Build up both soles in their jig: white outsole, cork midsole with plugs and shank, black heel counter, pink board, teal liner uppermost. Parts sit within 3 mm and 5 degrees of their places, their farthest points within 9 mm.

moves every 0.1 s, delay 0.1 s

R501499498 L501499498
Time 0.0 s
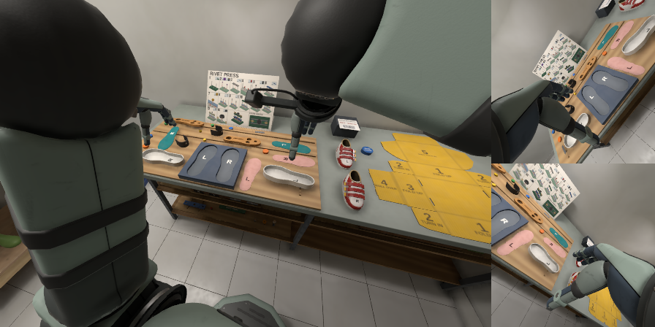C546 R531556320501600500538500593081t513490603i518589604m503590605r489590602e558509243 L442566343500600500463500407080t513510603i518411604m503411605r489410602e473507276 E523545

L500499499
L499500500
L497504503
R500500499 L494508508
L489516514
L485524519500499500500
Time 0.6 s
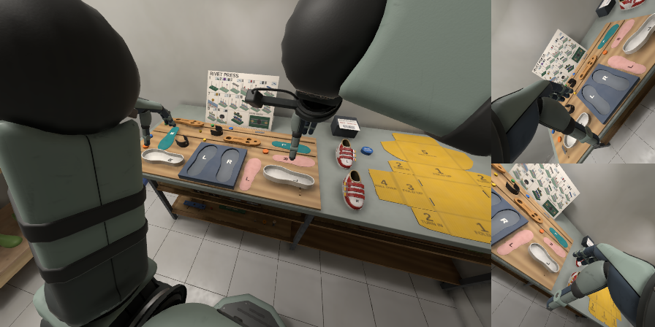C546 R531556320501600500538500593081t513490603i518589604m503590605r489590602e558509243 L441568345500600500463500407080t513510603i518411604m503411605r489410602e471508278 E523545

L482529522
L481530523501499500500
L481530523501499500500
L481531523
L481531524501499500500
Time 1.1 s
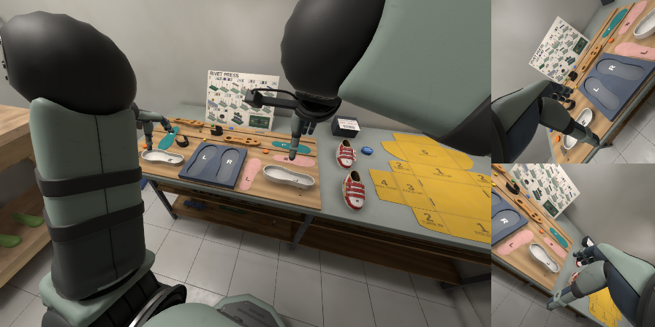C546 R531556320501600500538500593081t513490603i518589604m503590605r489590602e558509243 L430585358500600500465500406080t513510603i518411604m503411605r489410602e459515294 E523545

L481532524
L481534524500499500500
L481537524500499500500
L481540524501499500500
L481542523501499500500
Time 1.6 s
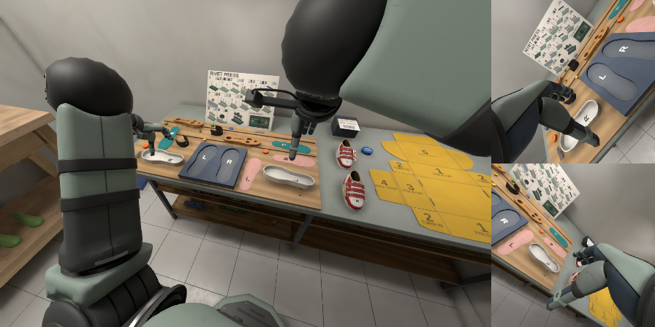C546 R532556320501600500538500593081t513490603i518589604m503590605r489590602e559509243 L421602370500600499466499406080t513510603i518411604m503411605r489410602e448525305 E523545

L481539523
L481534524501499500500
L481528523
L482522522500499500500
L485516519500499501500
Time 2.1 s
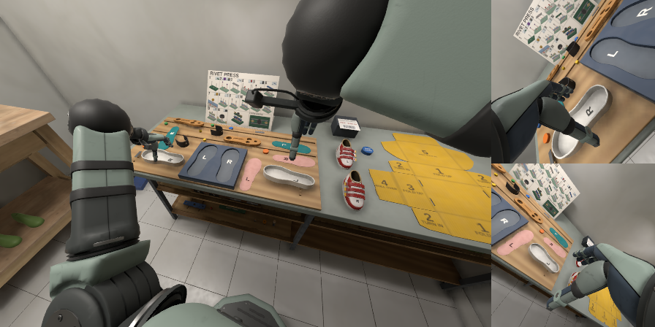C546 R532556320501600500538500593081t513490603i518589604m503590605r489590602e559509242 L410622383501600500467500405080t513510603i518411604m503411605r489410602e434544314 E523545

L488511514501499501500
L493506509501499500500
L497502504
L499500500
L500499499
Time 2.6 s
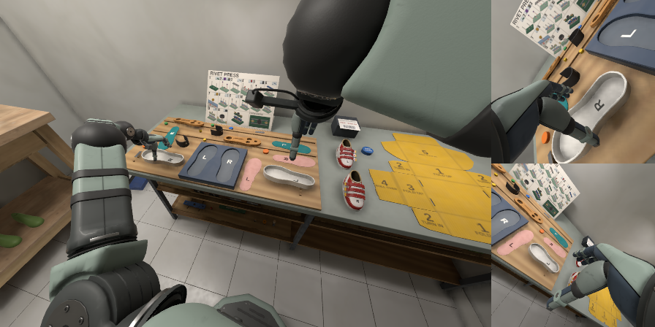C546 R532556320501600500538500593081t513490603i518589604m503590605r489590602e559508242 L404628391500600500469500405080t513510603i518411604m503411605r489410602e426555315 E523545

hold
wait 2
L501499498
L501500498t500498501i500502501m500502500r500502500
L500504498t500496501i500505501m500505500r500505500
L498509497500499501500t500496501m500505500r500505500
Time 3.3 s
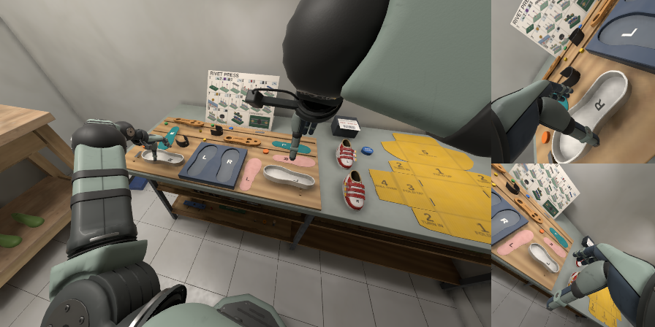C546 R532556320501600500538500593081t513490603i518589604m503590605r489590602e559509242 L404628391500600500469500405080t513510603i518411604m503411605r489410602e426555315 E523545

L498513497t500495500i500505500m500505500r500505500
L499513498t500494500i500505500m500505500r500505500
L500510498t500495500i500505500m500505500r500505500
L500506498t500494500i500505500m500505500r500505500
Lt500494500i500505500m500505500r500500501
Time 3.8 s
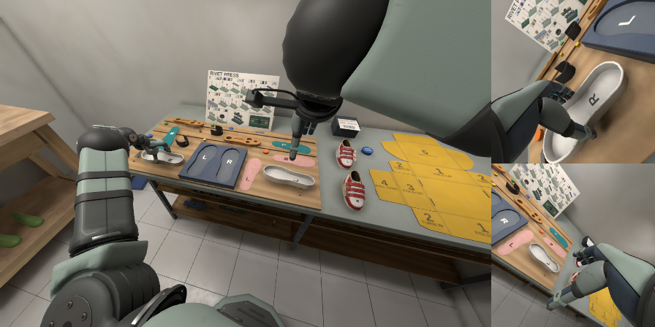C546 R532556320501600500538500593081t513490603i518589604m503590605r489590602e559509242 L403635391499600500470500405068t513501604i518421605m503420605r490419602e425559316 E523545

Lt500494500i500505500m500505500r500499500
L501499498t500499500i500501500m500505500
Lt500496500i500502500m500501500
Lt500491500i500504500m500501500r500501500
Lt500489500i500505500
Lt500489500i500506500m500503500r500502500
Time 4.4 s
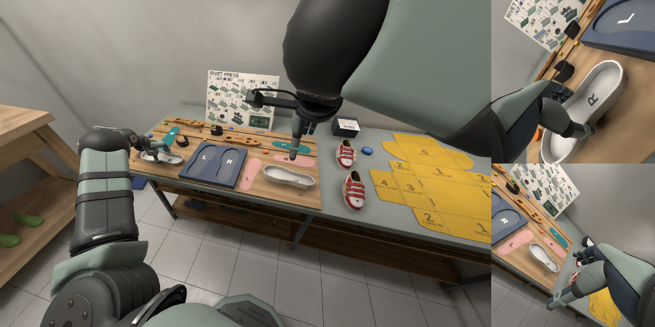C546 R532556320501600500538500593081t513490603i518589604m503590605r489590602e559509242 L403635391499600500470500405060t513496604i518425605m503423605r490419602e425559316 E523545

L502498497m500504500
Li500506500
Lm500504500r500502500
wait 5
Lt500491500i500507501m500504500r500502500
L501497498
L501495498
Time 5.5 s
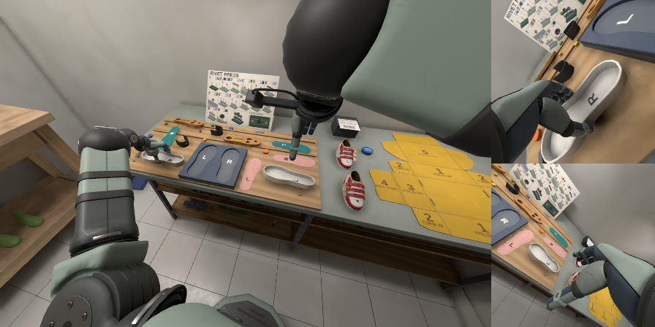C546 R532556320501600500538500593081t513490603i518589604m503590605r489590602e559509242 L403635390499600500470500405055t513494604i518426605m503425605r490422602e426559316 E523545

L501489498
L501482498
L501471498
L501463498
L500460498
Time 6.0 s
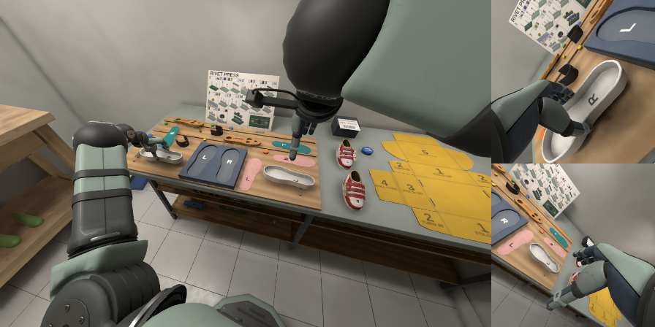C546 R532556320501600500538500593081t513490603i518589604m503590605r489590602e559508242 L403626390499600500470500405053t513493605i518428606m503426606r490423602e426552314 E523545

L500463498
L501473499
L501485499
L501493499t501492499i499505499r500502500
hold
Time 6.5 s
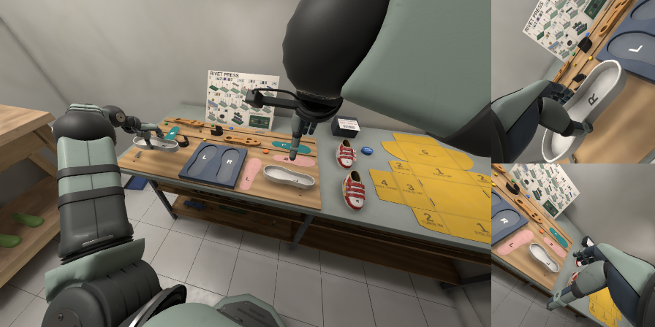C546 R532556320501600500538500593081t513490603i518589604m503590605r489590602e559509243 L403613390500600500470500405053t513493605i518428606m503426606r490423602e426547312 E523545

L501498498
hold
hold
B502502501
B507510504
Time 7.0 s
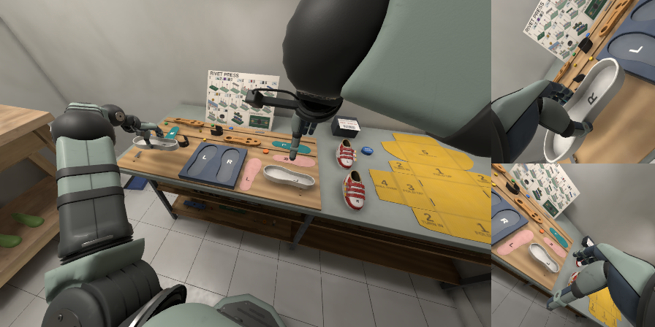C546 R532556320501600500538500593081t513490603i518589604m503590605r489590602e559509242 L403612390500600500470500405052t513492604i517428605m503427606r490425602e426547312 E523545

B516520509
B524531513
B530539517
B535546519
B538550521
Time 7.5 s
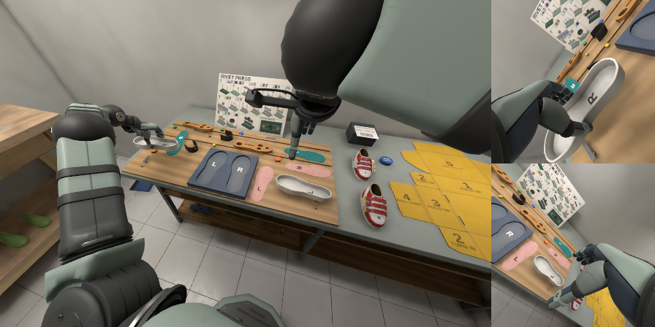C546 R531556321501600500538500593081t513490603i518589604m503590605r489590602e560509240 L403613391499600500470499405052t513492604i517428605m503427606r490425602e427547310 E523545

Lt500491500i500507500m500505499r500502500 B539551522
B538550522
B536547520
B532542517
B526534514
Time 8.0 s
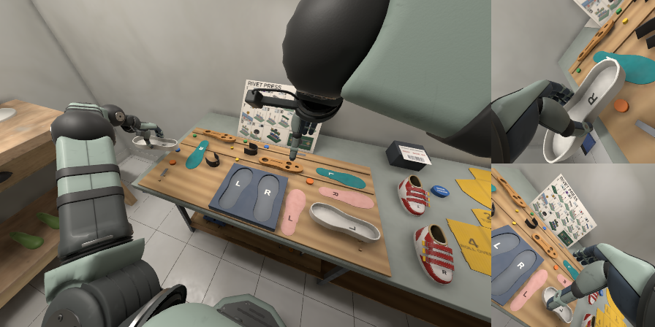C546 R532556320501600500538500593081t513490603i518589604m503590605r489590602e561508239 L403613390500600500470499405051t513492604i517429605m503428605r490426602e428546309 E523545

B518524510
B510513506
hold
hold
hold
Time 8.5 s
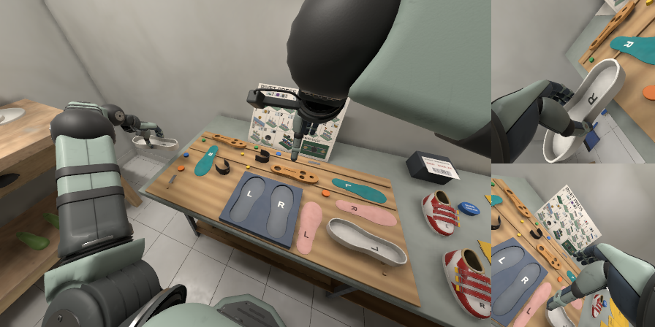C546 R532556319501600500538500593081t513490603i518589604m503590605r489590602e560508242 L404612390499600500470500405050t513492604i517429605m503428605r490426602e427546311 E523545

hold
hold
hold
hold
hold
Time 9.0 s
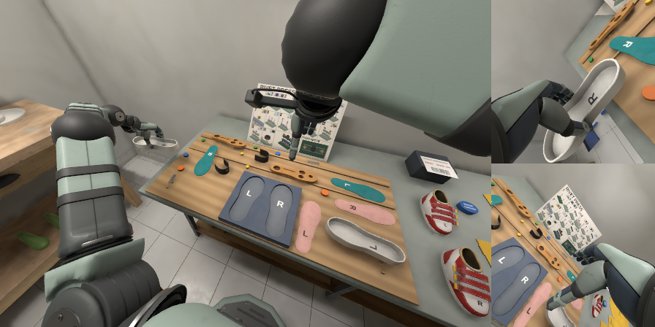C546 R532556320501600500538500593081t513490603i518589604m503590605r489590602e559509242 L403613390500600500470499405050t513492604i517430605m503429605r490426602e426547311 E523545

hold
hold
E499501
E483508
E456521
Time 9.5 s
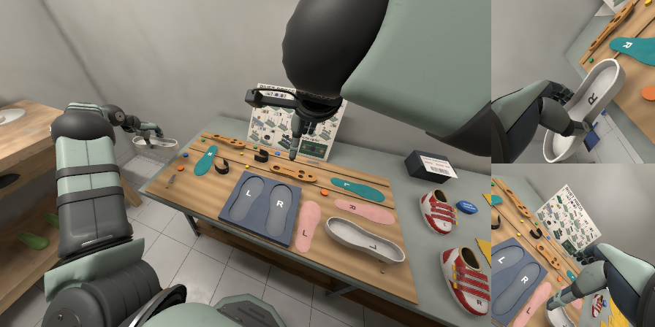C546 R531556320501600500537500593081t513490603i518589604m503590605r489590602e559508243 L403612390500600500470500405050t513492604i517430605m503429605r490426602e426547311 E522545

E428534
E416540
E427535
hold
hold
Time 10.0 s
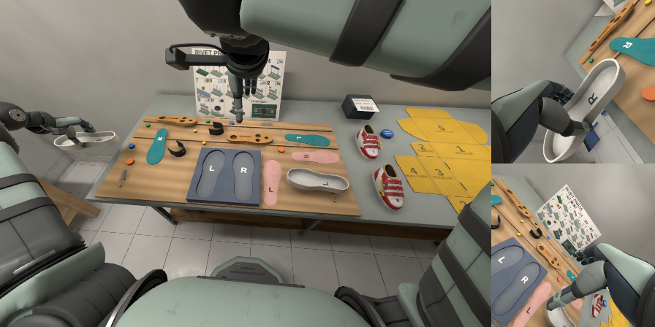C556 R498552327501600500504500600081t513490603i518589604m503590605r489590602e550505263 L354609349500600500504500400050t513492604i517430605m503429605r490426602e402543283 E503555

hold
hold
hold
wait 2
R503502499500498500500 L506496498500501500500
R505507499500496500500 L512494497500504500500
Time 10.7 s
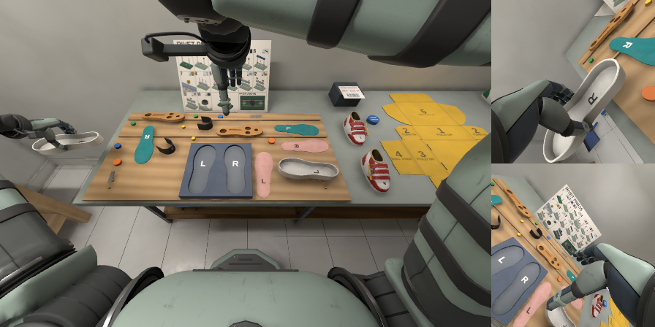C557 R494552327501600500499500600081t513490603i518589604m503590605r489590602e549504265 L348608342500600500508500400050t513492604i517430605m503429605r490426602e399543278 E500556

R510521499500490501500 L527494496500508501500
R513535499501485501500 L541496495500513501500
R517545500501482501500 L550497495500516501500
R517549499500481500500 L552498494500517500500
R515551498500481500500 L552499493500517500500
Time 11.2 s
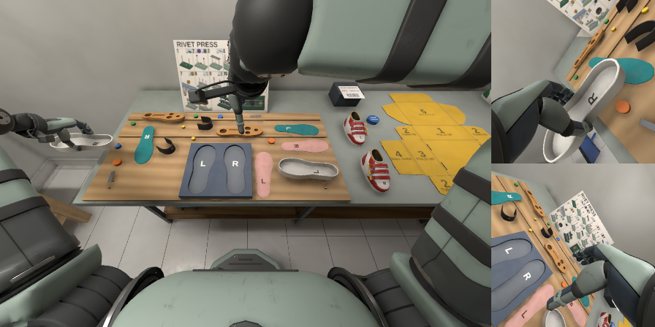C557 R499568327500600501476499597081t513490603i518589604m503590605r489590602e562508272 L366607340498600500488500401050t513492604i517430605m503429605r490426602e409534282 E500556

R514551499501480501500 L552499493500517500500
R516550499501480501500e534531524 L552499493500517500500t499491500i500505500m500502500r500501500
R517550500500481501500 L553499494500517500500e525487503
R517548500500481501500 L553499494500518501500e525487501
R517543500501480501500 L552498493500518501500e523487499
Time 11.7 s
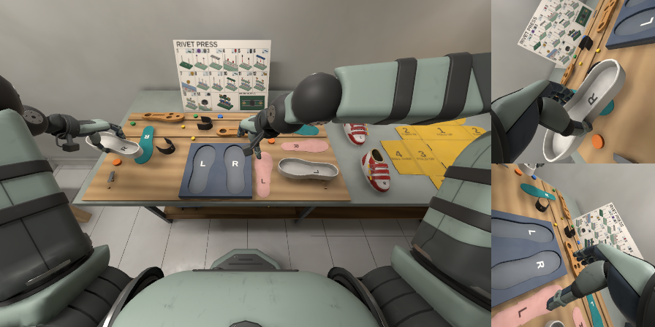C557 R507595327499600501443499582081t513490603i518589604m503590605r489590602e580521284 L393607338498600501458500409050t512492605i518429605m503428605r490426602e424526286 E500556

R516530499501480501500 L552498493500517500500e523488498
R516516499501481500500 L553498493500517500500e524491500
R516505500501481500500 L553499493500517500500
R516501500500480501500 L552499493500517500500e524493500
R516500500500480501500 L552499494500517500500e521492496
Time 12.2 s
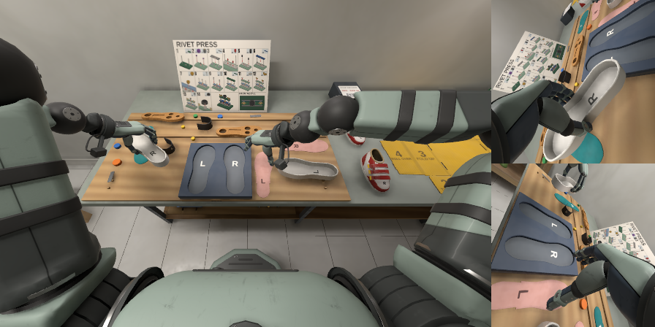C557 R514607327498600502418497557081t513490603i518589604m503590605r489590602e595535286 L421607335497600501431499427050t512491605i518429605m503428605r490426602e438520285 E500556

R516499500500480500500 L552499494501518500500
R516499500500480500500 L551500493501518500500
R516499500500480501500 L551499493500517500500
R515500500500481501500 L551499493500517500500e521497496
R515499500501481500500 L552499493500517500500t501491499e519497495
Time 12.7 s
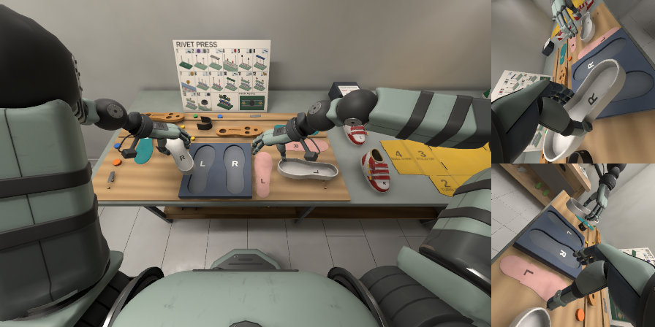C557 R523607328496600500403496523081t513490603i518589604m503590605r489590602e602539283 L448607333498600503412499453050t512491605i518429605m503428605r490426602e451517284 E500556

R515499500501480500500 L551500493501517500500e521500498
R515499500500480500500 L551503493501517500500e517501499
R515500500500480500500 L551511494501517500500e514505503
R514500500500481500500 L550519494500517500500e509509508
R514499500500481500500 L548525494500516499500e505512512
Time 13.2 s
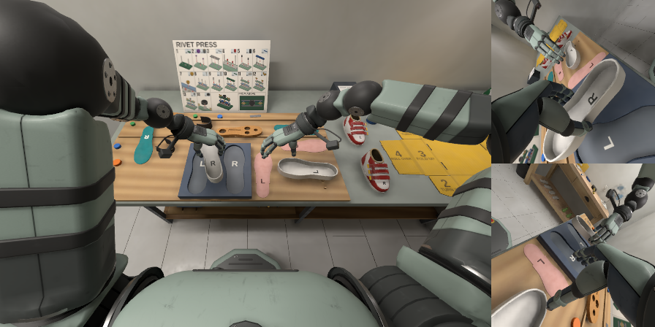C557 R531607328495600499401495484081t513490603i518589604m503590605r489590602e600539284 L478611330498600504401499486050t513491605i518429605m503428605r490426602e462518283 E500556

R514499500500481500500 L543525494501514499500e502514513
R514499499500480500500 L529518496501510499500e501512510
R514500499500480500500 L515509497501506500500e499507507
R514499499500480500500 L505503498
R513499500500480500500 L502500498
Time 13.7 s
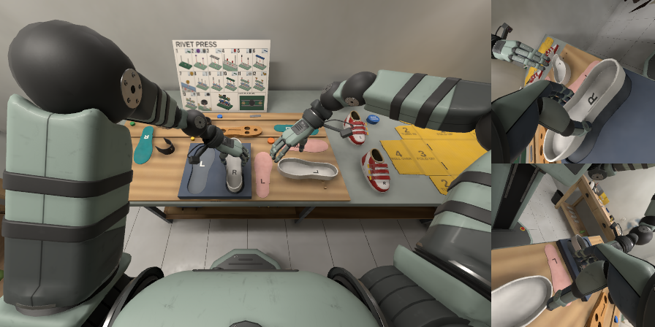C557 R539607328495600497412494453081t513490603i518589604m503590605r489590602e595536286 L492620329499600505400499502050t513491605i518429605m503428605r490426602e463522287 E500556

R513500500499481500500
R514500500499481500500
R514499500500480500500
R514499499500480499500
R514499499500480499500
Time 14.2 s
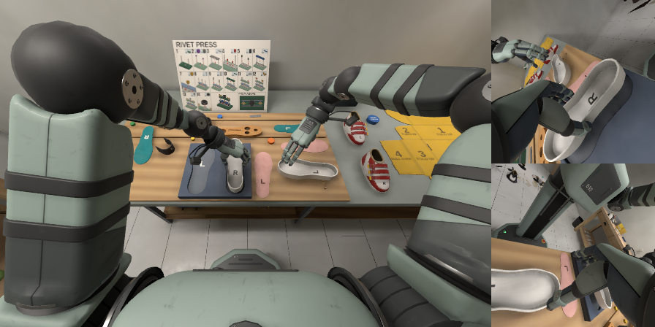C557 R546607329496600494434493425081t513490603i518589604m503590605r489590602e583531290 L492620329499600505400499502050t513491605i518429605m503428605r490426602e463522287 E500556

R514500499500480500500 L499499499
R514502500500481500500
R514506500500481500500e478502507
R514515499499480499500e479508510
R515524499499480499500
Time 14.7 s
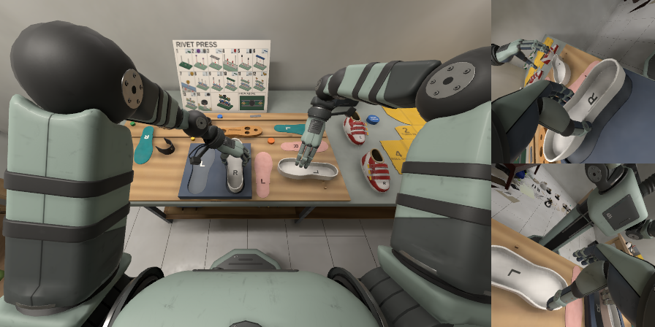C557 R554608329498600493465493407081t513490603i518589604m503590605r489590602e570528293 L492620329499600505400499502050t513491605i518429605m503428605r490426602e463522287 E500556

R514529499500481500500
R512529499500483500500
R508521499500488500500
R504511499500493500500e495512507
R501504499
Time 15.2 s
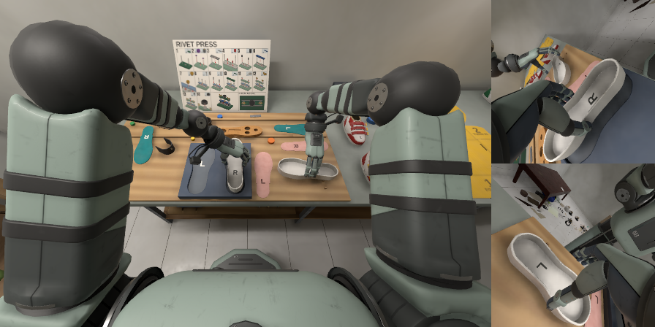C557 R561621329501600492492492401081t513490603i518589604m503590605r489590602e560535298 L492620329499600505400499502050t513491605i518429605m503428605r490426602e463522287 E500556

hold
R500500499
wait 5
R499498498 L498500499
hold
hold
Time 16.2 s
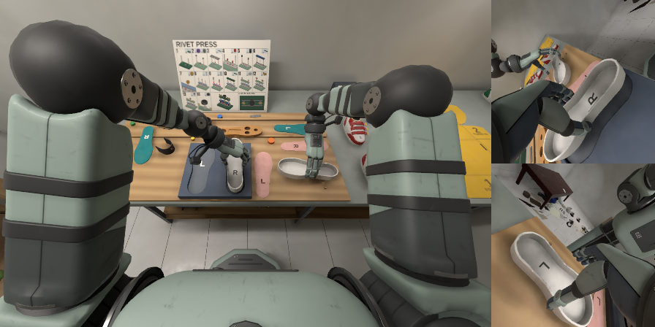C557 R561622330501600492493492401081t513490603i518589604m503590605r489590602e559536299 L492620329499600505400499502050t513491605i518429605m503428605r490426602e463522287 E500556

hold
R500504499500499500500t500502501i500498501m500498500r500498500 L498504500499500500500
R501510500t500505501i500495501m500495500r500495500 L496509502
R501514501t500504501m500495500r500495500 L496511502
R501514500t500504500i500495500m500495500r500495500 L498510501500499500500
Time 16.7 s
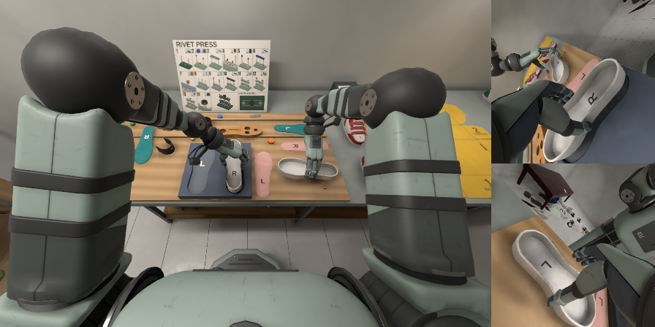C557 R561625330501600492494492400080t513493604i518585605m503586605r490586602e559537300 L491623330499600504400499502050t513491605i518429605m503428605r490426602e462523289 E500556

R501511499t500506500i500495500m500495500r500495500 L500509500
R501507498i500495500m500495500r500495500 L500506499
Rt500505500i500495500m500495500r500495500 L500503499
Rt500506500i500495500m500495500r500495500
R499499499t500506500i500495500m500495500r500495500
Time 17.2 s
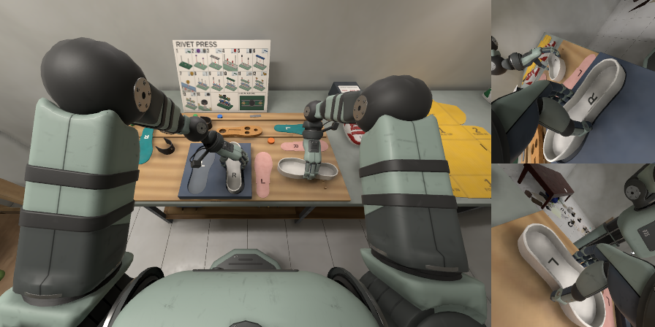C557 R562629330502600492494492400065t513500604i518577605m503579605r490579602e559541301 L490626330499600504400499501050t513491605i518429605m503428605r490426602e462526291 E500556

Rt500501500i500495500m500495500r500501500
Ri500501500m500499500r500501500 Lt500494500i500504500m501502500
Rt500507500i500498500r500499500 Lt500498500i500501500m500501500
Rt500512500i500496500m500499500 Lt500501500i500499500m500499500r500499500
Ri500495500
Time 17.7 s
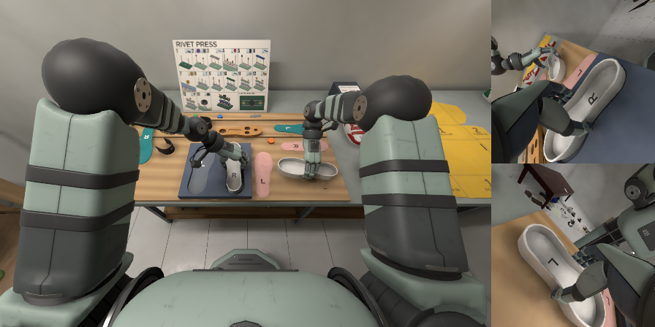C557 R562629330502600492494492400060t513503604i518575605m503576605r490578602e559541301 L491626330499600504400499501052t513492605i518429605m503428605r490426602e462526291 E500556

Rt500511500i500494500m500496500r500498500 Li500499500m500499500r500498500
Lt500501500i500499500m500499500
Lt500503500i500497500m500497500r500497500
Rr500498500 Lt500508500i500493500m500494500r500494500
Lt500510500i500491500m500491500r500492500
Lr500493500
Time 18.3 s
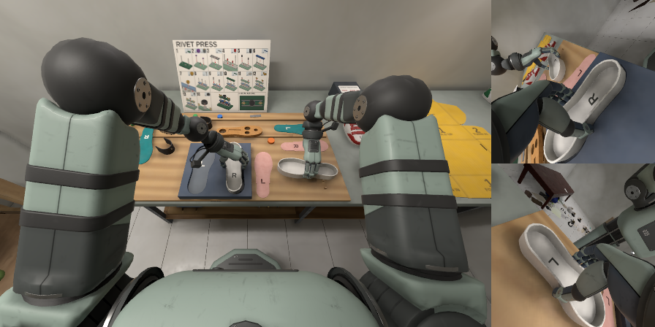C557 R562629330502600492494492400057t513505604i518574605m503575605r489577602e559541301 L491626330499600504400499501060t513496605i518424605m503424605r490422602e462526291 E500556

Lm500497500r500497500
Lr500501500
Rt500508500i500495500r500497500 Lr500501500
L500498498
Rt500509500i500493500m500496499 L500497498
R500498499 L500494499
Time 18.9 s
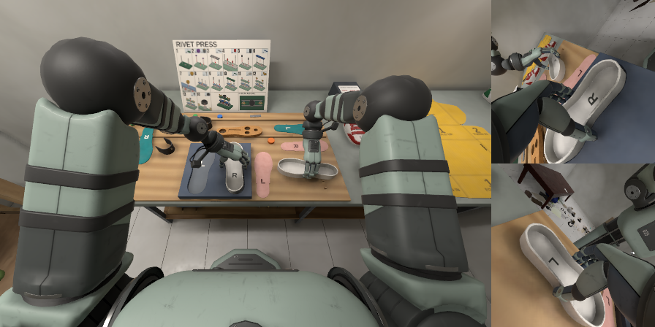C557 R562629330502600492494492400055t513506604i518573605m503574605r489576602e559541301 L491626330499600504400499501074t513504605i518417605m503417606r490417602e462526290 E500556

R500496499 L499490499
R500490499 L499482499
R499484498 L499475499
R499474498 L500470499
R500466499 L499469499
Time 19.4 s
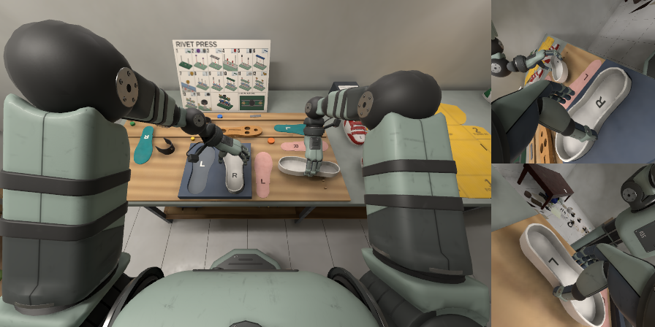C557 R562623330502600492494492400053t513506604i518572605m503573605r489575602e559537299 L491616330499600504400499501074t513504605i518417605m503417606r490417602e461520285 E500556

R500462499 L499471499
R500465499 L500474499
R500475499e508494496 L500482499
R500486499 L500491499
Rt501508500m500498500r500498500 L500497499
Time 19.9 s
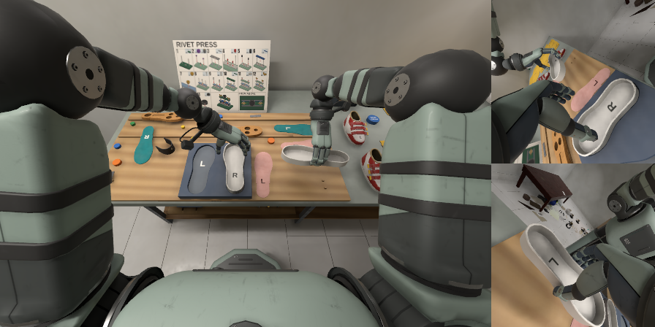C557 R562609330501600492494492400053t513507605i518571605m503573605r489575602e562530296 L491605330499600504400499501074t513504605i518417605m503417606r490417602e460515281 E500556

R499498499 L499498499
hold
hold
hold
hold
B501500500
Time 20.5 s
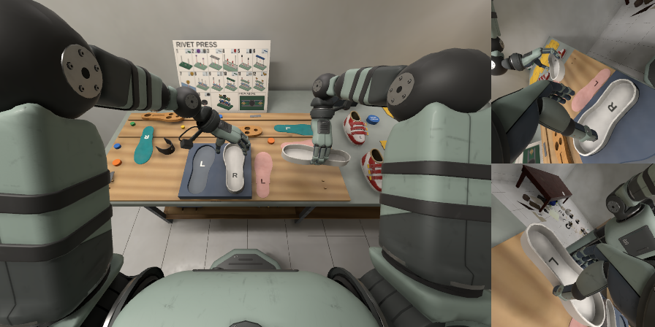C557 R562608330501600492494492400052t513507605i518571605m503572605r489574602e562530295 L490605330499600504400499501074t513504605i518417605m503417606r490417602e460515280 E500556

L500500499 B507500500
B518501500
B530502499
B539502499
B544502499
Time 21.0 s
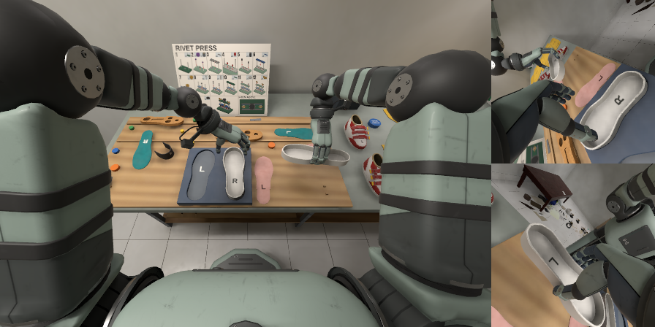C557 R562608331501600492494492400052t513507605i518571605m503572605r489574602e562530295 L491605331499600504400499501074t513504605i518417605m503417606r490417602e459515280 E500556

B543502500
B537502500
B527501500
B514500499
hold
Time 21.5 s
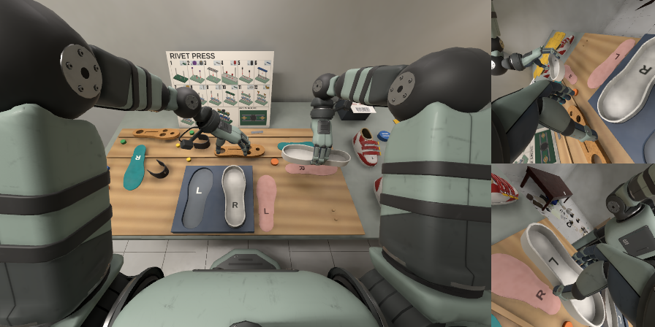C557 R562608329501600491494492401052t513507605i518571605m503572605r489574602e562529292 L491605329499600504400499501074t513504605i518417605m503417606r490417602e460514278 E500556

hold
Rt499509499i499494500m500497500r500498500
hold
hold
hold
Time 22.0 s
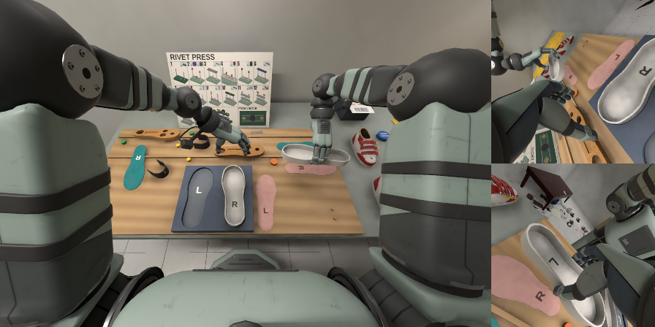C557 R562608330501600492494492400051t513507604i517571605m503572605r489573602e562530295 L491605330499600504400499501074t513504605i518417605m503417606r490417602e460515281 E500556

hold
hold
hold
hold
R495497498500502500500 L496498501500498500500t500501500i500499500m500499500r500499500
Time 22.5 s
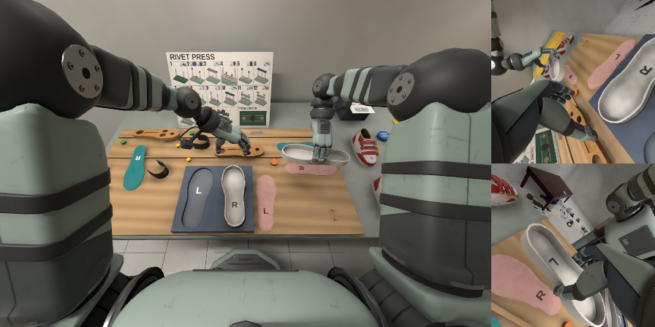C557 R562608330501600492494492400051t513508604i517570605m503571605r489573602e562530295 L491605330499600504400499501074t513504605i518417605m503417606r490417602e460515280 E500556

R489495496500504500500 L491495504500496500500
R477495492501510500500 L481495508500491501500
R465496488502515500500 L471497513499487502500
R457497486501518500500 L465498517499484503500
R454498486501519500500 L462499520499482503500
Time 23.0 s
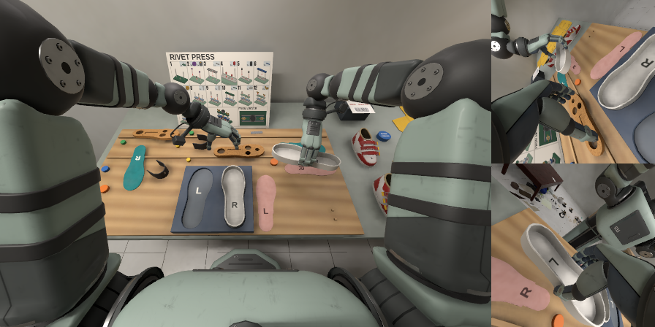C557 R550607327500600493478493403051t513508604i517570605m503571605r489573602e564527293 L481603334497600503401497486076t513505605i518416605m503417606r490416602e456514280 E500556

R454499486501520500500 L462500521499481502500
R454499486501520500500 L461500520499481502500
R454499486502520501500 L461499519499481503500
R454499485502519501500 L462499520499482503500
R454499485501519500500 L462499520498482502500
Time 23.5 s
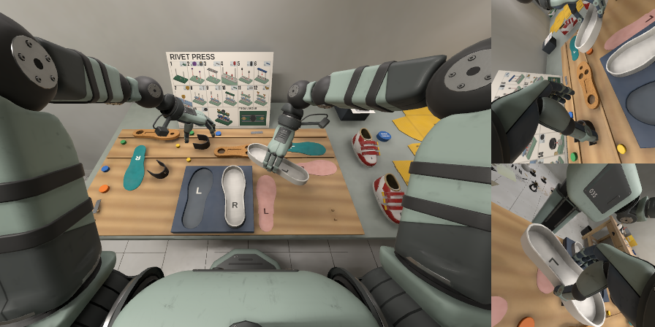C557 R526607320498600496445496417050t513508604i517570605m503571605r489573602e569524290 L461603345492600498412492453076t513505605i518416605m503417606r490416602e448515281 E500556

R454499486501520500500 L462500520498481502500
R454499486501520500500e499502502 L461500520498481502500
R454499485501519500500 L462499519498482502500
R454499485501519500500 L462499519498482501500
R454499485501520499500 L462499520498481501500
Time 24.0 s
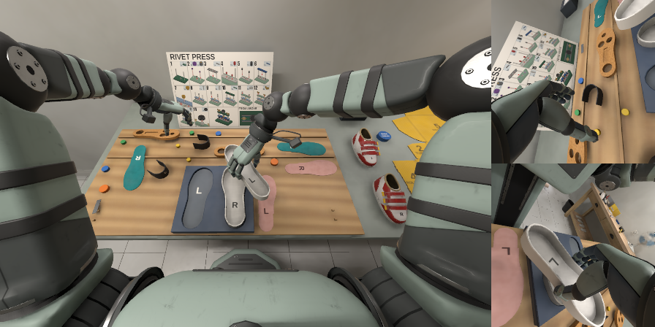C557 R499607312499600499417498444050t513508604i517570605m503571605r489573602e567523290 L438603357491599490435487425076t513505605i518416605m503417606r490416602e438519285 E500556

R454499486501520499500 L461501520498481501500
R454502486501519500500 L462504520498482501500
R454509486501519500500t501508500i500495500 L462513520498482501500
R454518485501519499500 L462522520498481501500
R456525486501519499500 L462528520498481501500
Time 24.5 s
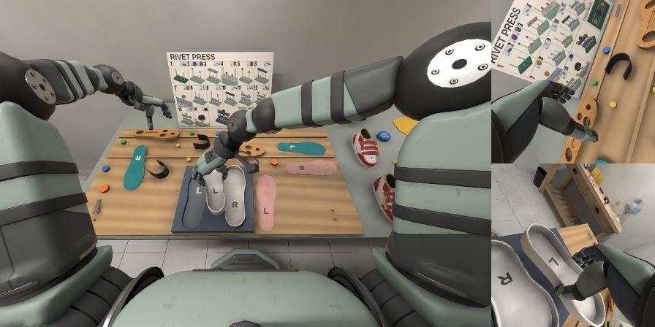C557 R475611305501600500403501476050t513508604i517570605m503571605r489573602e552523290 L417609368494598483465482408076t513505605i518416605m503417606r490416602e429530291 E500556

R460526487501517500500 L463531519498482501500
R473520491500512500500 L464531518498483500500
R487510495500507500500 L469527516498484500500
R496504497 L479518511499489500500
R499500498 L490508505500494501500
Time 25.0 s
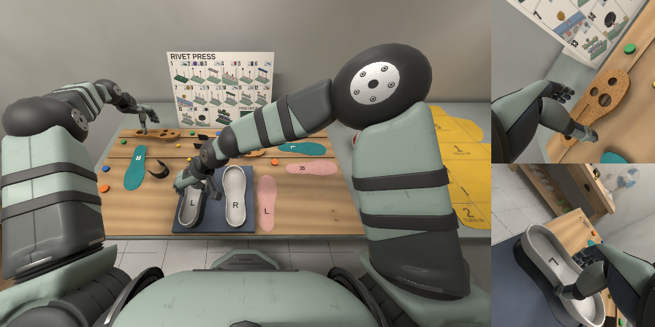C557 R463620301502600501400502495050t513508604i517570605m503571605r489573602e541527291 L401623376500598478491478403076t513505605i518416605m503417606r490416602e423547297 E500556

L496502501
R501499499 L499500499500499500500
hold
hold
hold
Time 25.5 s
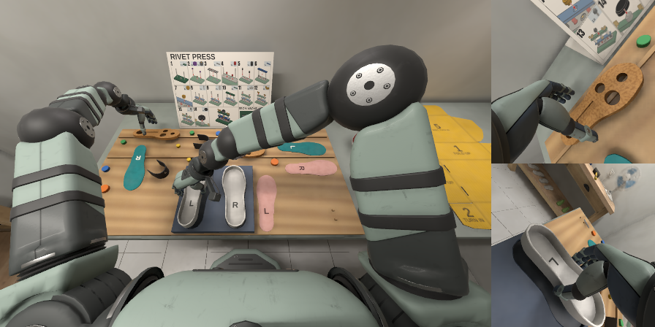C557 R462620301502600501400502495050t513508604i517570605m503571605r489573602e540528291 L399625377501597478494478403076t513505605i518416605m503417606r490416602e420553298 E500556

hold
hold
L502498498
R502499499 L503498498
L503498498
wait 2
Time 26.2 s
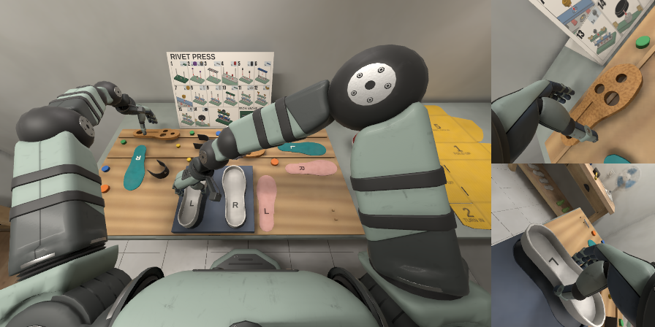C557 R462620301502600501400502495050t513508604i517570605m503571605r489573602e540528291 L399624377501597478494478403076t513505605i518416605m503417606r490416602e421552298 E500556

R504504500 L501503497t500499500i500501500m500501500r500501500
R505510501500500501500 L501508496501500500500t500495500i500505500m500504500r500505500
R505512500e503511509 L501512496
R503511500 L501512496501500501500t500496500i500504500m500504500r500505500
R502508500 L501510496t500496500i500504500m500505500r500505500
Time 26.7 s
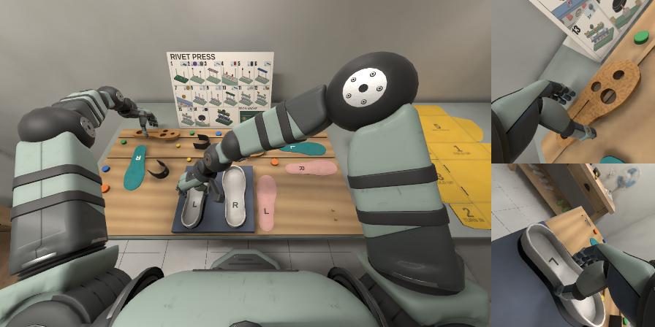C557 R464624301501600501400501495050t513508604i517570605m503571605r489573602e541530293 L399629376501598478494479402067t513501605i518421605m503420606r490420602e421553298 E500556

R501506499 L501505496t500496500i500505500r500505500
R501503498 L501502497t500496500m500505500r500505500
Lt500496500i500505500m500505500r500505500
Lt500496500i500505500m500505500r500505500
R501499499 Lt500496500i500505500m500505500r500505500
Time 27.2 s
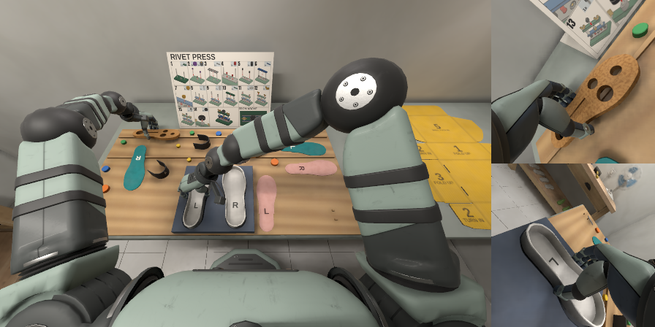C557 R464627301501600501400501495050t513508604i517570605m503571605r489573602e540532294 L399631375500598479494479402055t513495605i518428605m503428606r490428602e421553298 E500556

Lt500496500i500505500m500505500r500505500
Rt499505500i500497500m500499500 Lt500501500i500499500m500505500r500505500
Rt500501500i500499500r500499500 Li500499500m500505500r500505500
Rt500499500i500501500m500501500r500501500 Lt500497500i500501500m500500499
Lt500490500i500505500m500500499r499500500
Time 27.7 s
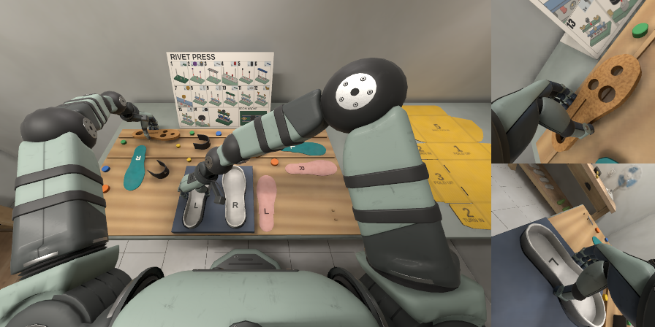C557 R464627301501600501400501495052t513507605i517571605m503571605r489573602e540532294 L399631375500598479494479402051t513496605i518429605m503434606r490435602e421553298 E500556

Ri500501500m500502500r500502500 Lt500488500i500506500
Rt500499500i500501500r500502500 Lt500491500m500502500r500502500
Rt500496500i500504500m500504500r500504500 Lm500504500
Rt500492500i500508500m500507500r500507500
Rt500491500i500509500m500509500r500508500
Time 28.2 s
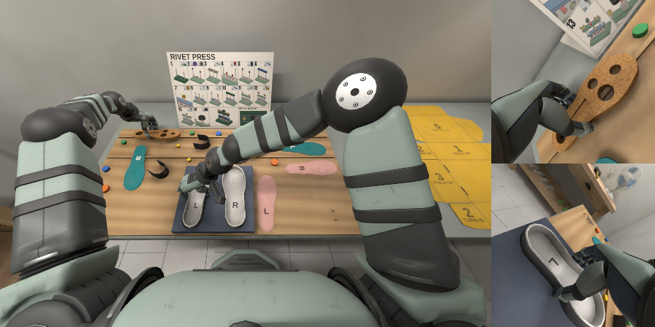C557 R464627301501600501400501495059t513504605i517575606m503575605r489577602e540532295 L399631375500598479494479402049t513493605i518431606m503433605r489434602e421553299 E500556

Rm500506500
Rr500502500
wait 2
R501498499
R501494499 Lt499491499m500502499
R501485499 L501497498
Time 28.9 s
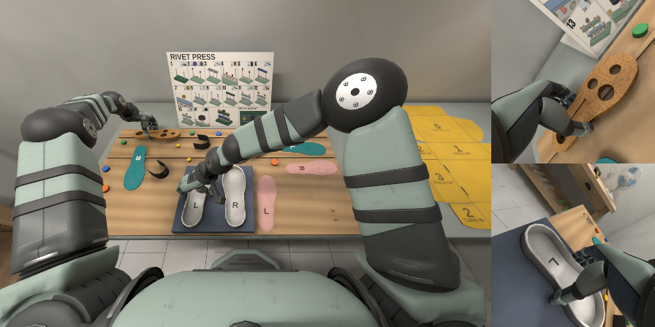C557 R464627302501600501400501495075t513496604i517583606m503582605r489583602e540532294 L399631375500598479494479402049t514493605i518431606m503433605r489435602e421553299 E500556

R501479499 L501495498
R501479499 L502488498
R501485498 L502483499
R501491498 L502483499
R501496500 L501486499
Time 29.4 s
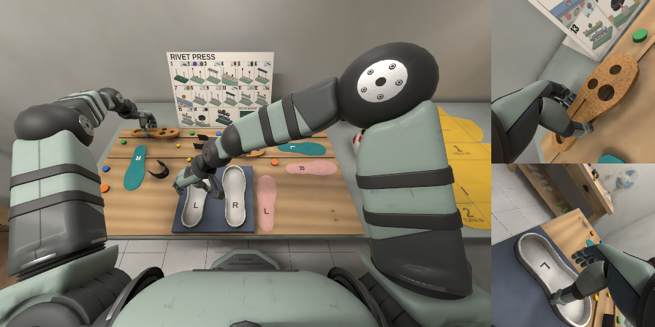C557 R464618301501600501400501495075t513496605i517583606m503582605r489583602e543527292 L399627375500598479494479402049t513494604i518431606m503433605r489435602e421551298 E500556

L501491498
hold
hold
R502497500500502500500i500501500m500501500r500501500
R504495503500504500500
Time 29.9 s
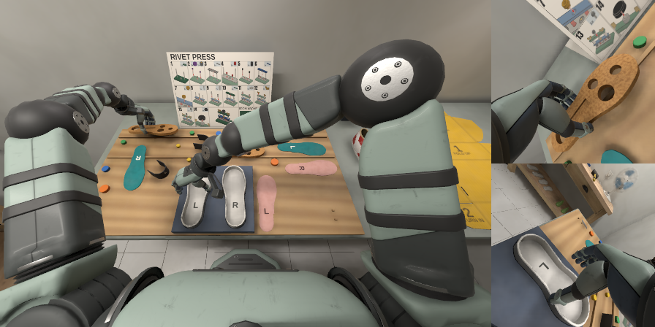C557 R464617302501600501400501495075t513496605i517583606m503582605r489583602e543526291 L399624375500598479495479402049t513493604i518431606m503433605r489435602e421549297 E500556

R507495509500509499500
R510497515500514499500
R512498519500517499500 L501498499
R514499521500518499500
R514499521500518498500
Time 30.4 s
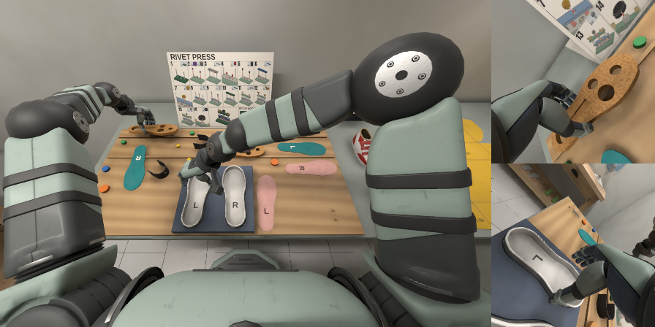C557 R467616308502600500401502514075t513495604i517584605m503583605r489584602e545525290 L399624376500598479494479402049t513493604i518431606m503433605r489435602e421549297 E500556

R513500521499519498500
R513500521499519499500
R513499521499519499500
R514499521499519499500
R513499520499518499500
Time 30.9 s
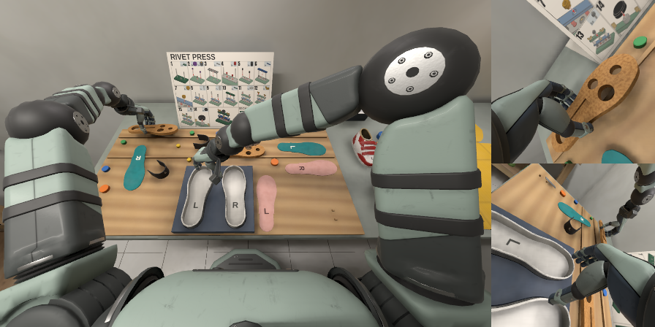C557 R474616319504600497412505547075t513495604i517584605m503583605r489584602e547523290 L399624376500598479494479402049t513494604i518431606m503433605r489435602e421549297 E500556

R513499520499518499500
R513500521499519499500
R514500521499519499500
R514500521499519499500
R514499520499518499500 Lt499491500m500502500r501503499
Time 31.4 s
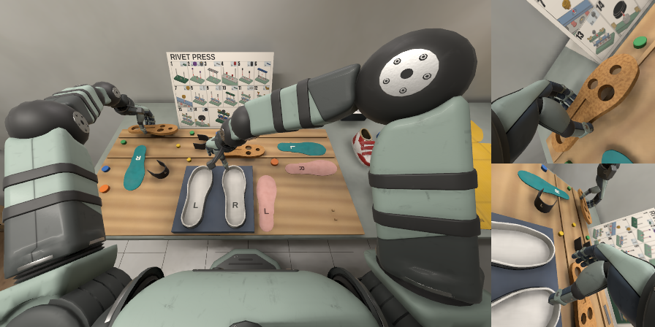C557 R481616332505600493436508576075t513495604i517584605m503583605r489584602e546524290 L399624376500598479495479402049t513493604i518431606m503433605r489435602e421549297 E500556

R514499520499518499500
R514500521498519499500
R514500521498519499500
R513500521499519500500
R513502521499518500500
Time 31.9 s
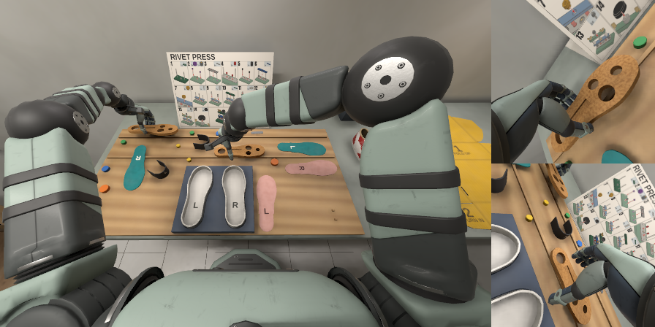C557 R487616342503599489462512592075t513495604i517584605m503583605r489584602e543526291 L399624375500598479495479402049t513494605i518431606m503433605r490435602e421549297 E500556

R514511519499517500500
R512519517499516500500
R508520512499511500500
R505514506500506500500
R503507501
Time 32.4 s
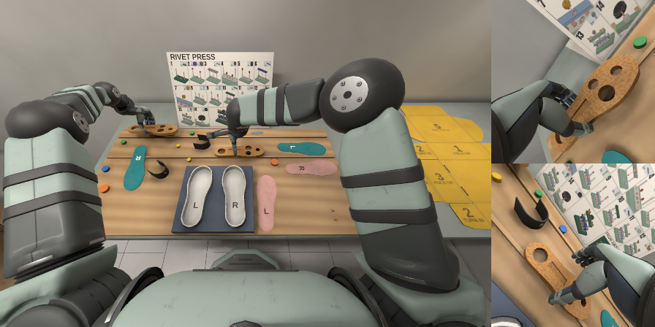C557 R493622352500599486490514599075t513495604i517584605m503583605r489584602e540533295 L399624375500598479495479402049t513494605i518431606m503433605r490435602e421549297 E500556

R502502499500501500500
hold
hold
hold
R501504499t500504500i500497500m500497500r500496500e500507504 L504490495501498500500
R501509498501501499500t500505500i500495500m500495500r500495500e498510505 L508481490501495500500
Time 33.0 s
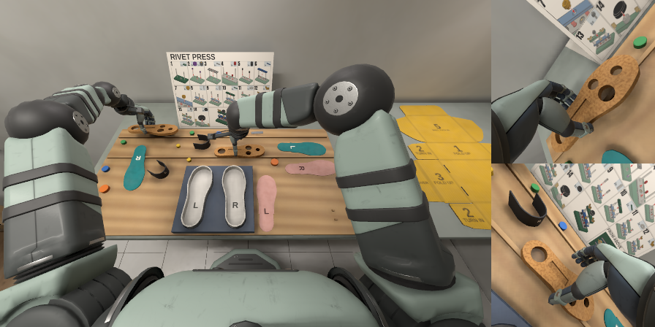C557 R493625353499599486492514599075t513495604i517584605m503583605r489584602e539534295 L399624375500598479494479402049t513494605i518431606m503433605r490435602e421549297 E500556

R501513497t500505500m500495500r500495500 L517479480501490500500
R500513496t499504500i500496500m500495500r500495500 L523485471502485500500
R501510497t499505500i500496500m500495500r500495500 L526491465503482500500
R501506498i500496500m500495500r500495500 L528497462502481501500
R501503499t500504500i500496500m500495500r500495500 L528500461502480501500
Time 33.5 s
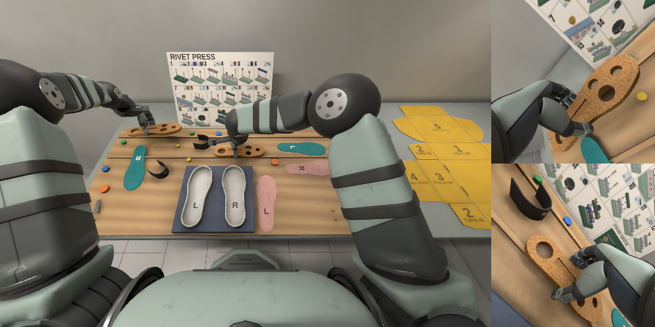C557 R493631352500599487493513599061t513503605i517577606m503576605r489576602e538538297 L408616365504599483515483403049t513494605i518431606m503433605r490435602e431529290 E500556

Rt500504500i500496500m500495500r500495500 L528500462502480501500r500501500
Rt500504500i500496500m500495500r500495500 L528500462502480501500
Rt500499500i500496500m500495500r501500500 L529500462502481501500
Ri500496500m501500500r500501500 L529500462502481501500
Ri500496500m500501500 L529499462502480501500e540490485
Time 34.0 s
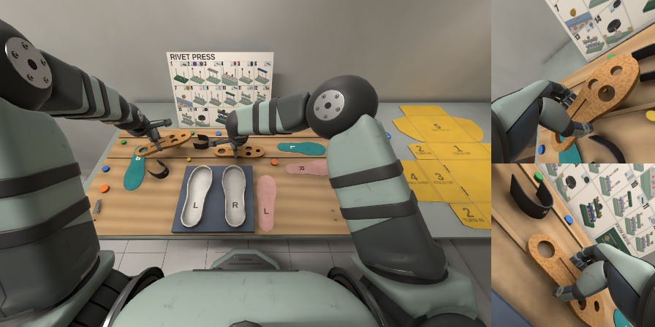C557 R493632352500599487493513599052t513506605i517571606m503570605r489571602e538539298 L423616346507599490549488414049t513494605i518431606m503433605r490434602e448515281 E500556

Ri500496500 L529499462501480502500e541493484
Ri500498500 L529500462501480502500e527493484
Rt500505500m500498500r500499500 L529500463501480502500e512493485
Rt500510500i500497500m500497500 L528500463501480502500e505494488
L528500463501480502500e503496492
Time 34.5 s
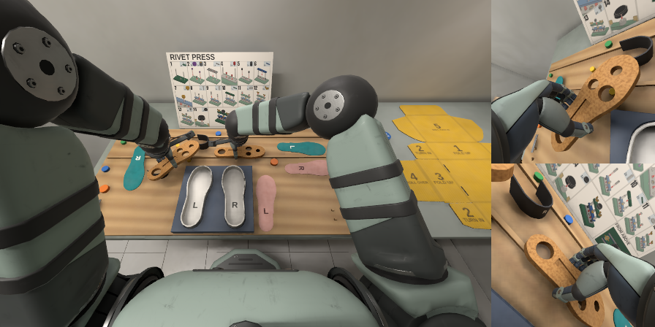C557 R493631352500599487493513599052t512504605i517567606m503570605r489572602e537539298 L437616327506600496577493436049t513494605i518431606m503433605r490434602e463509272 E500556

Rt501509499i500494499m500496499r500499500 L528499463501480503500e501498497
Rt501508500 L529499463501480503500e499501502
L529500463501480502500e498504507
Rt500509500r500499500 L527501464501481502500t501491500e500506510
Rr500499500 L525501467501482502500e506506508
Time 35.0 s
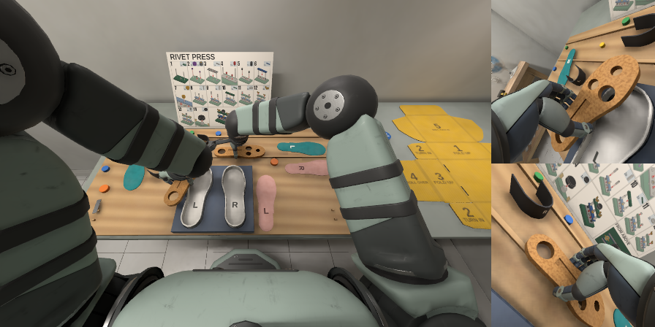C557 R493631352500599487493513599049t513506605i517567605m503568605r489571602e537539298 L454616306501600500596499471049t513494605i518431606m503433605r490434602e464509271 E500556

L518502477500487502500e509506505
L511503487500493501500
R500499499 L505503494
L502502497500499500500
hold
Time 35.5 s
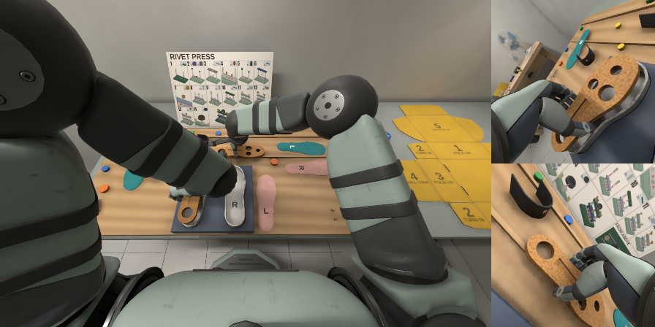C557 R493631352500599487493513599049t513506605i517567605m503568605r489571602e537539298 L460617298499600501599501486049t514494605i518431606m503433605r490434602e467510272 E500556

hold
hold
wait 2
L499500500
hold
hold
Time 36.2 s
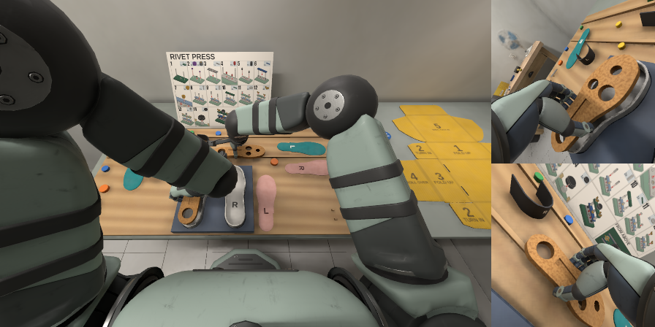C557 R493631352500599487493513599049t513506605i517567605m503569605r489571602e537539298 L460618298499600501599501487049t514494605i518431606m503433605r490434602e467510272 E500556

hold
L501502500
L501506500501500499500
L502508501
L502508500501500499500
R500498499 L501507500501500500500
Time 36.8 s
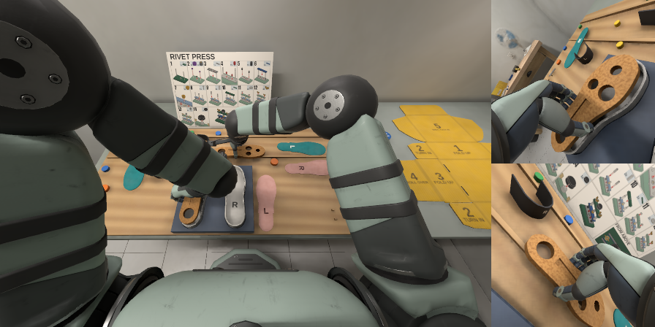C557 R493631352500599487493513599049t513506605i517567605m503568605r489571602e537539298 L460620299500600502599501487049t514494605i518431606m503433605r490434602e468512274 E500556

R500496499 L500505499
R500491499
R501485499
R501483499
R500485499
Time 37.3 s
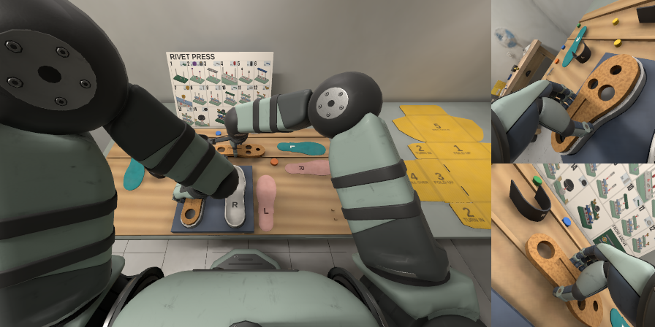C557 R493628352500599487493513599049t513506605i517567605m503568605r489571602e538537297 L461622299500600502599501487049t514493605i518431606m503433605r490434602e469513276 E500556

R500490499 Lt499491500m501502500
R500495499
R501498499
hold
hold
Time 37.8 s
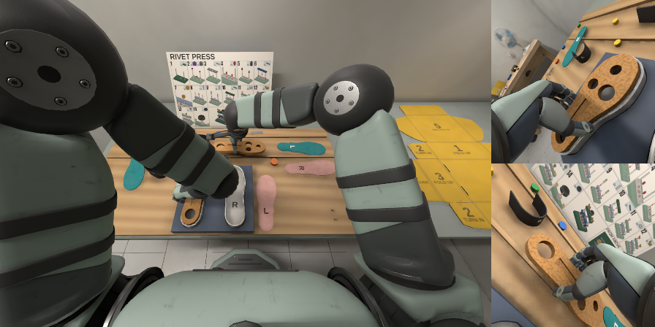C557 R493624352500599487493513599049t513506605i517567605m503568605r489571602e538534296 L461622299500600502599501487049t513493605i518431606m504433605r490434602e469513276 E500556

hold
Lt499496500i500502500m500501500r500501500
Lt500500499i500501500m500501500r500501500
Lt500501500i500499500m500499500r500499500
hold
Lt500501501i500499500m500498500r500498500
Lt500501500i500498500m500498500r500498500
Lt500504500i500495500m500495500r500495500
Lt500505500i500493500m500491500r500490500
Lt499503500r500491500
Lt499500500
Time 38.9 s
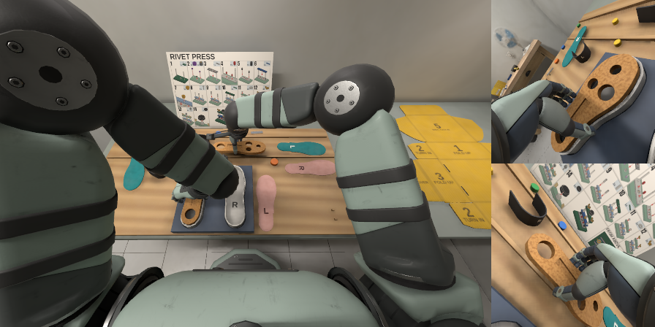C557 R493624352500599487493513599049t513506605i517567605m503569605r489571602e539534296 L461622299500600502599501487063t513500605i518424606m504425606r490426602e469513276 E500556

L500499499m499499500
L500498499
L500495499
L500491499498500500500
L500490499
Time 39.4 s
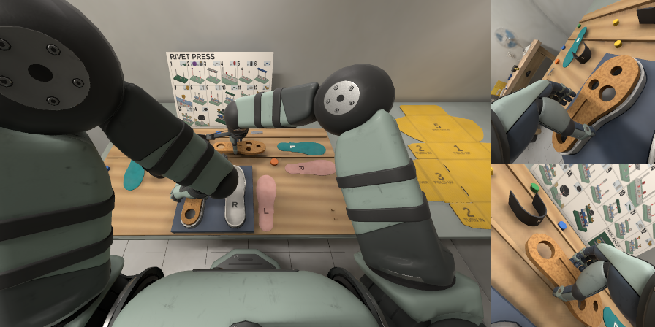C557 R493624352500599487493513599049t513506605i517567605m503568605r489571602e538534296 L461621299500600502599501487064t513499605i518422606m503423605r490422602e468513275 E500556

L501492500
L501495499
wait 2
L500500499
hold
L501500502500498500500t500498500i500502500m500503500r500503500
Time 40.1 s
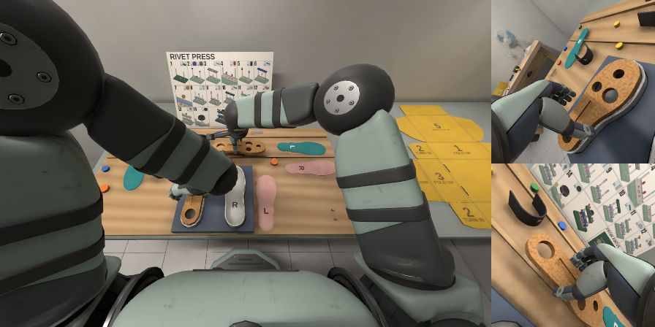C557 R493624352500599487493513599049t513506605i517567605m503569605r489571602e539534296 L461618299500600500599500487064t513499605i518422606m503423605r490422602e467511273 E500556

L502500507500494500500t500495500i500505500m500507500r500507500
L503501511500491500500t500492500i500508500m500510500r500510500
L504501513500490500500t500490500i500510500m500511500r500511500
L503501510500492500500t500490500i500510500m500511500r500511500
Rt499509500m500498500r500499500 Lt500491500i500510500m500511500r500511500
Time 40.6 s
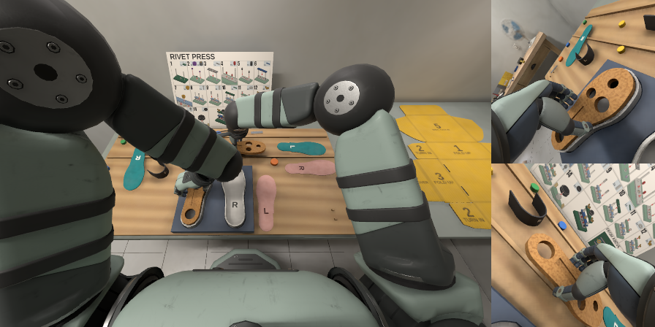C557 R493624352500599487493513599049t513506605i517567605m503569605r489571602e538534296 L462619304500600500600500500044t513490605i518432606m503434606r490434602e468513276 E500556

L500499500500499500500t500491500i500511500m500506500r500505500
L500499499t500490500i500506500m500506500r500505500
Lt500496500i500505500
Lt500498499m500501499r500503500
Lt500495499i500505499m500502499
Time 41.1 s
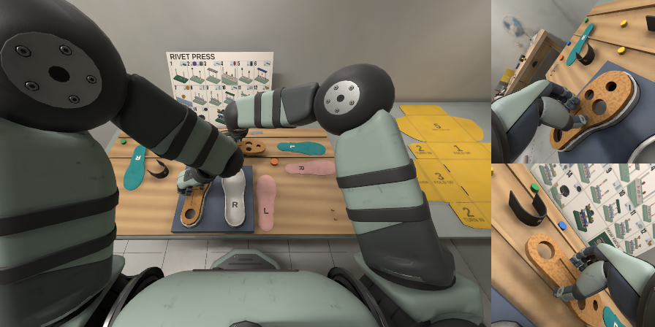C557 R493624352500599487493513599049t512506605i517567605m503569605r489571602e539534296 L462619305500600500600500502021t513478605i518444606m503445606r490444602e468514277 E500556

Lt500498500i500501500m500501500
L500502498
L500507498i500499500
L500510499
L501511499
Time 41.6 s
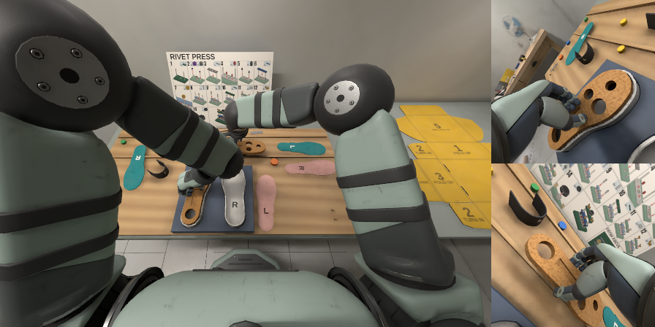C557 R493624352500599487493513599049t512506605i517567605m503569605r489571602e538534296 L462621305500600500600500502018t513477605i518446605m503446605r490445602e468515278 E500556

L501514499t500499500i500499500m500499500
Rt501509500 L501516499
L501516500
L501514499
L500515498
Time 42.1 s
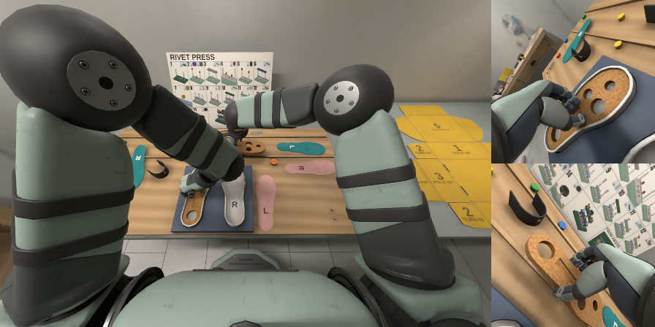C557 R493624353500599487493513599049t512506605i517567605m503569605r489571602e538535297 L462625306499600501600501502017t512475604i518445605m503445605r490445602e469518282 E500556

hold
L500511499t501501500
L500506499
L501496499
L501481498t501501501
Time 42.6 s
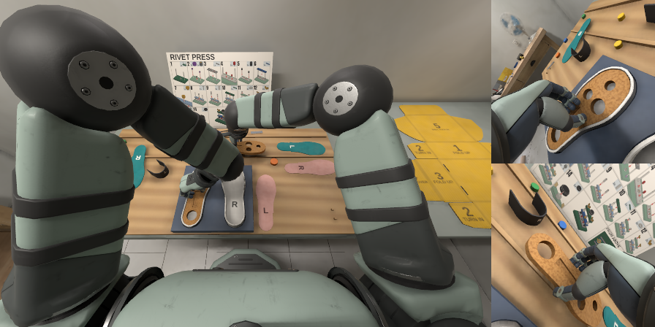C557 R493624353500599487493513599049t512506605i517567605m503569605r489571602e538535296 L462625305500600501600500502017t512476604i518446605m503446605r490445602e469518282 E500556

L500473498
L500477497
L500487498
Lt500499500
L501498501
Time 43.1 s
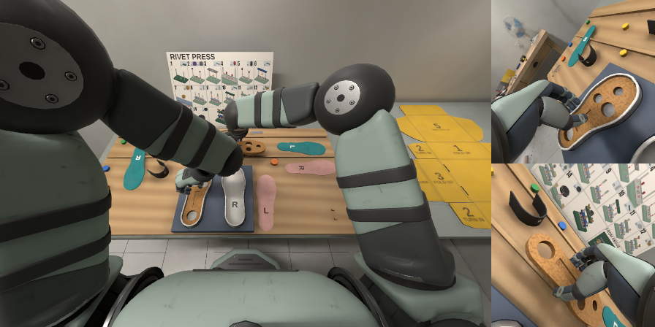C557 R493623353500599487493513599049t512506605i517567605m503569605r489571602e539534296 L462616305500600500600500502019t513477605i518445605m503445605r490445602e467512275 E500556

hold
L500499498
hold
hold
Lt499501500i500499500
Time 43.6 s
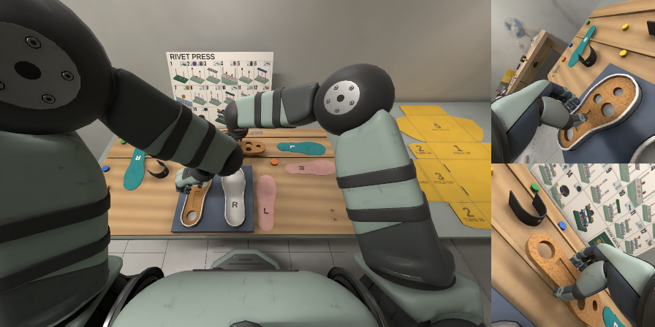C557 R493624352500599487493513599049t512506605i517567605m503569605r489571602e539534296 L462616305500600500600500502018t513476605i518445605m503445605r490445602e467512274 E500556

Lt499508501i500490502m500495501r500504498
Lt499519501i501480502m501487502r501515487
Lt500529499i502474500m502474501r502521472
Lt501524498i502479498m502472499r502516460
Lt501515498i501488498
Lt500509498i500493498m501489498
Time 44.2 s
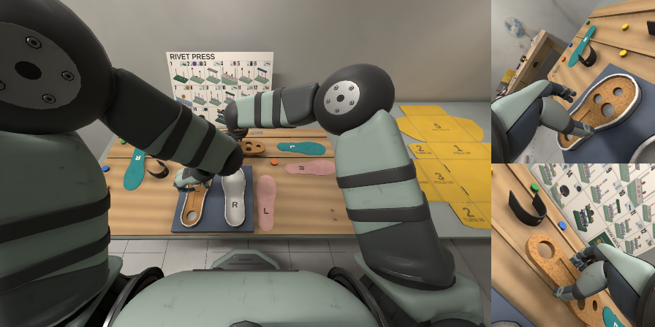C557 R493624352500599487493513599049t512506605i517567605m503569605r489571602e539534296 L462616305500600500600500502070t512502605i520418606m505421607r491467573e467512274 E500556

Rt502509500 Lr500500495
Li500497499m500498500r500499497
R500494500
R500485501501498500500
R500481504501494500500
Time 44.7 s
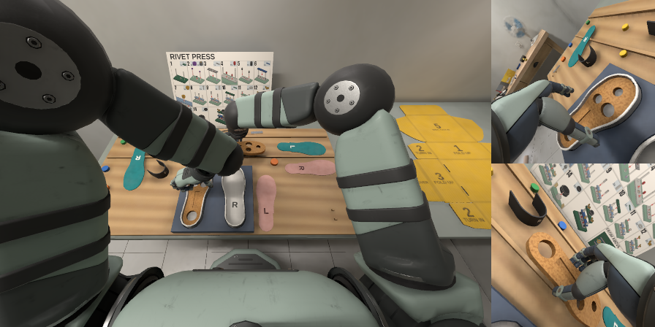C557 R493623352500599487493513599049t514506605i517567605m503569605r489571602e539534295 L462616305500600500600500502080t512511603i520411604m505410605r492466556e467512274 E500556

R500485508501489499500
R501491511502485499500t499509499i500495500r500499500
R501496512502483500500
R500498511502482501500
R500499509502482500500
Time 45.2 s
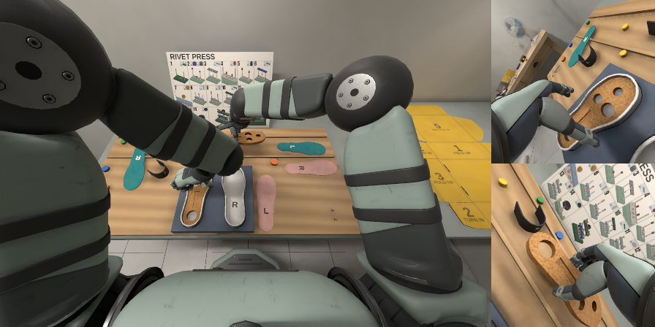C557 R493617357503599490473511596049t513506604i517567605m503569605r489571602e542532295 L462616305500600500600500502080t512511603i520411604m505410605r492466556e467512275 E500556

R500499505502482500500
R501499502501482501500
R501499499501482501500
R501500496502482501500
R500500490502482501500
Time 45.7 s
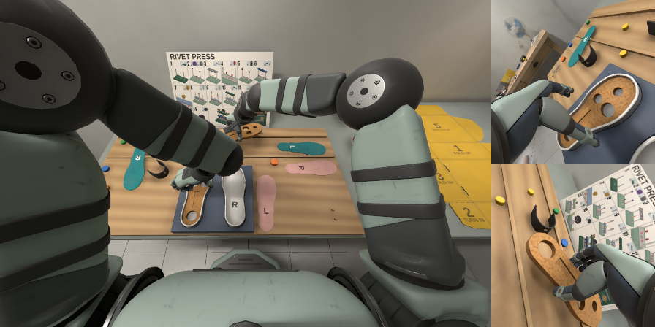C557 R493617360505600493443508582049t513506604i517567605m503569605r489571602e547533297 L462616305500600500600500502080t512511603i520411604m505410605r492466556e467512274 E500556

R500499486502482501500
R500498481502482501500
R501499477501482501500
R501499472501482501500
R501499468501482501500
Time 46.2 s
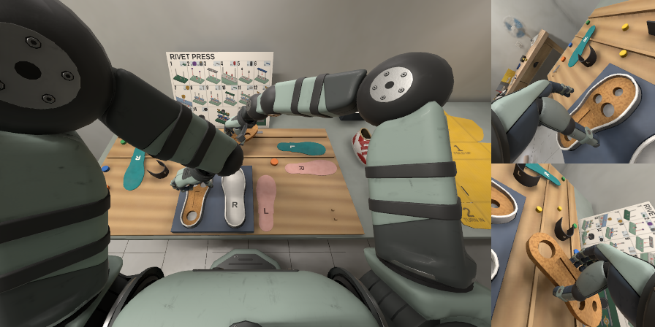C557 R493617353505600498419505558049t513506604i517567605m503569605r489571602e554531296 L462616305500600500600500502080t512511603i520411604m505410605r492466556e467512274 E500556

R500499463501482501500
R500499459501482501500e514492494
R500500455501482501500e514492494
R500500452501482501500e512491493
R501499449500481501500
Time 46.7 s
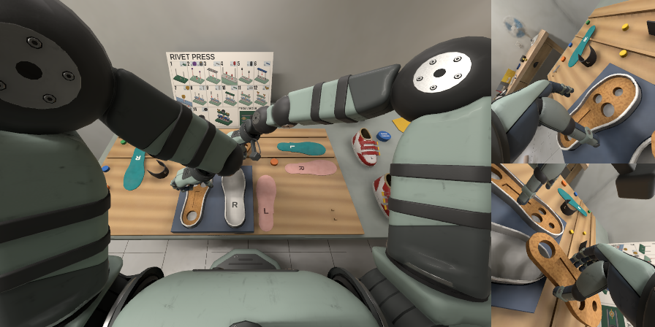C557 R494617333503600502404502529049t513506604i517567605m503569605r489571602e561526293 L462616305500600500600500502080t512511603i520411604m505410605r492466556e467512275 E500556

R501499447500481501500
R500500446500482501500
R500501448500484501500
R500501459500487501500
R500502475500492501500
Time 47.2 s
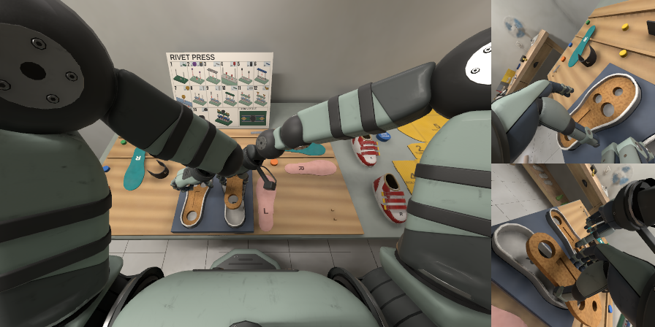C557 R494618306500600503400500496049t513506604i517567605m503569605r489571602e565521288 L462616305500600500600500502080t512511603i520411604m505410605r492466556e467512275 E500556

R500503488
R500503495500499500500
hold
hold
Rt498509500
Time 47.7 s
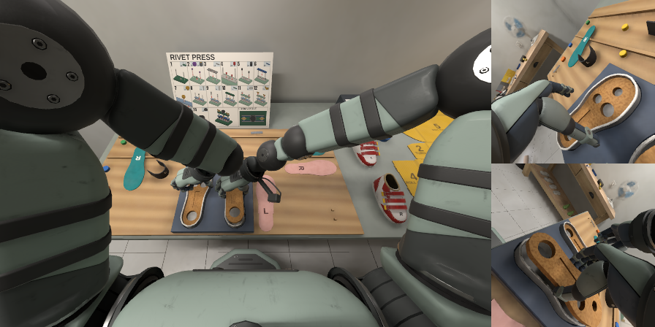C557 R494619299499600504401499488049t513506604i517567605m503569605r489571602e565520287 L462616305500600500600500502080t512511603i520411604m505410605r492466556e467512275 E500556

hold
hold
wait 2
R499500499t501509500
hold
hold
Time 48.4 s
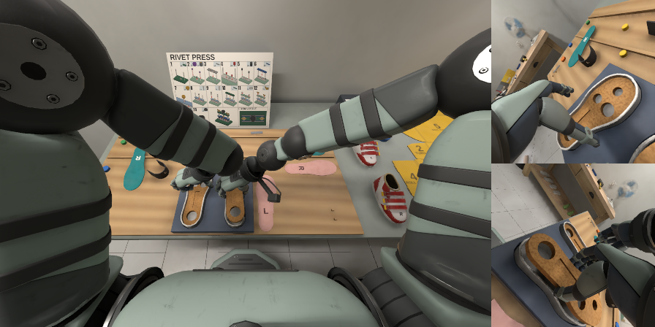C557 R494619300499600504401499489049t511506604i517567605m503569605r489571602e565520287 L462616305500600500600500502080t512511603i520411604m505410605r492466556e467512275 E500556

R499499499
hold
L500499500t500498501i500502501m500502500
R500502499 L498498503500501500500t500495501i500505501m500506500
R500505499501500501500 L495496507500503500500t500492501i500508501m500509500
R500507498502500501500 L488496518500508500500t500490501i500509500m500510500
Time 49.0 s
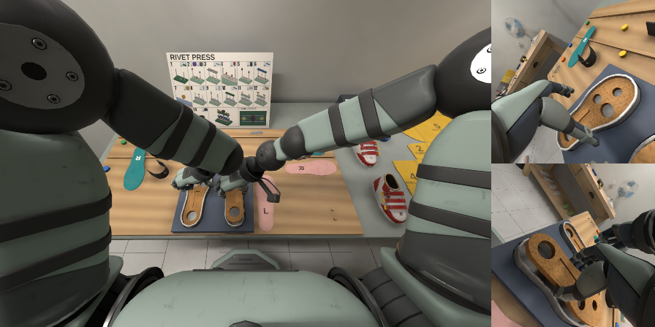C557 R494619300499600504401499489049t512506604i517567605m503569605r489571602e564520288 L462616306500600500600500501080t512509604i520414605m505413605r492466556e467512275 E500556

R499508498 L482497530500513500500t500490501i500510500m500510500
R499507499 L478498538500516500500i500510500m500511500
R499505500t502509500 L476499541501517500500t500496499i500510500m500511500
L475499542501517500500t500497498i500511500m500511500
L475499542501518500500t500494499i500504500m500505500
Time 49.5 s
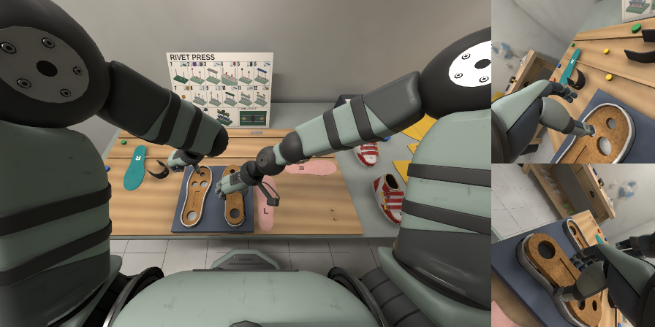C557 R494623299498600505401499489049t512506604i517567605m503569605r489571602e563523290 L452615321500600499598500479054t512496605i520430606m505429605r492466556e464513277 E500556

R500500498 L476499542501518500500t500491500i500504500m500505500
L476501541500518501500t500495500i500501500m500501500
L475507542500518501500t500497500i500505499m500504499r500500499
L475514541501517500500t500500499i500502500m500501500
L477520539501516500500t500497500
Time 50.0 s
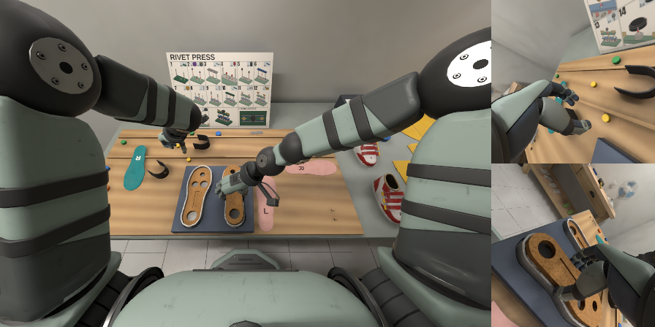C557 R494623299498600505401499489049t513506605i517567606m503569605r489571602e563523290 L439616344499600499586500449039t513488605i520437605m505437605r492466556e456518284 E500556

L480523534501515500500t500498500i500501500m500501500
L487519523501510500500t500493499i500503499m500503499r500500499
L493511511501505500500t500498500i500499500m501500500r500500501
L498503503500502500500t500499500m500499500r500500501
L500500500
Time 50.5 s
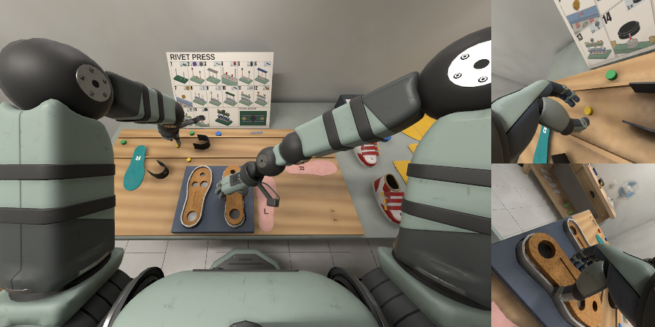C557 R494623299498600505401499489049t513506605i517567606m503569605r489571602e564522289 L430626359499600500573501431031t513483604i520440605m505439605r492466555e449527292 E500556

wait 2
Rt500509500
hold
Rt500507500i500496500 L500500499t500499500i500502500m500501500
Rt500502500i500499500m500499500 L500504499t500496500i500505500m500504500
Rt501500500i500501500m500501500r500501500 L501509499501501499500i500505500
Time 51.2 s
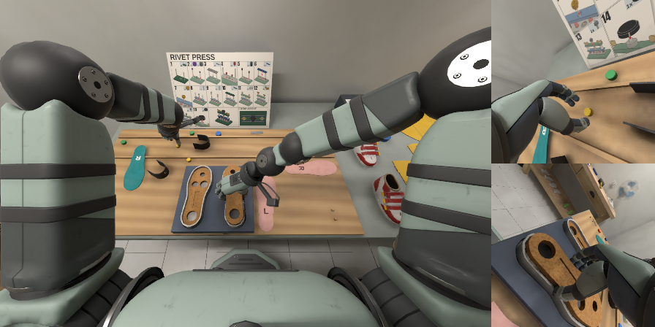C557 R494623299498600505401499489050t513506605i517567606m503569605r489571602e563523289 L430626359499600500572500431032t513483604i520438605m505438605r492466556e448528293 E500556

R500499499t500499500 L501513499t500496500i500505500m500504500
R500497499i500501500m500501500r500502500 L501514499t500496500i500505500m500504500
R500493500497500499500t500499500i500501500m500502500r500502500 L500510499i500505500m500504500
R500490500495501498500t500497500i500503500m500504500r500504500 L500506499t500496500i500506500m500504500
R500490500496501498500t500494500i500508500m500508500r500506500 Lt500496500i500506500m500504500
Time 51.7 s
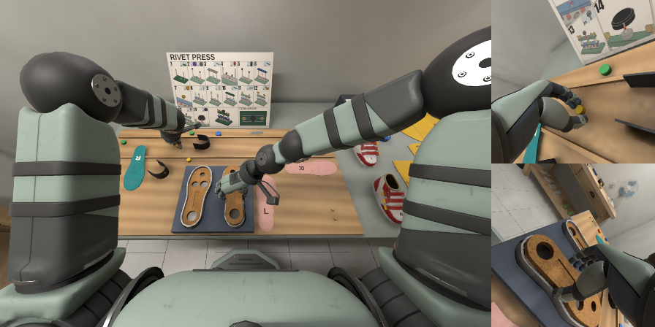C557 R494621299499600502401500489053t513504605i517569606m503571605r489573602e564522289 L430632359500600500572500430019t513478604i520447606m505445605r492466556e448531295 E500556

R500493499498500499500t500496500i500508500m500506500 Lt500496500i500506500m500504500
Rt500499500 Lt500496500i500506500m500505500
L501499499t500496500i500506499m500505500
Rt500501500 Lt500499500i500502499m500501500
Rt500501500 Lt500494498i499502499m500501499r500500499
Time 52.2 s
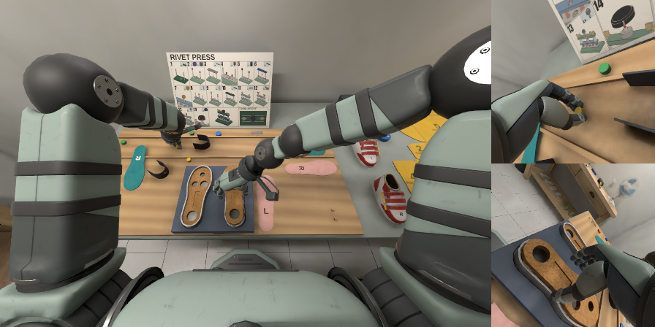C557 R493619299501600500401501489065t513500605i517577606m503577605r489578602e564521288 L430633359500600500572500430010t513475605i520454606m505450606r492466556e448532296 E500556

R501500500t500502500m500498500r500498500 Lt501490497i499503499m500502498r500500497
R501500503500503500500t500505500i500496500m500495500r500495500 Lm500503498
R502499506501506500500t500508500i500493500m500492500r500492500 Li499506498m500505498r500500497
R502499508501507500500t500510500i500490500m500490500r500490500 Lr500500498
R502500508500506500500t500511500i500489500m500489500r500489500 L500496499i499505498r500500498
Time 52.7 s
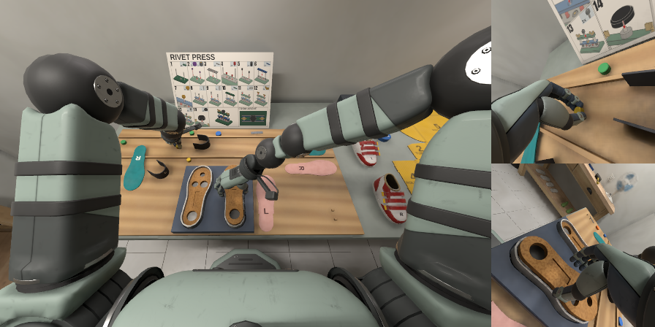C557 R494619301501600500400501494053t513506605i517572606m503571605r489572602e564521288 L430633359500600500572500430008t513473604i520454606m505449605r492466552e448532296 E500556

R502500505500504500500t500511500i500489500m500489500r500489500 L500490499r500500498
Rt500510500i500489500m500489500r500489500 L500485499
Rt500509500i500494500m500495500r500495500 L500483498t501493498i499503499r500500498
Rt500503500i500495500m500496500r500496500 L500485499t501494499m500504499r500499498
Rt500504500 L500490499
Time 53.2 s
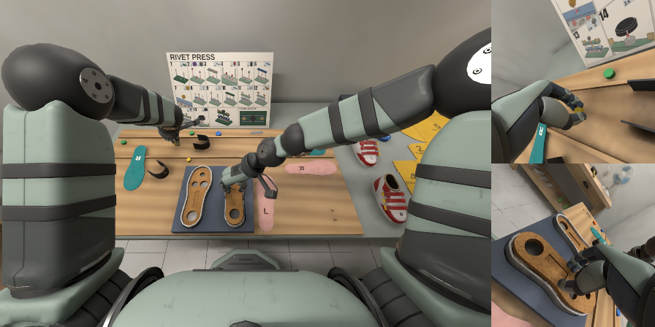C557 R495619303501600500400501499023t513521605i517557606m503557606r489557602e565521288 L430627359500600500572500430009t513473604i520454605m506449605r492466549e448528294 E500556

Rt500503499i500496499m500497499r500498500 Lr499499500
Rt500501500i500499500m500499500 L501498499i500503499
R500500499t500501500
R500504499
R500509498 L500499499
R500511499
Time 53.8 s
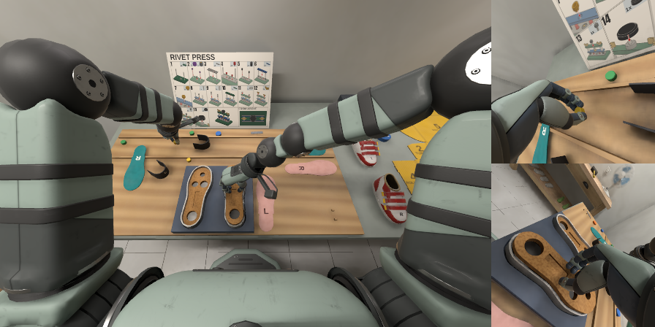C557 R494620303501600500400501499018t513524605i517555606m503555606r489555602e564521288 L430626359500600500572500431009t513474605i521455605m506450606r491465549e448527293 E500556

R501513499
R501516499
R501517499
R501515499i501502500 Lt500493498m499504498
R502514499t499501500
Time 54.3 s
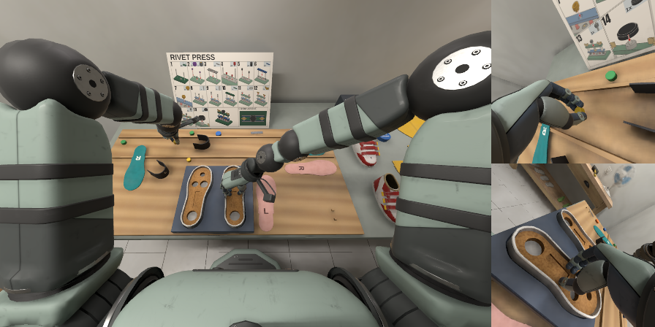C557 R494625303500600500400500499018t513524604i517553605m503554605r489555602e563525292 L430626360500600500572500430009t513474605i521455605m506450606r491465549e448527293 E500556

R502514499m500501500 Lt500492498
Lr500499499
R502508499i500502500 Li499503499
R502502499 Lm500505498
R502488499
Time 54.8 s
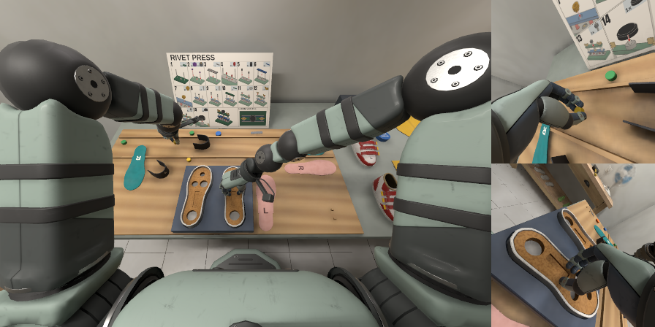C557 R494626304501600500400501499018t513525604i518554605m503555605r489555602e562525292 L430626360500600500572500431008t513473605i521455605m505449605r491464548e448527293 E500556

R502475498i500502501
R501473498i500500501e511488487
R501482497i500499500 Lr500500499
R500492499 Lt501492498
R500497500
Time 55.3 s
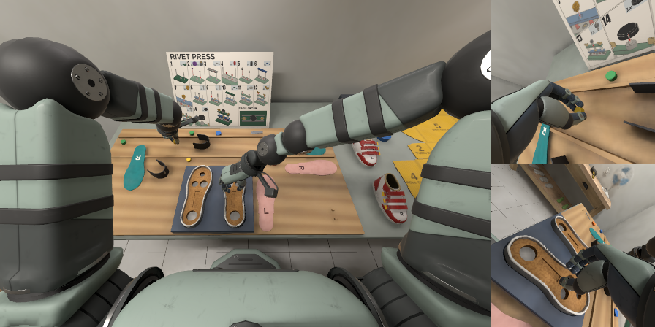C557 R494617303501600500400501499019t512524604i518556606m503555605r489555602e566520287 L430625359500600500572500430008t513473605i520455605m505449605r491464548e448527293 E500556

hold
hold
hold
hold
hold
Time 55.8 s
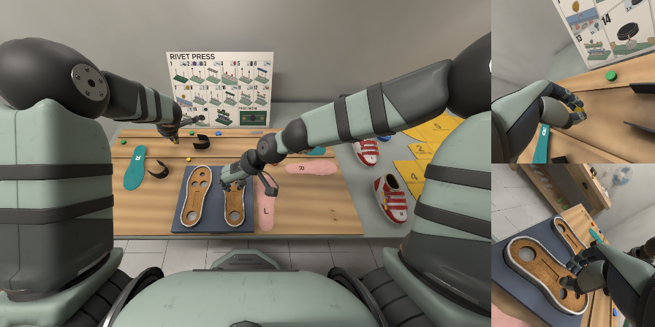C557 R494616303501600500400501499018t512524604i518555605m503555605r489555602e566519286 L430625359500600500572500430008t513473605i521454605m505449605r491464547e448527292 E500556

Rt500499500i500502501
Rt500491501i500510502m500505501r500496498
Rt500480502i501519502m501513502r501485487
Rt501474500i502525499m501525501r502479472 Lt500492497
Rt501475498i501520498m502527499r502484460
Ri501513498
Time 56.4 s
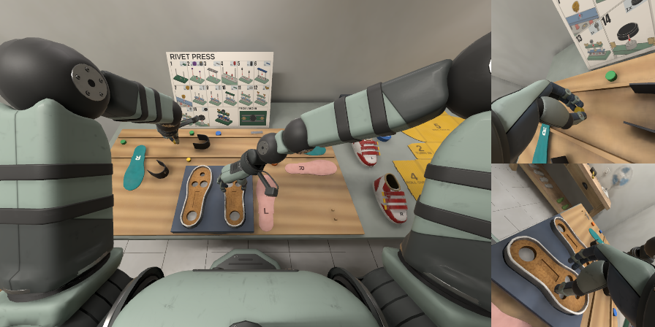C557 R494616303501600500400501499052t512507606i519574607m504569607r490539588e566519286 L430625359500600500572500430008t513473605i521454605m505449605r491464547e448527292 E500556

Rt500491498m501511498
Rt500496499i500504499r500500495
Rr500501497
Rt499500500i501500500m500499500
R502498501t500504501i500496501m500496500 L502495497
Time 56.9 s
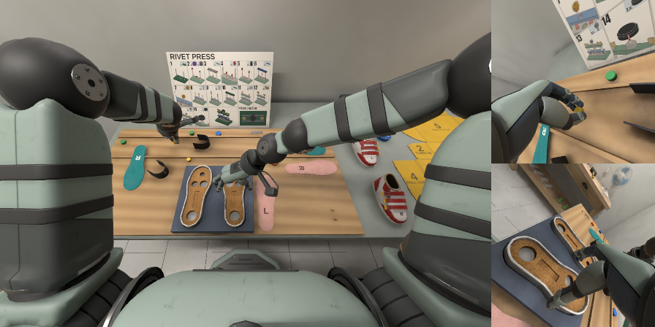C557 R494616303501600500400501499081t513490603i520588605m505589605r491534556e566519286 L430625359500600500572500430008t513473604i521454605m505449605r491464547e448527292 E500556

R505496503t500507501i500492501m500492500 L506487493500499500500
R513496511t500510501i500490500m500490500 L515480483500497500500
R523496520t500510500i500490499m500489500 L525478470500494500500
R531497528t500511499i500490499m500489500 L532483462500492500500
R535499532t500505500i500496500m500495500 L536491458499492500500
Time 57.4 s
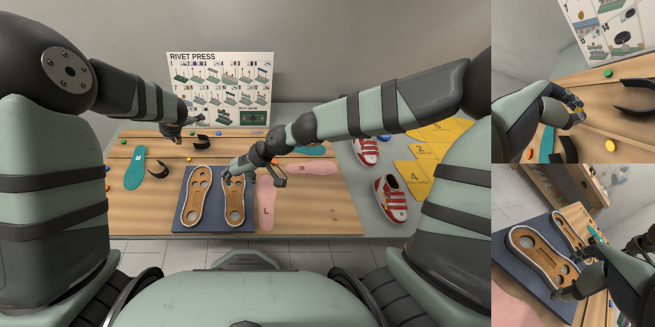C557 R501614310501600500400501499061t513502605i520575605m505576605r491534556e570520285 L438617351500600501576500435008t513473604i521454605m505449605r491464547e452520287 E500556

R536500534t500504500i500496500m500495500 L537498457499492500500
R535500534t500503500m500499500r500500499 L536501457499491500500
R535505534t500508500i500496500m500497500r500500498 L534501458500491500500
R535511533t500502500i500499500r500500499 L533502460500492500500e520498491
R533518532t500503500i500498500m500497500 L526506469500494500500e509503501
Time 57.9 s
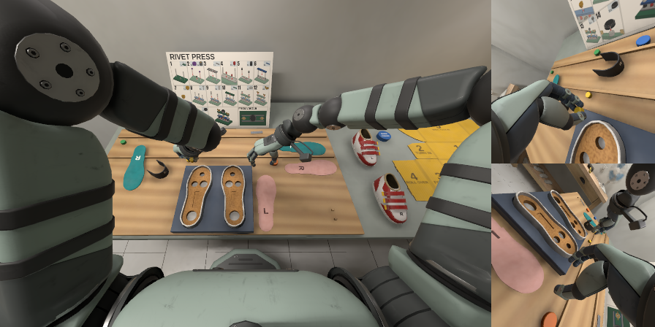C557 R519616328500600500400500499046t513511604i520568605m505570605r491534555e579524287 L456617329500600501585501447008t513473604i521454605m505449605r491464547e464514278 E500556

R530524530t500498500i500501500m500499500r500500501 L516510481499496500500e503508509
R523523523 L506510491
R513514513501500500500m500501500 L502506496
R505505504 L500502497
R501501500
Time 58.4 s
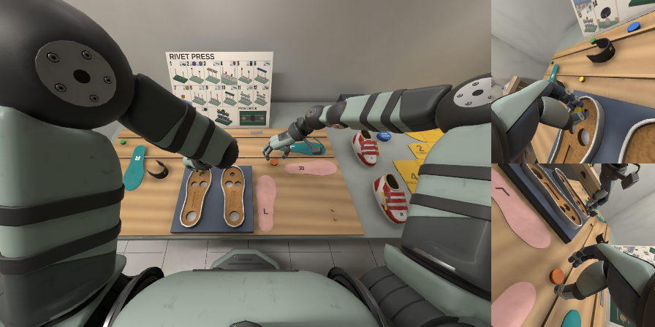C557 R531626340500600500400500499047t513510604i520569605m505569605r491534555e582534292 L463620322499600500587500451008t513473604i521454605m505449605r491464547e467516279 E500556

hold
hold
hold
hold
Lt499492498i498504499m500506497
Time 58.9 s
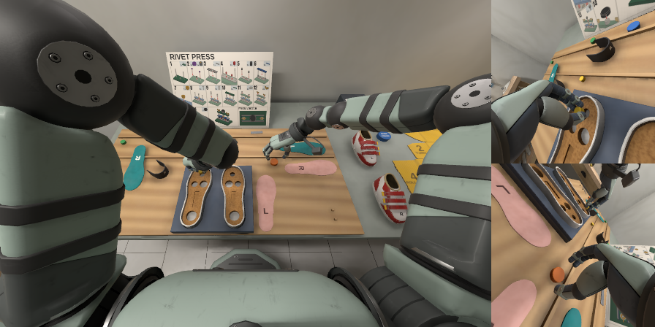C557 R532626340500600500400500499047t513509604i520569605m505570605r491534555e583535293 L463620322500600500587500451008t513473604i521454605m505449605r491464547e467516279 E500556

hold
hold
R499504498t500502500i500498500m500498500 L498503499
R499509498499499499500t500505500i500495500m500495500 L498506499500499500500
R499513498 L498508499
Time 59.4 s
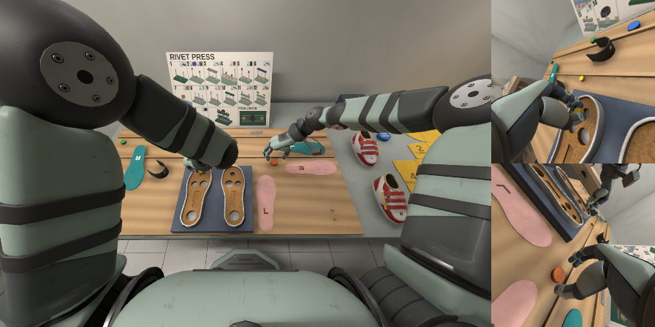C557 R532627340500600500400500499046t513510604i520568605m505569605r491534555e583535293 L463621322500600500587500451008t512473604i519455606m505450605r491464547e467516280 E500556

R498513499t500505500i500495500m500495500 L499508500
R499510499t500504500i500495500m500495500 L499506499
R499506499t500504500m500495500 L498504498
R500503499t500504500i500496500m500495500 L499502499
Rt500504500i500496500m500495500 L499501500
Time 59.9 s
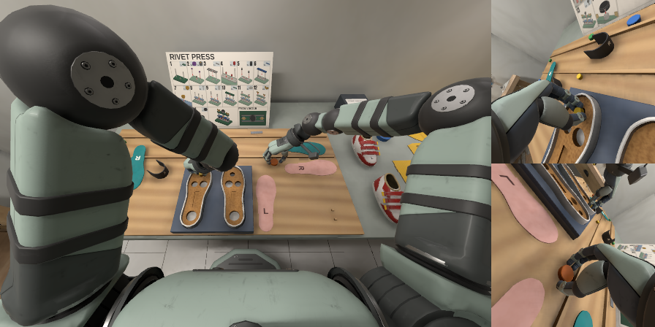C557 R531633340501600499400501498031t513517605i520561605m505560605r491534555e581538296 L462625322499600500588501452008t512473604i519455606m505450605r491464547e468518282 E500556

R499499499t500504500i500496500m500495500 L500501499
Rt500504500i500496500m500495500 L500501498
Rt499500500i500496500m501500500
Rt500502499i500499500m500499499
Rt500508498i500499499m500497498r500500499
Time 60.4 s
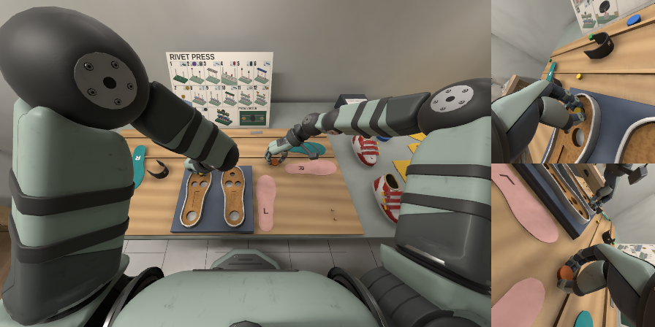C557 R531633340501600499400501498025t513519605i520556605m505556606r491534555e581539296 L463625322499600500588501452008t512474604i519455606m505450605r491464547e468519282 E500556

Rt501510498i500498499m500496499r500500497 L499501499
Rt500507499m500497499
hold
Rm500496499r500500498 Lt500493498i500502499m500503499
Rt501506499r500500498 L499500499t500498500i500501500m500501500
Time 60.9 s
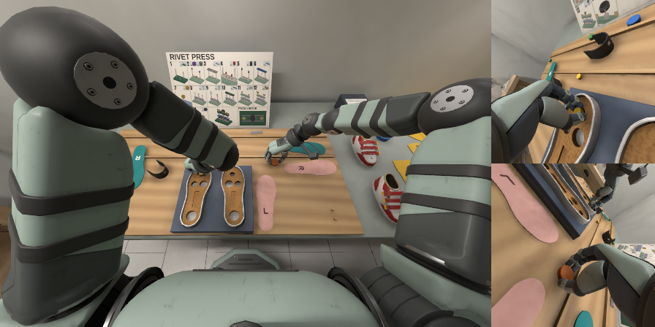C557 R531633340501600499400501498023t513521604i520557605m505556605r492534553e581539296 L462625323499600500588501452008t512474604i519455606m505450604r491464547e468519282 E500556

Rr500500498 L499499499t500501500i500499500m500499500
Rt501507499r500501498 L499496499
R499497499 L500493498t500501500i500499500m500499500
R499490499r500501498 L500490498i500498500m500499500
R500484499i499497499 L499490499t500503500i499497500m500497500
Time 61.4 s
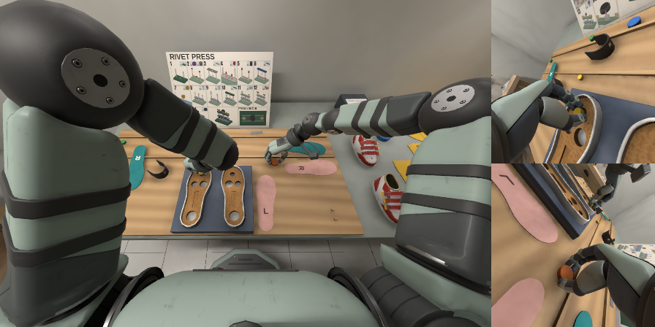C557 R531632340501600499400501498023t513521605i520557605m506556605r491535550e581538295 L463623322499600500588500452012t512476605i519454606m505448605r491464547e468517281 E500556

R500483499r500501499 Li499497500
R499486499t500508498r500501499 L499498499i500496500r500501502
R499491499 Lt500499500i501494500r500501504
R500495499 Lr500501504
Rm499495498 Lr500501505
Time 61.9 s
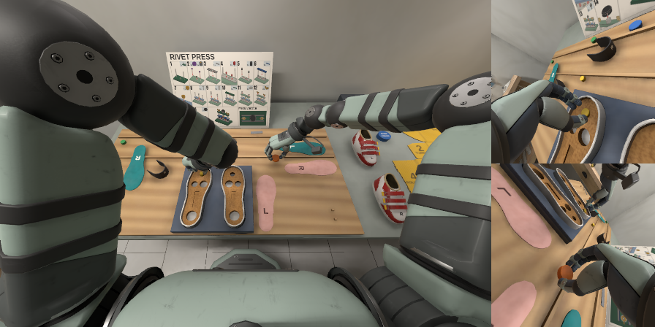C557 R531625340501600499400501498023t513521604i520557605m506556605r491536548e582534293 L462621322500600500588500452018t512477605i519448606m505446605r491465550e467516280 E500556

Ri499496499 Lr501501504
Rr500500499 Lr501501503
Lr500500502
L500499499501500500500t501497500i500503500m500501501
R499499499 L500500498501500501500t501494500i500506500m500504501
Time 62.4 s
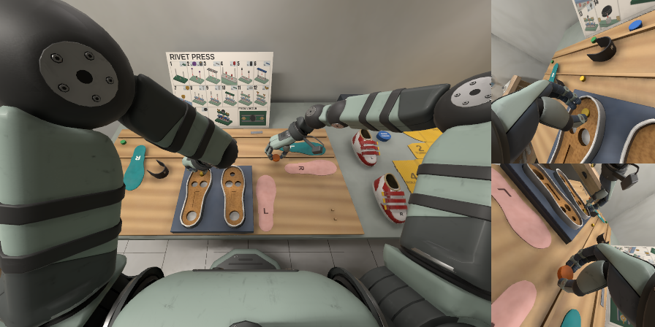C557 R532625340501600499400501498023t513521604i519557605m505556605r491536547e582534293 L463621322499600500588501452017t512476605i520446606m505446605r492466555e467516279 E500556

L501500497502500502500i500506500m500505500
L502500496502500503500t500495500i500506500m500506500
L502499496502500503500t500495500i500506500m500506500e505505504
Lt500495500i500506500m500506500
Lt500495499i500505499m500506499
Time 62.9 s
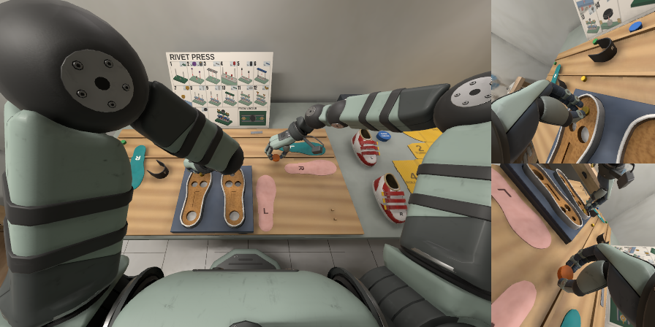C557 R531625340501600499400501498023t513521604i519557605m505556605r491536547e582534293 L463621321495600503588506452002t513469605i520455606m505453606r491466555e470517280 E500556

Lt500498499m500502499
L499501499t500494498i499504498m500503498r500500499
L500505499t501492497i499505498m500503498r500500497e500506507
L500510499t500495499i499503499m500502499e499510511
L499514499t500497499i499502500m500501500r500500498e501513512
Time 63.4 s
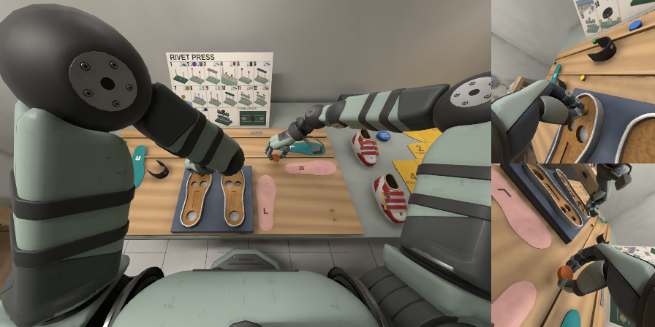C557 R531625340501600499400501498023t513521604i519557605m505556605r491536547e582534293 L463622321495600503588506452000t513465604i520459605m505458604r491466553e469518281 E500556

L499514499r500500498e503513511
L499513499t501495498i499502499r500499498e501512511
L499514499t501492498i499504499m500501500r500500498e499512512
Lt501493498r500500498e500511510
L499512499r500499498
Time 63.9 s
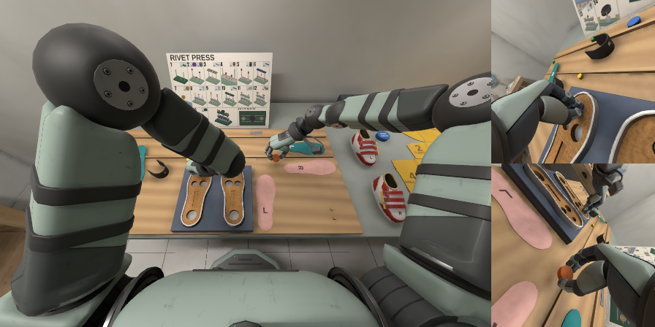C557 R531625341501600500400501498023t513521604i519557605m505556605r491536547e581535294 L463626322495600504588507452000t512464604i520458605m505459604r491466550e468522286 E500556

L498506499499500500500r500499498e496506506
L498500499r500499498e494502503
L498495499r500499498
L499492499m500502499
L500492498t500498499i499502499m500501500r500499500
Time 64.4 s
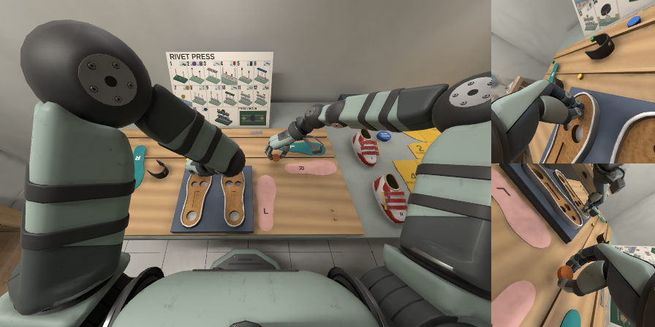C557 R531625340501600499400501498023t513521604i519557605m505556605r491536547e582534293 L463624321495600503588506452000t513464604i520459605m505458605r491464547e467521285 E500556

Rt499508498m501496499 Lr500501502
hold
Li500502499r500501502
Lr500501502
L499500499
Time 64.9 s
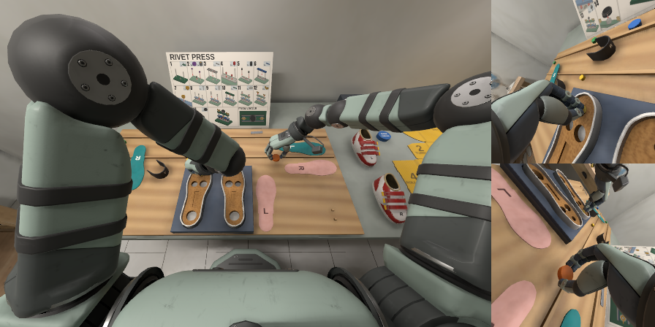C557 R531625340501600499400501498023t512521604i519556605m506556605r491536547e582534293 L463623321495600503588506452000t512465604i520459605m505458605r491465549e466520284 E500556

L498499499501500501500t500498500i499500500m500499500
L497499500502500503500t500506501i501493502m500491501r500500502
L494498502504500506500t500515500i501486501m500487500r500501504
L490498505506500511500t500517500i501482500m500485500r500501505e517511504
L489497505506500512500i500486499m500488500e515514506
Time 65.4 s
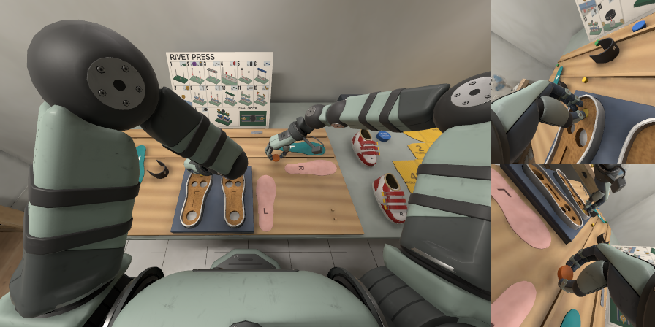C557 R531625340501600499400501498023t512521604i519556605m506556605r491536547e582534293 L461622322488599507587514453012t512474604i521449606m505448605r491466553e469521284 E500556

L492498503505500508500i499492499e509512507
L496499501503500504500m500496500e504507505
L498499500
L499503499
L499510499
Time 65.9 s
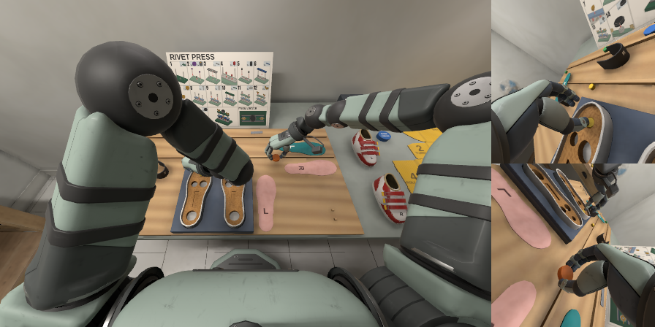C557 R531625340501600499400501498023t512521604i519556605m506556605r491536547e582534293 L458622324478597513585526454032t512483604i520438605m506438605r491467556e473525286 E500556

Rt501508498 L499514499
L499512499
L499512499t501503501
Lt501505502
L497505500t501507502
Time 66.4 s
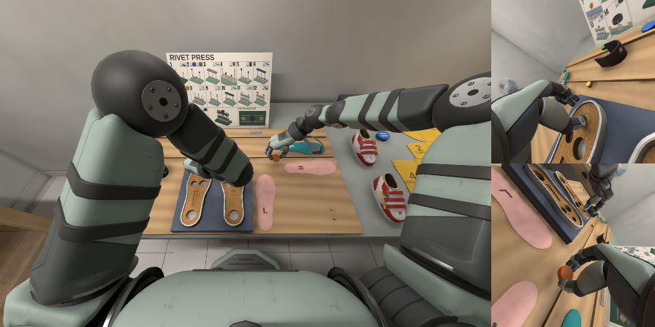C557 R531625340501600500400501498023t513521604i519556605m506556605r491536547e581534294 L458625325478597514585526454027t512478603i520438605m506438605r491467556e473528289 E500556

L497496500t502509502
L498488500500500501500t502509502
L499482499t501507501
L500482497t499500500
L500489497t499497499
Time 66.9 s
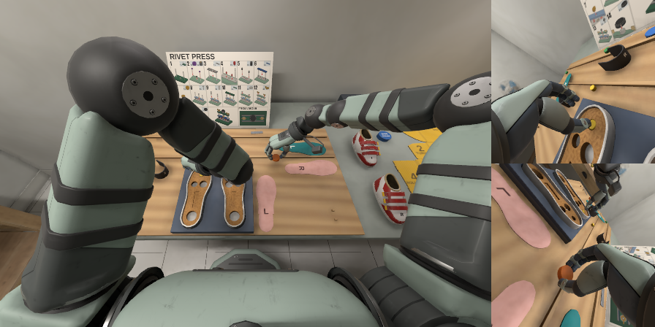C557 R531625340501600499400501498023t513521604i519556605m506556605r491536547e582534293 L458619324478597513585526454036t513487605i520438605m506438605r491467556e473524285 E500556

L499496499
Lt500498500
hold
hold
hold
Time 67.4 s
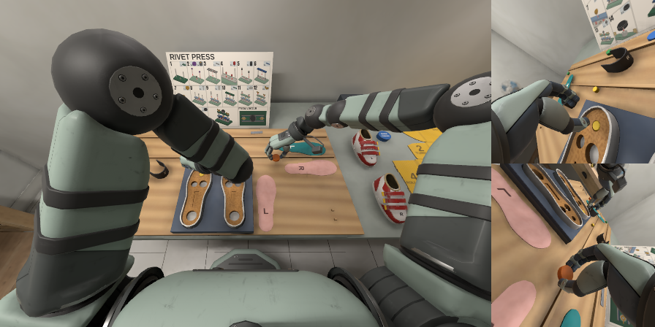C557 R531625340501600499400501498023t513521604i519556605m506556605r491536547e582534293 L458618324477597513585526454032t513483605i520438605m506438605r491467556e472522284 E500556

R497493495500499500500 L495497499t500504500i500496500m500496500
R493486490500497500500 L488495500500499499500t500505500i500495500m500495500
R485479479500492500500 L473495502499498498500
R478477469500487500500 L459497503498497497500
R473484461500484500500 L449498503498496496500
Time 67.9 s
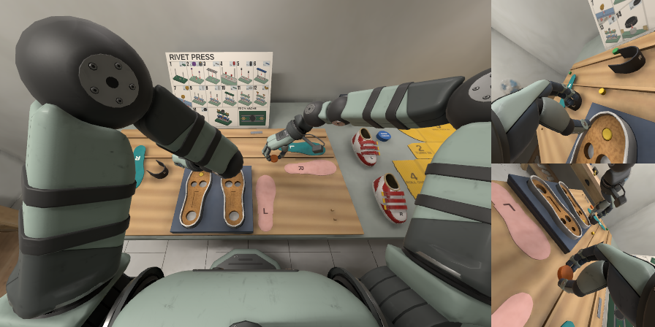C557 R527619334501600499400501490023t513521604i519556605m506556605r491536547e581530290 L450616325479597512586524455041t513488605i520434605m506434605r491467556e467520284 E500556

R471493458500483500500t502508499i500497500m499495498e489489496 L446499503498496496500
R471499457500483500500 L446499504498496496500
R471500457500482500500 L446499504499496497500e451500498
R471500457500482500500 L446499504499495497500
R471499457500483501500 L446499504499495497500
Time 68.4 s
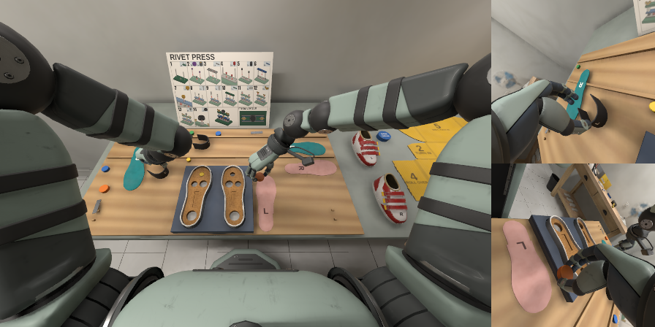C557 R513617312501600500409501460023t514521605i520557605m505556605r491536547e574523287 L423616326485599507591516461042t513488605i520434605m506433605r491467556e443517284 E500556

R471499456500483501500 L446499504499496496500
R472500456500483500500t499508498i500496499 L447498504499496496500
R473502459500484500500 L447498504498496496500
R477504464499485501500 L447499504498496497500
R485507475499490501500 L447501504499496497500
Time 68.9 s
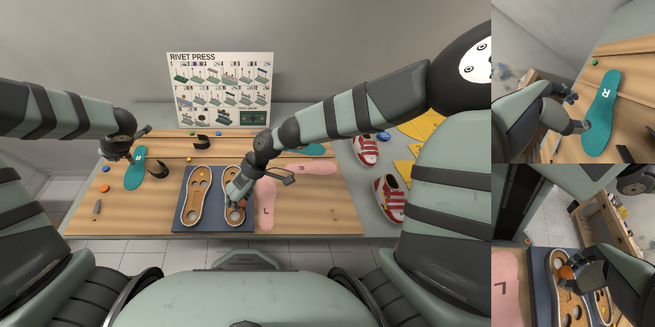C557 R499617291501600501425501434023t514521605i520557605m505556605r491536547e562519287 L395616329492600502595508468042t513488605i520434605m506433605r491467556e422519278 E500556

R492510486500495500500 L448504504499495497500
R497507494500498500500 L451513503499496497500
R500503498 L456521503499497497500
L469519501500497498500
L484512500500498499500
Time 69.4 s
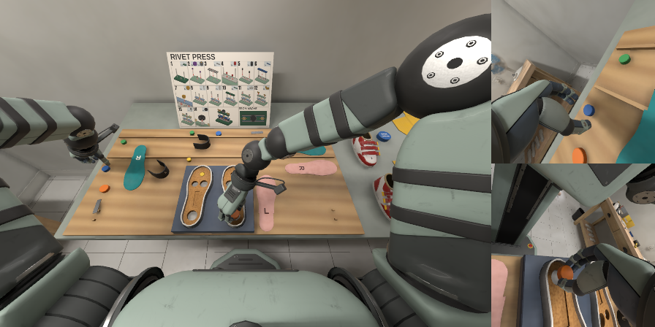C557 R495620285501600500430500428023t513521604i520556605m505556605r491536547e556521288 L369624330499600499597501476042t513488605i520434605m506433605r491467556e407529276 E500556

L495505500
L499502499
hold
hold
hold
hold
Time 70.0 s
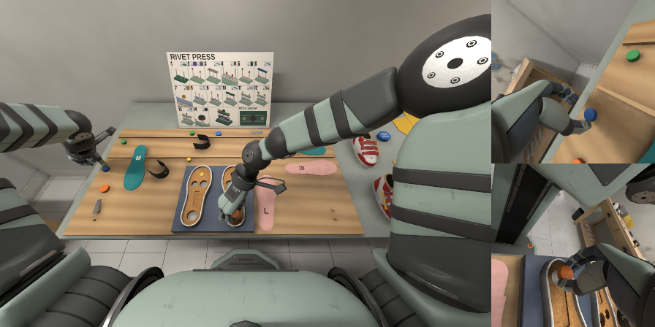C557 R495620285500600500430500429023t513521604i520556605m505556605r491536547e556521288 L367626330499600499597501476042t513488605i520434605m506433605r491467556e406531277 E500556

hold
R503500499 L503498499
hold
R502500499
hold
hold
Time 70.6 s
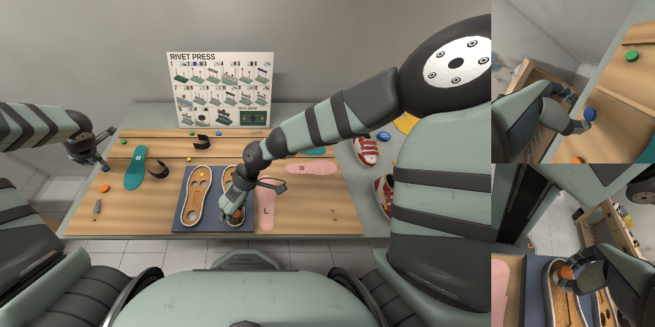C557 R496621285500600500430500429023t513521604i520556605m505556605r491536547e556521288 L367626330499600499597501476042t513488605i520434605m506433605r491467556e406531277 E500556

R500503499 L502503499t500495500i500503500m500503500
R499507499 L503509498t500494500i500505500m500505500e496508503
R499509500 L504513498501500499500t500494500m500505500
R499508500 L503514498t500495500i500505500m500505500
R501506499 L502511498t500496500i500505500m500505500
R502504498i499496499m500496499 L502507498t500496500i500505500m500505500
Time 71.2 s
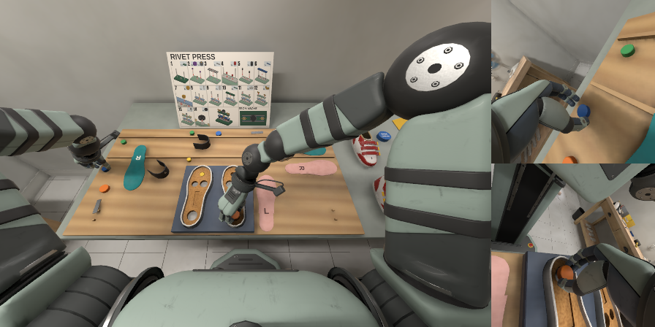C557 R495624285500600500430500429023t513521604i520556605m505556605r491536547e554523290 L368631330500600500597500476030t513482605i520439605m506439605r491467556e405534277 E500556

R501502499501500500500 Lt500495500i500505500m500505500
R500501500 Lt500495500i500505500m500505500
R501501500 Lt500495500i500505500m500505500
R502501500 Lt500499500i500501500m500501500
Lt500494498i500502499m500502499r500500499
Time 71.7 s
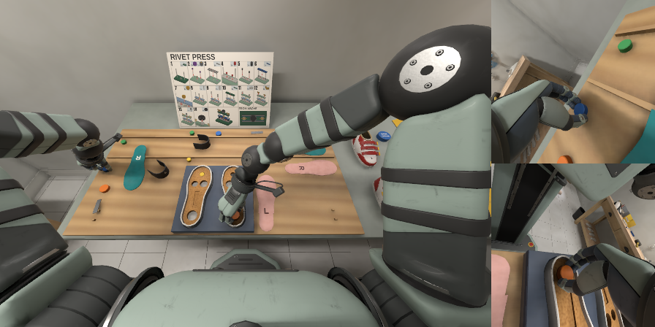C557 R495625286500600501430501428023t513521604i520556605m505555605r491536547e553523291 L368633330500600500597500476019t513477605i520446606m506446606r491467556e404535278 E500556

R501501499 Lt501490497i499503499m500503498r500500497
hold
Li499505499m499505499r500500497
Lr500500498
Lr500500498
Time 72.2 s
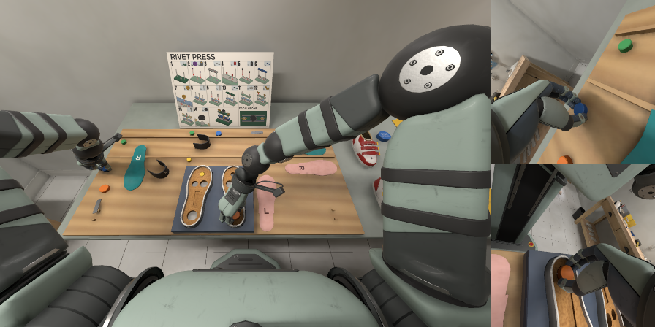C557 R495625286500600501430501428023t513521604i520556605m505556605r491536547e553523291 L368633330500600500597500476017t513475604i520445605m505446605r491467552e404535278 E500556

Rt499506498i500497499m500498499 Lt500491498m500505498r500500498
R501500499t500502500i500499500m500499500
R501499499t501500500i500501500m500501500 Lr500499498
R501495499t500499500 L501498499
R501492499i500501500m500501500 L501496499
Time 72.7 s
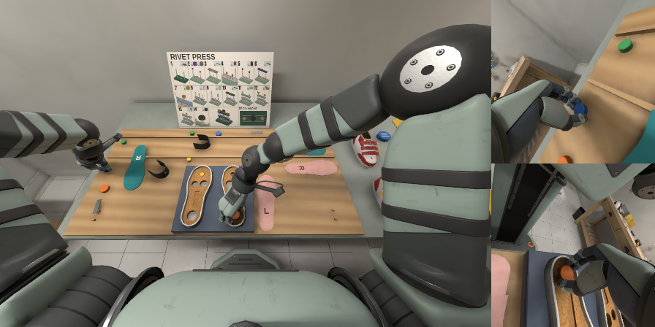C557 R495624286501600501430501428025t513519605i520557605m505557605r491536547e554523290 L368633330500600500597500476017t513476605i520446605m505446605r491466549e404535278 E500556

R501490499t500499500i500501500m500501500 L501490499r500499498
R501491499t500497500i500503500m500504500r500499501 L501482499
R501494499i500504500m500504500r500499504 L501472499
Rr500499504 L501464499
Rt499500500r500499505 L501461499
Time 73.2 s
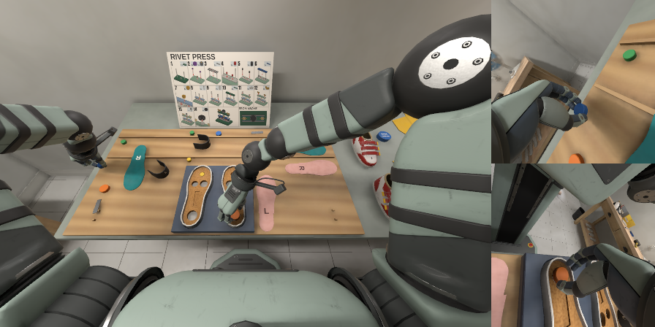C557 R495621286501600501430501428031t513517604i520561605m505560605r492535549e555521288 L368624330500600500597500476017t513476605i520446605m505446605r491465547e405531276 E500556

Rr500499505 L500463498
L500473499
L500485499
Rm501501500r500500501 L501494499
L501497500
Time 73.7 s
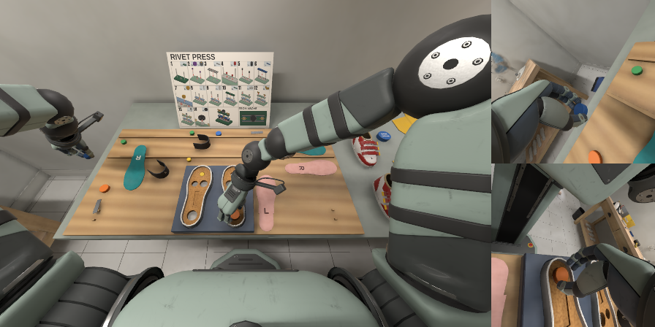C557 R495621286501600501430501429032t512517604i520562605m505561605r492534555e555521289 L368611330500600500597500476017t513476605i520446605m505446605r491465547e408523270 E500556

hold
hold
hold
R502499499499500501500t500503500i500497500m500496500
R502499500t500507500i500493500m500493500
R503499501498500502500t500510500i500490500m500490500
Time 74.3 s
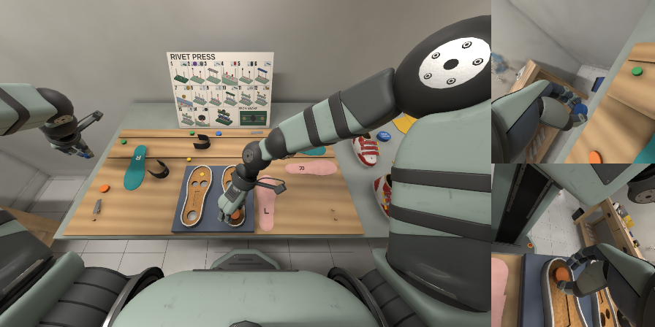C557 R495621286500600500430500428029t512519604i520560605m506560605r492534555e555521289 L368611330500600500597500476017t513476605i520446605m505446605r491465547e408523270 E500556

R503499500t500504500i500496500m500499500
R502499499499500501500t501505499i499498499m499497499r500500499
R501500499t501500500i500498500m500498500r500500501
R501506499t500503500i500496500m500495500
R501511499m500496500r500500501
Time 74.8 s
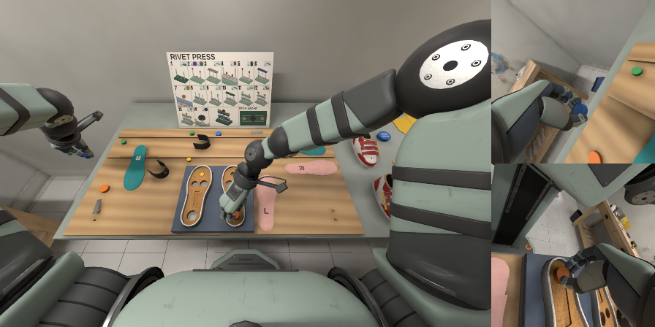C557 R496621286498600498430497428014t513526604i520553605m505553605r492534555e557522290 L368611330500600500597500476017t513476605i520446605m505446605r491465547e408523270 E500556

R501515499t500502500i500499500m500499500
R501516500t500506498i499497499m500497499r500500498
R502516500t500509498i499497499m500497499 L501499499
R502513500t500508498r500500497
R502512500
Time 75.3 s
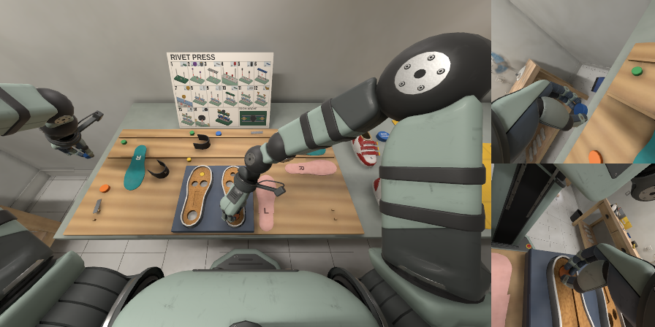C557 R496626286497600498430497428007t513529604i520549604m505548604r492534554e555525293 L368611330500600500597500476017t513476605i520446605m505446605r491465547e408523270 E500556

R502511500r500500498
R502508500
R502503500r500500498
R502492500
R502479499r500500498e510490492
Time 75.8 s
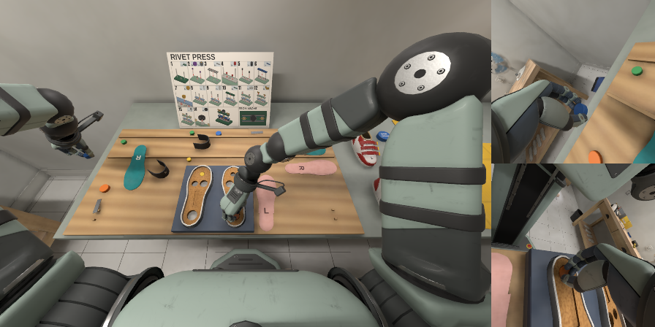C557 R496626286498600498430497429005t513531604i519549604m505547604r492534551e555525292 L368611330500600500597500476017t513476605i520446605m505446605r491465547e408523270 E500556

R501467498t501504499i500498500m500499500r500500498
R501463498r500501498
R501464499t499494502i501503501m500502501r500500506
R501469499i501503501r500499505
R501479500r500500505
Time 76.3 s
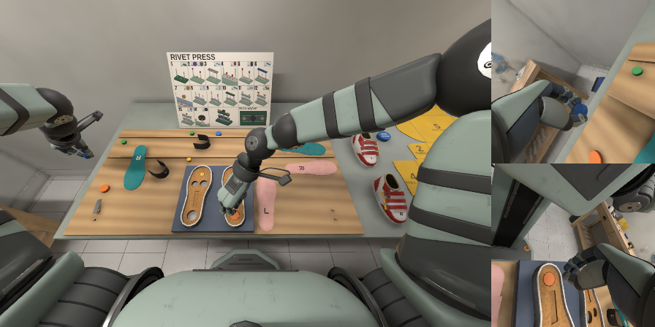C557 R496609286498600498430497429002t513533603i520548605m505547604r492534552e561518285 L368611330500600500597500476017t513476605i520446605m505446605r491465547e408523270 E500556

R501488500m500501501
hold
R501498499
hold
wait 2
B499500503
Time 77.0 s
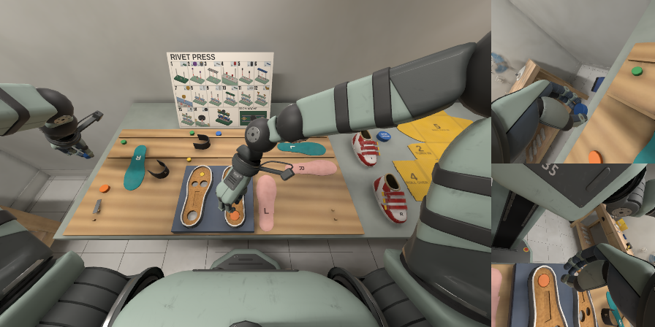C557 R496605286498600498430497429007t512530604i520549605m505549605r492534555e563515282 L368611330500600500597500476017t513476605i520446605m505446605r491465547e408523270 E500556

B498500514
B496501529
B493502543
B490502555
B489502565
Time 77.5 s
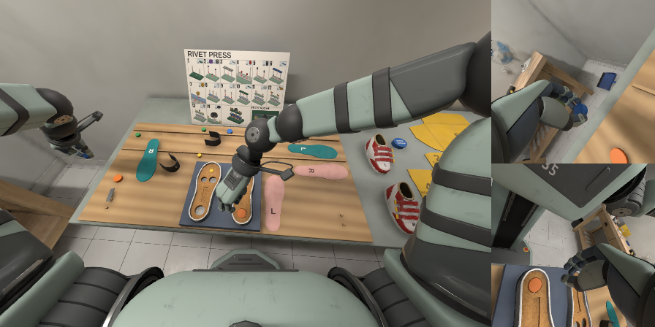C557 R496605286498600498430497429007t512530604i520549605m505549605r492534555e565515281 L368611330500600500597500476017t513476605i520446605m505446605r491465547e409523272 E500556

B488502572
B488502574
B488502574
B489502571
B490501564
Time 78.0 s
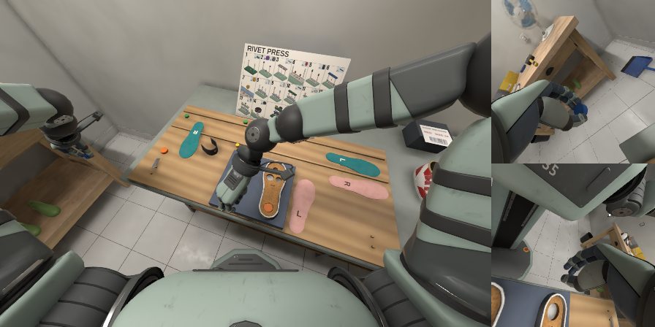C557 R496605286498600498430497429007t512530604i520549605m505549605r492534555e565515281 L368611330500600500597500476017t513476605i520446605m505446605r491465547e410523273 E500556

B491501554
B493501541
B495501527
B498501512
hold
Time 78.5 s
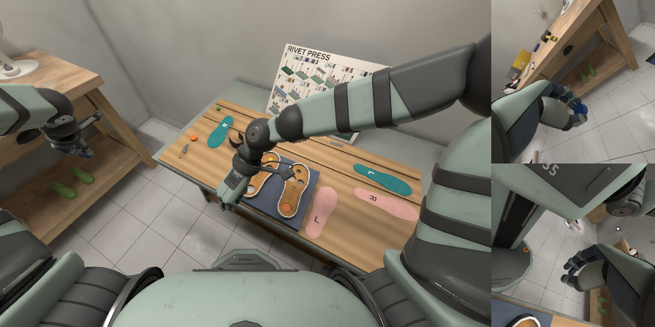C557 R496605286498600498430497429007t512530604i520549605m505549605r492534555e564515283 L368611330500600500597500476017t513476605i520446605m505446605r491465547e408523271 E500556

hold
hold
hold
hold
hold
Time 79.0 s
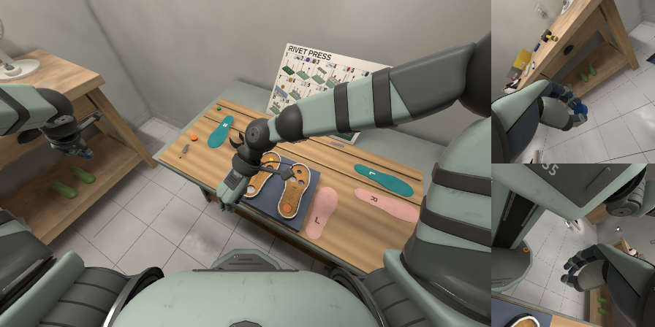C557 R496605286498600498430497429007t512530604i520549605m505549605r492534555e563515282 L368611330500600500597500476017t513476605i520446605m505446605r491465547e408523270 E500556

hold
hold
R502497502500502500500t500496500i500503500m500503500 L505497499500501500500
R504495507500504500500t500493500i500507500m500507500 L512494498500504500500
R509496519500509500500t500490500i500509500m500510500 L526494498500509500500
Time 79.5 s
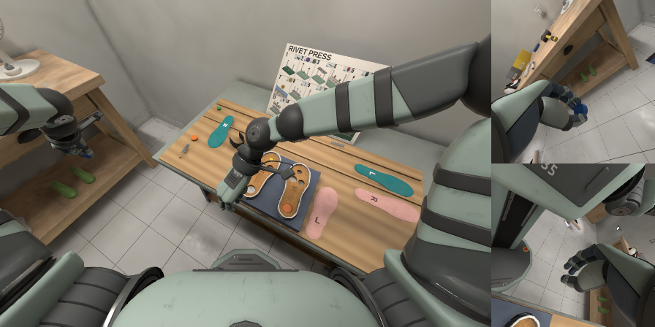C557 R496604287498600498429497430010t512528604i520551605m505551605r492534555e564515282 L369610330500600500597500475017t513476605i520446605m505446605r491465547e408523270 E500556

R513497529501514500500t500489500i500511500m500511500 L540496498500513500500
R516499536501517500500t500491500i500509500m500509500 L549498499500515500500
R516499539500518500500 L552498499500517500500
R516500540500519500500 L553499498500518500500
R516500539500519499500 L553500498500518500500
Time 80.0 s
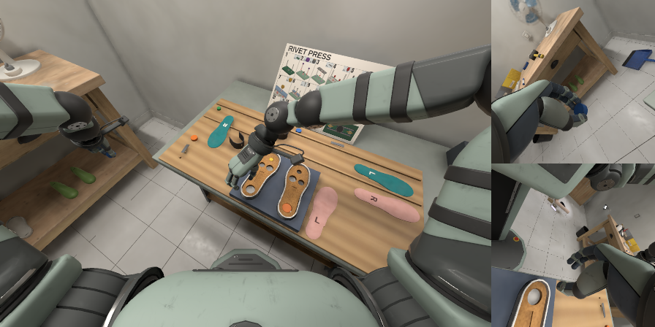C557 R502603304498600498413497452036t512515604i520564605m505564605r492534555e570517283 L391609330500600500587500451017t513476605i520446605m505446605r491465547e412517266 E500556

R516500539501519499500 L553499497500517500500
R516499539501519500500 L553499498500517500500e513494502
R516499539501519500500 L553499498500517500500
R516500539500519499500 L553500498500518500500
R516500539500519499500 L552500498500518499500
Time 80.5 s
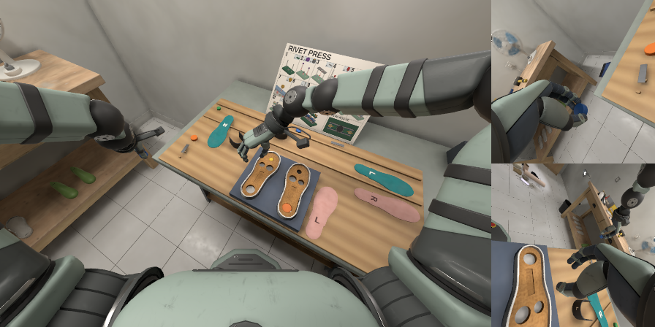C557 R510603326499600500401499485037t512515604i520564605m505564605r492534555e576521285 L419609330500600500567500426017t513476605i520446605m505446605r491465547e419512266 E500556

R516499539501518500500 L552500498499517499500
R515499539501518500500 L552499498499517500500
R515500539500519500500 L553499498500518500500
R515500539500519500500 L553499498500518499500
R515500539501519499500 L552499498500517499500
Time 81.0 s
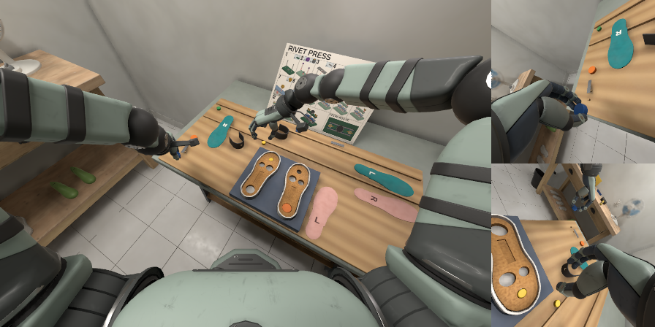C557 R519603349499600500403499522037t512515604i520564605m505564605r492534555e577526289 L449609330500600500537500407017t513476605i520446605m505446605r491465547e433509269 E500556

R515499539501519499500 L552500498500517500500e520501510
R515500539500519500500 L552500498500518500500e520502510
R515502540500519500500 L552499498500518499500i499506498r500499500e521502509
R515507539500519499500 L552499498500517499500e522502508
R515516539501518499500 L552499498500517500500e522504509
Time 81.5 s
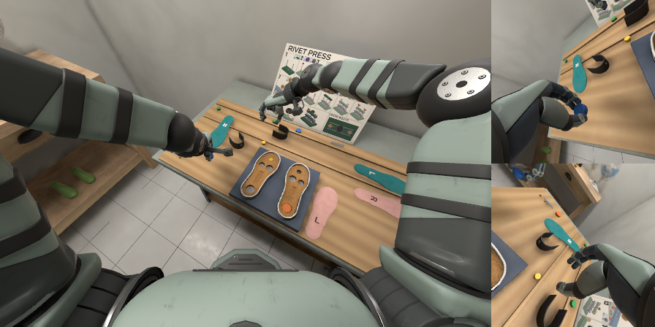C557 R526604369500600500414500552037t512515604i520564605m505564605r492534555e574532294 L474609330500600499509499400017t513476605i520446605m505446605r491464547e442509272 E500556

R514525539501518500500 L551499498500518500500
R515531539500519500500 L551499498500518499500
R514532538500519500500 L551501498500517499500
R514531536501518499500 L552506498501517499500
R513528533501516499500 L551511497501518500500
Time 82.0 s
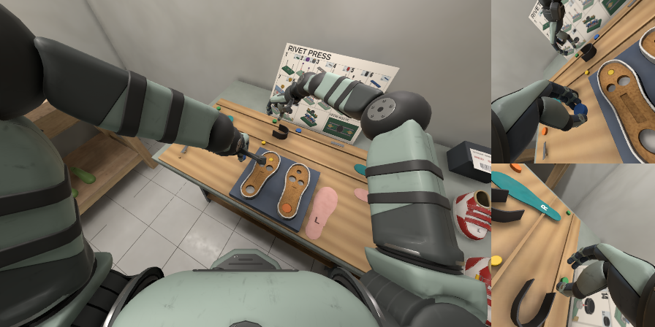C557 R534619390500600499437501577037t512515604i520564605m505564605r492534555e567548303 L502609329500600499477499403017t512476605i520447605m505446605r491464547e454511276 E500556

R509519522501511500500 L548519498500517500500
R504509511501506500500 L543525498500515499500
R501502504 L530520498500510499500
R500500499500501499500 L516511498500505499500
L505504498500502500500
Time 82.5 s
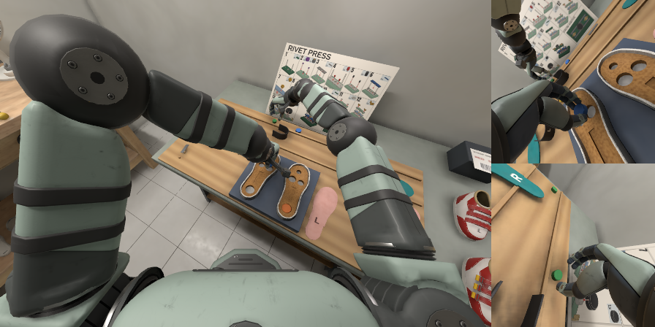C557 R537626399500600500448501585037t512515604i520564605m505564605r492534555e558566307 L523619329500600499454499411017t512476605i520447605m505446605r491464547e467520283 E500556

L501501499501501500500
R499499498
hold
L499500499
hold
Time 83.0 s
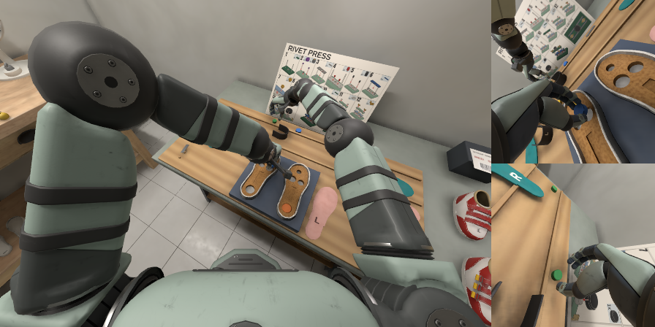C557 R537626399501600499449501586037t512515604i520564605m505564605r492534555e558567308 L524620329500600500452500412017t512476605i520447605m505446605r491464547e469521284 E500556

hold
hold
R499498496 L498499499
R498498495 L497499499
hold
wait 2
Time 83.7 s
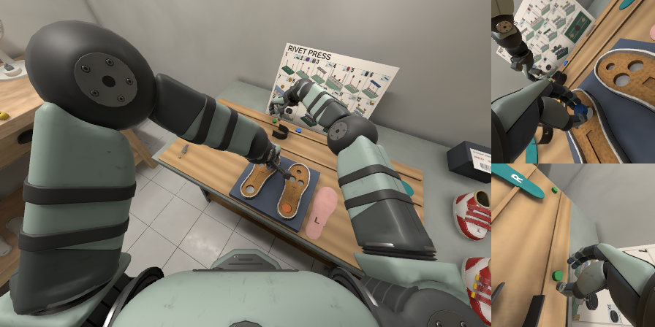C557 R537626399501600499448501586037t512515604i520564605m505564605r492534555e558565308 L523620329500600500452500412017t512476605i520447605m505446605r491464547e468521285 E500556

R500503497t501503500i500498500m500497500 L499503499
R499508496t501505500i500495500m500495500 L499507499
R499512496501500500500m500495500 L499509500500501500500
R499512497t500504500i500495500m500495500 L499509500
R500510497t500504500i500495500m500495500 L499507500
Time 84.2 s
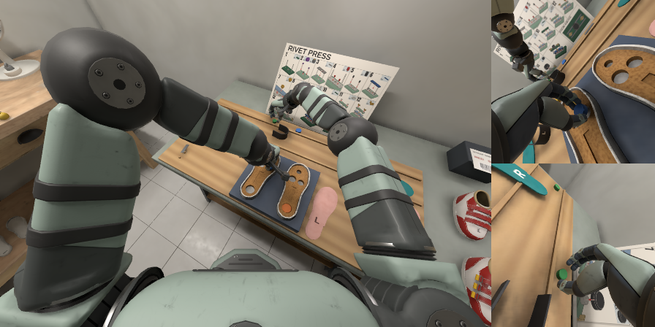C557 R537630398501600500449500586028t513519604i520560605m505559605r492534555e559566308 L523623329500600500452500412017t512476605i520447605m505446605r491464547e469523286 E500556

R499506497i500495500m500495500 L499504500
Rt500504500i500495500m500495500 L500501499
R499500498t500504500i500495500m500495500 L500501498
Rt500504500i500495500m500494500
Rt500499500i500495500m500497500 L498501497
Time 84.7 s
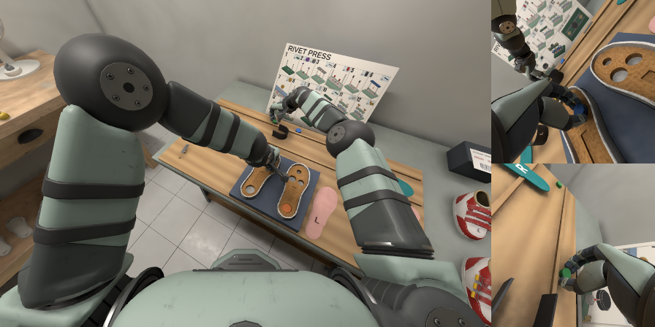C557 R537632398501600500448500586016t513524605i520552606m505552606r492534555e559568308 L523625330500600500452500412017t512476605i520447605m505447605r491464547e470524287 E500556

Rt500503499i499499499m500498499 L498501498
Rt500509498i499498499m500497498r500500498 L499501499
Rt501511497
Ri499496499m500496498r500500498
Rr500500498
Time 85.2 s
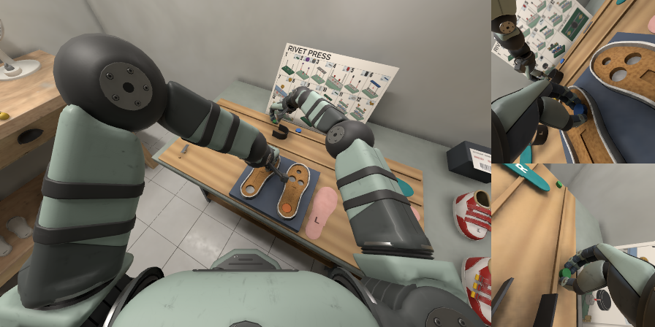C557 R537632398501600500448500586014t513525604i520552605m506551605r492534554e559568308 L523625330500600500452500412017t512476605i520447605m505447605r491464547e469524287 E500556

Rr500500498
Rr500500498
hold
Rr500500498
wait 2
Rr500501498 L499500499t501495499i500502499m500502499
L499498499t500501500i500501500m500501500
L499495499i500499500m500499500
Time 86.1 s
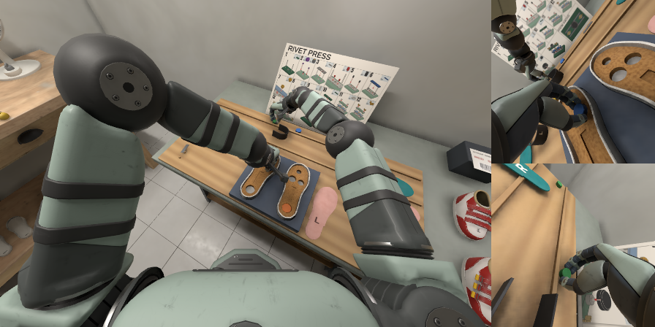C557 R537633398501600500448500586014t513525604i520552605m506551605r492535549e559568308 L523625329500600500452500412018t512477605i520446605m505446605r491464547e469524287 E500556

R500497498 L499492499
R500490498t500508498r500501499 L500490499500500500500t500501500i500499500m500499500
R500484498 L500490499t500502500i500498500m500498500r500500501
R499482498 L499493499t500503500i500496500m500496500r500501504
R499485497 L499497499m500496500r500502505
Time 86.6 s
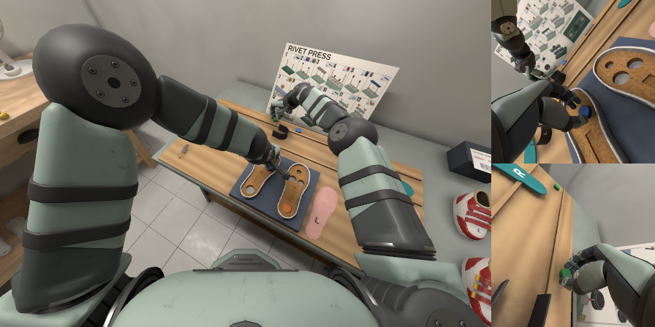C557 R537628398501600500448500586014t513525604i520552605m506551605r492536547e559566308 L523621329500600500452499412022t512479605i520444605m505444605r491464548e468522285 E500556

R499490497 Lr500502506
R499495498
R499498498 Li500499500r500500503
hold
Lr500500501
hold
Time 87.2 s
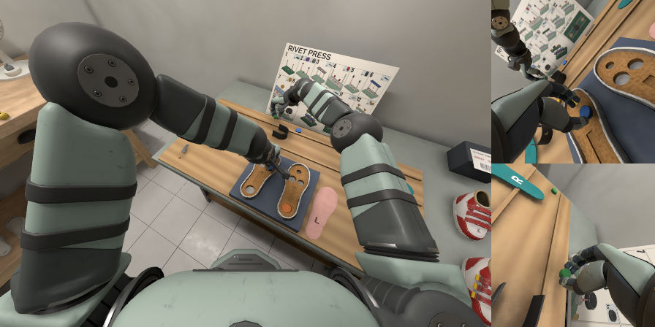C557 R537625398501600500448500586014t513524604i520552605m506551605r492536547e559563307 L523621329500600500452499412027t512481605i520441605m505441605r491466555e468522285 E500556

Lt501497500i500501500m500502500
L499500498501500499500t501494500i500504500m500505500
L498500497502500499500t500494500
L498500496503500499500t500495500i500504500m500505500
L498500496503500499500t500495500i500504500m500505500
Lt500495500i500504500m500505500
Lt500495500i500504500m500505500
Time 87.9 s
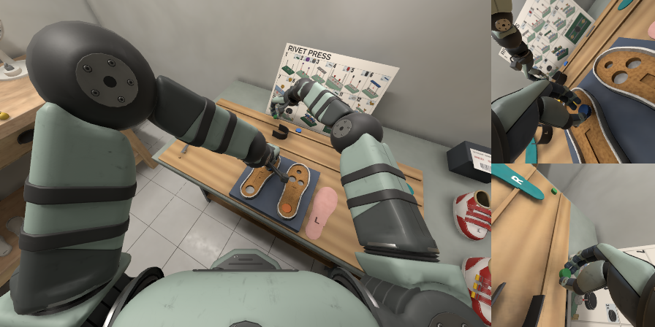C557 R537625398501600500448500586014t513524604i520552605m506551605r492536547e559563307 L523621328501600503452503413014t513473605i520446605m505448605r491466555e468521285 E500556

Li500504500m500504500
L499500499i500504500
L499505499t500497499i500501500m500502499
L499510499t500499500i500503500m500501500
L500514499i500502500
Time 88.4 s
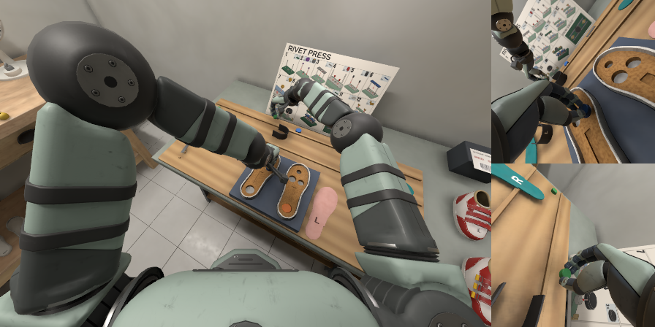C557 R537625398501600500448500586014t513524604i520552605m506551605r492536547e559563307 L523622328501600503452504413003t513468605i520451605m505453605r491466555e469522285 E500556

L499516498
L499515498i500501500m501499501
L499513498
Lt500501500m501498501
hold
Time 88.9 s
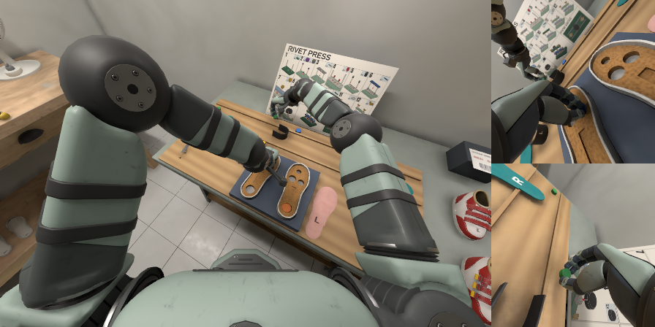C557 R537625399501600500448500586014t513524604i520552605m506551605r492536547e560563308 L523626330502600505452505412001t512468605i520454605m505455605r491466555e470525288 E500556

L498508498m500497501
L498502497t501501500
L498491497
L498479498m500497501
L499477498m499500500
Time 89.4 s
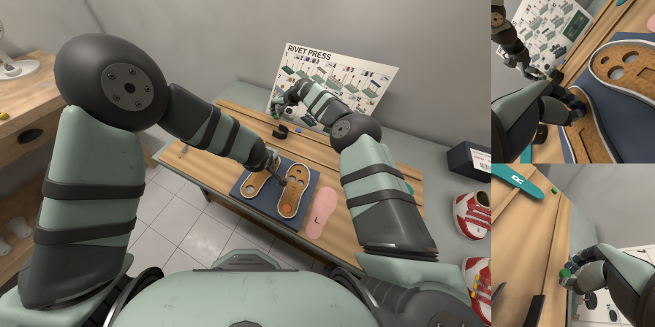C557 R537626398501600500448500586014t513524604i520552605m506551605r492536547e559563307 L523625328501600503452503413002t513468604i520454605m506453605r491466555e469523286 E500556

L499485498m500501500
L499493499t500499500
hold
hold
hold
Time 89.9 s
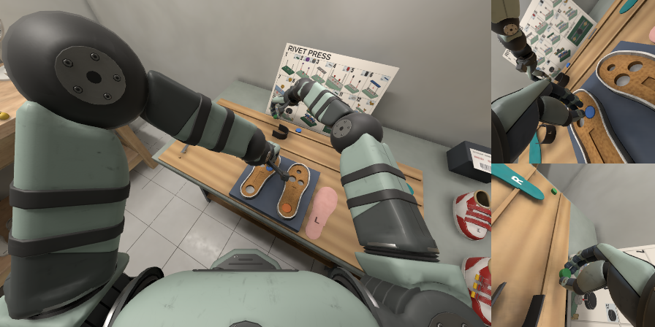C557 R537625398501600500448500586014t513524604i520552605m506551605r492536547e559563307 L523618329501600503452504413002t513468605i520454605m506453606r491466555e467519283 E500556

hold
R499491494500502500500 L496497500500499500500t499502500i500498500m500499500
R497485488500504501500 L490495504500498500500t499505500i500495500m500495500
R494480478500507500500e515463491 L481495509500496500500t500509500i500491500m500492500
R491480468500510500500e519459487 L473497513500495500500t500511500i500489500m500490500
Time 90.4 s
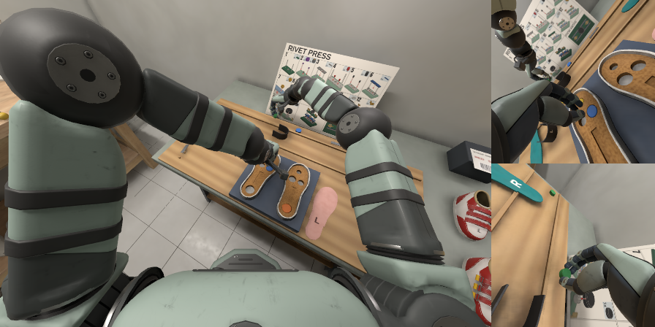C557 R536622396500600500451500587014t513524604i520552605m506551605r492536547e561557306 L521617329501600503453503412005t513470605i520452605m506451606r491466555e466519283 E500556

R488483460500513500500 L465498518500494500500t500511500i500489500m500489500
R486492454500515500500 L459499522499492500500t500511500i500489500m500489500
R484498450499517499500 L455499524499491500500t500511500i500489500m500489500
R484500448499517500500 L454499525500491500500t500509500e469505507
R484500448499517500500 L454500525500491500500t500505500e470506507
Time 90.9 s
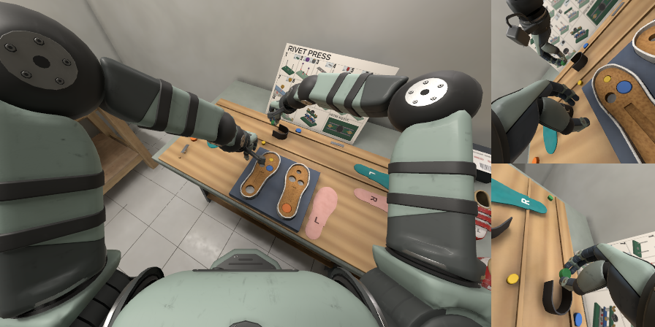C557 R531616376500600501474500596014t513525604i520552605m506551605r492536547e570536298 L502617339501600502464502407038t513486605i520435605m506435606r491466555e454518285 E500556

R485500448499517500500 L454500525499491500500
R485500448499518500500 L455500524499491500500
R485501448499518500500 L454499524500491500500
R485501450499517500500 L454499524500491500500
R486503453499516500500 L455499525500491500500
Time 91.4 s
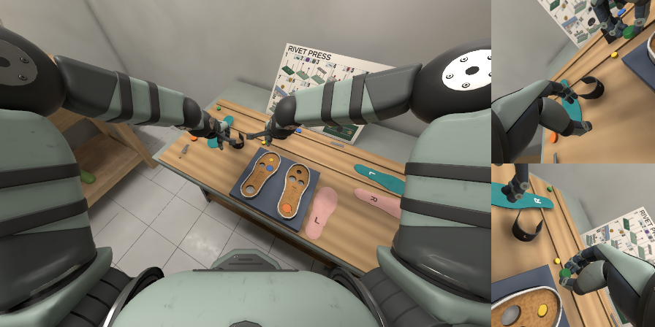C557 R523616349500600500505500600014t513524604i520552605m506551605r492536547e564525292 L478617352501600501480501402047t512490605i520431605m506431606r491466555e440521287 E500556

R490506463499513500500 L456500525499491500500
R494510477500508500500 L455502525499491500500
R497509488500504500500 L457508524500492500500
R499506495 L460518522500492500500
L468521517500494501500
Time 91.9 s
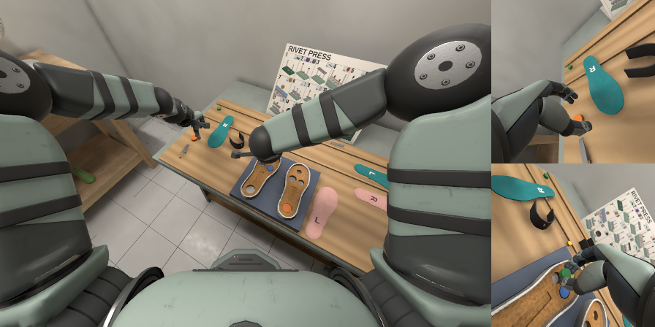C557 R519620333500600500524500597014t513524604i520552605m506551605r492536547e553523290 L455619366501600500496500400047t512490605i520431605m506431606r491466555e431527289 E500556

R501500499 L481517510500496501500
L492509504
L498503500501499500500
hold
hold
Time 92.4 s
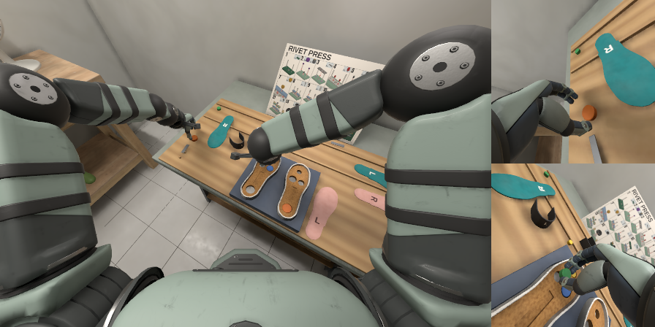C557 R519620333501600500524500597014t513525604i520552605m506551605r492536547e553523290 L445626371501600500503500400047t512490605i520431605m506431606r491466555e429533293 E500556

R501500499
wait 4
R501500500 L502499499
hold
hold
R501499499
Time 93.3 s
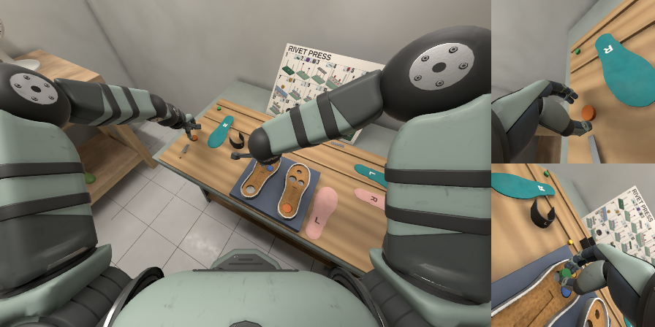C557 R519621333501600500524500597014t513524604i520552605m506551605r492536547e553524291 L445626371501600500503500400047t512490605i520431605m506431606r491466555e429533293 E500556

hold
Lt500497500i500502500m500502500
R501503498 L500504499t500494500i500505500m500506500
R501506498500501500500 L500509499499500500500i500505500
R500507498e500508506 L500513499t500495500i500505500m500506500
R500506499e501508506 L500513499t500496500i500505500m500506500
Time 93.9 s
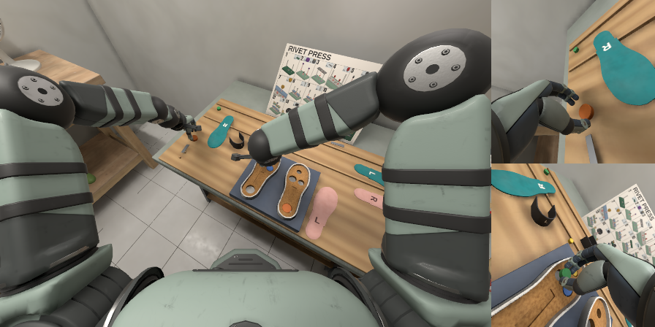C557 R519622333501600500525500597014t513525604i520552605m506551605r492536547e552524291 L445629371501600499503499400037t513485605i520436605m506436606r491466555e429534294 E500556

R500505499e500505504 L500511499500500501500t500496500i500505500m500506500
R500504499 L501506499t500496500i500505500m500506500
R501502499 L501503498t500495500i500505500m500506500
R503500499 Lt500495500i500505500m500506500
R502501498 Lt500500499i500505500m500501499
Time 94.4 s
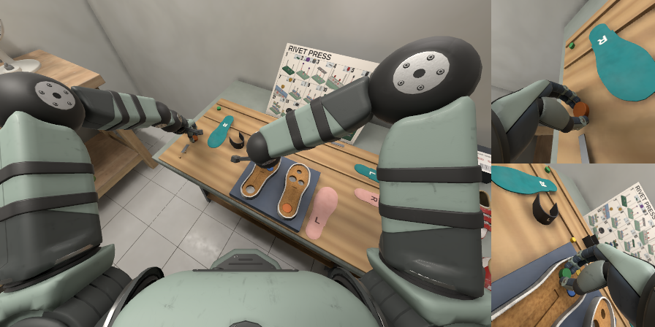C557 R519624333501600500525500597014t513525604i520552605m506551605r492536547e552526293 L445633371500600499503499400024t513481605i520443605m506444606r491466555e429537296 E500556

R501501497 Lt500496499i500501500m500503499
R500500498 Lt501491498i499501499m499504498r500500499
R500500499 Lt501488498i499502499m499505498r500500497
hold
Lt500490498i500504499m500505498
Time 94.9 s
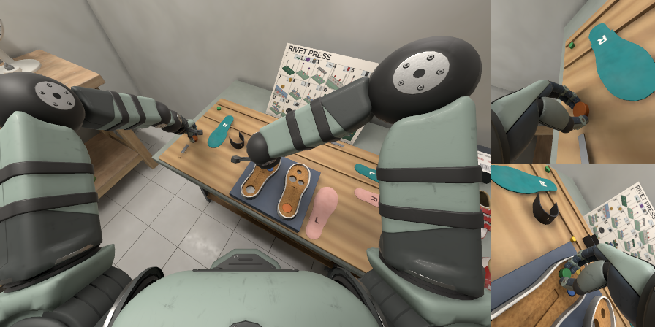C557 R519624333501600500525500597014t513525604i520552605m506551605r492536547e552526293 L445633370500600499503499400023t513480605i520444605m505445606r491466554e429537296 E500556

Lr500500498
Lr500500498
R501500499t501506499i500497499m499497499
Rt500502500i500499500m500499500 Lr500500498
R501498499t500499500i500501500m500501500
R501495499 L500498499
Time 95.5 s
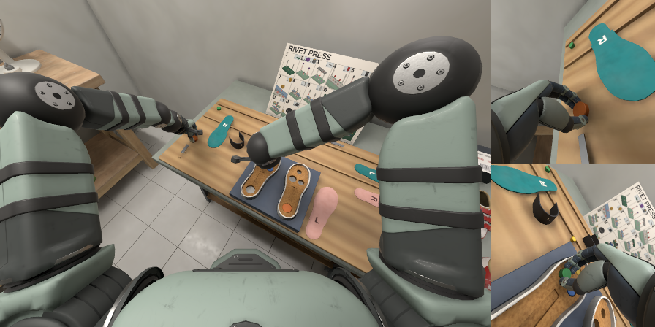C557 R519624333501600500525500597015t513524604i520552605m505551605r492536547e552526293 L445633370500600499503499400022t513480605i520444605m505445605r491466551e429537296 E500556

R501492499t500499500i500501500m500501500 L500496499r500499498
R501490499i500501500m500501500 L501490499
R500490499t500498500i500504500m500504500r500499503 L501485499
Rt500499500m500504500r500498505 L501483499
Rr500498506 L500485499r500499499
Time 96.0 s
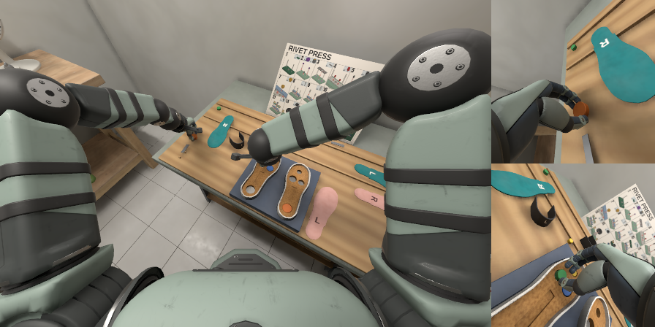C557 R519621333501600500525500597019t513522604i520554605m506554605r492536548e553524291 L445630370500600499503499400022t513480605i520444605m505445605r491465548e429535294 E500556

Rr500499505 L500490499
L501495499
Rr500500502 L501498499
hold
hold
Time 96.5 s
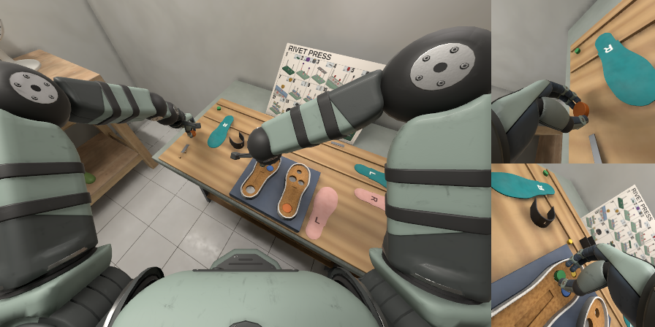C557 R519620333501600500525500597022t512522604i520557605m506556605r492534555e553524291 L445626371500600499503499400022t513480605i520444605m505445605r491464547e429533293 E500556

R500499497502500500500t500504500i500496500m500496500
R500500496504500500500t500505500i500495500m500495500
R499501496504500500500i500494500m500495500
R499500497504500499500t500504500i500494500m500494500
R500500498t500504500i500494500m500494500
Rt500504500i500494500m500494500
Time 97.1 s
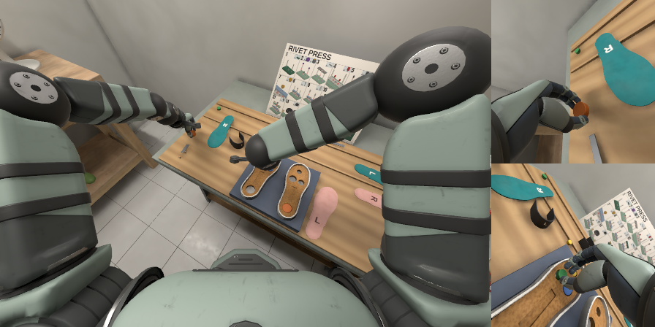C557 R519621332501600505525495597011t513527604i520550606m506550606r492534555e551524290 L445626371500600499503499400022t513480605i520444605m505445605r491464547e429533293 E500556

Rt500504500i500494500m500494500
Rt500504500i500495499
Rt500504500i500496499m500497499
R501500498t500505500
R501505498t500502500m500499500
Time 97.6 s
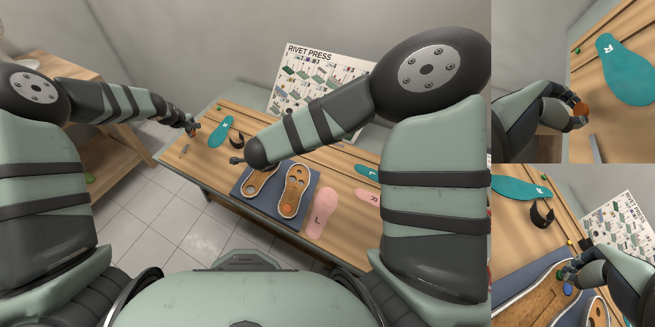C557 R519621332502600506525494597000t513533605i520542605m506543606r492534555e550524290 L445626371500600499503499400022t513480605i520444605m505445605r491464547e429533293 E500556

R501511499t500505498i499497499m499497499r500500499
R500514499t501509497i498495499m499495498r500500497
R501516499
R501516498t501507498m500496499
R501514498i499498499m500498499r500500498
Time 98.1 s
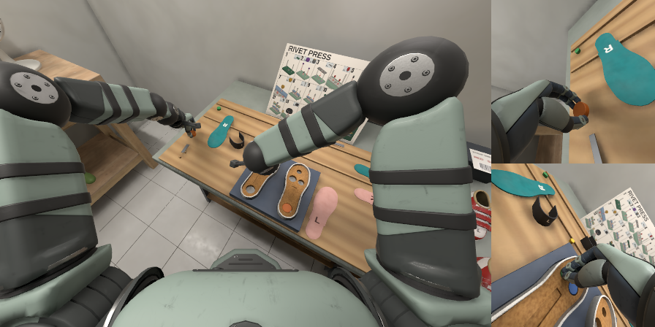C557 R519625332501600507525493597000t512535604i519540605m505540604r492534553e548527293 L445626371500600499503499400022t513480605i520444605m505445605r491464547e429533294 E500556

Rt501507498r500500498
R502512499t501506498r500500498
R502507499t501506498r500500498
R502500499r500501498
R502496499t501507498
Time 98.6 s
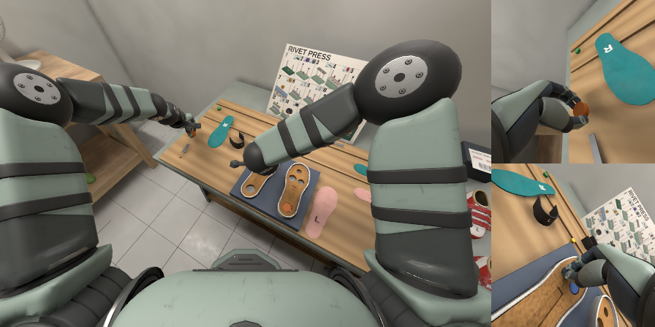C557 R519625333501600506525494597000t512536604i519540605m505541605r492534550e548527294 L445626371500600499503499400022t513480605i520444605m505445605r491464547e430533294 E500556

R502492498r500501499
R501492497t501504499i500499500m500499500r500501499
Rt501503499i501500500r500500501
Rr500500502
Rt500503499i500501500m500499499r500499503
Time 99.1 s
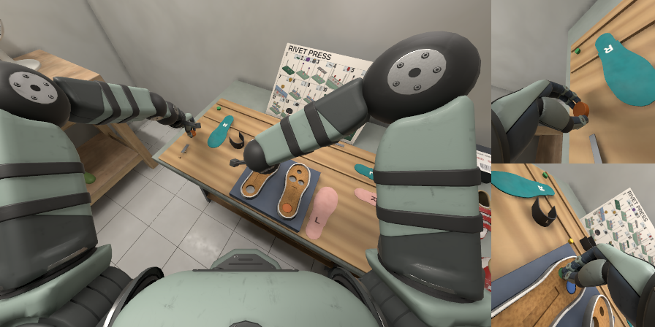C557 R519623331501600506525494597000t512534605i520540605m505541605r492535548e549525291 L445625371500600499503499400022t513480605i520444605m505445605r491464547e429533293 E500556

Ri500501500r500499503
hold
Rr500500501
hold
R501499500501501500500t500501499i501504501m500502500
R501499501502502500500t500492500i502511502m500511501r500500502
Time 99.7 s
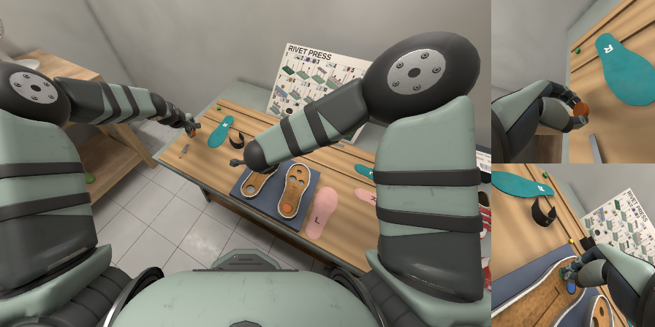C557 R519623332502600506525494597000t512534605i520540605m505541605r492534552e549525291 L445626371500600499503499400022t513480605i520444605m505445605r491464547e429533293 E500556

R502499503505505499500t500484500i501520501m501518501r500500503
R504498505508509497500t501484500m500516500
R505498507510511496500i499513499m500511500
R504498507510512496500i499506499
R503498505508509497500
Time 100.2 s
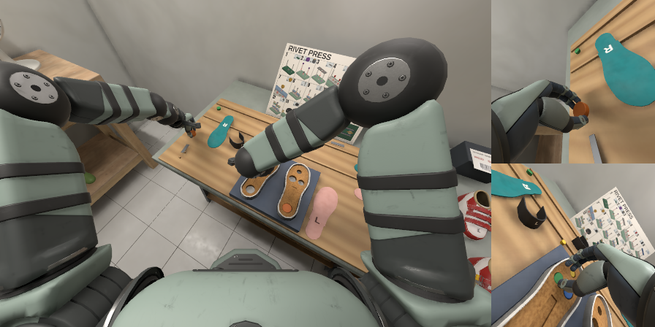C557 R520622335506599516535483592028t513519604i520559606m506560605r492534555e541526291 L445626371500600499503499400022t513480605i520444605m505445605r491464547e429533293 E500556

R503498503505505498500i500501499
R503504501503502499500
R502512500501501500500
R501513499
R501512499
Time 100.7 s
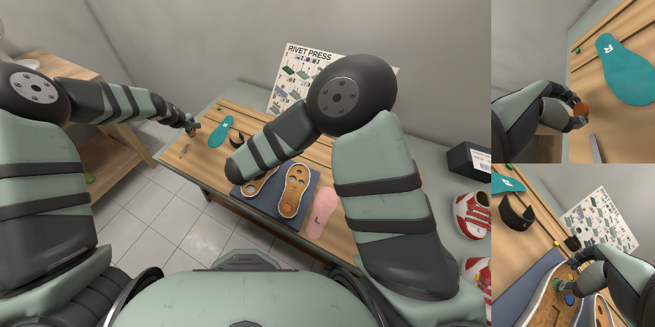C557 R521623337511596524543474586032t513517604i520561605m506562606r492534555e533530291 L445625371500600499503499400022t513480605i520444605m505445605r491464547e429533293 E500556

R501512500
hold
R502504501t500495502
R502495501t500494502
R502487500t500493502
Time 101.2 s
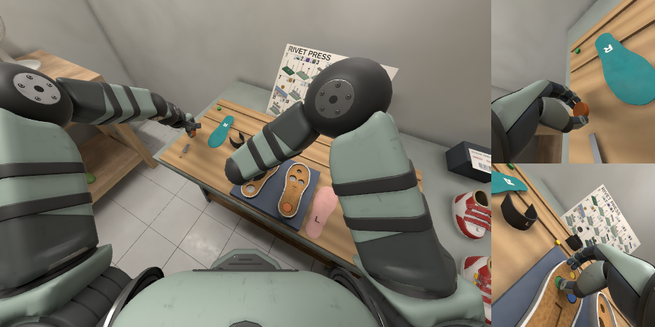C557 R521624337510597523543475587029t513520603i520561605m506562606r492534555e534531292 L445626371500600499503499400022t513480605i520444605m505445605r491464547e430533294 E500556

R501481498t500496501e507490496
R500483497t500501500
R501491498
R501497499
R501499500
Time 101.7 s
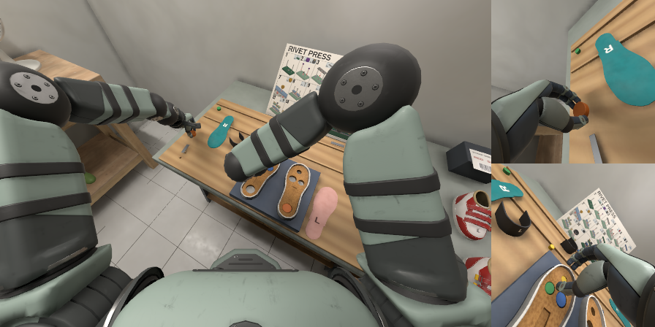C557 R521618337511597523543474587033t513516605i520561605m506562606r492534555e536526290 L445626371500600499503499400022t513480605i520444605m505445605r491464547e429533293 E500556

hold
hold
R503497501500498500500 L505491494500502500500
R506495504500496500500t500497499i500504500m500504499 L510482489500505500500t499491498i499505499m500505499
R512495510498491501500t500495500i500505501m500505500 L521477478500510500500
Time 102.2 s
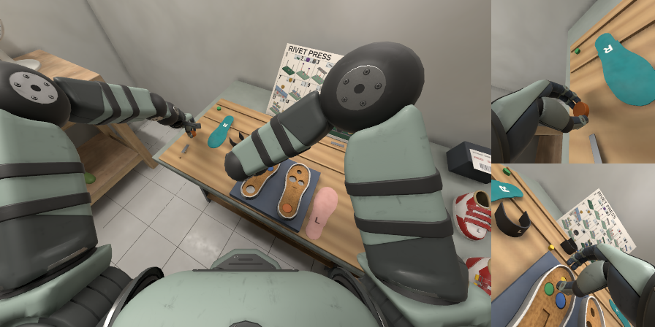C557 R522618337511597523542474587033t513516605i520561605m506562606r492534555e537526289 L445625370500600499502499400022t513480605i520444605m505445605r491464547e429532292 E500556

R518497516497486501500i500504500 L532478467500515500500e496480482
R522498521497483501500i500502500 L539485461500518500500
R523498523497482501500t500499500 L540494459500519500500
R523498524497482501500 L540499458500520500500
R523499524496481501500 L539500458500520500500
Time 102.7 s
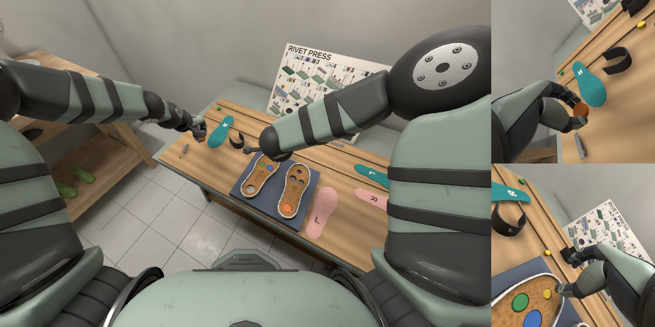C557 R531616348504598519517480597042t513512605i520566605m506567606r492534555e564524291 L463616352500600499472499404022t511479604i520444605m505444606r491464547e428520283 E500556

R523499523496481500500 L539499458500520500500
R523499523497481500500 L540499458500519500500t502491498
R523499523497480499500 L540499457500519500500
R523499523497480499500 L539499458500519500500
R522499523497481499500 L539500458500520500500
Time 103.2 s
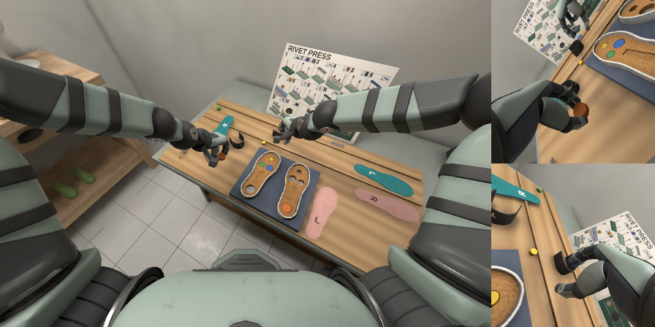C557 R541616359498599513487487598042t513512605i520566605m506567606r492534555e584529288 L482616333499600499443499418022t512480605i520444605m505445606r491464547e432517280 E500556

R521499523497481499500 L539500458499520499500
R521499523497481498500 L537501460499519499500
R521499523497481498500 L534503463500517499500e516501506
R520501523497481498500 L524507473500512500500e513505509
R520504522497481498500 L513510485500506500500e509507510
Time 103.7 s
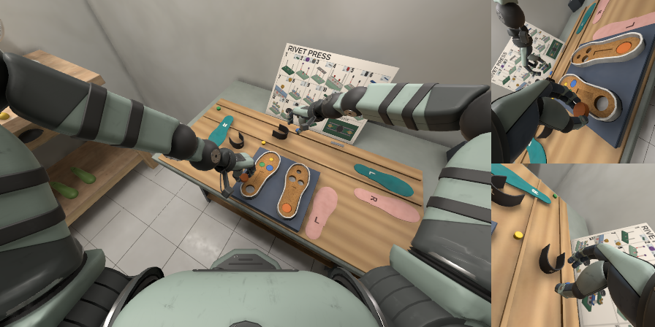C557 R552616372497600506454493588042t513512605i520566605m506567606r492534555e590536290 L502617312500600499418499443022t512480605i520444605m505445606r491464547e440515280 E500556

R519514521497482497500 L505508494500503499500e505506508
R517522519497484497500 L501504497e502504505
R511520513498489498500 Le500502502
R506512506500494499500
R502505501 L499499498
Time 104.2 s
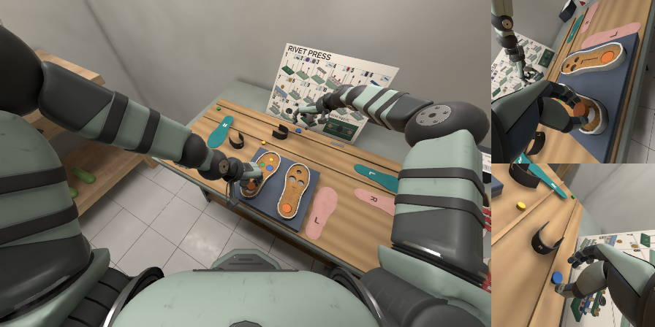C557 R562624382500600500430501571042t513512605i520566605m506567606r492534555e585550298 L506620308500600499415500448022t512480605i520444605m505445606r491464547e443517283 E500556

R501502499
R500500499500500500500
hold
hold
hold
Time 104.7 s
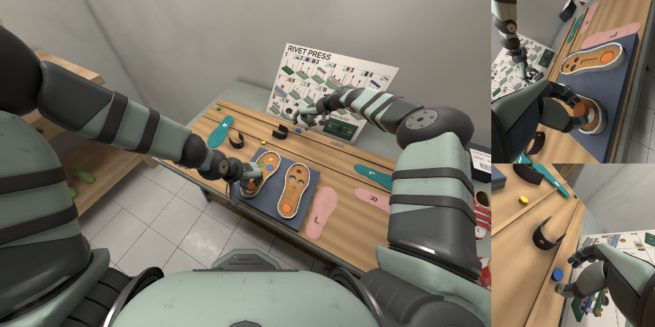C557 R563626383501600500428500569042t513512605i520566605m506567606r492534555e585553300 L506620308500600500415500448022t512480605i520444605m505445606r491464547e443517283 E500556

hold
hold
R499498499
R498498499 L498500499
hold
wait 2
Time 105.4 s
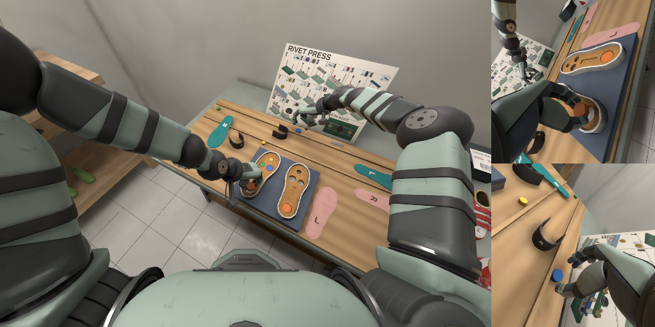C557 R563626383501600500428500569042t513512605i520566605m506567606r492534555e585553300 L506620308500600500415500448022t512480605i520444605m505445606r491464547e443517283 E500556

R499504498t500502500i500498500m500498500 L499503500
R499510498t500505500i500495500m500495500 L499507500500500501500
R499514498t500505500i500495500m500495500 L499509500
R499514499t500505500i500495500m500494500 L499508500
R499511498t500505500i500495500m500494500 L499506501500501500500
R499506498t500505500i500495500m500494500 L499504501
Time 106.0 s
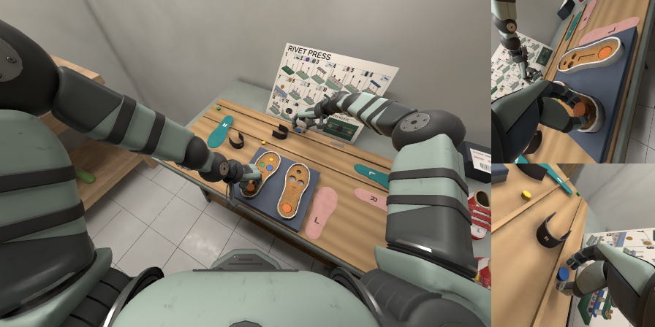C557 R562631383501600500428500570032t513516605i520561605m506561606r492534555e585556300 L505624308499600499415499448022t512480605i520444605m505445606r491464547e444519285 E500556

Rt500505500i500495500m500494500 L500502499
R499500499t500505500i500495500m500494500 L500501497
Rt500505500i500495500m500494500 L499500497
Rt500500499i500495500m500499500 L498500498
Ri500494500m500500499
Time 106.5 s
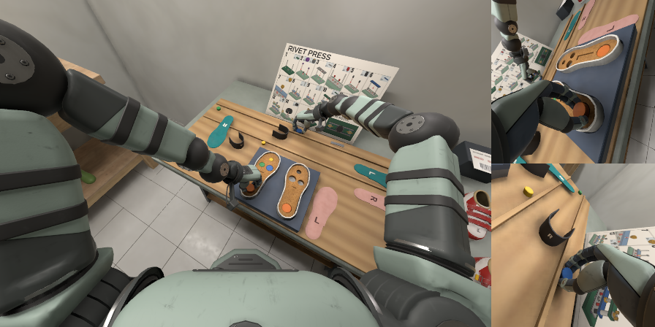C557 R562633383500600500428500569019t513522605i520553605m506553606r492534555e585557301 L506625308499600500414499449022t512480604i520444605m505445606r491464547e444519286 E500556

Rt500505499i500499500m500497499 L499501499
Rt501511498i499499499m499494498r500500499 L500501499
Ri499499499r500500497
Ri499497498
Rt500508498m500495498
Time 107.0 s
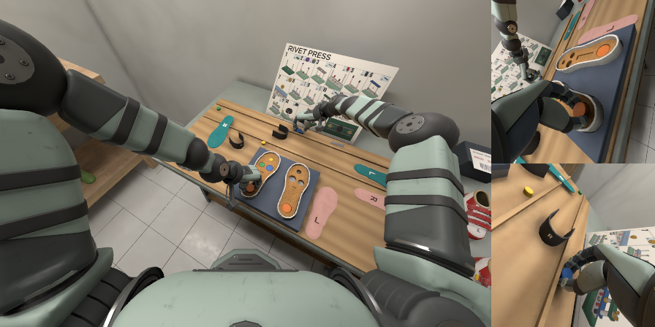C557 R562633383501600500428500569018t513522605i520552606m505553606r492534554e585557301 L505625308499600499414499449022t512480604i520444605m505445606r491464547e444520286 E500556

Rt500509498r500500498 Lt500493499i499503499m500504499
L499500499t500498500i500501500m500501500
L499498499t500501500i500499500m500499500
Rr500501498 L499495499
R500496498 L500492499t500501500i500499500m500499500
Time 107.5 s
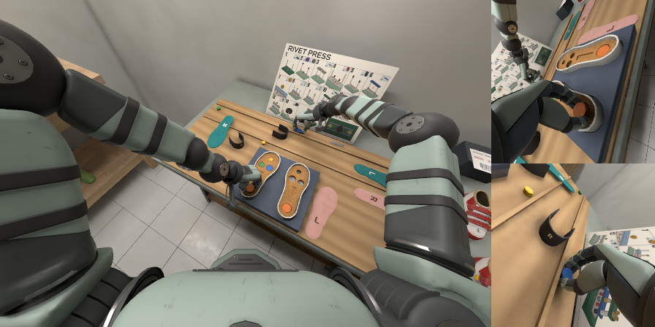C557 R562633383501600500428500569017t513522605i520552605m505553606r492534551e585557301 L505625308499600499414499449024t512481605i520444605m505444606r491464547e444519286 E500556

R500490498 L500490499t500501500i500499500m500499500
R499484499 L499490499t500503500i500497500m500496500r500501502
R499483499 L499494499i500496500m500494499r500501504
R499485498 Lt500501500m500496499r500501504
R499491498 Li500498500r500501505
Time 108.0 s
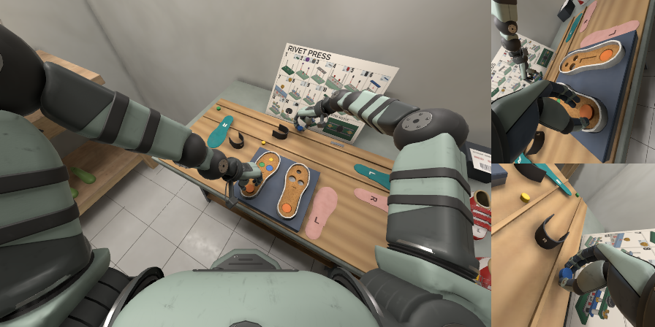C557 R562628383500600500428500570017t513522605i520552605m505553606r492535549e585554300 L505621308499600499414499449030t512483605i520441605m505440606r491465549e443517283 E500556

R500495499 Lr500501504
Lr500501503
R499498499 Lr500500502
hold
hold
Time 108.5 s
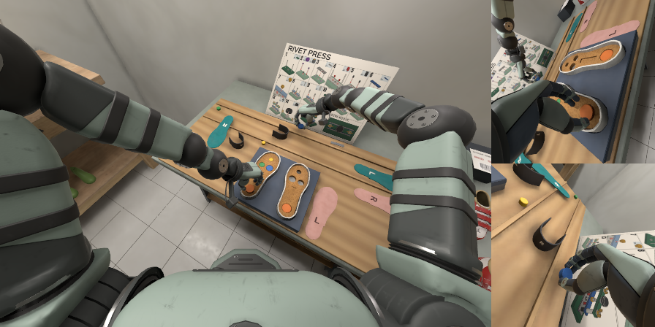C557 R562625383501600500428500569017t513522605i520552605m505553606r492535549e585552299 L506621308499600499414499449032t512483605i520439605m505438605r491466555e443517283 E500556

L498500498501500499500t500497500i500502500m500502500
L497500497501500498500t500494500i500505500m500505500
L497500497501500498500t500491500i500508500m500508500
Rt499509498i500497500m500494498 L497500497501500498500t500490500i500510500m500510500
Lt500495500i500505500m500505500
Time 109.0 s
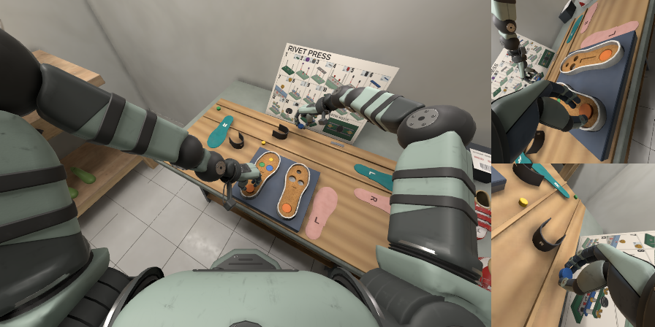C557 R562625383501600500428500569017t513522605i520552605m505553606r492535549e585552299 L505621308501600501414501449019t512477605i520445605m505444605r491466555e442517283 E500556

L499501498t500496500i500504500m500505500
L499505499t501496499i500503499m500502499
Rr500500499 L499510499t500499500i500502500m500501500
L499513499t500499500m500501500
L499514499
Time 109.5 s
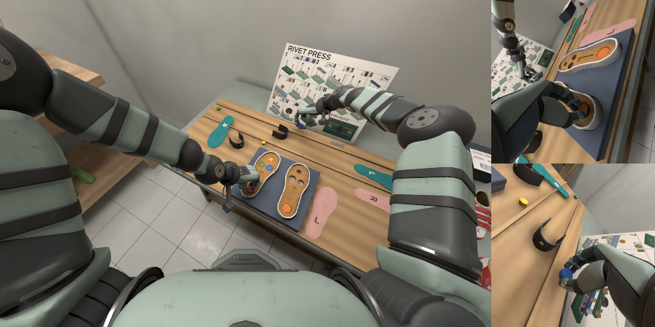C557 R562625383500600500428500569017t512522605i520552606m505553606r492535549e585552300 L505624308502600501414502449007t513471604i520451605m505450605r491466555e441519285 E500556

Rm500493497 L499514499
Ri499497499 L499512499
Rt501510498 L497512498
L497510498
Rr500501499 L497507498i501498501m500499501
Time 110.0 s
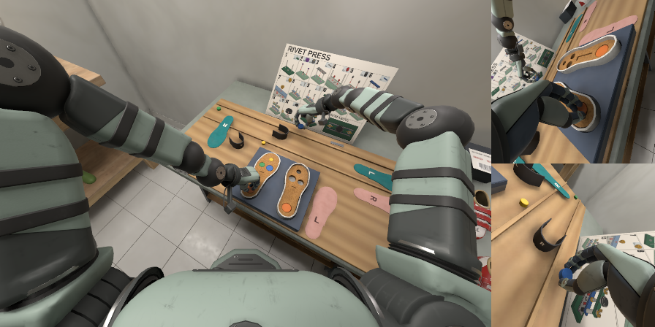C557 R562625383501600500428500569017t512522605i520551605m506553606r492535548e585552300 L505626308503600502414504449006t512471605i520452605m505452605r491466555e442522288 E500556

L497501498
L497490498i501497501
L498479498m500499501
R499498498500500500500t500511498i499496499 L499477498i499500500
L499485498m500500499
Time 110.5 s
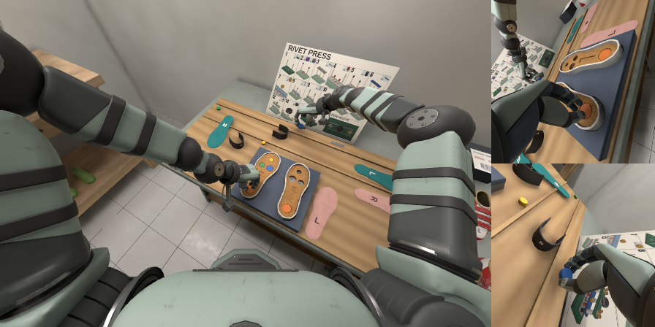C557 R562625383500600500428500569017t512522605i520552605m506553606r492536548e585552299 L505621307502600501414502449007t513470605i521450606m505450606r491466555e441518284 E500556

L499493499
L500497500
hold
hold
L499499499
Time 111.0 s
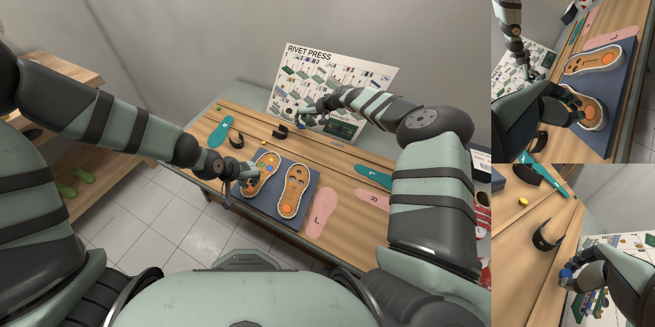C557 R562626383500600500428500569017t512522605i520552605m506553606r492536547e585552300 L505618307502600501414502449007t513470605i519450606m505451605r491466555e440515281 E500556

hold
hold
Lt500505501i501495501m500503498
Lt499516502i499482502m499511488
Lt500527501i497472501m499514473
Lt500533498i495473499m500509464
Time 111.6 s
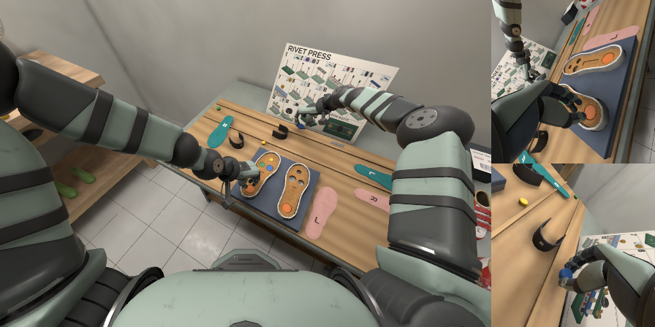C557 R562625383500600500428500569017t512522605i520552605m506553606r492536547e585552300 L505618308502600501414502449013t512476606i520444607m505455601r491466555e440515281 E500556

Lt501525497i496478496m501501472
Li496487496
Lt500507499i497494498
Lt500503499
hold
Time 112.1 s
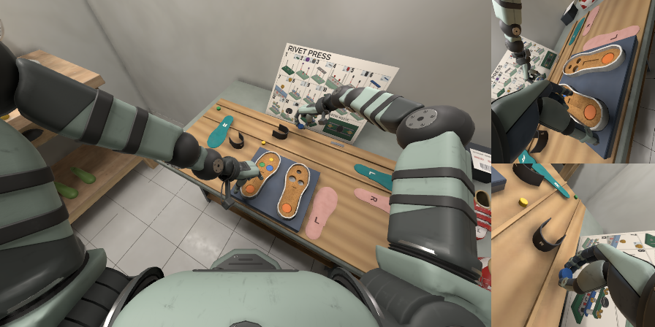C557 R562625383500600500428500569017t512522605i520552605m506553606r492536547e585552300 L505618308502600501414502449059t513510604i513414605m505463563r491466555e440515281 E500556

R500498498 Lt500496501i500502501
R499492496500498500500 L495498502500498500500t500493501i500506501
R498484493500496500500 L490495506500496501500t500491499i500509498
R495478485500491500500 L478495515499492502500t500490494i500510493
R493477478500486500500 L467497524498488502500t500492494i500505494
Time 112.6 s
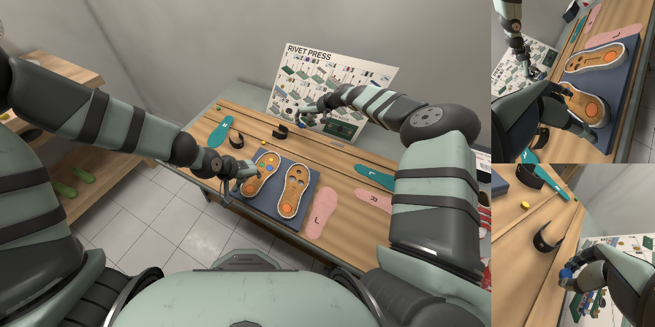C557 R562623381500600500426500567017t512522605i520552605m506553606r492536547e585550299 L503617309501600501416501446052t513505604i513419605m505463563r491466555e439515280 E500556

R492484474500483500500 L459499530498486502500i500504494
R492494472500481500500 L457499533498485503500t503503494i500501498
R492499472500481500500 L456500533497484503500t502503498i500503501m500501499r500500499
R493500472500481500500 L457500533497484503500t499508500i500500499r500500501e483507500
R492499471499481500500 L457500533497485503500t499503497r500500501
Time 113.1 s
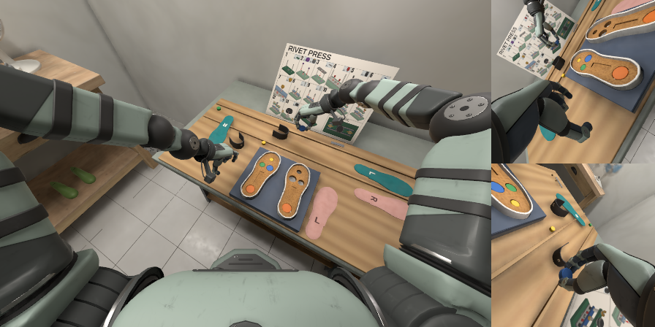C557 R559616369500600500409500542017t512522605i520552605m506553606r492536547e589542294 L482617324497600496432495427036t513494600i513426598m505463563r491466555e429516277 E500556

R492499471499481500500 L456500533497484503500t500499496i500499500
R491498471500481500500 L456499533497484503500t500495498i500503501m500500499r500500498
R492500471500481500500 L457500532497485502500t500500497i500500499m500500501r500500499
R492499471500481500500e500494497 L456503532497485502500t500501500i500501500m500500501
R492499472500481500500e499494497 L456509533497484502500t500497500i500503500m500500499r500500499
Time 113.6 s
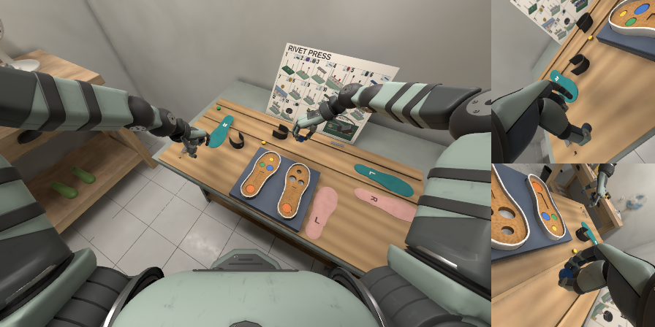C557 R555616354500600500400500509017t512522605i520552605m506553606r492536547e590537291 L459617341495599488455487411036t513494599i513428597m505464562r491466555e423519279 E500556

R492499472500481500500 L458519532497485502500t500500499i500499500m500499500r500500501
R492500472499481500500t501511497i500497499m499492497r500500499 L463526528497486501500t500498499i500502499m500500499r501500500
R492500472499481500500 L474522519498490501500t500496499i500504499m500500497r500500498
R492499471500481500500 L486512510499495501500t500501498i500498499m500500501r500500501
R493499470500481500500 L495505503500498500500r500500501
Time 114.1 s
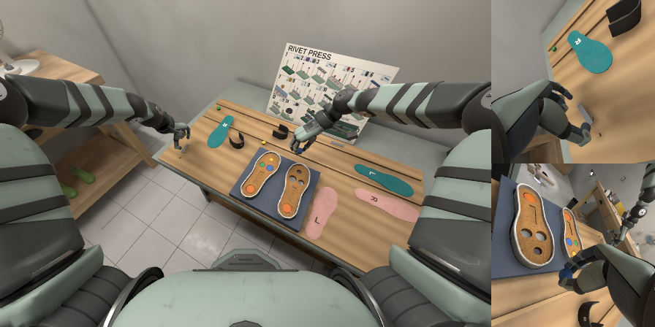C557 R551616339500600500403500474017t513523605i520552605m505552606r492536547e588532288 L439626356496598481479481404033t513493597i513430597m505464561r492466554e422529287 E500556

R493499471500481500500 L498501500
R492499472500481500500
R492499472500481500500
R493501473500482500500
R494504475500484500500
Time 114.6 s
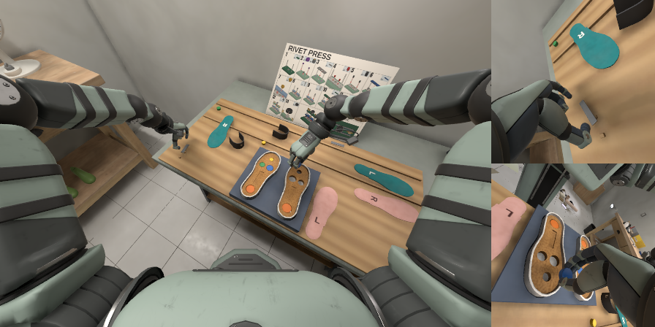C557 R547616325500600500418500442017t513523605i520552605m505552606r492536547e581525287 L438628357497598481481481404037t513495596i513427596m505463563r492466555e422531288 E500556

R496507483500489500500
R498510490499494500500
R499508495499497500500
R500504498
hold
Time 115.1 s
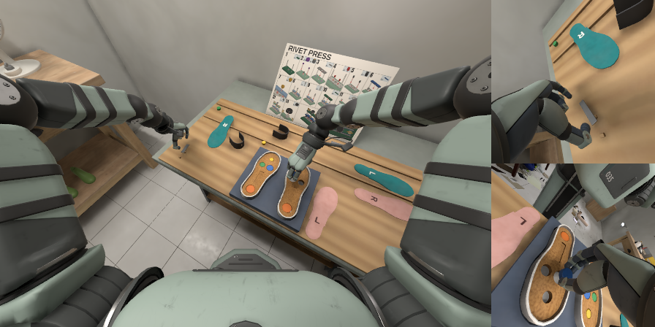C557 R545620317500600499430500428017t513523605i520552605m505552606r492536547e575524288 L438628357497598481481481404037t513495596i513426596m505463563r492466555e422531288 E500556

hold
hold
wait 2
R501500500 L501499499
hold
hold
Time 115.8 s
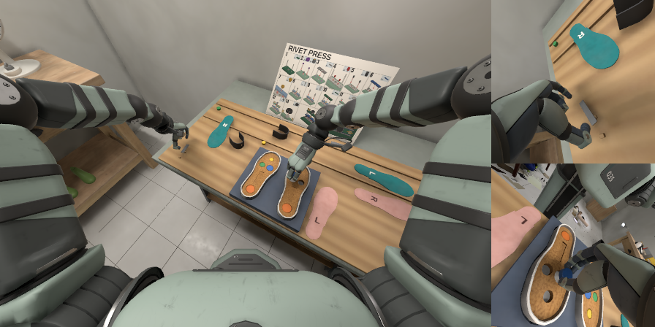C557 R545620317500600500430500428017t513523605i520552605m505552606r492536547e575524288 L438628357497598481481481404037t513495596i513426596m505463563r492466555e422531288 E500556

hold
R499503498 L501505498500500502500
R498507498 L501510497500500503500
R498509499 L501514496500500503500
R499508499 L501514496501500502500
R499506498 L500512497
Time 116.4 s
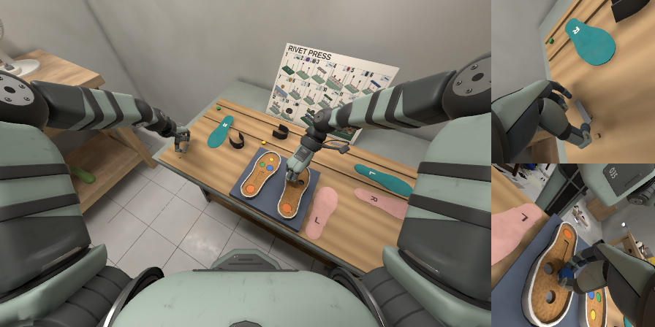C557 R545623317500600499430500428017t513523605i520552605m505552606r492536547e574525289 L438632356493598481482480404037t513495596i513426596m505463563r492466555e423532290 E500556

R500504498 L499508497500500501500
R499502499
R499501500
R500501501t499511497
R501501500 Li500499502
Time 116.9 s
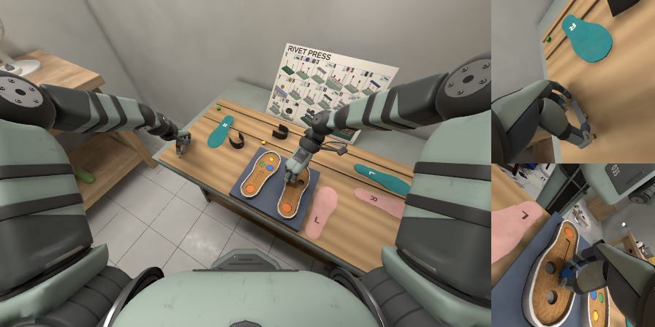C557 R544625318500600500430500428017t513522605i520551605m505552606r492536547e574526290 L438635356492598482482481404037t513495596i513426595m505463563r492466555e423533291 E500556

Li499499502
hold
hold
L499503498
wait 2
R500500499t500505499i500498499m500496498 L499504498t500497496i500502496
R500499499t500501500i500499500m500499500 Lt500493495i500506495
R500496500t500499500i500501500m500501500 L499504498t500491496i501509496
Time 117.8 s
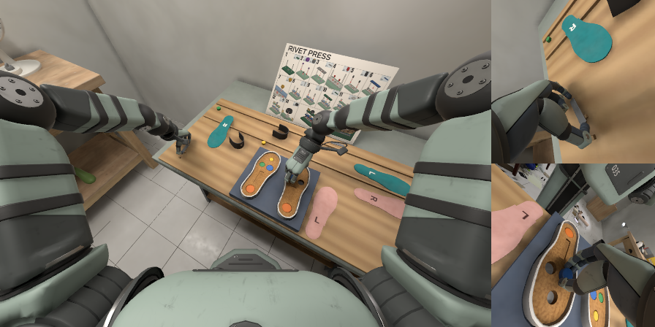C557 R544625317500600500430500428018t512522605i520551605m505552606r492536547e574526291 L438635356492598482482481404035t513493593i512428594m505463563r492466555e424534291 E500556

R500492499i500501500 L499501498t501491498i501507499
R500490499501500500500t500499500i500501500m500501500 Lt500499501i501502501m500500499
R500490499i500502500m500501500 L500499498t500497500i501505500m500500497r500500497
Rt500496500i500506500m500506500r500499504 L500498499
Rt500498500i500506500 L500497499m500500497
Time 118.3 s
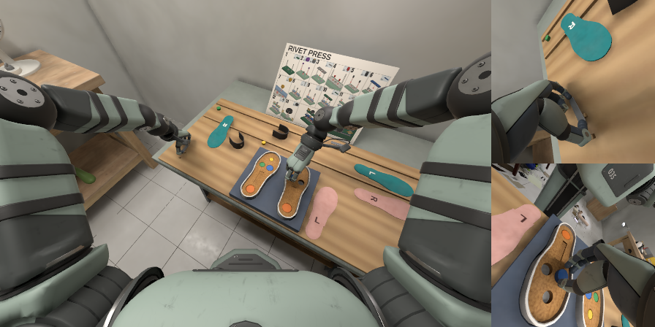C557 R544621317500600500430500428023t513520605i520555605m505555606r492536547e574524288 L438635356492598481482480404030t513490592i513431593m505463560r492466553e424534291 E500556

Rr500500505 L500496500t499496499i500505499m500500497r500500498
Rt500501499r500499505 L501494500r500500498
L501490499t500495499m500500497r500500498
Rr500499503 L500487499
L500486499m500500498r500500498
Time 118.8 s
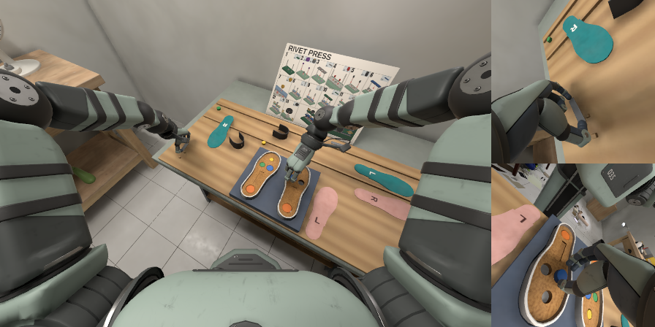C557 R544621317500600500430500428027t513519604i520559605m505559606r492534554e574524288 L438632356492598481482480404031t513490592i513431593m505463556r492466550e424532290 E500556

L500487498m500500498
L500491498
L500495499m500499498r500499498
hold
L500499499
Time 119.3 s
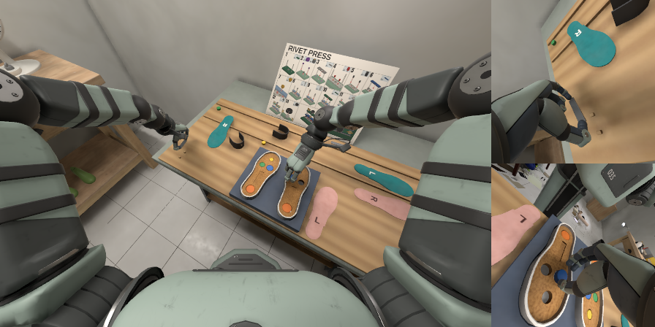C557 R544621317500600500430500428027t513520604i520559605m505559606r492534555e574524288 L438628356492598481482480404031t513490592i513431593m505463554r492465548e424529288 E500556

hold
Lr499499500
Ri500498500m501497499
R501499500499500501500t500504500i500495500m501494499
R502499501498500501500i500495500
R503500502498500502500i500495500m500495500
R502500502498500502500t500503500i500495500m500496500
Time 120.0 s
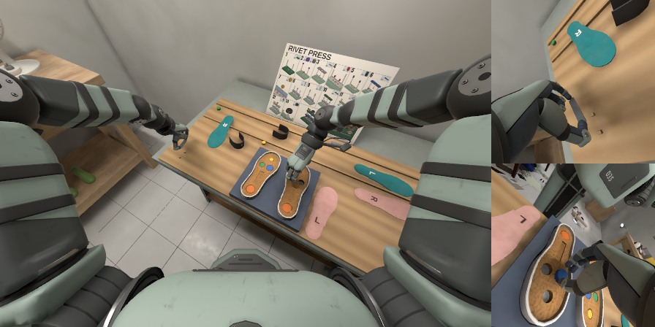C557 R545621318499600498430498428019t513523604i520554605m506554605r492534555e575525289 L438628356492598481482480404031t513490592i513431593m505462553r491464547e424529288 E500556

Rt500503500i500495500m500495500
Rt500503500i500494500m500495500
R501499499t500503500 L500499499
R501500499t500503500
R500505499t500504500
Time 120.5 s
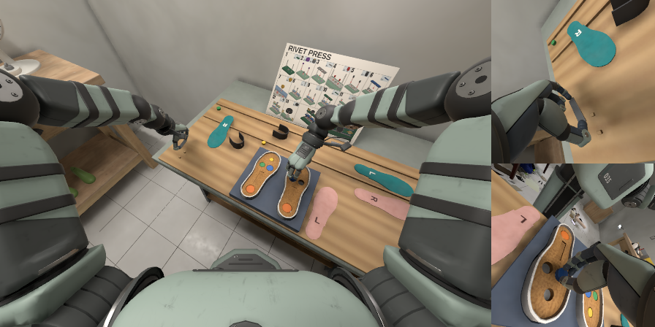C557 R545621318498600497430496428008t513526604i520547606m506547605r492534555e577526289 L438628356492598481482480404031t513490592i513431593m505462553r491464547e424529288 E500556

R500510499t500504500
R500514499t500504500
R501515499t500502499i499498499m500498499
R501515499t500506498i499496499m499496499r500500498
R501514499t500506498
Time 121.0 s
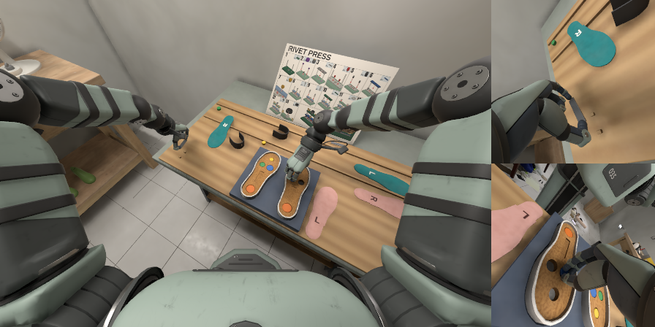C557 R545625319497600497430496428003t513531604i520547605m506546604r492534555e576529292 L438628356492598481482480404031t513490592i513431593m505462553r491464547e424529289 E500556

Ri499496498r500500498
R501511500i499496499m500498500r500500498
R501507500r500500498
R501502500e504502500
R502490500r500500498
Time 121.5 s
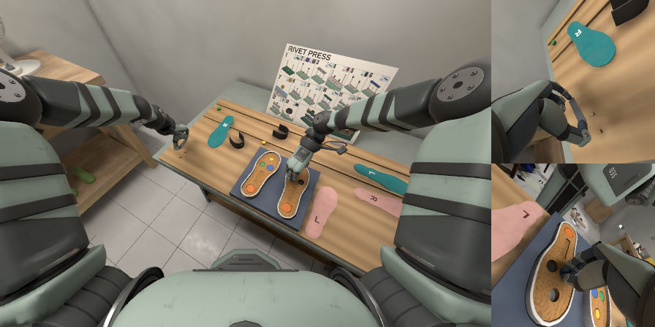C557 R545626319498600497430496428000t513531604i520544605m505542604r492534552e576529293 L438628356492598481482480404031t513490592i513431593m505462553r491464547e424530289 E500556

R501479499r500500498
R500477498t500498502i501504501m500505502r500500504
R499485498
R500493499m500504501
R500497500
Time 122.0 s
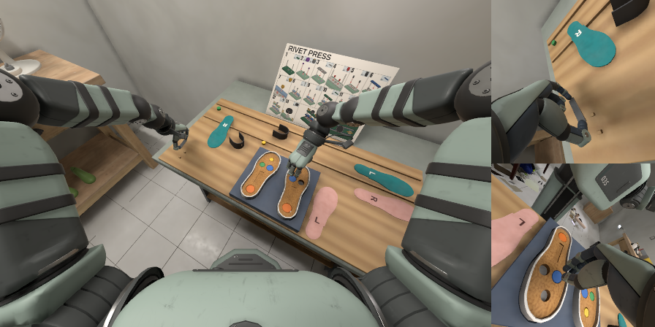C557 R545618318498600497430496428001t513532605i520545605m505546606r492534554e578525288 L438628356492598481482480404031t513490592i513431593m505462553r491464547e424529289 E500556

Ri500501500
hold
hold
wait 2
R499497501500502500500t500497500i500503500m500503500 L504491497501501500500
R498495505501504501500t500494500i500506500m500506500 L511482493
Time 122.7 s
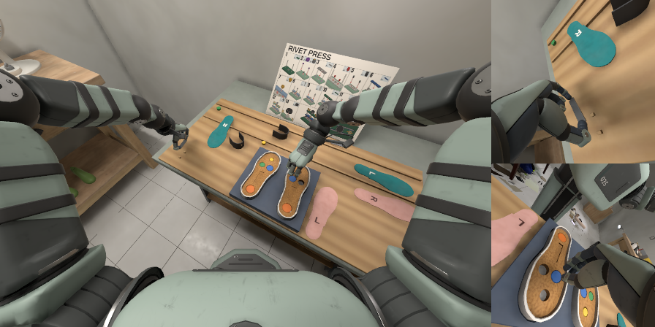C557 R545618318498600497430496428003t513532605i520547605m505547605r492534555e578525288 L438628356492598481482480404031t513490592i513431593m505462553r491464547e424529288 E500556

R495495512503509502500t500491500i500509500m500509500 L525479486502503499500
R491497518504514503500t500489500i500511500m500510500 L538483479502504499500
R489499522505517503500t500490500i500510500m500510500 L546490476503505499500e511488494
R488500525505519503500 L548496475503506498500
R487500526505519502500 L548499474503506498500
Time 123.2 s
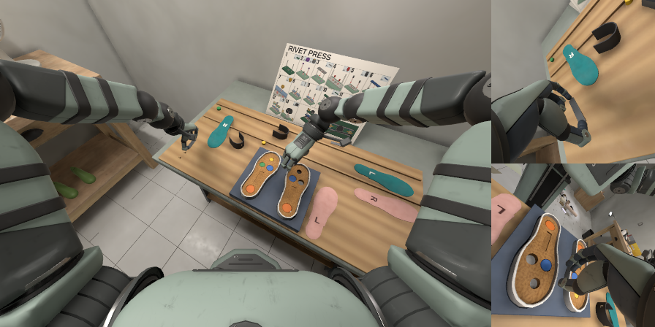C557 R541616326494600503418497443027t513520605i520559605m505559605r492534555e582527288 L453620349492599485476484404031t513490592i513431593m505462553r491464547e428522284 E500556

R487500525506519502500 L548500473503506498500
R487499524507519502500 L549500473503505498500
R487499524506519501500 L549499473503505497500
R486499525506519501500 L549499473503506497500
R486500525506519500500 L548499474503506497500
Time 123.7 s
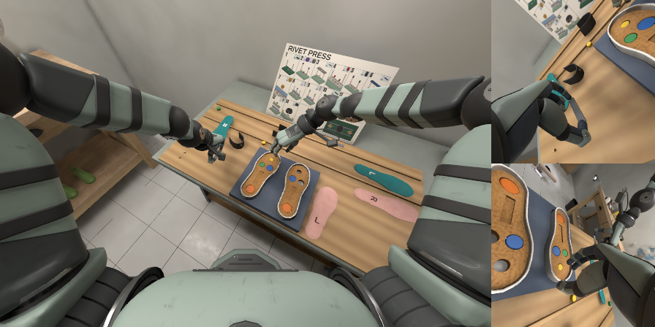C557 R534616342494599516403498477033t513517605i520562605m505563605r492534555e583530289 L481620335495600492465491407031t513490592i513431593m505462553r491464547e442517283 E500556

R486500525506519500500 L548500474503506498500
R486500525507518499500 L548500474503506498500
R485501524507518499500 L546500474502506497500
R485504524506518499500 L541500477502505497500
R486513524506518499500 L528502484502503498500
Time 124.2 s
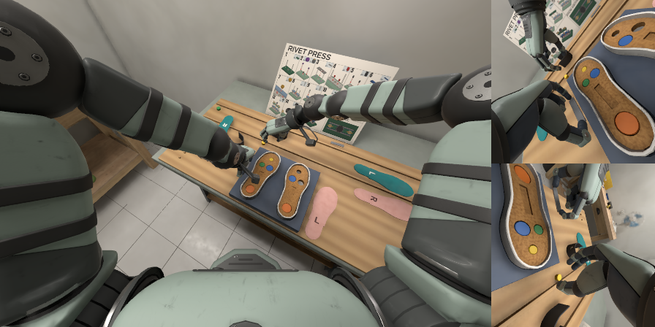C557 R527617355502596526400500508033t513517605i520562605m505563605r492534555e579530291 L504620323498600498455497411031t513490592i513431593m505462553r491464547e456515282 E500556

R487522522505516498500 L516504491501502499500
R490521514503511498500 L506503496
R493514508502506499500 L501501498
R497507502502503500500
hold
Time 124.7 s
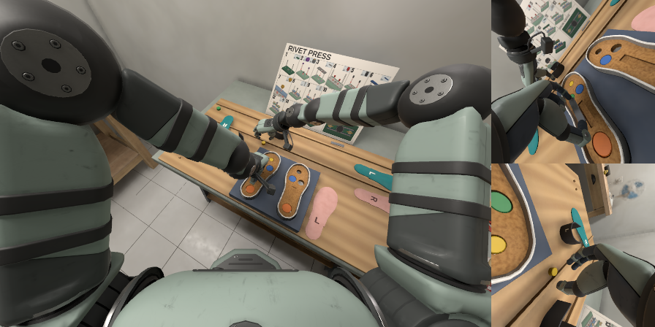C557 R522625364511594531405501531033t513517605i520562605m505563605r492534555e570535297 L513621319500600499452499412031t513490592i513431593m505462553r491464547e464516281 E500556

R500500499 L500499499
hold
hold
hold
hold
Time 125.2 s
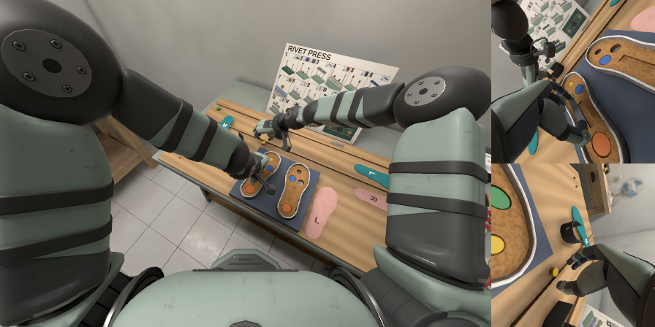C557 R522626365511594532405500532033t513517605i520562605m505563605r492534555e570536298 L513621319500600499452499412031t513490592i513431593m505462553r491464547e463516281 E500556

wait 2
R499498498
hold
L499499498
hold
R500500499
R500502499t500506500i500496500m500496500 L499502499
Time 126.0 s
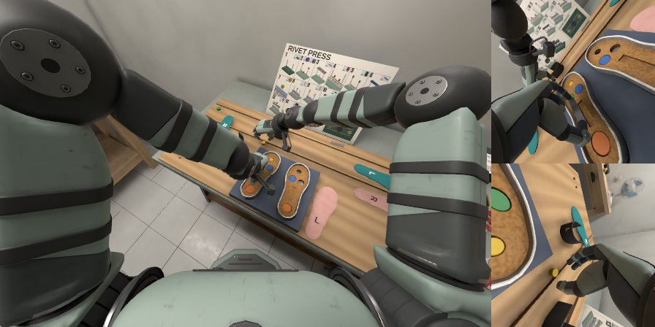C557 R522626365511594532405500532033t513517605i520562605m505563605r492534555e570535297 L513621319500600499452499412031t513490592i513431593m505462553r491464547e463516281 E500556

R500507498499500499500t500508500i500495500m500495500 L500506499501500500500
R500511498i500495500m500495500e501510505 L500510499
R501514498t500506500i500495500m500495500 L500512499
R501512499t500506500i500495500m500495500 L500510499
R500509499t500506500i500495500m500495500 L500508498
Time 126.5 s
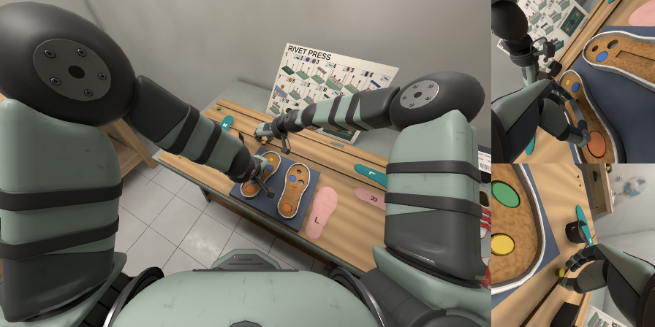C557 R522630364512594531405501532019t513525605i520556605m505557605r492534555e571538299 L513625319500600500452500412031t513490592i513431593m505462553r491464547e465519283 E500556

R499504499t500506500i500495500m500495500 L499504498
Rt500501499i500499500m500495500 L499501499
R500502498t500504498i499498499m500499499
Rt501509497i499496499m500498499r500500499
Rt501512496i499495498m500498498r500500497 L500500499
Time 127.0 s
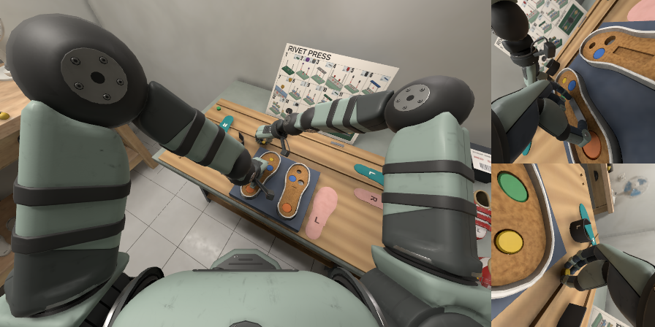C557 R522633365512594532405501532011t512528605i520552606m505551606r492534555e571540300 L513627319499600500452500412031t513490592i513431593m505462553r491464547e467520284 E500556

Rt501510497m500497498
Rm500496498 Lt500497500i500504499
Rr500500498 Lt500499500i500501500
Rr500500498 Lt500500501i500500501
Lt501501501i500499501
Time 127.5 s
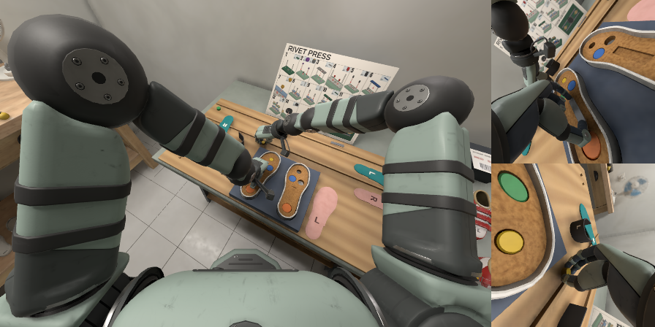C557 R522633365512594532405501532009t512530604i520553605m505552605r492534551e571540300 L513628319500600500452500412031t513490592i513431593m505462553r491464547e467520284 E500556

Rr500500498 Lt502502501i500498502
Lt500504503i500496503m500501503r500501503
Lt499504503m500500505r500502505
Rr500501498 Li500497502m500500505r501502505
Lm500500504
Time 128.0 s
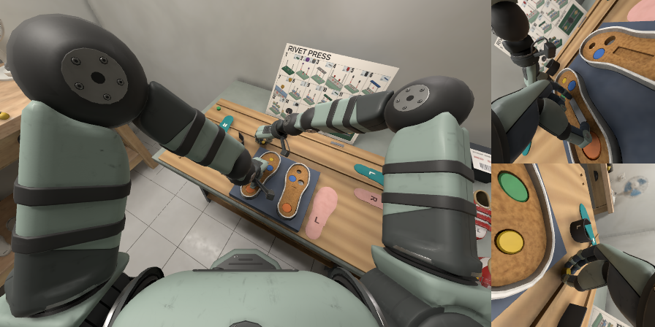C557 R522633365512594532405501532009t512530604i520553605m505552605r492534549e571540300 L513627319500600500452500412036t513494595i513428596m505463556r491465550e467520284 E500556

R500500499 L499500499i500498501
R500498499 L499499499t499501501
R500492499r500501499 L499495499t499501501
R500485499 L499489499
R499482499 L499481499m500500501r500500501
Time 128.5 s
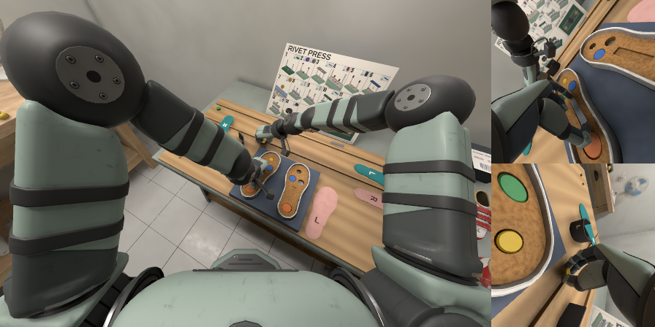C557 R522632364512594531405501532009t512530604i520553605m505551605r492535547e570539299 L513627318499600500452500412038t512495596i512426597m505463560r492466553e466519284 E500556

R499484498 L499476499t500500499m500500502r500500502
R499490498 L500480499i500501499
R500495499 L500489499
L499495500m500500501r500500501
hold
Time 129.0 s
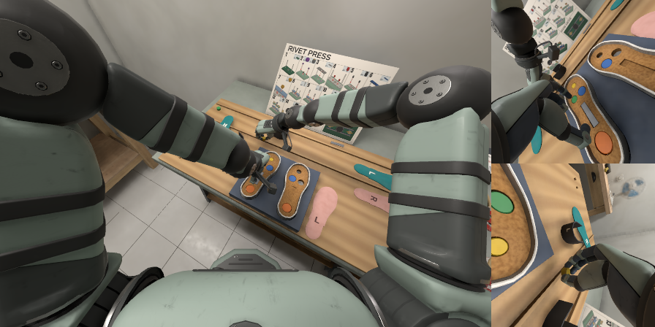C557 R522626364512594532405501532009t512530604i520553605m505551605r492536547e571535297 L513618319500600500452500412038t512495596i513426596m505463561r492466555e463514279 E500556

hold
R499499499
L500499499
L500499499
Lt500502502i500498502
L502498501502500500500t500505506i500494506
L505497503504500498500t500507509i500495509
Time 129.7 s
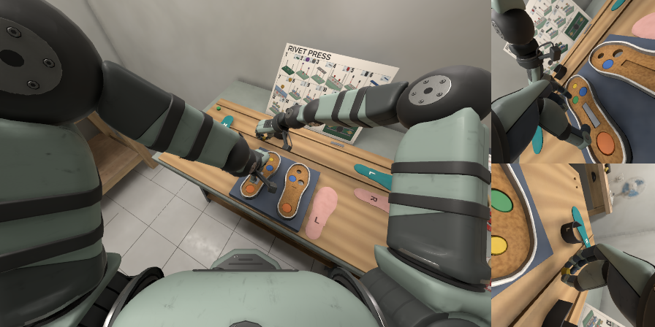C557 R522626364512594531405501532009t512530604i520553605m505551605r492536547e571535297 L513617319500600500452500412040t512497597i512425598m505463562r492466555e462514278 E500556

L511499507507500496500t502504506
L514503510509500495500t501501503i500498503
L512508509507500496500t500501500
L508510505504500497500t499501500
L503507503503500498500
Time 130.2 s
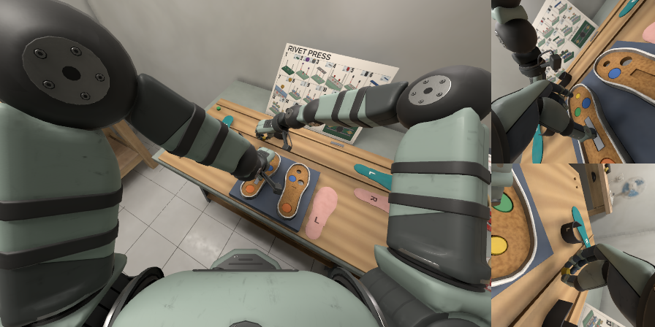C557 R522626364512594531405501532009t512530604i520553605m505551605r492536547e571535297 L519619324505599512453513413049t513502604i512418605m505463562r492466555e467516280 E500556

L500504501
L499503499
L500504498
L500506499
L499508499
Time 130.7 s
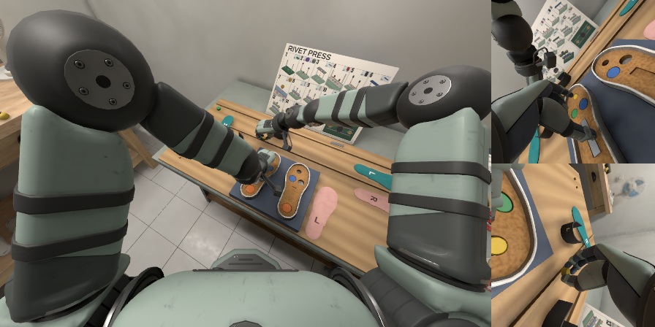C557 R522626364512594531405501532009t512530604i520553605m505551605r492536547e571535297 L520622324507599514453515413049t512503604i512418606m505463562r492466555e470519282 E500556

L499506499
L499503499
L497501500
L496501501
L496500501
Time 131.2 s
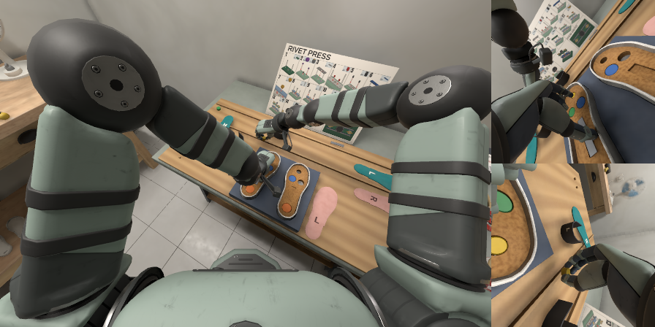C557 R522626365512594532405501532009t512530604i520553605m505551605r492536547e571535297 L519624325507599514453515413050t513503604i512418606m505463562r492466555e470521283 E500556

L496499500
L497490499
L499482499
L500480499e489491495
L499485499e491494497
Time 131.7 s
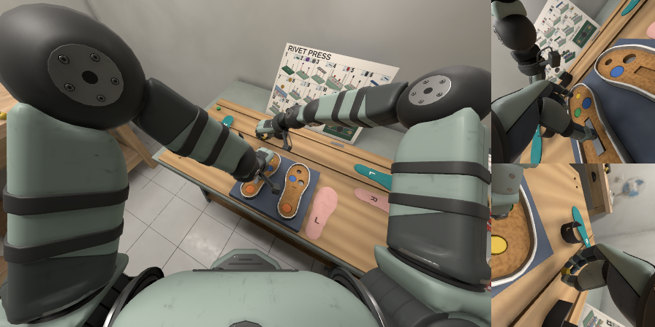C557 R522626364512594531405501532009t512530604i520553605m505551605r492536547e571535297 L519619325506599514453515413050t513503604i512418606m505463562r492466555e468518282 E500556

L499491499
hold
hold
L500499500
hold
hold
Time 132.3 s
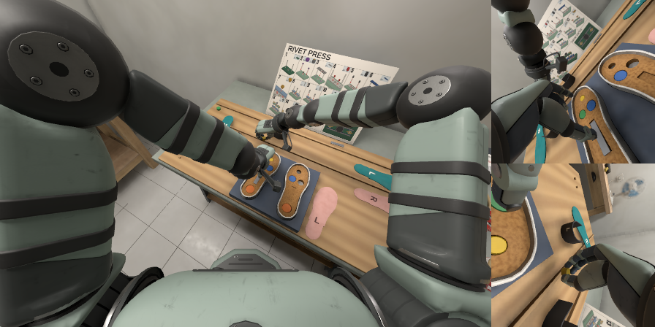C557 R522626364512594531405501532009t512530604i520553605m505551605r492536547e571535297 L519616325507599514453515413050t513503604i512418606m505463562r492466555e466516280 E500556

L493503499
L487508499
L484509499
L486508499
L491505499
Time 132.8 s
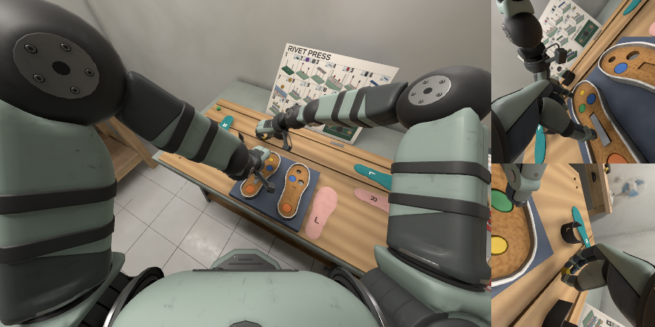C557 R522626364512594531405501532009t512530604i520553605m505551605r492536547e571535297 L514619325507599514453515413050t513503604i512418606m505463562r492466555e463517282 E500556

L496503499
L498503499
L499505499
L499507499
L500508499
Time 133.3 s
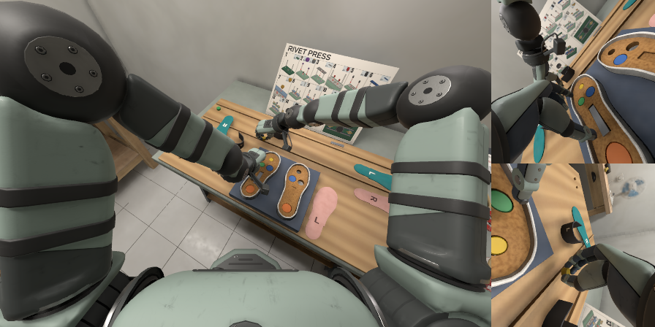C557 R522626364512594531405501532009t512530604i520553605m505551605r492536547e571535297 L512622325507599513453515413050t513503604i512418606m505463562r492466555e462518284 E500556

hold
L501502498
L502500497
L502499497
L501492498
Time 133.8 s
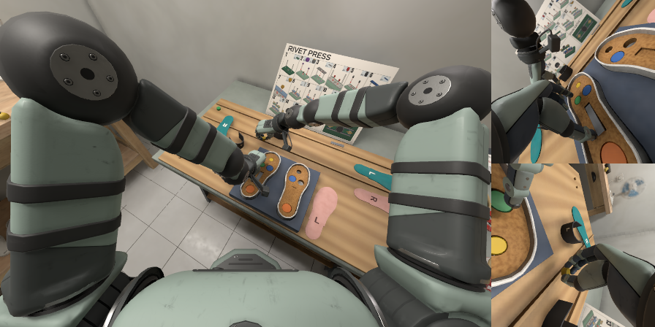C557 R522626364512594531405501532009t512530604i520553605m505551605r492536547e571535297 L513624325506599513453515413050t512503604i512418606m505463562r492466555e464520285 E500556

L500484499t501500500
L500481499
Rt502508498i499494498m500497499 L500484498
L500489499
L499495499
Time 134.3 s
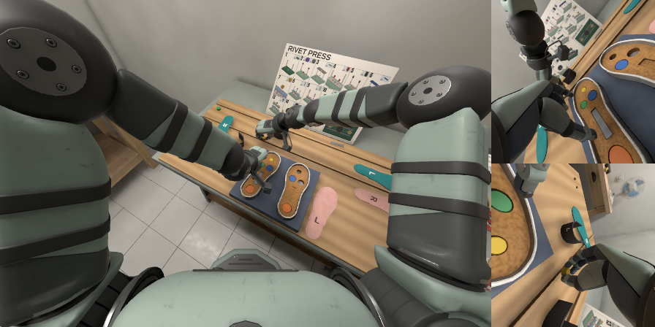C557 R522626364512594532405501532009t513530604i520552605m505551605r492536547e571535297 L513617324507599514453515413050t513503604i512418606m505463562r492466555e462515280 E500556

L499498500
hold
hold
hold
L500504494
L500508489
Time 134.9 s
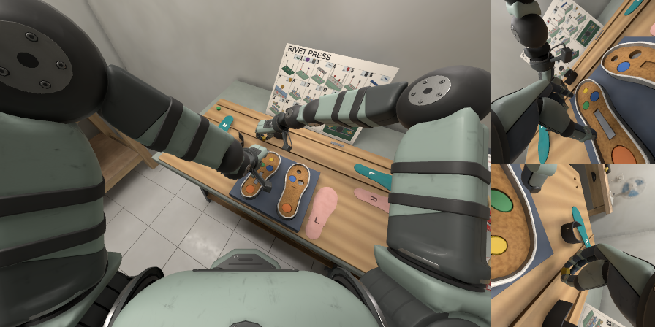C557 R522626364512594531405501532009t513530605i520552605m505551604r492536547e571535297 L513616325507599514453515413050t513503604i512418606m505463562r492466555e461515280 E500556

L500509487
L500508489
L500506492
hold
L499503498
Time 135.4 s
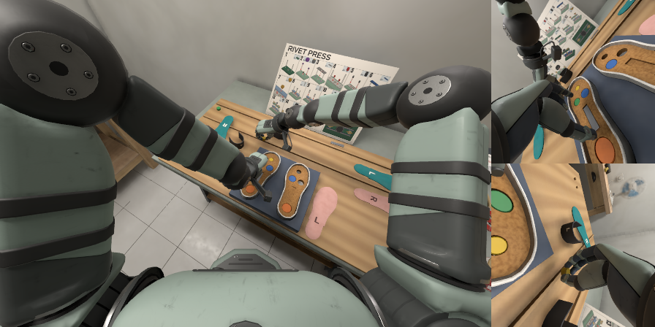C557 R522626364512594531405501532009t513530605i520552605m505551604r492536547e571535297 L513620320507599514453515413050t513503604i512418606m505463562r492466555e465516281 E500556

L499505499
L499507499
L500508499
L500506499
Rt500508498 L500502500
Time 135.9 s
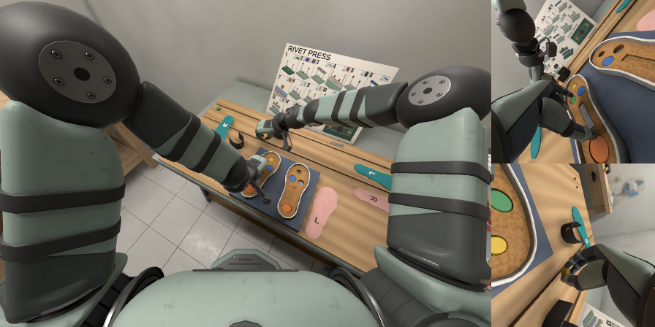C557 R522626364512594531405501532009t513530605i520552605m505551604r492536547e571535297 L513623320507599514453515413050t513503604i512418606m505463562r492466555e467518282 E500556

L501500501
L502500503500500499500
L502500503
L501498502
L500491501t500497501
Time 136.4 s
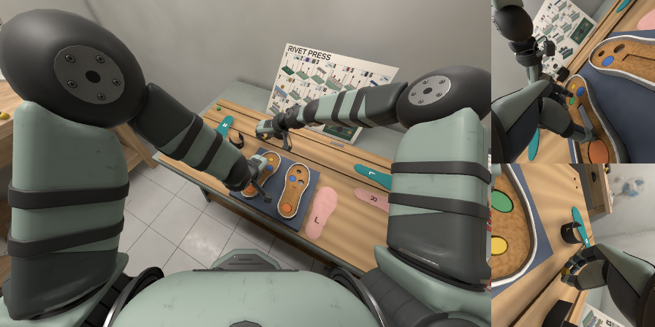C557 R522626365512594532405501532009t512530605i520552605m505551605r492536547e571535297 L514624321507599513453515413052t512506604i512418606m505463562r492466555e467519283 E500556

L500483500t500496501
L499481498t500499501
L499484498
L499490499
L500495500
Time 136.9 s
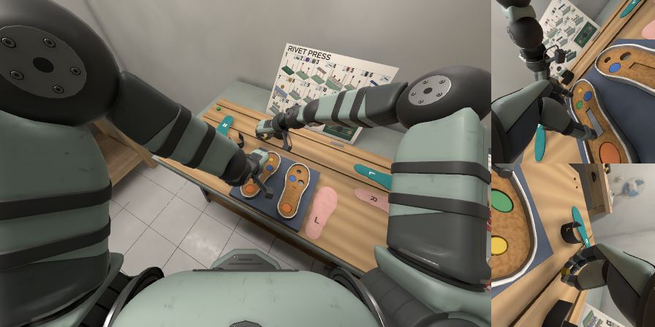C557 R522626364512594532405501532009t512530605i520552605m505551605r492536547e571535297 L514617321507599513453515413050t512503605i512418606m505463562r492466555e464515279 E500556

hold
Lt500500499
hold
hold
L498504498
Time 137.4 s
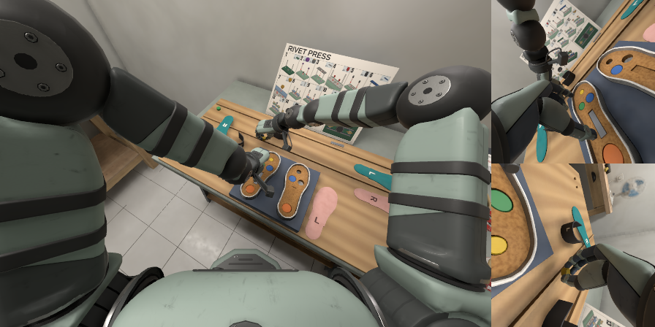C557 R522626364512594531405501532009t512530605i520552605m505551605r492536547e571535297 L514616321507599513453515413049t513503605i512418606m505463562r492466555e463514279 E500556

L498508497
L498510496500500501500
Rt502509497m500498499 L498510496
L498509497
L499508499
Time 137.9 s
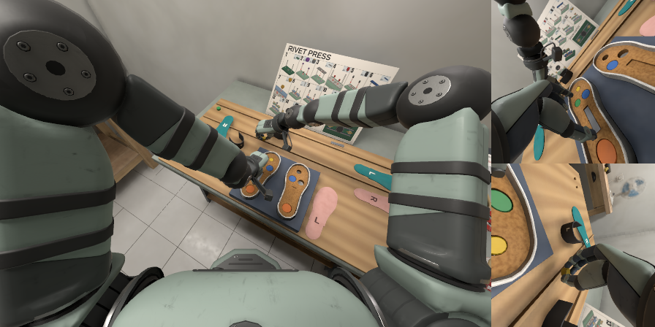C557 R522626364512594531405501532009t512530605i520552605m505551605r492536547e571535297 L514621320506599513453515413050t513503604i512418606m505463562r492466555e466517281 E500556

L499507499
L500506499
L500503500
hold
L501499501
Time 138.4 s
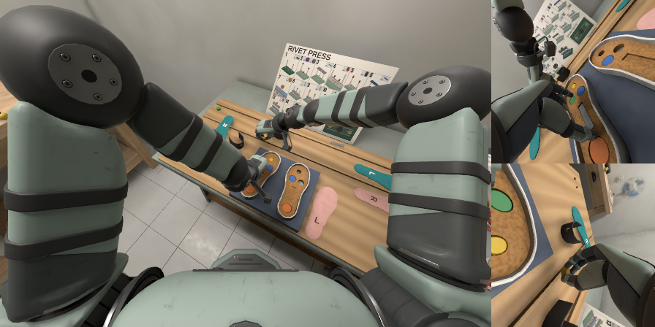C557 R522626364512594531405501532009t512531605i520552605m505551604r492536547e571535297 L514624320506599513453515413050t513503604i512418606m505463562r492466555e467519282 E500556

L502499503
L502500504
L502500504
hold
L501499501
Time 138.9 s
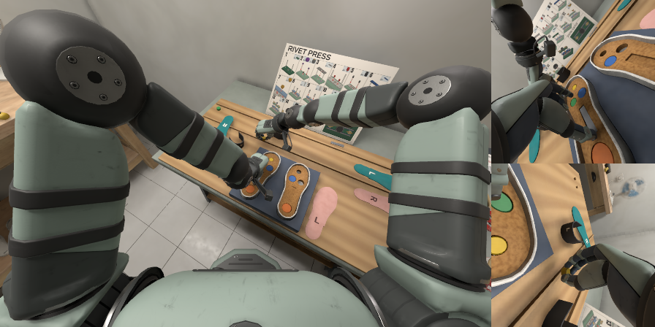C557 R522626364512594531405501532009t512531605i520552605m505551604r492536547e571535297 L515624323506599513453515413050t513503604i512418606m505463562r492466555e467519283 E500556

hold
L499498499
L499492498
L499485499
L499483499
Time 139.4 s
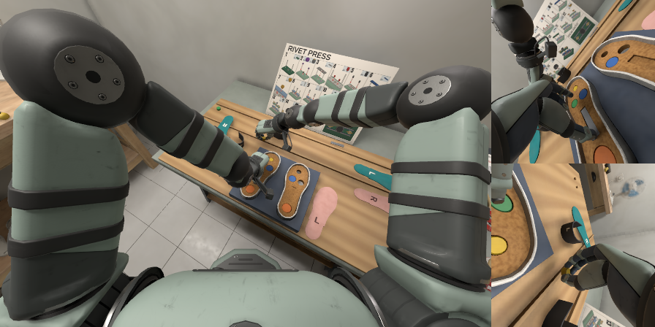C557 R522626364512594531405501532009t512531605i520552605m505551604r492536547e571535297 L515623323506599513453515413050t513503604i512418606m505463562r492466555e466519283 E500556

L499484499
L500489499
hold
L500498499
hold
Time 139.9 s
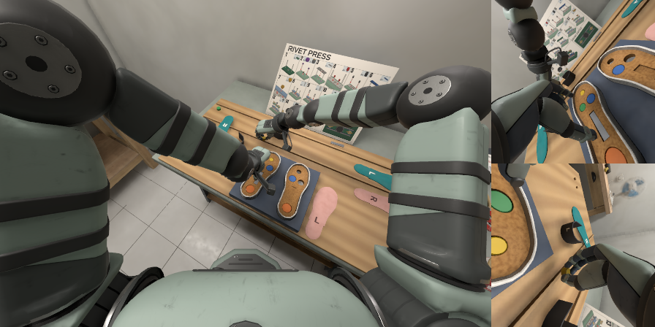C557 R522626365512594532405501532009t512531605i520552605m505551604r492536547e571535297 L515616323506599513453515413050t512503604i512418606m505463562r492466555e464515279 E500556

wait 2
Li501500500m500500501
Lt500502500i502498500m499500510
Lt500504500i505495499m499488529
Lt500506499i506494499m499469539
Lt500505499i505495499m501452530
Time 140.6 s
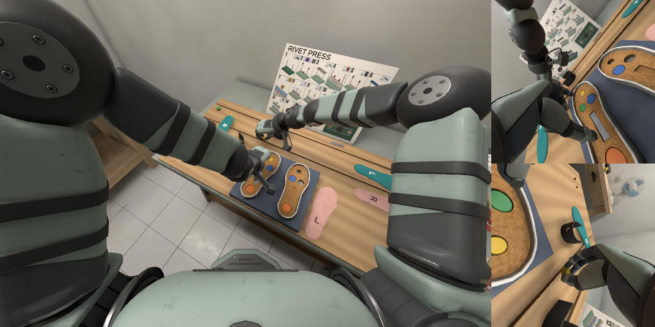C557 R522626364512594531405501532009t512531605i520552605m505551604r492536547e571535297 L515616323506599513453515413057t512506604i516415605m504459584r492466555e464515279 E500556

Lm501463513
Lm501478502
Lm500489500
Lm500494500
hold
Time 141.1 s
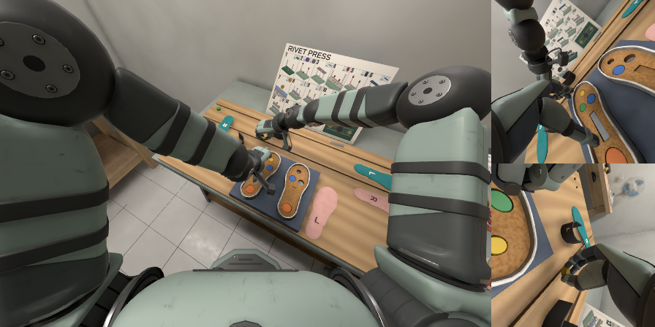C557 R522626364512594531405501532009t512531605i520552605m505551604r492536547e571535297 L515616323506599513453515413080t512510603i520411604m505413606r492466555e464515279 E500556

L498498501500501500500t500494501i500503501m500504499
L496496506500502500500i500505501m500505500
L490495516499505500500m500505500
L483496530497508501500t500496501m500501500
R500496497 L478498541496511502500t500499500i500501500m500502500
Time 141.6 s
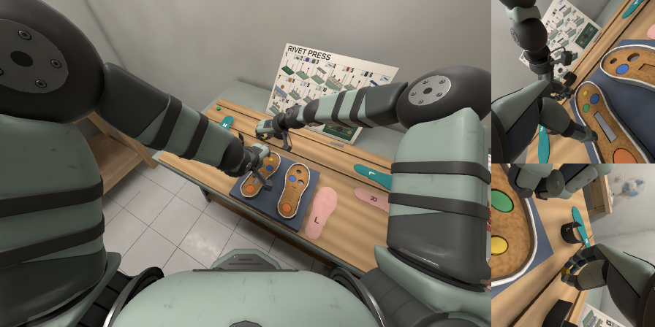C557 R522626365512594532405501532009t512531605i520552605m505551604r492536547e571535297 L512615328507599512448513416076t512505604i519416605m505416605r492466555e455516283 E500556

R503488493 L475499547496513503500
R512480483 L475499547497514503500t500501500
R522476470500499500500 L475498546497514503500
R529479460500497500500 L476503545497514503500
R533489456500497500500 L477512544497513503500
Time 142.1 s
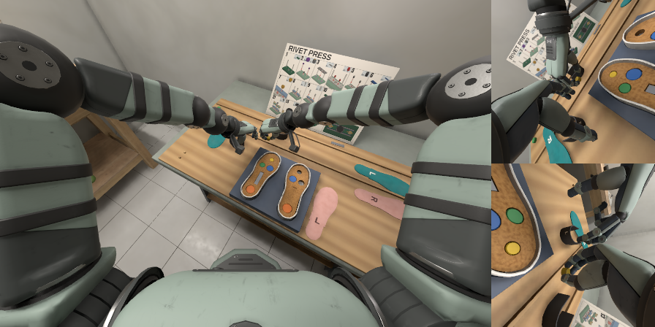C557 R528619357512594532405501532009t512531605i520552605m505551604r492536547e577528290 L501615349504600503431505428075t513504604i519417605m505417605r492466555e444523289 E500556

R534497455500497500500 L482518535498510503500
R534500455500497500500e536494468 L489517522499506502500
R532500456e535497467 L495511510500503501500
R531501456500498500500 L498504502
R525504465 L499500499
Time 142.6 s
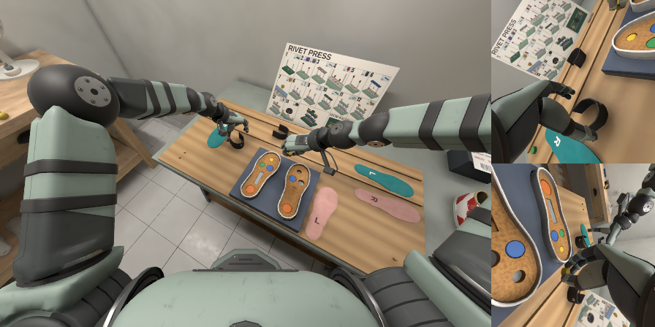C557 R545616334510594533404500527009t512531605i520552605m505551604r492536547e595522273 L492622365500600499420499439075t513504605i519417605m505417605r492466555e443536298 E500556

R515509478499498499500 L499500499500500500500
R506510490499499499500
R502507496
hold
hold
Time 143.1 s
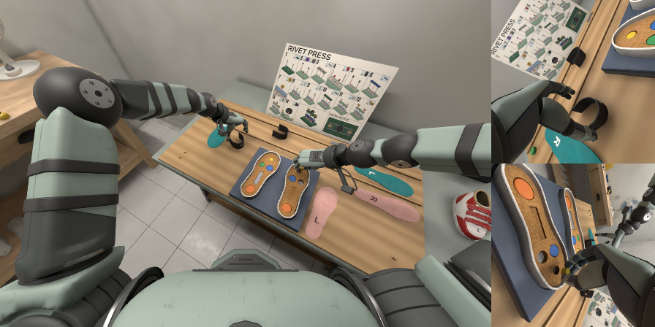C557 R552620324509594532403501524009t512531605i520552605m505551604r492536547e603523266 L492623365499600499420499440075t513504605i519417605m505417605r492466555e443537298 E500556

hold
hold
hold
hold
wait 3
R498503499 L500504498t500497500i501503500m500503500
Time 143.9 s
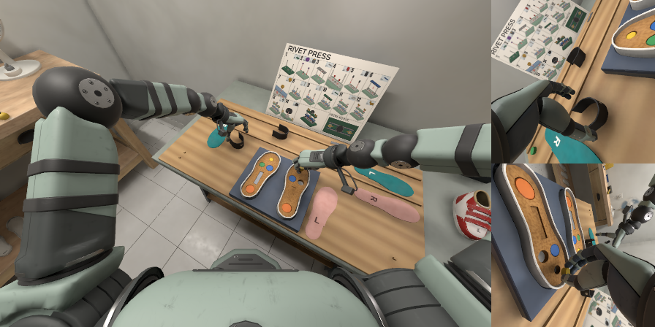C557 R552620324509594532403501525009t512531605i520552605m505551604r492536547e603523266 L492623365499600499420499440075t513504605i519417605m505417605r492466555e443537298 E500556

R497507499 L500510498t500495500i501505500m500505500
R497509500500499501500 L499514497m500505500
R497508500 L499514498t500496500i500504500m500505500
R498506498 L499511498t500496500i500505500m500505500
R498504497 L499507498t500496500m500505500
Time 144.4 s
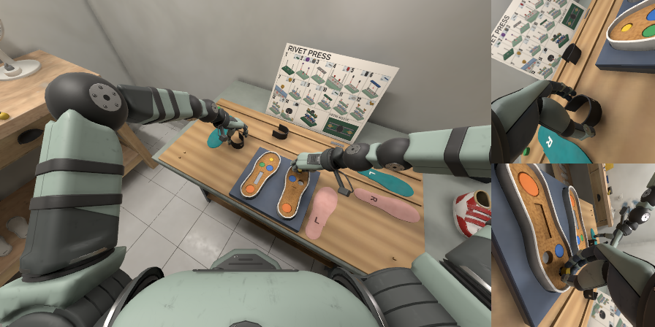C557 R551624324508594532403500524009t512531605i520552605m505551604r492536547e603526269 L492629364499600499420499440063t513499605i520423605m505424605r492466555e443539300 E500556

R499501499 L499502499t500496500i500505500m500505500
Lt500496500i500505500m500505500
R501501499 Lt500496500i500505500m500505500
Lt500496500i500505500m500505500
Lt500501500i500505500m501500500
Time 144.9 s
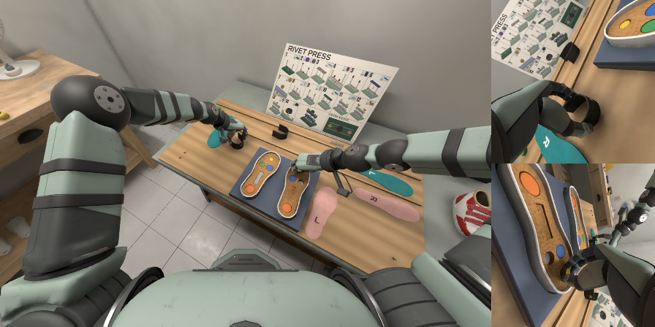C557 R551624324508594533403500524009t512530605i520552605m505551604r492536547e603526270 L492630365499600499420499440050t513494605i520431605m505430605r492466555e444541300 E500556

R500502499 Li500505500
Lt500498500i499500500m500501500
Lt500491500i499501500m500504500r500500499
Lt501488499i499502499m500505499r500500497
Lt501490500i500504500
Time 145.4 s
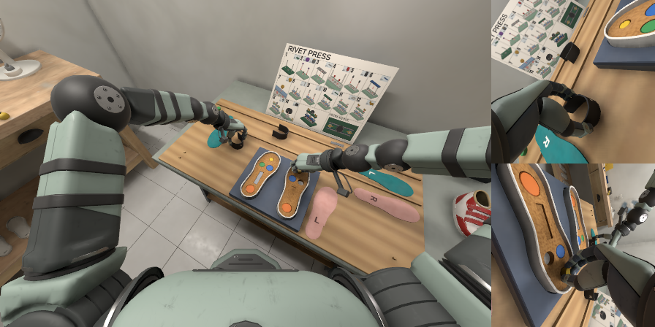C557 R551625325508594533403499524009t512530605i520552605m505551604r492536547e603526270 L492630365499600499420499440048t513493605i520432606m505431606r492466555e444541301 E500556

R500501499t501507498i499496499m500499500 Li500505500m500506499
Rt500502500i500499500 Lt500492500r500500498
R500499499t500499500i500501500m500501500 Lr500500498
R500496499 Lt500491499m500505499r500500498
R500493499i500501500m500501500 L499497499
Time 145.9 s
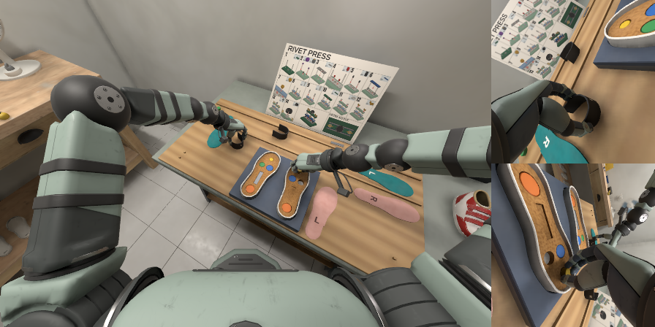C557 R551624324508594532403500524011t512529605i520553605m505552605r492536547e603526270 L492630365499600499420499440048t513493605i520433606m506432605r492466551e444541300 E500556

R499490498t500499500i500501500m500502500 L499491498r500500498
R499490498t500498500i500502500m500503500 L499484498
Ri500502500m500502500 L499482499
R500497499t501497500r500499502 L499486499r500499499
Rt501497499r500499504 L500491499
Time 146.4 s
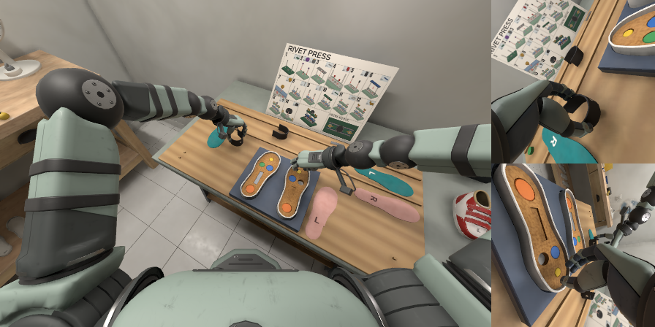C557 R551621324508594532403500524016t512527605i520555605m505555605r492536547e603524267 L492624365499600499420499440048t513493604i520433606m506432605r492466549e443537299 E500556

Rr500499504 L500495499
Rt500498500i500499501r500499505 Lr500499499
Ri500499500r500499504
Rr500499504
hold
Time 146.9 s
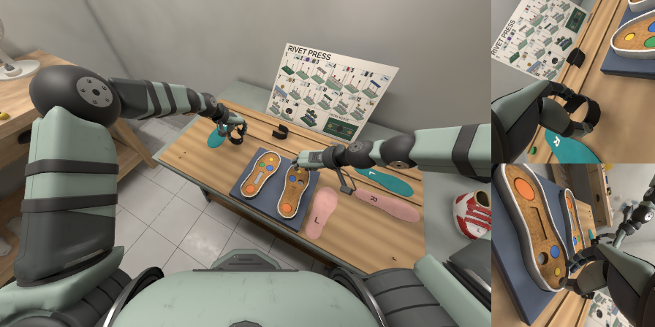C557 R551621324508594532403500524019t512524604i520555605m505555605r492534554e603524267 L492622365499600499420499440048t513493604i520433606m506432605r492465547e443536298 E500556

Rt500502500i500499500m500500501
R499500500499500500500t500505500i500496501m500496501
R499500500496500502500t500505500i500496500
R500499500490500504500t500505500i500495500m500494500
R500499501485500506500t500505500i500494500m500494500
R501500501483500507500t500505500m500494500
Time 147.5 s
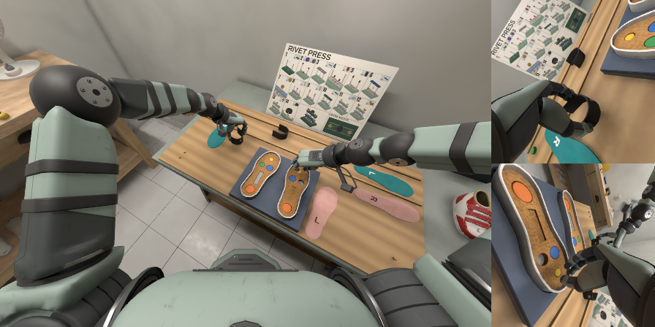C557 R551621324505596526403499524010t513529605i520551605m505551606r492534555e602524268 L492622365499600499420499440048t513493604i520433606m506432605r492465547e443536298 E500556

R501500501484499507500t500505500i499494500m500494500
R501500501488499505500t500505500i499494500m500495500
R500501500493500503500t500503499i499497499m500498499
R499505499t501508498i499495498m500496498r500500499
R499510499i499496499m500496498r500500497
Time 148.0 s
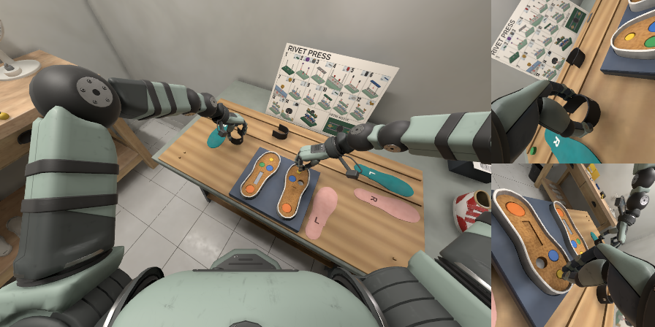C557 R552622324495600501403495524000t512534605i519542605m505543605r492534555e602528273 L492622364499600499420499440048t513493604i520433606m506432605r492465547e443536298 E500556

R499513499500500500500t501506498i500498499m500497499
R499514499t501504499i500499500m500498500
R500512499m500499500r500501499
R500514498t501508498i499497499m500497499
R500514499t501507498r500501499
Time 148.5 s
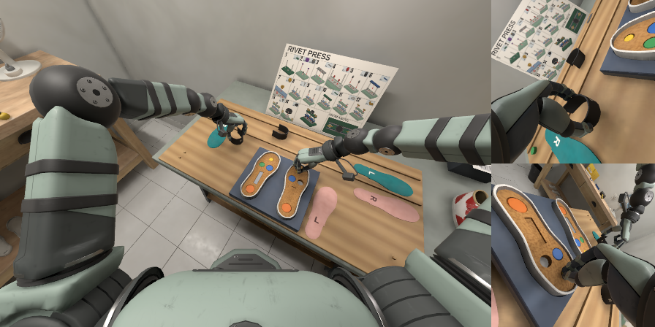C557 R551625325494600502403494524000t513535605i520542605m505541605r492534552e602531276 L492622365500600499420499440048t513493604i520433606m506432605r492465547e443536299 E500556

R501512499t500506498i499497499m500498499
R501507498t500505498i500498499
R501501498r500499501
R500496498
R500493498t500506498i499498499r500500501
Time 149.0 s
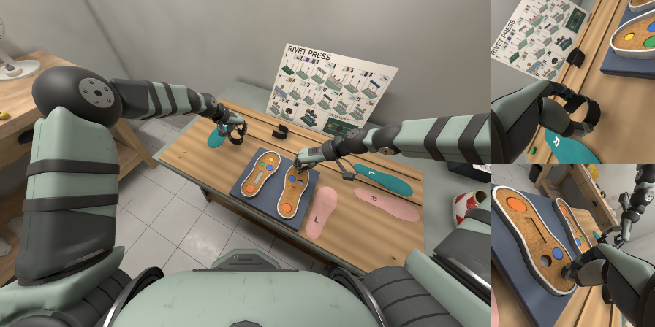C557 R552625325495600501403495524000t513536604i520541605m505542605r492535552e602530276 L492622365500600499420499440048t513493604i520433606m506432605r492465547e443536299 E500556

R500493498
R499495498t501507498r500500499
Rr500500499
Rt501507498
Rt501506498
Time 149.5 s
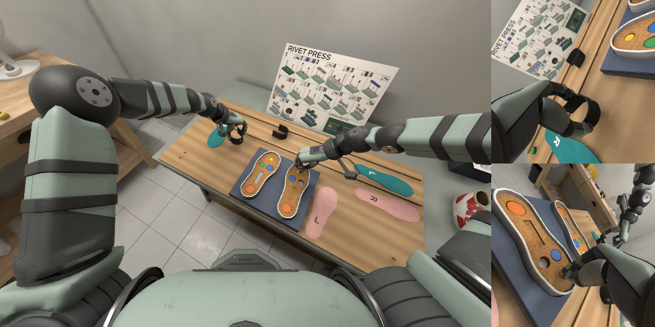C557 R551623325495600501403495524000t512535605i519540605m505542605r492534552e602529274 L492622365499600499420499440048t513493604i520433606m506432605r492465547e443536298 E500556

Rt501504499i500501500m500499499r500500501
R499499499500500501500t501503499i501502500
R498499499501500503500t501497500i501507501m500506500r500500502
R495498500502500506500t500488500i501516501m500512500r500500502
R490497501503500510500t500482500i501516500m501519501r500499503
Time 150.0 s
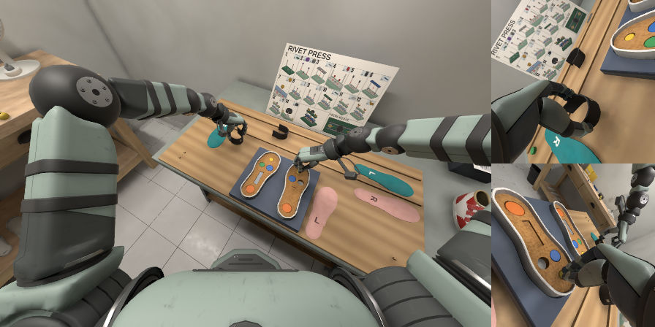C557 R551623325492600502403492524000t512533605i520543606m505545605r492534553e603530274 L492622364499600499420499440048t513493604i520433606m506432605r492465547e443536298 E500556

R488496502503500513500i500515499m500514500
R491497502503500511500t500492499i500510499r500500501
R494498501502500507500
hold
R498501499
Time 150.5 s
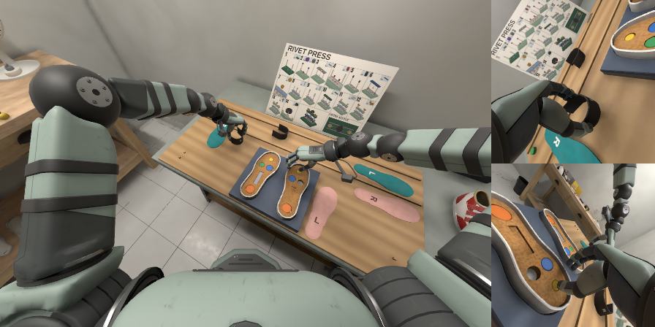C557 R546622326475597506406475523031t512517604i520561605m506561605r492534555e608536273 L492622364499600499420499440048t513493604i520433606m506432605r492465547e443536298 E500556

R499508499
R499513499e501511508
R500512499
R500511498t500498501
Rt500496502
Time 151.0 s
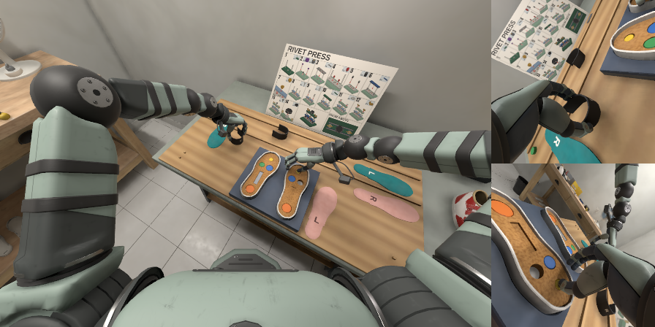C557 R546625327475597506406474523028t513521603i520561605m505561605r492534555e609539275 L492622365499600499420499440048t513493604i520433606m506432605r492465547e443536299 E500556

R499507499t500494502
R499499499t500493502
R499490498t500492502 L499500500
R499483498
R500481498t500499500
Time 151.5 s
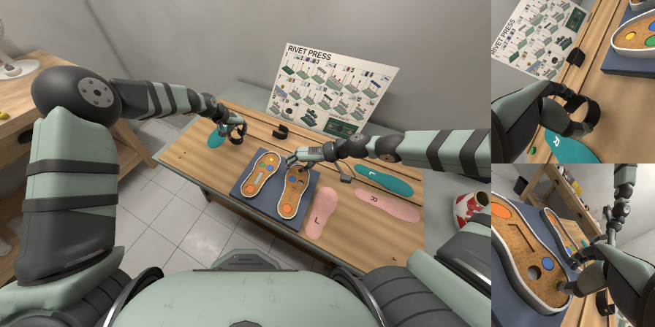C557 R546622326476597505406475523034t513515605i520561605m505561605r492534555e609537273 L492623364499600499420499440048t513493604i520433606m506432605r492465547e443536298 E500556

R500487498t500502499
R499494499
hold
Rt500501500
hold
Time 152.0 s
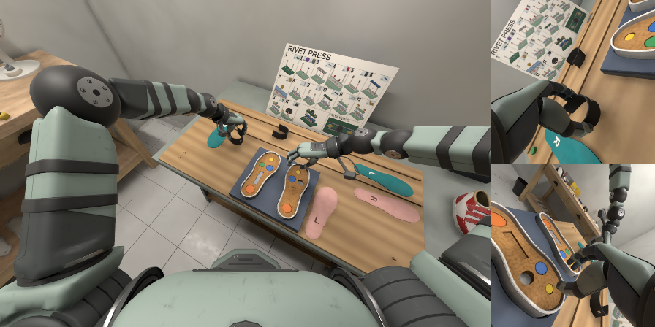C557 R546618326475597506406475523032t513517604i520561605m505561605r492534555e609535271 L492622365499600499420499440048t513493604i520433606m506432605r492465547e443536298 E500556

Li501504499m499505499r499499499
hold
hold
Rt500498501i500502501m500499500
Rt500492501i498510502m499489493
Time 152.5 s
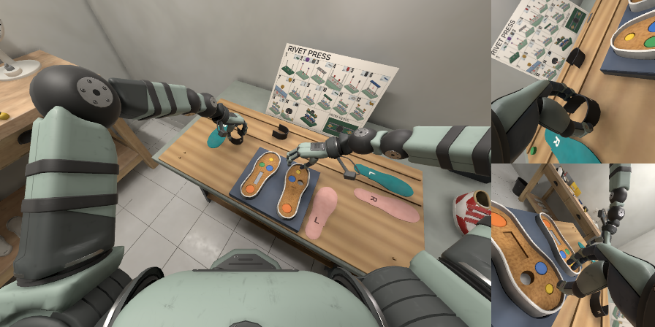C557 R546618326475597506406475523032t513517604i520562605m505561605r492534555e609535271 L492622364499600499420499440047t513493604i521433605m505432605r491464547e443536298 E500556

Rt500482501i497518501m499481480
Rt500477499i496523498m500479466
Rt500481498i495517497m500488469
Ri497509497m500495481
Ri497503499m501499492
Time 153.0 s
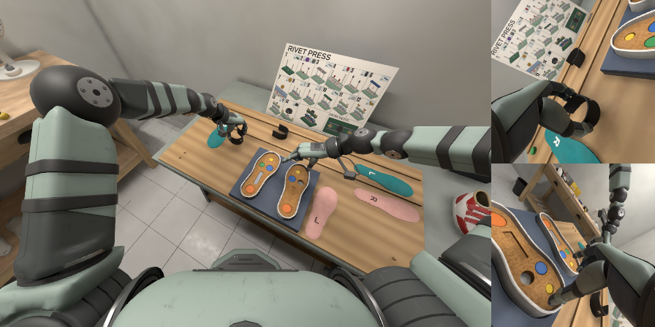C557 R546618326475597506406475523059t513491604i515588604m505537567r492534555e609535271 L492622364499600499420499440047t513493604i521434605m505432605r491464546e443536298 E500556

Rm500499496
hold
Rt500499500m500500498
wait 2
R503497501t500502501i500497501 L500491496500502500500
R508495505500501499500t500506501i500494501 L501483491500505500500e495493495
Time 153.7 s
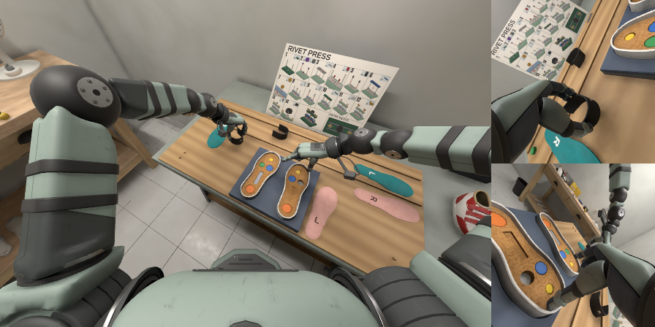C557 R546618326475597506406475523061t513489603i513588604m505537562r492534555e609535271 L492622364499600499420499440047t513493604i521434605m505432605r491464546e443536298 E500556

R519495513500502497500t500508500i499491497 L503478482500510500500
R530496520499503495500t500509496i500491493 L504479474500515500500
R537497525499504495500i500493490 L505486469500518500500
R540499528498504495500t500505494i500499494 L506495467499519500500
R541500529498504494500t500504495i500500498 L506499467499520500500
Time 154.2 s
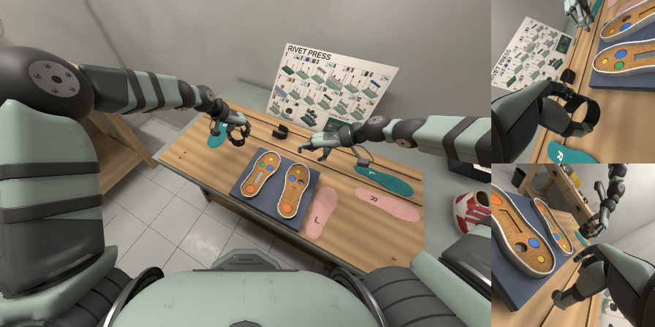C557 R560616336481598505406481528042t513501601i513574598m505537562r492534555e609535271 L495613353499600499408499460047t513493604i521434605m505432605r491464546e440529293 E500556

R541500529498504494500t500505499i500497500m500500499r500500499 L506500467499520500500
R541499528499505494500t500501498i500499499m500500501r499500500 L506500466499520499500
R541500528499505494500m500500501r500500501 L506499465499520499500
R541506528498504494500r500500501 L506499466500520500500t500490500i498504500
R540514528498504494500 L506500466499520500500
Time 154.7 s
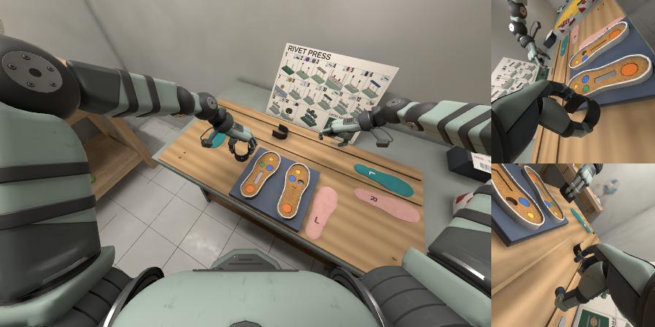C557 R583617352492600503407491536038t513505596i513573596m505537563r492534556e607539278 L499613336499600498400499496047t513493604i521434605m505432605r491464546e440525291 E500556

R539522527498504495500 L507500466499520500500
R534525525499504495500 L507499466499520500500
R524520516499503496500 L507499466499520500500
R513510508 L506499466499519500500
R504503502 L505500467500518500500
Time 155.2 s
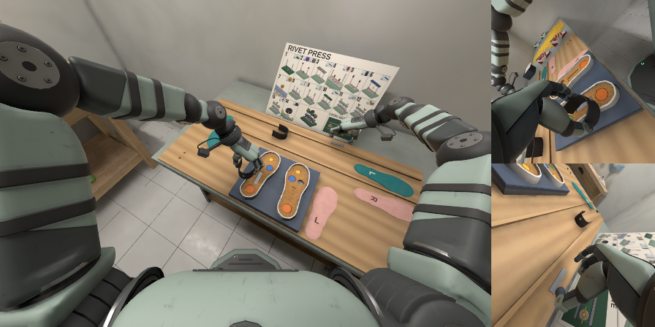C557 R600628364500600499409500542038t513504596i513573596m505537563r492534556e603558289 L503613318498600497405499532047t513493605i520433605m505432605r491464546e443522288 E500556

R501500500 L505501470500517500500
L503502479499512500500
L502503489499507500500
L500503495e500504504
L499502497500501500500
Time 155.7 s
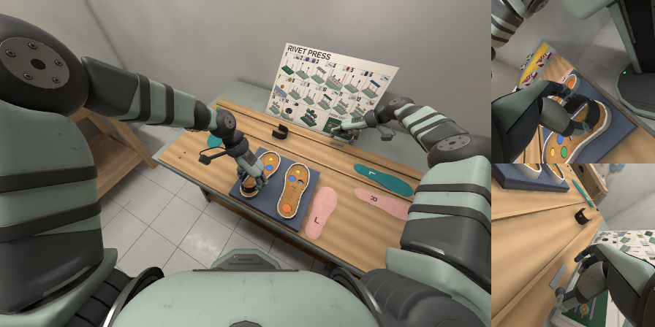C557 R601629365500600500409500542038t513504596i513573596m505537563r492534556e602561291 L505614307497600497415499553047t513493605i520433605m505432605r491464546e448520287 E500556

L499500498
hold
hold
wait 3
R498498498
R498498497
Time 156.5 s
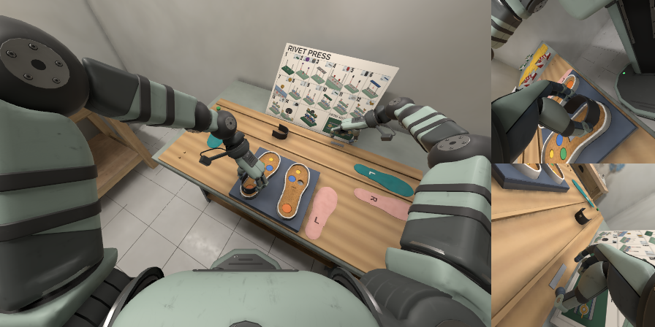C557 R601629365500600500409500542038t513504596i513573596m505537563r492534556e602561291 L505615307497600497415499553047t513493605i520433605m505432605r491464546e448521287 E500556

hold
hold
hold
R498504498 L500504500501501500500
R498510498 L500508501502502500500t499491499m501504499
R499514498 L501510501
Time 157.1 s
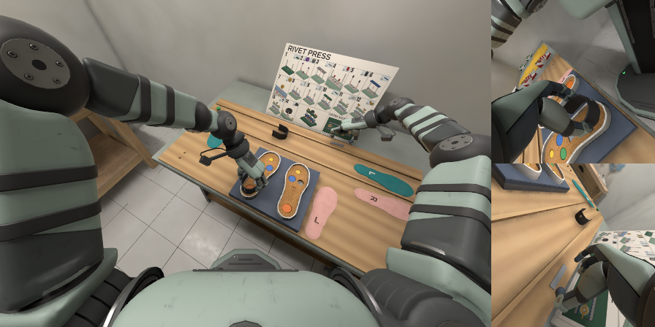C557 R601629365500600500409500542038t513504596i513573596m505537563r492534556e602560291 L506615307497600497415499553047t513493605i520433605m505432605r491464546e448521288 E500556

R499515499 L501510501501501500500
R499512498 L500509500
R499507498 L499507499
R499502498 L498505497
Rt499500500 L498503497
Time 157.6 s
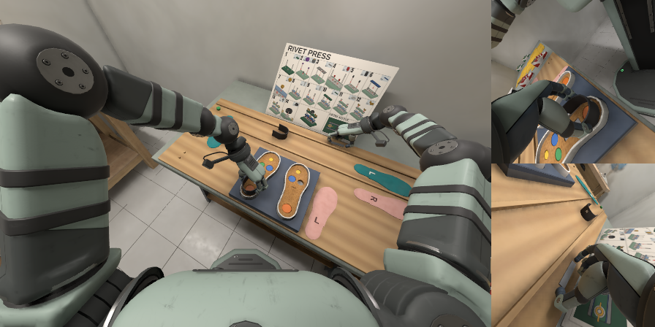C557 R601636365500600500409500542038t513504596i513573596m505537563r492534556e602565292 L506620308497600499416498555047t512493604i520433605m506432605r491464546e451523290 E500556

hold
hold
R499503498t500502498i500498498 Lt501493500i500503500m500503500
Rt500505495i500495495 Lt500498500i500501500m500501500
R498504499t500509496i500492496 Lt500501500i500499500m500499500
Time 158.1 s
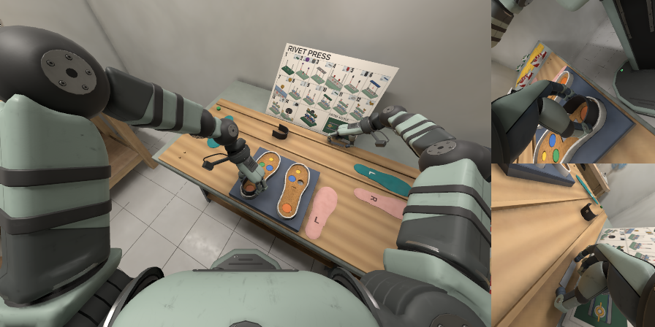C557 R601636365500600500409500542038t513505595i513573596m505537563r492534556e602565292 L506621308497600499416498555048t512493604i520433605m506432605r491464546e451524290 E500556

R498503499t501510497i501490498
Rt500501500i500500501m500500499 L499499499i500499500m500499500
R499500497t499503500i500497500m500500498r500500498 L499497499t500501500i500499500m500499500
R499499498t500504499i501495499m500500497 L499493499t500503500i500497500m500497500
R499498498i501496500m500500497r500500497 L499489499t500506500i500491500m500493500r500501502
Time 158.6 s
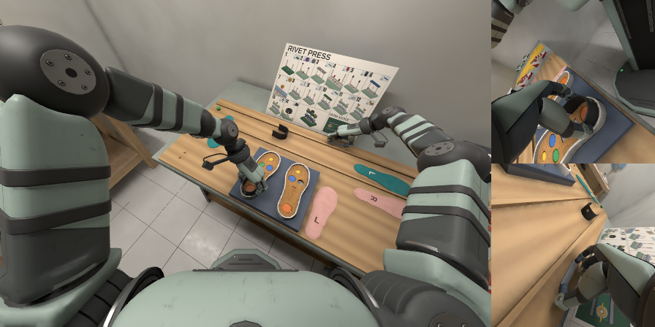C557 R601636365500600500409500542031t513510592i513569592m505537562r492534555e602566292 L506621308497600499416498555051t512495604i520432605m506431605r491464546e451523290 E500556

R499496498m500500497 L499481499i500491500m500493500r501502505
R499494498i501495499m500500497r500500498 L499473499t501502500m500495500r501502506
R498493498t500506499i501493498r500500498 L499470499r500501505
R498491498m500500497r500500498 L499473499r500500504
R499484498 L499481499r500500503
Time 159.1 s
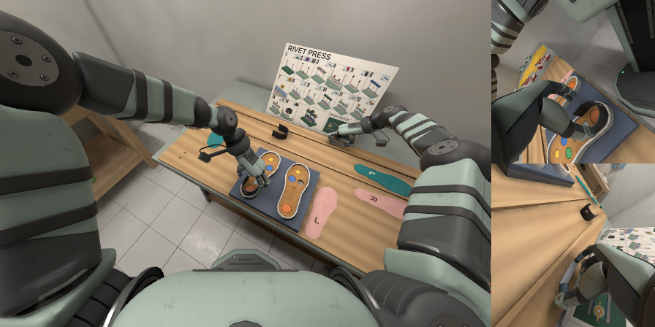C557 R601635365500600500409500542031t513510591i513570592m505537557r492534552e602564292 L506610307497600499416498555064t512500604i520423605m506423605r492466552e448518285 E500556

R499475499m500500498r500500498 L499489499
R499469499m500500498r500500498 L499495499
R498466498
R498467498m500501498r500501498
R498471498
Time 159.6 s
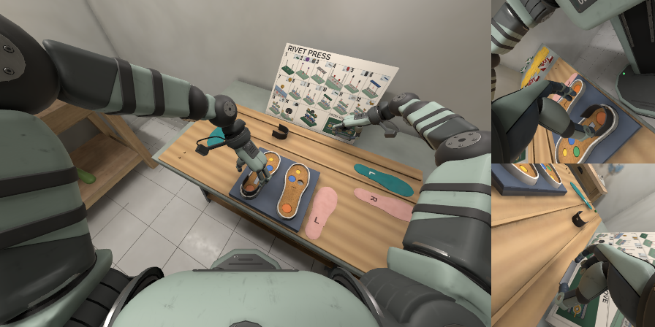C557 R601623365500600500409500542031t513510592i513570592m505537554r492534549e602556290 L506605307497600499416498555064t513500604i520422605m506423605r492466555e446516283 E500556

R499480499
R499489499
R499495499i500494498r500501499
hold
hold
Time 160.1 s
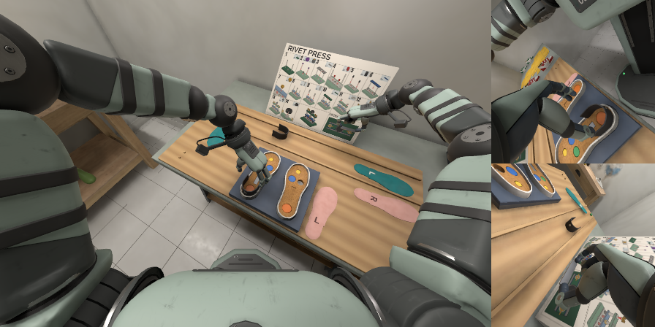C557 R601614365500600500409500542031t513510592i513570592m505538553r492535547e602552289 L506605307497600499416498555064t513500604i520422605m506423605r492466555e446516283 E500556

hold
B500500497
B500500487
B500500472
B500500457
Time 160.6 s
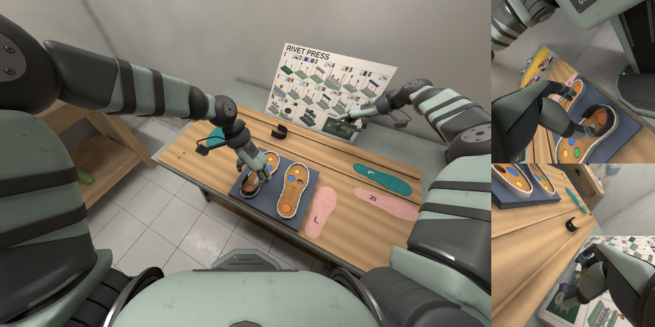C557 R601614365500600500409500542031t514510592i513570592m505538553r492536547e602552289 L506605307497600499416498555064t513500604i520422605m506423605r492466555e447516283 E500556

B500500446
B500500436
B500500430
B500500426
B500500426
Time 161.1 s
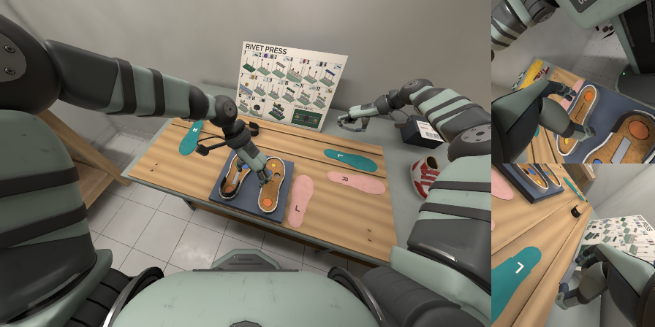C557 R601614365500600500409500542031t514510592i513570592m505538553r492536547e604552286 L506605307497600499416498555064t513500604i520422605m506423605r492466555e448516284 E500556

B499500428
B499500434
B500500443
B500501454
B500501468
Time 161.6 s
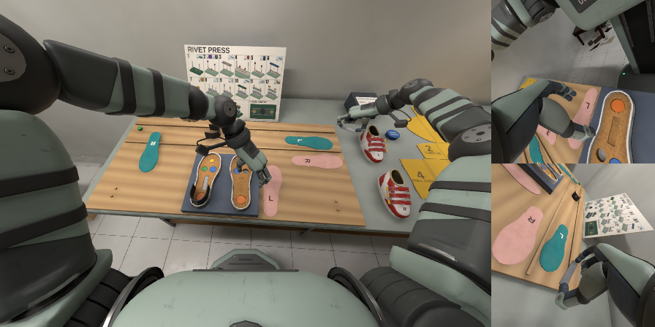C557 R601614365500600500409500542031t514510592i513570592m505538553r492536547e602552289 L505605307497600499416498555064t513500604i520422605m506423605r492466555e446516283 E500556

B500500482
hold
hold
hold
hold
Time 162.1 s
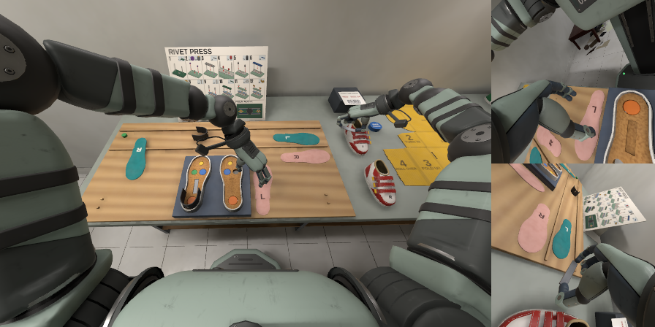C557 R601614365500600500409500542031t514510592i513570592m505538553r492536547e602552289 L505605307497600499416498555064t513500604i520422605m506423605r492466555e446516283 E500556

hold
hold
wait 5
R494496496500502500500 L495497501500498500500t500497500i500501500m500502500
R487494493500504500500e503484491 L490495503500496500500t500493500i500505500m500505500
R473494486500507500500e512484482 L480495508500491500500t500490500i500508500m500509500
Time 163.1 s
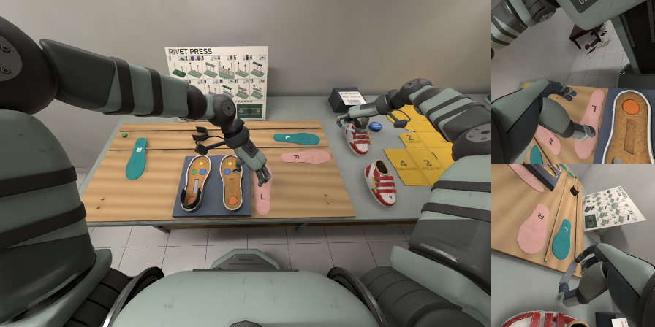C557 R600613364500600500410500544031t514510592i513570592m505538553r492536547e602551288 L504604308497600499415498553062t513498604i520423605m506424605r492466555e445516282 E500556

R459496479500510500500e518485474 L470497513500485500500t500494500i500510500m500510500
R450497473499513499500t499505499e519486471 L464499516500482500500t500495500i500505500m500505500
R448498473500515499500 L462499517500481500500t500495500i500505500m500504500
R449499474500515500500 L461499518501481500500
R448500474500515500500 L461500519500481500500t500499500i500501500m500501500
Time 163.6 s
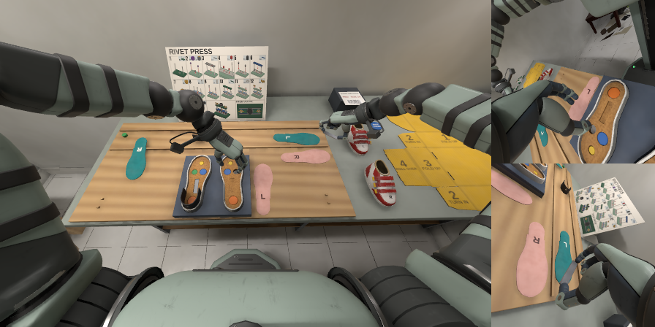C557 R578612353500600500421500562031t513510591i513570592m505538553r492536547e611542275 L488603316498600498404498527041t513488604i520434605m506434605r492466555e434515279 E500556

R448500475499515500500 L461500519500481500500t500495500i500503500m500503500r500500499
R448499475500514500500 L461500518500480500500t500499500i500501500m500501500r500501500
R448499474500514500500 L461499518501480500500t500496500i500503500m500502500r500500499
R448499474500514501500 L461499518501481500500t500501500i500499500m500499500r500500501
R448499474500515501500e475484518 L461500518500481501500i500499500
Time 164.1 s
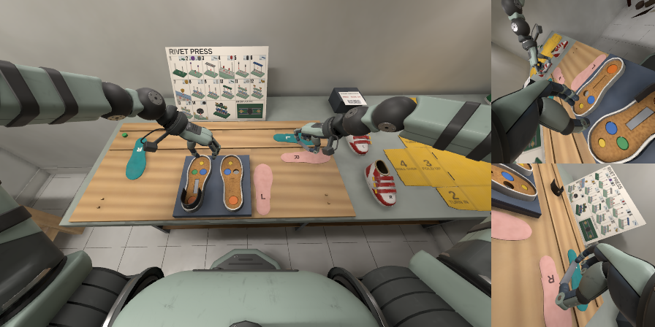C557 R551612340501600500440500580031t513510591i513570592m505538553r492536547e610538272 L468603326499600497400499491035t513484604i520437605m506437605r492466555e422515273 E500556

R448500475499515500500 L461500519500481501500i500499500
R448500475499515500500 L462500518500481500500
R448500474500515500500 L462499518501481500500
R449500474500515501500 L461499517501481500500
R449499474500515501500 L462499517501481500500
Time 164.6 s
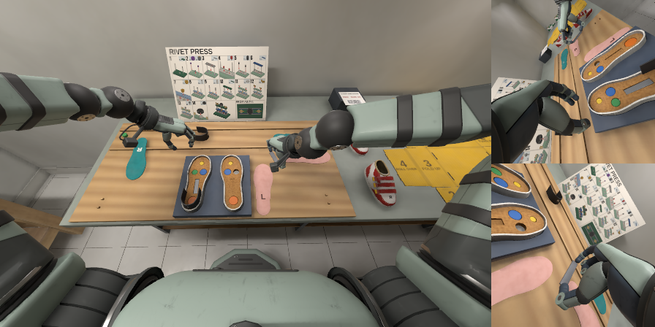C557 R525612327501600500464500593031t513510591i513570592m505538553r492536547e589525282 L448604335499600497409498458038t513486604i520436605m506435605r492466556e414518269 E500556

R449499474500515500500 L463499518500480500500
R449502474499515500500e422490501 L462499518500480501500
R452511475499514500500e425501500 L463499518500481501500
R457519476500513501500e432513503 L464499518501481500500
R470520483500509501500e451517504 L464499518501481500500
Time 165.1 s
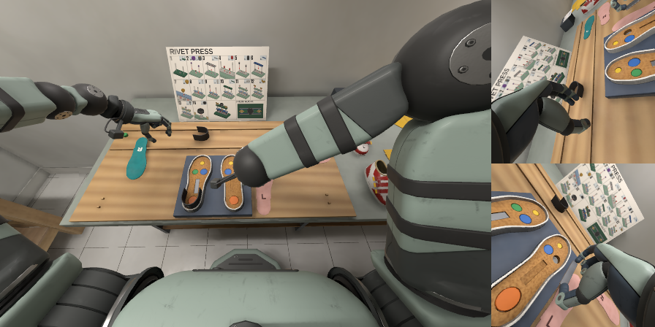C557 R499615314501600500489500599031t513510591i513570592m505538553r492536547e549518285 L428604345500600497430498429038t513486604i520436605m506435605r492466556e409521268 E500556

R484515490500505501500e471514503 L463500518500481501500
R494508496500503500500e486508502 L464499518500481501500
R499503498 L465498518501481501500
L464499517501480500500
R501500498 L463499517501480500500
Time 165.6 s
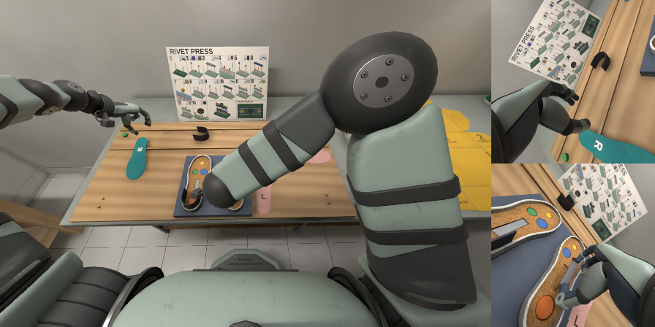C557 R492621311501600500497500600031t513510591i513570592m505538553r492536547e534523286 L408604355501600498459498409038t513486604i520436605m506435605r492466556e406525269 E500556

L463501518501481501500
L463504518501481501500
L464513518500481500500
L464522518500481500500
L463530517501481501500
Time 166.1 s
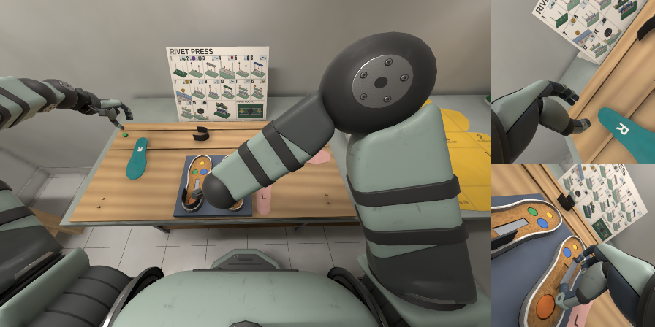C557 R492621311501600500497500600031t513510591i513570592m505538553r492536547e534523286 L386610366501600498497498400038t513486604i520436605m506435605r492466556e404535278 E500556

L463533517501480501500
L465532516501481501500
L469529515501484501500
R501499499 L479520509501489500500
L489510504500493500500
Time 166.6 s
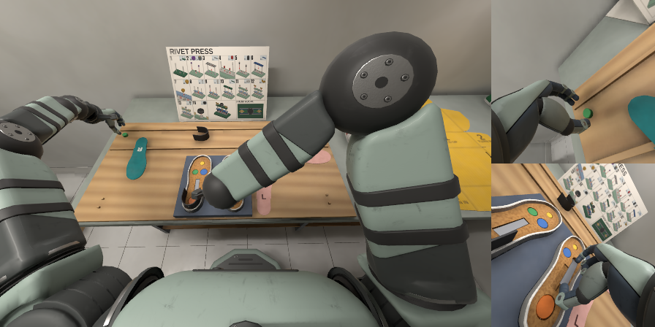C557 R492621311501600500497500600031t513510591i513570592m505538553r492536547e534523285 L369625373500600499526499403038t513486604i520436605m506435605r492466556e405551287 E500556

L496502501
hold
hold
L501499499
hold
hold
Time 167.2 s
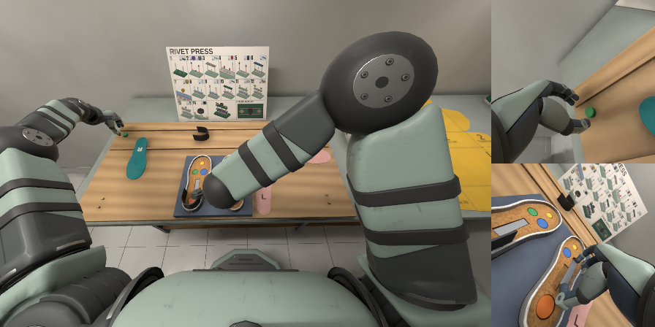C557 R492621311501600500497500600031t513510591i513570592m505538553r492536547e534523285 L367626375500600499530499405038t513486604i520436605m506435605r492466556e405556290 E500556

hold
hold
R502500499 L502498498
R503500500 L503497498
hold
hold
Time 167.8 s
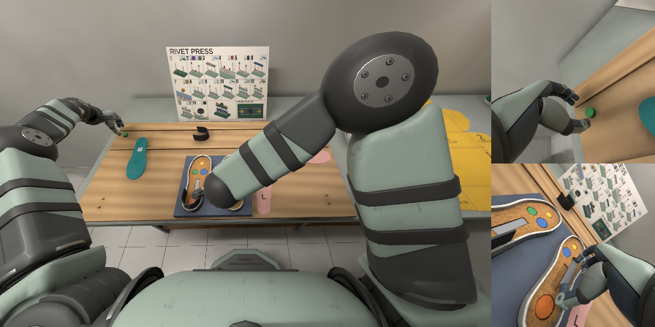C557 R493621311501600500497500600031t513510591i513570592m505538553r492536547e535523286 L367626374500600499530499405038t513486604i520436605m506435605r492466556e405556290 E500556

L502499498
hold
R501501499 L502500498t500498500i500503500m500502500
R501505498 L503504498t500495500i500505500m500505500
R500509498 L503509497i500506500
R500511498500499501500 L503513497t500496500i500506500m500505500
R500511499 L503513497t500496500i500506500m500505500
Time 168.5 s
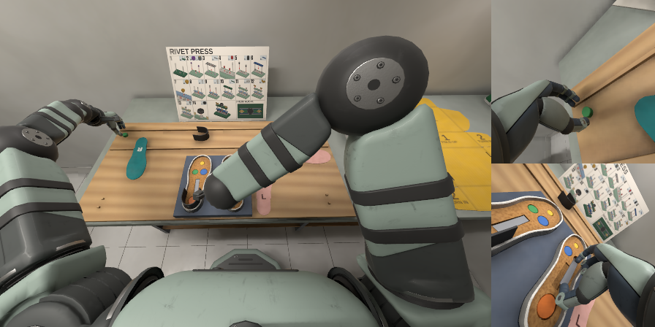C557 R492624311501600500496500600031t513510591i513570592m505538553r492536547e533525287 L368629374500600499530499404029t513482604i520441606m506440605r492466556e405557290 E500556

R501510499 L502509497t500496500i500506500m500505500
R501506499501500500500 L502504498t500496500i500506500m500505500
R501502498 L501501498t500496500i500506500m500505500
Lt500496500i500506500m500505500
L501499498t500501500i500506500m500505500
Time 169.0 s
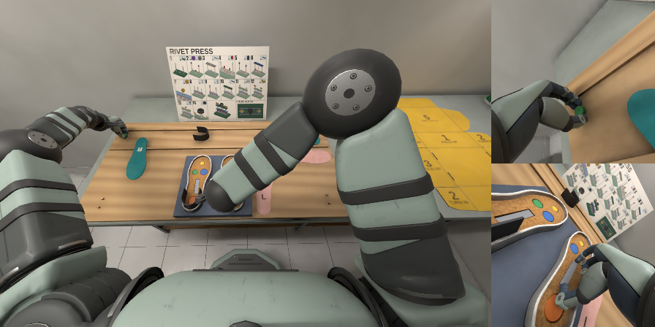C557 R492627310500600500496500600031t513510591i513570592m505538553r492536547e531527288 L368633374500600499530499404016t513477605i520450606m506447605r492466556e405558290 E500556

Lt500497499i500502499m500501499
Lt501491498i499502498m499502498r500500498
Lt501488497i499502498
L501499499i499504499m500504499r500500497
L501499499t500492498i499505499
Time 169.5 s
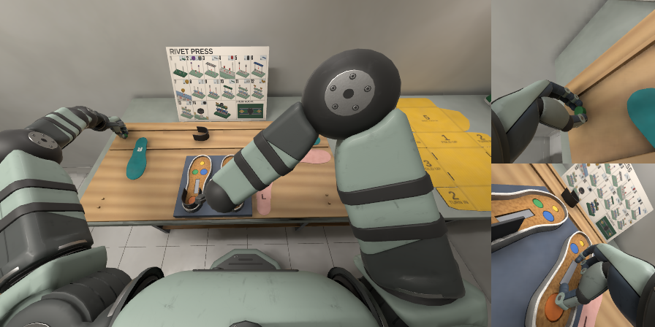C557 R492627310500600500496500600031t513510591i513570592m505538553r492536547e531527288 L368633374500600499530499404014t513476604i520451605m505448605r492466554e405558290 E500556

Lr500500498
Lm500505498r500500498
hold
Ri501494499 Lr500500498
Rt500502500i501497500
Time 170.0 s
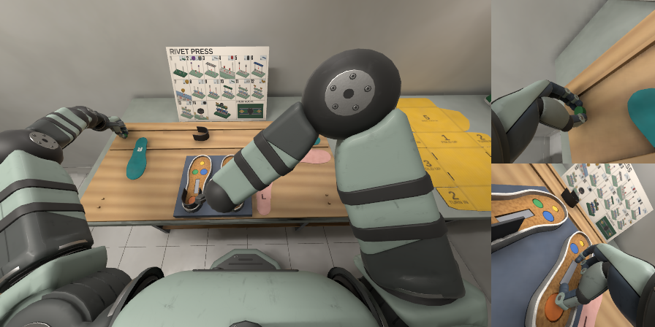C557 R492627311500600500496500600031t513510591i513570592m505538553r492536547e531527288 L368633374500600499530499405013t513476604i520452606m506448605r492466551e405558290 E500556

Rt500499500i500500501 Lr500500498
Ri500501501
Rt500499500i500502501
Rt500496503i500504504m500499503r500499503 Lr500499498
Rt500495504i500504505m500499506r500499504
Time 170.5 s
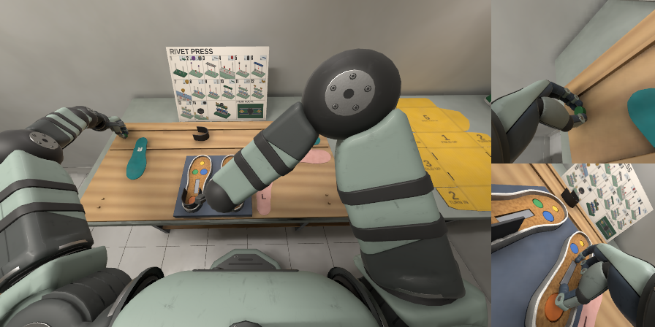C557 R492627311500600500496500600032t513509592i513571593m505538553r492536547e531527288 L368633374500600499530499404013t513476604i520452606m506448605r492466549e405558290 E500556

Ri500502502m500498506r500500505
Ri500502501m500500505r500499505
Lt501491498r500499500
R501500500i500502501 L501498499
R501496500t500500501 L501493499
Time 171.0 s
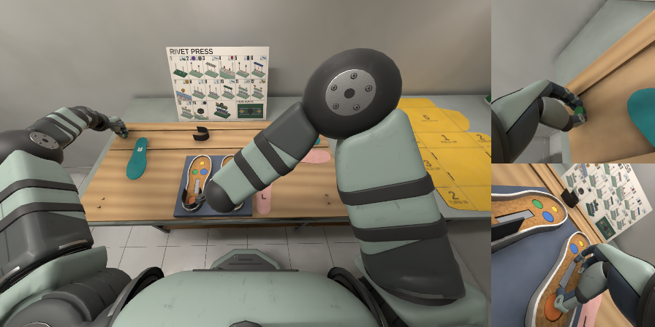C557 R492627311500600501496499600038t513504595i513573596m505537560r492534553e531527288 L368633374500600499530499404013t513476604i520452606m506448605r492465547e405559290 E500556

R501491499i500503501 L501485499
R501484499i500501500 L501482498
R501477498m500500501r500500501 L501483497
R501479499i500499499 L502488498
R500486499m500500501r500500501 L502492499
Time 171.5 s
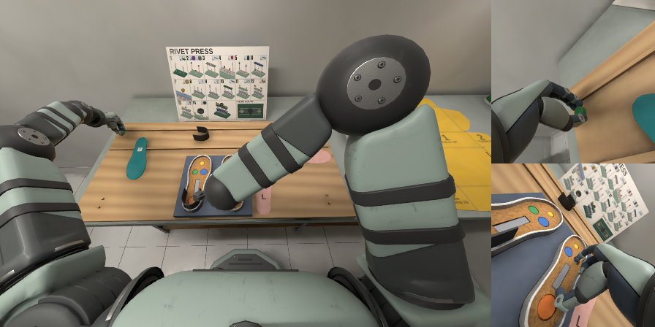C557 R492621311500600501496499600039t513504596i513575597m505537561r492534554e535523285 L368627373500600499530499405013t513476604i520452606m506448605r492464547e405554289 E500556

R500493500m500500501
hold
R501498499
hold
hold
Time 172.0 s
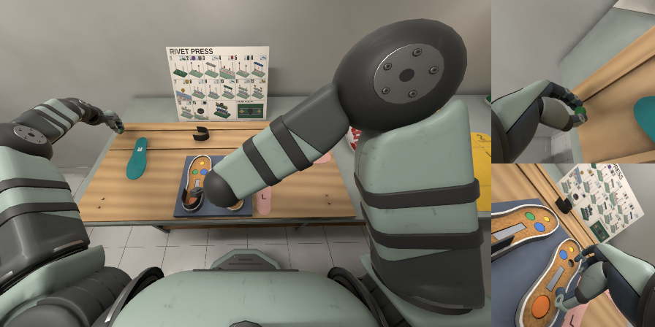C557 R492617311500600500496500600038t513505596i513574596m505537562r492534555e536520284 L368626374500600499530499405013t513476604i520452606m506448605r492464547e405554289 E500556

hold
R499501503502500500500t500499500i500501501
R497503508504500501500t500496504i500504505
R495505516508500501500t500493508i500505509
R493506522511500501500t501494507e485516508
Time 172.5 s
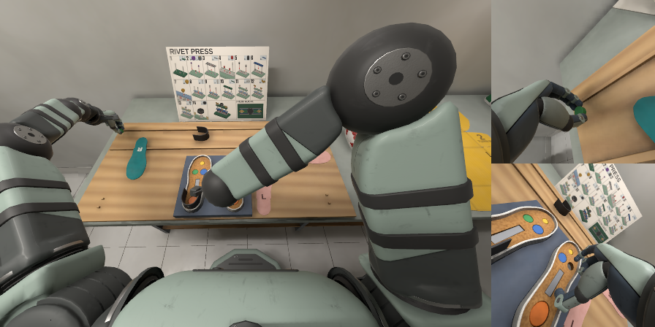C557 R491618313499600504496496600043t513502599i513578600m505537562r492534555e535521284 L368626374500600499530499405013t513476604i520452606m506448605r492464547e405554289 E500556

R494507518509501500500t501498503i500502503e488519511
R497508510505501500500t500500501e492516510
R499509504503500501500t499500500i500501500e494512507
R501510500t499499500
R501507498
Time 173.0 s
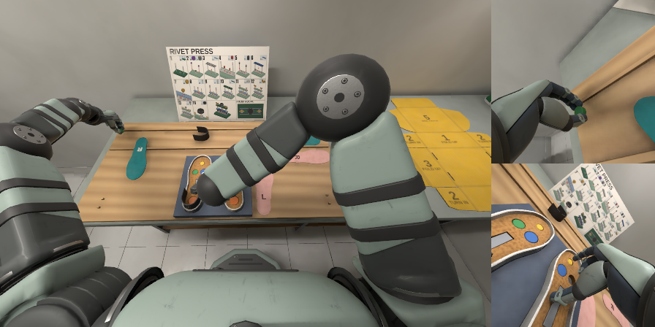C557 R489622321499599516496484599049t513498604i513581605m505537562r492534555e530528288 L368626374500600499530499405013t513476604i520452606m506448605r492464547e405553289 E500556

R502503499
R503501499
R505501499
R506501499
R506500499
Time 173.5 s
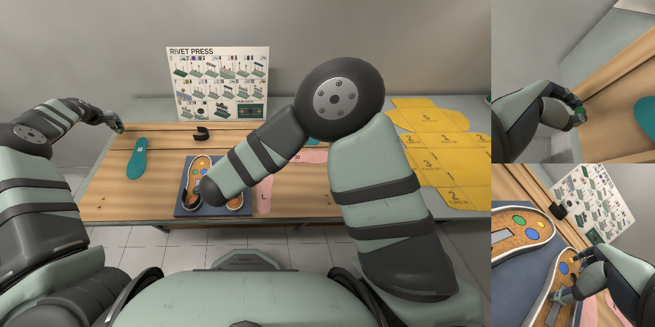C557 R490623321499599516496484599050t514497604i513582605m505537562r492534555e530529289 L368626374500600499530499405013t513476604i520452606m506448605r492464547e405554289 E500556

R504496498
R503490495t497500500
R505484487
R507482479e501483486
R506487480t501500500e499485486
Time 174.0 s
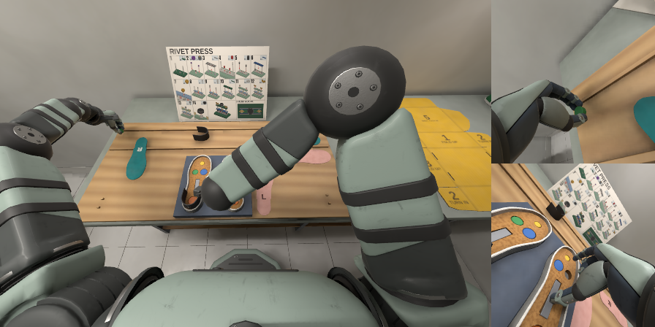C557 R492619317499599516496484599050t512497604i513582605m505537562r492534555e531526287 L368626374500600499530499404013t513476604i520452606m506448605r492464547e405553289 E500556

R504493486t501500500
R503497493
R502498497
hold
hold
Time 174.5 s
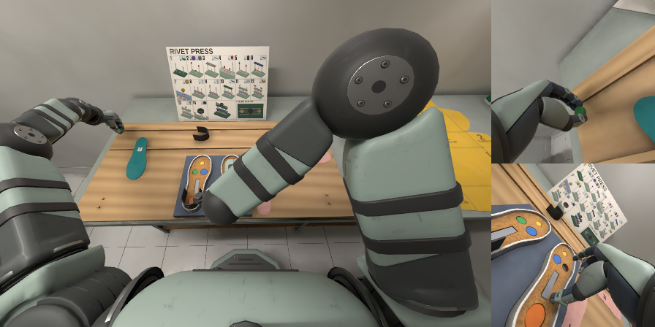C557 R493616313499599516496484599050t512497604i513582605m505537562r492534555e531521282 L368626374500600499530499405013t513476604i520452606m506448605r492464547e405554289 E500556

hold
R500500502
R498501507
R495504516500500499500
R493506523 L501499499
R492506525
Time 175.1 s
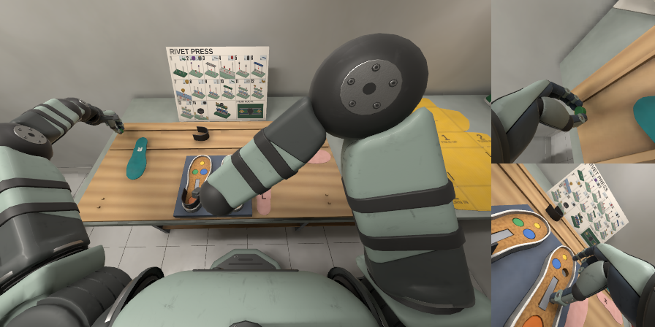C557 R491618319500599516496484599050t512497604i513582605m505537562r492534555e531524285 L368626374500600499530499405013t513476604i520452606m506448605r492464547e405554289 E500556

R493505523
R496506514
R499507505
R500509500
R501509499
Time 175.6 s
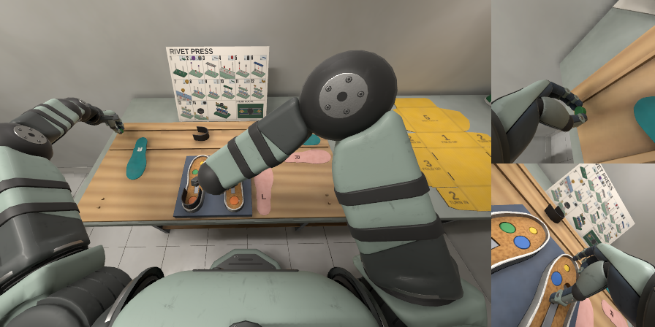C557 R488622326500599516496484599050t512497604i513582605m505537562r492534555e530528288 L368626374500600499530499404013t513476604i520452606m506448605r492464547e405554289 E500556

R501506499e501509507
Re504508508
R503500499
R505500499e506505507
R506500499e506505506
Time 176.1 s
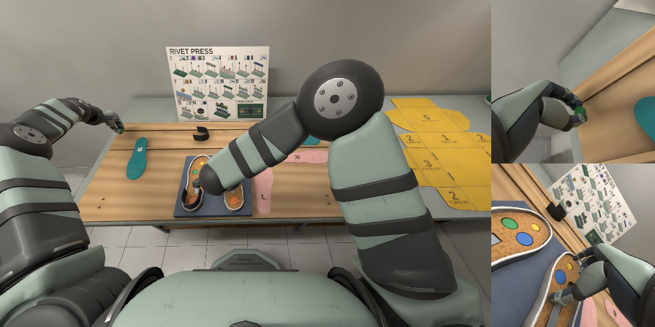C557 R489623326500599516496484599050t513497604i513582605m505537562r492534555e531530290 L368626374500600499530499405013t513476604i520452606m506448605r492464547e405554289 E500556

R506500499e505503504
hold
R503500499
R502499499t498501500
R502498499
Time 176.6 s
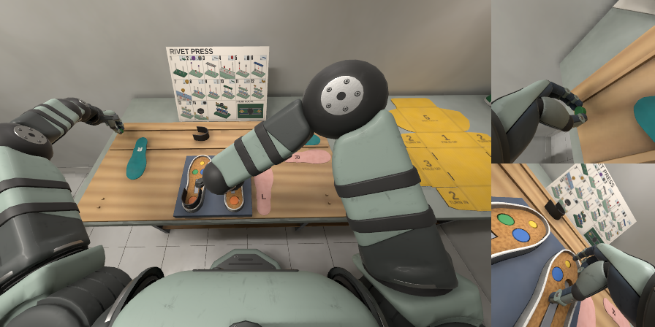C557 R491623326500599515496485599050t513497604i513582605m505537562r492534555e533531292 L368626374500600499530499405013t513476604i520452606m506448605r492464547e405554289 E500556

R501493498
R501488495
R503487487t501500500
R504488479e497486488
R505489473e494485485
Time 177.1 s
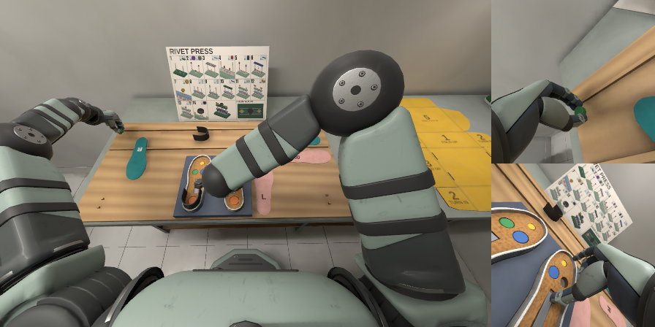C557 R491619322500599516496484599049t512497604i513582605m505537562r492534555e534528290 L368626374500600499530499405013t513476604i520452606m506448605r492464547e405554289 E500556

R505491471
R504494478
R503497488
R502499495
hold
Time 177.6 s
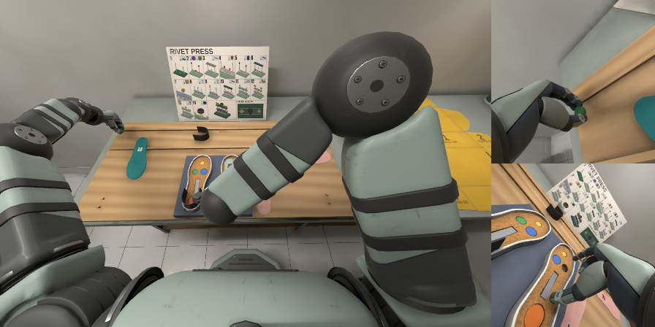C557 R493616313500599516496484599049t513497604i513582605m505537562r492534555e532522284 L368626374500600499530499405013t513476604i520452606m506448605r492464547e405554289 E500556

hold
R500499498
hold
hold
R502505499
R502511498500499500500
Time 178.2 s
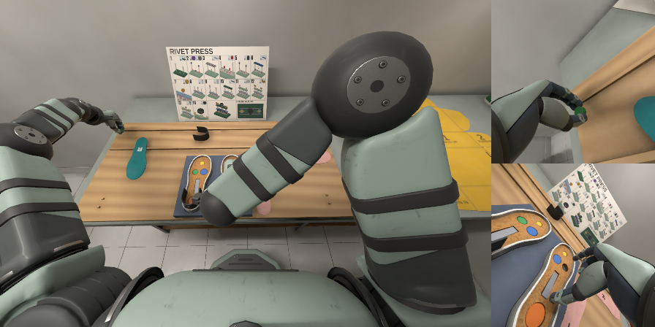C557 R493616312500599516496484599049t513497604i513582605m505537562r492534555e531522283 L368626374500600499530499405013t513476604i520452606m506448605r492464547e405554289 E500556

R501513498e496511509
R501511499e498513511
R501510499e498513511
R501508499e498512509
R501505499
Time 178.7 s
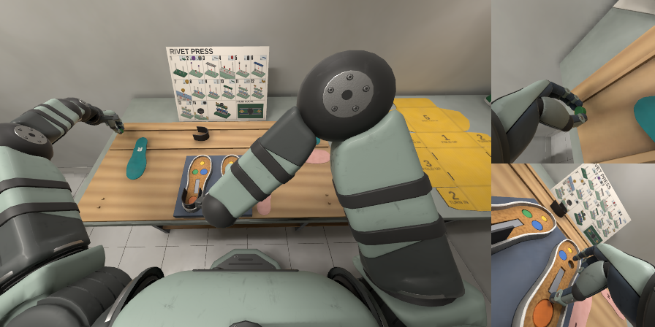C557 R493622312500599516495484599049t513497604i513582605m505537562r492534555e529528287 L368626374500600499530499405013t513476604i520452606m506448605r492464547e405554289 E500556

hold
R501500500
R501499502e500497498
R501499504e501497498
R501499504
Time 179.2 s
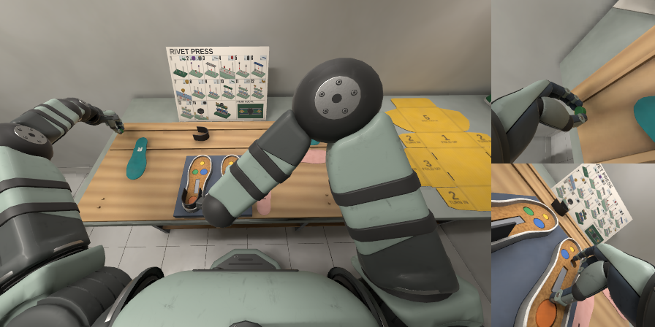C557 R493623313500599516495484599049t513497604i513582605m505537562r492534555e529529288 L368626374500600499530499405013t513476604i520452606m506448605r492464547e405554289 E500556

R500499504
R500499504
hold
R501500500
hold
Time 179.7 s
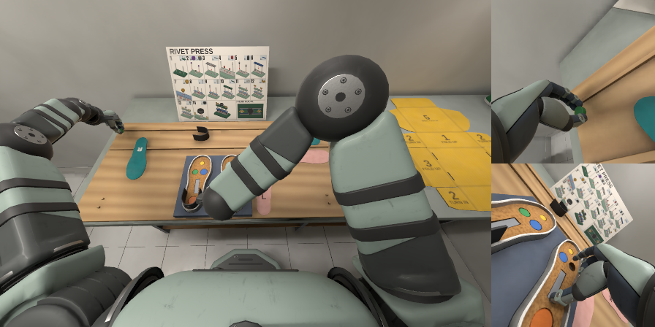C557 R493623315500599516495484599049t513497604i513582605m505537562r492534555e530529288 L368626374500600499530499405013t513476604i520452606m506448605r492464547e405554289 E500556

R501498499
R501492499
R501486499 Lt502491498
R501483499
R501484499
R501489499
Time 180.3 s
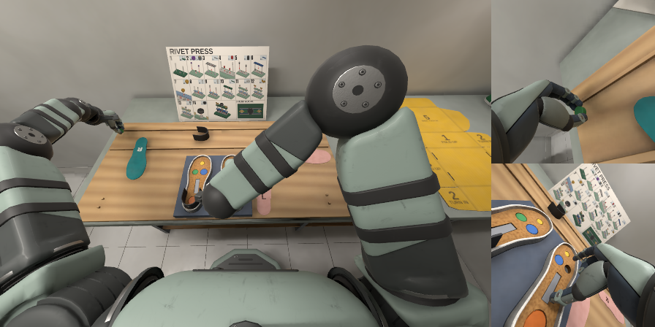C557 R493618315500599516495484599049t513497604i513582605m505537562r492534555e532525287 L368626374500600499530499405013t513476604i520452606m506448605r492464547e405554289 E500556

R501495499
R501498500
hold
R501499499
hold
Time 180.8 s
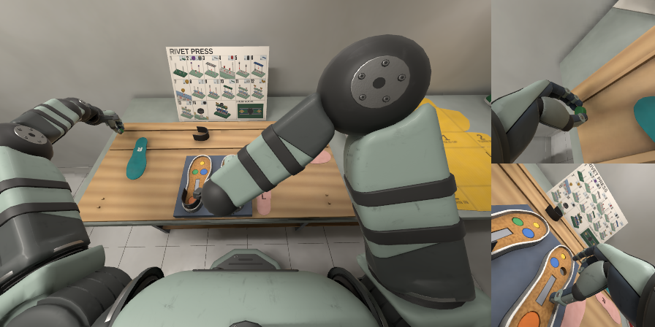C557 R493615315500599516495484599049t513497604i513582605m505537562r492534555e534524286 L368626374500600499530499405013t514476604i520452606m506448605r492464547e405554289 E500556

L502497498
R502497499500498500500 L506490496500501501500
R504495499499496500500 L513482494
R508495498498490501500 L528477488500503500500
R512497498497485501500 L542478483500505500500e501464482
R515498498497482500500 L550485479500506500500
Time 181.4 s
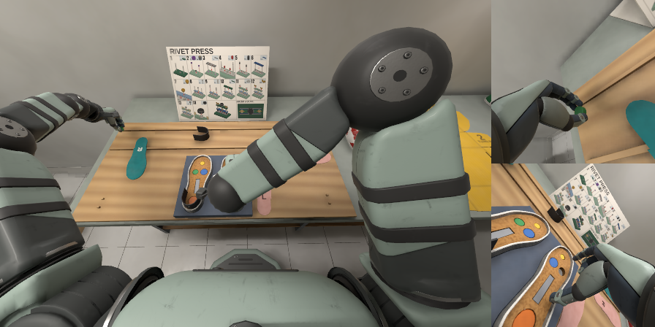C557 R494614315499599514488486598049t513497604i513582605m505537562r492534555e540522287 L374620372500600499527499404013t514476604i520452606m506448605r492464547e406545286 E500556

R515499498497481499500 L553494478500506500500
R514499498497481499500 L553499478499506500500
R513499499497480499500 L553500478499507500500
R514499499497480498500 L554499478500507500500t500491498m499504499
R515499498497480498500e550519502 L554499478500506500500
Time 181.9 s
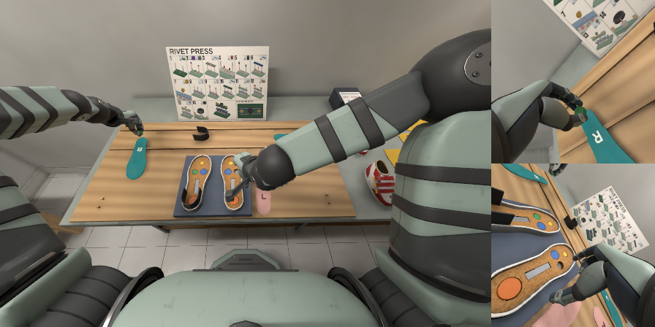C557 R501614315496600507456492589049t513497604i513582605m505537562r492534555e565525291 L401617361499600499516499401013t514476604i520452606m506448605r492464547e408529277 E500556

R514499498497480498500e546520500 L553499478500506500500
R514499498497480498500e540518496 L553499478500507499500
R514499498497481497500e533516495 L553499479500507499500
R513499498498481497500e528514494 L553499479500506500500
R513500498498480497500 L553499478499506500500
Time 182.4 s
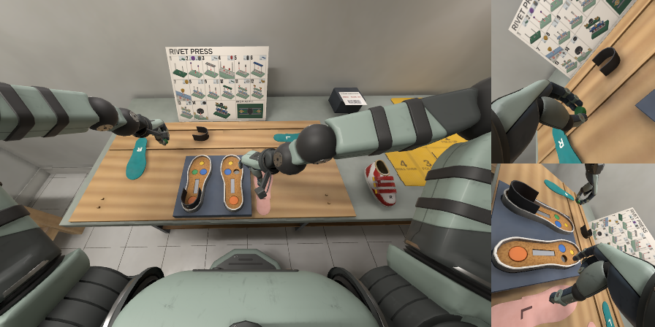C557 R508614314500600500425500566049t513497604i513582605m505537562r492534555e590535290 L431617350500600500503500400013t513476605i520452606m505448606r492464547e417520275 E500556

R514500498498480497500 L553499478499506500500
R514499498498480497500 L553499478500507500500
R513500498499480497500 L553500478500507499500
R513503497499480497500 L552500478500506499500
R513509497499481496500 L552500478500506500500e532494507
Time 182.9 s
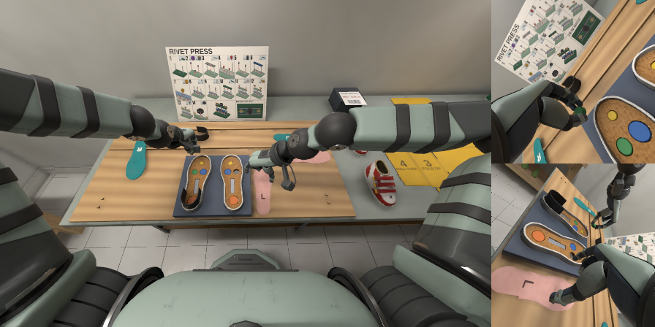C557 R514614313505600498408506538049t513497604i513582605m505537562r492534555e596538287 L456616340499600500493499400013t513476605i520452606m505448606r492464547e428515277 E500556

R512518497499482496500 L553500478500507500500
R511526498500483497500 L552500478500507500500
R508522498500488498500 L550501479500506499500
R504514498500493499500 L546502481500505499500
R501506498500497499500 L532507485500504500500
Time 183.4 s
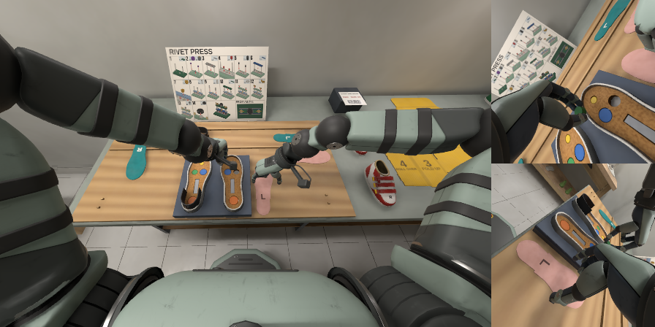C557 R520623312511599499401511508049t513497604i513582605m505537562r492534555e597542289 L484617329499600500481500402013t513476605i520452606m505448606r492464547e446513278 E500556

R500502499 L517510491t499491497
L506508496500501499500
L502504499
hold
hold
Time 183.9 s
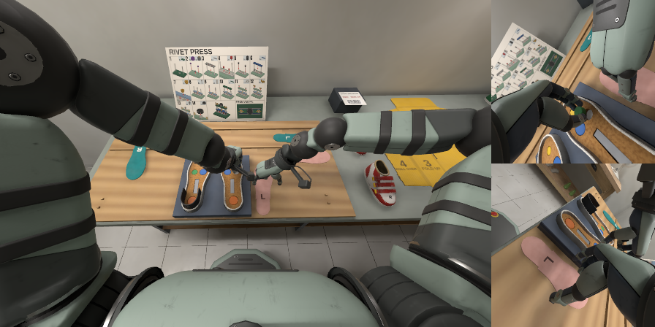C557 R521625312512599499401512505049t513497604i513582605m505537562r492534555e596543290 L493620326500600500478500403013t512476604i520452606m505448606r492464547e455514280 E500556

hold
hold
Lt501492498
R498500499 L497500499
hold
R498499499 L498499499
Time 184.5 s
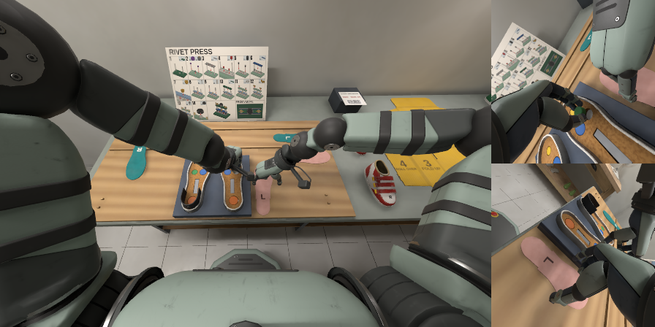C557 R521625312512599499401512505049t513497604i513582605m505537562r492534555e596543290 L493621326500600500477500403013t512476604i520452606m505448606r492464547e455514280 E500556

hold
hold
R500504496 L500503499500500501500
R500509492500499500500 L501507499
R500512491500499499500 L502509499
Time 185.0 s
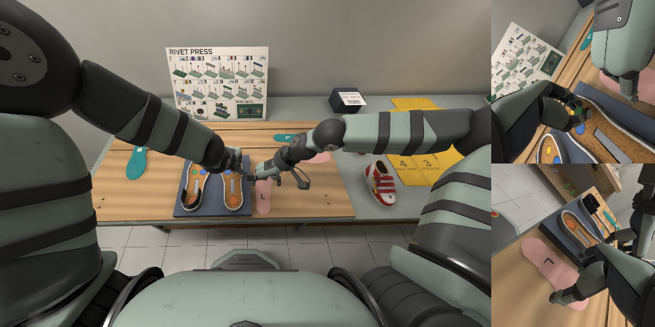C557 R521626311512599499401512505049t513497604i513582605m505537562r492534555e596543290 L493621326499600500477500403013t512476604i520452606m505448606r492464547e455514281 E500556

R500511493 L501508499
R500510496 L499506499
R500509498e502509503 L499504500
R500506499 L500502500
R501502499 L500501499
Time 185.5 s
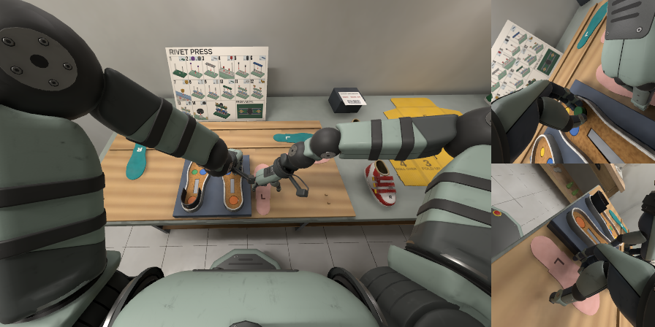C557 R521632309513599499401513504049t513497604i513582605m505537562r492534555e596546292 L494625326499600500477500403013t512476604i520452605m505449605r492464547e457517283 E500556

R504500500 L500501498
R506499499 L499501498
R507499499
R507499499 L499501499
R504498499
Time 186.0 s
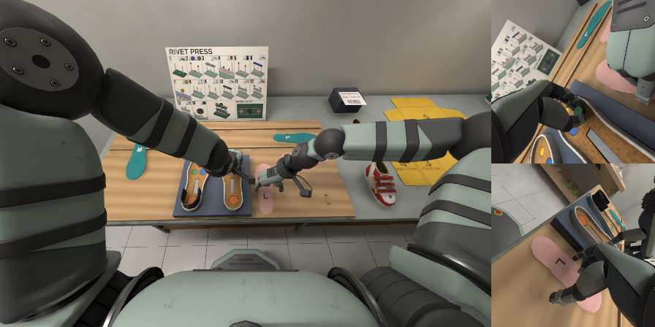C557 R524632309513599499401513504049t513497604i513582605m505537562r492534555e598547290 L494625326499600500478500403013t512476604i520452605m505449605r492464547e458517283 E500556

R501495499
R499491499
R499488499 Lt502491498i499503499m500504498
R499491499
hold
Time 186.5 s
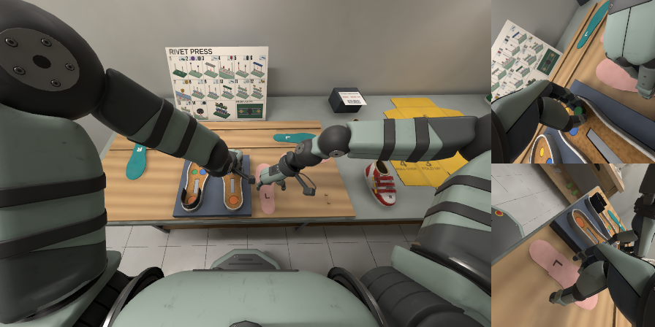C557 R524628309513599499401513504049t513497604i513582605m505537562r492534555e599545289 L494625326499600500478500403013t512476604i520452605m505449605r492464547e458517283 E500556

hold
hold
R497500499500497503500t500502497i500496496 L499500499t500496499i500502499m500502499
R495500499500495507500t500505494i500495494 L499498499t499500500i501500500m500500501
R495500499500495508500i500496494 L499496499t500501500i500499500m500499500
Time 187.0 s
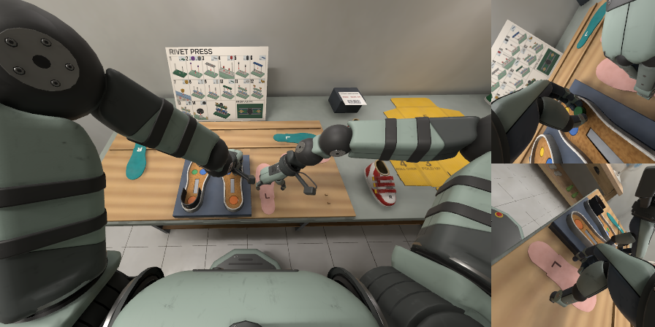C557 R524628309510600499401510502046t513499603i513578603m505537562r492534555e600545288 L494625326499600500478500403014t513477604i520452605m505449605r492464547e458517283 E500556

R495500499501496507500t500505494i500497494 L499492499
R496500499501497505500t500504495i500497497 L499490499t500501500i499499500m500499499
Rt500505499i500496500m500500499 L499490499t500502500i500497500m500497500r500501501
Rt500501498i500499498m500500501 Li500493500m500496500r500501504
Rt500501500i500499500m500500501 Lt500501500i500493500r500501504
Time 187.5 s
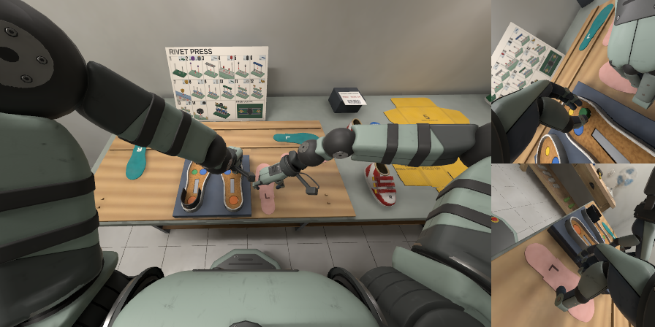C557 R522628309501600500400501496035t513507596i513572597m505537562r492534555e602549287 L493621326499600500478500403018t513479604i520449605m505446605r492465548e456515281 E500556

Rt500503499i500497499m500500499r500500499 L500499499t500499500r500501505
Rt500499498i500500498m501500500r500500501 Lr500501504
R499500499t499500500i500500499m500500499r500500501 Lt500497500i500503500m501501500r500501504
R499505499499500500500t500503500i500497499m500500498r500500499 L498500498501500499500t500495500i500506500m501504500r500500502
R499510500t500499499i500501499m500500501r500499500 L497500496502500499500t500495500
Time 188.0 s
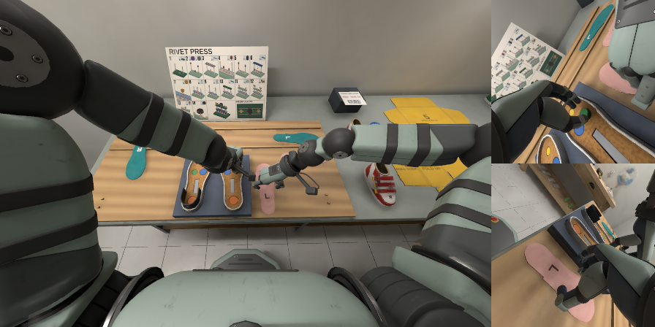C557 R522629309501600500400501496034t513507595i513571595m505537562r492534556e602549287 L494621326499600500477500403020t513477604i520445606m505444605r492467555e456514280 E500556

R499514501m500500501r500500501 L497500496503500499500t500496500i500506499m500504500
R499515500r500500501 L497499496504501499500t500496500i500506500m500505500
R500513499 L498499497t500496500i500505500
R500509499 Lt500496500i500505500m500505500
Lt500496500i500505500m500505500
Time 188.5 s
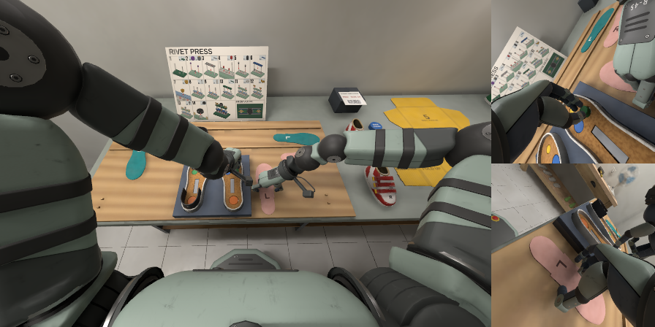C557 R522636309501600499400501496035t513506593i513572594m505537562r492534556e601552290 L493621325501600505477505403005t513471604i520454606m506451605r492466555e456514280 E500556

Lt500496500m500505500
Lt500496500m500505500
L499500499t500496500
L499505499t500498499i500502499m499501499
L499511499t500493497i499504498m499503498r500500499
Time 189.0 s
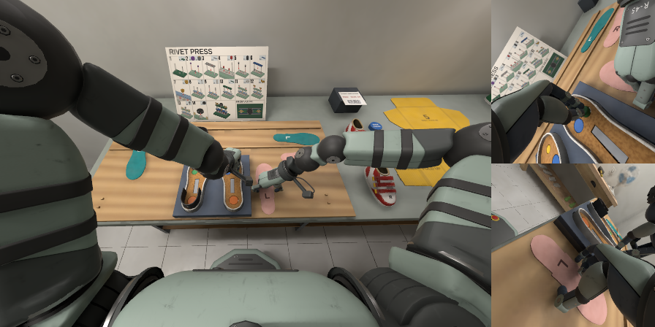C557 R522636309501600499400501496036t513506593i513572594m505537562r492534556e601553290 L493621325501600505477505403000t513466605i520457606m506458605r492466555e456514280 E500556

Ri499501501 L500515499t500495498i499503499r500500497
L499516499t500496499m500502500
L499515499t501493498i499503499m500502500r500500498
R499501500500500500500 L499514498r500500498
Lt501492498m500503499r500500498
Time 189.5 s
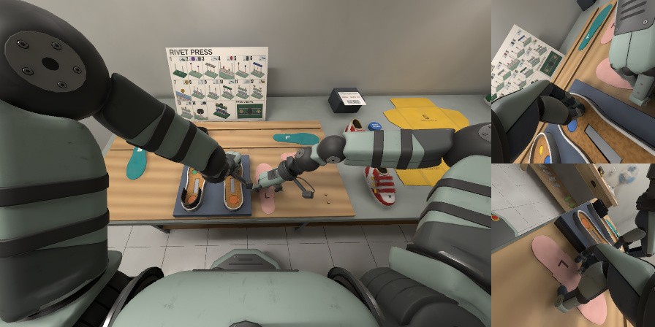C557 R522636310501600499400501496036t513506593i512572594m505537562r492534556e601553291 L493626326501600506477506403000t512465604i519459605m505459605r492466552e458518285 E500556

R499501501 L498511498t501494498i499505498m500502499r500500498
Ri501501500 L498505498r500499498
L498499498
Rt501500500 L499495498499500500500
L499491498i499503499
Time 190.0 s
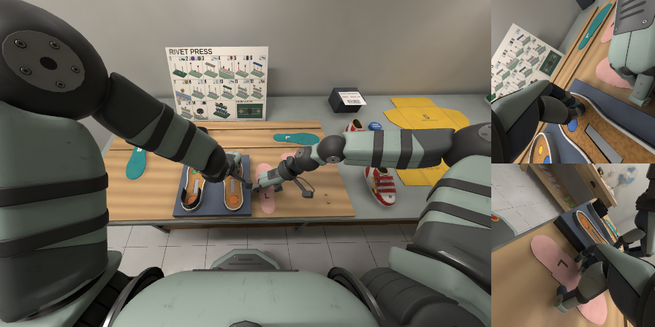C557 R521636309500600499400500496036t514506593i513572594m505537562r492534556e601553290 L493625325501600504477504403000t513464604i520459605m505459605r492465549e458517284 E500556

Ri499501501 L499492498t501493498m500503499r500499499
hold
Rt499500501 Lr500499498
hold
Rt500501500
Lt500494498r500500501
Rt498500500i499501500 Lt500496499i499502499m499502499
Rt499503497i500497497 L499499500501499500500t500498499i499500500m500500499r500501502
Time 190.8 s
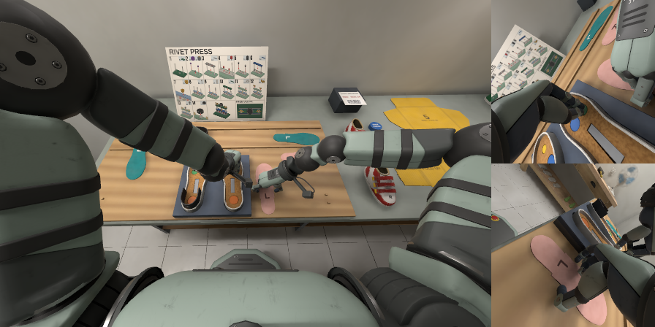C557 R522636309500600499400500496035t514507593i513572594m505537562r492534556e601553290 L493623325501600504477505403000t513465604i520459605m505459605r492464548e457516282 E500556

R499502500t500507497i501493497 L499499500501498500500t500503500i501494501m500494500r500501504
Rt501509498i501490498 L500499502503495499500t500509500i502489501m500488501r500502506
Rt499500500i500501500 L500499504506492499500t500510500i500488500m500488500r500501506
Rt499502500i500498500m500500499r500500499 L500499505508489499500i499494498m500492500
R500499499t499504499i500496499m500500497r500500497 L500499506509488499500i499494499e526508500
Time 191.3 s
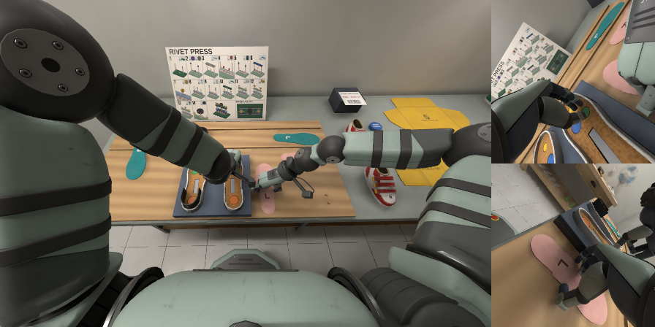C557 R522637309500600499400500496031t513510592i513569592m505537562r492534556e601553290 L493623326501599511486511402012t512473604i520450606m505447605r492466555e462516281 E500556

R500498499 L500498505507491499500e516509504
R499497499m500500497r500500497 L500499503504495500500e507507506
R498496499i501495499m500500497 L499504501502497500500e501510510
R499496499r500500498 L499511499e497516517
R499492499m500500497r500500498 L499513498e497516516
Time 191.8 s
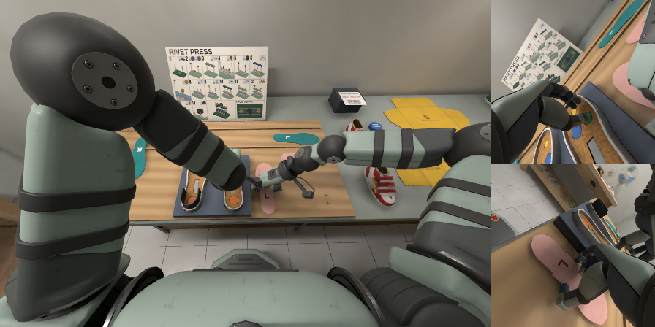C557 R522636309501600499400501496030t513510591i513569592m505537558r492534552e601552290 L493624329500598520498520402017t513476604i520445605m506445605r492466556e469519283 E500556

R499488499 L499512498
R499487500m500500498r500500498 L499512500t500503501
R499487502m500500498r500501498
R499490502 L499507501t501506502
L498503501500500500500t501507502
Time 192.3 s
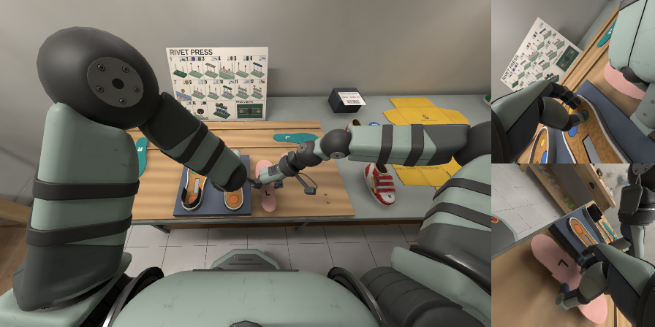C557 R521630310500600499400500496030t513510591i513569592m505537554r492534549e602550290 L493625329500598520498520402014t512472603i520445605m506445605r492466556e468523288 E500556

R500498500m500501499r500501499 L498495500t501508503
L499485499
R499498498 L500480498
L499483498t500498499
L499491498
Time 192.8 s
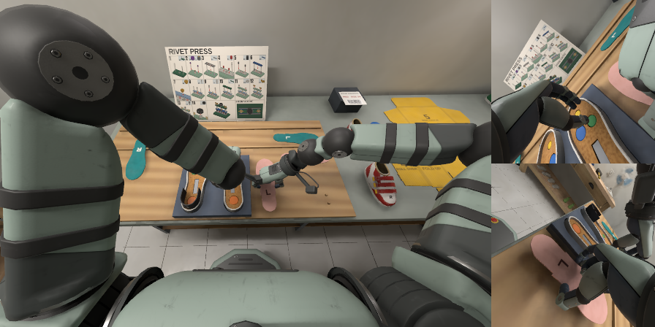C557 R522629309500600499400500496031t513510591i513569592m505538553r492536548e602548288 L493619329500598520498520402022t513480606i520445605m506445605r492466556e465519283 E500556

L499496499t500497499
L499498500
hold
Rt501504499r500501499
hold
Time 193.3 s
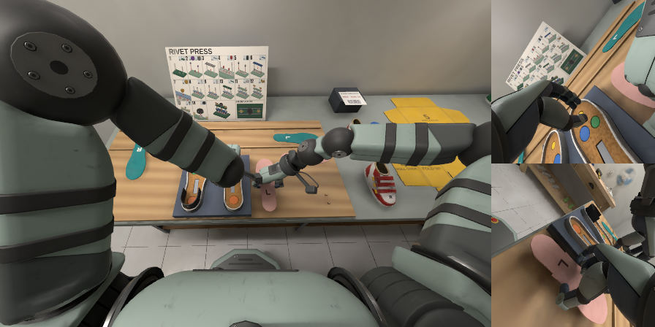C557 R522629309501600499400500496031t513510591i513569592m505538553r492536548e602548288 L493618329500598520498520402018t513477605i520445605m506445605r492466556e464517282 E500556

Li500499500m500499500
L497498501t500504500i500496500m500496500
L494496505499501500500t500507500i500492500m500492500
L485495516498502500500t500510500i500490500m500490500
L475496528497502500500t500511500i500489500m500489500
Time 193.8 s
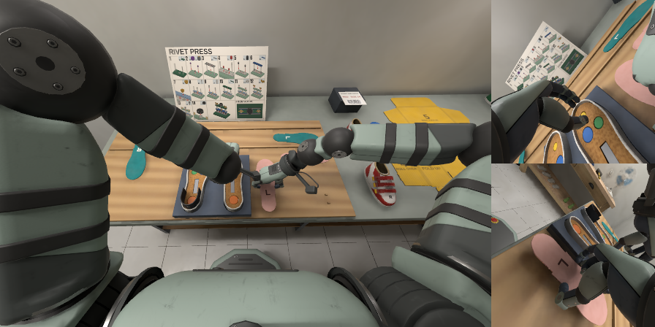C557 R521629309500600499400500496031t514510591i513570592m505538553r492537547e602548288 L491617330500598519497519402029t513481605i520440605m506440605r492466556e461517282 E500556

R496498500 L467498537496503500500t500512500i500489500m500489500
R493495500 L463499541495504500500t500512500i500489500m500489500
R483486500500501500500e491496506 L462499542495504500500t500512500i500489500m500489500
R470476500 L463499541495504501500t500511500i500490500m500489500
R459472501500502500500 L463499541495503501500i500493500
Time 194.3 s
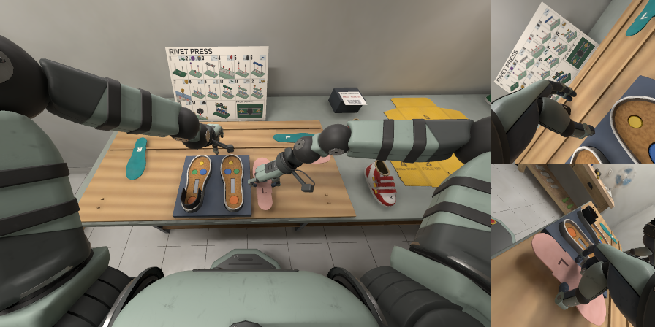C557 R517625309500600499400500497031t514510591i513570592m505538553r492537547e600547289 L474617350501600510491510401064t513499605i520422605m506422605r492466556e438521286 E500556

R453473501500502500500 L463499542495503500500
R451481501500502500500 L464501541495504500500
R451490501500503500500 L466503538496504501500
R451496502e457500517 L474508529497503501500
R452498502501502501500e457504515 L485513517
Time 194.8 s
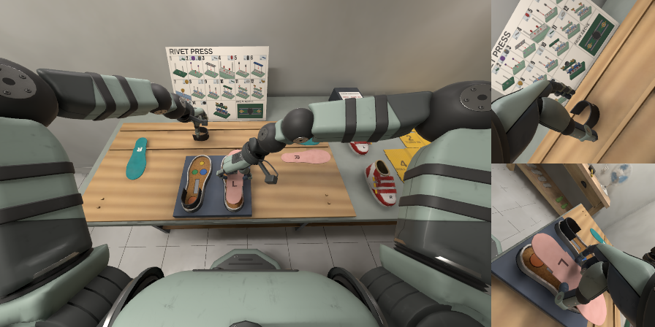C557 R493615311501600499400501501031t514510591i513570592m505538553r492537547e581540296 L455618371500600500485500401075t513505605i520417605m506417605r492466556e429530290 E500556

R453500501501503501500e456504512 L494513507499500500500
R453500500t498504500e454502508 L498507502
R454500500500502500500e456505506
R458501501500502500500
R469502501500502500500t500506498i500494498
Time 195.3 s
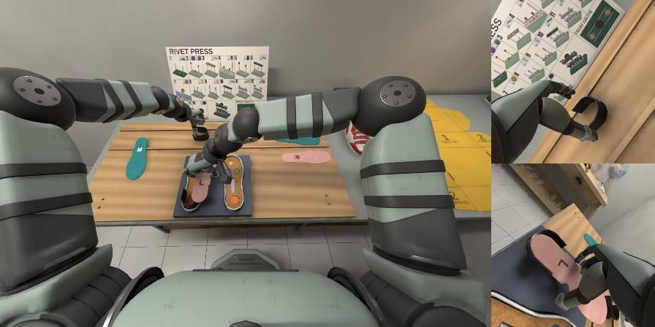C557 R467616312501600499400501505031t512510592i513569592m505538553r492537547e558541302 L452623374501600499484499401075t513505605i520417605m506417605r492466556e429535294 E500556

R483502500
R494502500501501501500
R499501499
R500500499
hold
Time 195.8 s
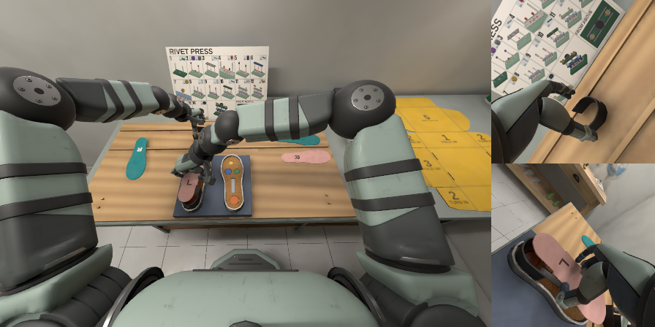C557 R460617312501600499400501507030t513512591i513571592m505538553r492537547e548543302 L452622374500600499484499401075t513505605i520417605m506417605r492466556e429535294 E500556

hold
hold
hold
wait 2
R503499499 L502499499
hold
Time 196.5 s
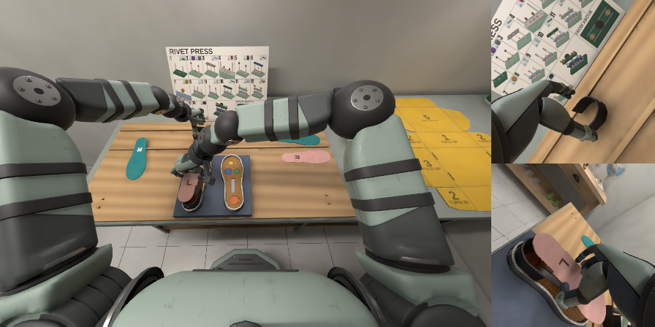C557 R460617312501600500400501507030t513512591i513571592m505538553r492537547e548543302 L452623374501600499484499401075t513505605i520417605m506417605r492466556e429535294 E500556

hold
hold
L501500498i500501500
R502501498501499500500 L502504498t500497500i500504500m500504500
R504503498502498500500 L502509498501500501500t500496500i500505500m500505500
R504504499502497500500 L502513498t500496500i500505500m500505500
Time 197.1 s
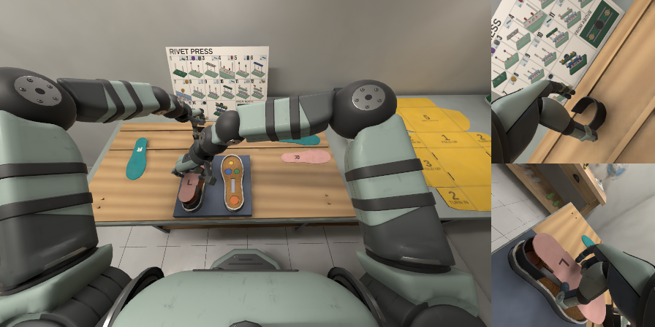C557 R461617312501600500400501507030t513512591i513571592m505538553r492537547e549543302 L453623374501600499484499401073t513504605i520419605m506417605r492466556e429535294 E500556

R503505499 L502514498t500497500i500505500m500505500
R502507499 L501511498t500497500i500505500m500505500
R501509498 L501506499t500497500i500505500m500505500
R501508498499500500500 L501503499t500497500i500505500m500505500
R501506498498500500500 Lt500497500i500505500m500505500
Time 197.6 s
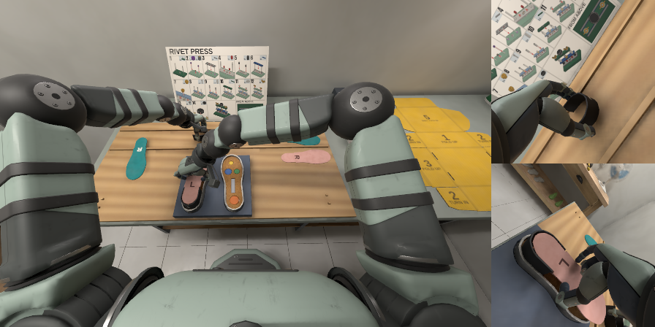C557 R462621312501600502400501504030t513512591i513571592m505538553r492537547e549544302 L453629374500600500484499401059t513498605i520427605m506426605r492466556e429538296 E500556

R501506498497500500500 Lt500497500i500505500m500505500
R501508497496500500500 Lt500497500i500505500m500505500
R501507497496500500500 Lt500497500i500505500m500505500
R501504498 Lt500501500i500505500m500505500
R501501499499500500500 Lt500497500i500501500m500501500
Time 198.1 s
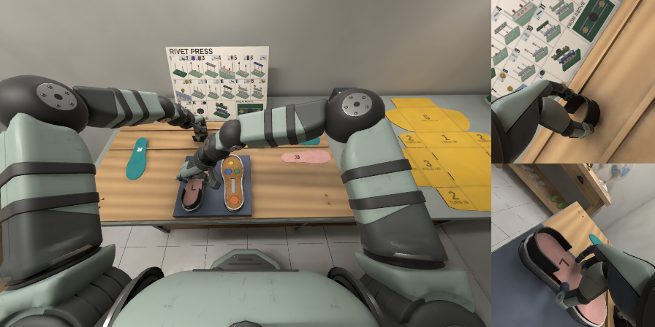C557 R462625311501600496400501504030t513512591i513571592m505538553r492537547e549548304 L453630374500600500484499401049t513495605i520434605m506433605r492466556e429539296 E500556

Lt500491500i500501500m500501499r500500498
Lt500489500i500501500m500501499
Li500504499m500504499r500500497
Rt499503499i501494499 Li500505499m500506499
Rt500501500i501498500 Lr500500498
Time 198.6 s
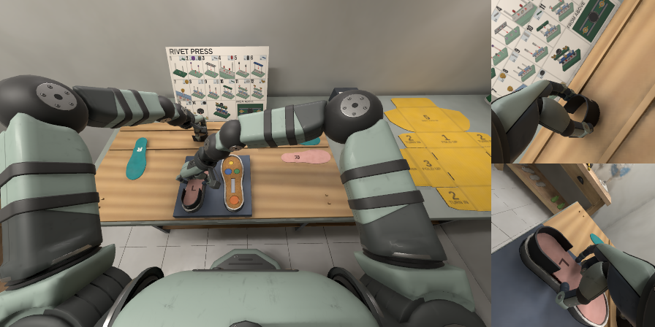C557 R462625311501600495400501504030t513512591i513571592m505538553r492537547e549548304 L453630374500600500484499401048t513494605i520434605m506433605r492466553e429539296 E500556

Rt500499500i500500501 Lr500500498
Ri500501501
Rt499499500i499502502 Lr500500498
Rt500495504i500504505m500499504r500498503
Rt500494504m500499506r500499504 Lt501491500r500500498
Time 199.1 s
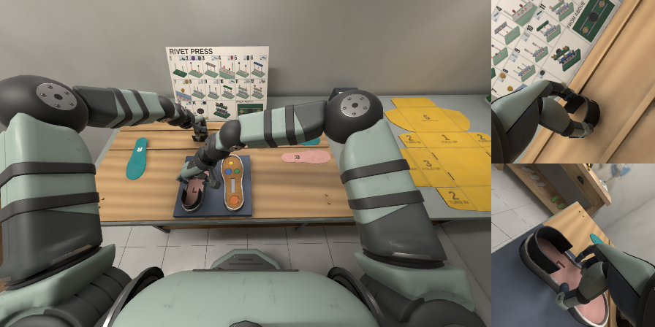C557 R462625311501600495400501504032t513511591i513572593m505538553r492537547e549548304 L453630374500600500484500401047t513494605i520434605m506433605r492466550e429539296 E500556

Ri500501502m500499506r500499504
Rt500498502m500500505r500499505
R501499499 L501498499i499504500r500499499
R501497499 L501496499
R501492499 L501490499
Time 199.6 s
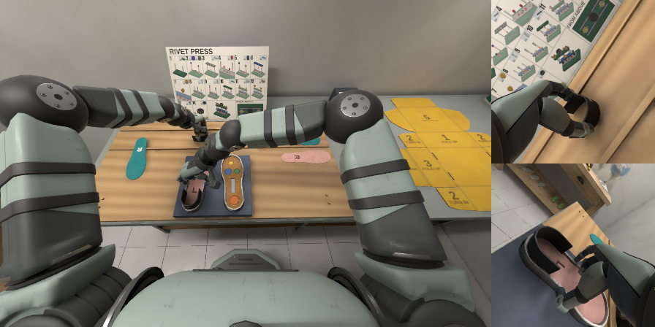C557 R462625311501600495400501504038t513505596i512574597m505537561r492534553e549548304 L453630374500600500484499401047t513494605i520434605m506433605r492466548e429539296 E500556

R501487499 L501485499m499504499r500499499
R501479499r500500501 L501483498
R501474498m500500501 L501484499
R500479499 L500490499
R500488499 L500494499
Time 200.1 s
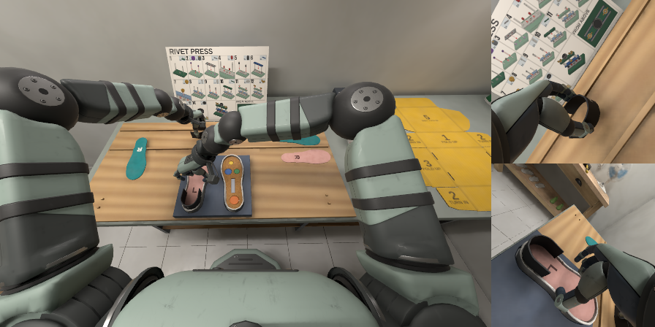C557 R462617311501600495400501504038t513505596i512574597m505537562r492534555e550543302 L453623374500600500484500401048t513494605i519434605m505433605r492464547e429535294 E500556

R501494499
R501497499 L501499500
hold
hold
hold
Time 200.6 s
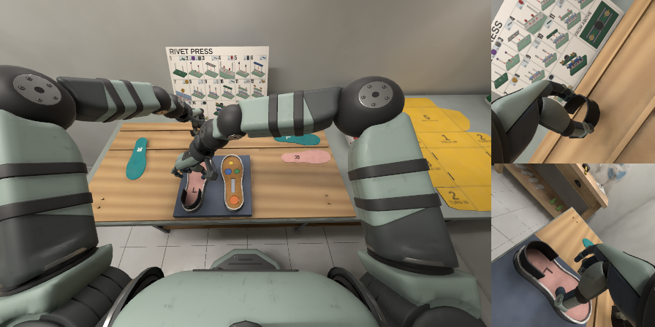C557 R462614311501600495400501504038t513505596i512574597m505537562r492534555e550541301 L453622374500600500484499401048t513494605i519434605m505433605r492464547e429534294 E500556

R505497501500502500500t500501499i501499500e505503502 L503491495500502500500e496498497
R511495503500504500500t500504500i501496500m500500499 L505483489500505500500
R524496507501509500500t500501498i500499498m500499500 L511477479500510500500
R536497511501514500500t500501500i500499500 L517479468500515500500
R544498514501518500500t500503500i500497500m500500499r500500499 L520486462500519500500
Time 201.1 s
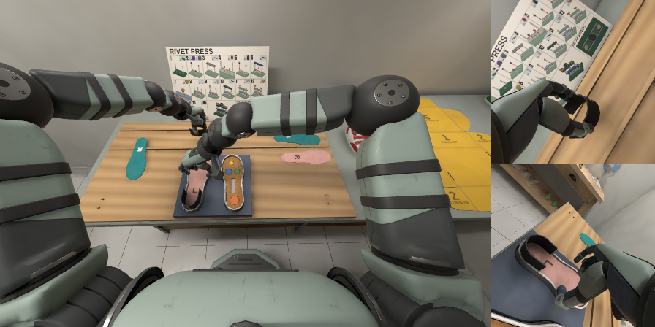C557 R468613313501600495401501513035t513507595i513572596m505536562r492534555e555541301 L457616368500600500474500403048t513494605i519434605m505433605r492464547e427530290 E500556

R546499515500519500500t500499500i500500499m500501500r500500501 L520494461500520500500
R546500516500519500500t500502500i500498499m500500499r500500499 L520499460499520500500
R546500517501520499500t500504500i500496499m500500497r500500498e537502492 L520500460499520500500
R546499516501520499500t500504499e535501490 L520499460499520500500
R546499515501519499500t500497498i500503499m500500502r500500502 L520499460499520500500
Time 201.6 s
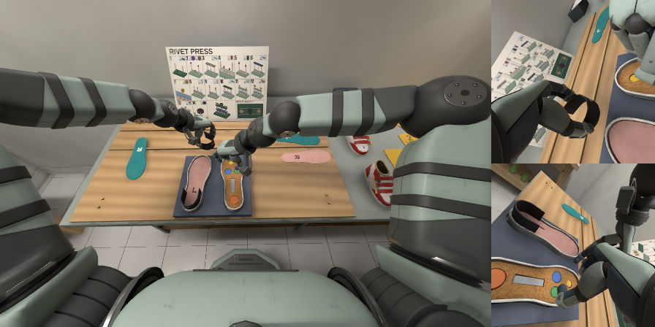C557 R492612322499600496412501547030t513510595i513568595m505537560r492534553e575539298 L467614348500600499441499419048t513494605i519434605m505433605r492464547e421523281 E500556

R546499515501519499500 L521499460499520500500
R546500516500519499500r500500502 L520499460499520499500t499491499
R546500516500519500500 L520499460499520499500
R546500516501519499500 L520499460500520500500e497498496
R546500515501520499500 L520499460500520500500
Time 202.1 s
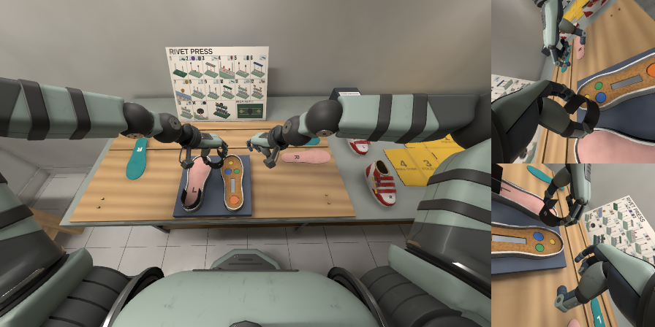C557 R516613331499600497433501575035t513506593i513572594m505536562r492534556e591539291 L478613327500600498416499446047t512494604i519434605m505433605r492464547e418520277 E500556

R546499516501520499500e521506487 L520499460499520500500
R545502516501519499500 L520499460499520500500
R546507516500519499500 L520500460499520500500
R546516516500519499500 L519500462499519500500
R545524516501519499500 L517501465499518500500
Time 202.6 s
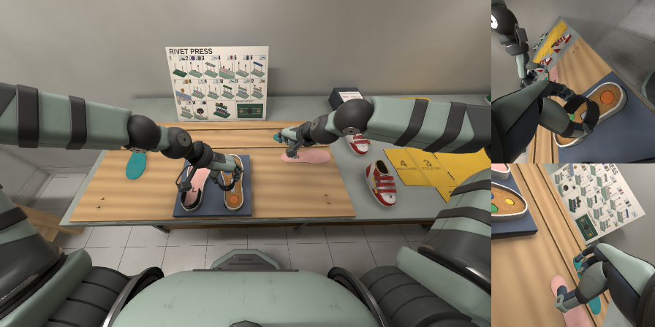C557 R542616341499600499467501594036t513506593i513572594m505536562r492534556e604542283 L489613305499600497402498483047t512494604i519434605m505433605r492464547e421518275 E500556

R543529515501519499500 L512503475499513500500
R539529513501517499500 L507504486500507500500
R526521508500512499500 L503502494
R514510504500506499500 L500501497500501499500
R505503501 Lt501491500
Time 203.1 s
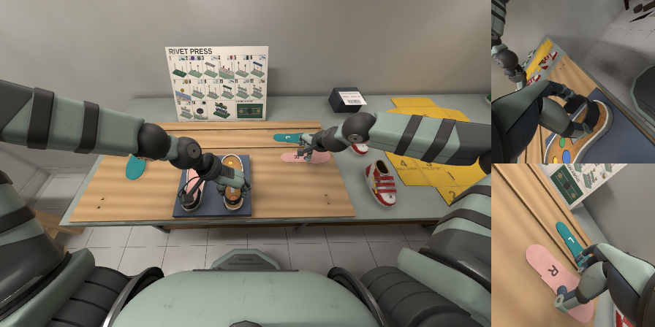C557 R559628347500600499491501600036t513506593i513572594m505536562r492534556e607548282 L493614298498600497400498496047t512494604i519434605m505433605r492464547e423517277 E500556

R501501500501501500500
hold
hold
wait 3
R498498499 L498500499
R497498499
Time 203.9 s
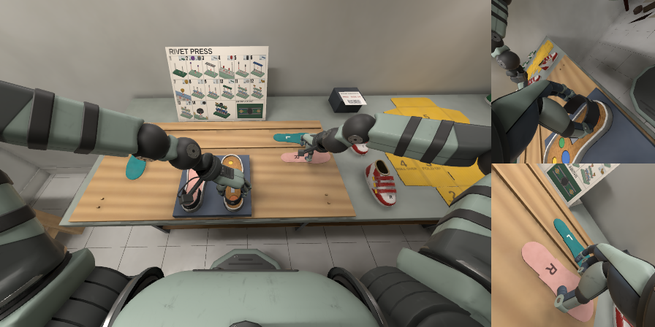C557 R560628348500600500493500600036t513506593i513572594m505536562r492534556e608549283 L493614298499600497400499496047t513494604i519434605m505433605r492464547e423518277 E500556

hold
hold
hold
R500505498e501506502 L500504499
R500511497e501509503 L501509500500499500500
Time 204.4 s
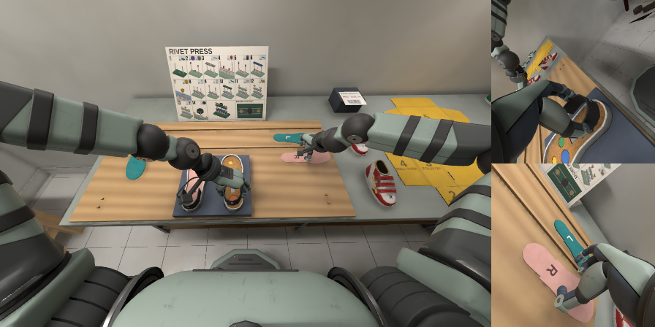C557 R559629348500600500492500600036t513506593i513572594m505536562r492534556e608549283 L493615298499600497400499496047t513494604i519434605m505433605r492464547e423518278 E500556

R501515497499500500500e501509503 L501512501
R501515498e500510504 L501512500
R500513498e500508503 L500509499
R499508498 L500506499
R499503499 L500504498
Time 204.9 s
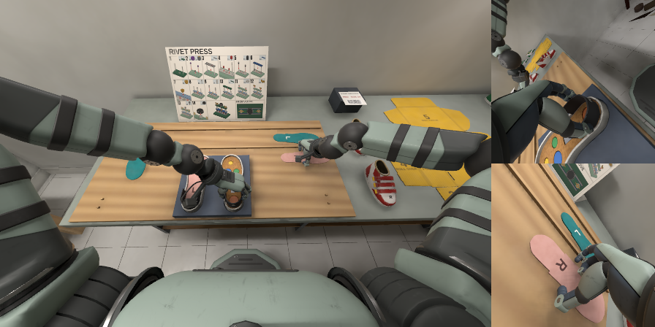C557 R559636347500600499492501600036t513506593i513572594m505536562r492534556e608553284 L493620298499600497400499495047t513494604i519434605m505433605r492464547e425520281 E500556

L500503497
R500500499500499500500
hold
hold
R500501499t500502498i500498498 Lt501493500m501503500
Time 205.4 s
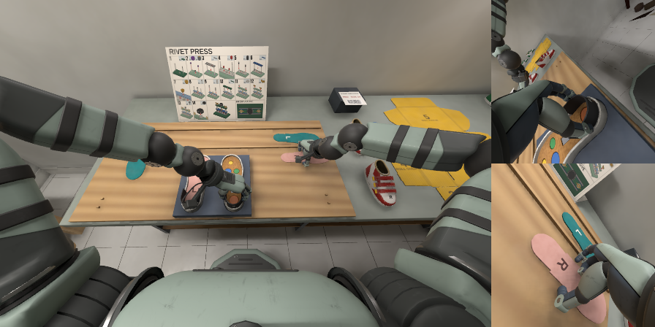C557 R559636347500600499492501600036t513506593i513572594m505536562r492534556e608554284 L494621298499600497400499495047t513494604i519434605m505434605r492464547e425521282 E500556

Rt500507497i500494497 L499500499t500498500i500501500m500501500
R500501499t501510498i501491498 Lt500501500i500499500m500499500
R499500499t500503499i500495499
Rt499501500i500498500 L499499499t500501500i500499500m500499500
R499498499t500503500i501496499m500500498r500500498 L500497499t500501500i500499500m500499500
R499497499m500500497 L500490499t500503500i500497500m500497500
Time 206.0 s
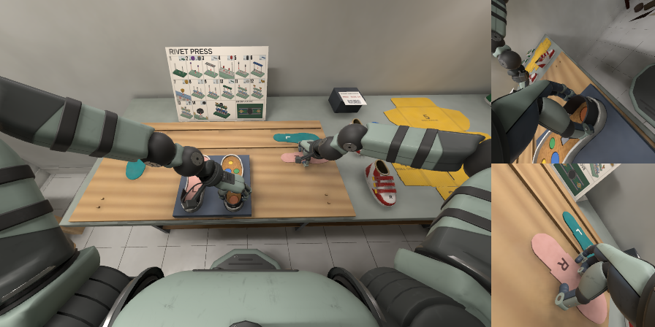C557 R559636347500600499492501600031t513510591i513569592m505536562r492534556e608554284 L493621298499600497400499495051t513496604i519433605m505432605r492464547e425521282 E500556

R499496499r500500497 L500484499t500506500i500491500m500492500r500501502
R500495499t500505499i500495499m500500497 L499483499t500505500i500490500m500491500r500501504
R500494499r500500498 L499486499t500502500r500501504
R500491500m500500497r500500498 L499491499t500498500r500501505
R499487500 Lr500501504
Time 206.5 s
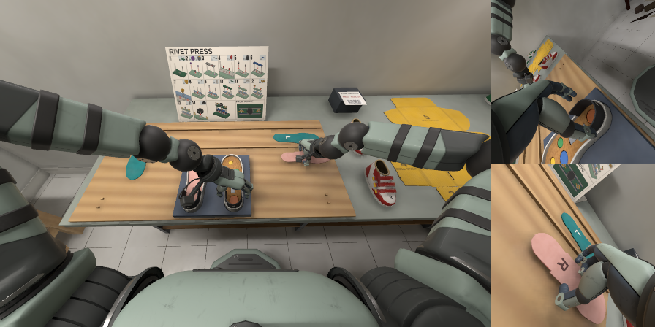C557 R559634347500600499491501600031t513510592i513569592m505537558r492534552e608552284 L493614298499600497400499495066t513501604i519423605m505423605r492465551e423517277 E500556

R499486499m500500497r500500498 Lr500501503
R499487499 Lr500500502
R500491499m500500498r500500498
R499495499 L500499499
Rm500501498r500501498
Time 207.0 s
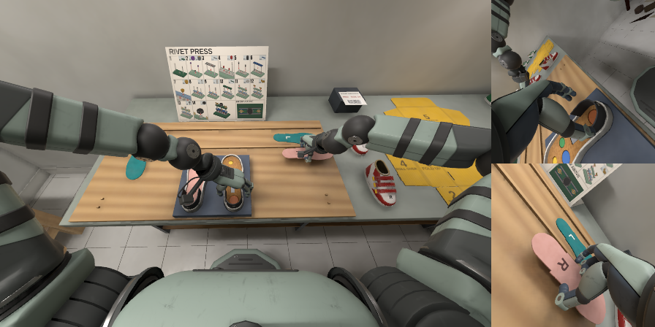C557 R559629347500600499492501600031t513510592i513569592m505537555r492534549e608550283 L493614298499600497400499495064t513499604i519422605m505422605r492466555e423517277 E500556

hold
R500499499
hold
Rr500501499
hold
Lm500501500
Lt500502500i499496500m499510499
Lt500507500i496492500m499531484
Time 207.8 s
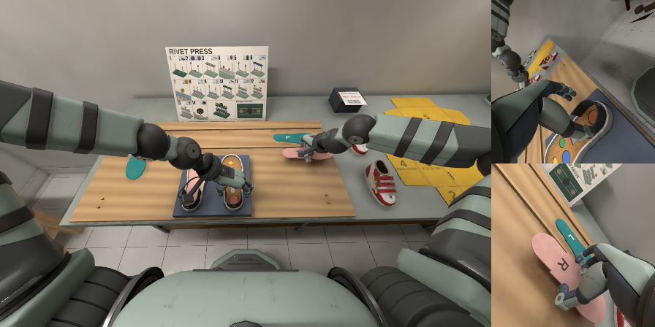C557 R559629347500600499492501600031t513510592i513569592m505538553r492536547e608550282 L493614298499600497400499495064t513499604i519422605m505423605r492466555e423517277 E500556

Lt500510499i494491499m500537469
Lt500508499i495494498m501527465
Lt500505499m501511477
hold
Lm500501495
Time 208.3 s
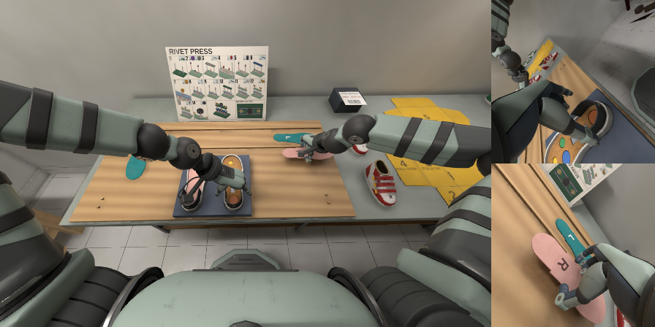C557 R559629347500600499492501600031t513510592i513569592m505538553r492536547e608550282 L493614298499600497400499495059t513510603i513414605m505463567r492466555e423517277 E500556

Lm500500496
R498497498 L499499500500499500500t500497501i499503500
R495493497500498500500 L498496501500497500500t500493501i499507497
R489484494500493500500 L495495505500493500500t500491499i500509492m500500499
R481472491500487500500 L492496509500488500500t500490494i500508489
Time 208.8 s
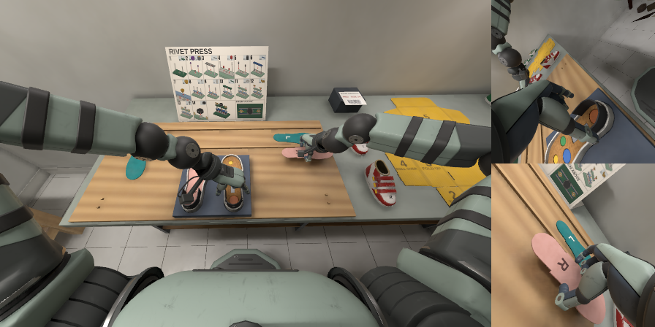C557 R558627346500600499489501599031t513510592i513569592m505538553r492536547e608549282 L493613298499600497400499492050t513506604i512422605m505463563r492466555e423517276 E500556

R475468488500483500500 L490498513500484500500t500491491i500501493
R472474486500482499500 L489499515500482499500t500496494i500501495
R471484485500481499500 L488500516500481500500t500496494i500501498
R471493485500480500500 L488500516500481500500t500497500i500504499
R471498485500480500500e497503506 L488499516500481500500t500499498i500501500
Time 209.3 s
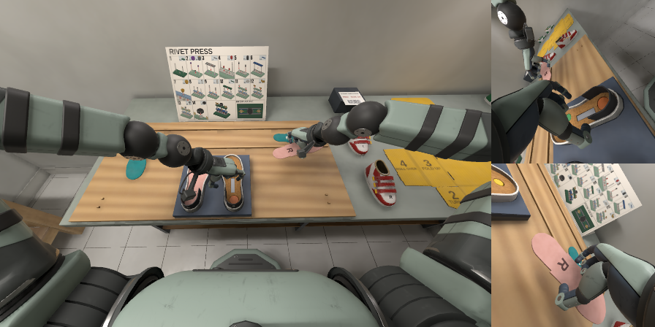C557 R544615339501600499455501590031t513510592i513569592m505538553r492536547e607543280 L487613307500600496409499459035t513494595i513428594m505463562r492466555e420516273 E500556

R471499485500481500500 L488499516500481500500
R472500485500481500500 L488500515500481500500t500500498i500499500
R471500484500480500500 L487500515500481500500
R471499484500480500500 L487499515500481500500
R471499485500481500500 L486499514500481500500
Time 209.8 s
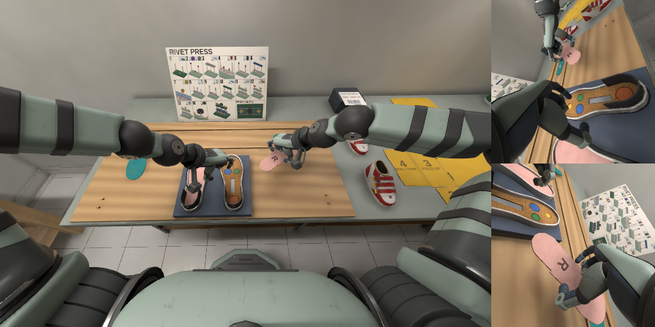C557 R530616332502600500429501571031t513510592i513569592m505538553r492536547e604543283 L481613315502600496426498433035t513493594i513428595m505463562r492466555e420515271 E500556

R471499485500481500500 L486500514500481500500
R471499485500481500500 L486500514500481500500
R472499485500481500500 L485500514500481500500
R472499485500481500500 L485499513500482500500
R471499485500480500500 L484499512501482500500
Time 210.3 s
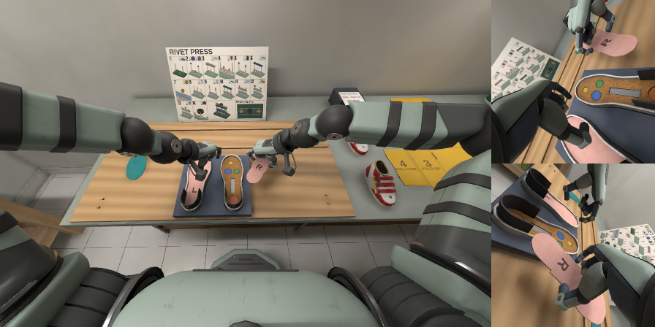C557 R515615325502600500409502542031t513510592i513569592m505538553r492536547e597542289 L474613322503600496454498411035t513493594i513428595m505463562r492466555e423513271 E500556

R472500485500480500500e481503513 L483500512501481500500e506499502
R472500485500481500500 L483500512500481500500
R472499485501481501500 L483500512500481500500
R472499485501481501500 L482499511500481500500
R474500485500482500500 L482499510500481500500
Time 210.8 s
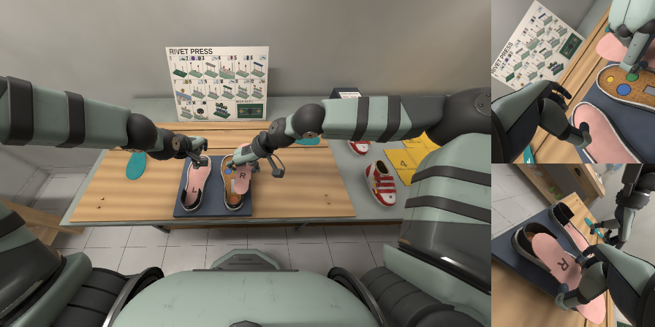C557 R500615317502600502400502507031t513510592i513569592m505538553r492536547e586541295 L465613329504600498487499401035t513493594i513428595m505463562r492466555e427512271 E500556

R479502488500486500500 L481499510500481500500
R487503493500491500500 L480500510500481500500
R494503496500496500500 L480500509500481501500
L480500509500481501500
L479499508500481500500
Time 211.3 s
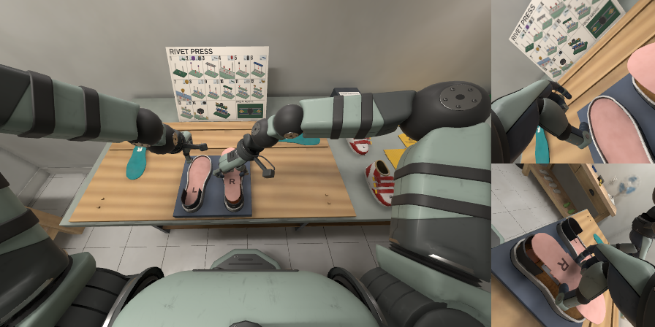C557 R492617313502600502401502488031t513510592i513569592m505538553r492536547e577541299 L454613335504600500522499402035t513493594i513428595m505463562r492466555e432511272 E500556

L478499508501481500500
R500500499 L477500507501481500500
L476500507500481500500
L476500507500481500500
L476500507500482501500
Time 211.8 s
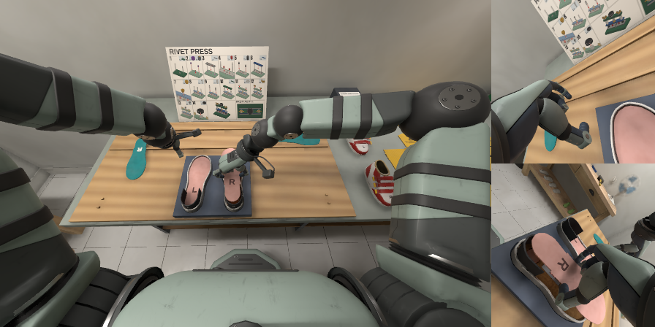C557 R492617313502600502401502489031t513510592i513569592m505538553r492536547e577541299 L440613340505600502557499418035t513493594i513428595m505463562r492466555e436512276 E500556

L475499506500481501500
L474499506500481501500
R500499499501499500500 L474500505501481500500
L473500505501481500500
R500499499500500500500 L472499505500481500500
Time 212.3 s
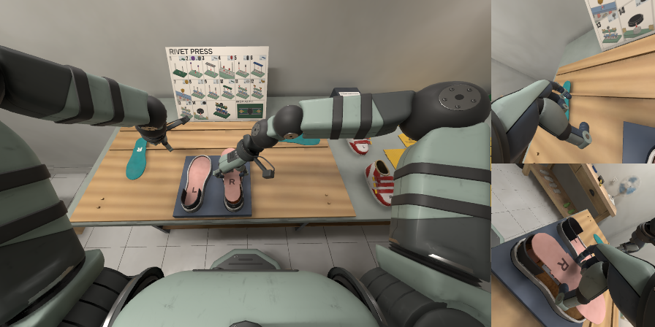C557 R492617313502600502401502488031t513510592i513569592m505538553r492536547e577541299 L428613343503600504580500439035t513493594i513428595m505463562r492466555e437515279 E500556

L472499505500481501500
L473499504500482501500
L472499504500482501500
L471500504501481500500
L471501504501481500500
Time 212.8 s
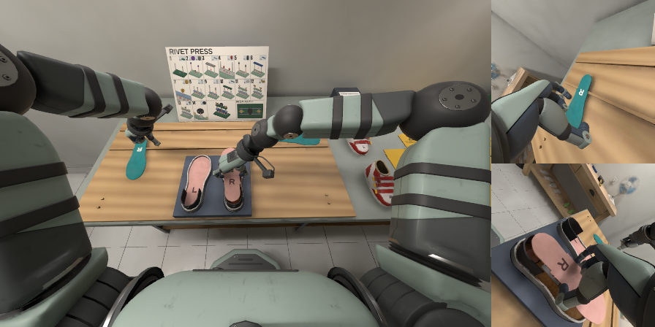C557 R492617313502600502401502488031t513510592i513569592m505538553r492536547e577541299 L411613346501600505596500474035t513493594i513428595m505463562r492466555e436520285 E500556

L471507503500481500500
L471516503500481501500
L472524503500482501500
L473528503500483501500
L478525502501486500500
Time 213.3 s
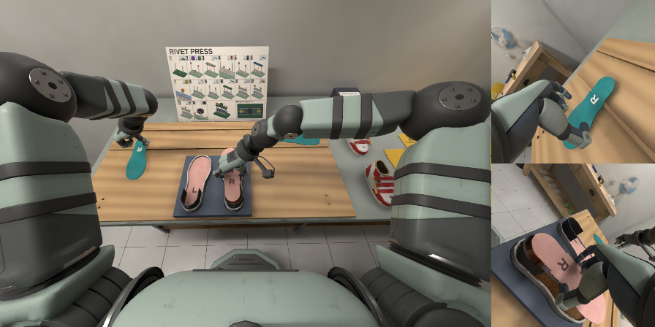C557 R492617313502600502401502488031t513510592i513569592m505538553r492536547e577541298 L397621348499600504600501504035t513493594i513428595m505463562r492466555e434530292 E500556

L487515501501491500500
L494506499
L499501498500499501500
hold
hold
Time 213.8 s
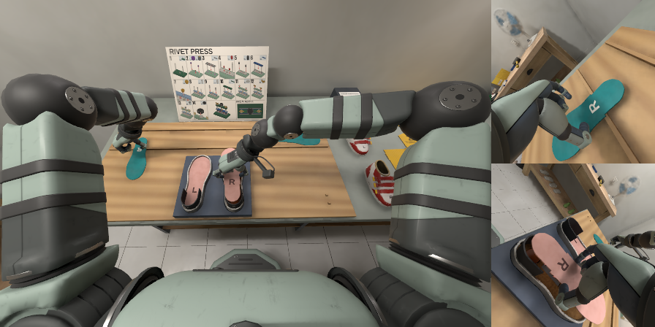C557 R492617313502600502401502488031t513510592i513569592m505538553r492536547e577541298 L392627348498600505599501516035t513493594i513428595m505463562r492466555e432539297 E500556

hold
hold
hold
R502500498 L502499499
hold
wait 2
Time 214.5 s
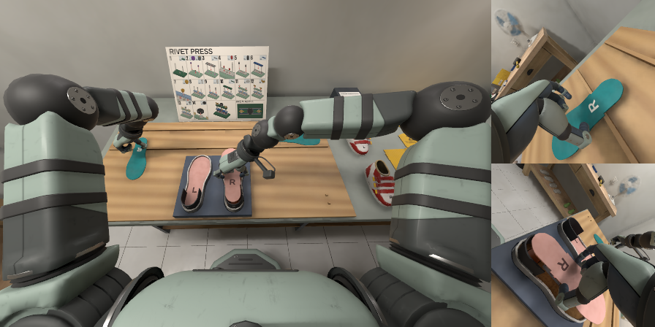C557 R493617313502600502401502488031t513510592i513569592m505538553r492536547e577541298 L392627348498600505599502516035t513493594i513428595m505463562r492466555e433539297 E500556

R501502500 L501504499501499499500
R501504500 L501509499501499498500
R501505499 L501513499
R501505499501500499500 L502514500501500499500
R501507499 L502512499
R501508498 L501507499
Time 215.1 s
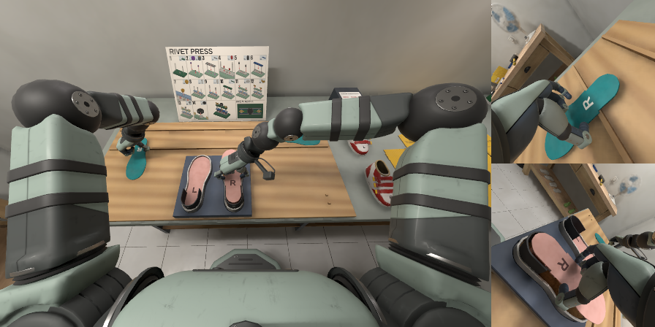C557 R493619313502600502401503488031t513510592i513569592m505538553r492536547e577542299 L393632348500600506599499517035t513493594i513428595m505463562r492466555e432542298 E500556

R501507498499500500500
R501506498498500500500 L501500499
R501507498496500500500
R501509498496500500500
R500507498497500500500
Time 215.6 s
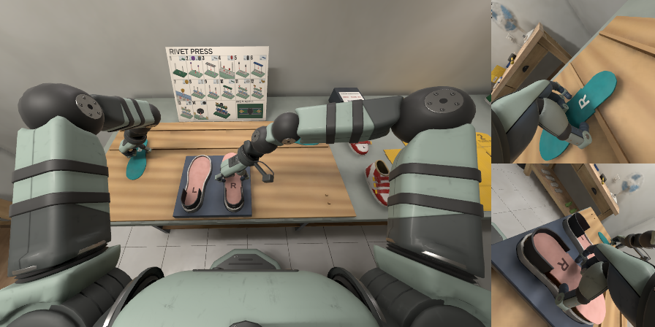C557 R493623312503600500401503488031t513510592i513569592m505538553r492536547e576544300 L393634348500600506599499516035t513493594i513428595m505463562r492466555e431543299 E500556

R500504499498500500500
hold
R501500499
hold
hold
Rt499503499i500497500 L500500499t500497497i500503497
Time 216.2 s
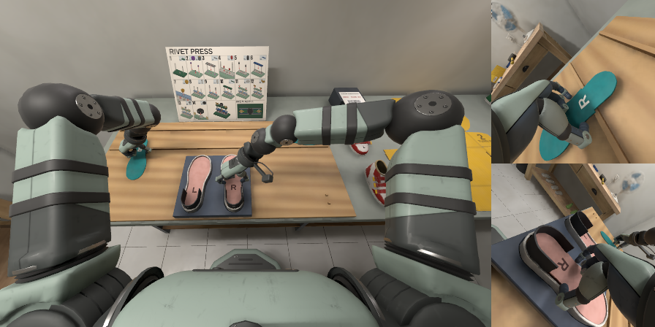C557 R493626312503600496401503488031t513510592i513569592m505538553r492536547e576546301 L393634348500600506599499516035t513493594i513428595m505463562r492466555e431543299 E500556

Rt501500500i500499500 Lt500494497i500506497
R500498499t501499501i500501500 L501500499t501491498i501509498
R500497499t501498501i500501500 Lt500499500i500499500
R500492499t500497503i500503503m500500501r500499501 Lt500497500i501503500m500500499r500500499
R501487499t499497503i500504505m500499505r500499504e503498498 L500499499t500496500i501504500m500500497r500500497
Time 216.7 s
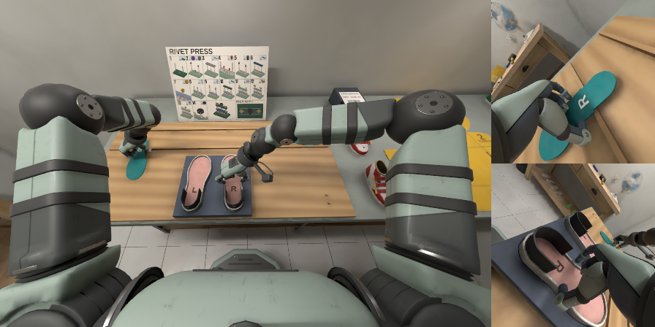C557 R493625312503600496401503488033t514508592i513570592m505538553r492536547e576546301 L393635349500600506599499517030t513490592i513431592m505463562r492466555e431543299 E500556

R501479499t499497503m500500505r500498505 L500498499t499497500
R501475499m500500505r500498505 L500496499m500500497
R500479499m500500505r500499505 L501495498t500496499m500500497r500500498
R501488498499500500500 L501494498i500504499r500500498
R501494499m500500503 L501491499m500500497r500500498
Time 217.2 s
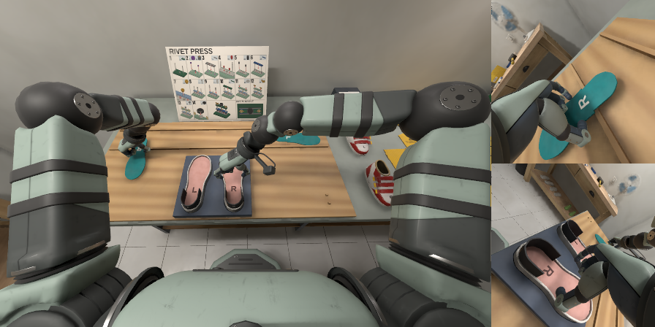C557 R493614312503600496401503488038t513505596i513574597m505537561r492533554e578541298 L393633348500600506599499517030t513490592i513431593m505463557r492466551e432542299 E500556

L500487499
R500499499 L500485499m500500498r500500498
L501486499m500500498
L501490499
Lm500499498r500499498
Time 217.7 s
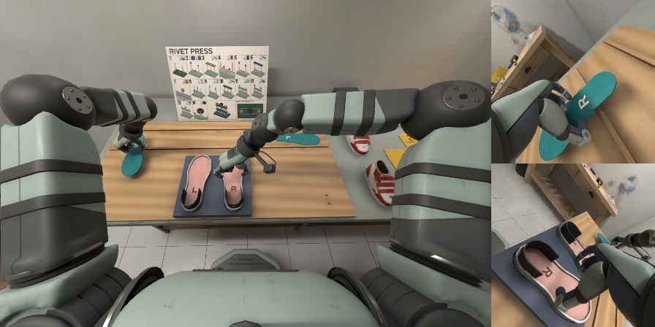C557 R493614312503600495401502488038t513505596i513574597m505537562r492534555e577541298 L393627349500600506599499516030t513490592i513431593m505463554r492466549e432539297 E500556

L500498499
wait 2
L501499499r499499499
R501499499t500498502i500502502 L501498499
R503497501500502501500t500494506i500506506 L503494498500502500500
R507495505501504501500t500493508i500507508 L505487497500504500500
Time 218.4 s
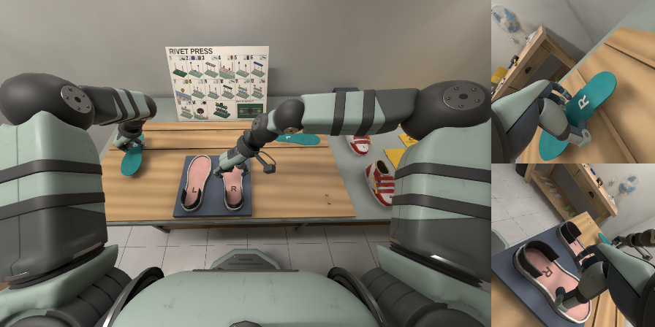C557 R493614312503600495401502488039t513504596i513574597m505537562r492534555e577541298 L393627349500600506599499517031t513490592i513431593m505462553r491464547e432538297 E500556

R514495511501509501500t502495506 L511477495500509500500
R521497516500515501500t500499503 L516470493500515500500
R526498520500518501500t499500501 L520475492499518500500
R528499522501519501500 L522486491499519500500
R527500523501520501500 L522495491500519501500
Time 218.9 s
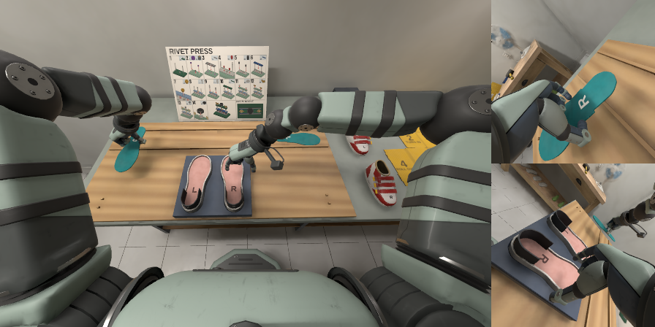C557 R500612319500600496400501508049t513498605i513582605m505537562r492534555e585541295 L399616346501600505600499497031t513490592i513431593m505462553r491464546e432526289 E500556

R526501523501520501500 L521498491500519500500e495488488
R527500523501519501500 L520499491499519500500
R527499523501519501500e516507493 L520499491499519500500
R527499523502520501500 L521500491500520500500
R527500522502520501500 L521499491500520500500
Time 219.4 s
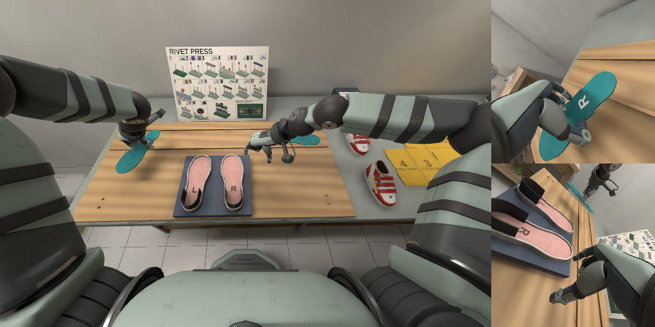C557 R514613332497600498409498542049t512498605i513581605m505537562r492534555e596543290 L410615342502600503593499462031t513490592i513431593m505462553r491464546e431519282 E500556

R526500522502519501500 L520499491500519500500
R526500522501519501500 L520499491500519500500
R526499522501520500500 L521499491500519500500
R526499523502520500500 L521499492500519500500
R526499523502519500500 L520499492500519500500
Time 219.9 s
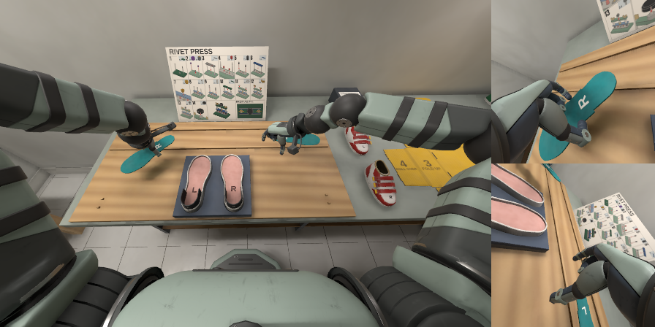C557 R528613344495600501430495572049t512498605i513581605m505537562r492534555e601545287 L421615338503600502573499432031t513490592i513431593m505462553r491464546e428515276 E500556

R526500522502519500500 L520499491500519500500
R525499522502520500500 L520499491500520500500
R525500522502520500500e499504503 L520499491500520500500
R525500522502519500500 L520500491500519500500
R526502522502519500500 L521500491500519500500
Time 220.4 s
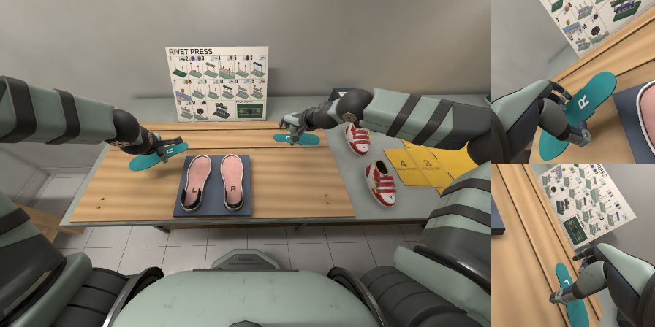C557 R542613357496600507460492591049t512498605i513581605m505537562r492534555e602545287 L432615334503600501544499410031t513490592i513431593m505462553r491464546e425513271 E500556

R526508522502520500500 L521499491500519501500
R525515522502520499500 L520499492500519500500
R524523521502519499500 L520499491500519500500
R521527519502516499500 L520499491500520500500
R516521512501511499500 L521499491500520500500
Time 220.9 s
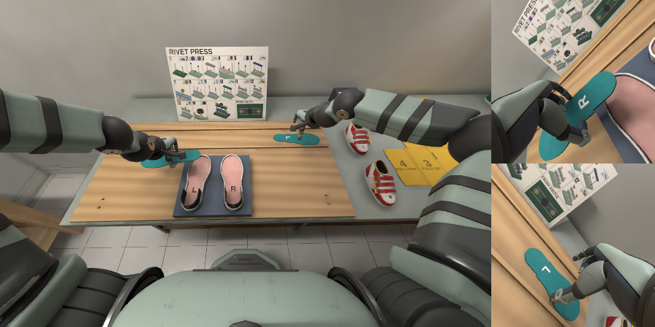C557 R555619370499599511494489599049t512498605i513581605m505537562r492534555e599549291 L443615330503600500511499401031t513490592i513431593m505462553r491464546e420513268 E500556

R508511506501507500500 L521499491500519500500e488506499
R503504502 L521499491500519500500
R501501500 L520500491500519500500
L520499491500519500500
L521499491500520500500
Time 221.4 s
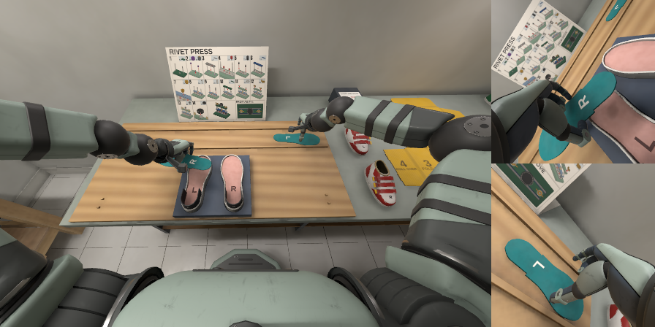C557 R560625374501599512506488599049t512498605i513581605m505537562r492534555e597552293 L454615326502600499475499403031t513490592i513431593m505462553r491464546e415515266 E500556

L521499491501520500500
L520500491500519499500
R500499499 L520500491500519499500
L520499492500519500500
L521499491500519500500
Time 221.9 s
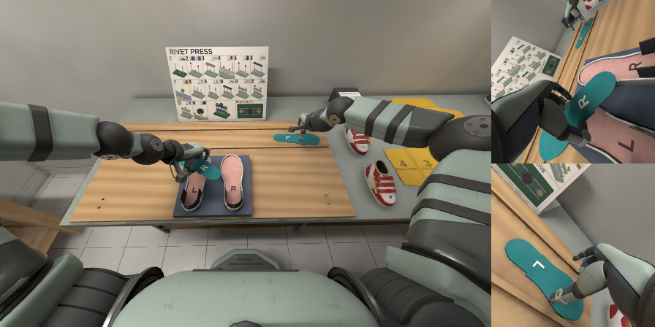C557 R560626374501599512506488599049t512498605i513581605m505537562r492534555e597552293 L465615322502600498443500418031t513490592i513431593m505462553r491464546e413517268 E500556

L521499491501519500500
L521499491501519500500
L521499491500520500500
L520500491500520499500
L520500491500519499500
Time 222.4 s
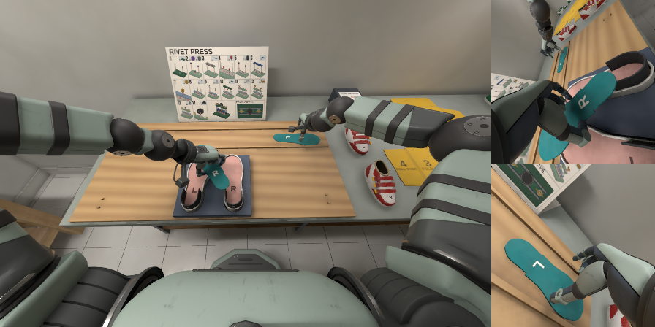C557 R560625374501599512506488599049t512498605i513581605m505537562r492534555e597552293 L476615318501600498418500443031t513490592i513431593m505462553r491464546e416518272 E500556

L520499491500519500500
L521499491500519500500
L520500491500518499500
L518501492500517499500
L512502494500512500500
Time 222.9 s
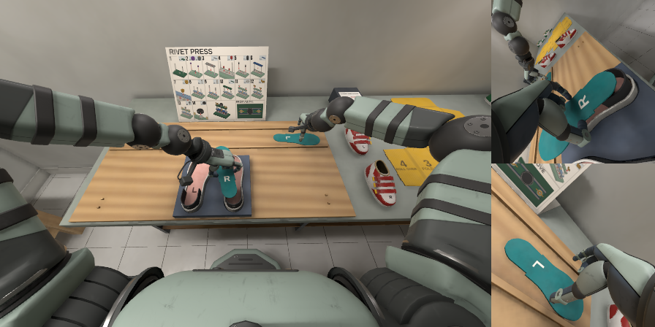C557 R560625374501599512506488599049t512498605i513581605m505537562r492534555e597552293 L487615314501600497403500475031t513490592i513431593m505462553r491464546e421520278 E500556

L506503497500506500500
L502503498t501496500
L500501498501501500500
hold
L500499499500500500500
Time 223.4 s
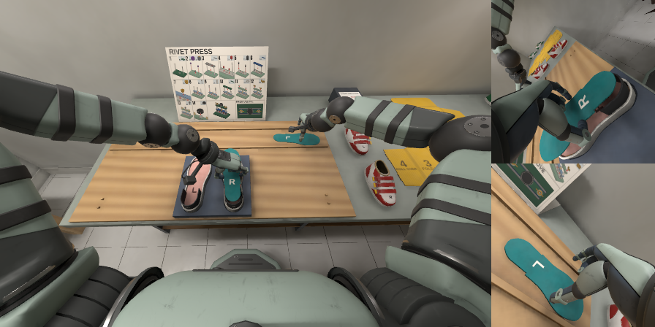C557 R560626374501599512506488599049t512498605i513581605m505537562r492534555e597552293 L491617312501600498401501487031t514490592i513431593m505462553r491464546e424521281 E500556

Lt500494498i501505498
Lt500494498i501505498
Lt499499499i500502500m500501510r501502509
Lt500499500i500501501
Lt500501501i500499501
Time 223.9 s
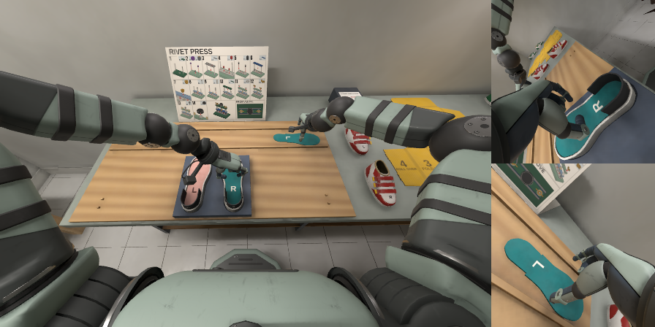C557 R560625374501599512506488599049t512498605i513581605m505537562r492534555e597552293 L491617312501600497401500487019t514482590i514439590m505463555r491465548e425521281 E500556

R500501499 Lt500502501i500500501
R499506498 L502500500500500499500t500506507i499495507
R499510498 L505500502501500498500t501513512i499486513
R499512498 L510500505501500495500t501517512i499482512
R499511499 L515500507502500493500i500487506
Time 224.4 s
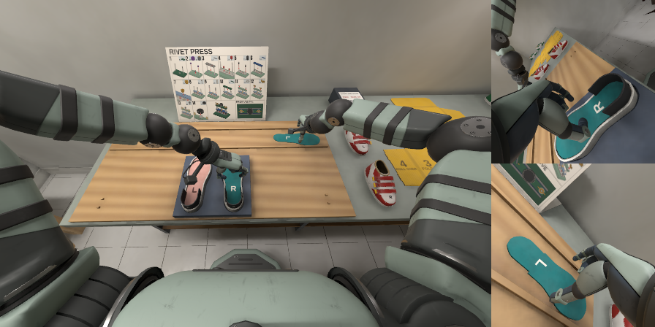C557 R560628373501599512506488599049t512498605i513581605m505537562r492534555e596553294 L492617313502600498401502487029t514489598i513432600m505463563r492466555e425521282 E500556

R499509499 L517501508502500492500t498507502
R500506499 L516501507502500493500t498503500
R500502501 L511500505501500495500
R500500502 L505500502501500497500
R500500505
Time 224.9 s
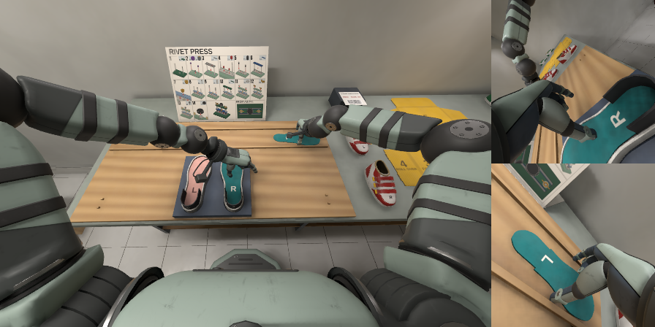C557 R560632374501599512506488599049t512497605i513581605m505537562r492534555e596555294 L500617317514599500402514487049t513503604i513419606m505463563r492466555e425526286 E500556

R500499506 L500500500
R500497504 L500501499
R500494500 L500504499
R500489499 L499508499
R499488499 L499510499
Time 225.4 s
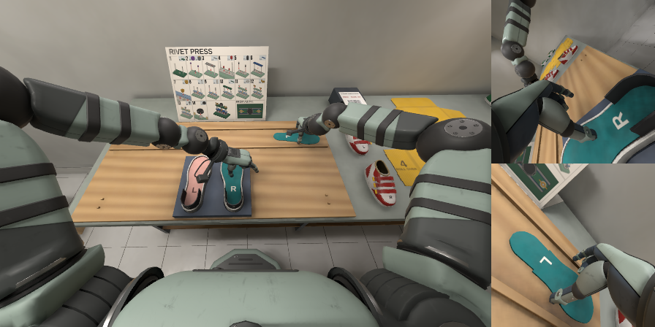C557 R560631376501599512506488599050t512497605i513581605m505537562r492534555e595554295 L500619318515599501402515488050t513503604i513419606m505463563r492466555e425528288 E500556

R499491499 L499508499
L500505499
L500504499
L500504499
hold
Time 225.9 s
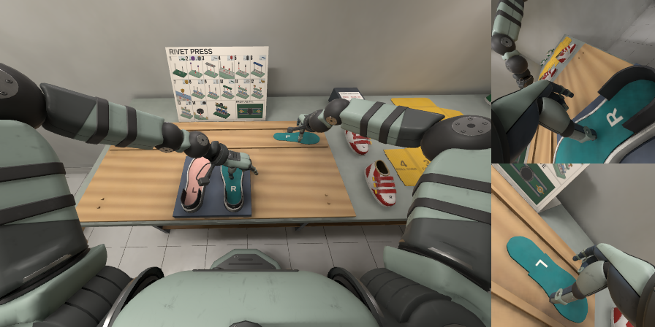C557 R560628376501599512506488599050t512497605i513581605m505537562r492534555e595553295 L500622318515599501402515488050t513503604i513419606m505463563r492466555e426529289 E500556

hold
L499497498
L499491498
L500481499
L500476499
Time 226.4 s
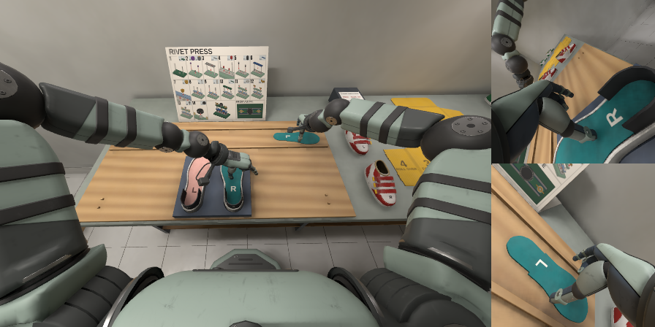C557 R560628376501599512506488599050t512497605i513581605m505537562r492534555e595553294 L500620317515599501402515487050t513504604i513419606m505463563r492466555e425527287 E500556

L499481499
L499489499
hold
L500498500
hold
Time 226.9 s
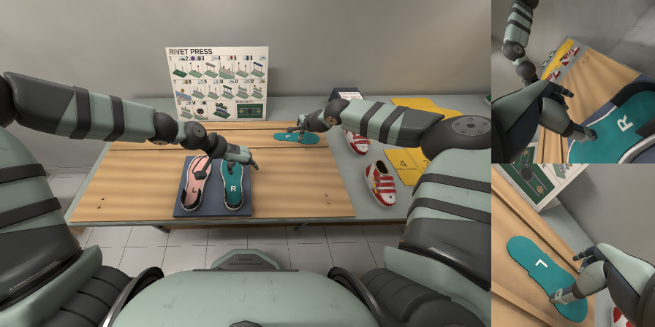C557 R560628376501599512506488599050t512497605i513581605m505537562r492534555e595553295 L500613318515599501402515487050t513504604i513419606m505463563r492466555e425524285 E500556

hold
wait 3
R499499500 L498500499
hold
R499499499
hold
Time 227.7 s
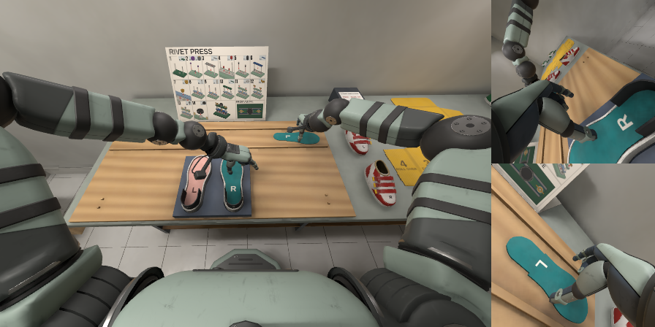C557 R560628376501599512506488599050t512497605i513581605m505537562r492534555e595553295 L500613318515599501402515487050t513504604i513419606m505463563r492466555e424524285 E500556

hold
R494499498497499500500t500501499i500498497 L496494499t500502500i500497499
R489499497493499500500t500504495i500495494 L489488499t500503500i500496499
R486499497492500501500t500506492i500496494 L475479500500500501500t500503500
R488500497493500501500t500504494i500496494 L462473501500500502500
R492500497495500500500t500504493i500496494 L453478501500500503500
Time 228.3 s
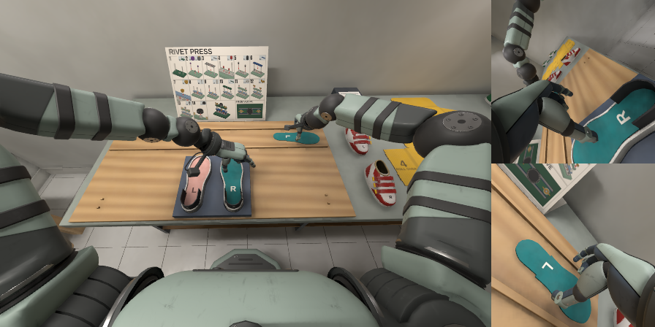C557 R556628375500600504505496600042t512502601i513576600m505537562r492534555e591552297 L495609318514599501402514487054t513506604i513415605m505463563r492466555e420522280 E500556

R496499498t500502499i500498500 L450489501
Rt500506499i500495500m500500498r500500499 L449496502500500502500
Rt500501499i500500499m500499500r500500501 L449498503500500503500
Rt500503499i500497498m500499500r500501500 L449499502499500503500e481505483
Rt500504500i500496499m500500497r500500498 L450500502499500503500e483505485
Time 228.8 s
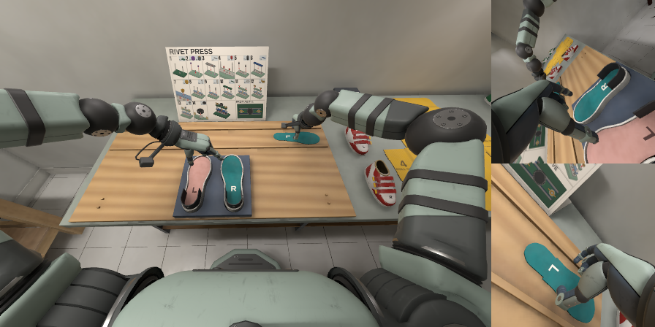C557 R554629375500600499505500600033t513508596i513570596m505537561r492534555e588552298 L469603319511599501401511487055t512507604i513415605m505463563r492466555e407520266 E500556

Rt500504500m500500497 L449500502500500503500e487504486
Rt500497500i500503500m500500501r500500501 L449499502500500503500e490503488
Rt500499500i500501500m500500502r500500501 L450499502500500503500
Rt500502500i500498499m500500499r500501498 L450500502500500503500
Rr500500498 L449500501500500503500
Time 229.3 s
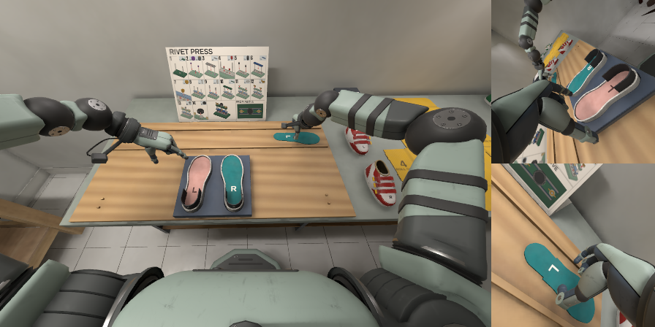C557 R554629375500600500505500600032t513509596i513569595m505536561r492534554e589552298 L440603320506600500401506487055t512507604i513415605m505463563r492466555e399523257 E500556

Rm500500497r500500498 L449500501500500503500
Rt500496498i500505500m500500503r500499503 L450499502499500503500
Rt500495498 L451499502499500503500
Rr500500503 L454500501500501503500
L458501501500501503500
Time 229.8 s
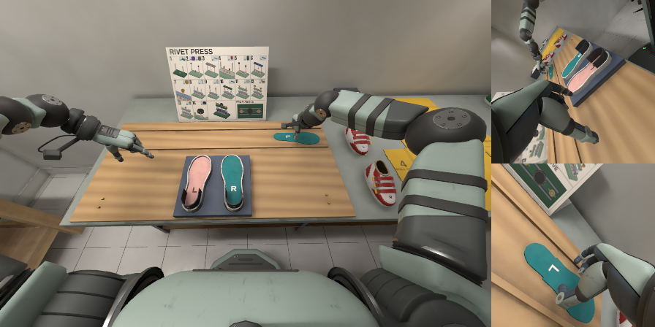C557 R554629375500600500505500600032t513509594i513570595m505536561r492533555e589552298 L415603321502600499401502487055t512507604i513415605m505463563r492466555e398524256 E500556

L472503500
L485503500
L495502499
L499500499
hold
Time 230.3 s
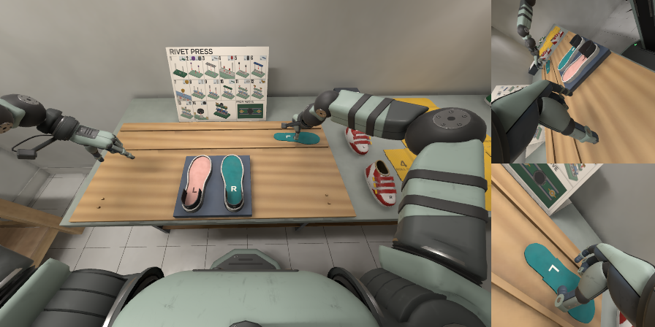C557 R554629375500600500505500600035t513507594i513572595m505536562r492534556e589552298 L402604321500600499401500488055t512507604i513415605m505463563r492466555e397526258 E500556

hold
hold
hold
R502500499 L502499499
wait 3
R501505498 L501499499
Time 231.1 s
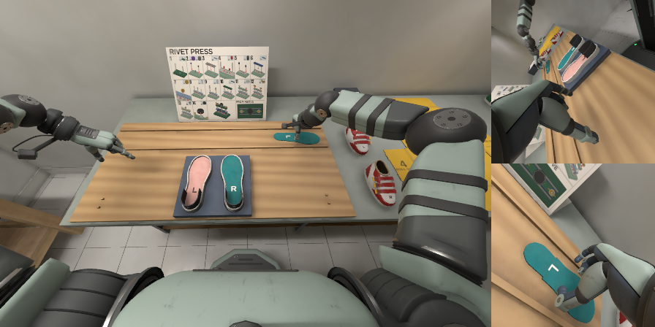C557 R554629375500600500505500600035t513507594i513572595m505536562r492534556e589552298 L402605321500600499401500488055t512507604i513415605m505463563r492466555e397526258 E500556

R501510498500501500500
R502514498
R501515499
R501513499 L501499499
R501508499
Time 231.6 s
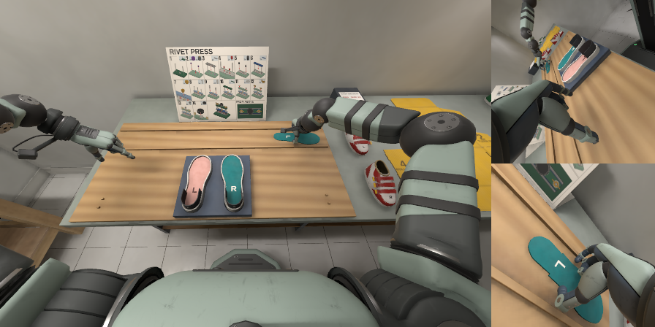C557 R555635374500600499506501600035t513507594i513572595m505536562r492534556e589555299 L402604321500600499401500488055t512507604i513415605m505463563r492466555e397526258 E500556

R501503499
Ri500501500
hold
Rt501499500
Rt500501499i500499498
R500502498t500504497i500495497
R500502498t501508497i501492497
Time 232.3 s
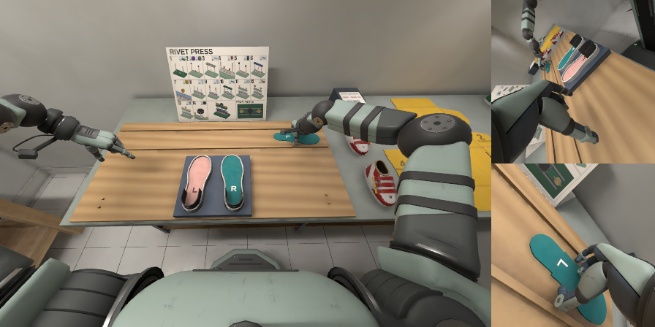C557 R555636375500600500506500600034t513507593i513571593m505536562r492534556e588556299 L402604322500600499401500488055t512507604i513415605m505463563r492466555e397526259 E500556

Rt501509498i500496499
R501501499t500501500i500499500
R501500499t499503500i500495500m500500498r500500498
R501499499m500500497
R501498499t500504499i501494499r500500497e500504501
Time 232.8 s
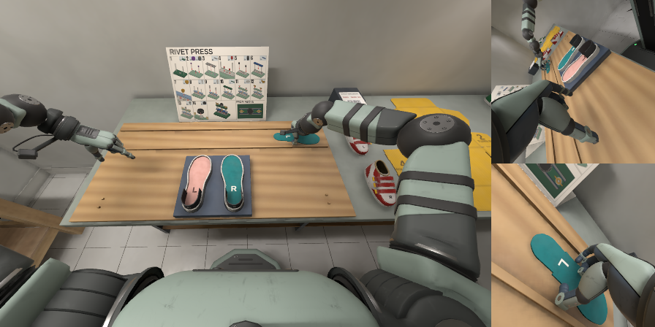C557 R555637375500600500506500600031t513510591i513569592m505536561r492534555e588556299 L402604322500600499401500488055t512507604i513415605m505463563r492466555e397526259 E500556

R501497499t500505499m500500497
R501496499r500500498
R501494499t500506499i501493498m500500497r500500498
R500490499
R500487499m500500497r500500498
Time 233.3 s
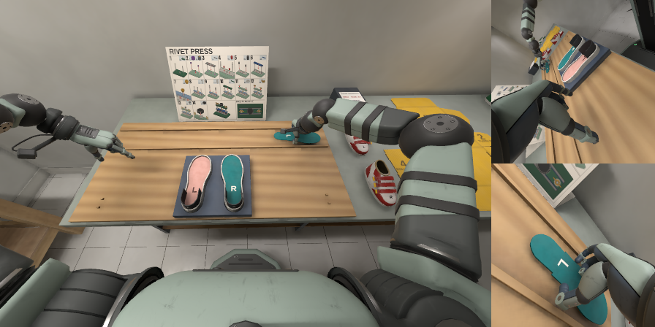C557 R555634374500600499506501600030t513510592i513569592m505536557r492534551e589555299 L402604322500600499401500488055t512507604i513415605m505463563r492466555e397526258 E500556

R500485499
R501487499m500500498r500500498
R501491499
hold
R501498500m500501499r500501499
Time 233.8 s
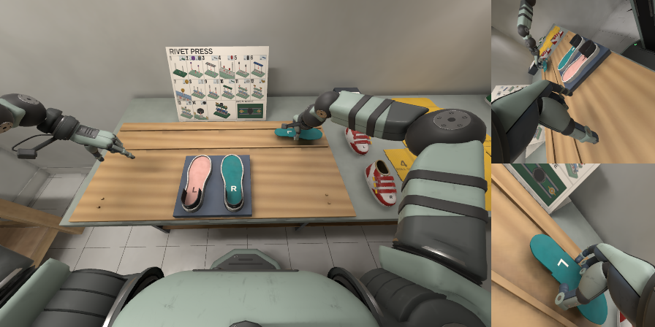C557 R555629374500600500506500600030t513510592i513569592m505537554r492534549e589553298 L402604322500600499401500488055t512507604i513415605m505463563r492466555e397526258 E500556

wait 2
Rr500501499
R500499498
R497496496500499500500
R492491493500496500500
R481480486500491500500
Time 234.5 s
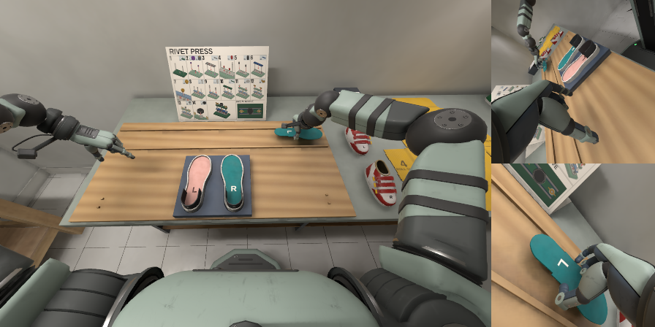C557 R554628374500600499506500600031t513510592i513569592m505537553r492536547e589552298 L402604322500600499401500488055t512507604i513415605m505463563r492466555e397526258 E500556

R471471479500486500500
R464467475500483500500
R462471473500481501500
R461481473500480501500e498490497
R461491473499481500500e496497501
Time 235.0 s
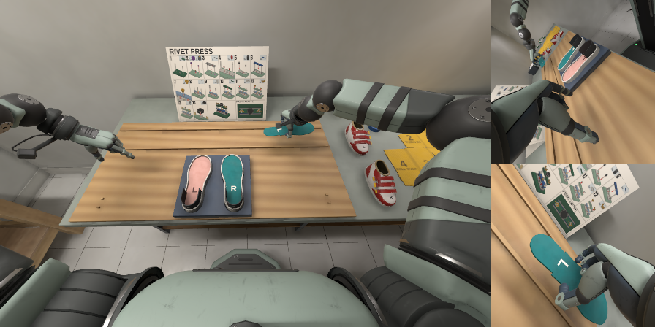C557 R539615364500600500480500598031t513510592i513569592m505537553r492536547e590543294 L402604322500600499401500488055t512507604i513415605m505463563r492466555e397526258 E500556

R461497473499481500500
R461499473500481501500
R461498473500481501500
R461498473500481500500
R461499473500481500500
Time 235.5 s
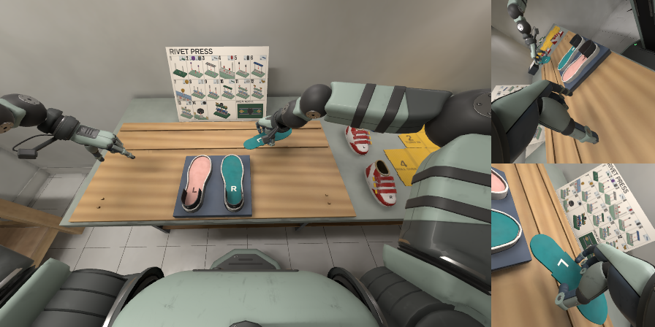C557 R518613350500600499448501585031t513510592i513569592m505537553r492536547e586542295 L402604322500600499401500488055t512507604i513415605m505463563r492466555e397526258 E500556

R461500472500480501500
R461500473500480501500
R461499473500481500500e480503509
R461499473500481500500
R461499472499481501500
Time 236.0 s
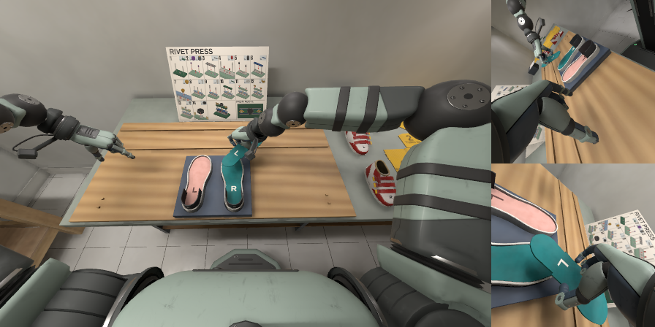C557 R497613336501600500421501562031t513510592i513569592m505537553r492536547e577541298 L402604322500600499401500488055t512507604i513415605m505463563r492466555e397526259 E500556

R461499473499481501500
R462499473500481501500
R461499473500481501500
R462499472500481500500
R463501474500482500500
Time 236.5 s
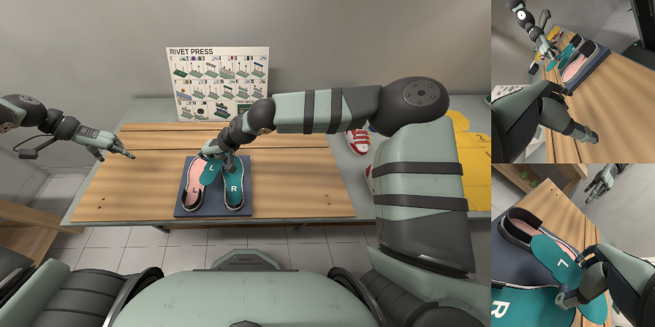C557 R476613322500600499405501530031t513510592i513569592m505537553r492536547e563541301 L402605322500600499401500488055t512507604i513415605m505463563r492466555e397526259 E500556

R467503476500484501500e471508503
R478507483500489501500
R489509491500494501500
R496507496
R499504498500499500500t499506498r500501499
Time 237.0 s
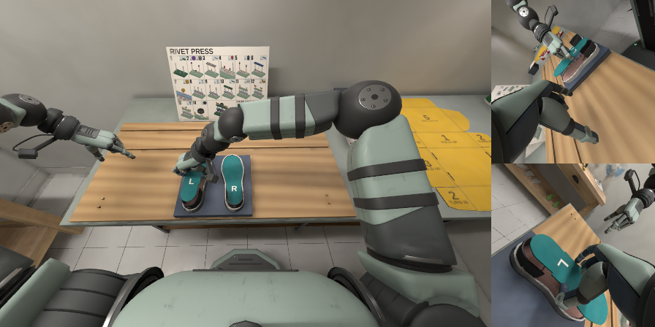C557 R462616312500600499400500506031t513510592i513569592m505537553r492536547e551543303 L402604322500600499401500488055t512507604i513415605m505463563r492466555e398526259 E500556

hold
hold
hold
hold
R503501499
R504504499501501500500
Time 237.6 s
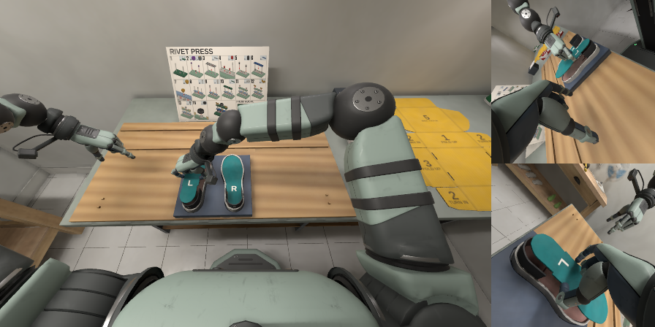C557 R461617312500600499400501505030t513511591i513570592m505537553r492537546e550544303 L402604322500600499401500488055t512507604i513415605m505463563r492466555e398526259 E500556

R503507499
R502508499
R501508499
R501508498
R501509498498500500500
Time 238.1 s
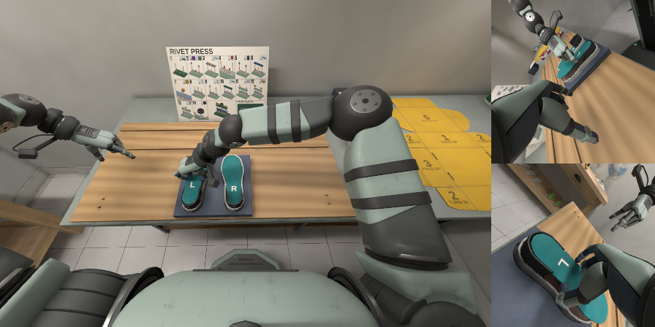C557 R462621312501600499400501506030t513511591i513570592m505537553r492537546e550546303 L402604322500600499401500488055t512507604i513415605m505463563r492466555e398526259 E500556

R501510498497500500500
R501508499497500500500
R501506499
R501503499499500500500
hold
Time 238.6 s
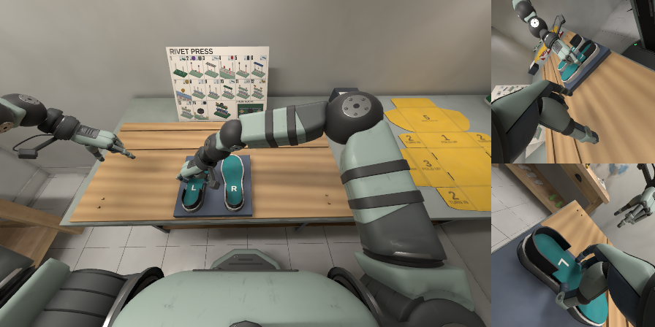C557 R462625311501600495400501506030t513511591i513570592m505537553r492537546e550549304 L402604322500600499401500488055t512507604i513415605m505463563r492466555e398526258 E500556

hold
Rt499503499i501494499
Rt499501500i500498500
Rt500499500i500500501
Ri500501501
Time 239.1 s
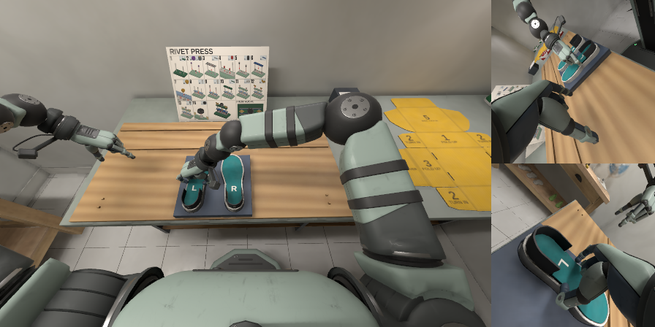C557 R462626311501600495400501506031t512511591i513570592m505537553r492537546e550549304 L402604322500600499401500488055t512507604i513415605m505463563r492466555e398526258 E500556

Rt500499500i500502502
Rt500495503i500504504m500499503r500499503
Rt500494505i500504505m500500505r500499504
Ri500502503m500500505r500499504
Rt500498502m500500505r500499504
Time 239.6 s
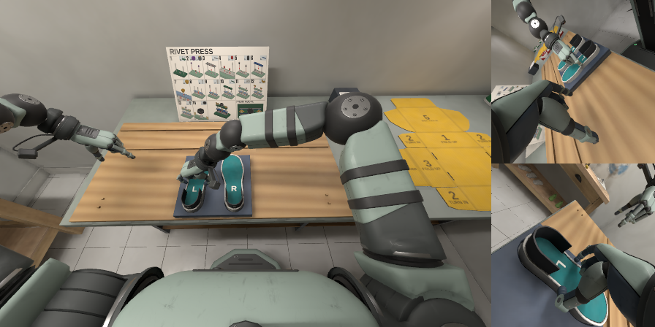C557 R462625311501600495400501506038t513505595i513574597m505537557r492536549e550549305 L402604322500600499401500488055t512507604i513415605m505463563r492466555e397526259 E500556

Ri500500499r500499504
hold
R501498498
R501496498
R501492499
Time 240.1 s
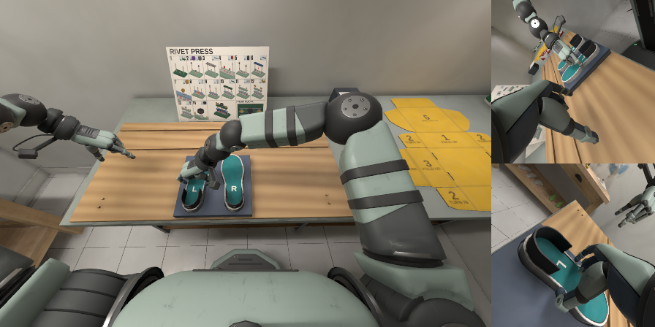C557 R462625311501600495400501506039t513504596i513575596m505537561r492534554e550549304 L402604322500600499401500488055t512507604i513415605m505463563r492466555e398526258 E500556

R501487500m500500501r500499501
R501480499
R501475499m500500501
R501479499m500500501r500500501e503493498
R501487499e502497499
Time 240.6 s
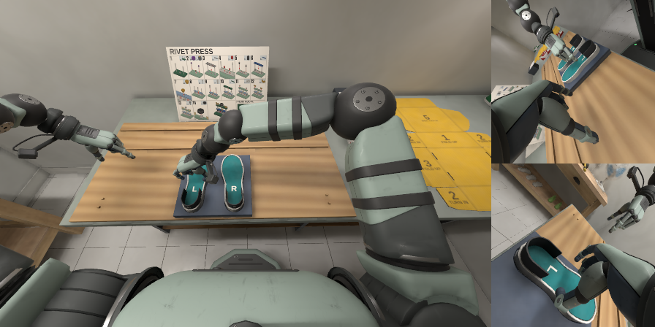C557 R462616311501600495400501506039t513504596i513575596m505537562r492533555e551544303 L402604322500600499401500488055t512507604i513415605m505463563r492466555e398526259 E500556

R501494499
hold
hold
R501499499
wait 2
R505495500t500497504i500503505
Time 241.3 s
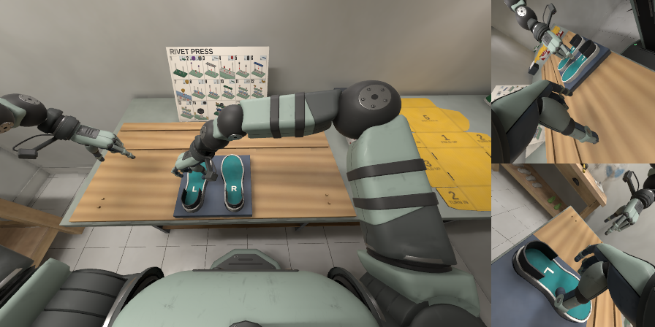C557 R462614311501600495400501506039t513504596i513575596m505537562r492534556e551543302 L402604322500600499401500488055t512507604i513415605m505463563r492466555e398526259 E500556

R511489500t500494508i500507509
R524479501t502491507i500508507
R536472502t502492504i500506503
R545476503501500501500t500496501
R550485504t499498500
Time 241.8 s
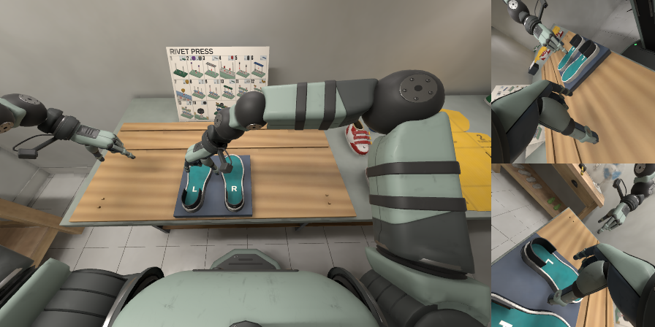C557 R473605312500600495400501506055t514494604i513585605m505537562r492534556e561538300 L402604322500600499401500488055t512507604i513415605m505463563r492466555e398526258 E500556

R551493504e545500490
R551497504e543504489
R550500504501500499500e541505486
R550500504
R550499504
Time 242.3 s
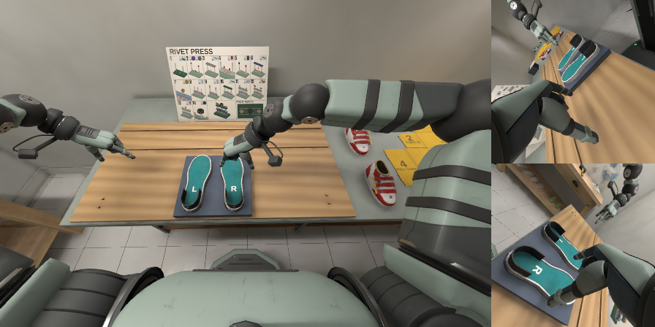C557 R499602315500600497400500507056t513493604i513585605m505537562r492534556e585537294 L402604322500600499401500488055t512507604i513415605m505463563r492466555e397526259 E500556

R551499504
R551500504
R551500504501500500500
R551500503
R550499503e526510478
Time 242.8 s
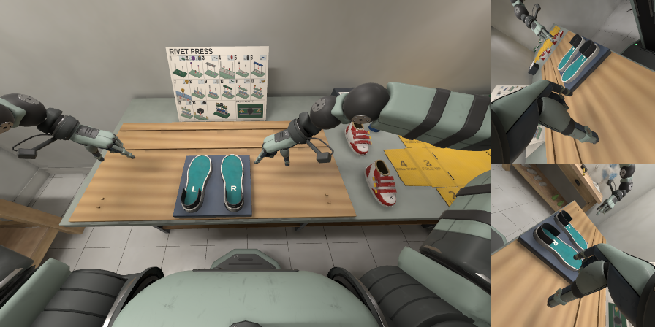C557 R525602318500600497400500507056t513493604i513585605m505537562r492534556e604540282 L402604322500600499401500488055t512507604i513415605m505463563r492466555e397526259 E500556

R550499504501500499500
R550500504
R550500504
R550499504
R550499504501500500500
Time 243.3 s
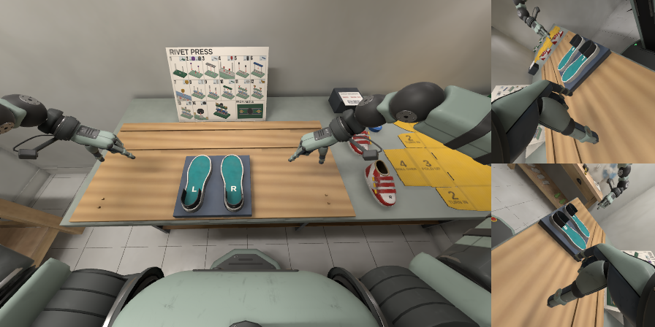C557 R551603320500600498400500506056t513493604i513585605m505537562r492534556e616545270 L402605322500600499401500488055t512507604i513415605m505463563r492466555e397526259 E500556

R550499504
R547500503
R541501503e503503496
R528503502
R515504500500500499500
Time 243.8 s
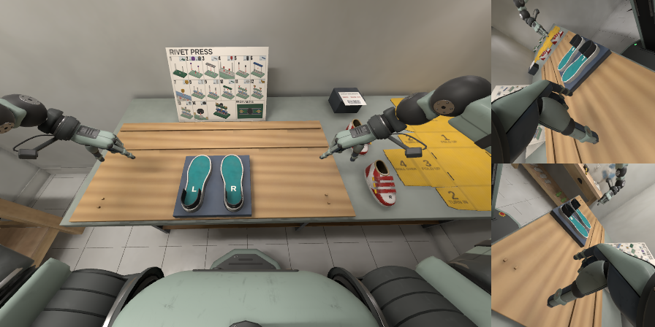C557 R575603323499600499400499507056t513493604i513585605m505537562r492534556e620547263 L402604322500600499401500488055t512507604i513415605m505463563r492466555e397526259 E500556

R506502500
hold
hold
hold
hold
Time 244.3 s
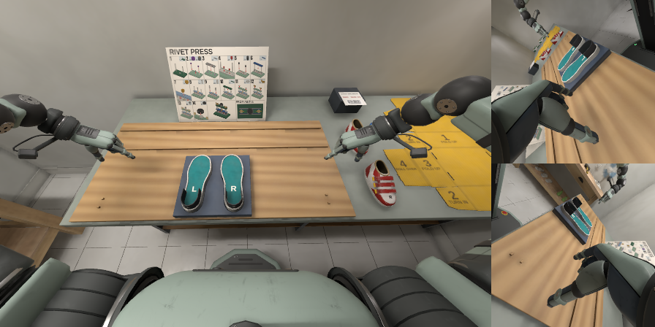C557 R578604323500600499400500506056t513493604i513585605m505537562r492534556e621547263 L402604322500600499401500488055t512507604i513415605m505463563r492466555e397526259 E500556

hold
hold
hold
hold
hold
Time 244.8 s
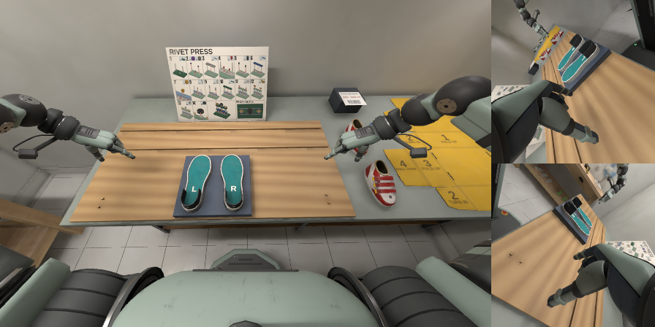C557 R578604323500600499400500506056t513493604i513585605m505537562r492534556e621547263 L402604322500600499401500488055t512507604i513415605m505463563r492466555e397526259 E500556

done
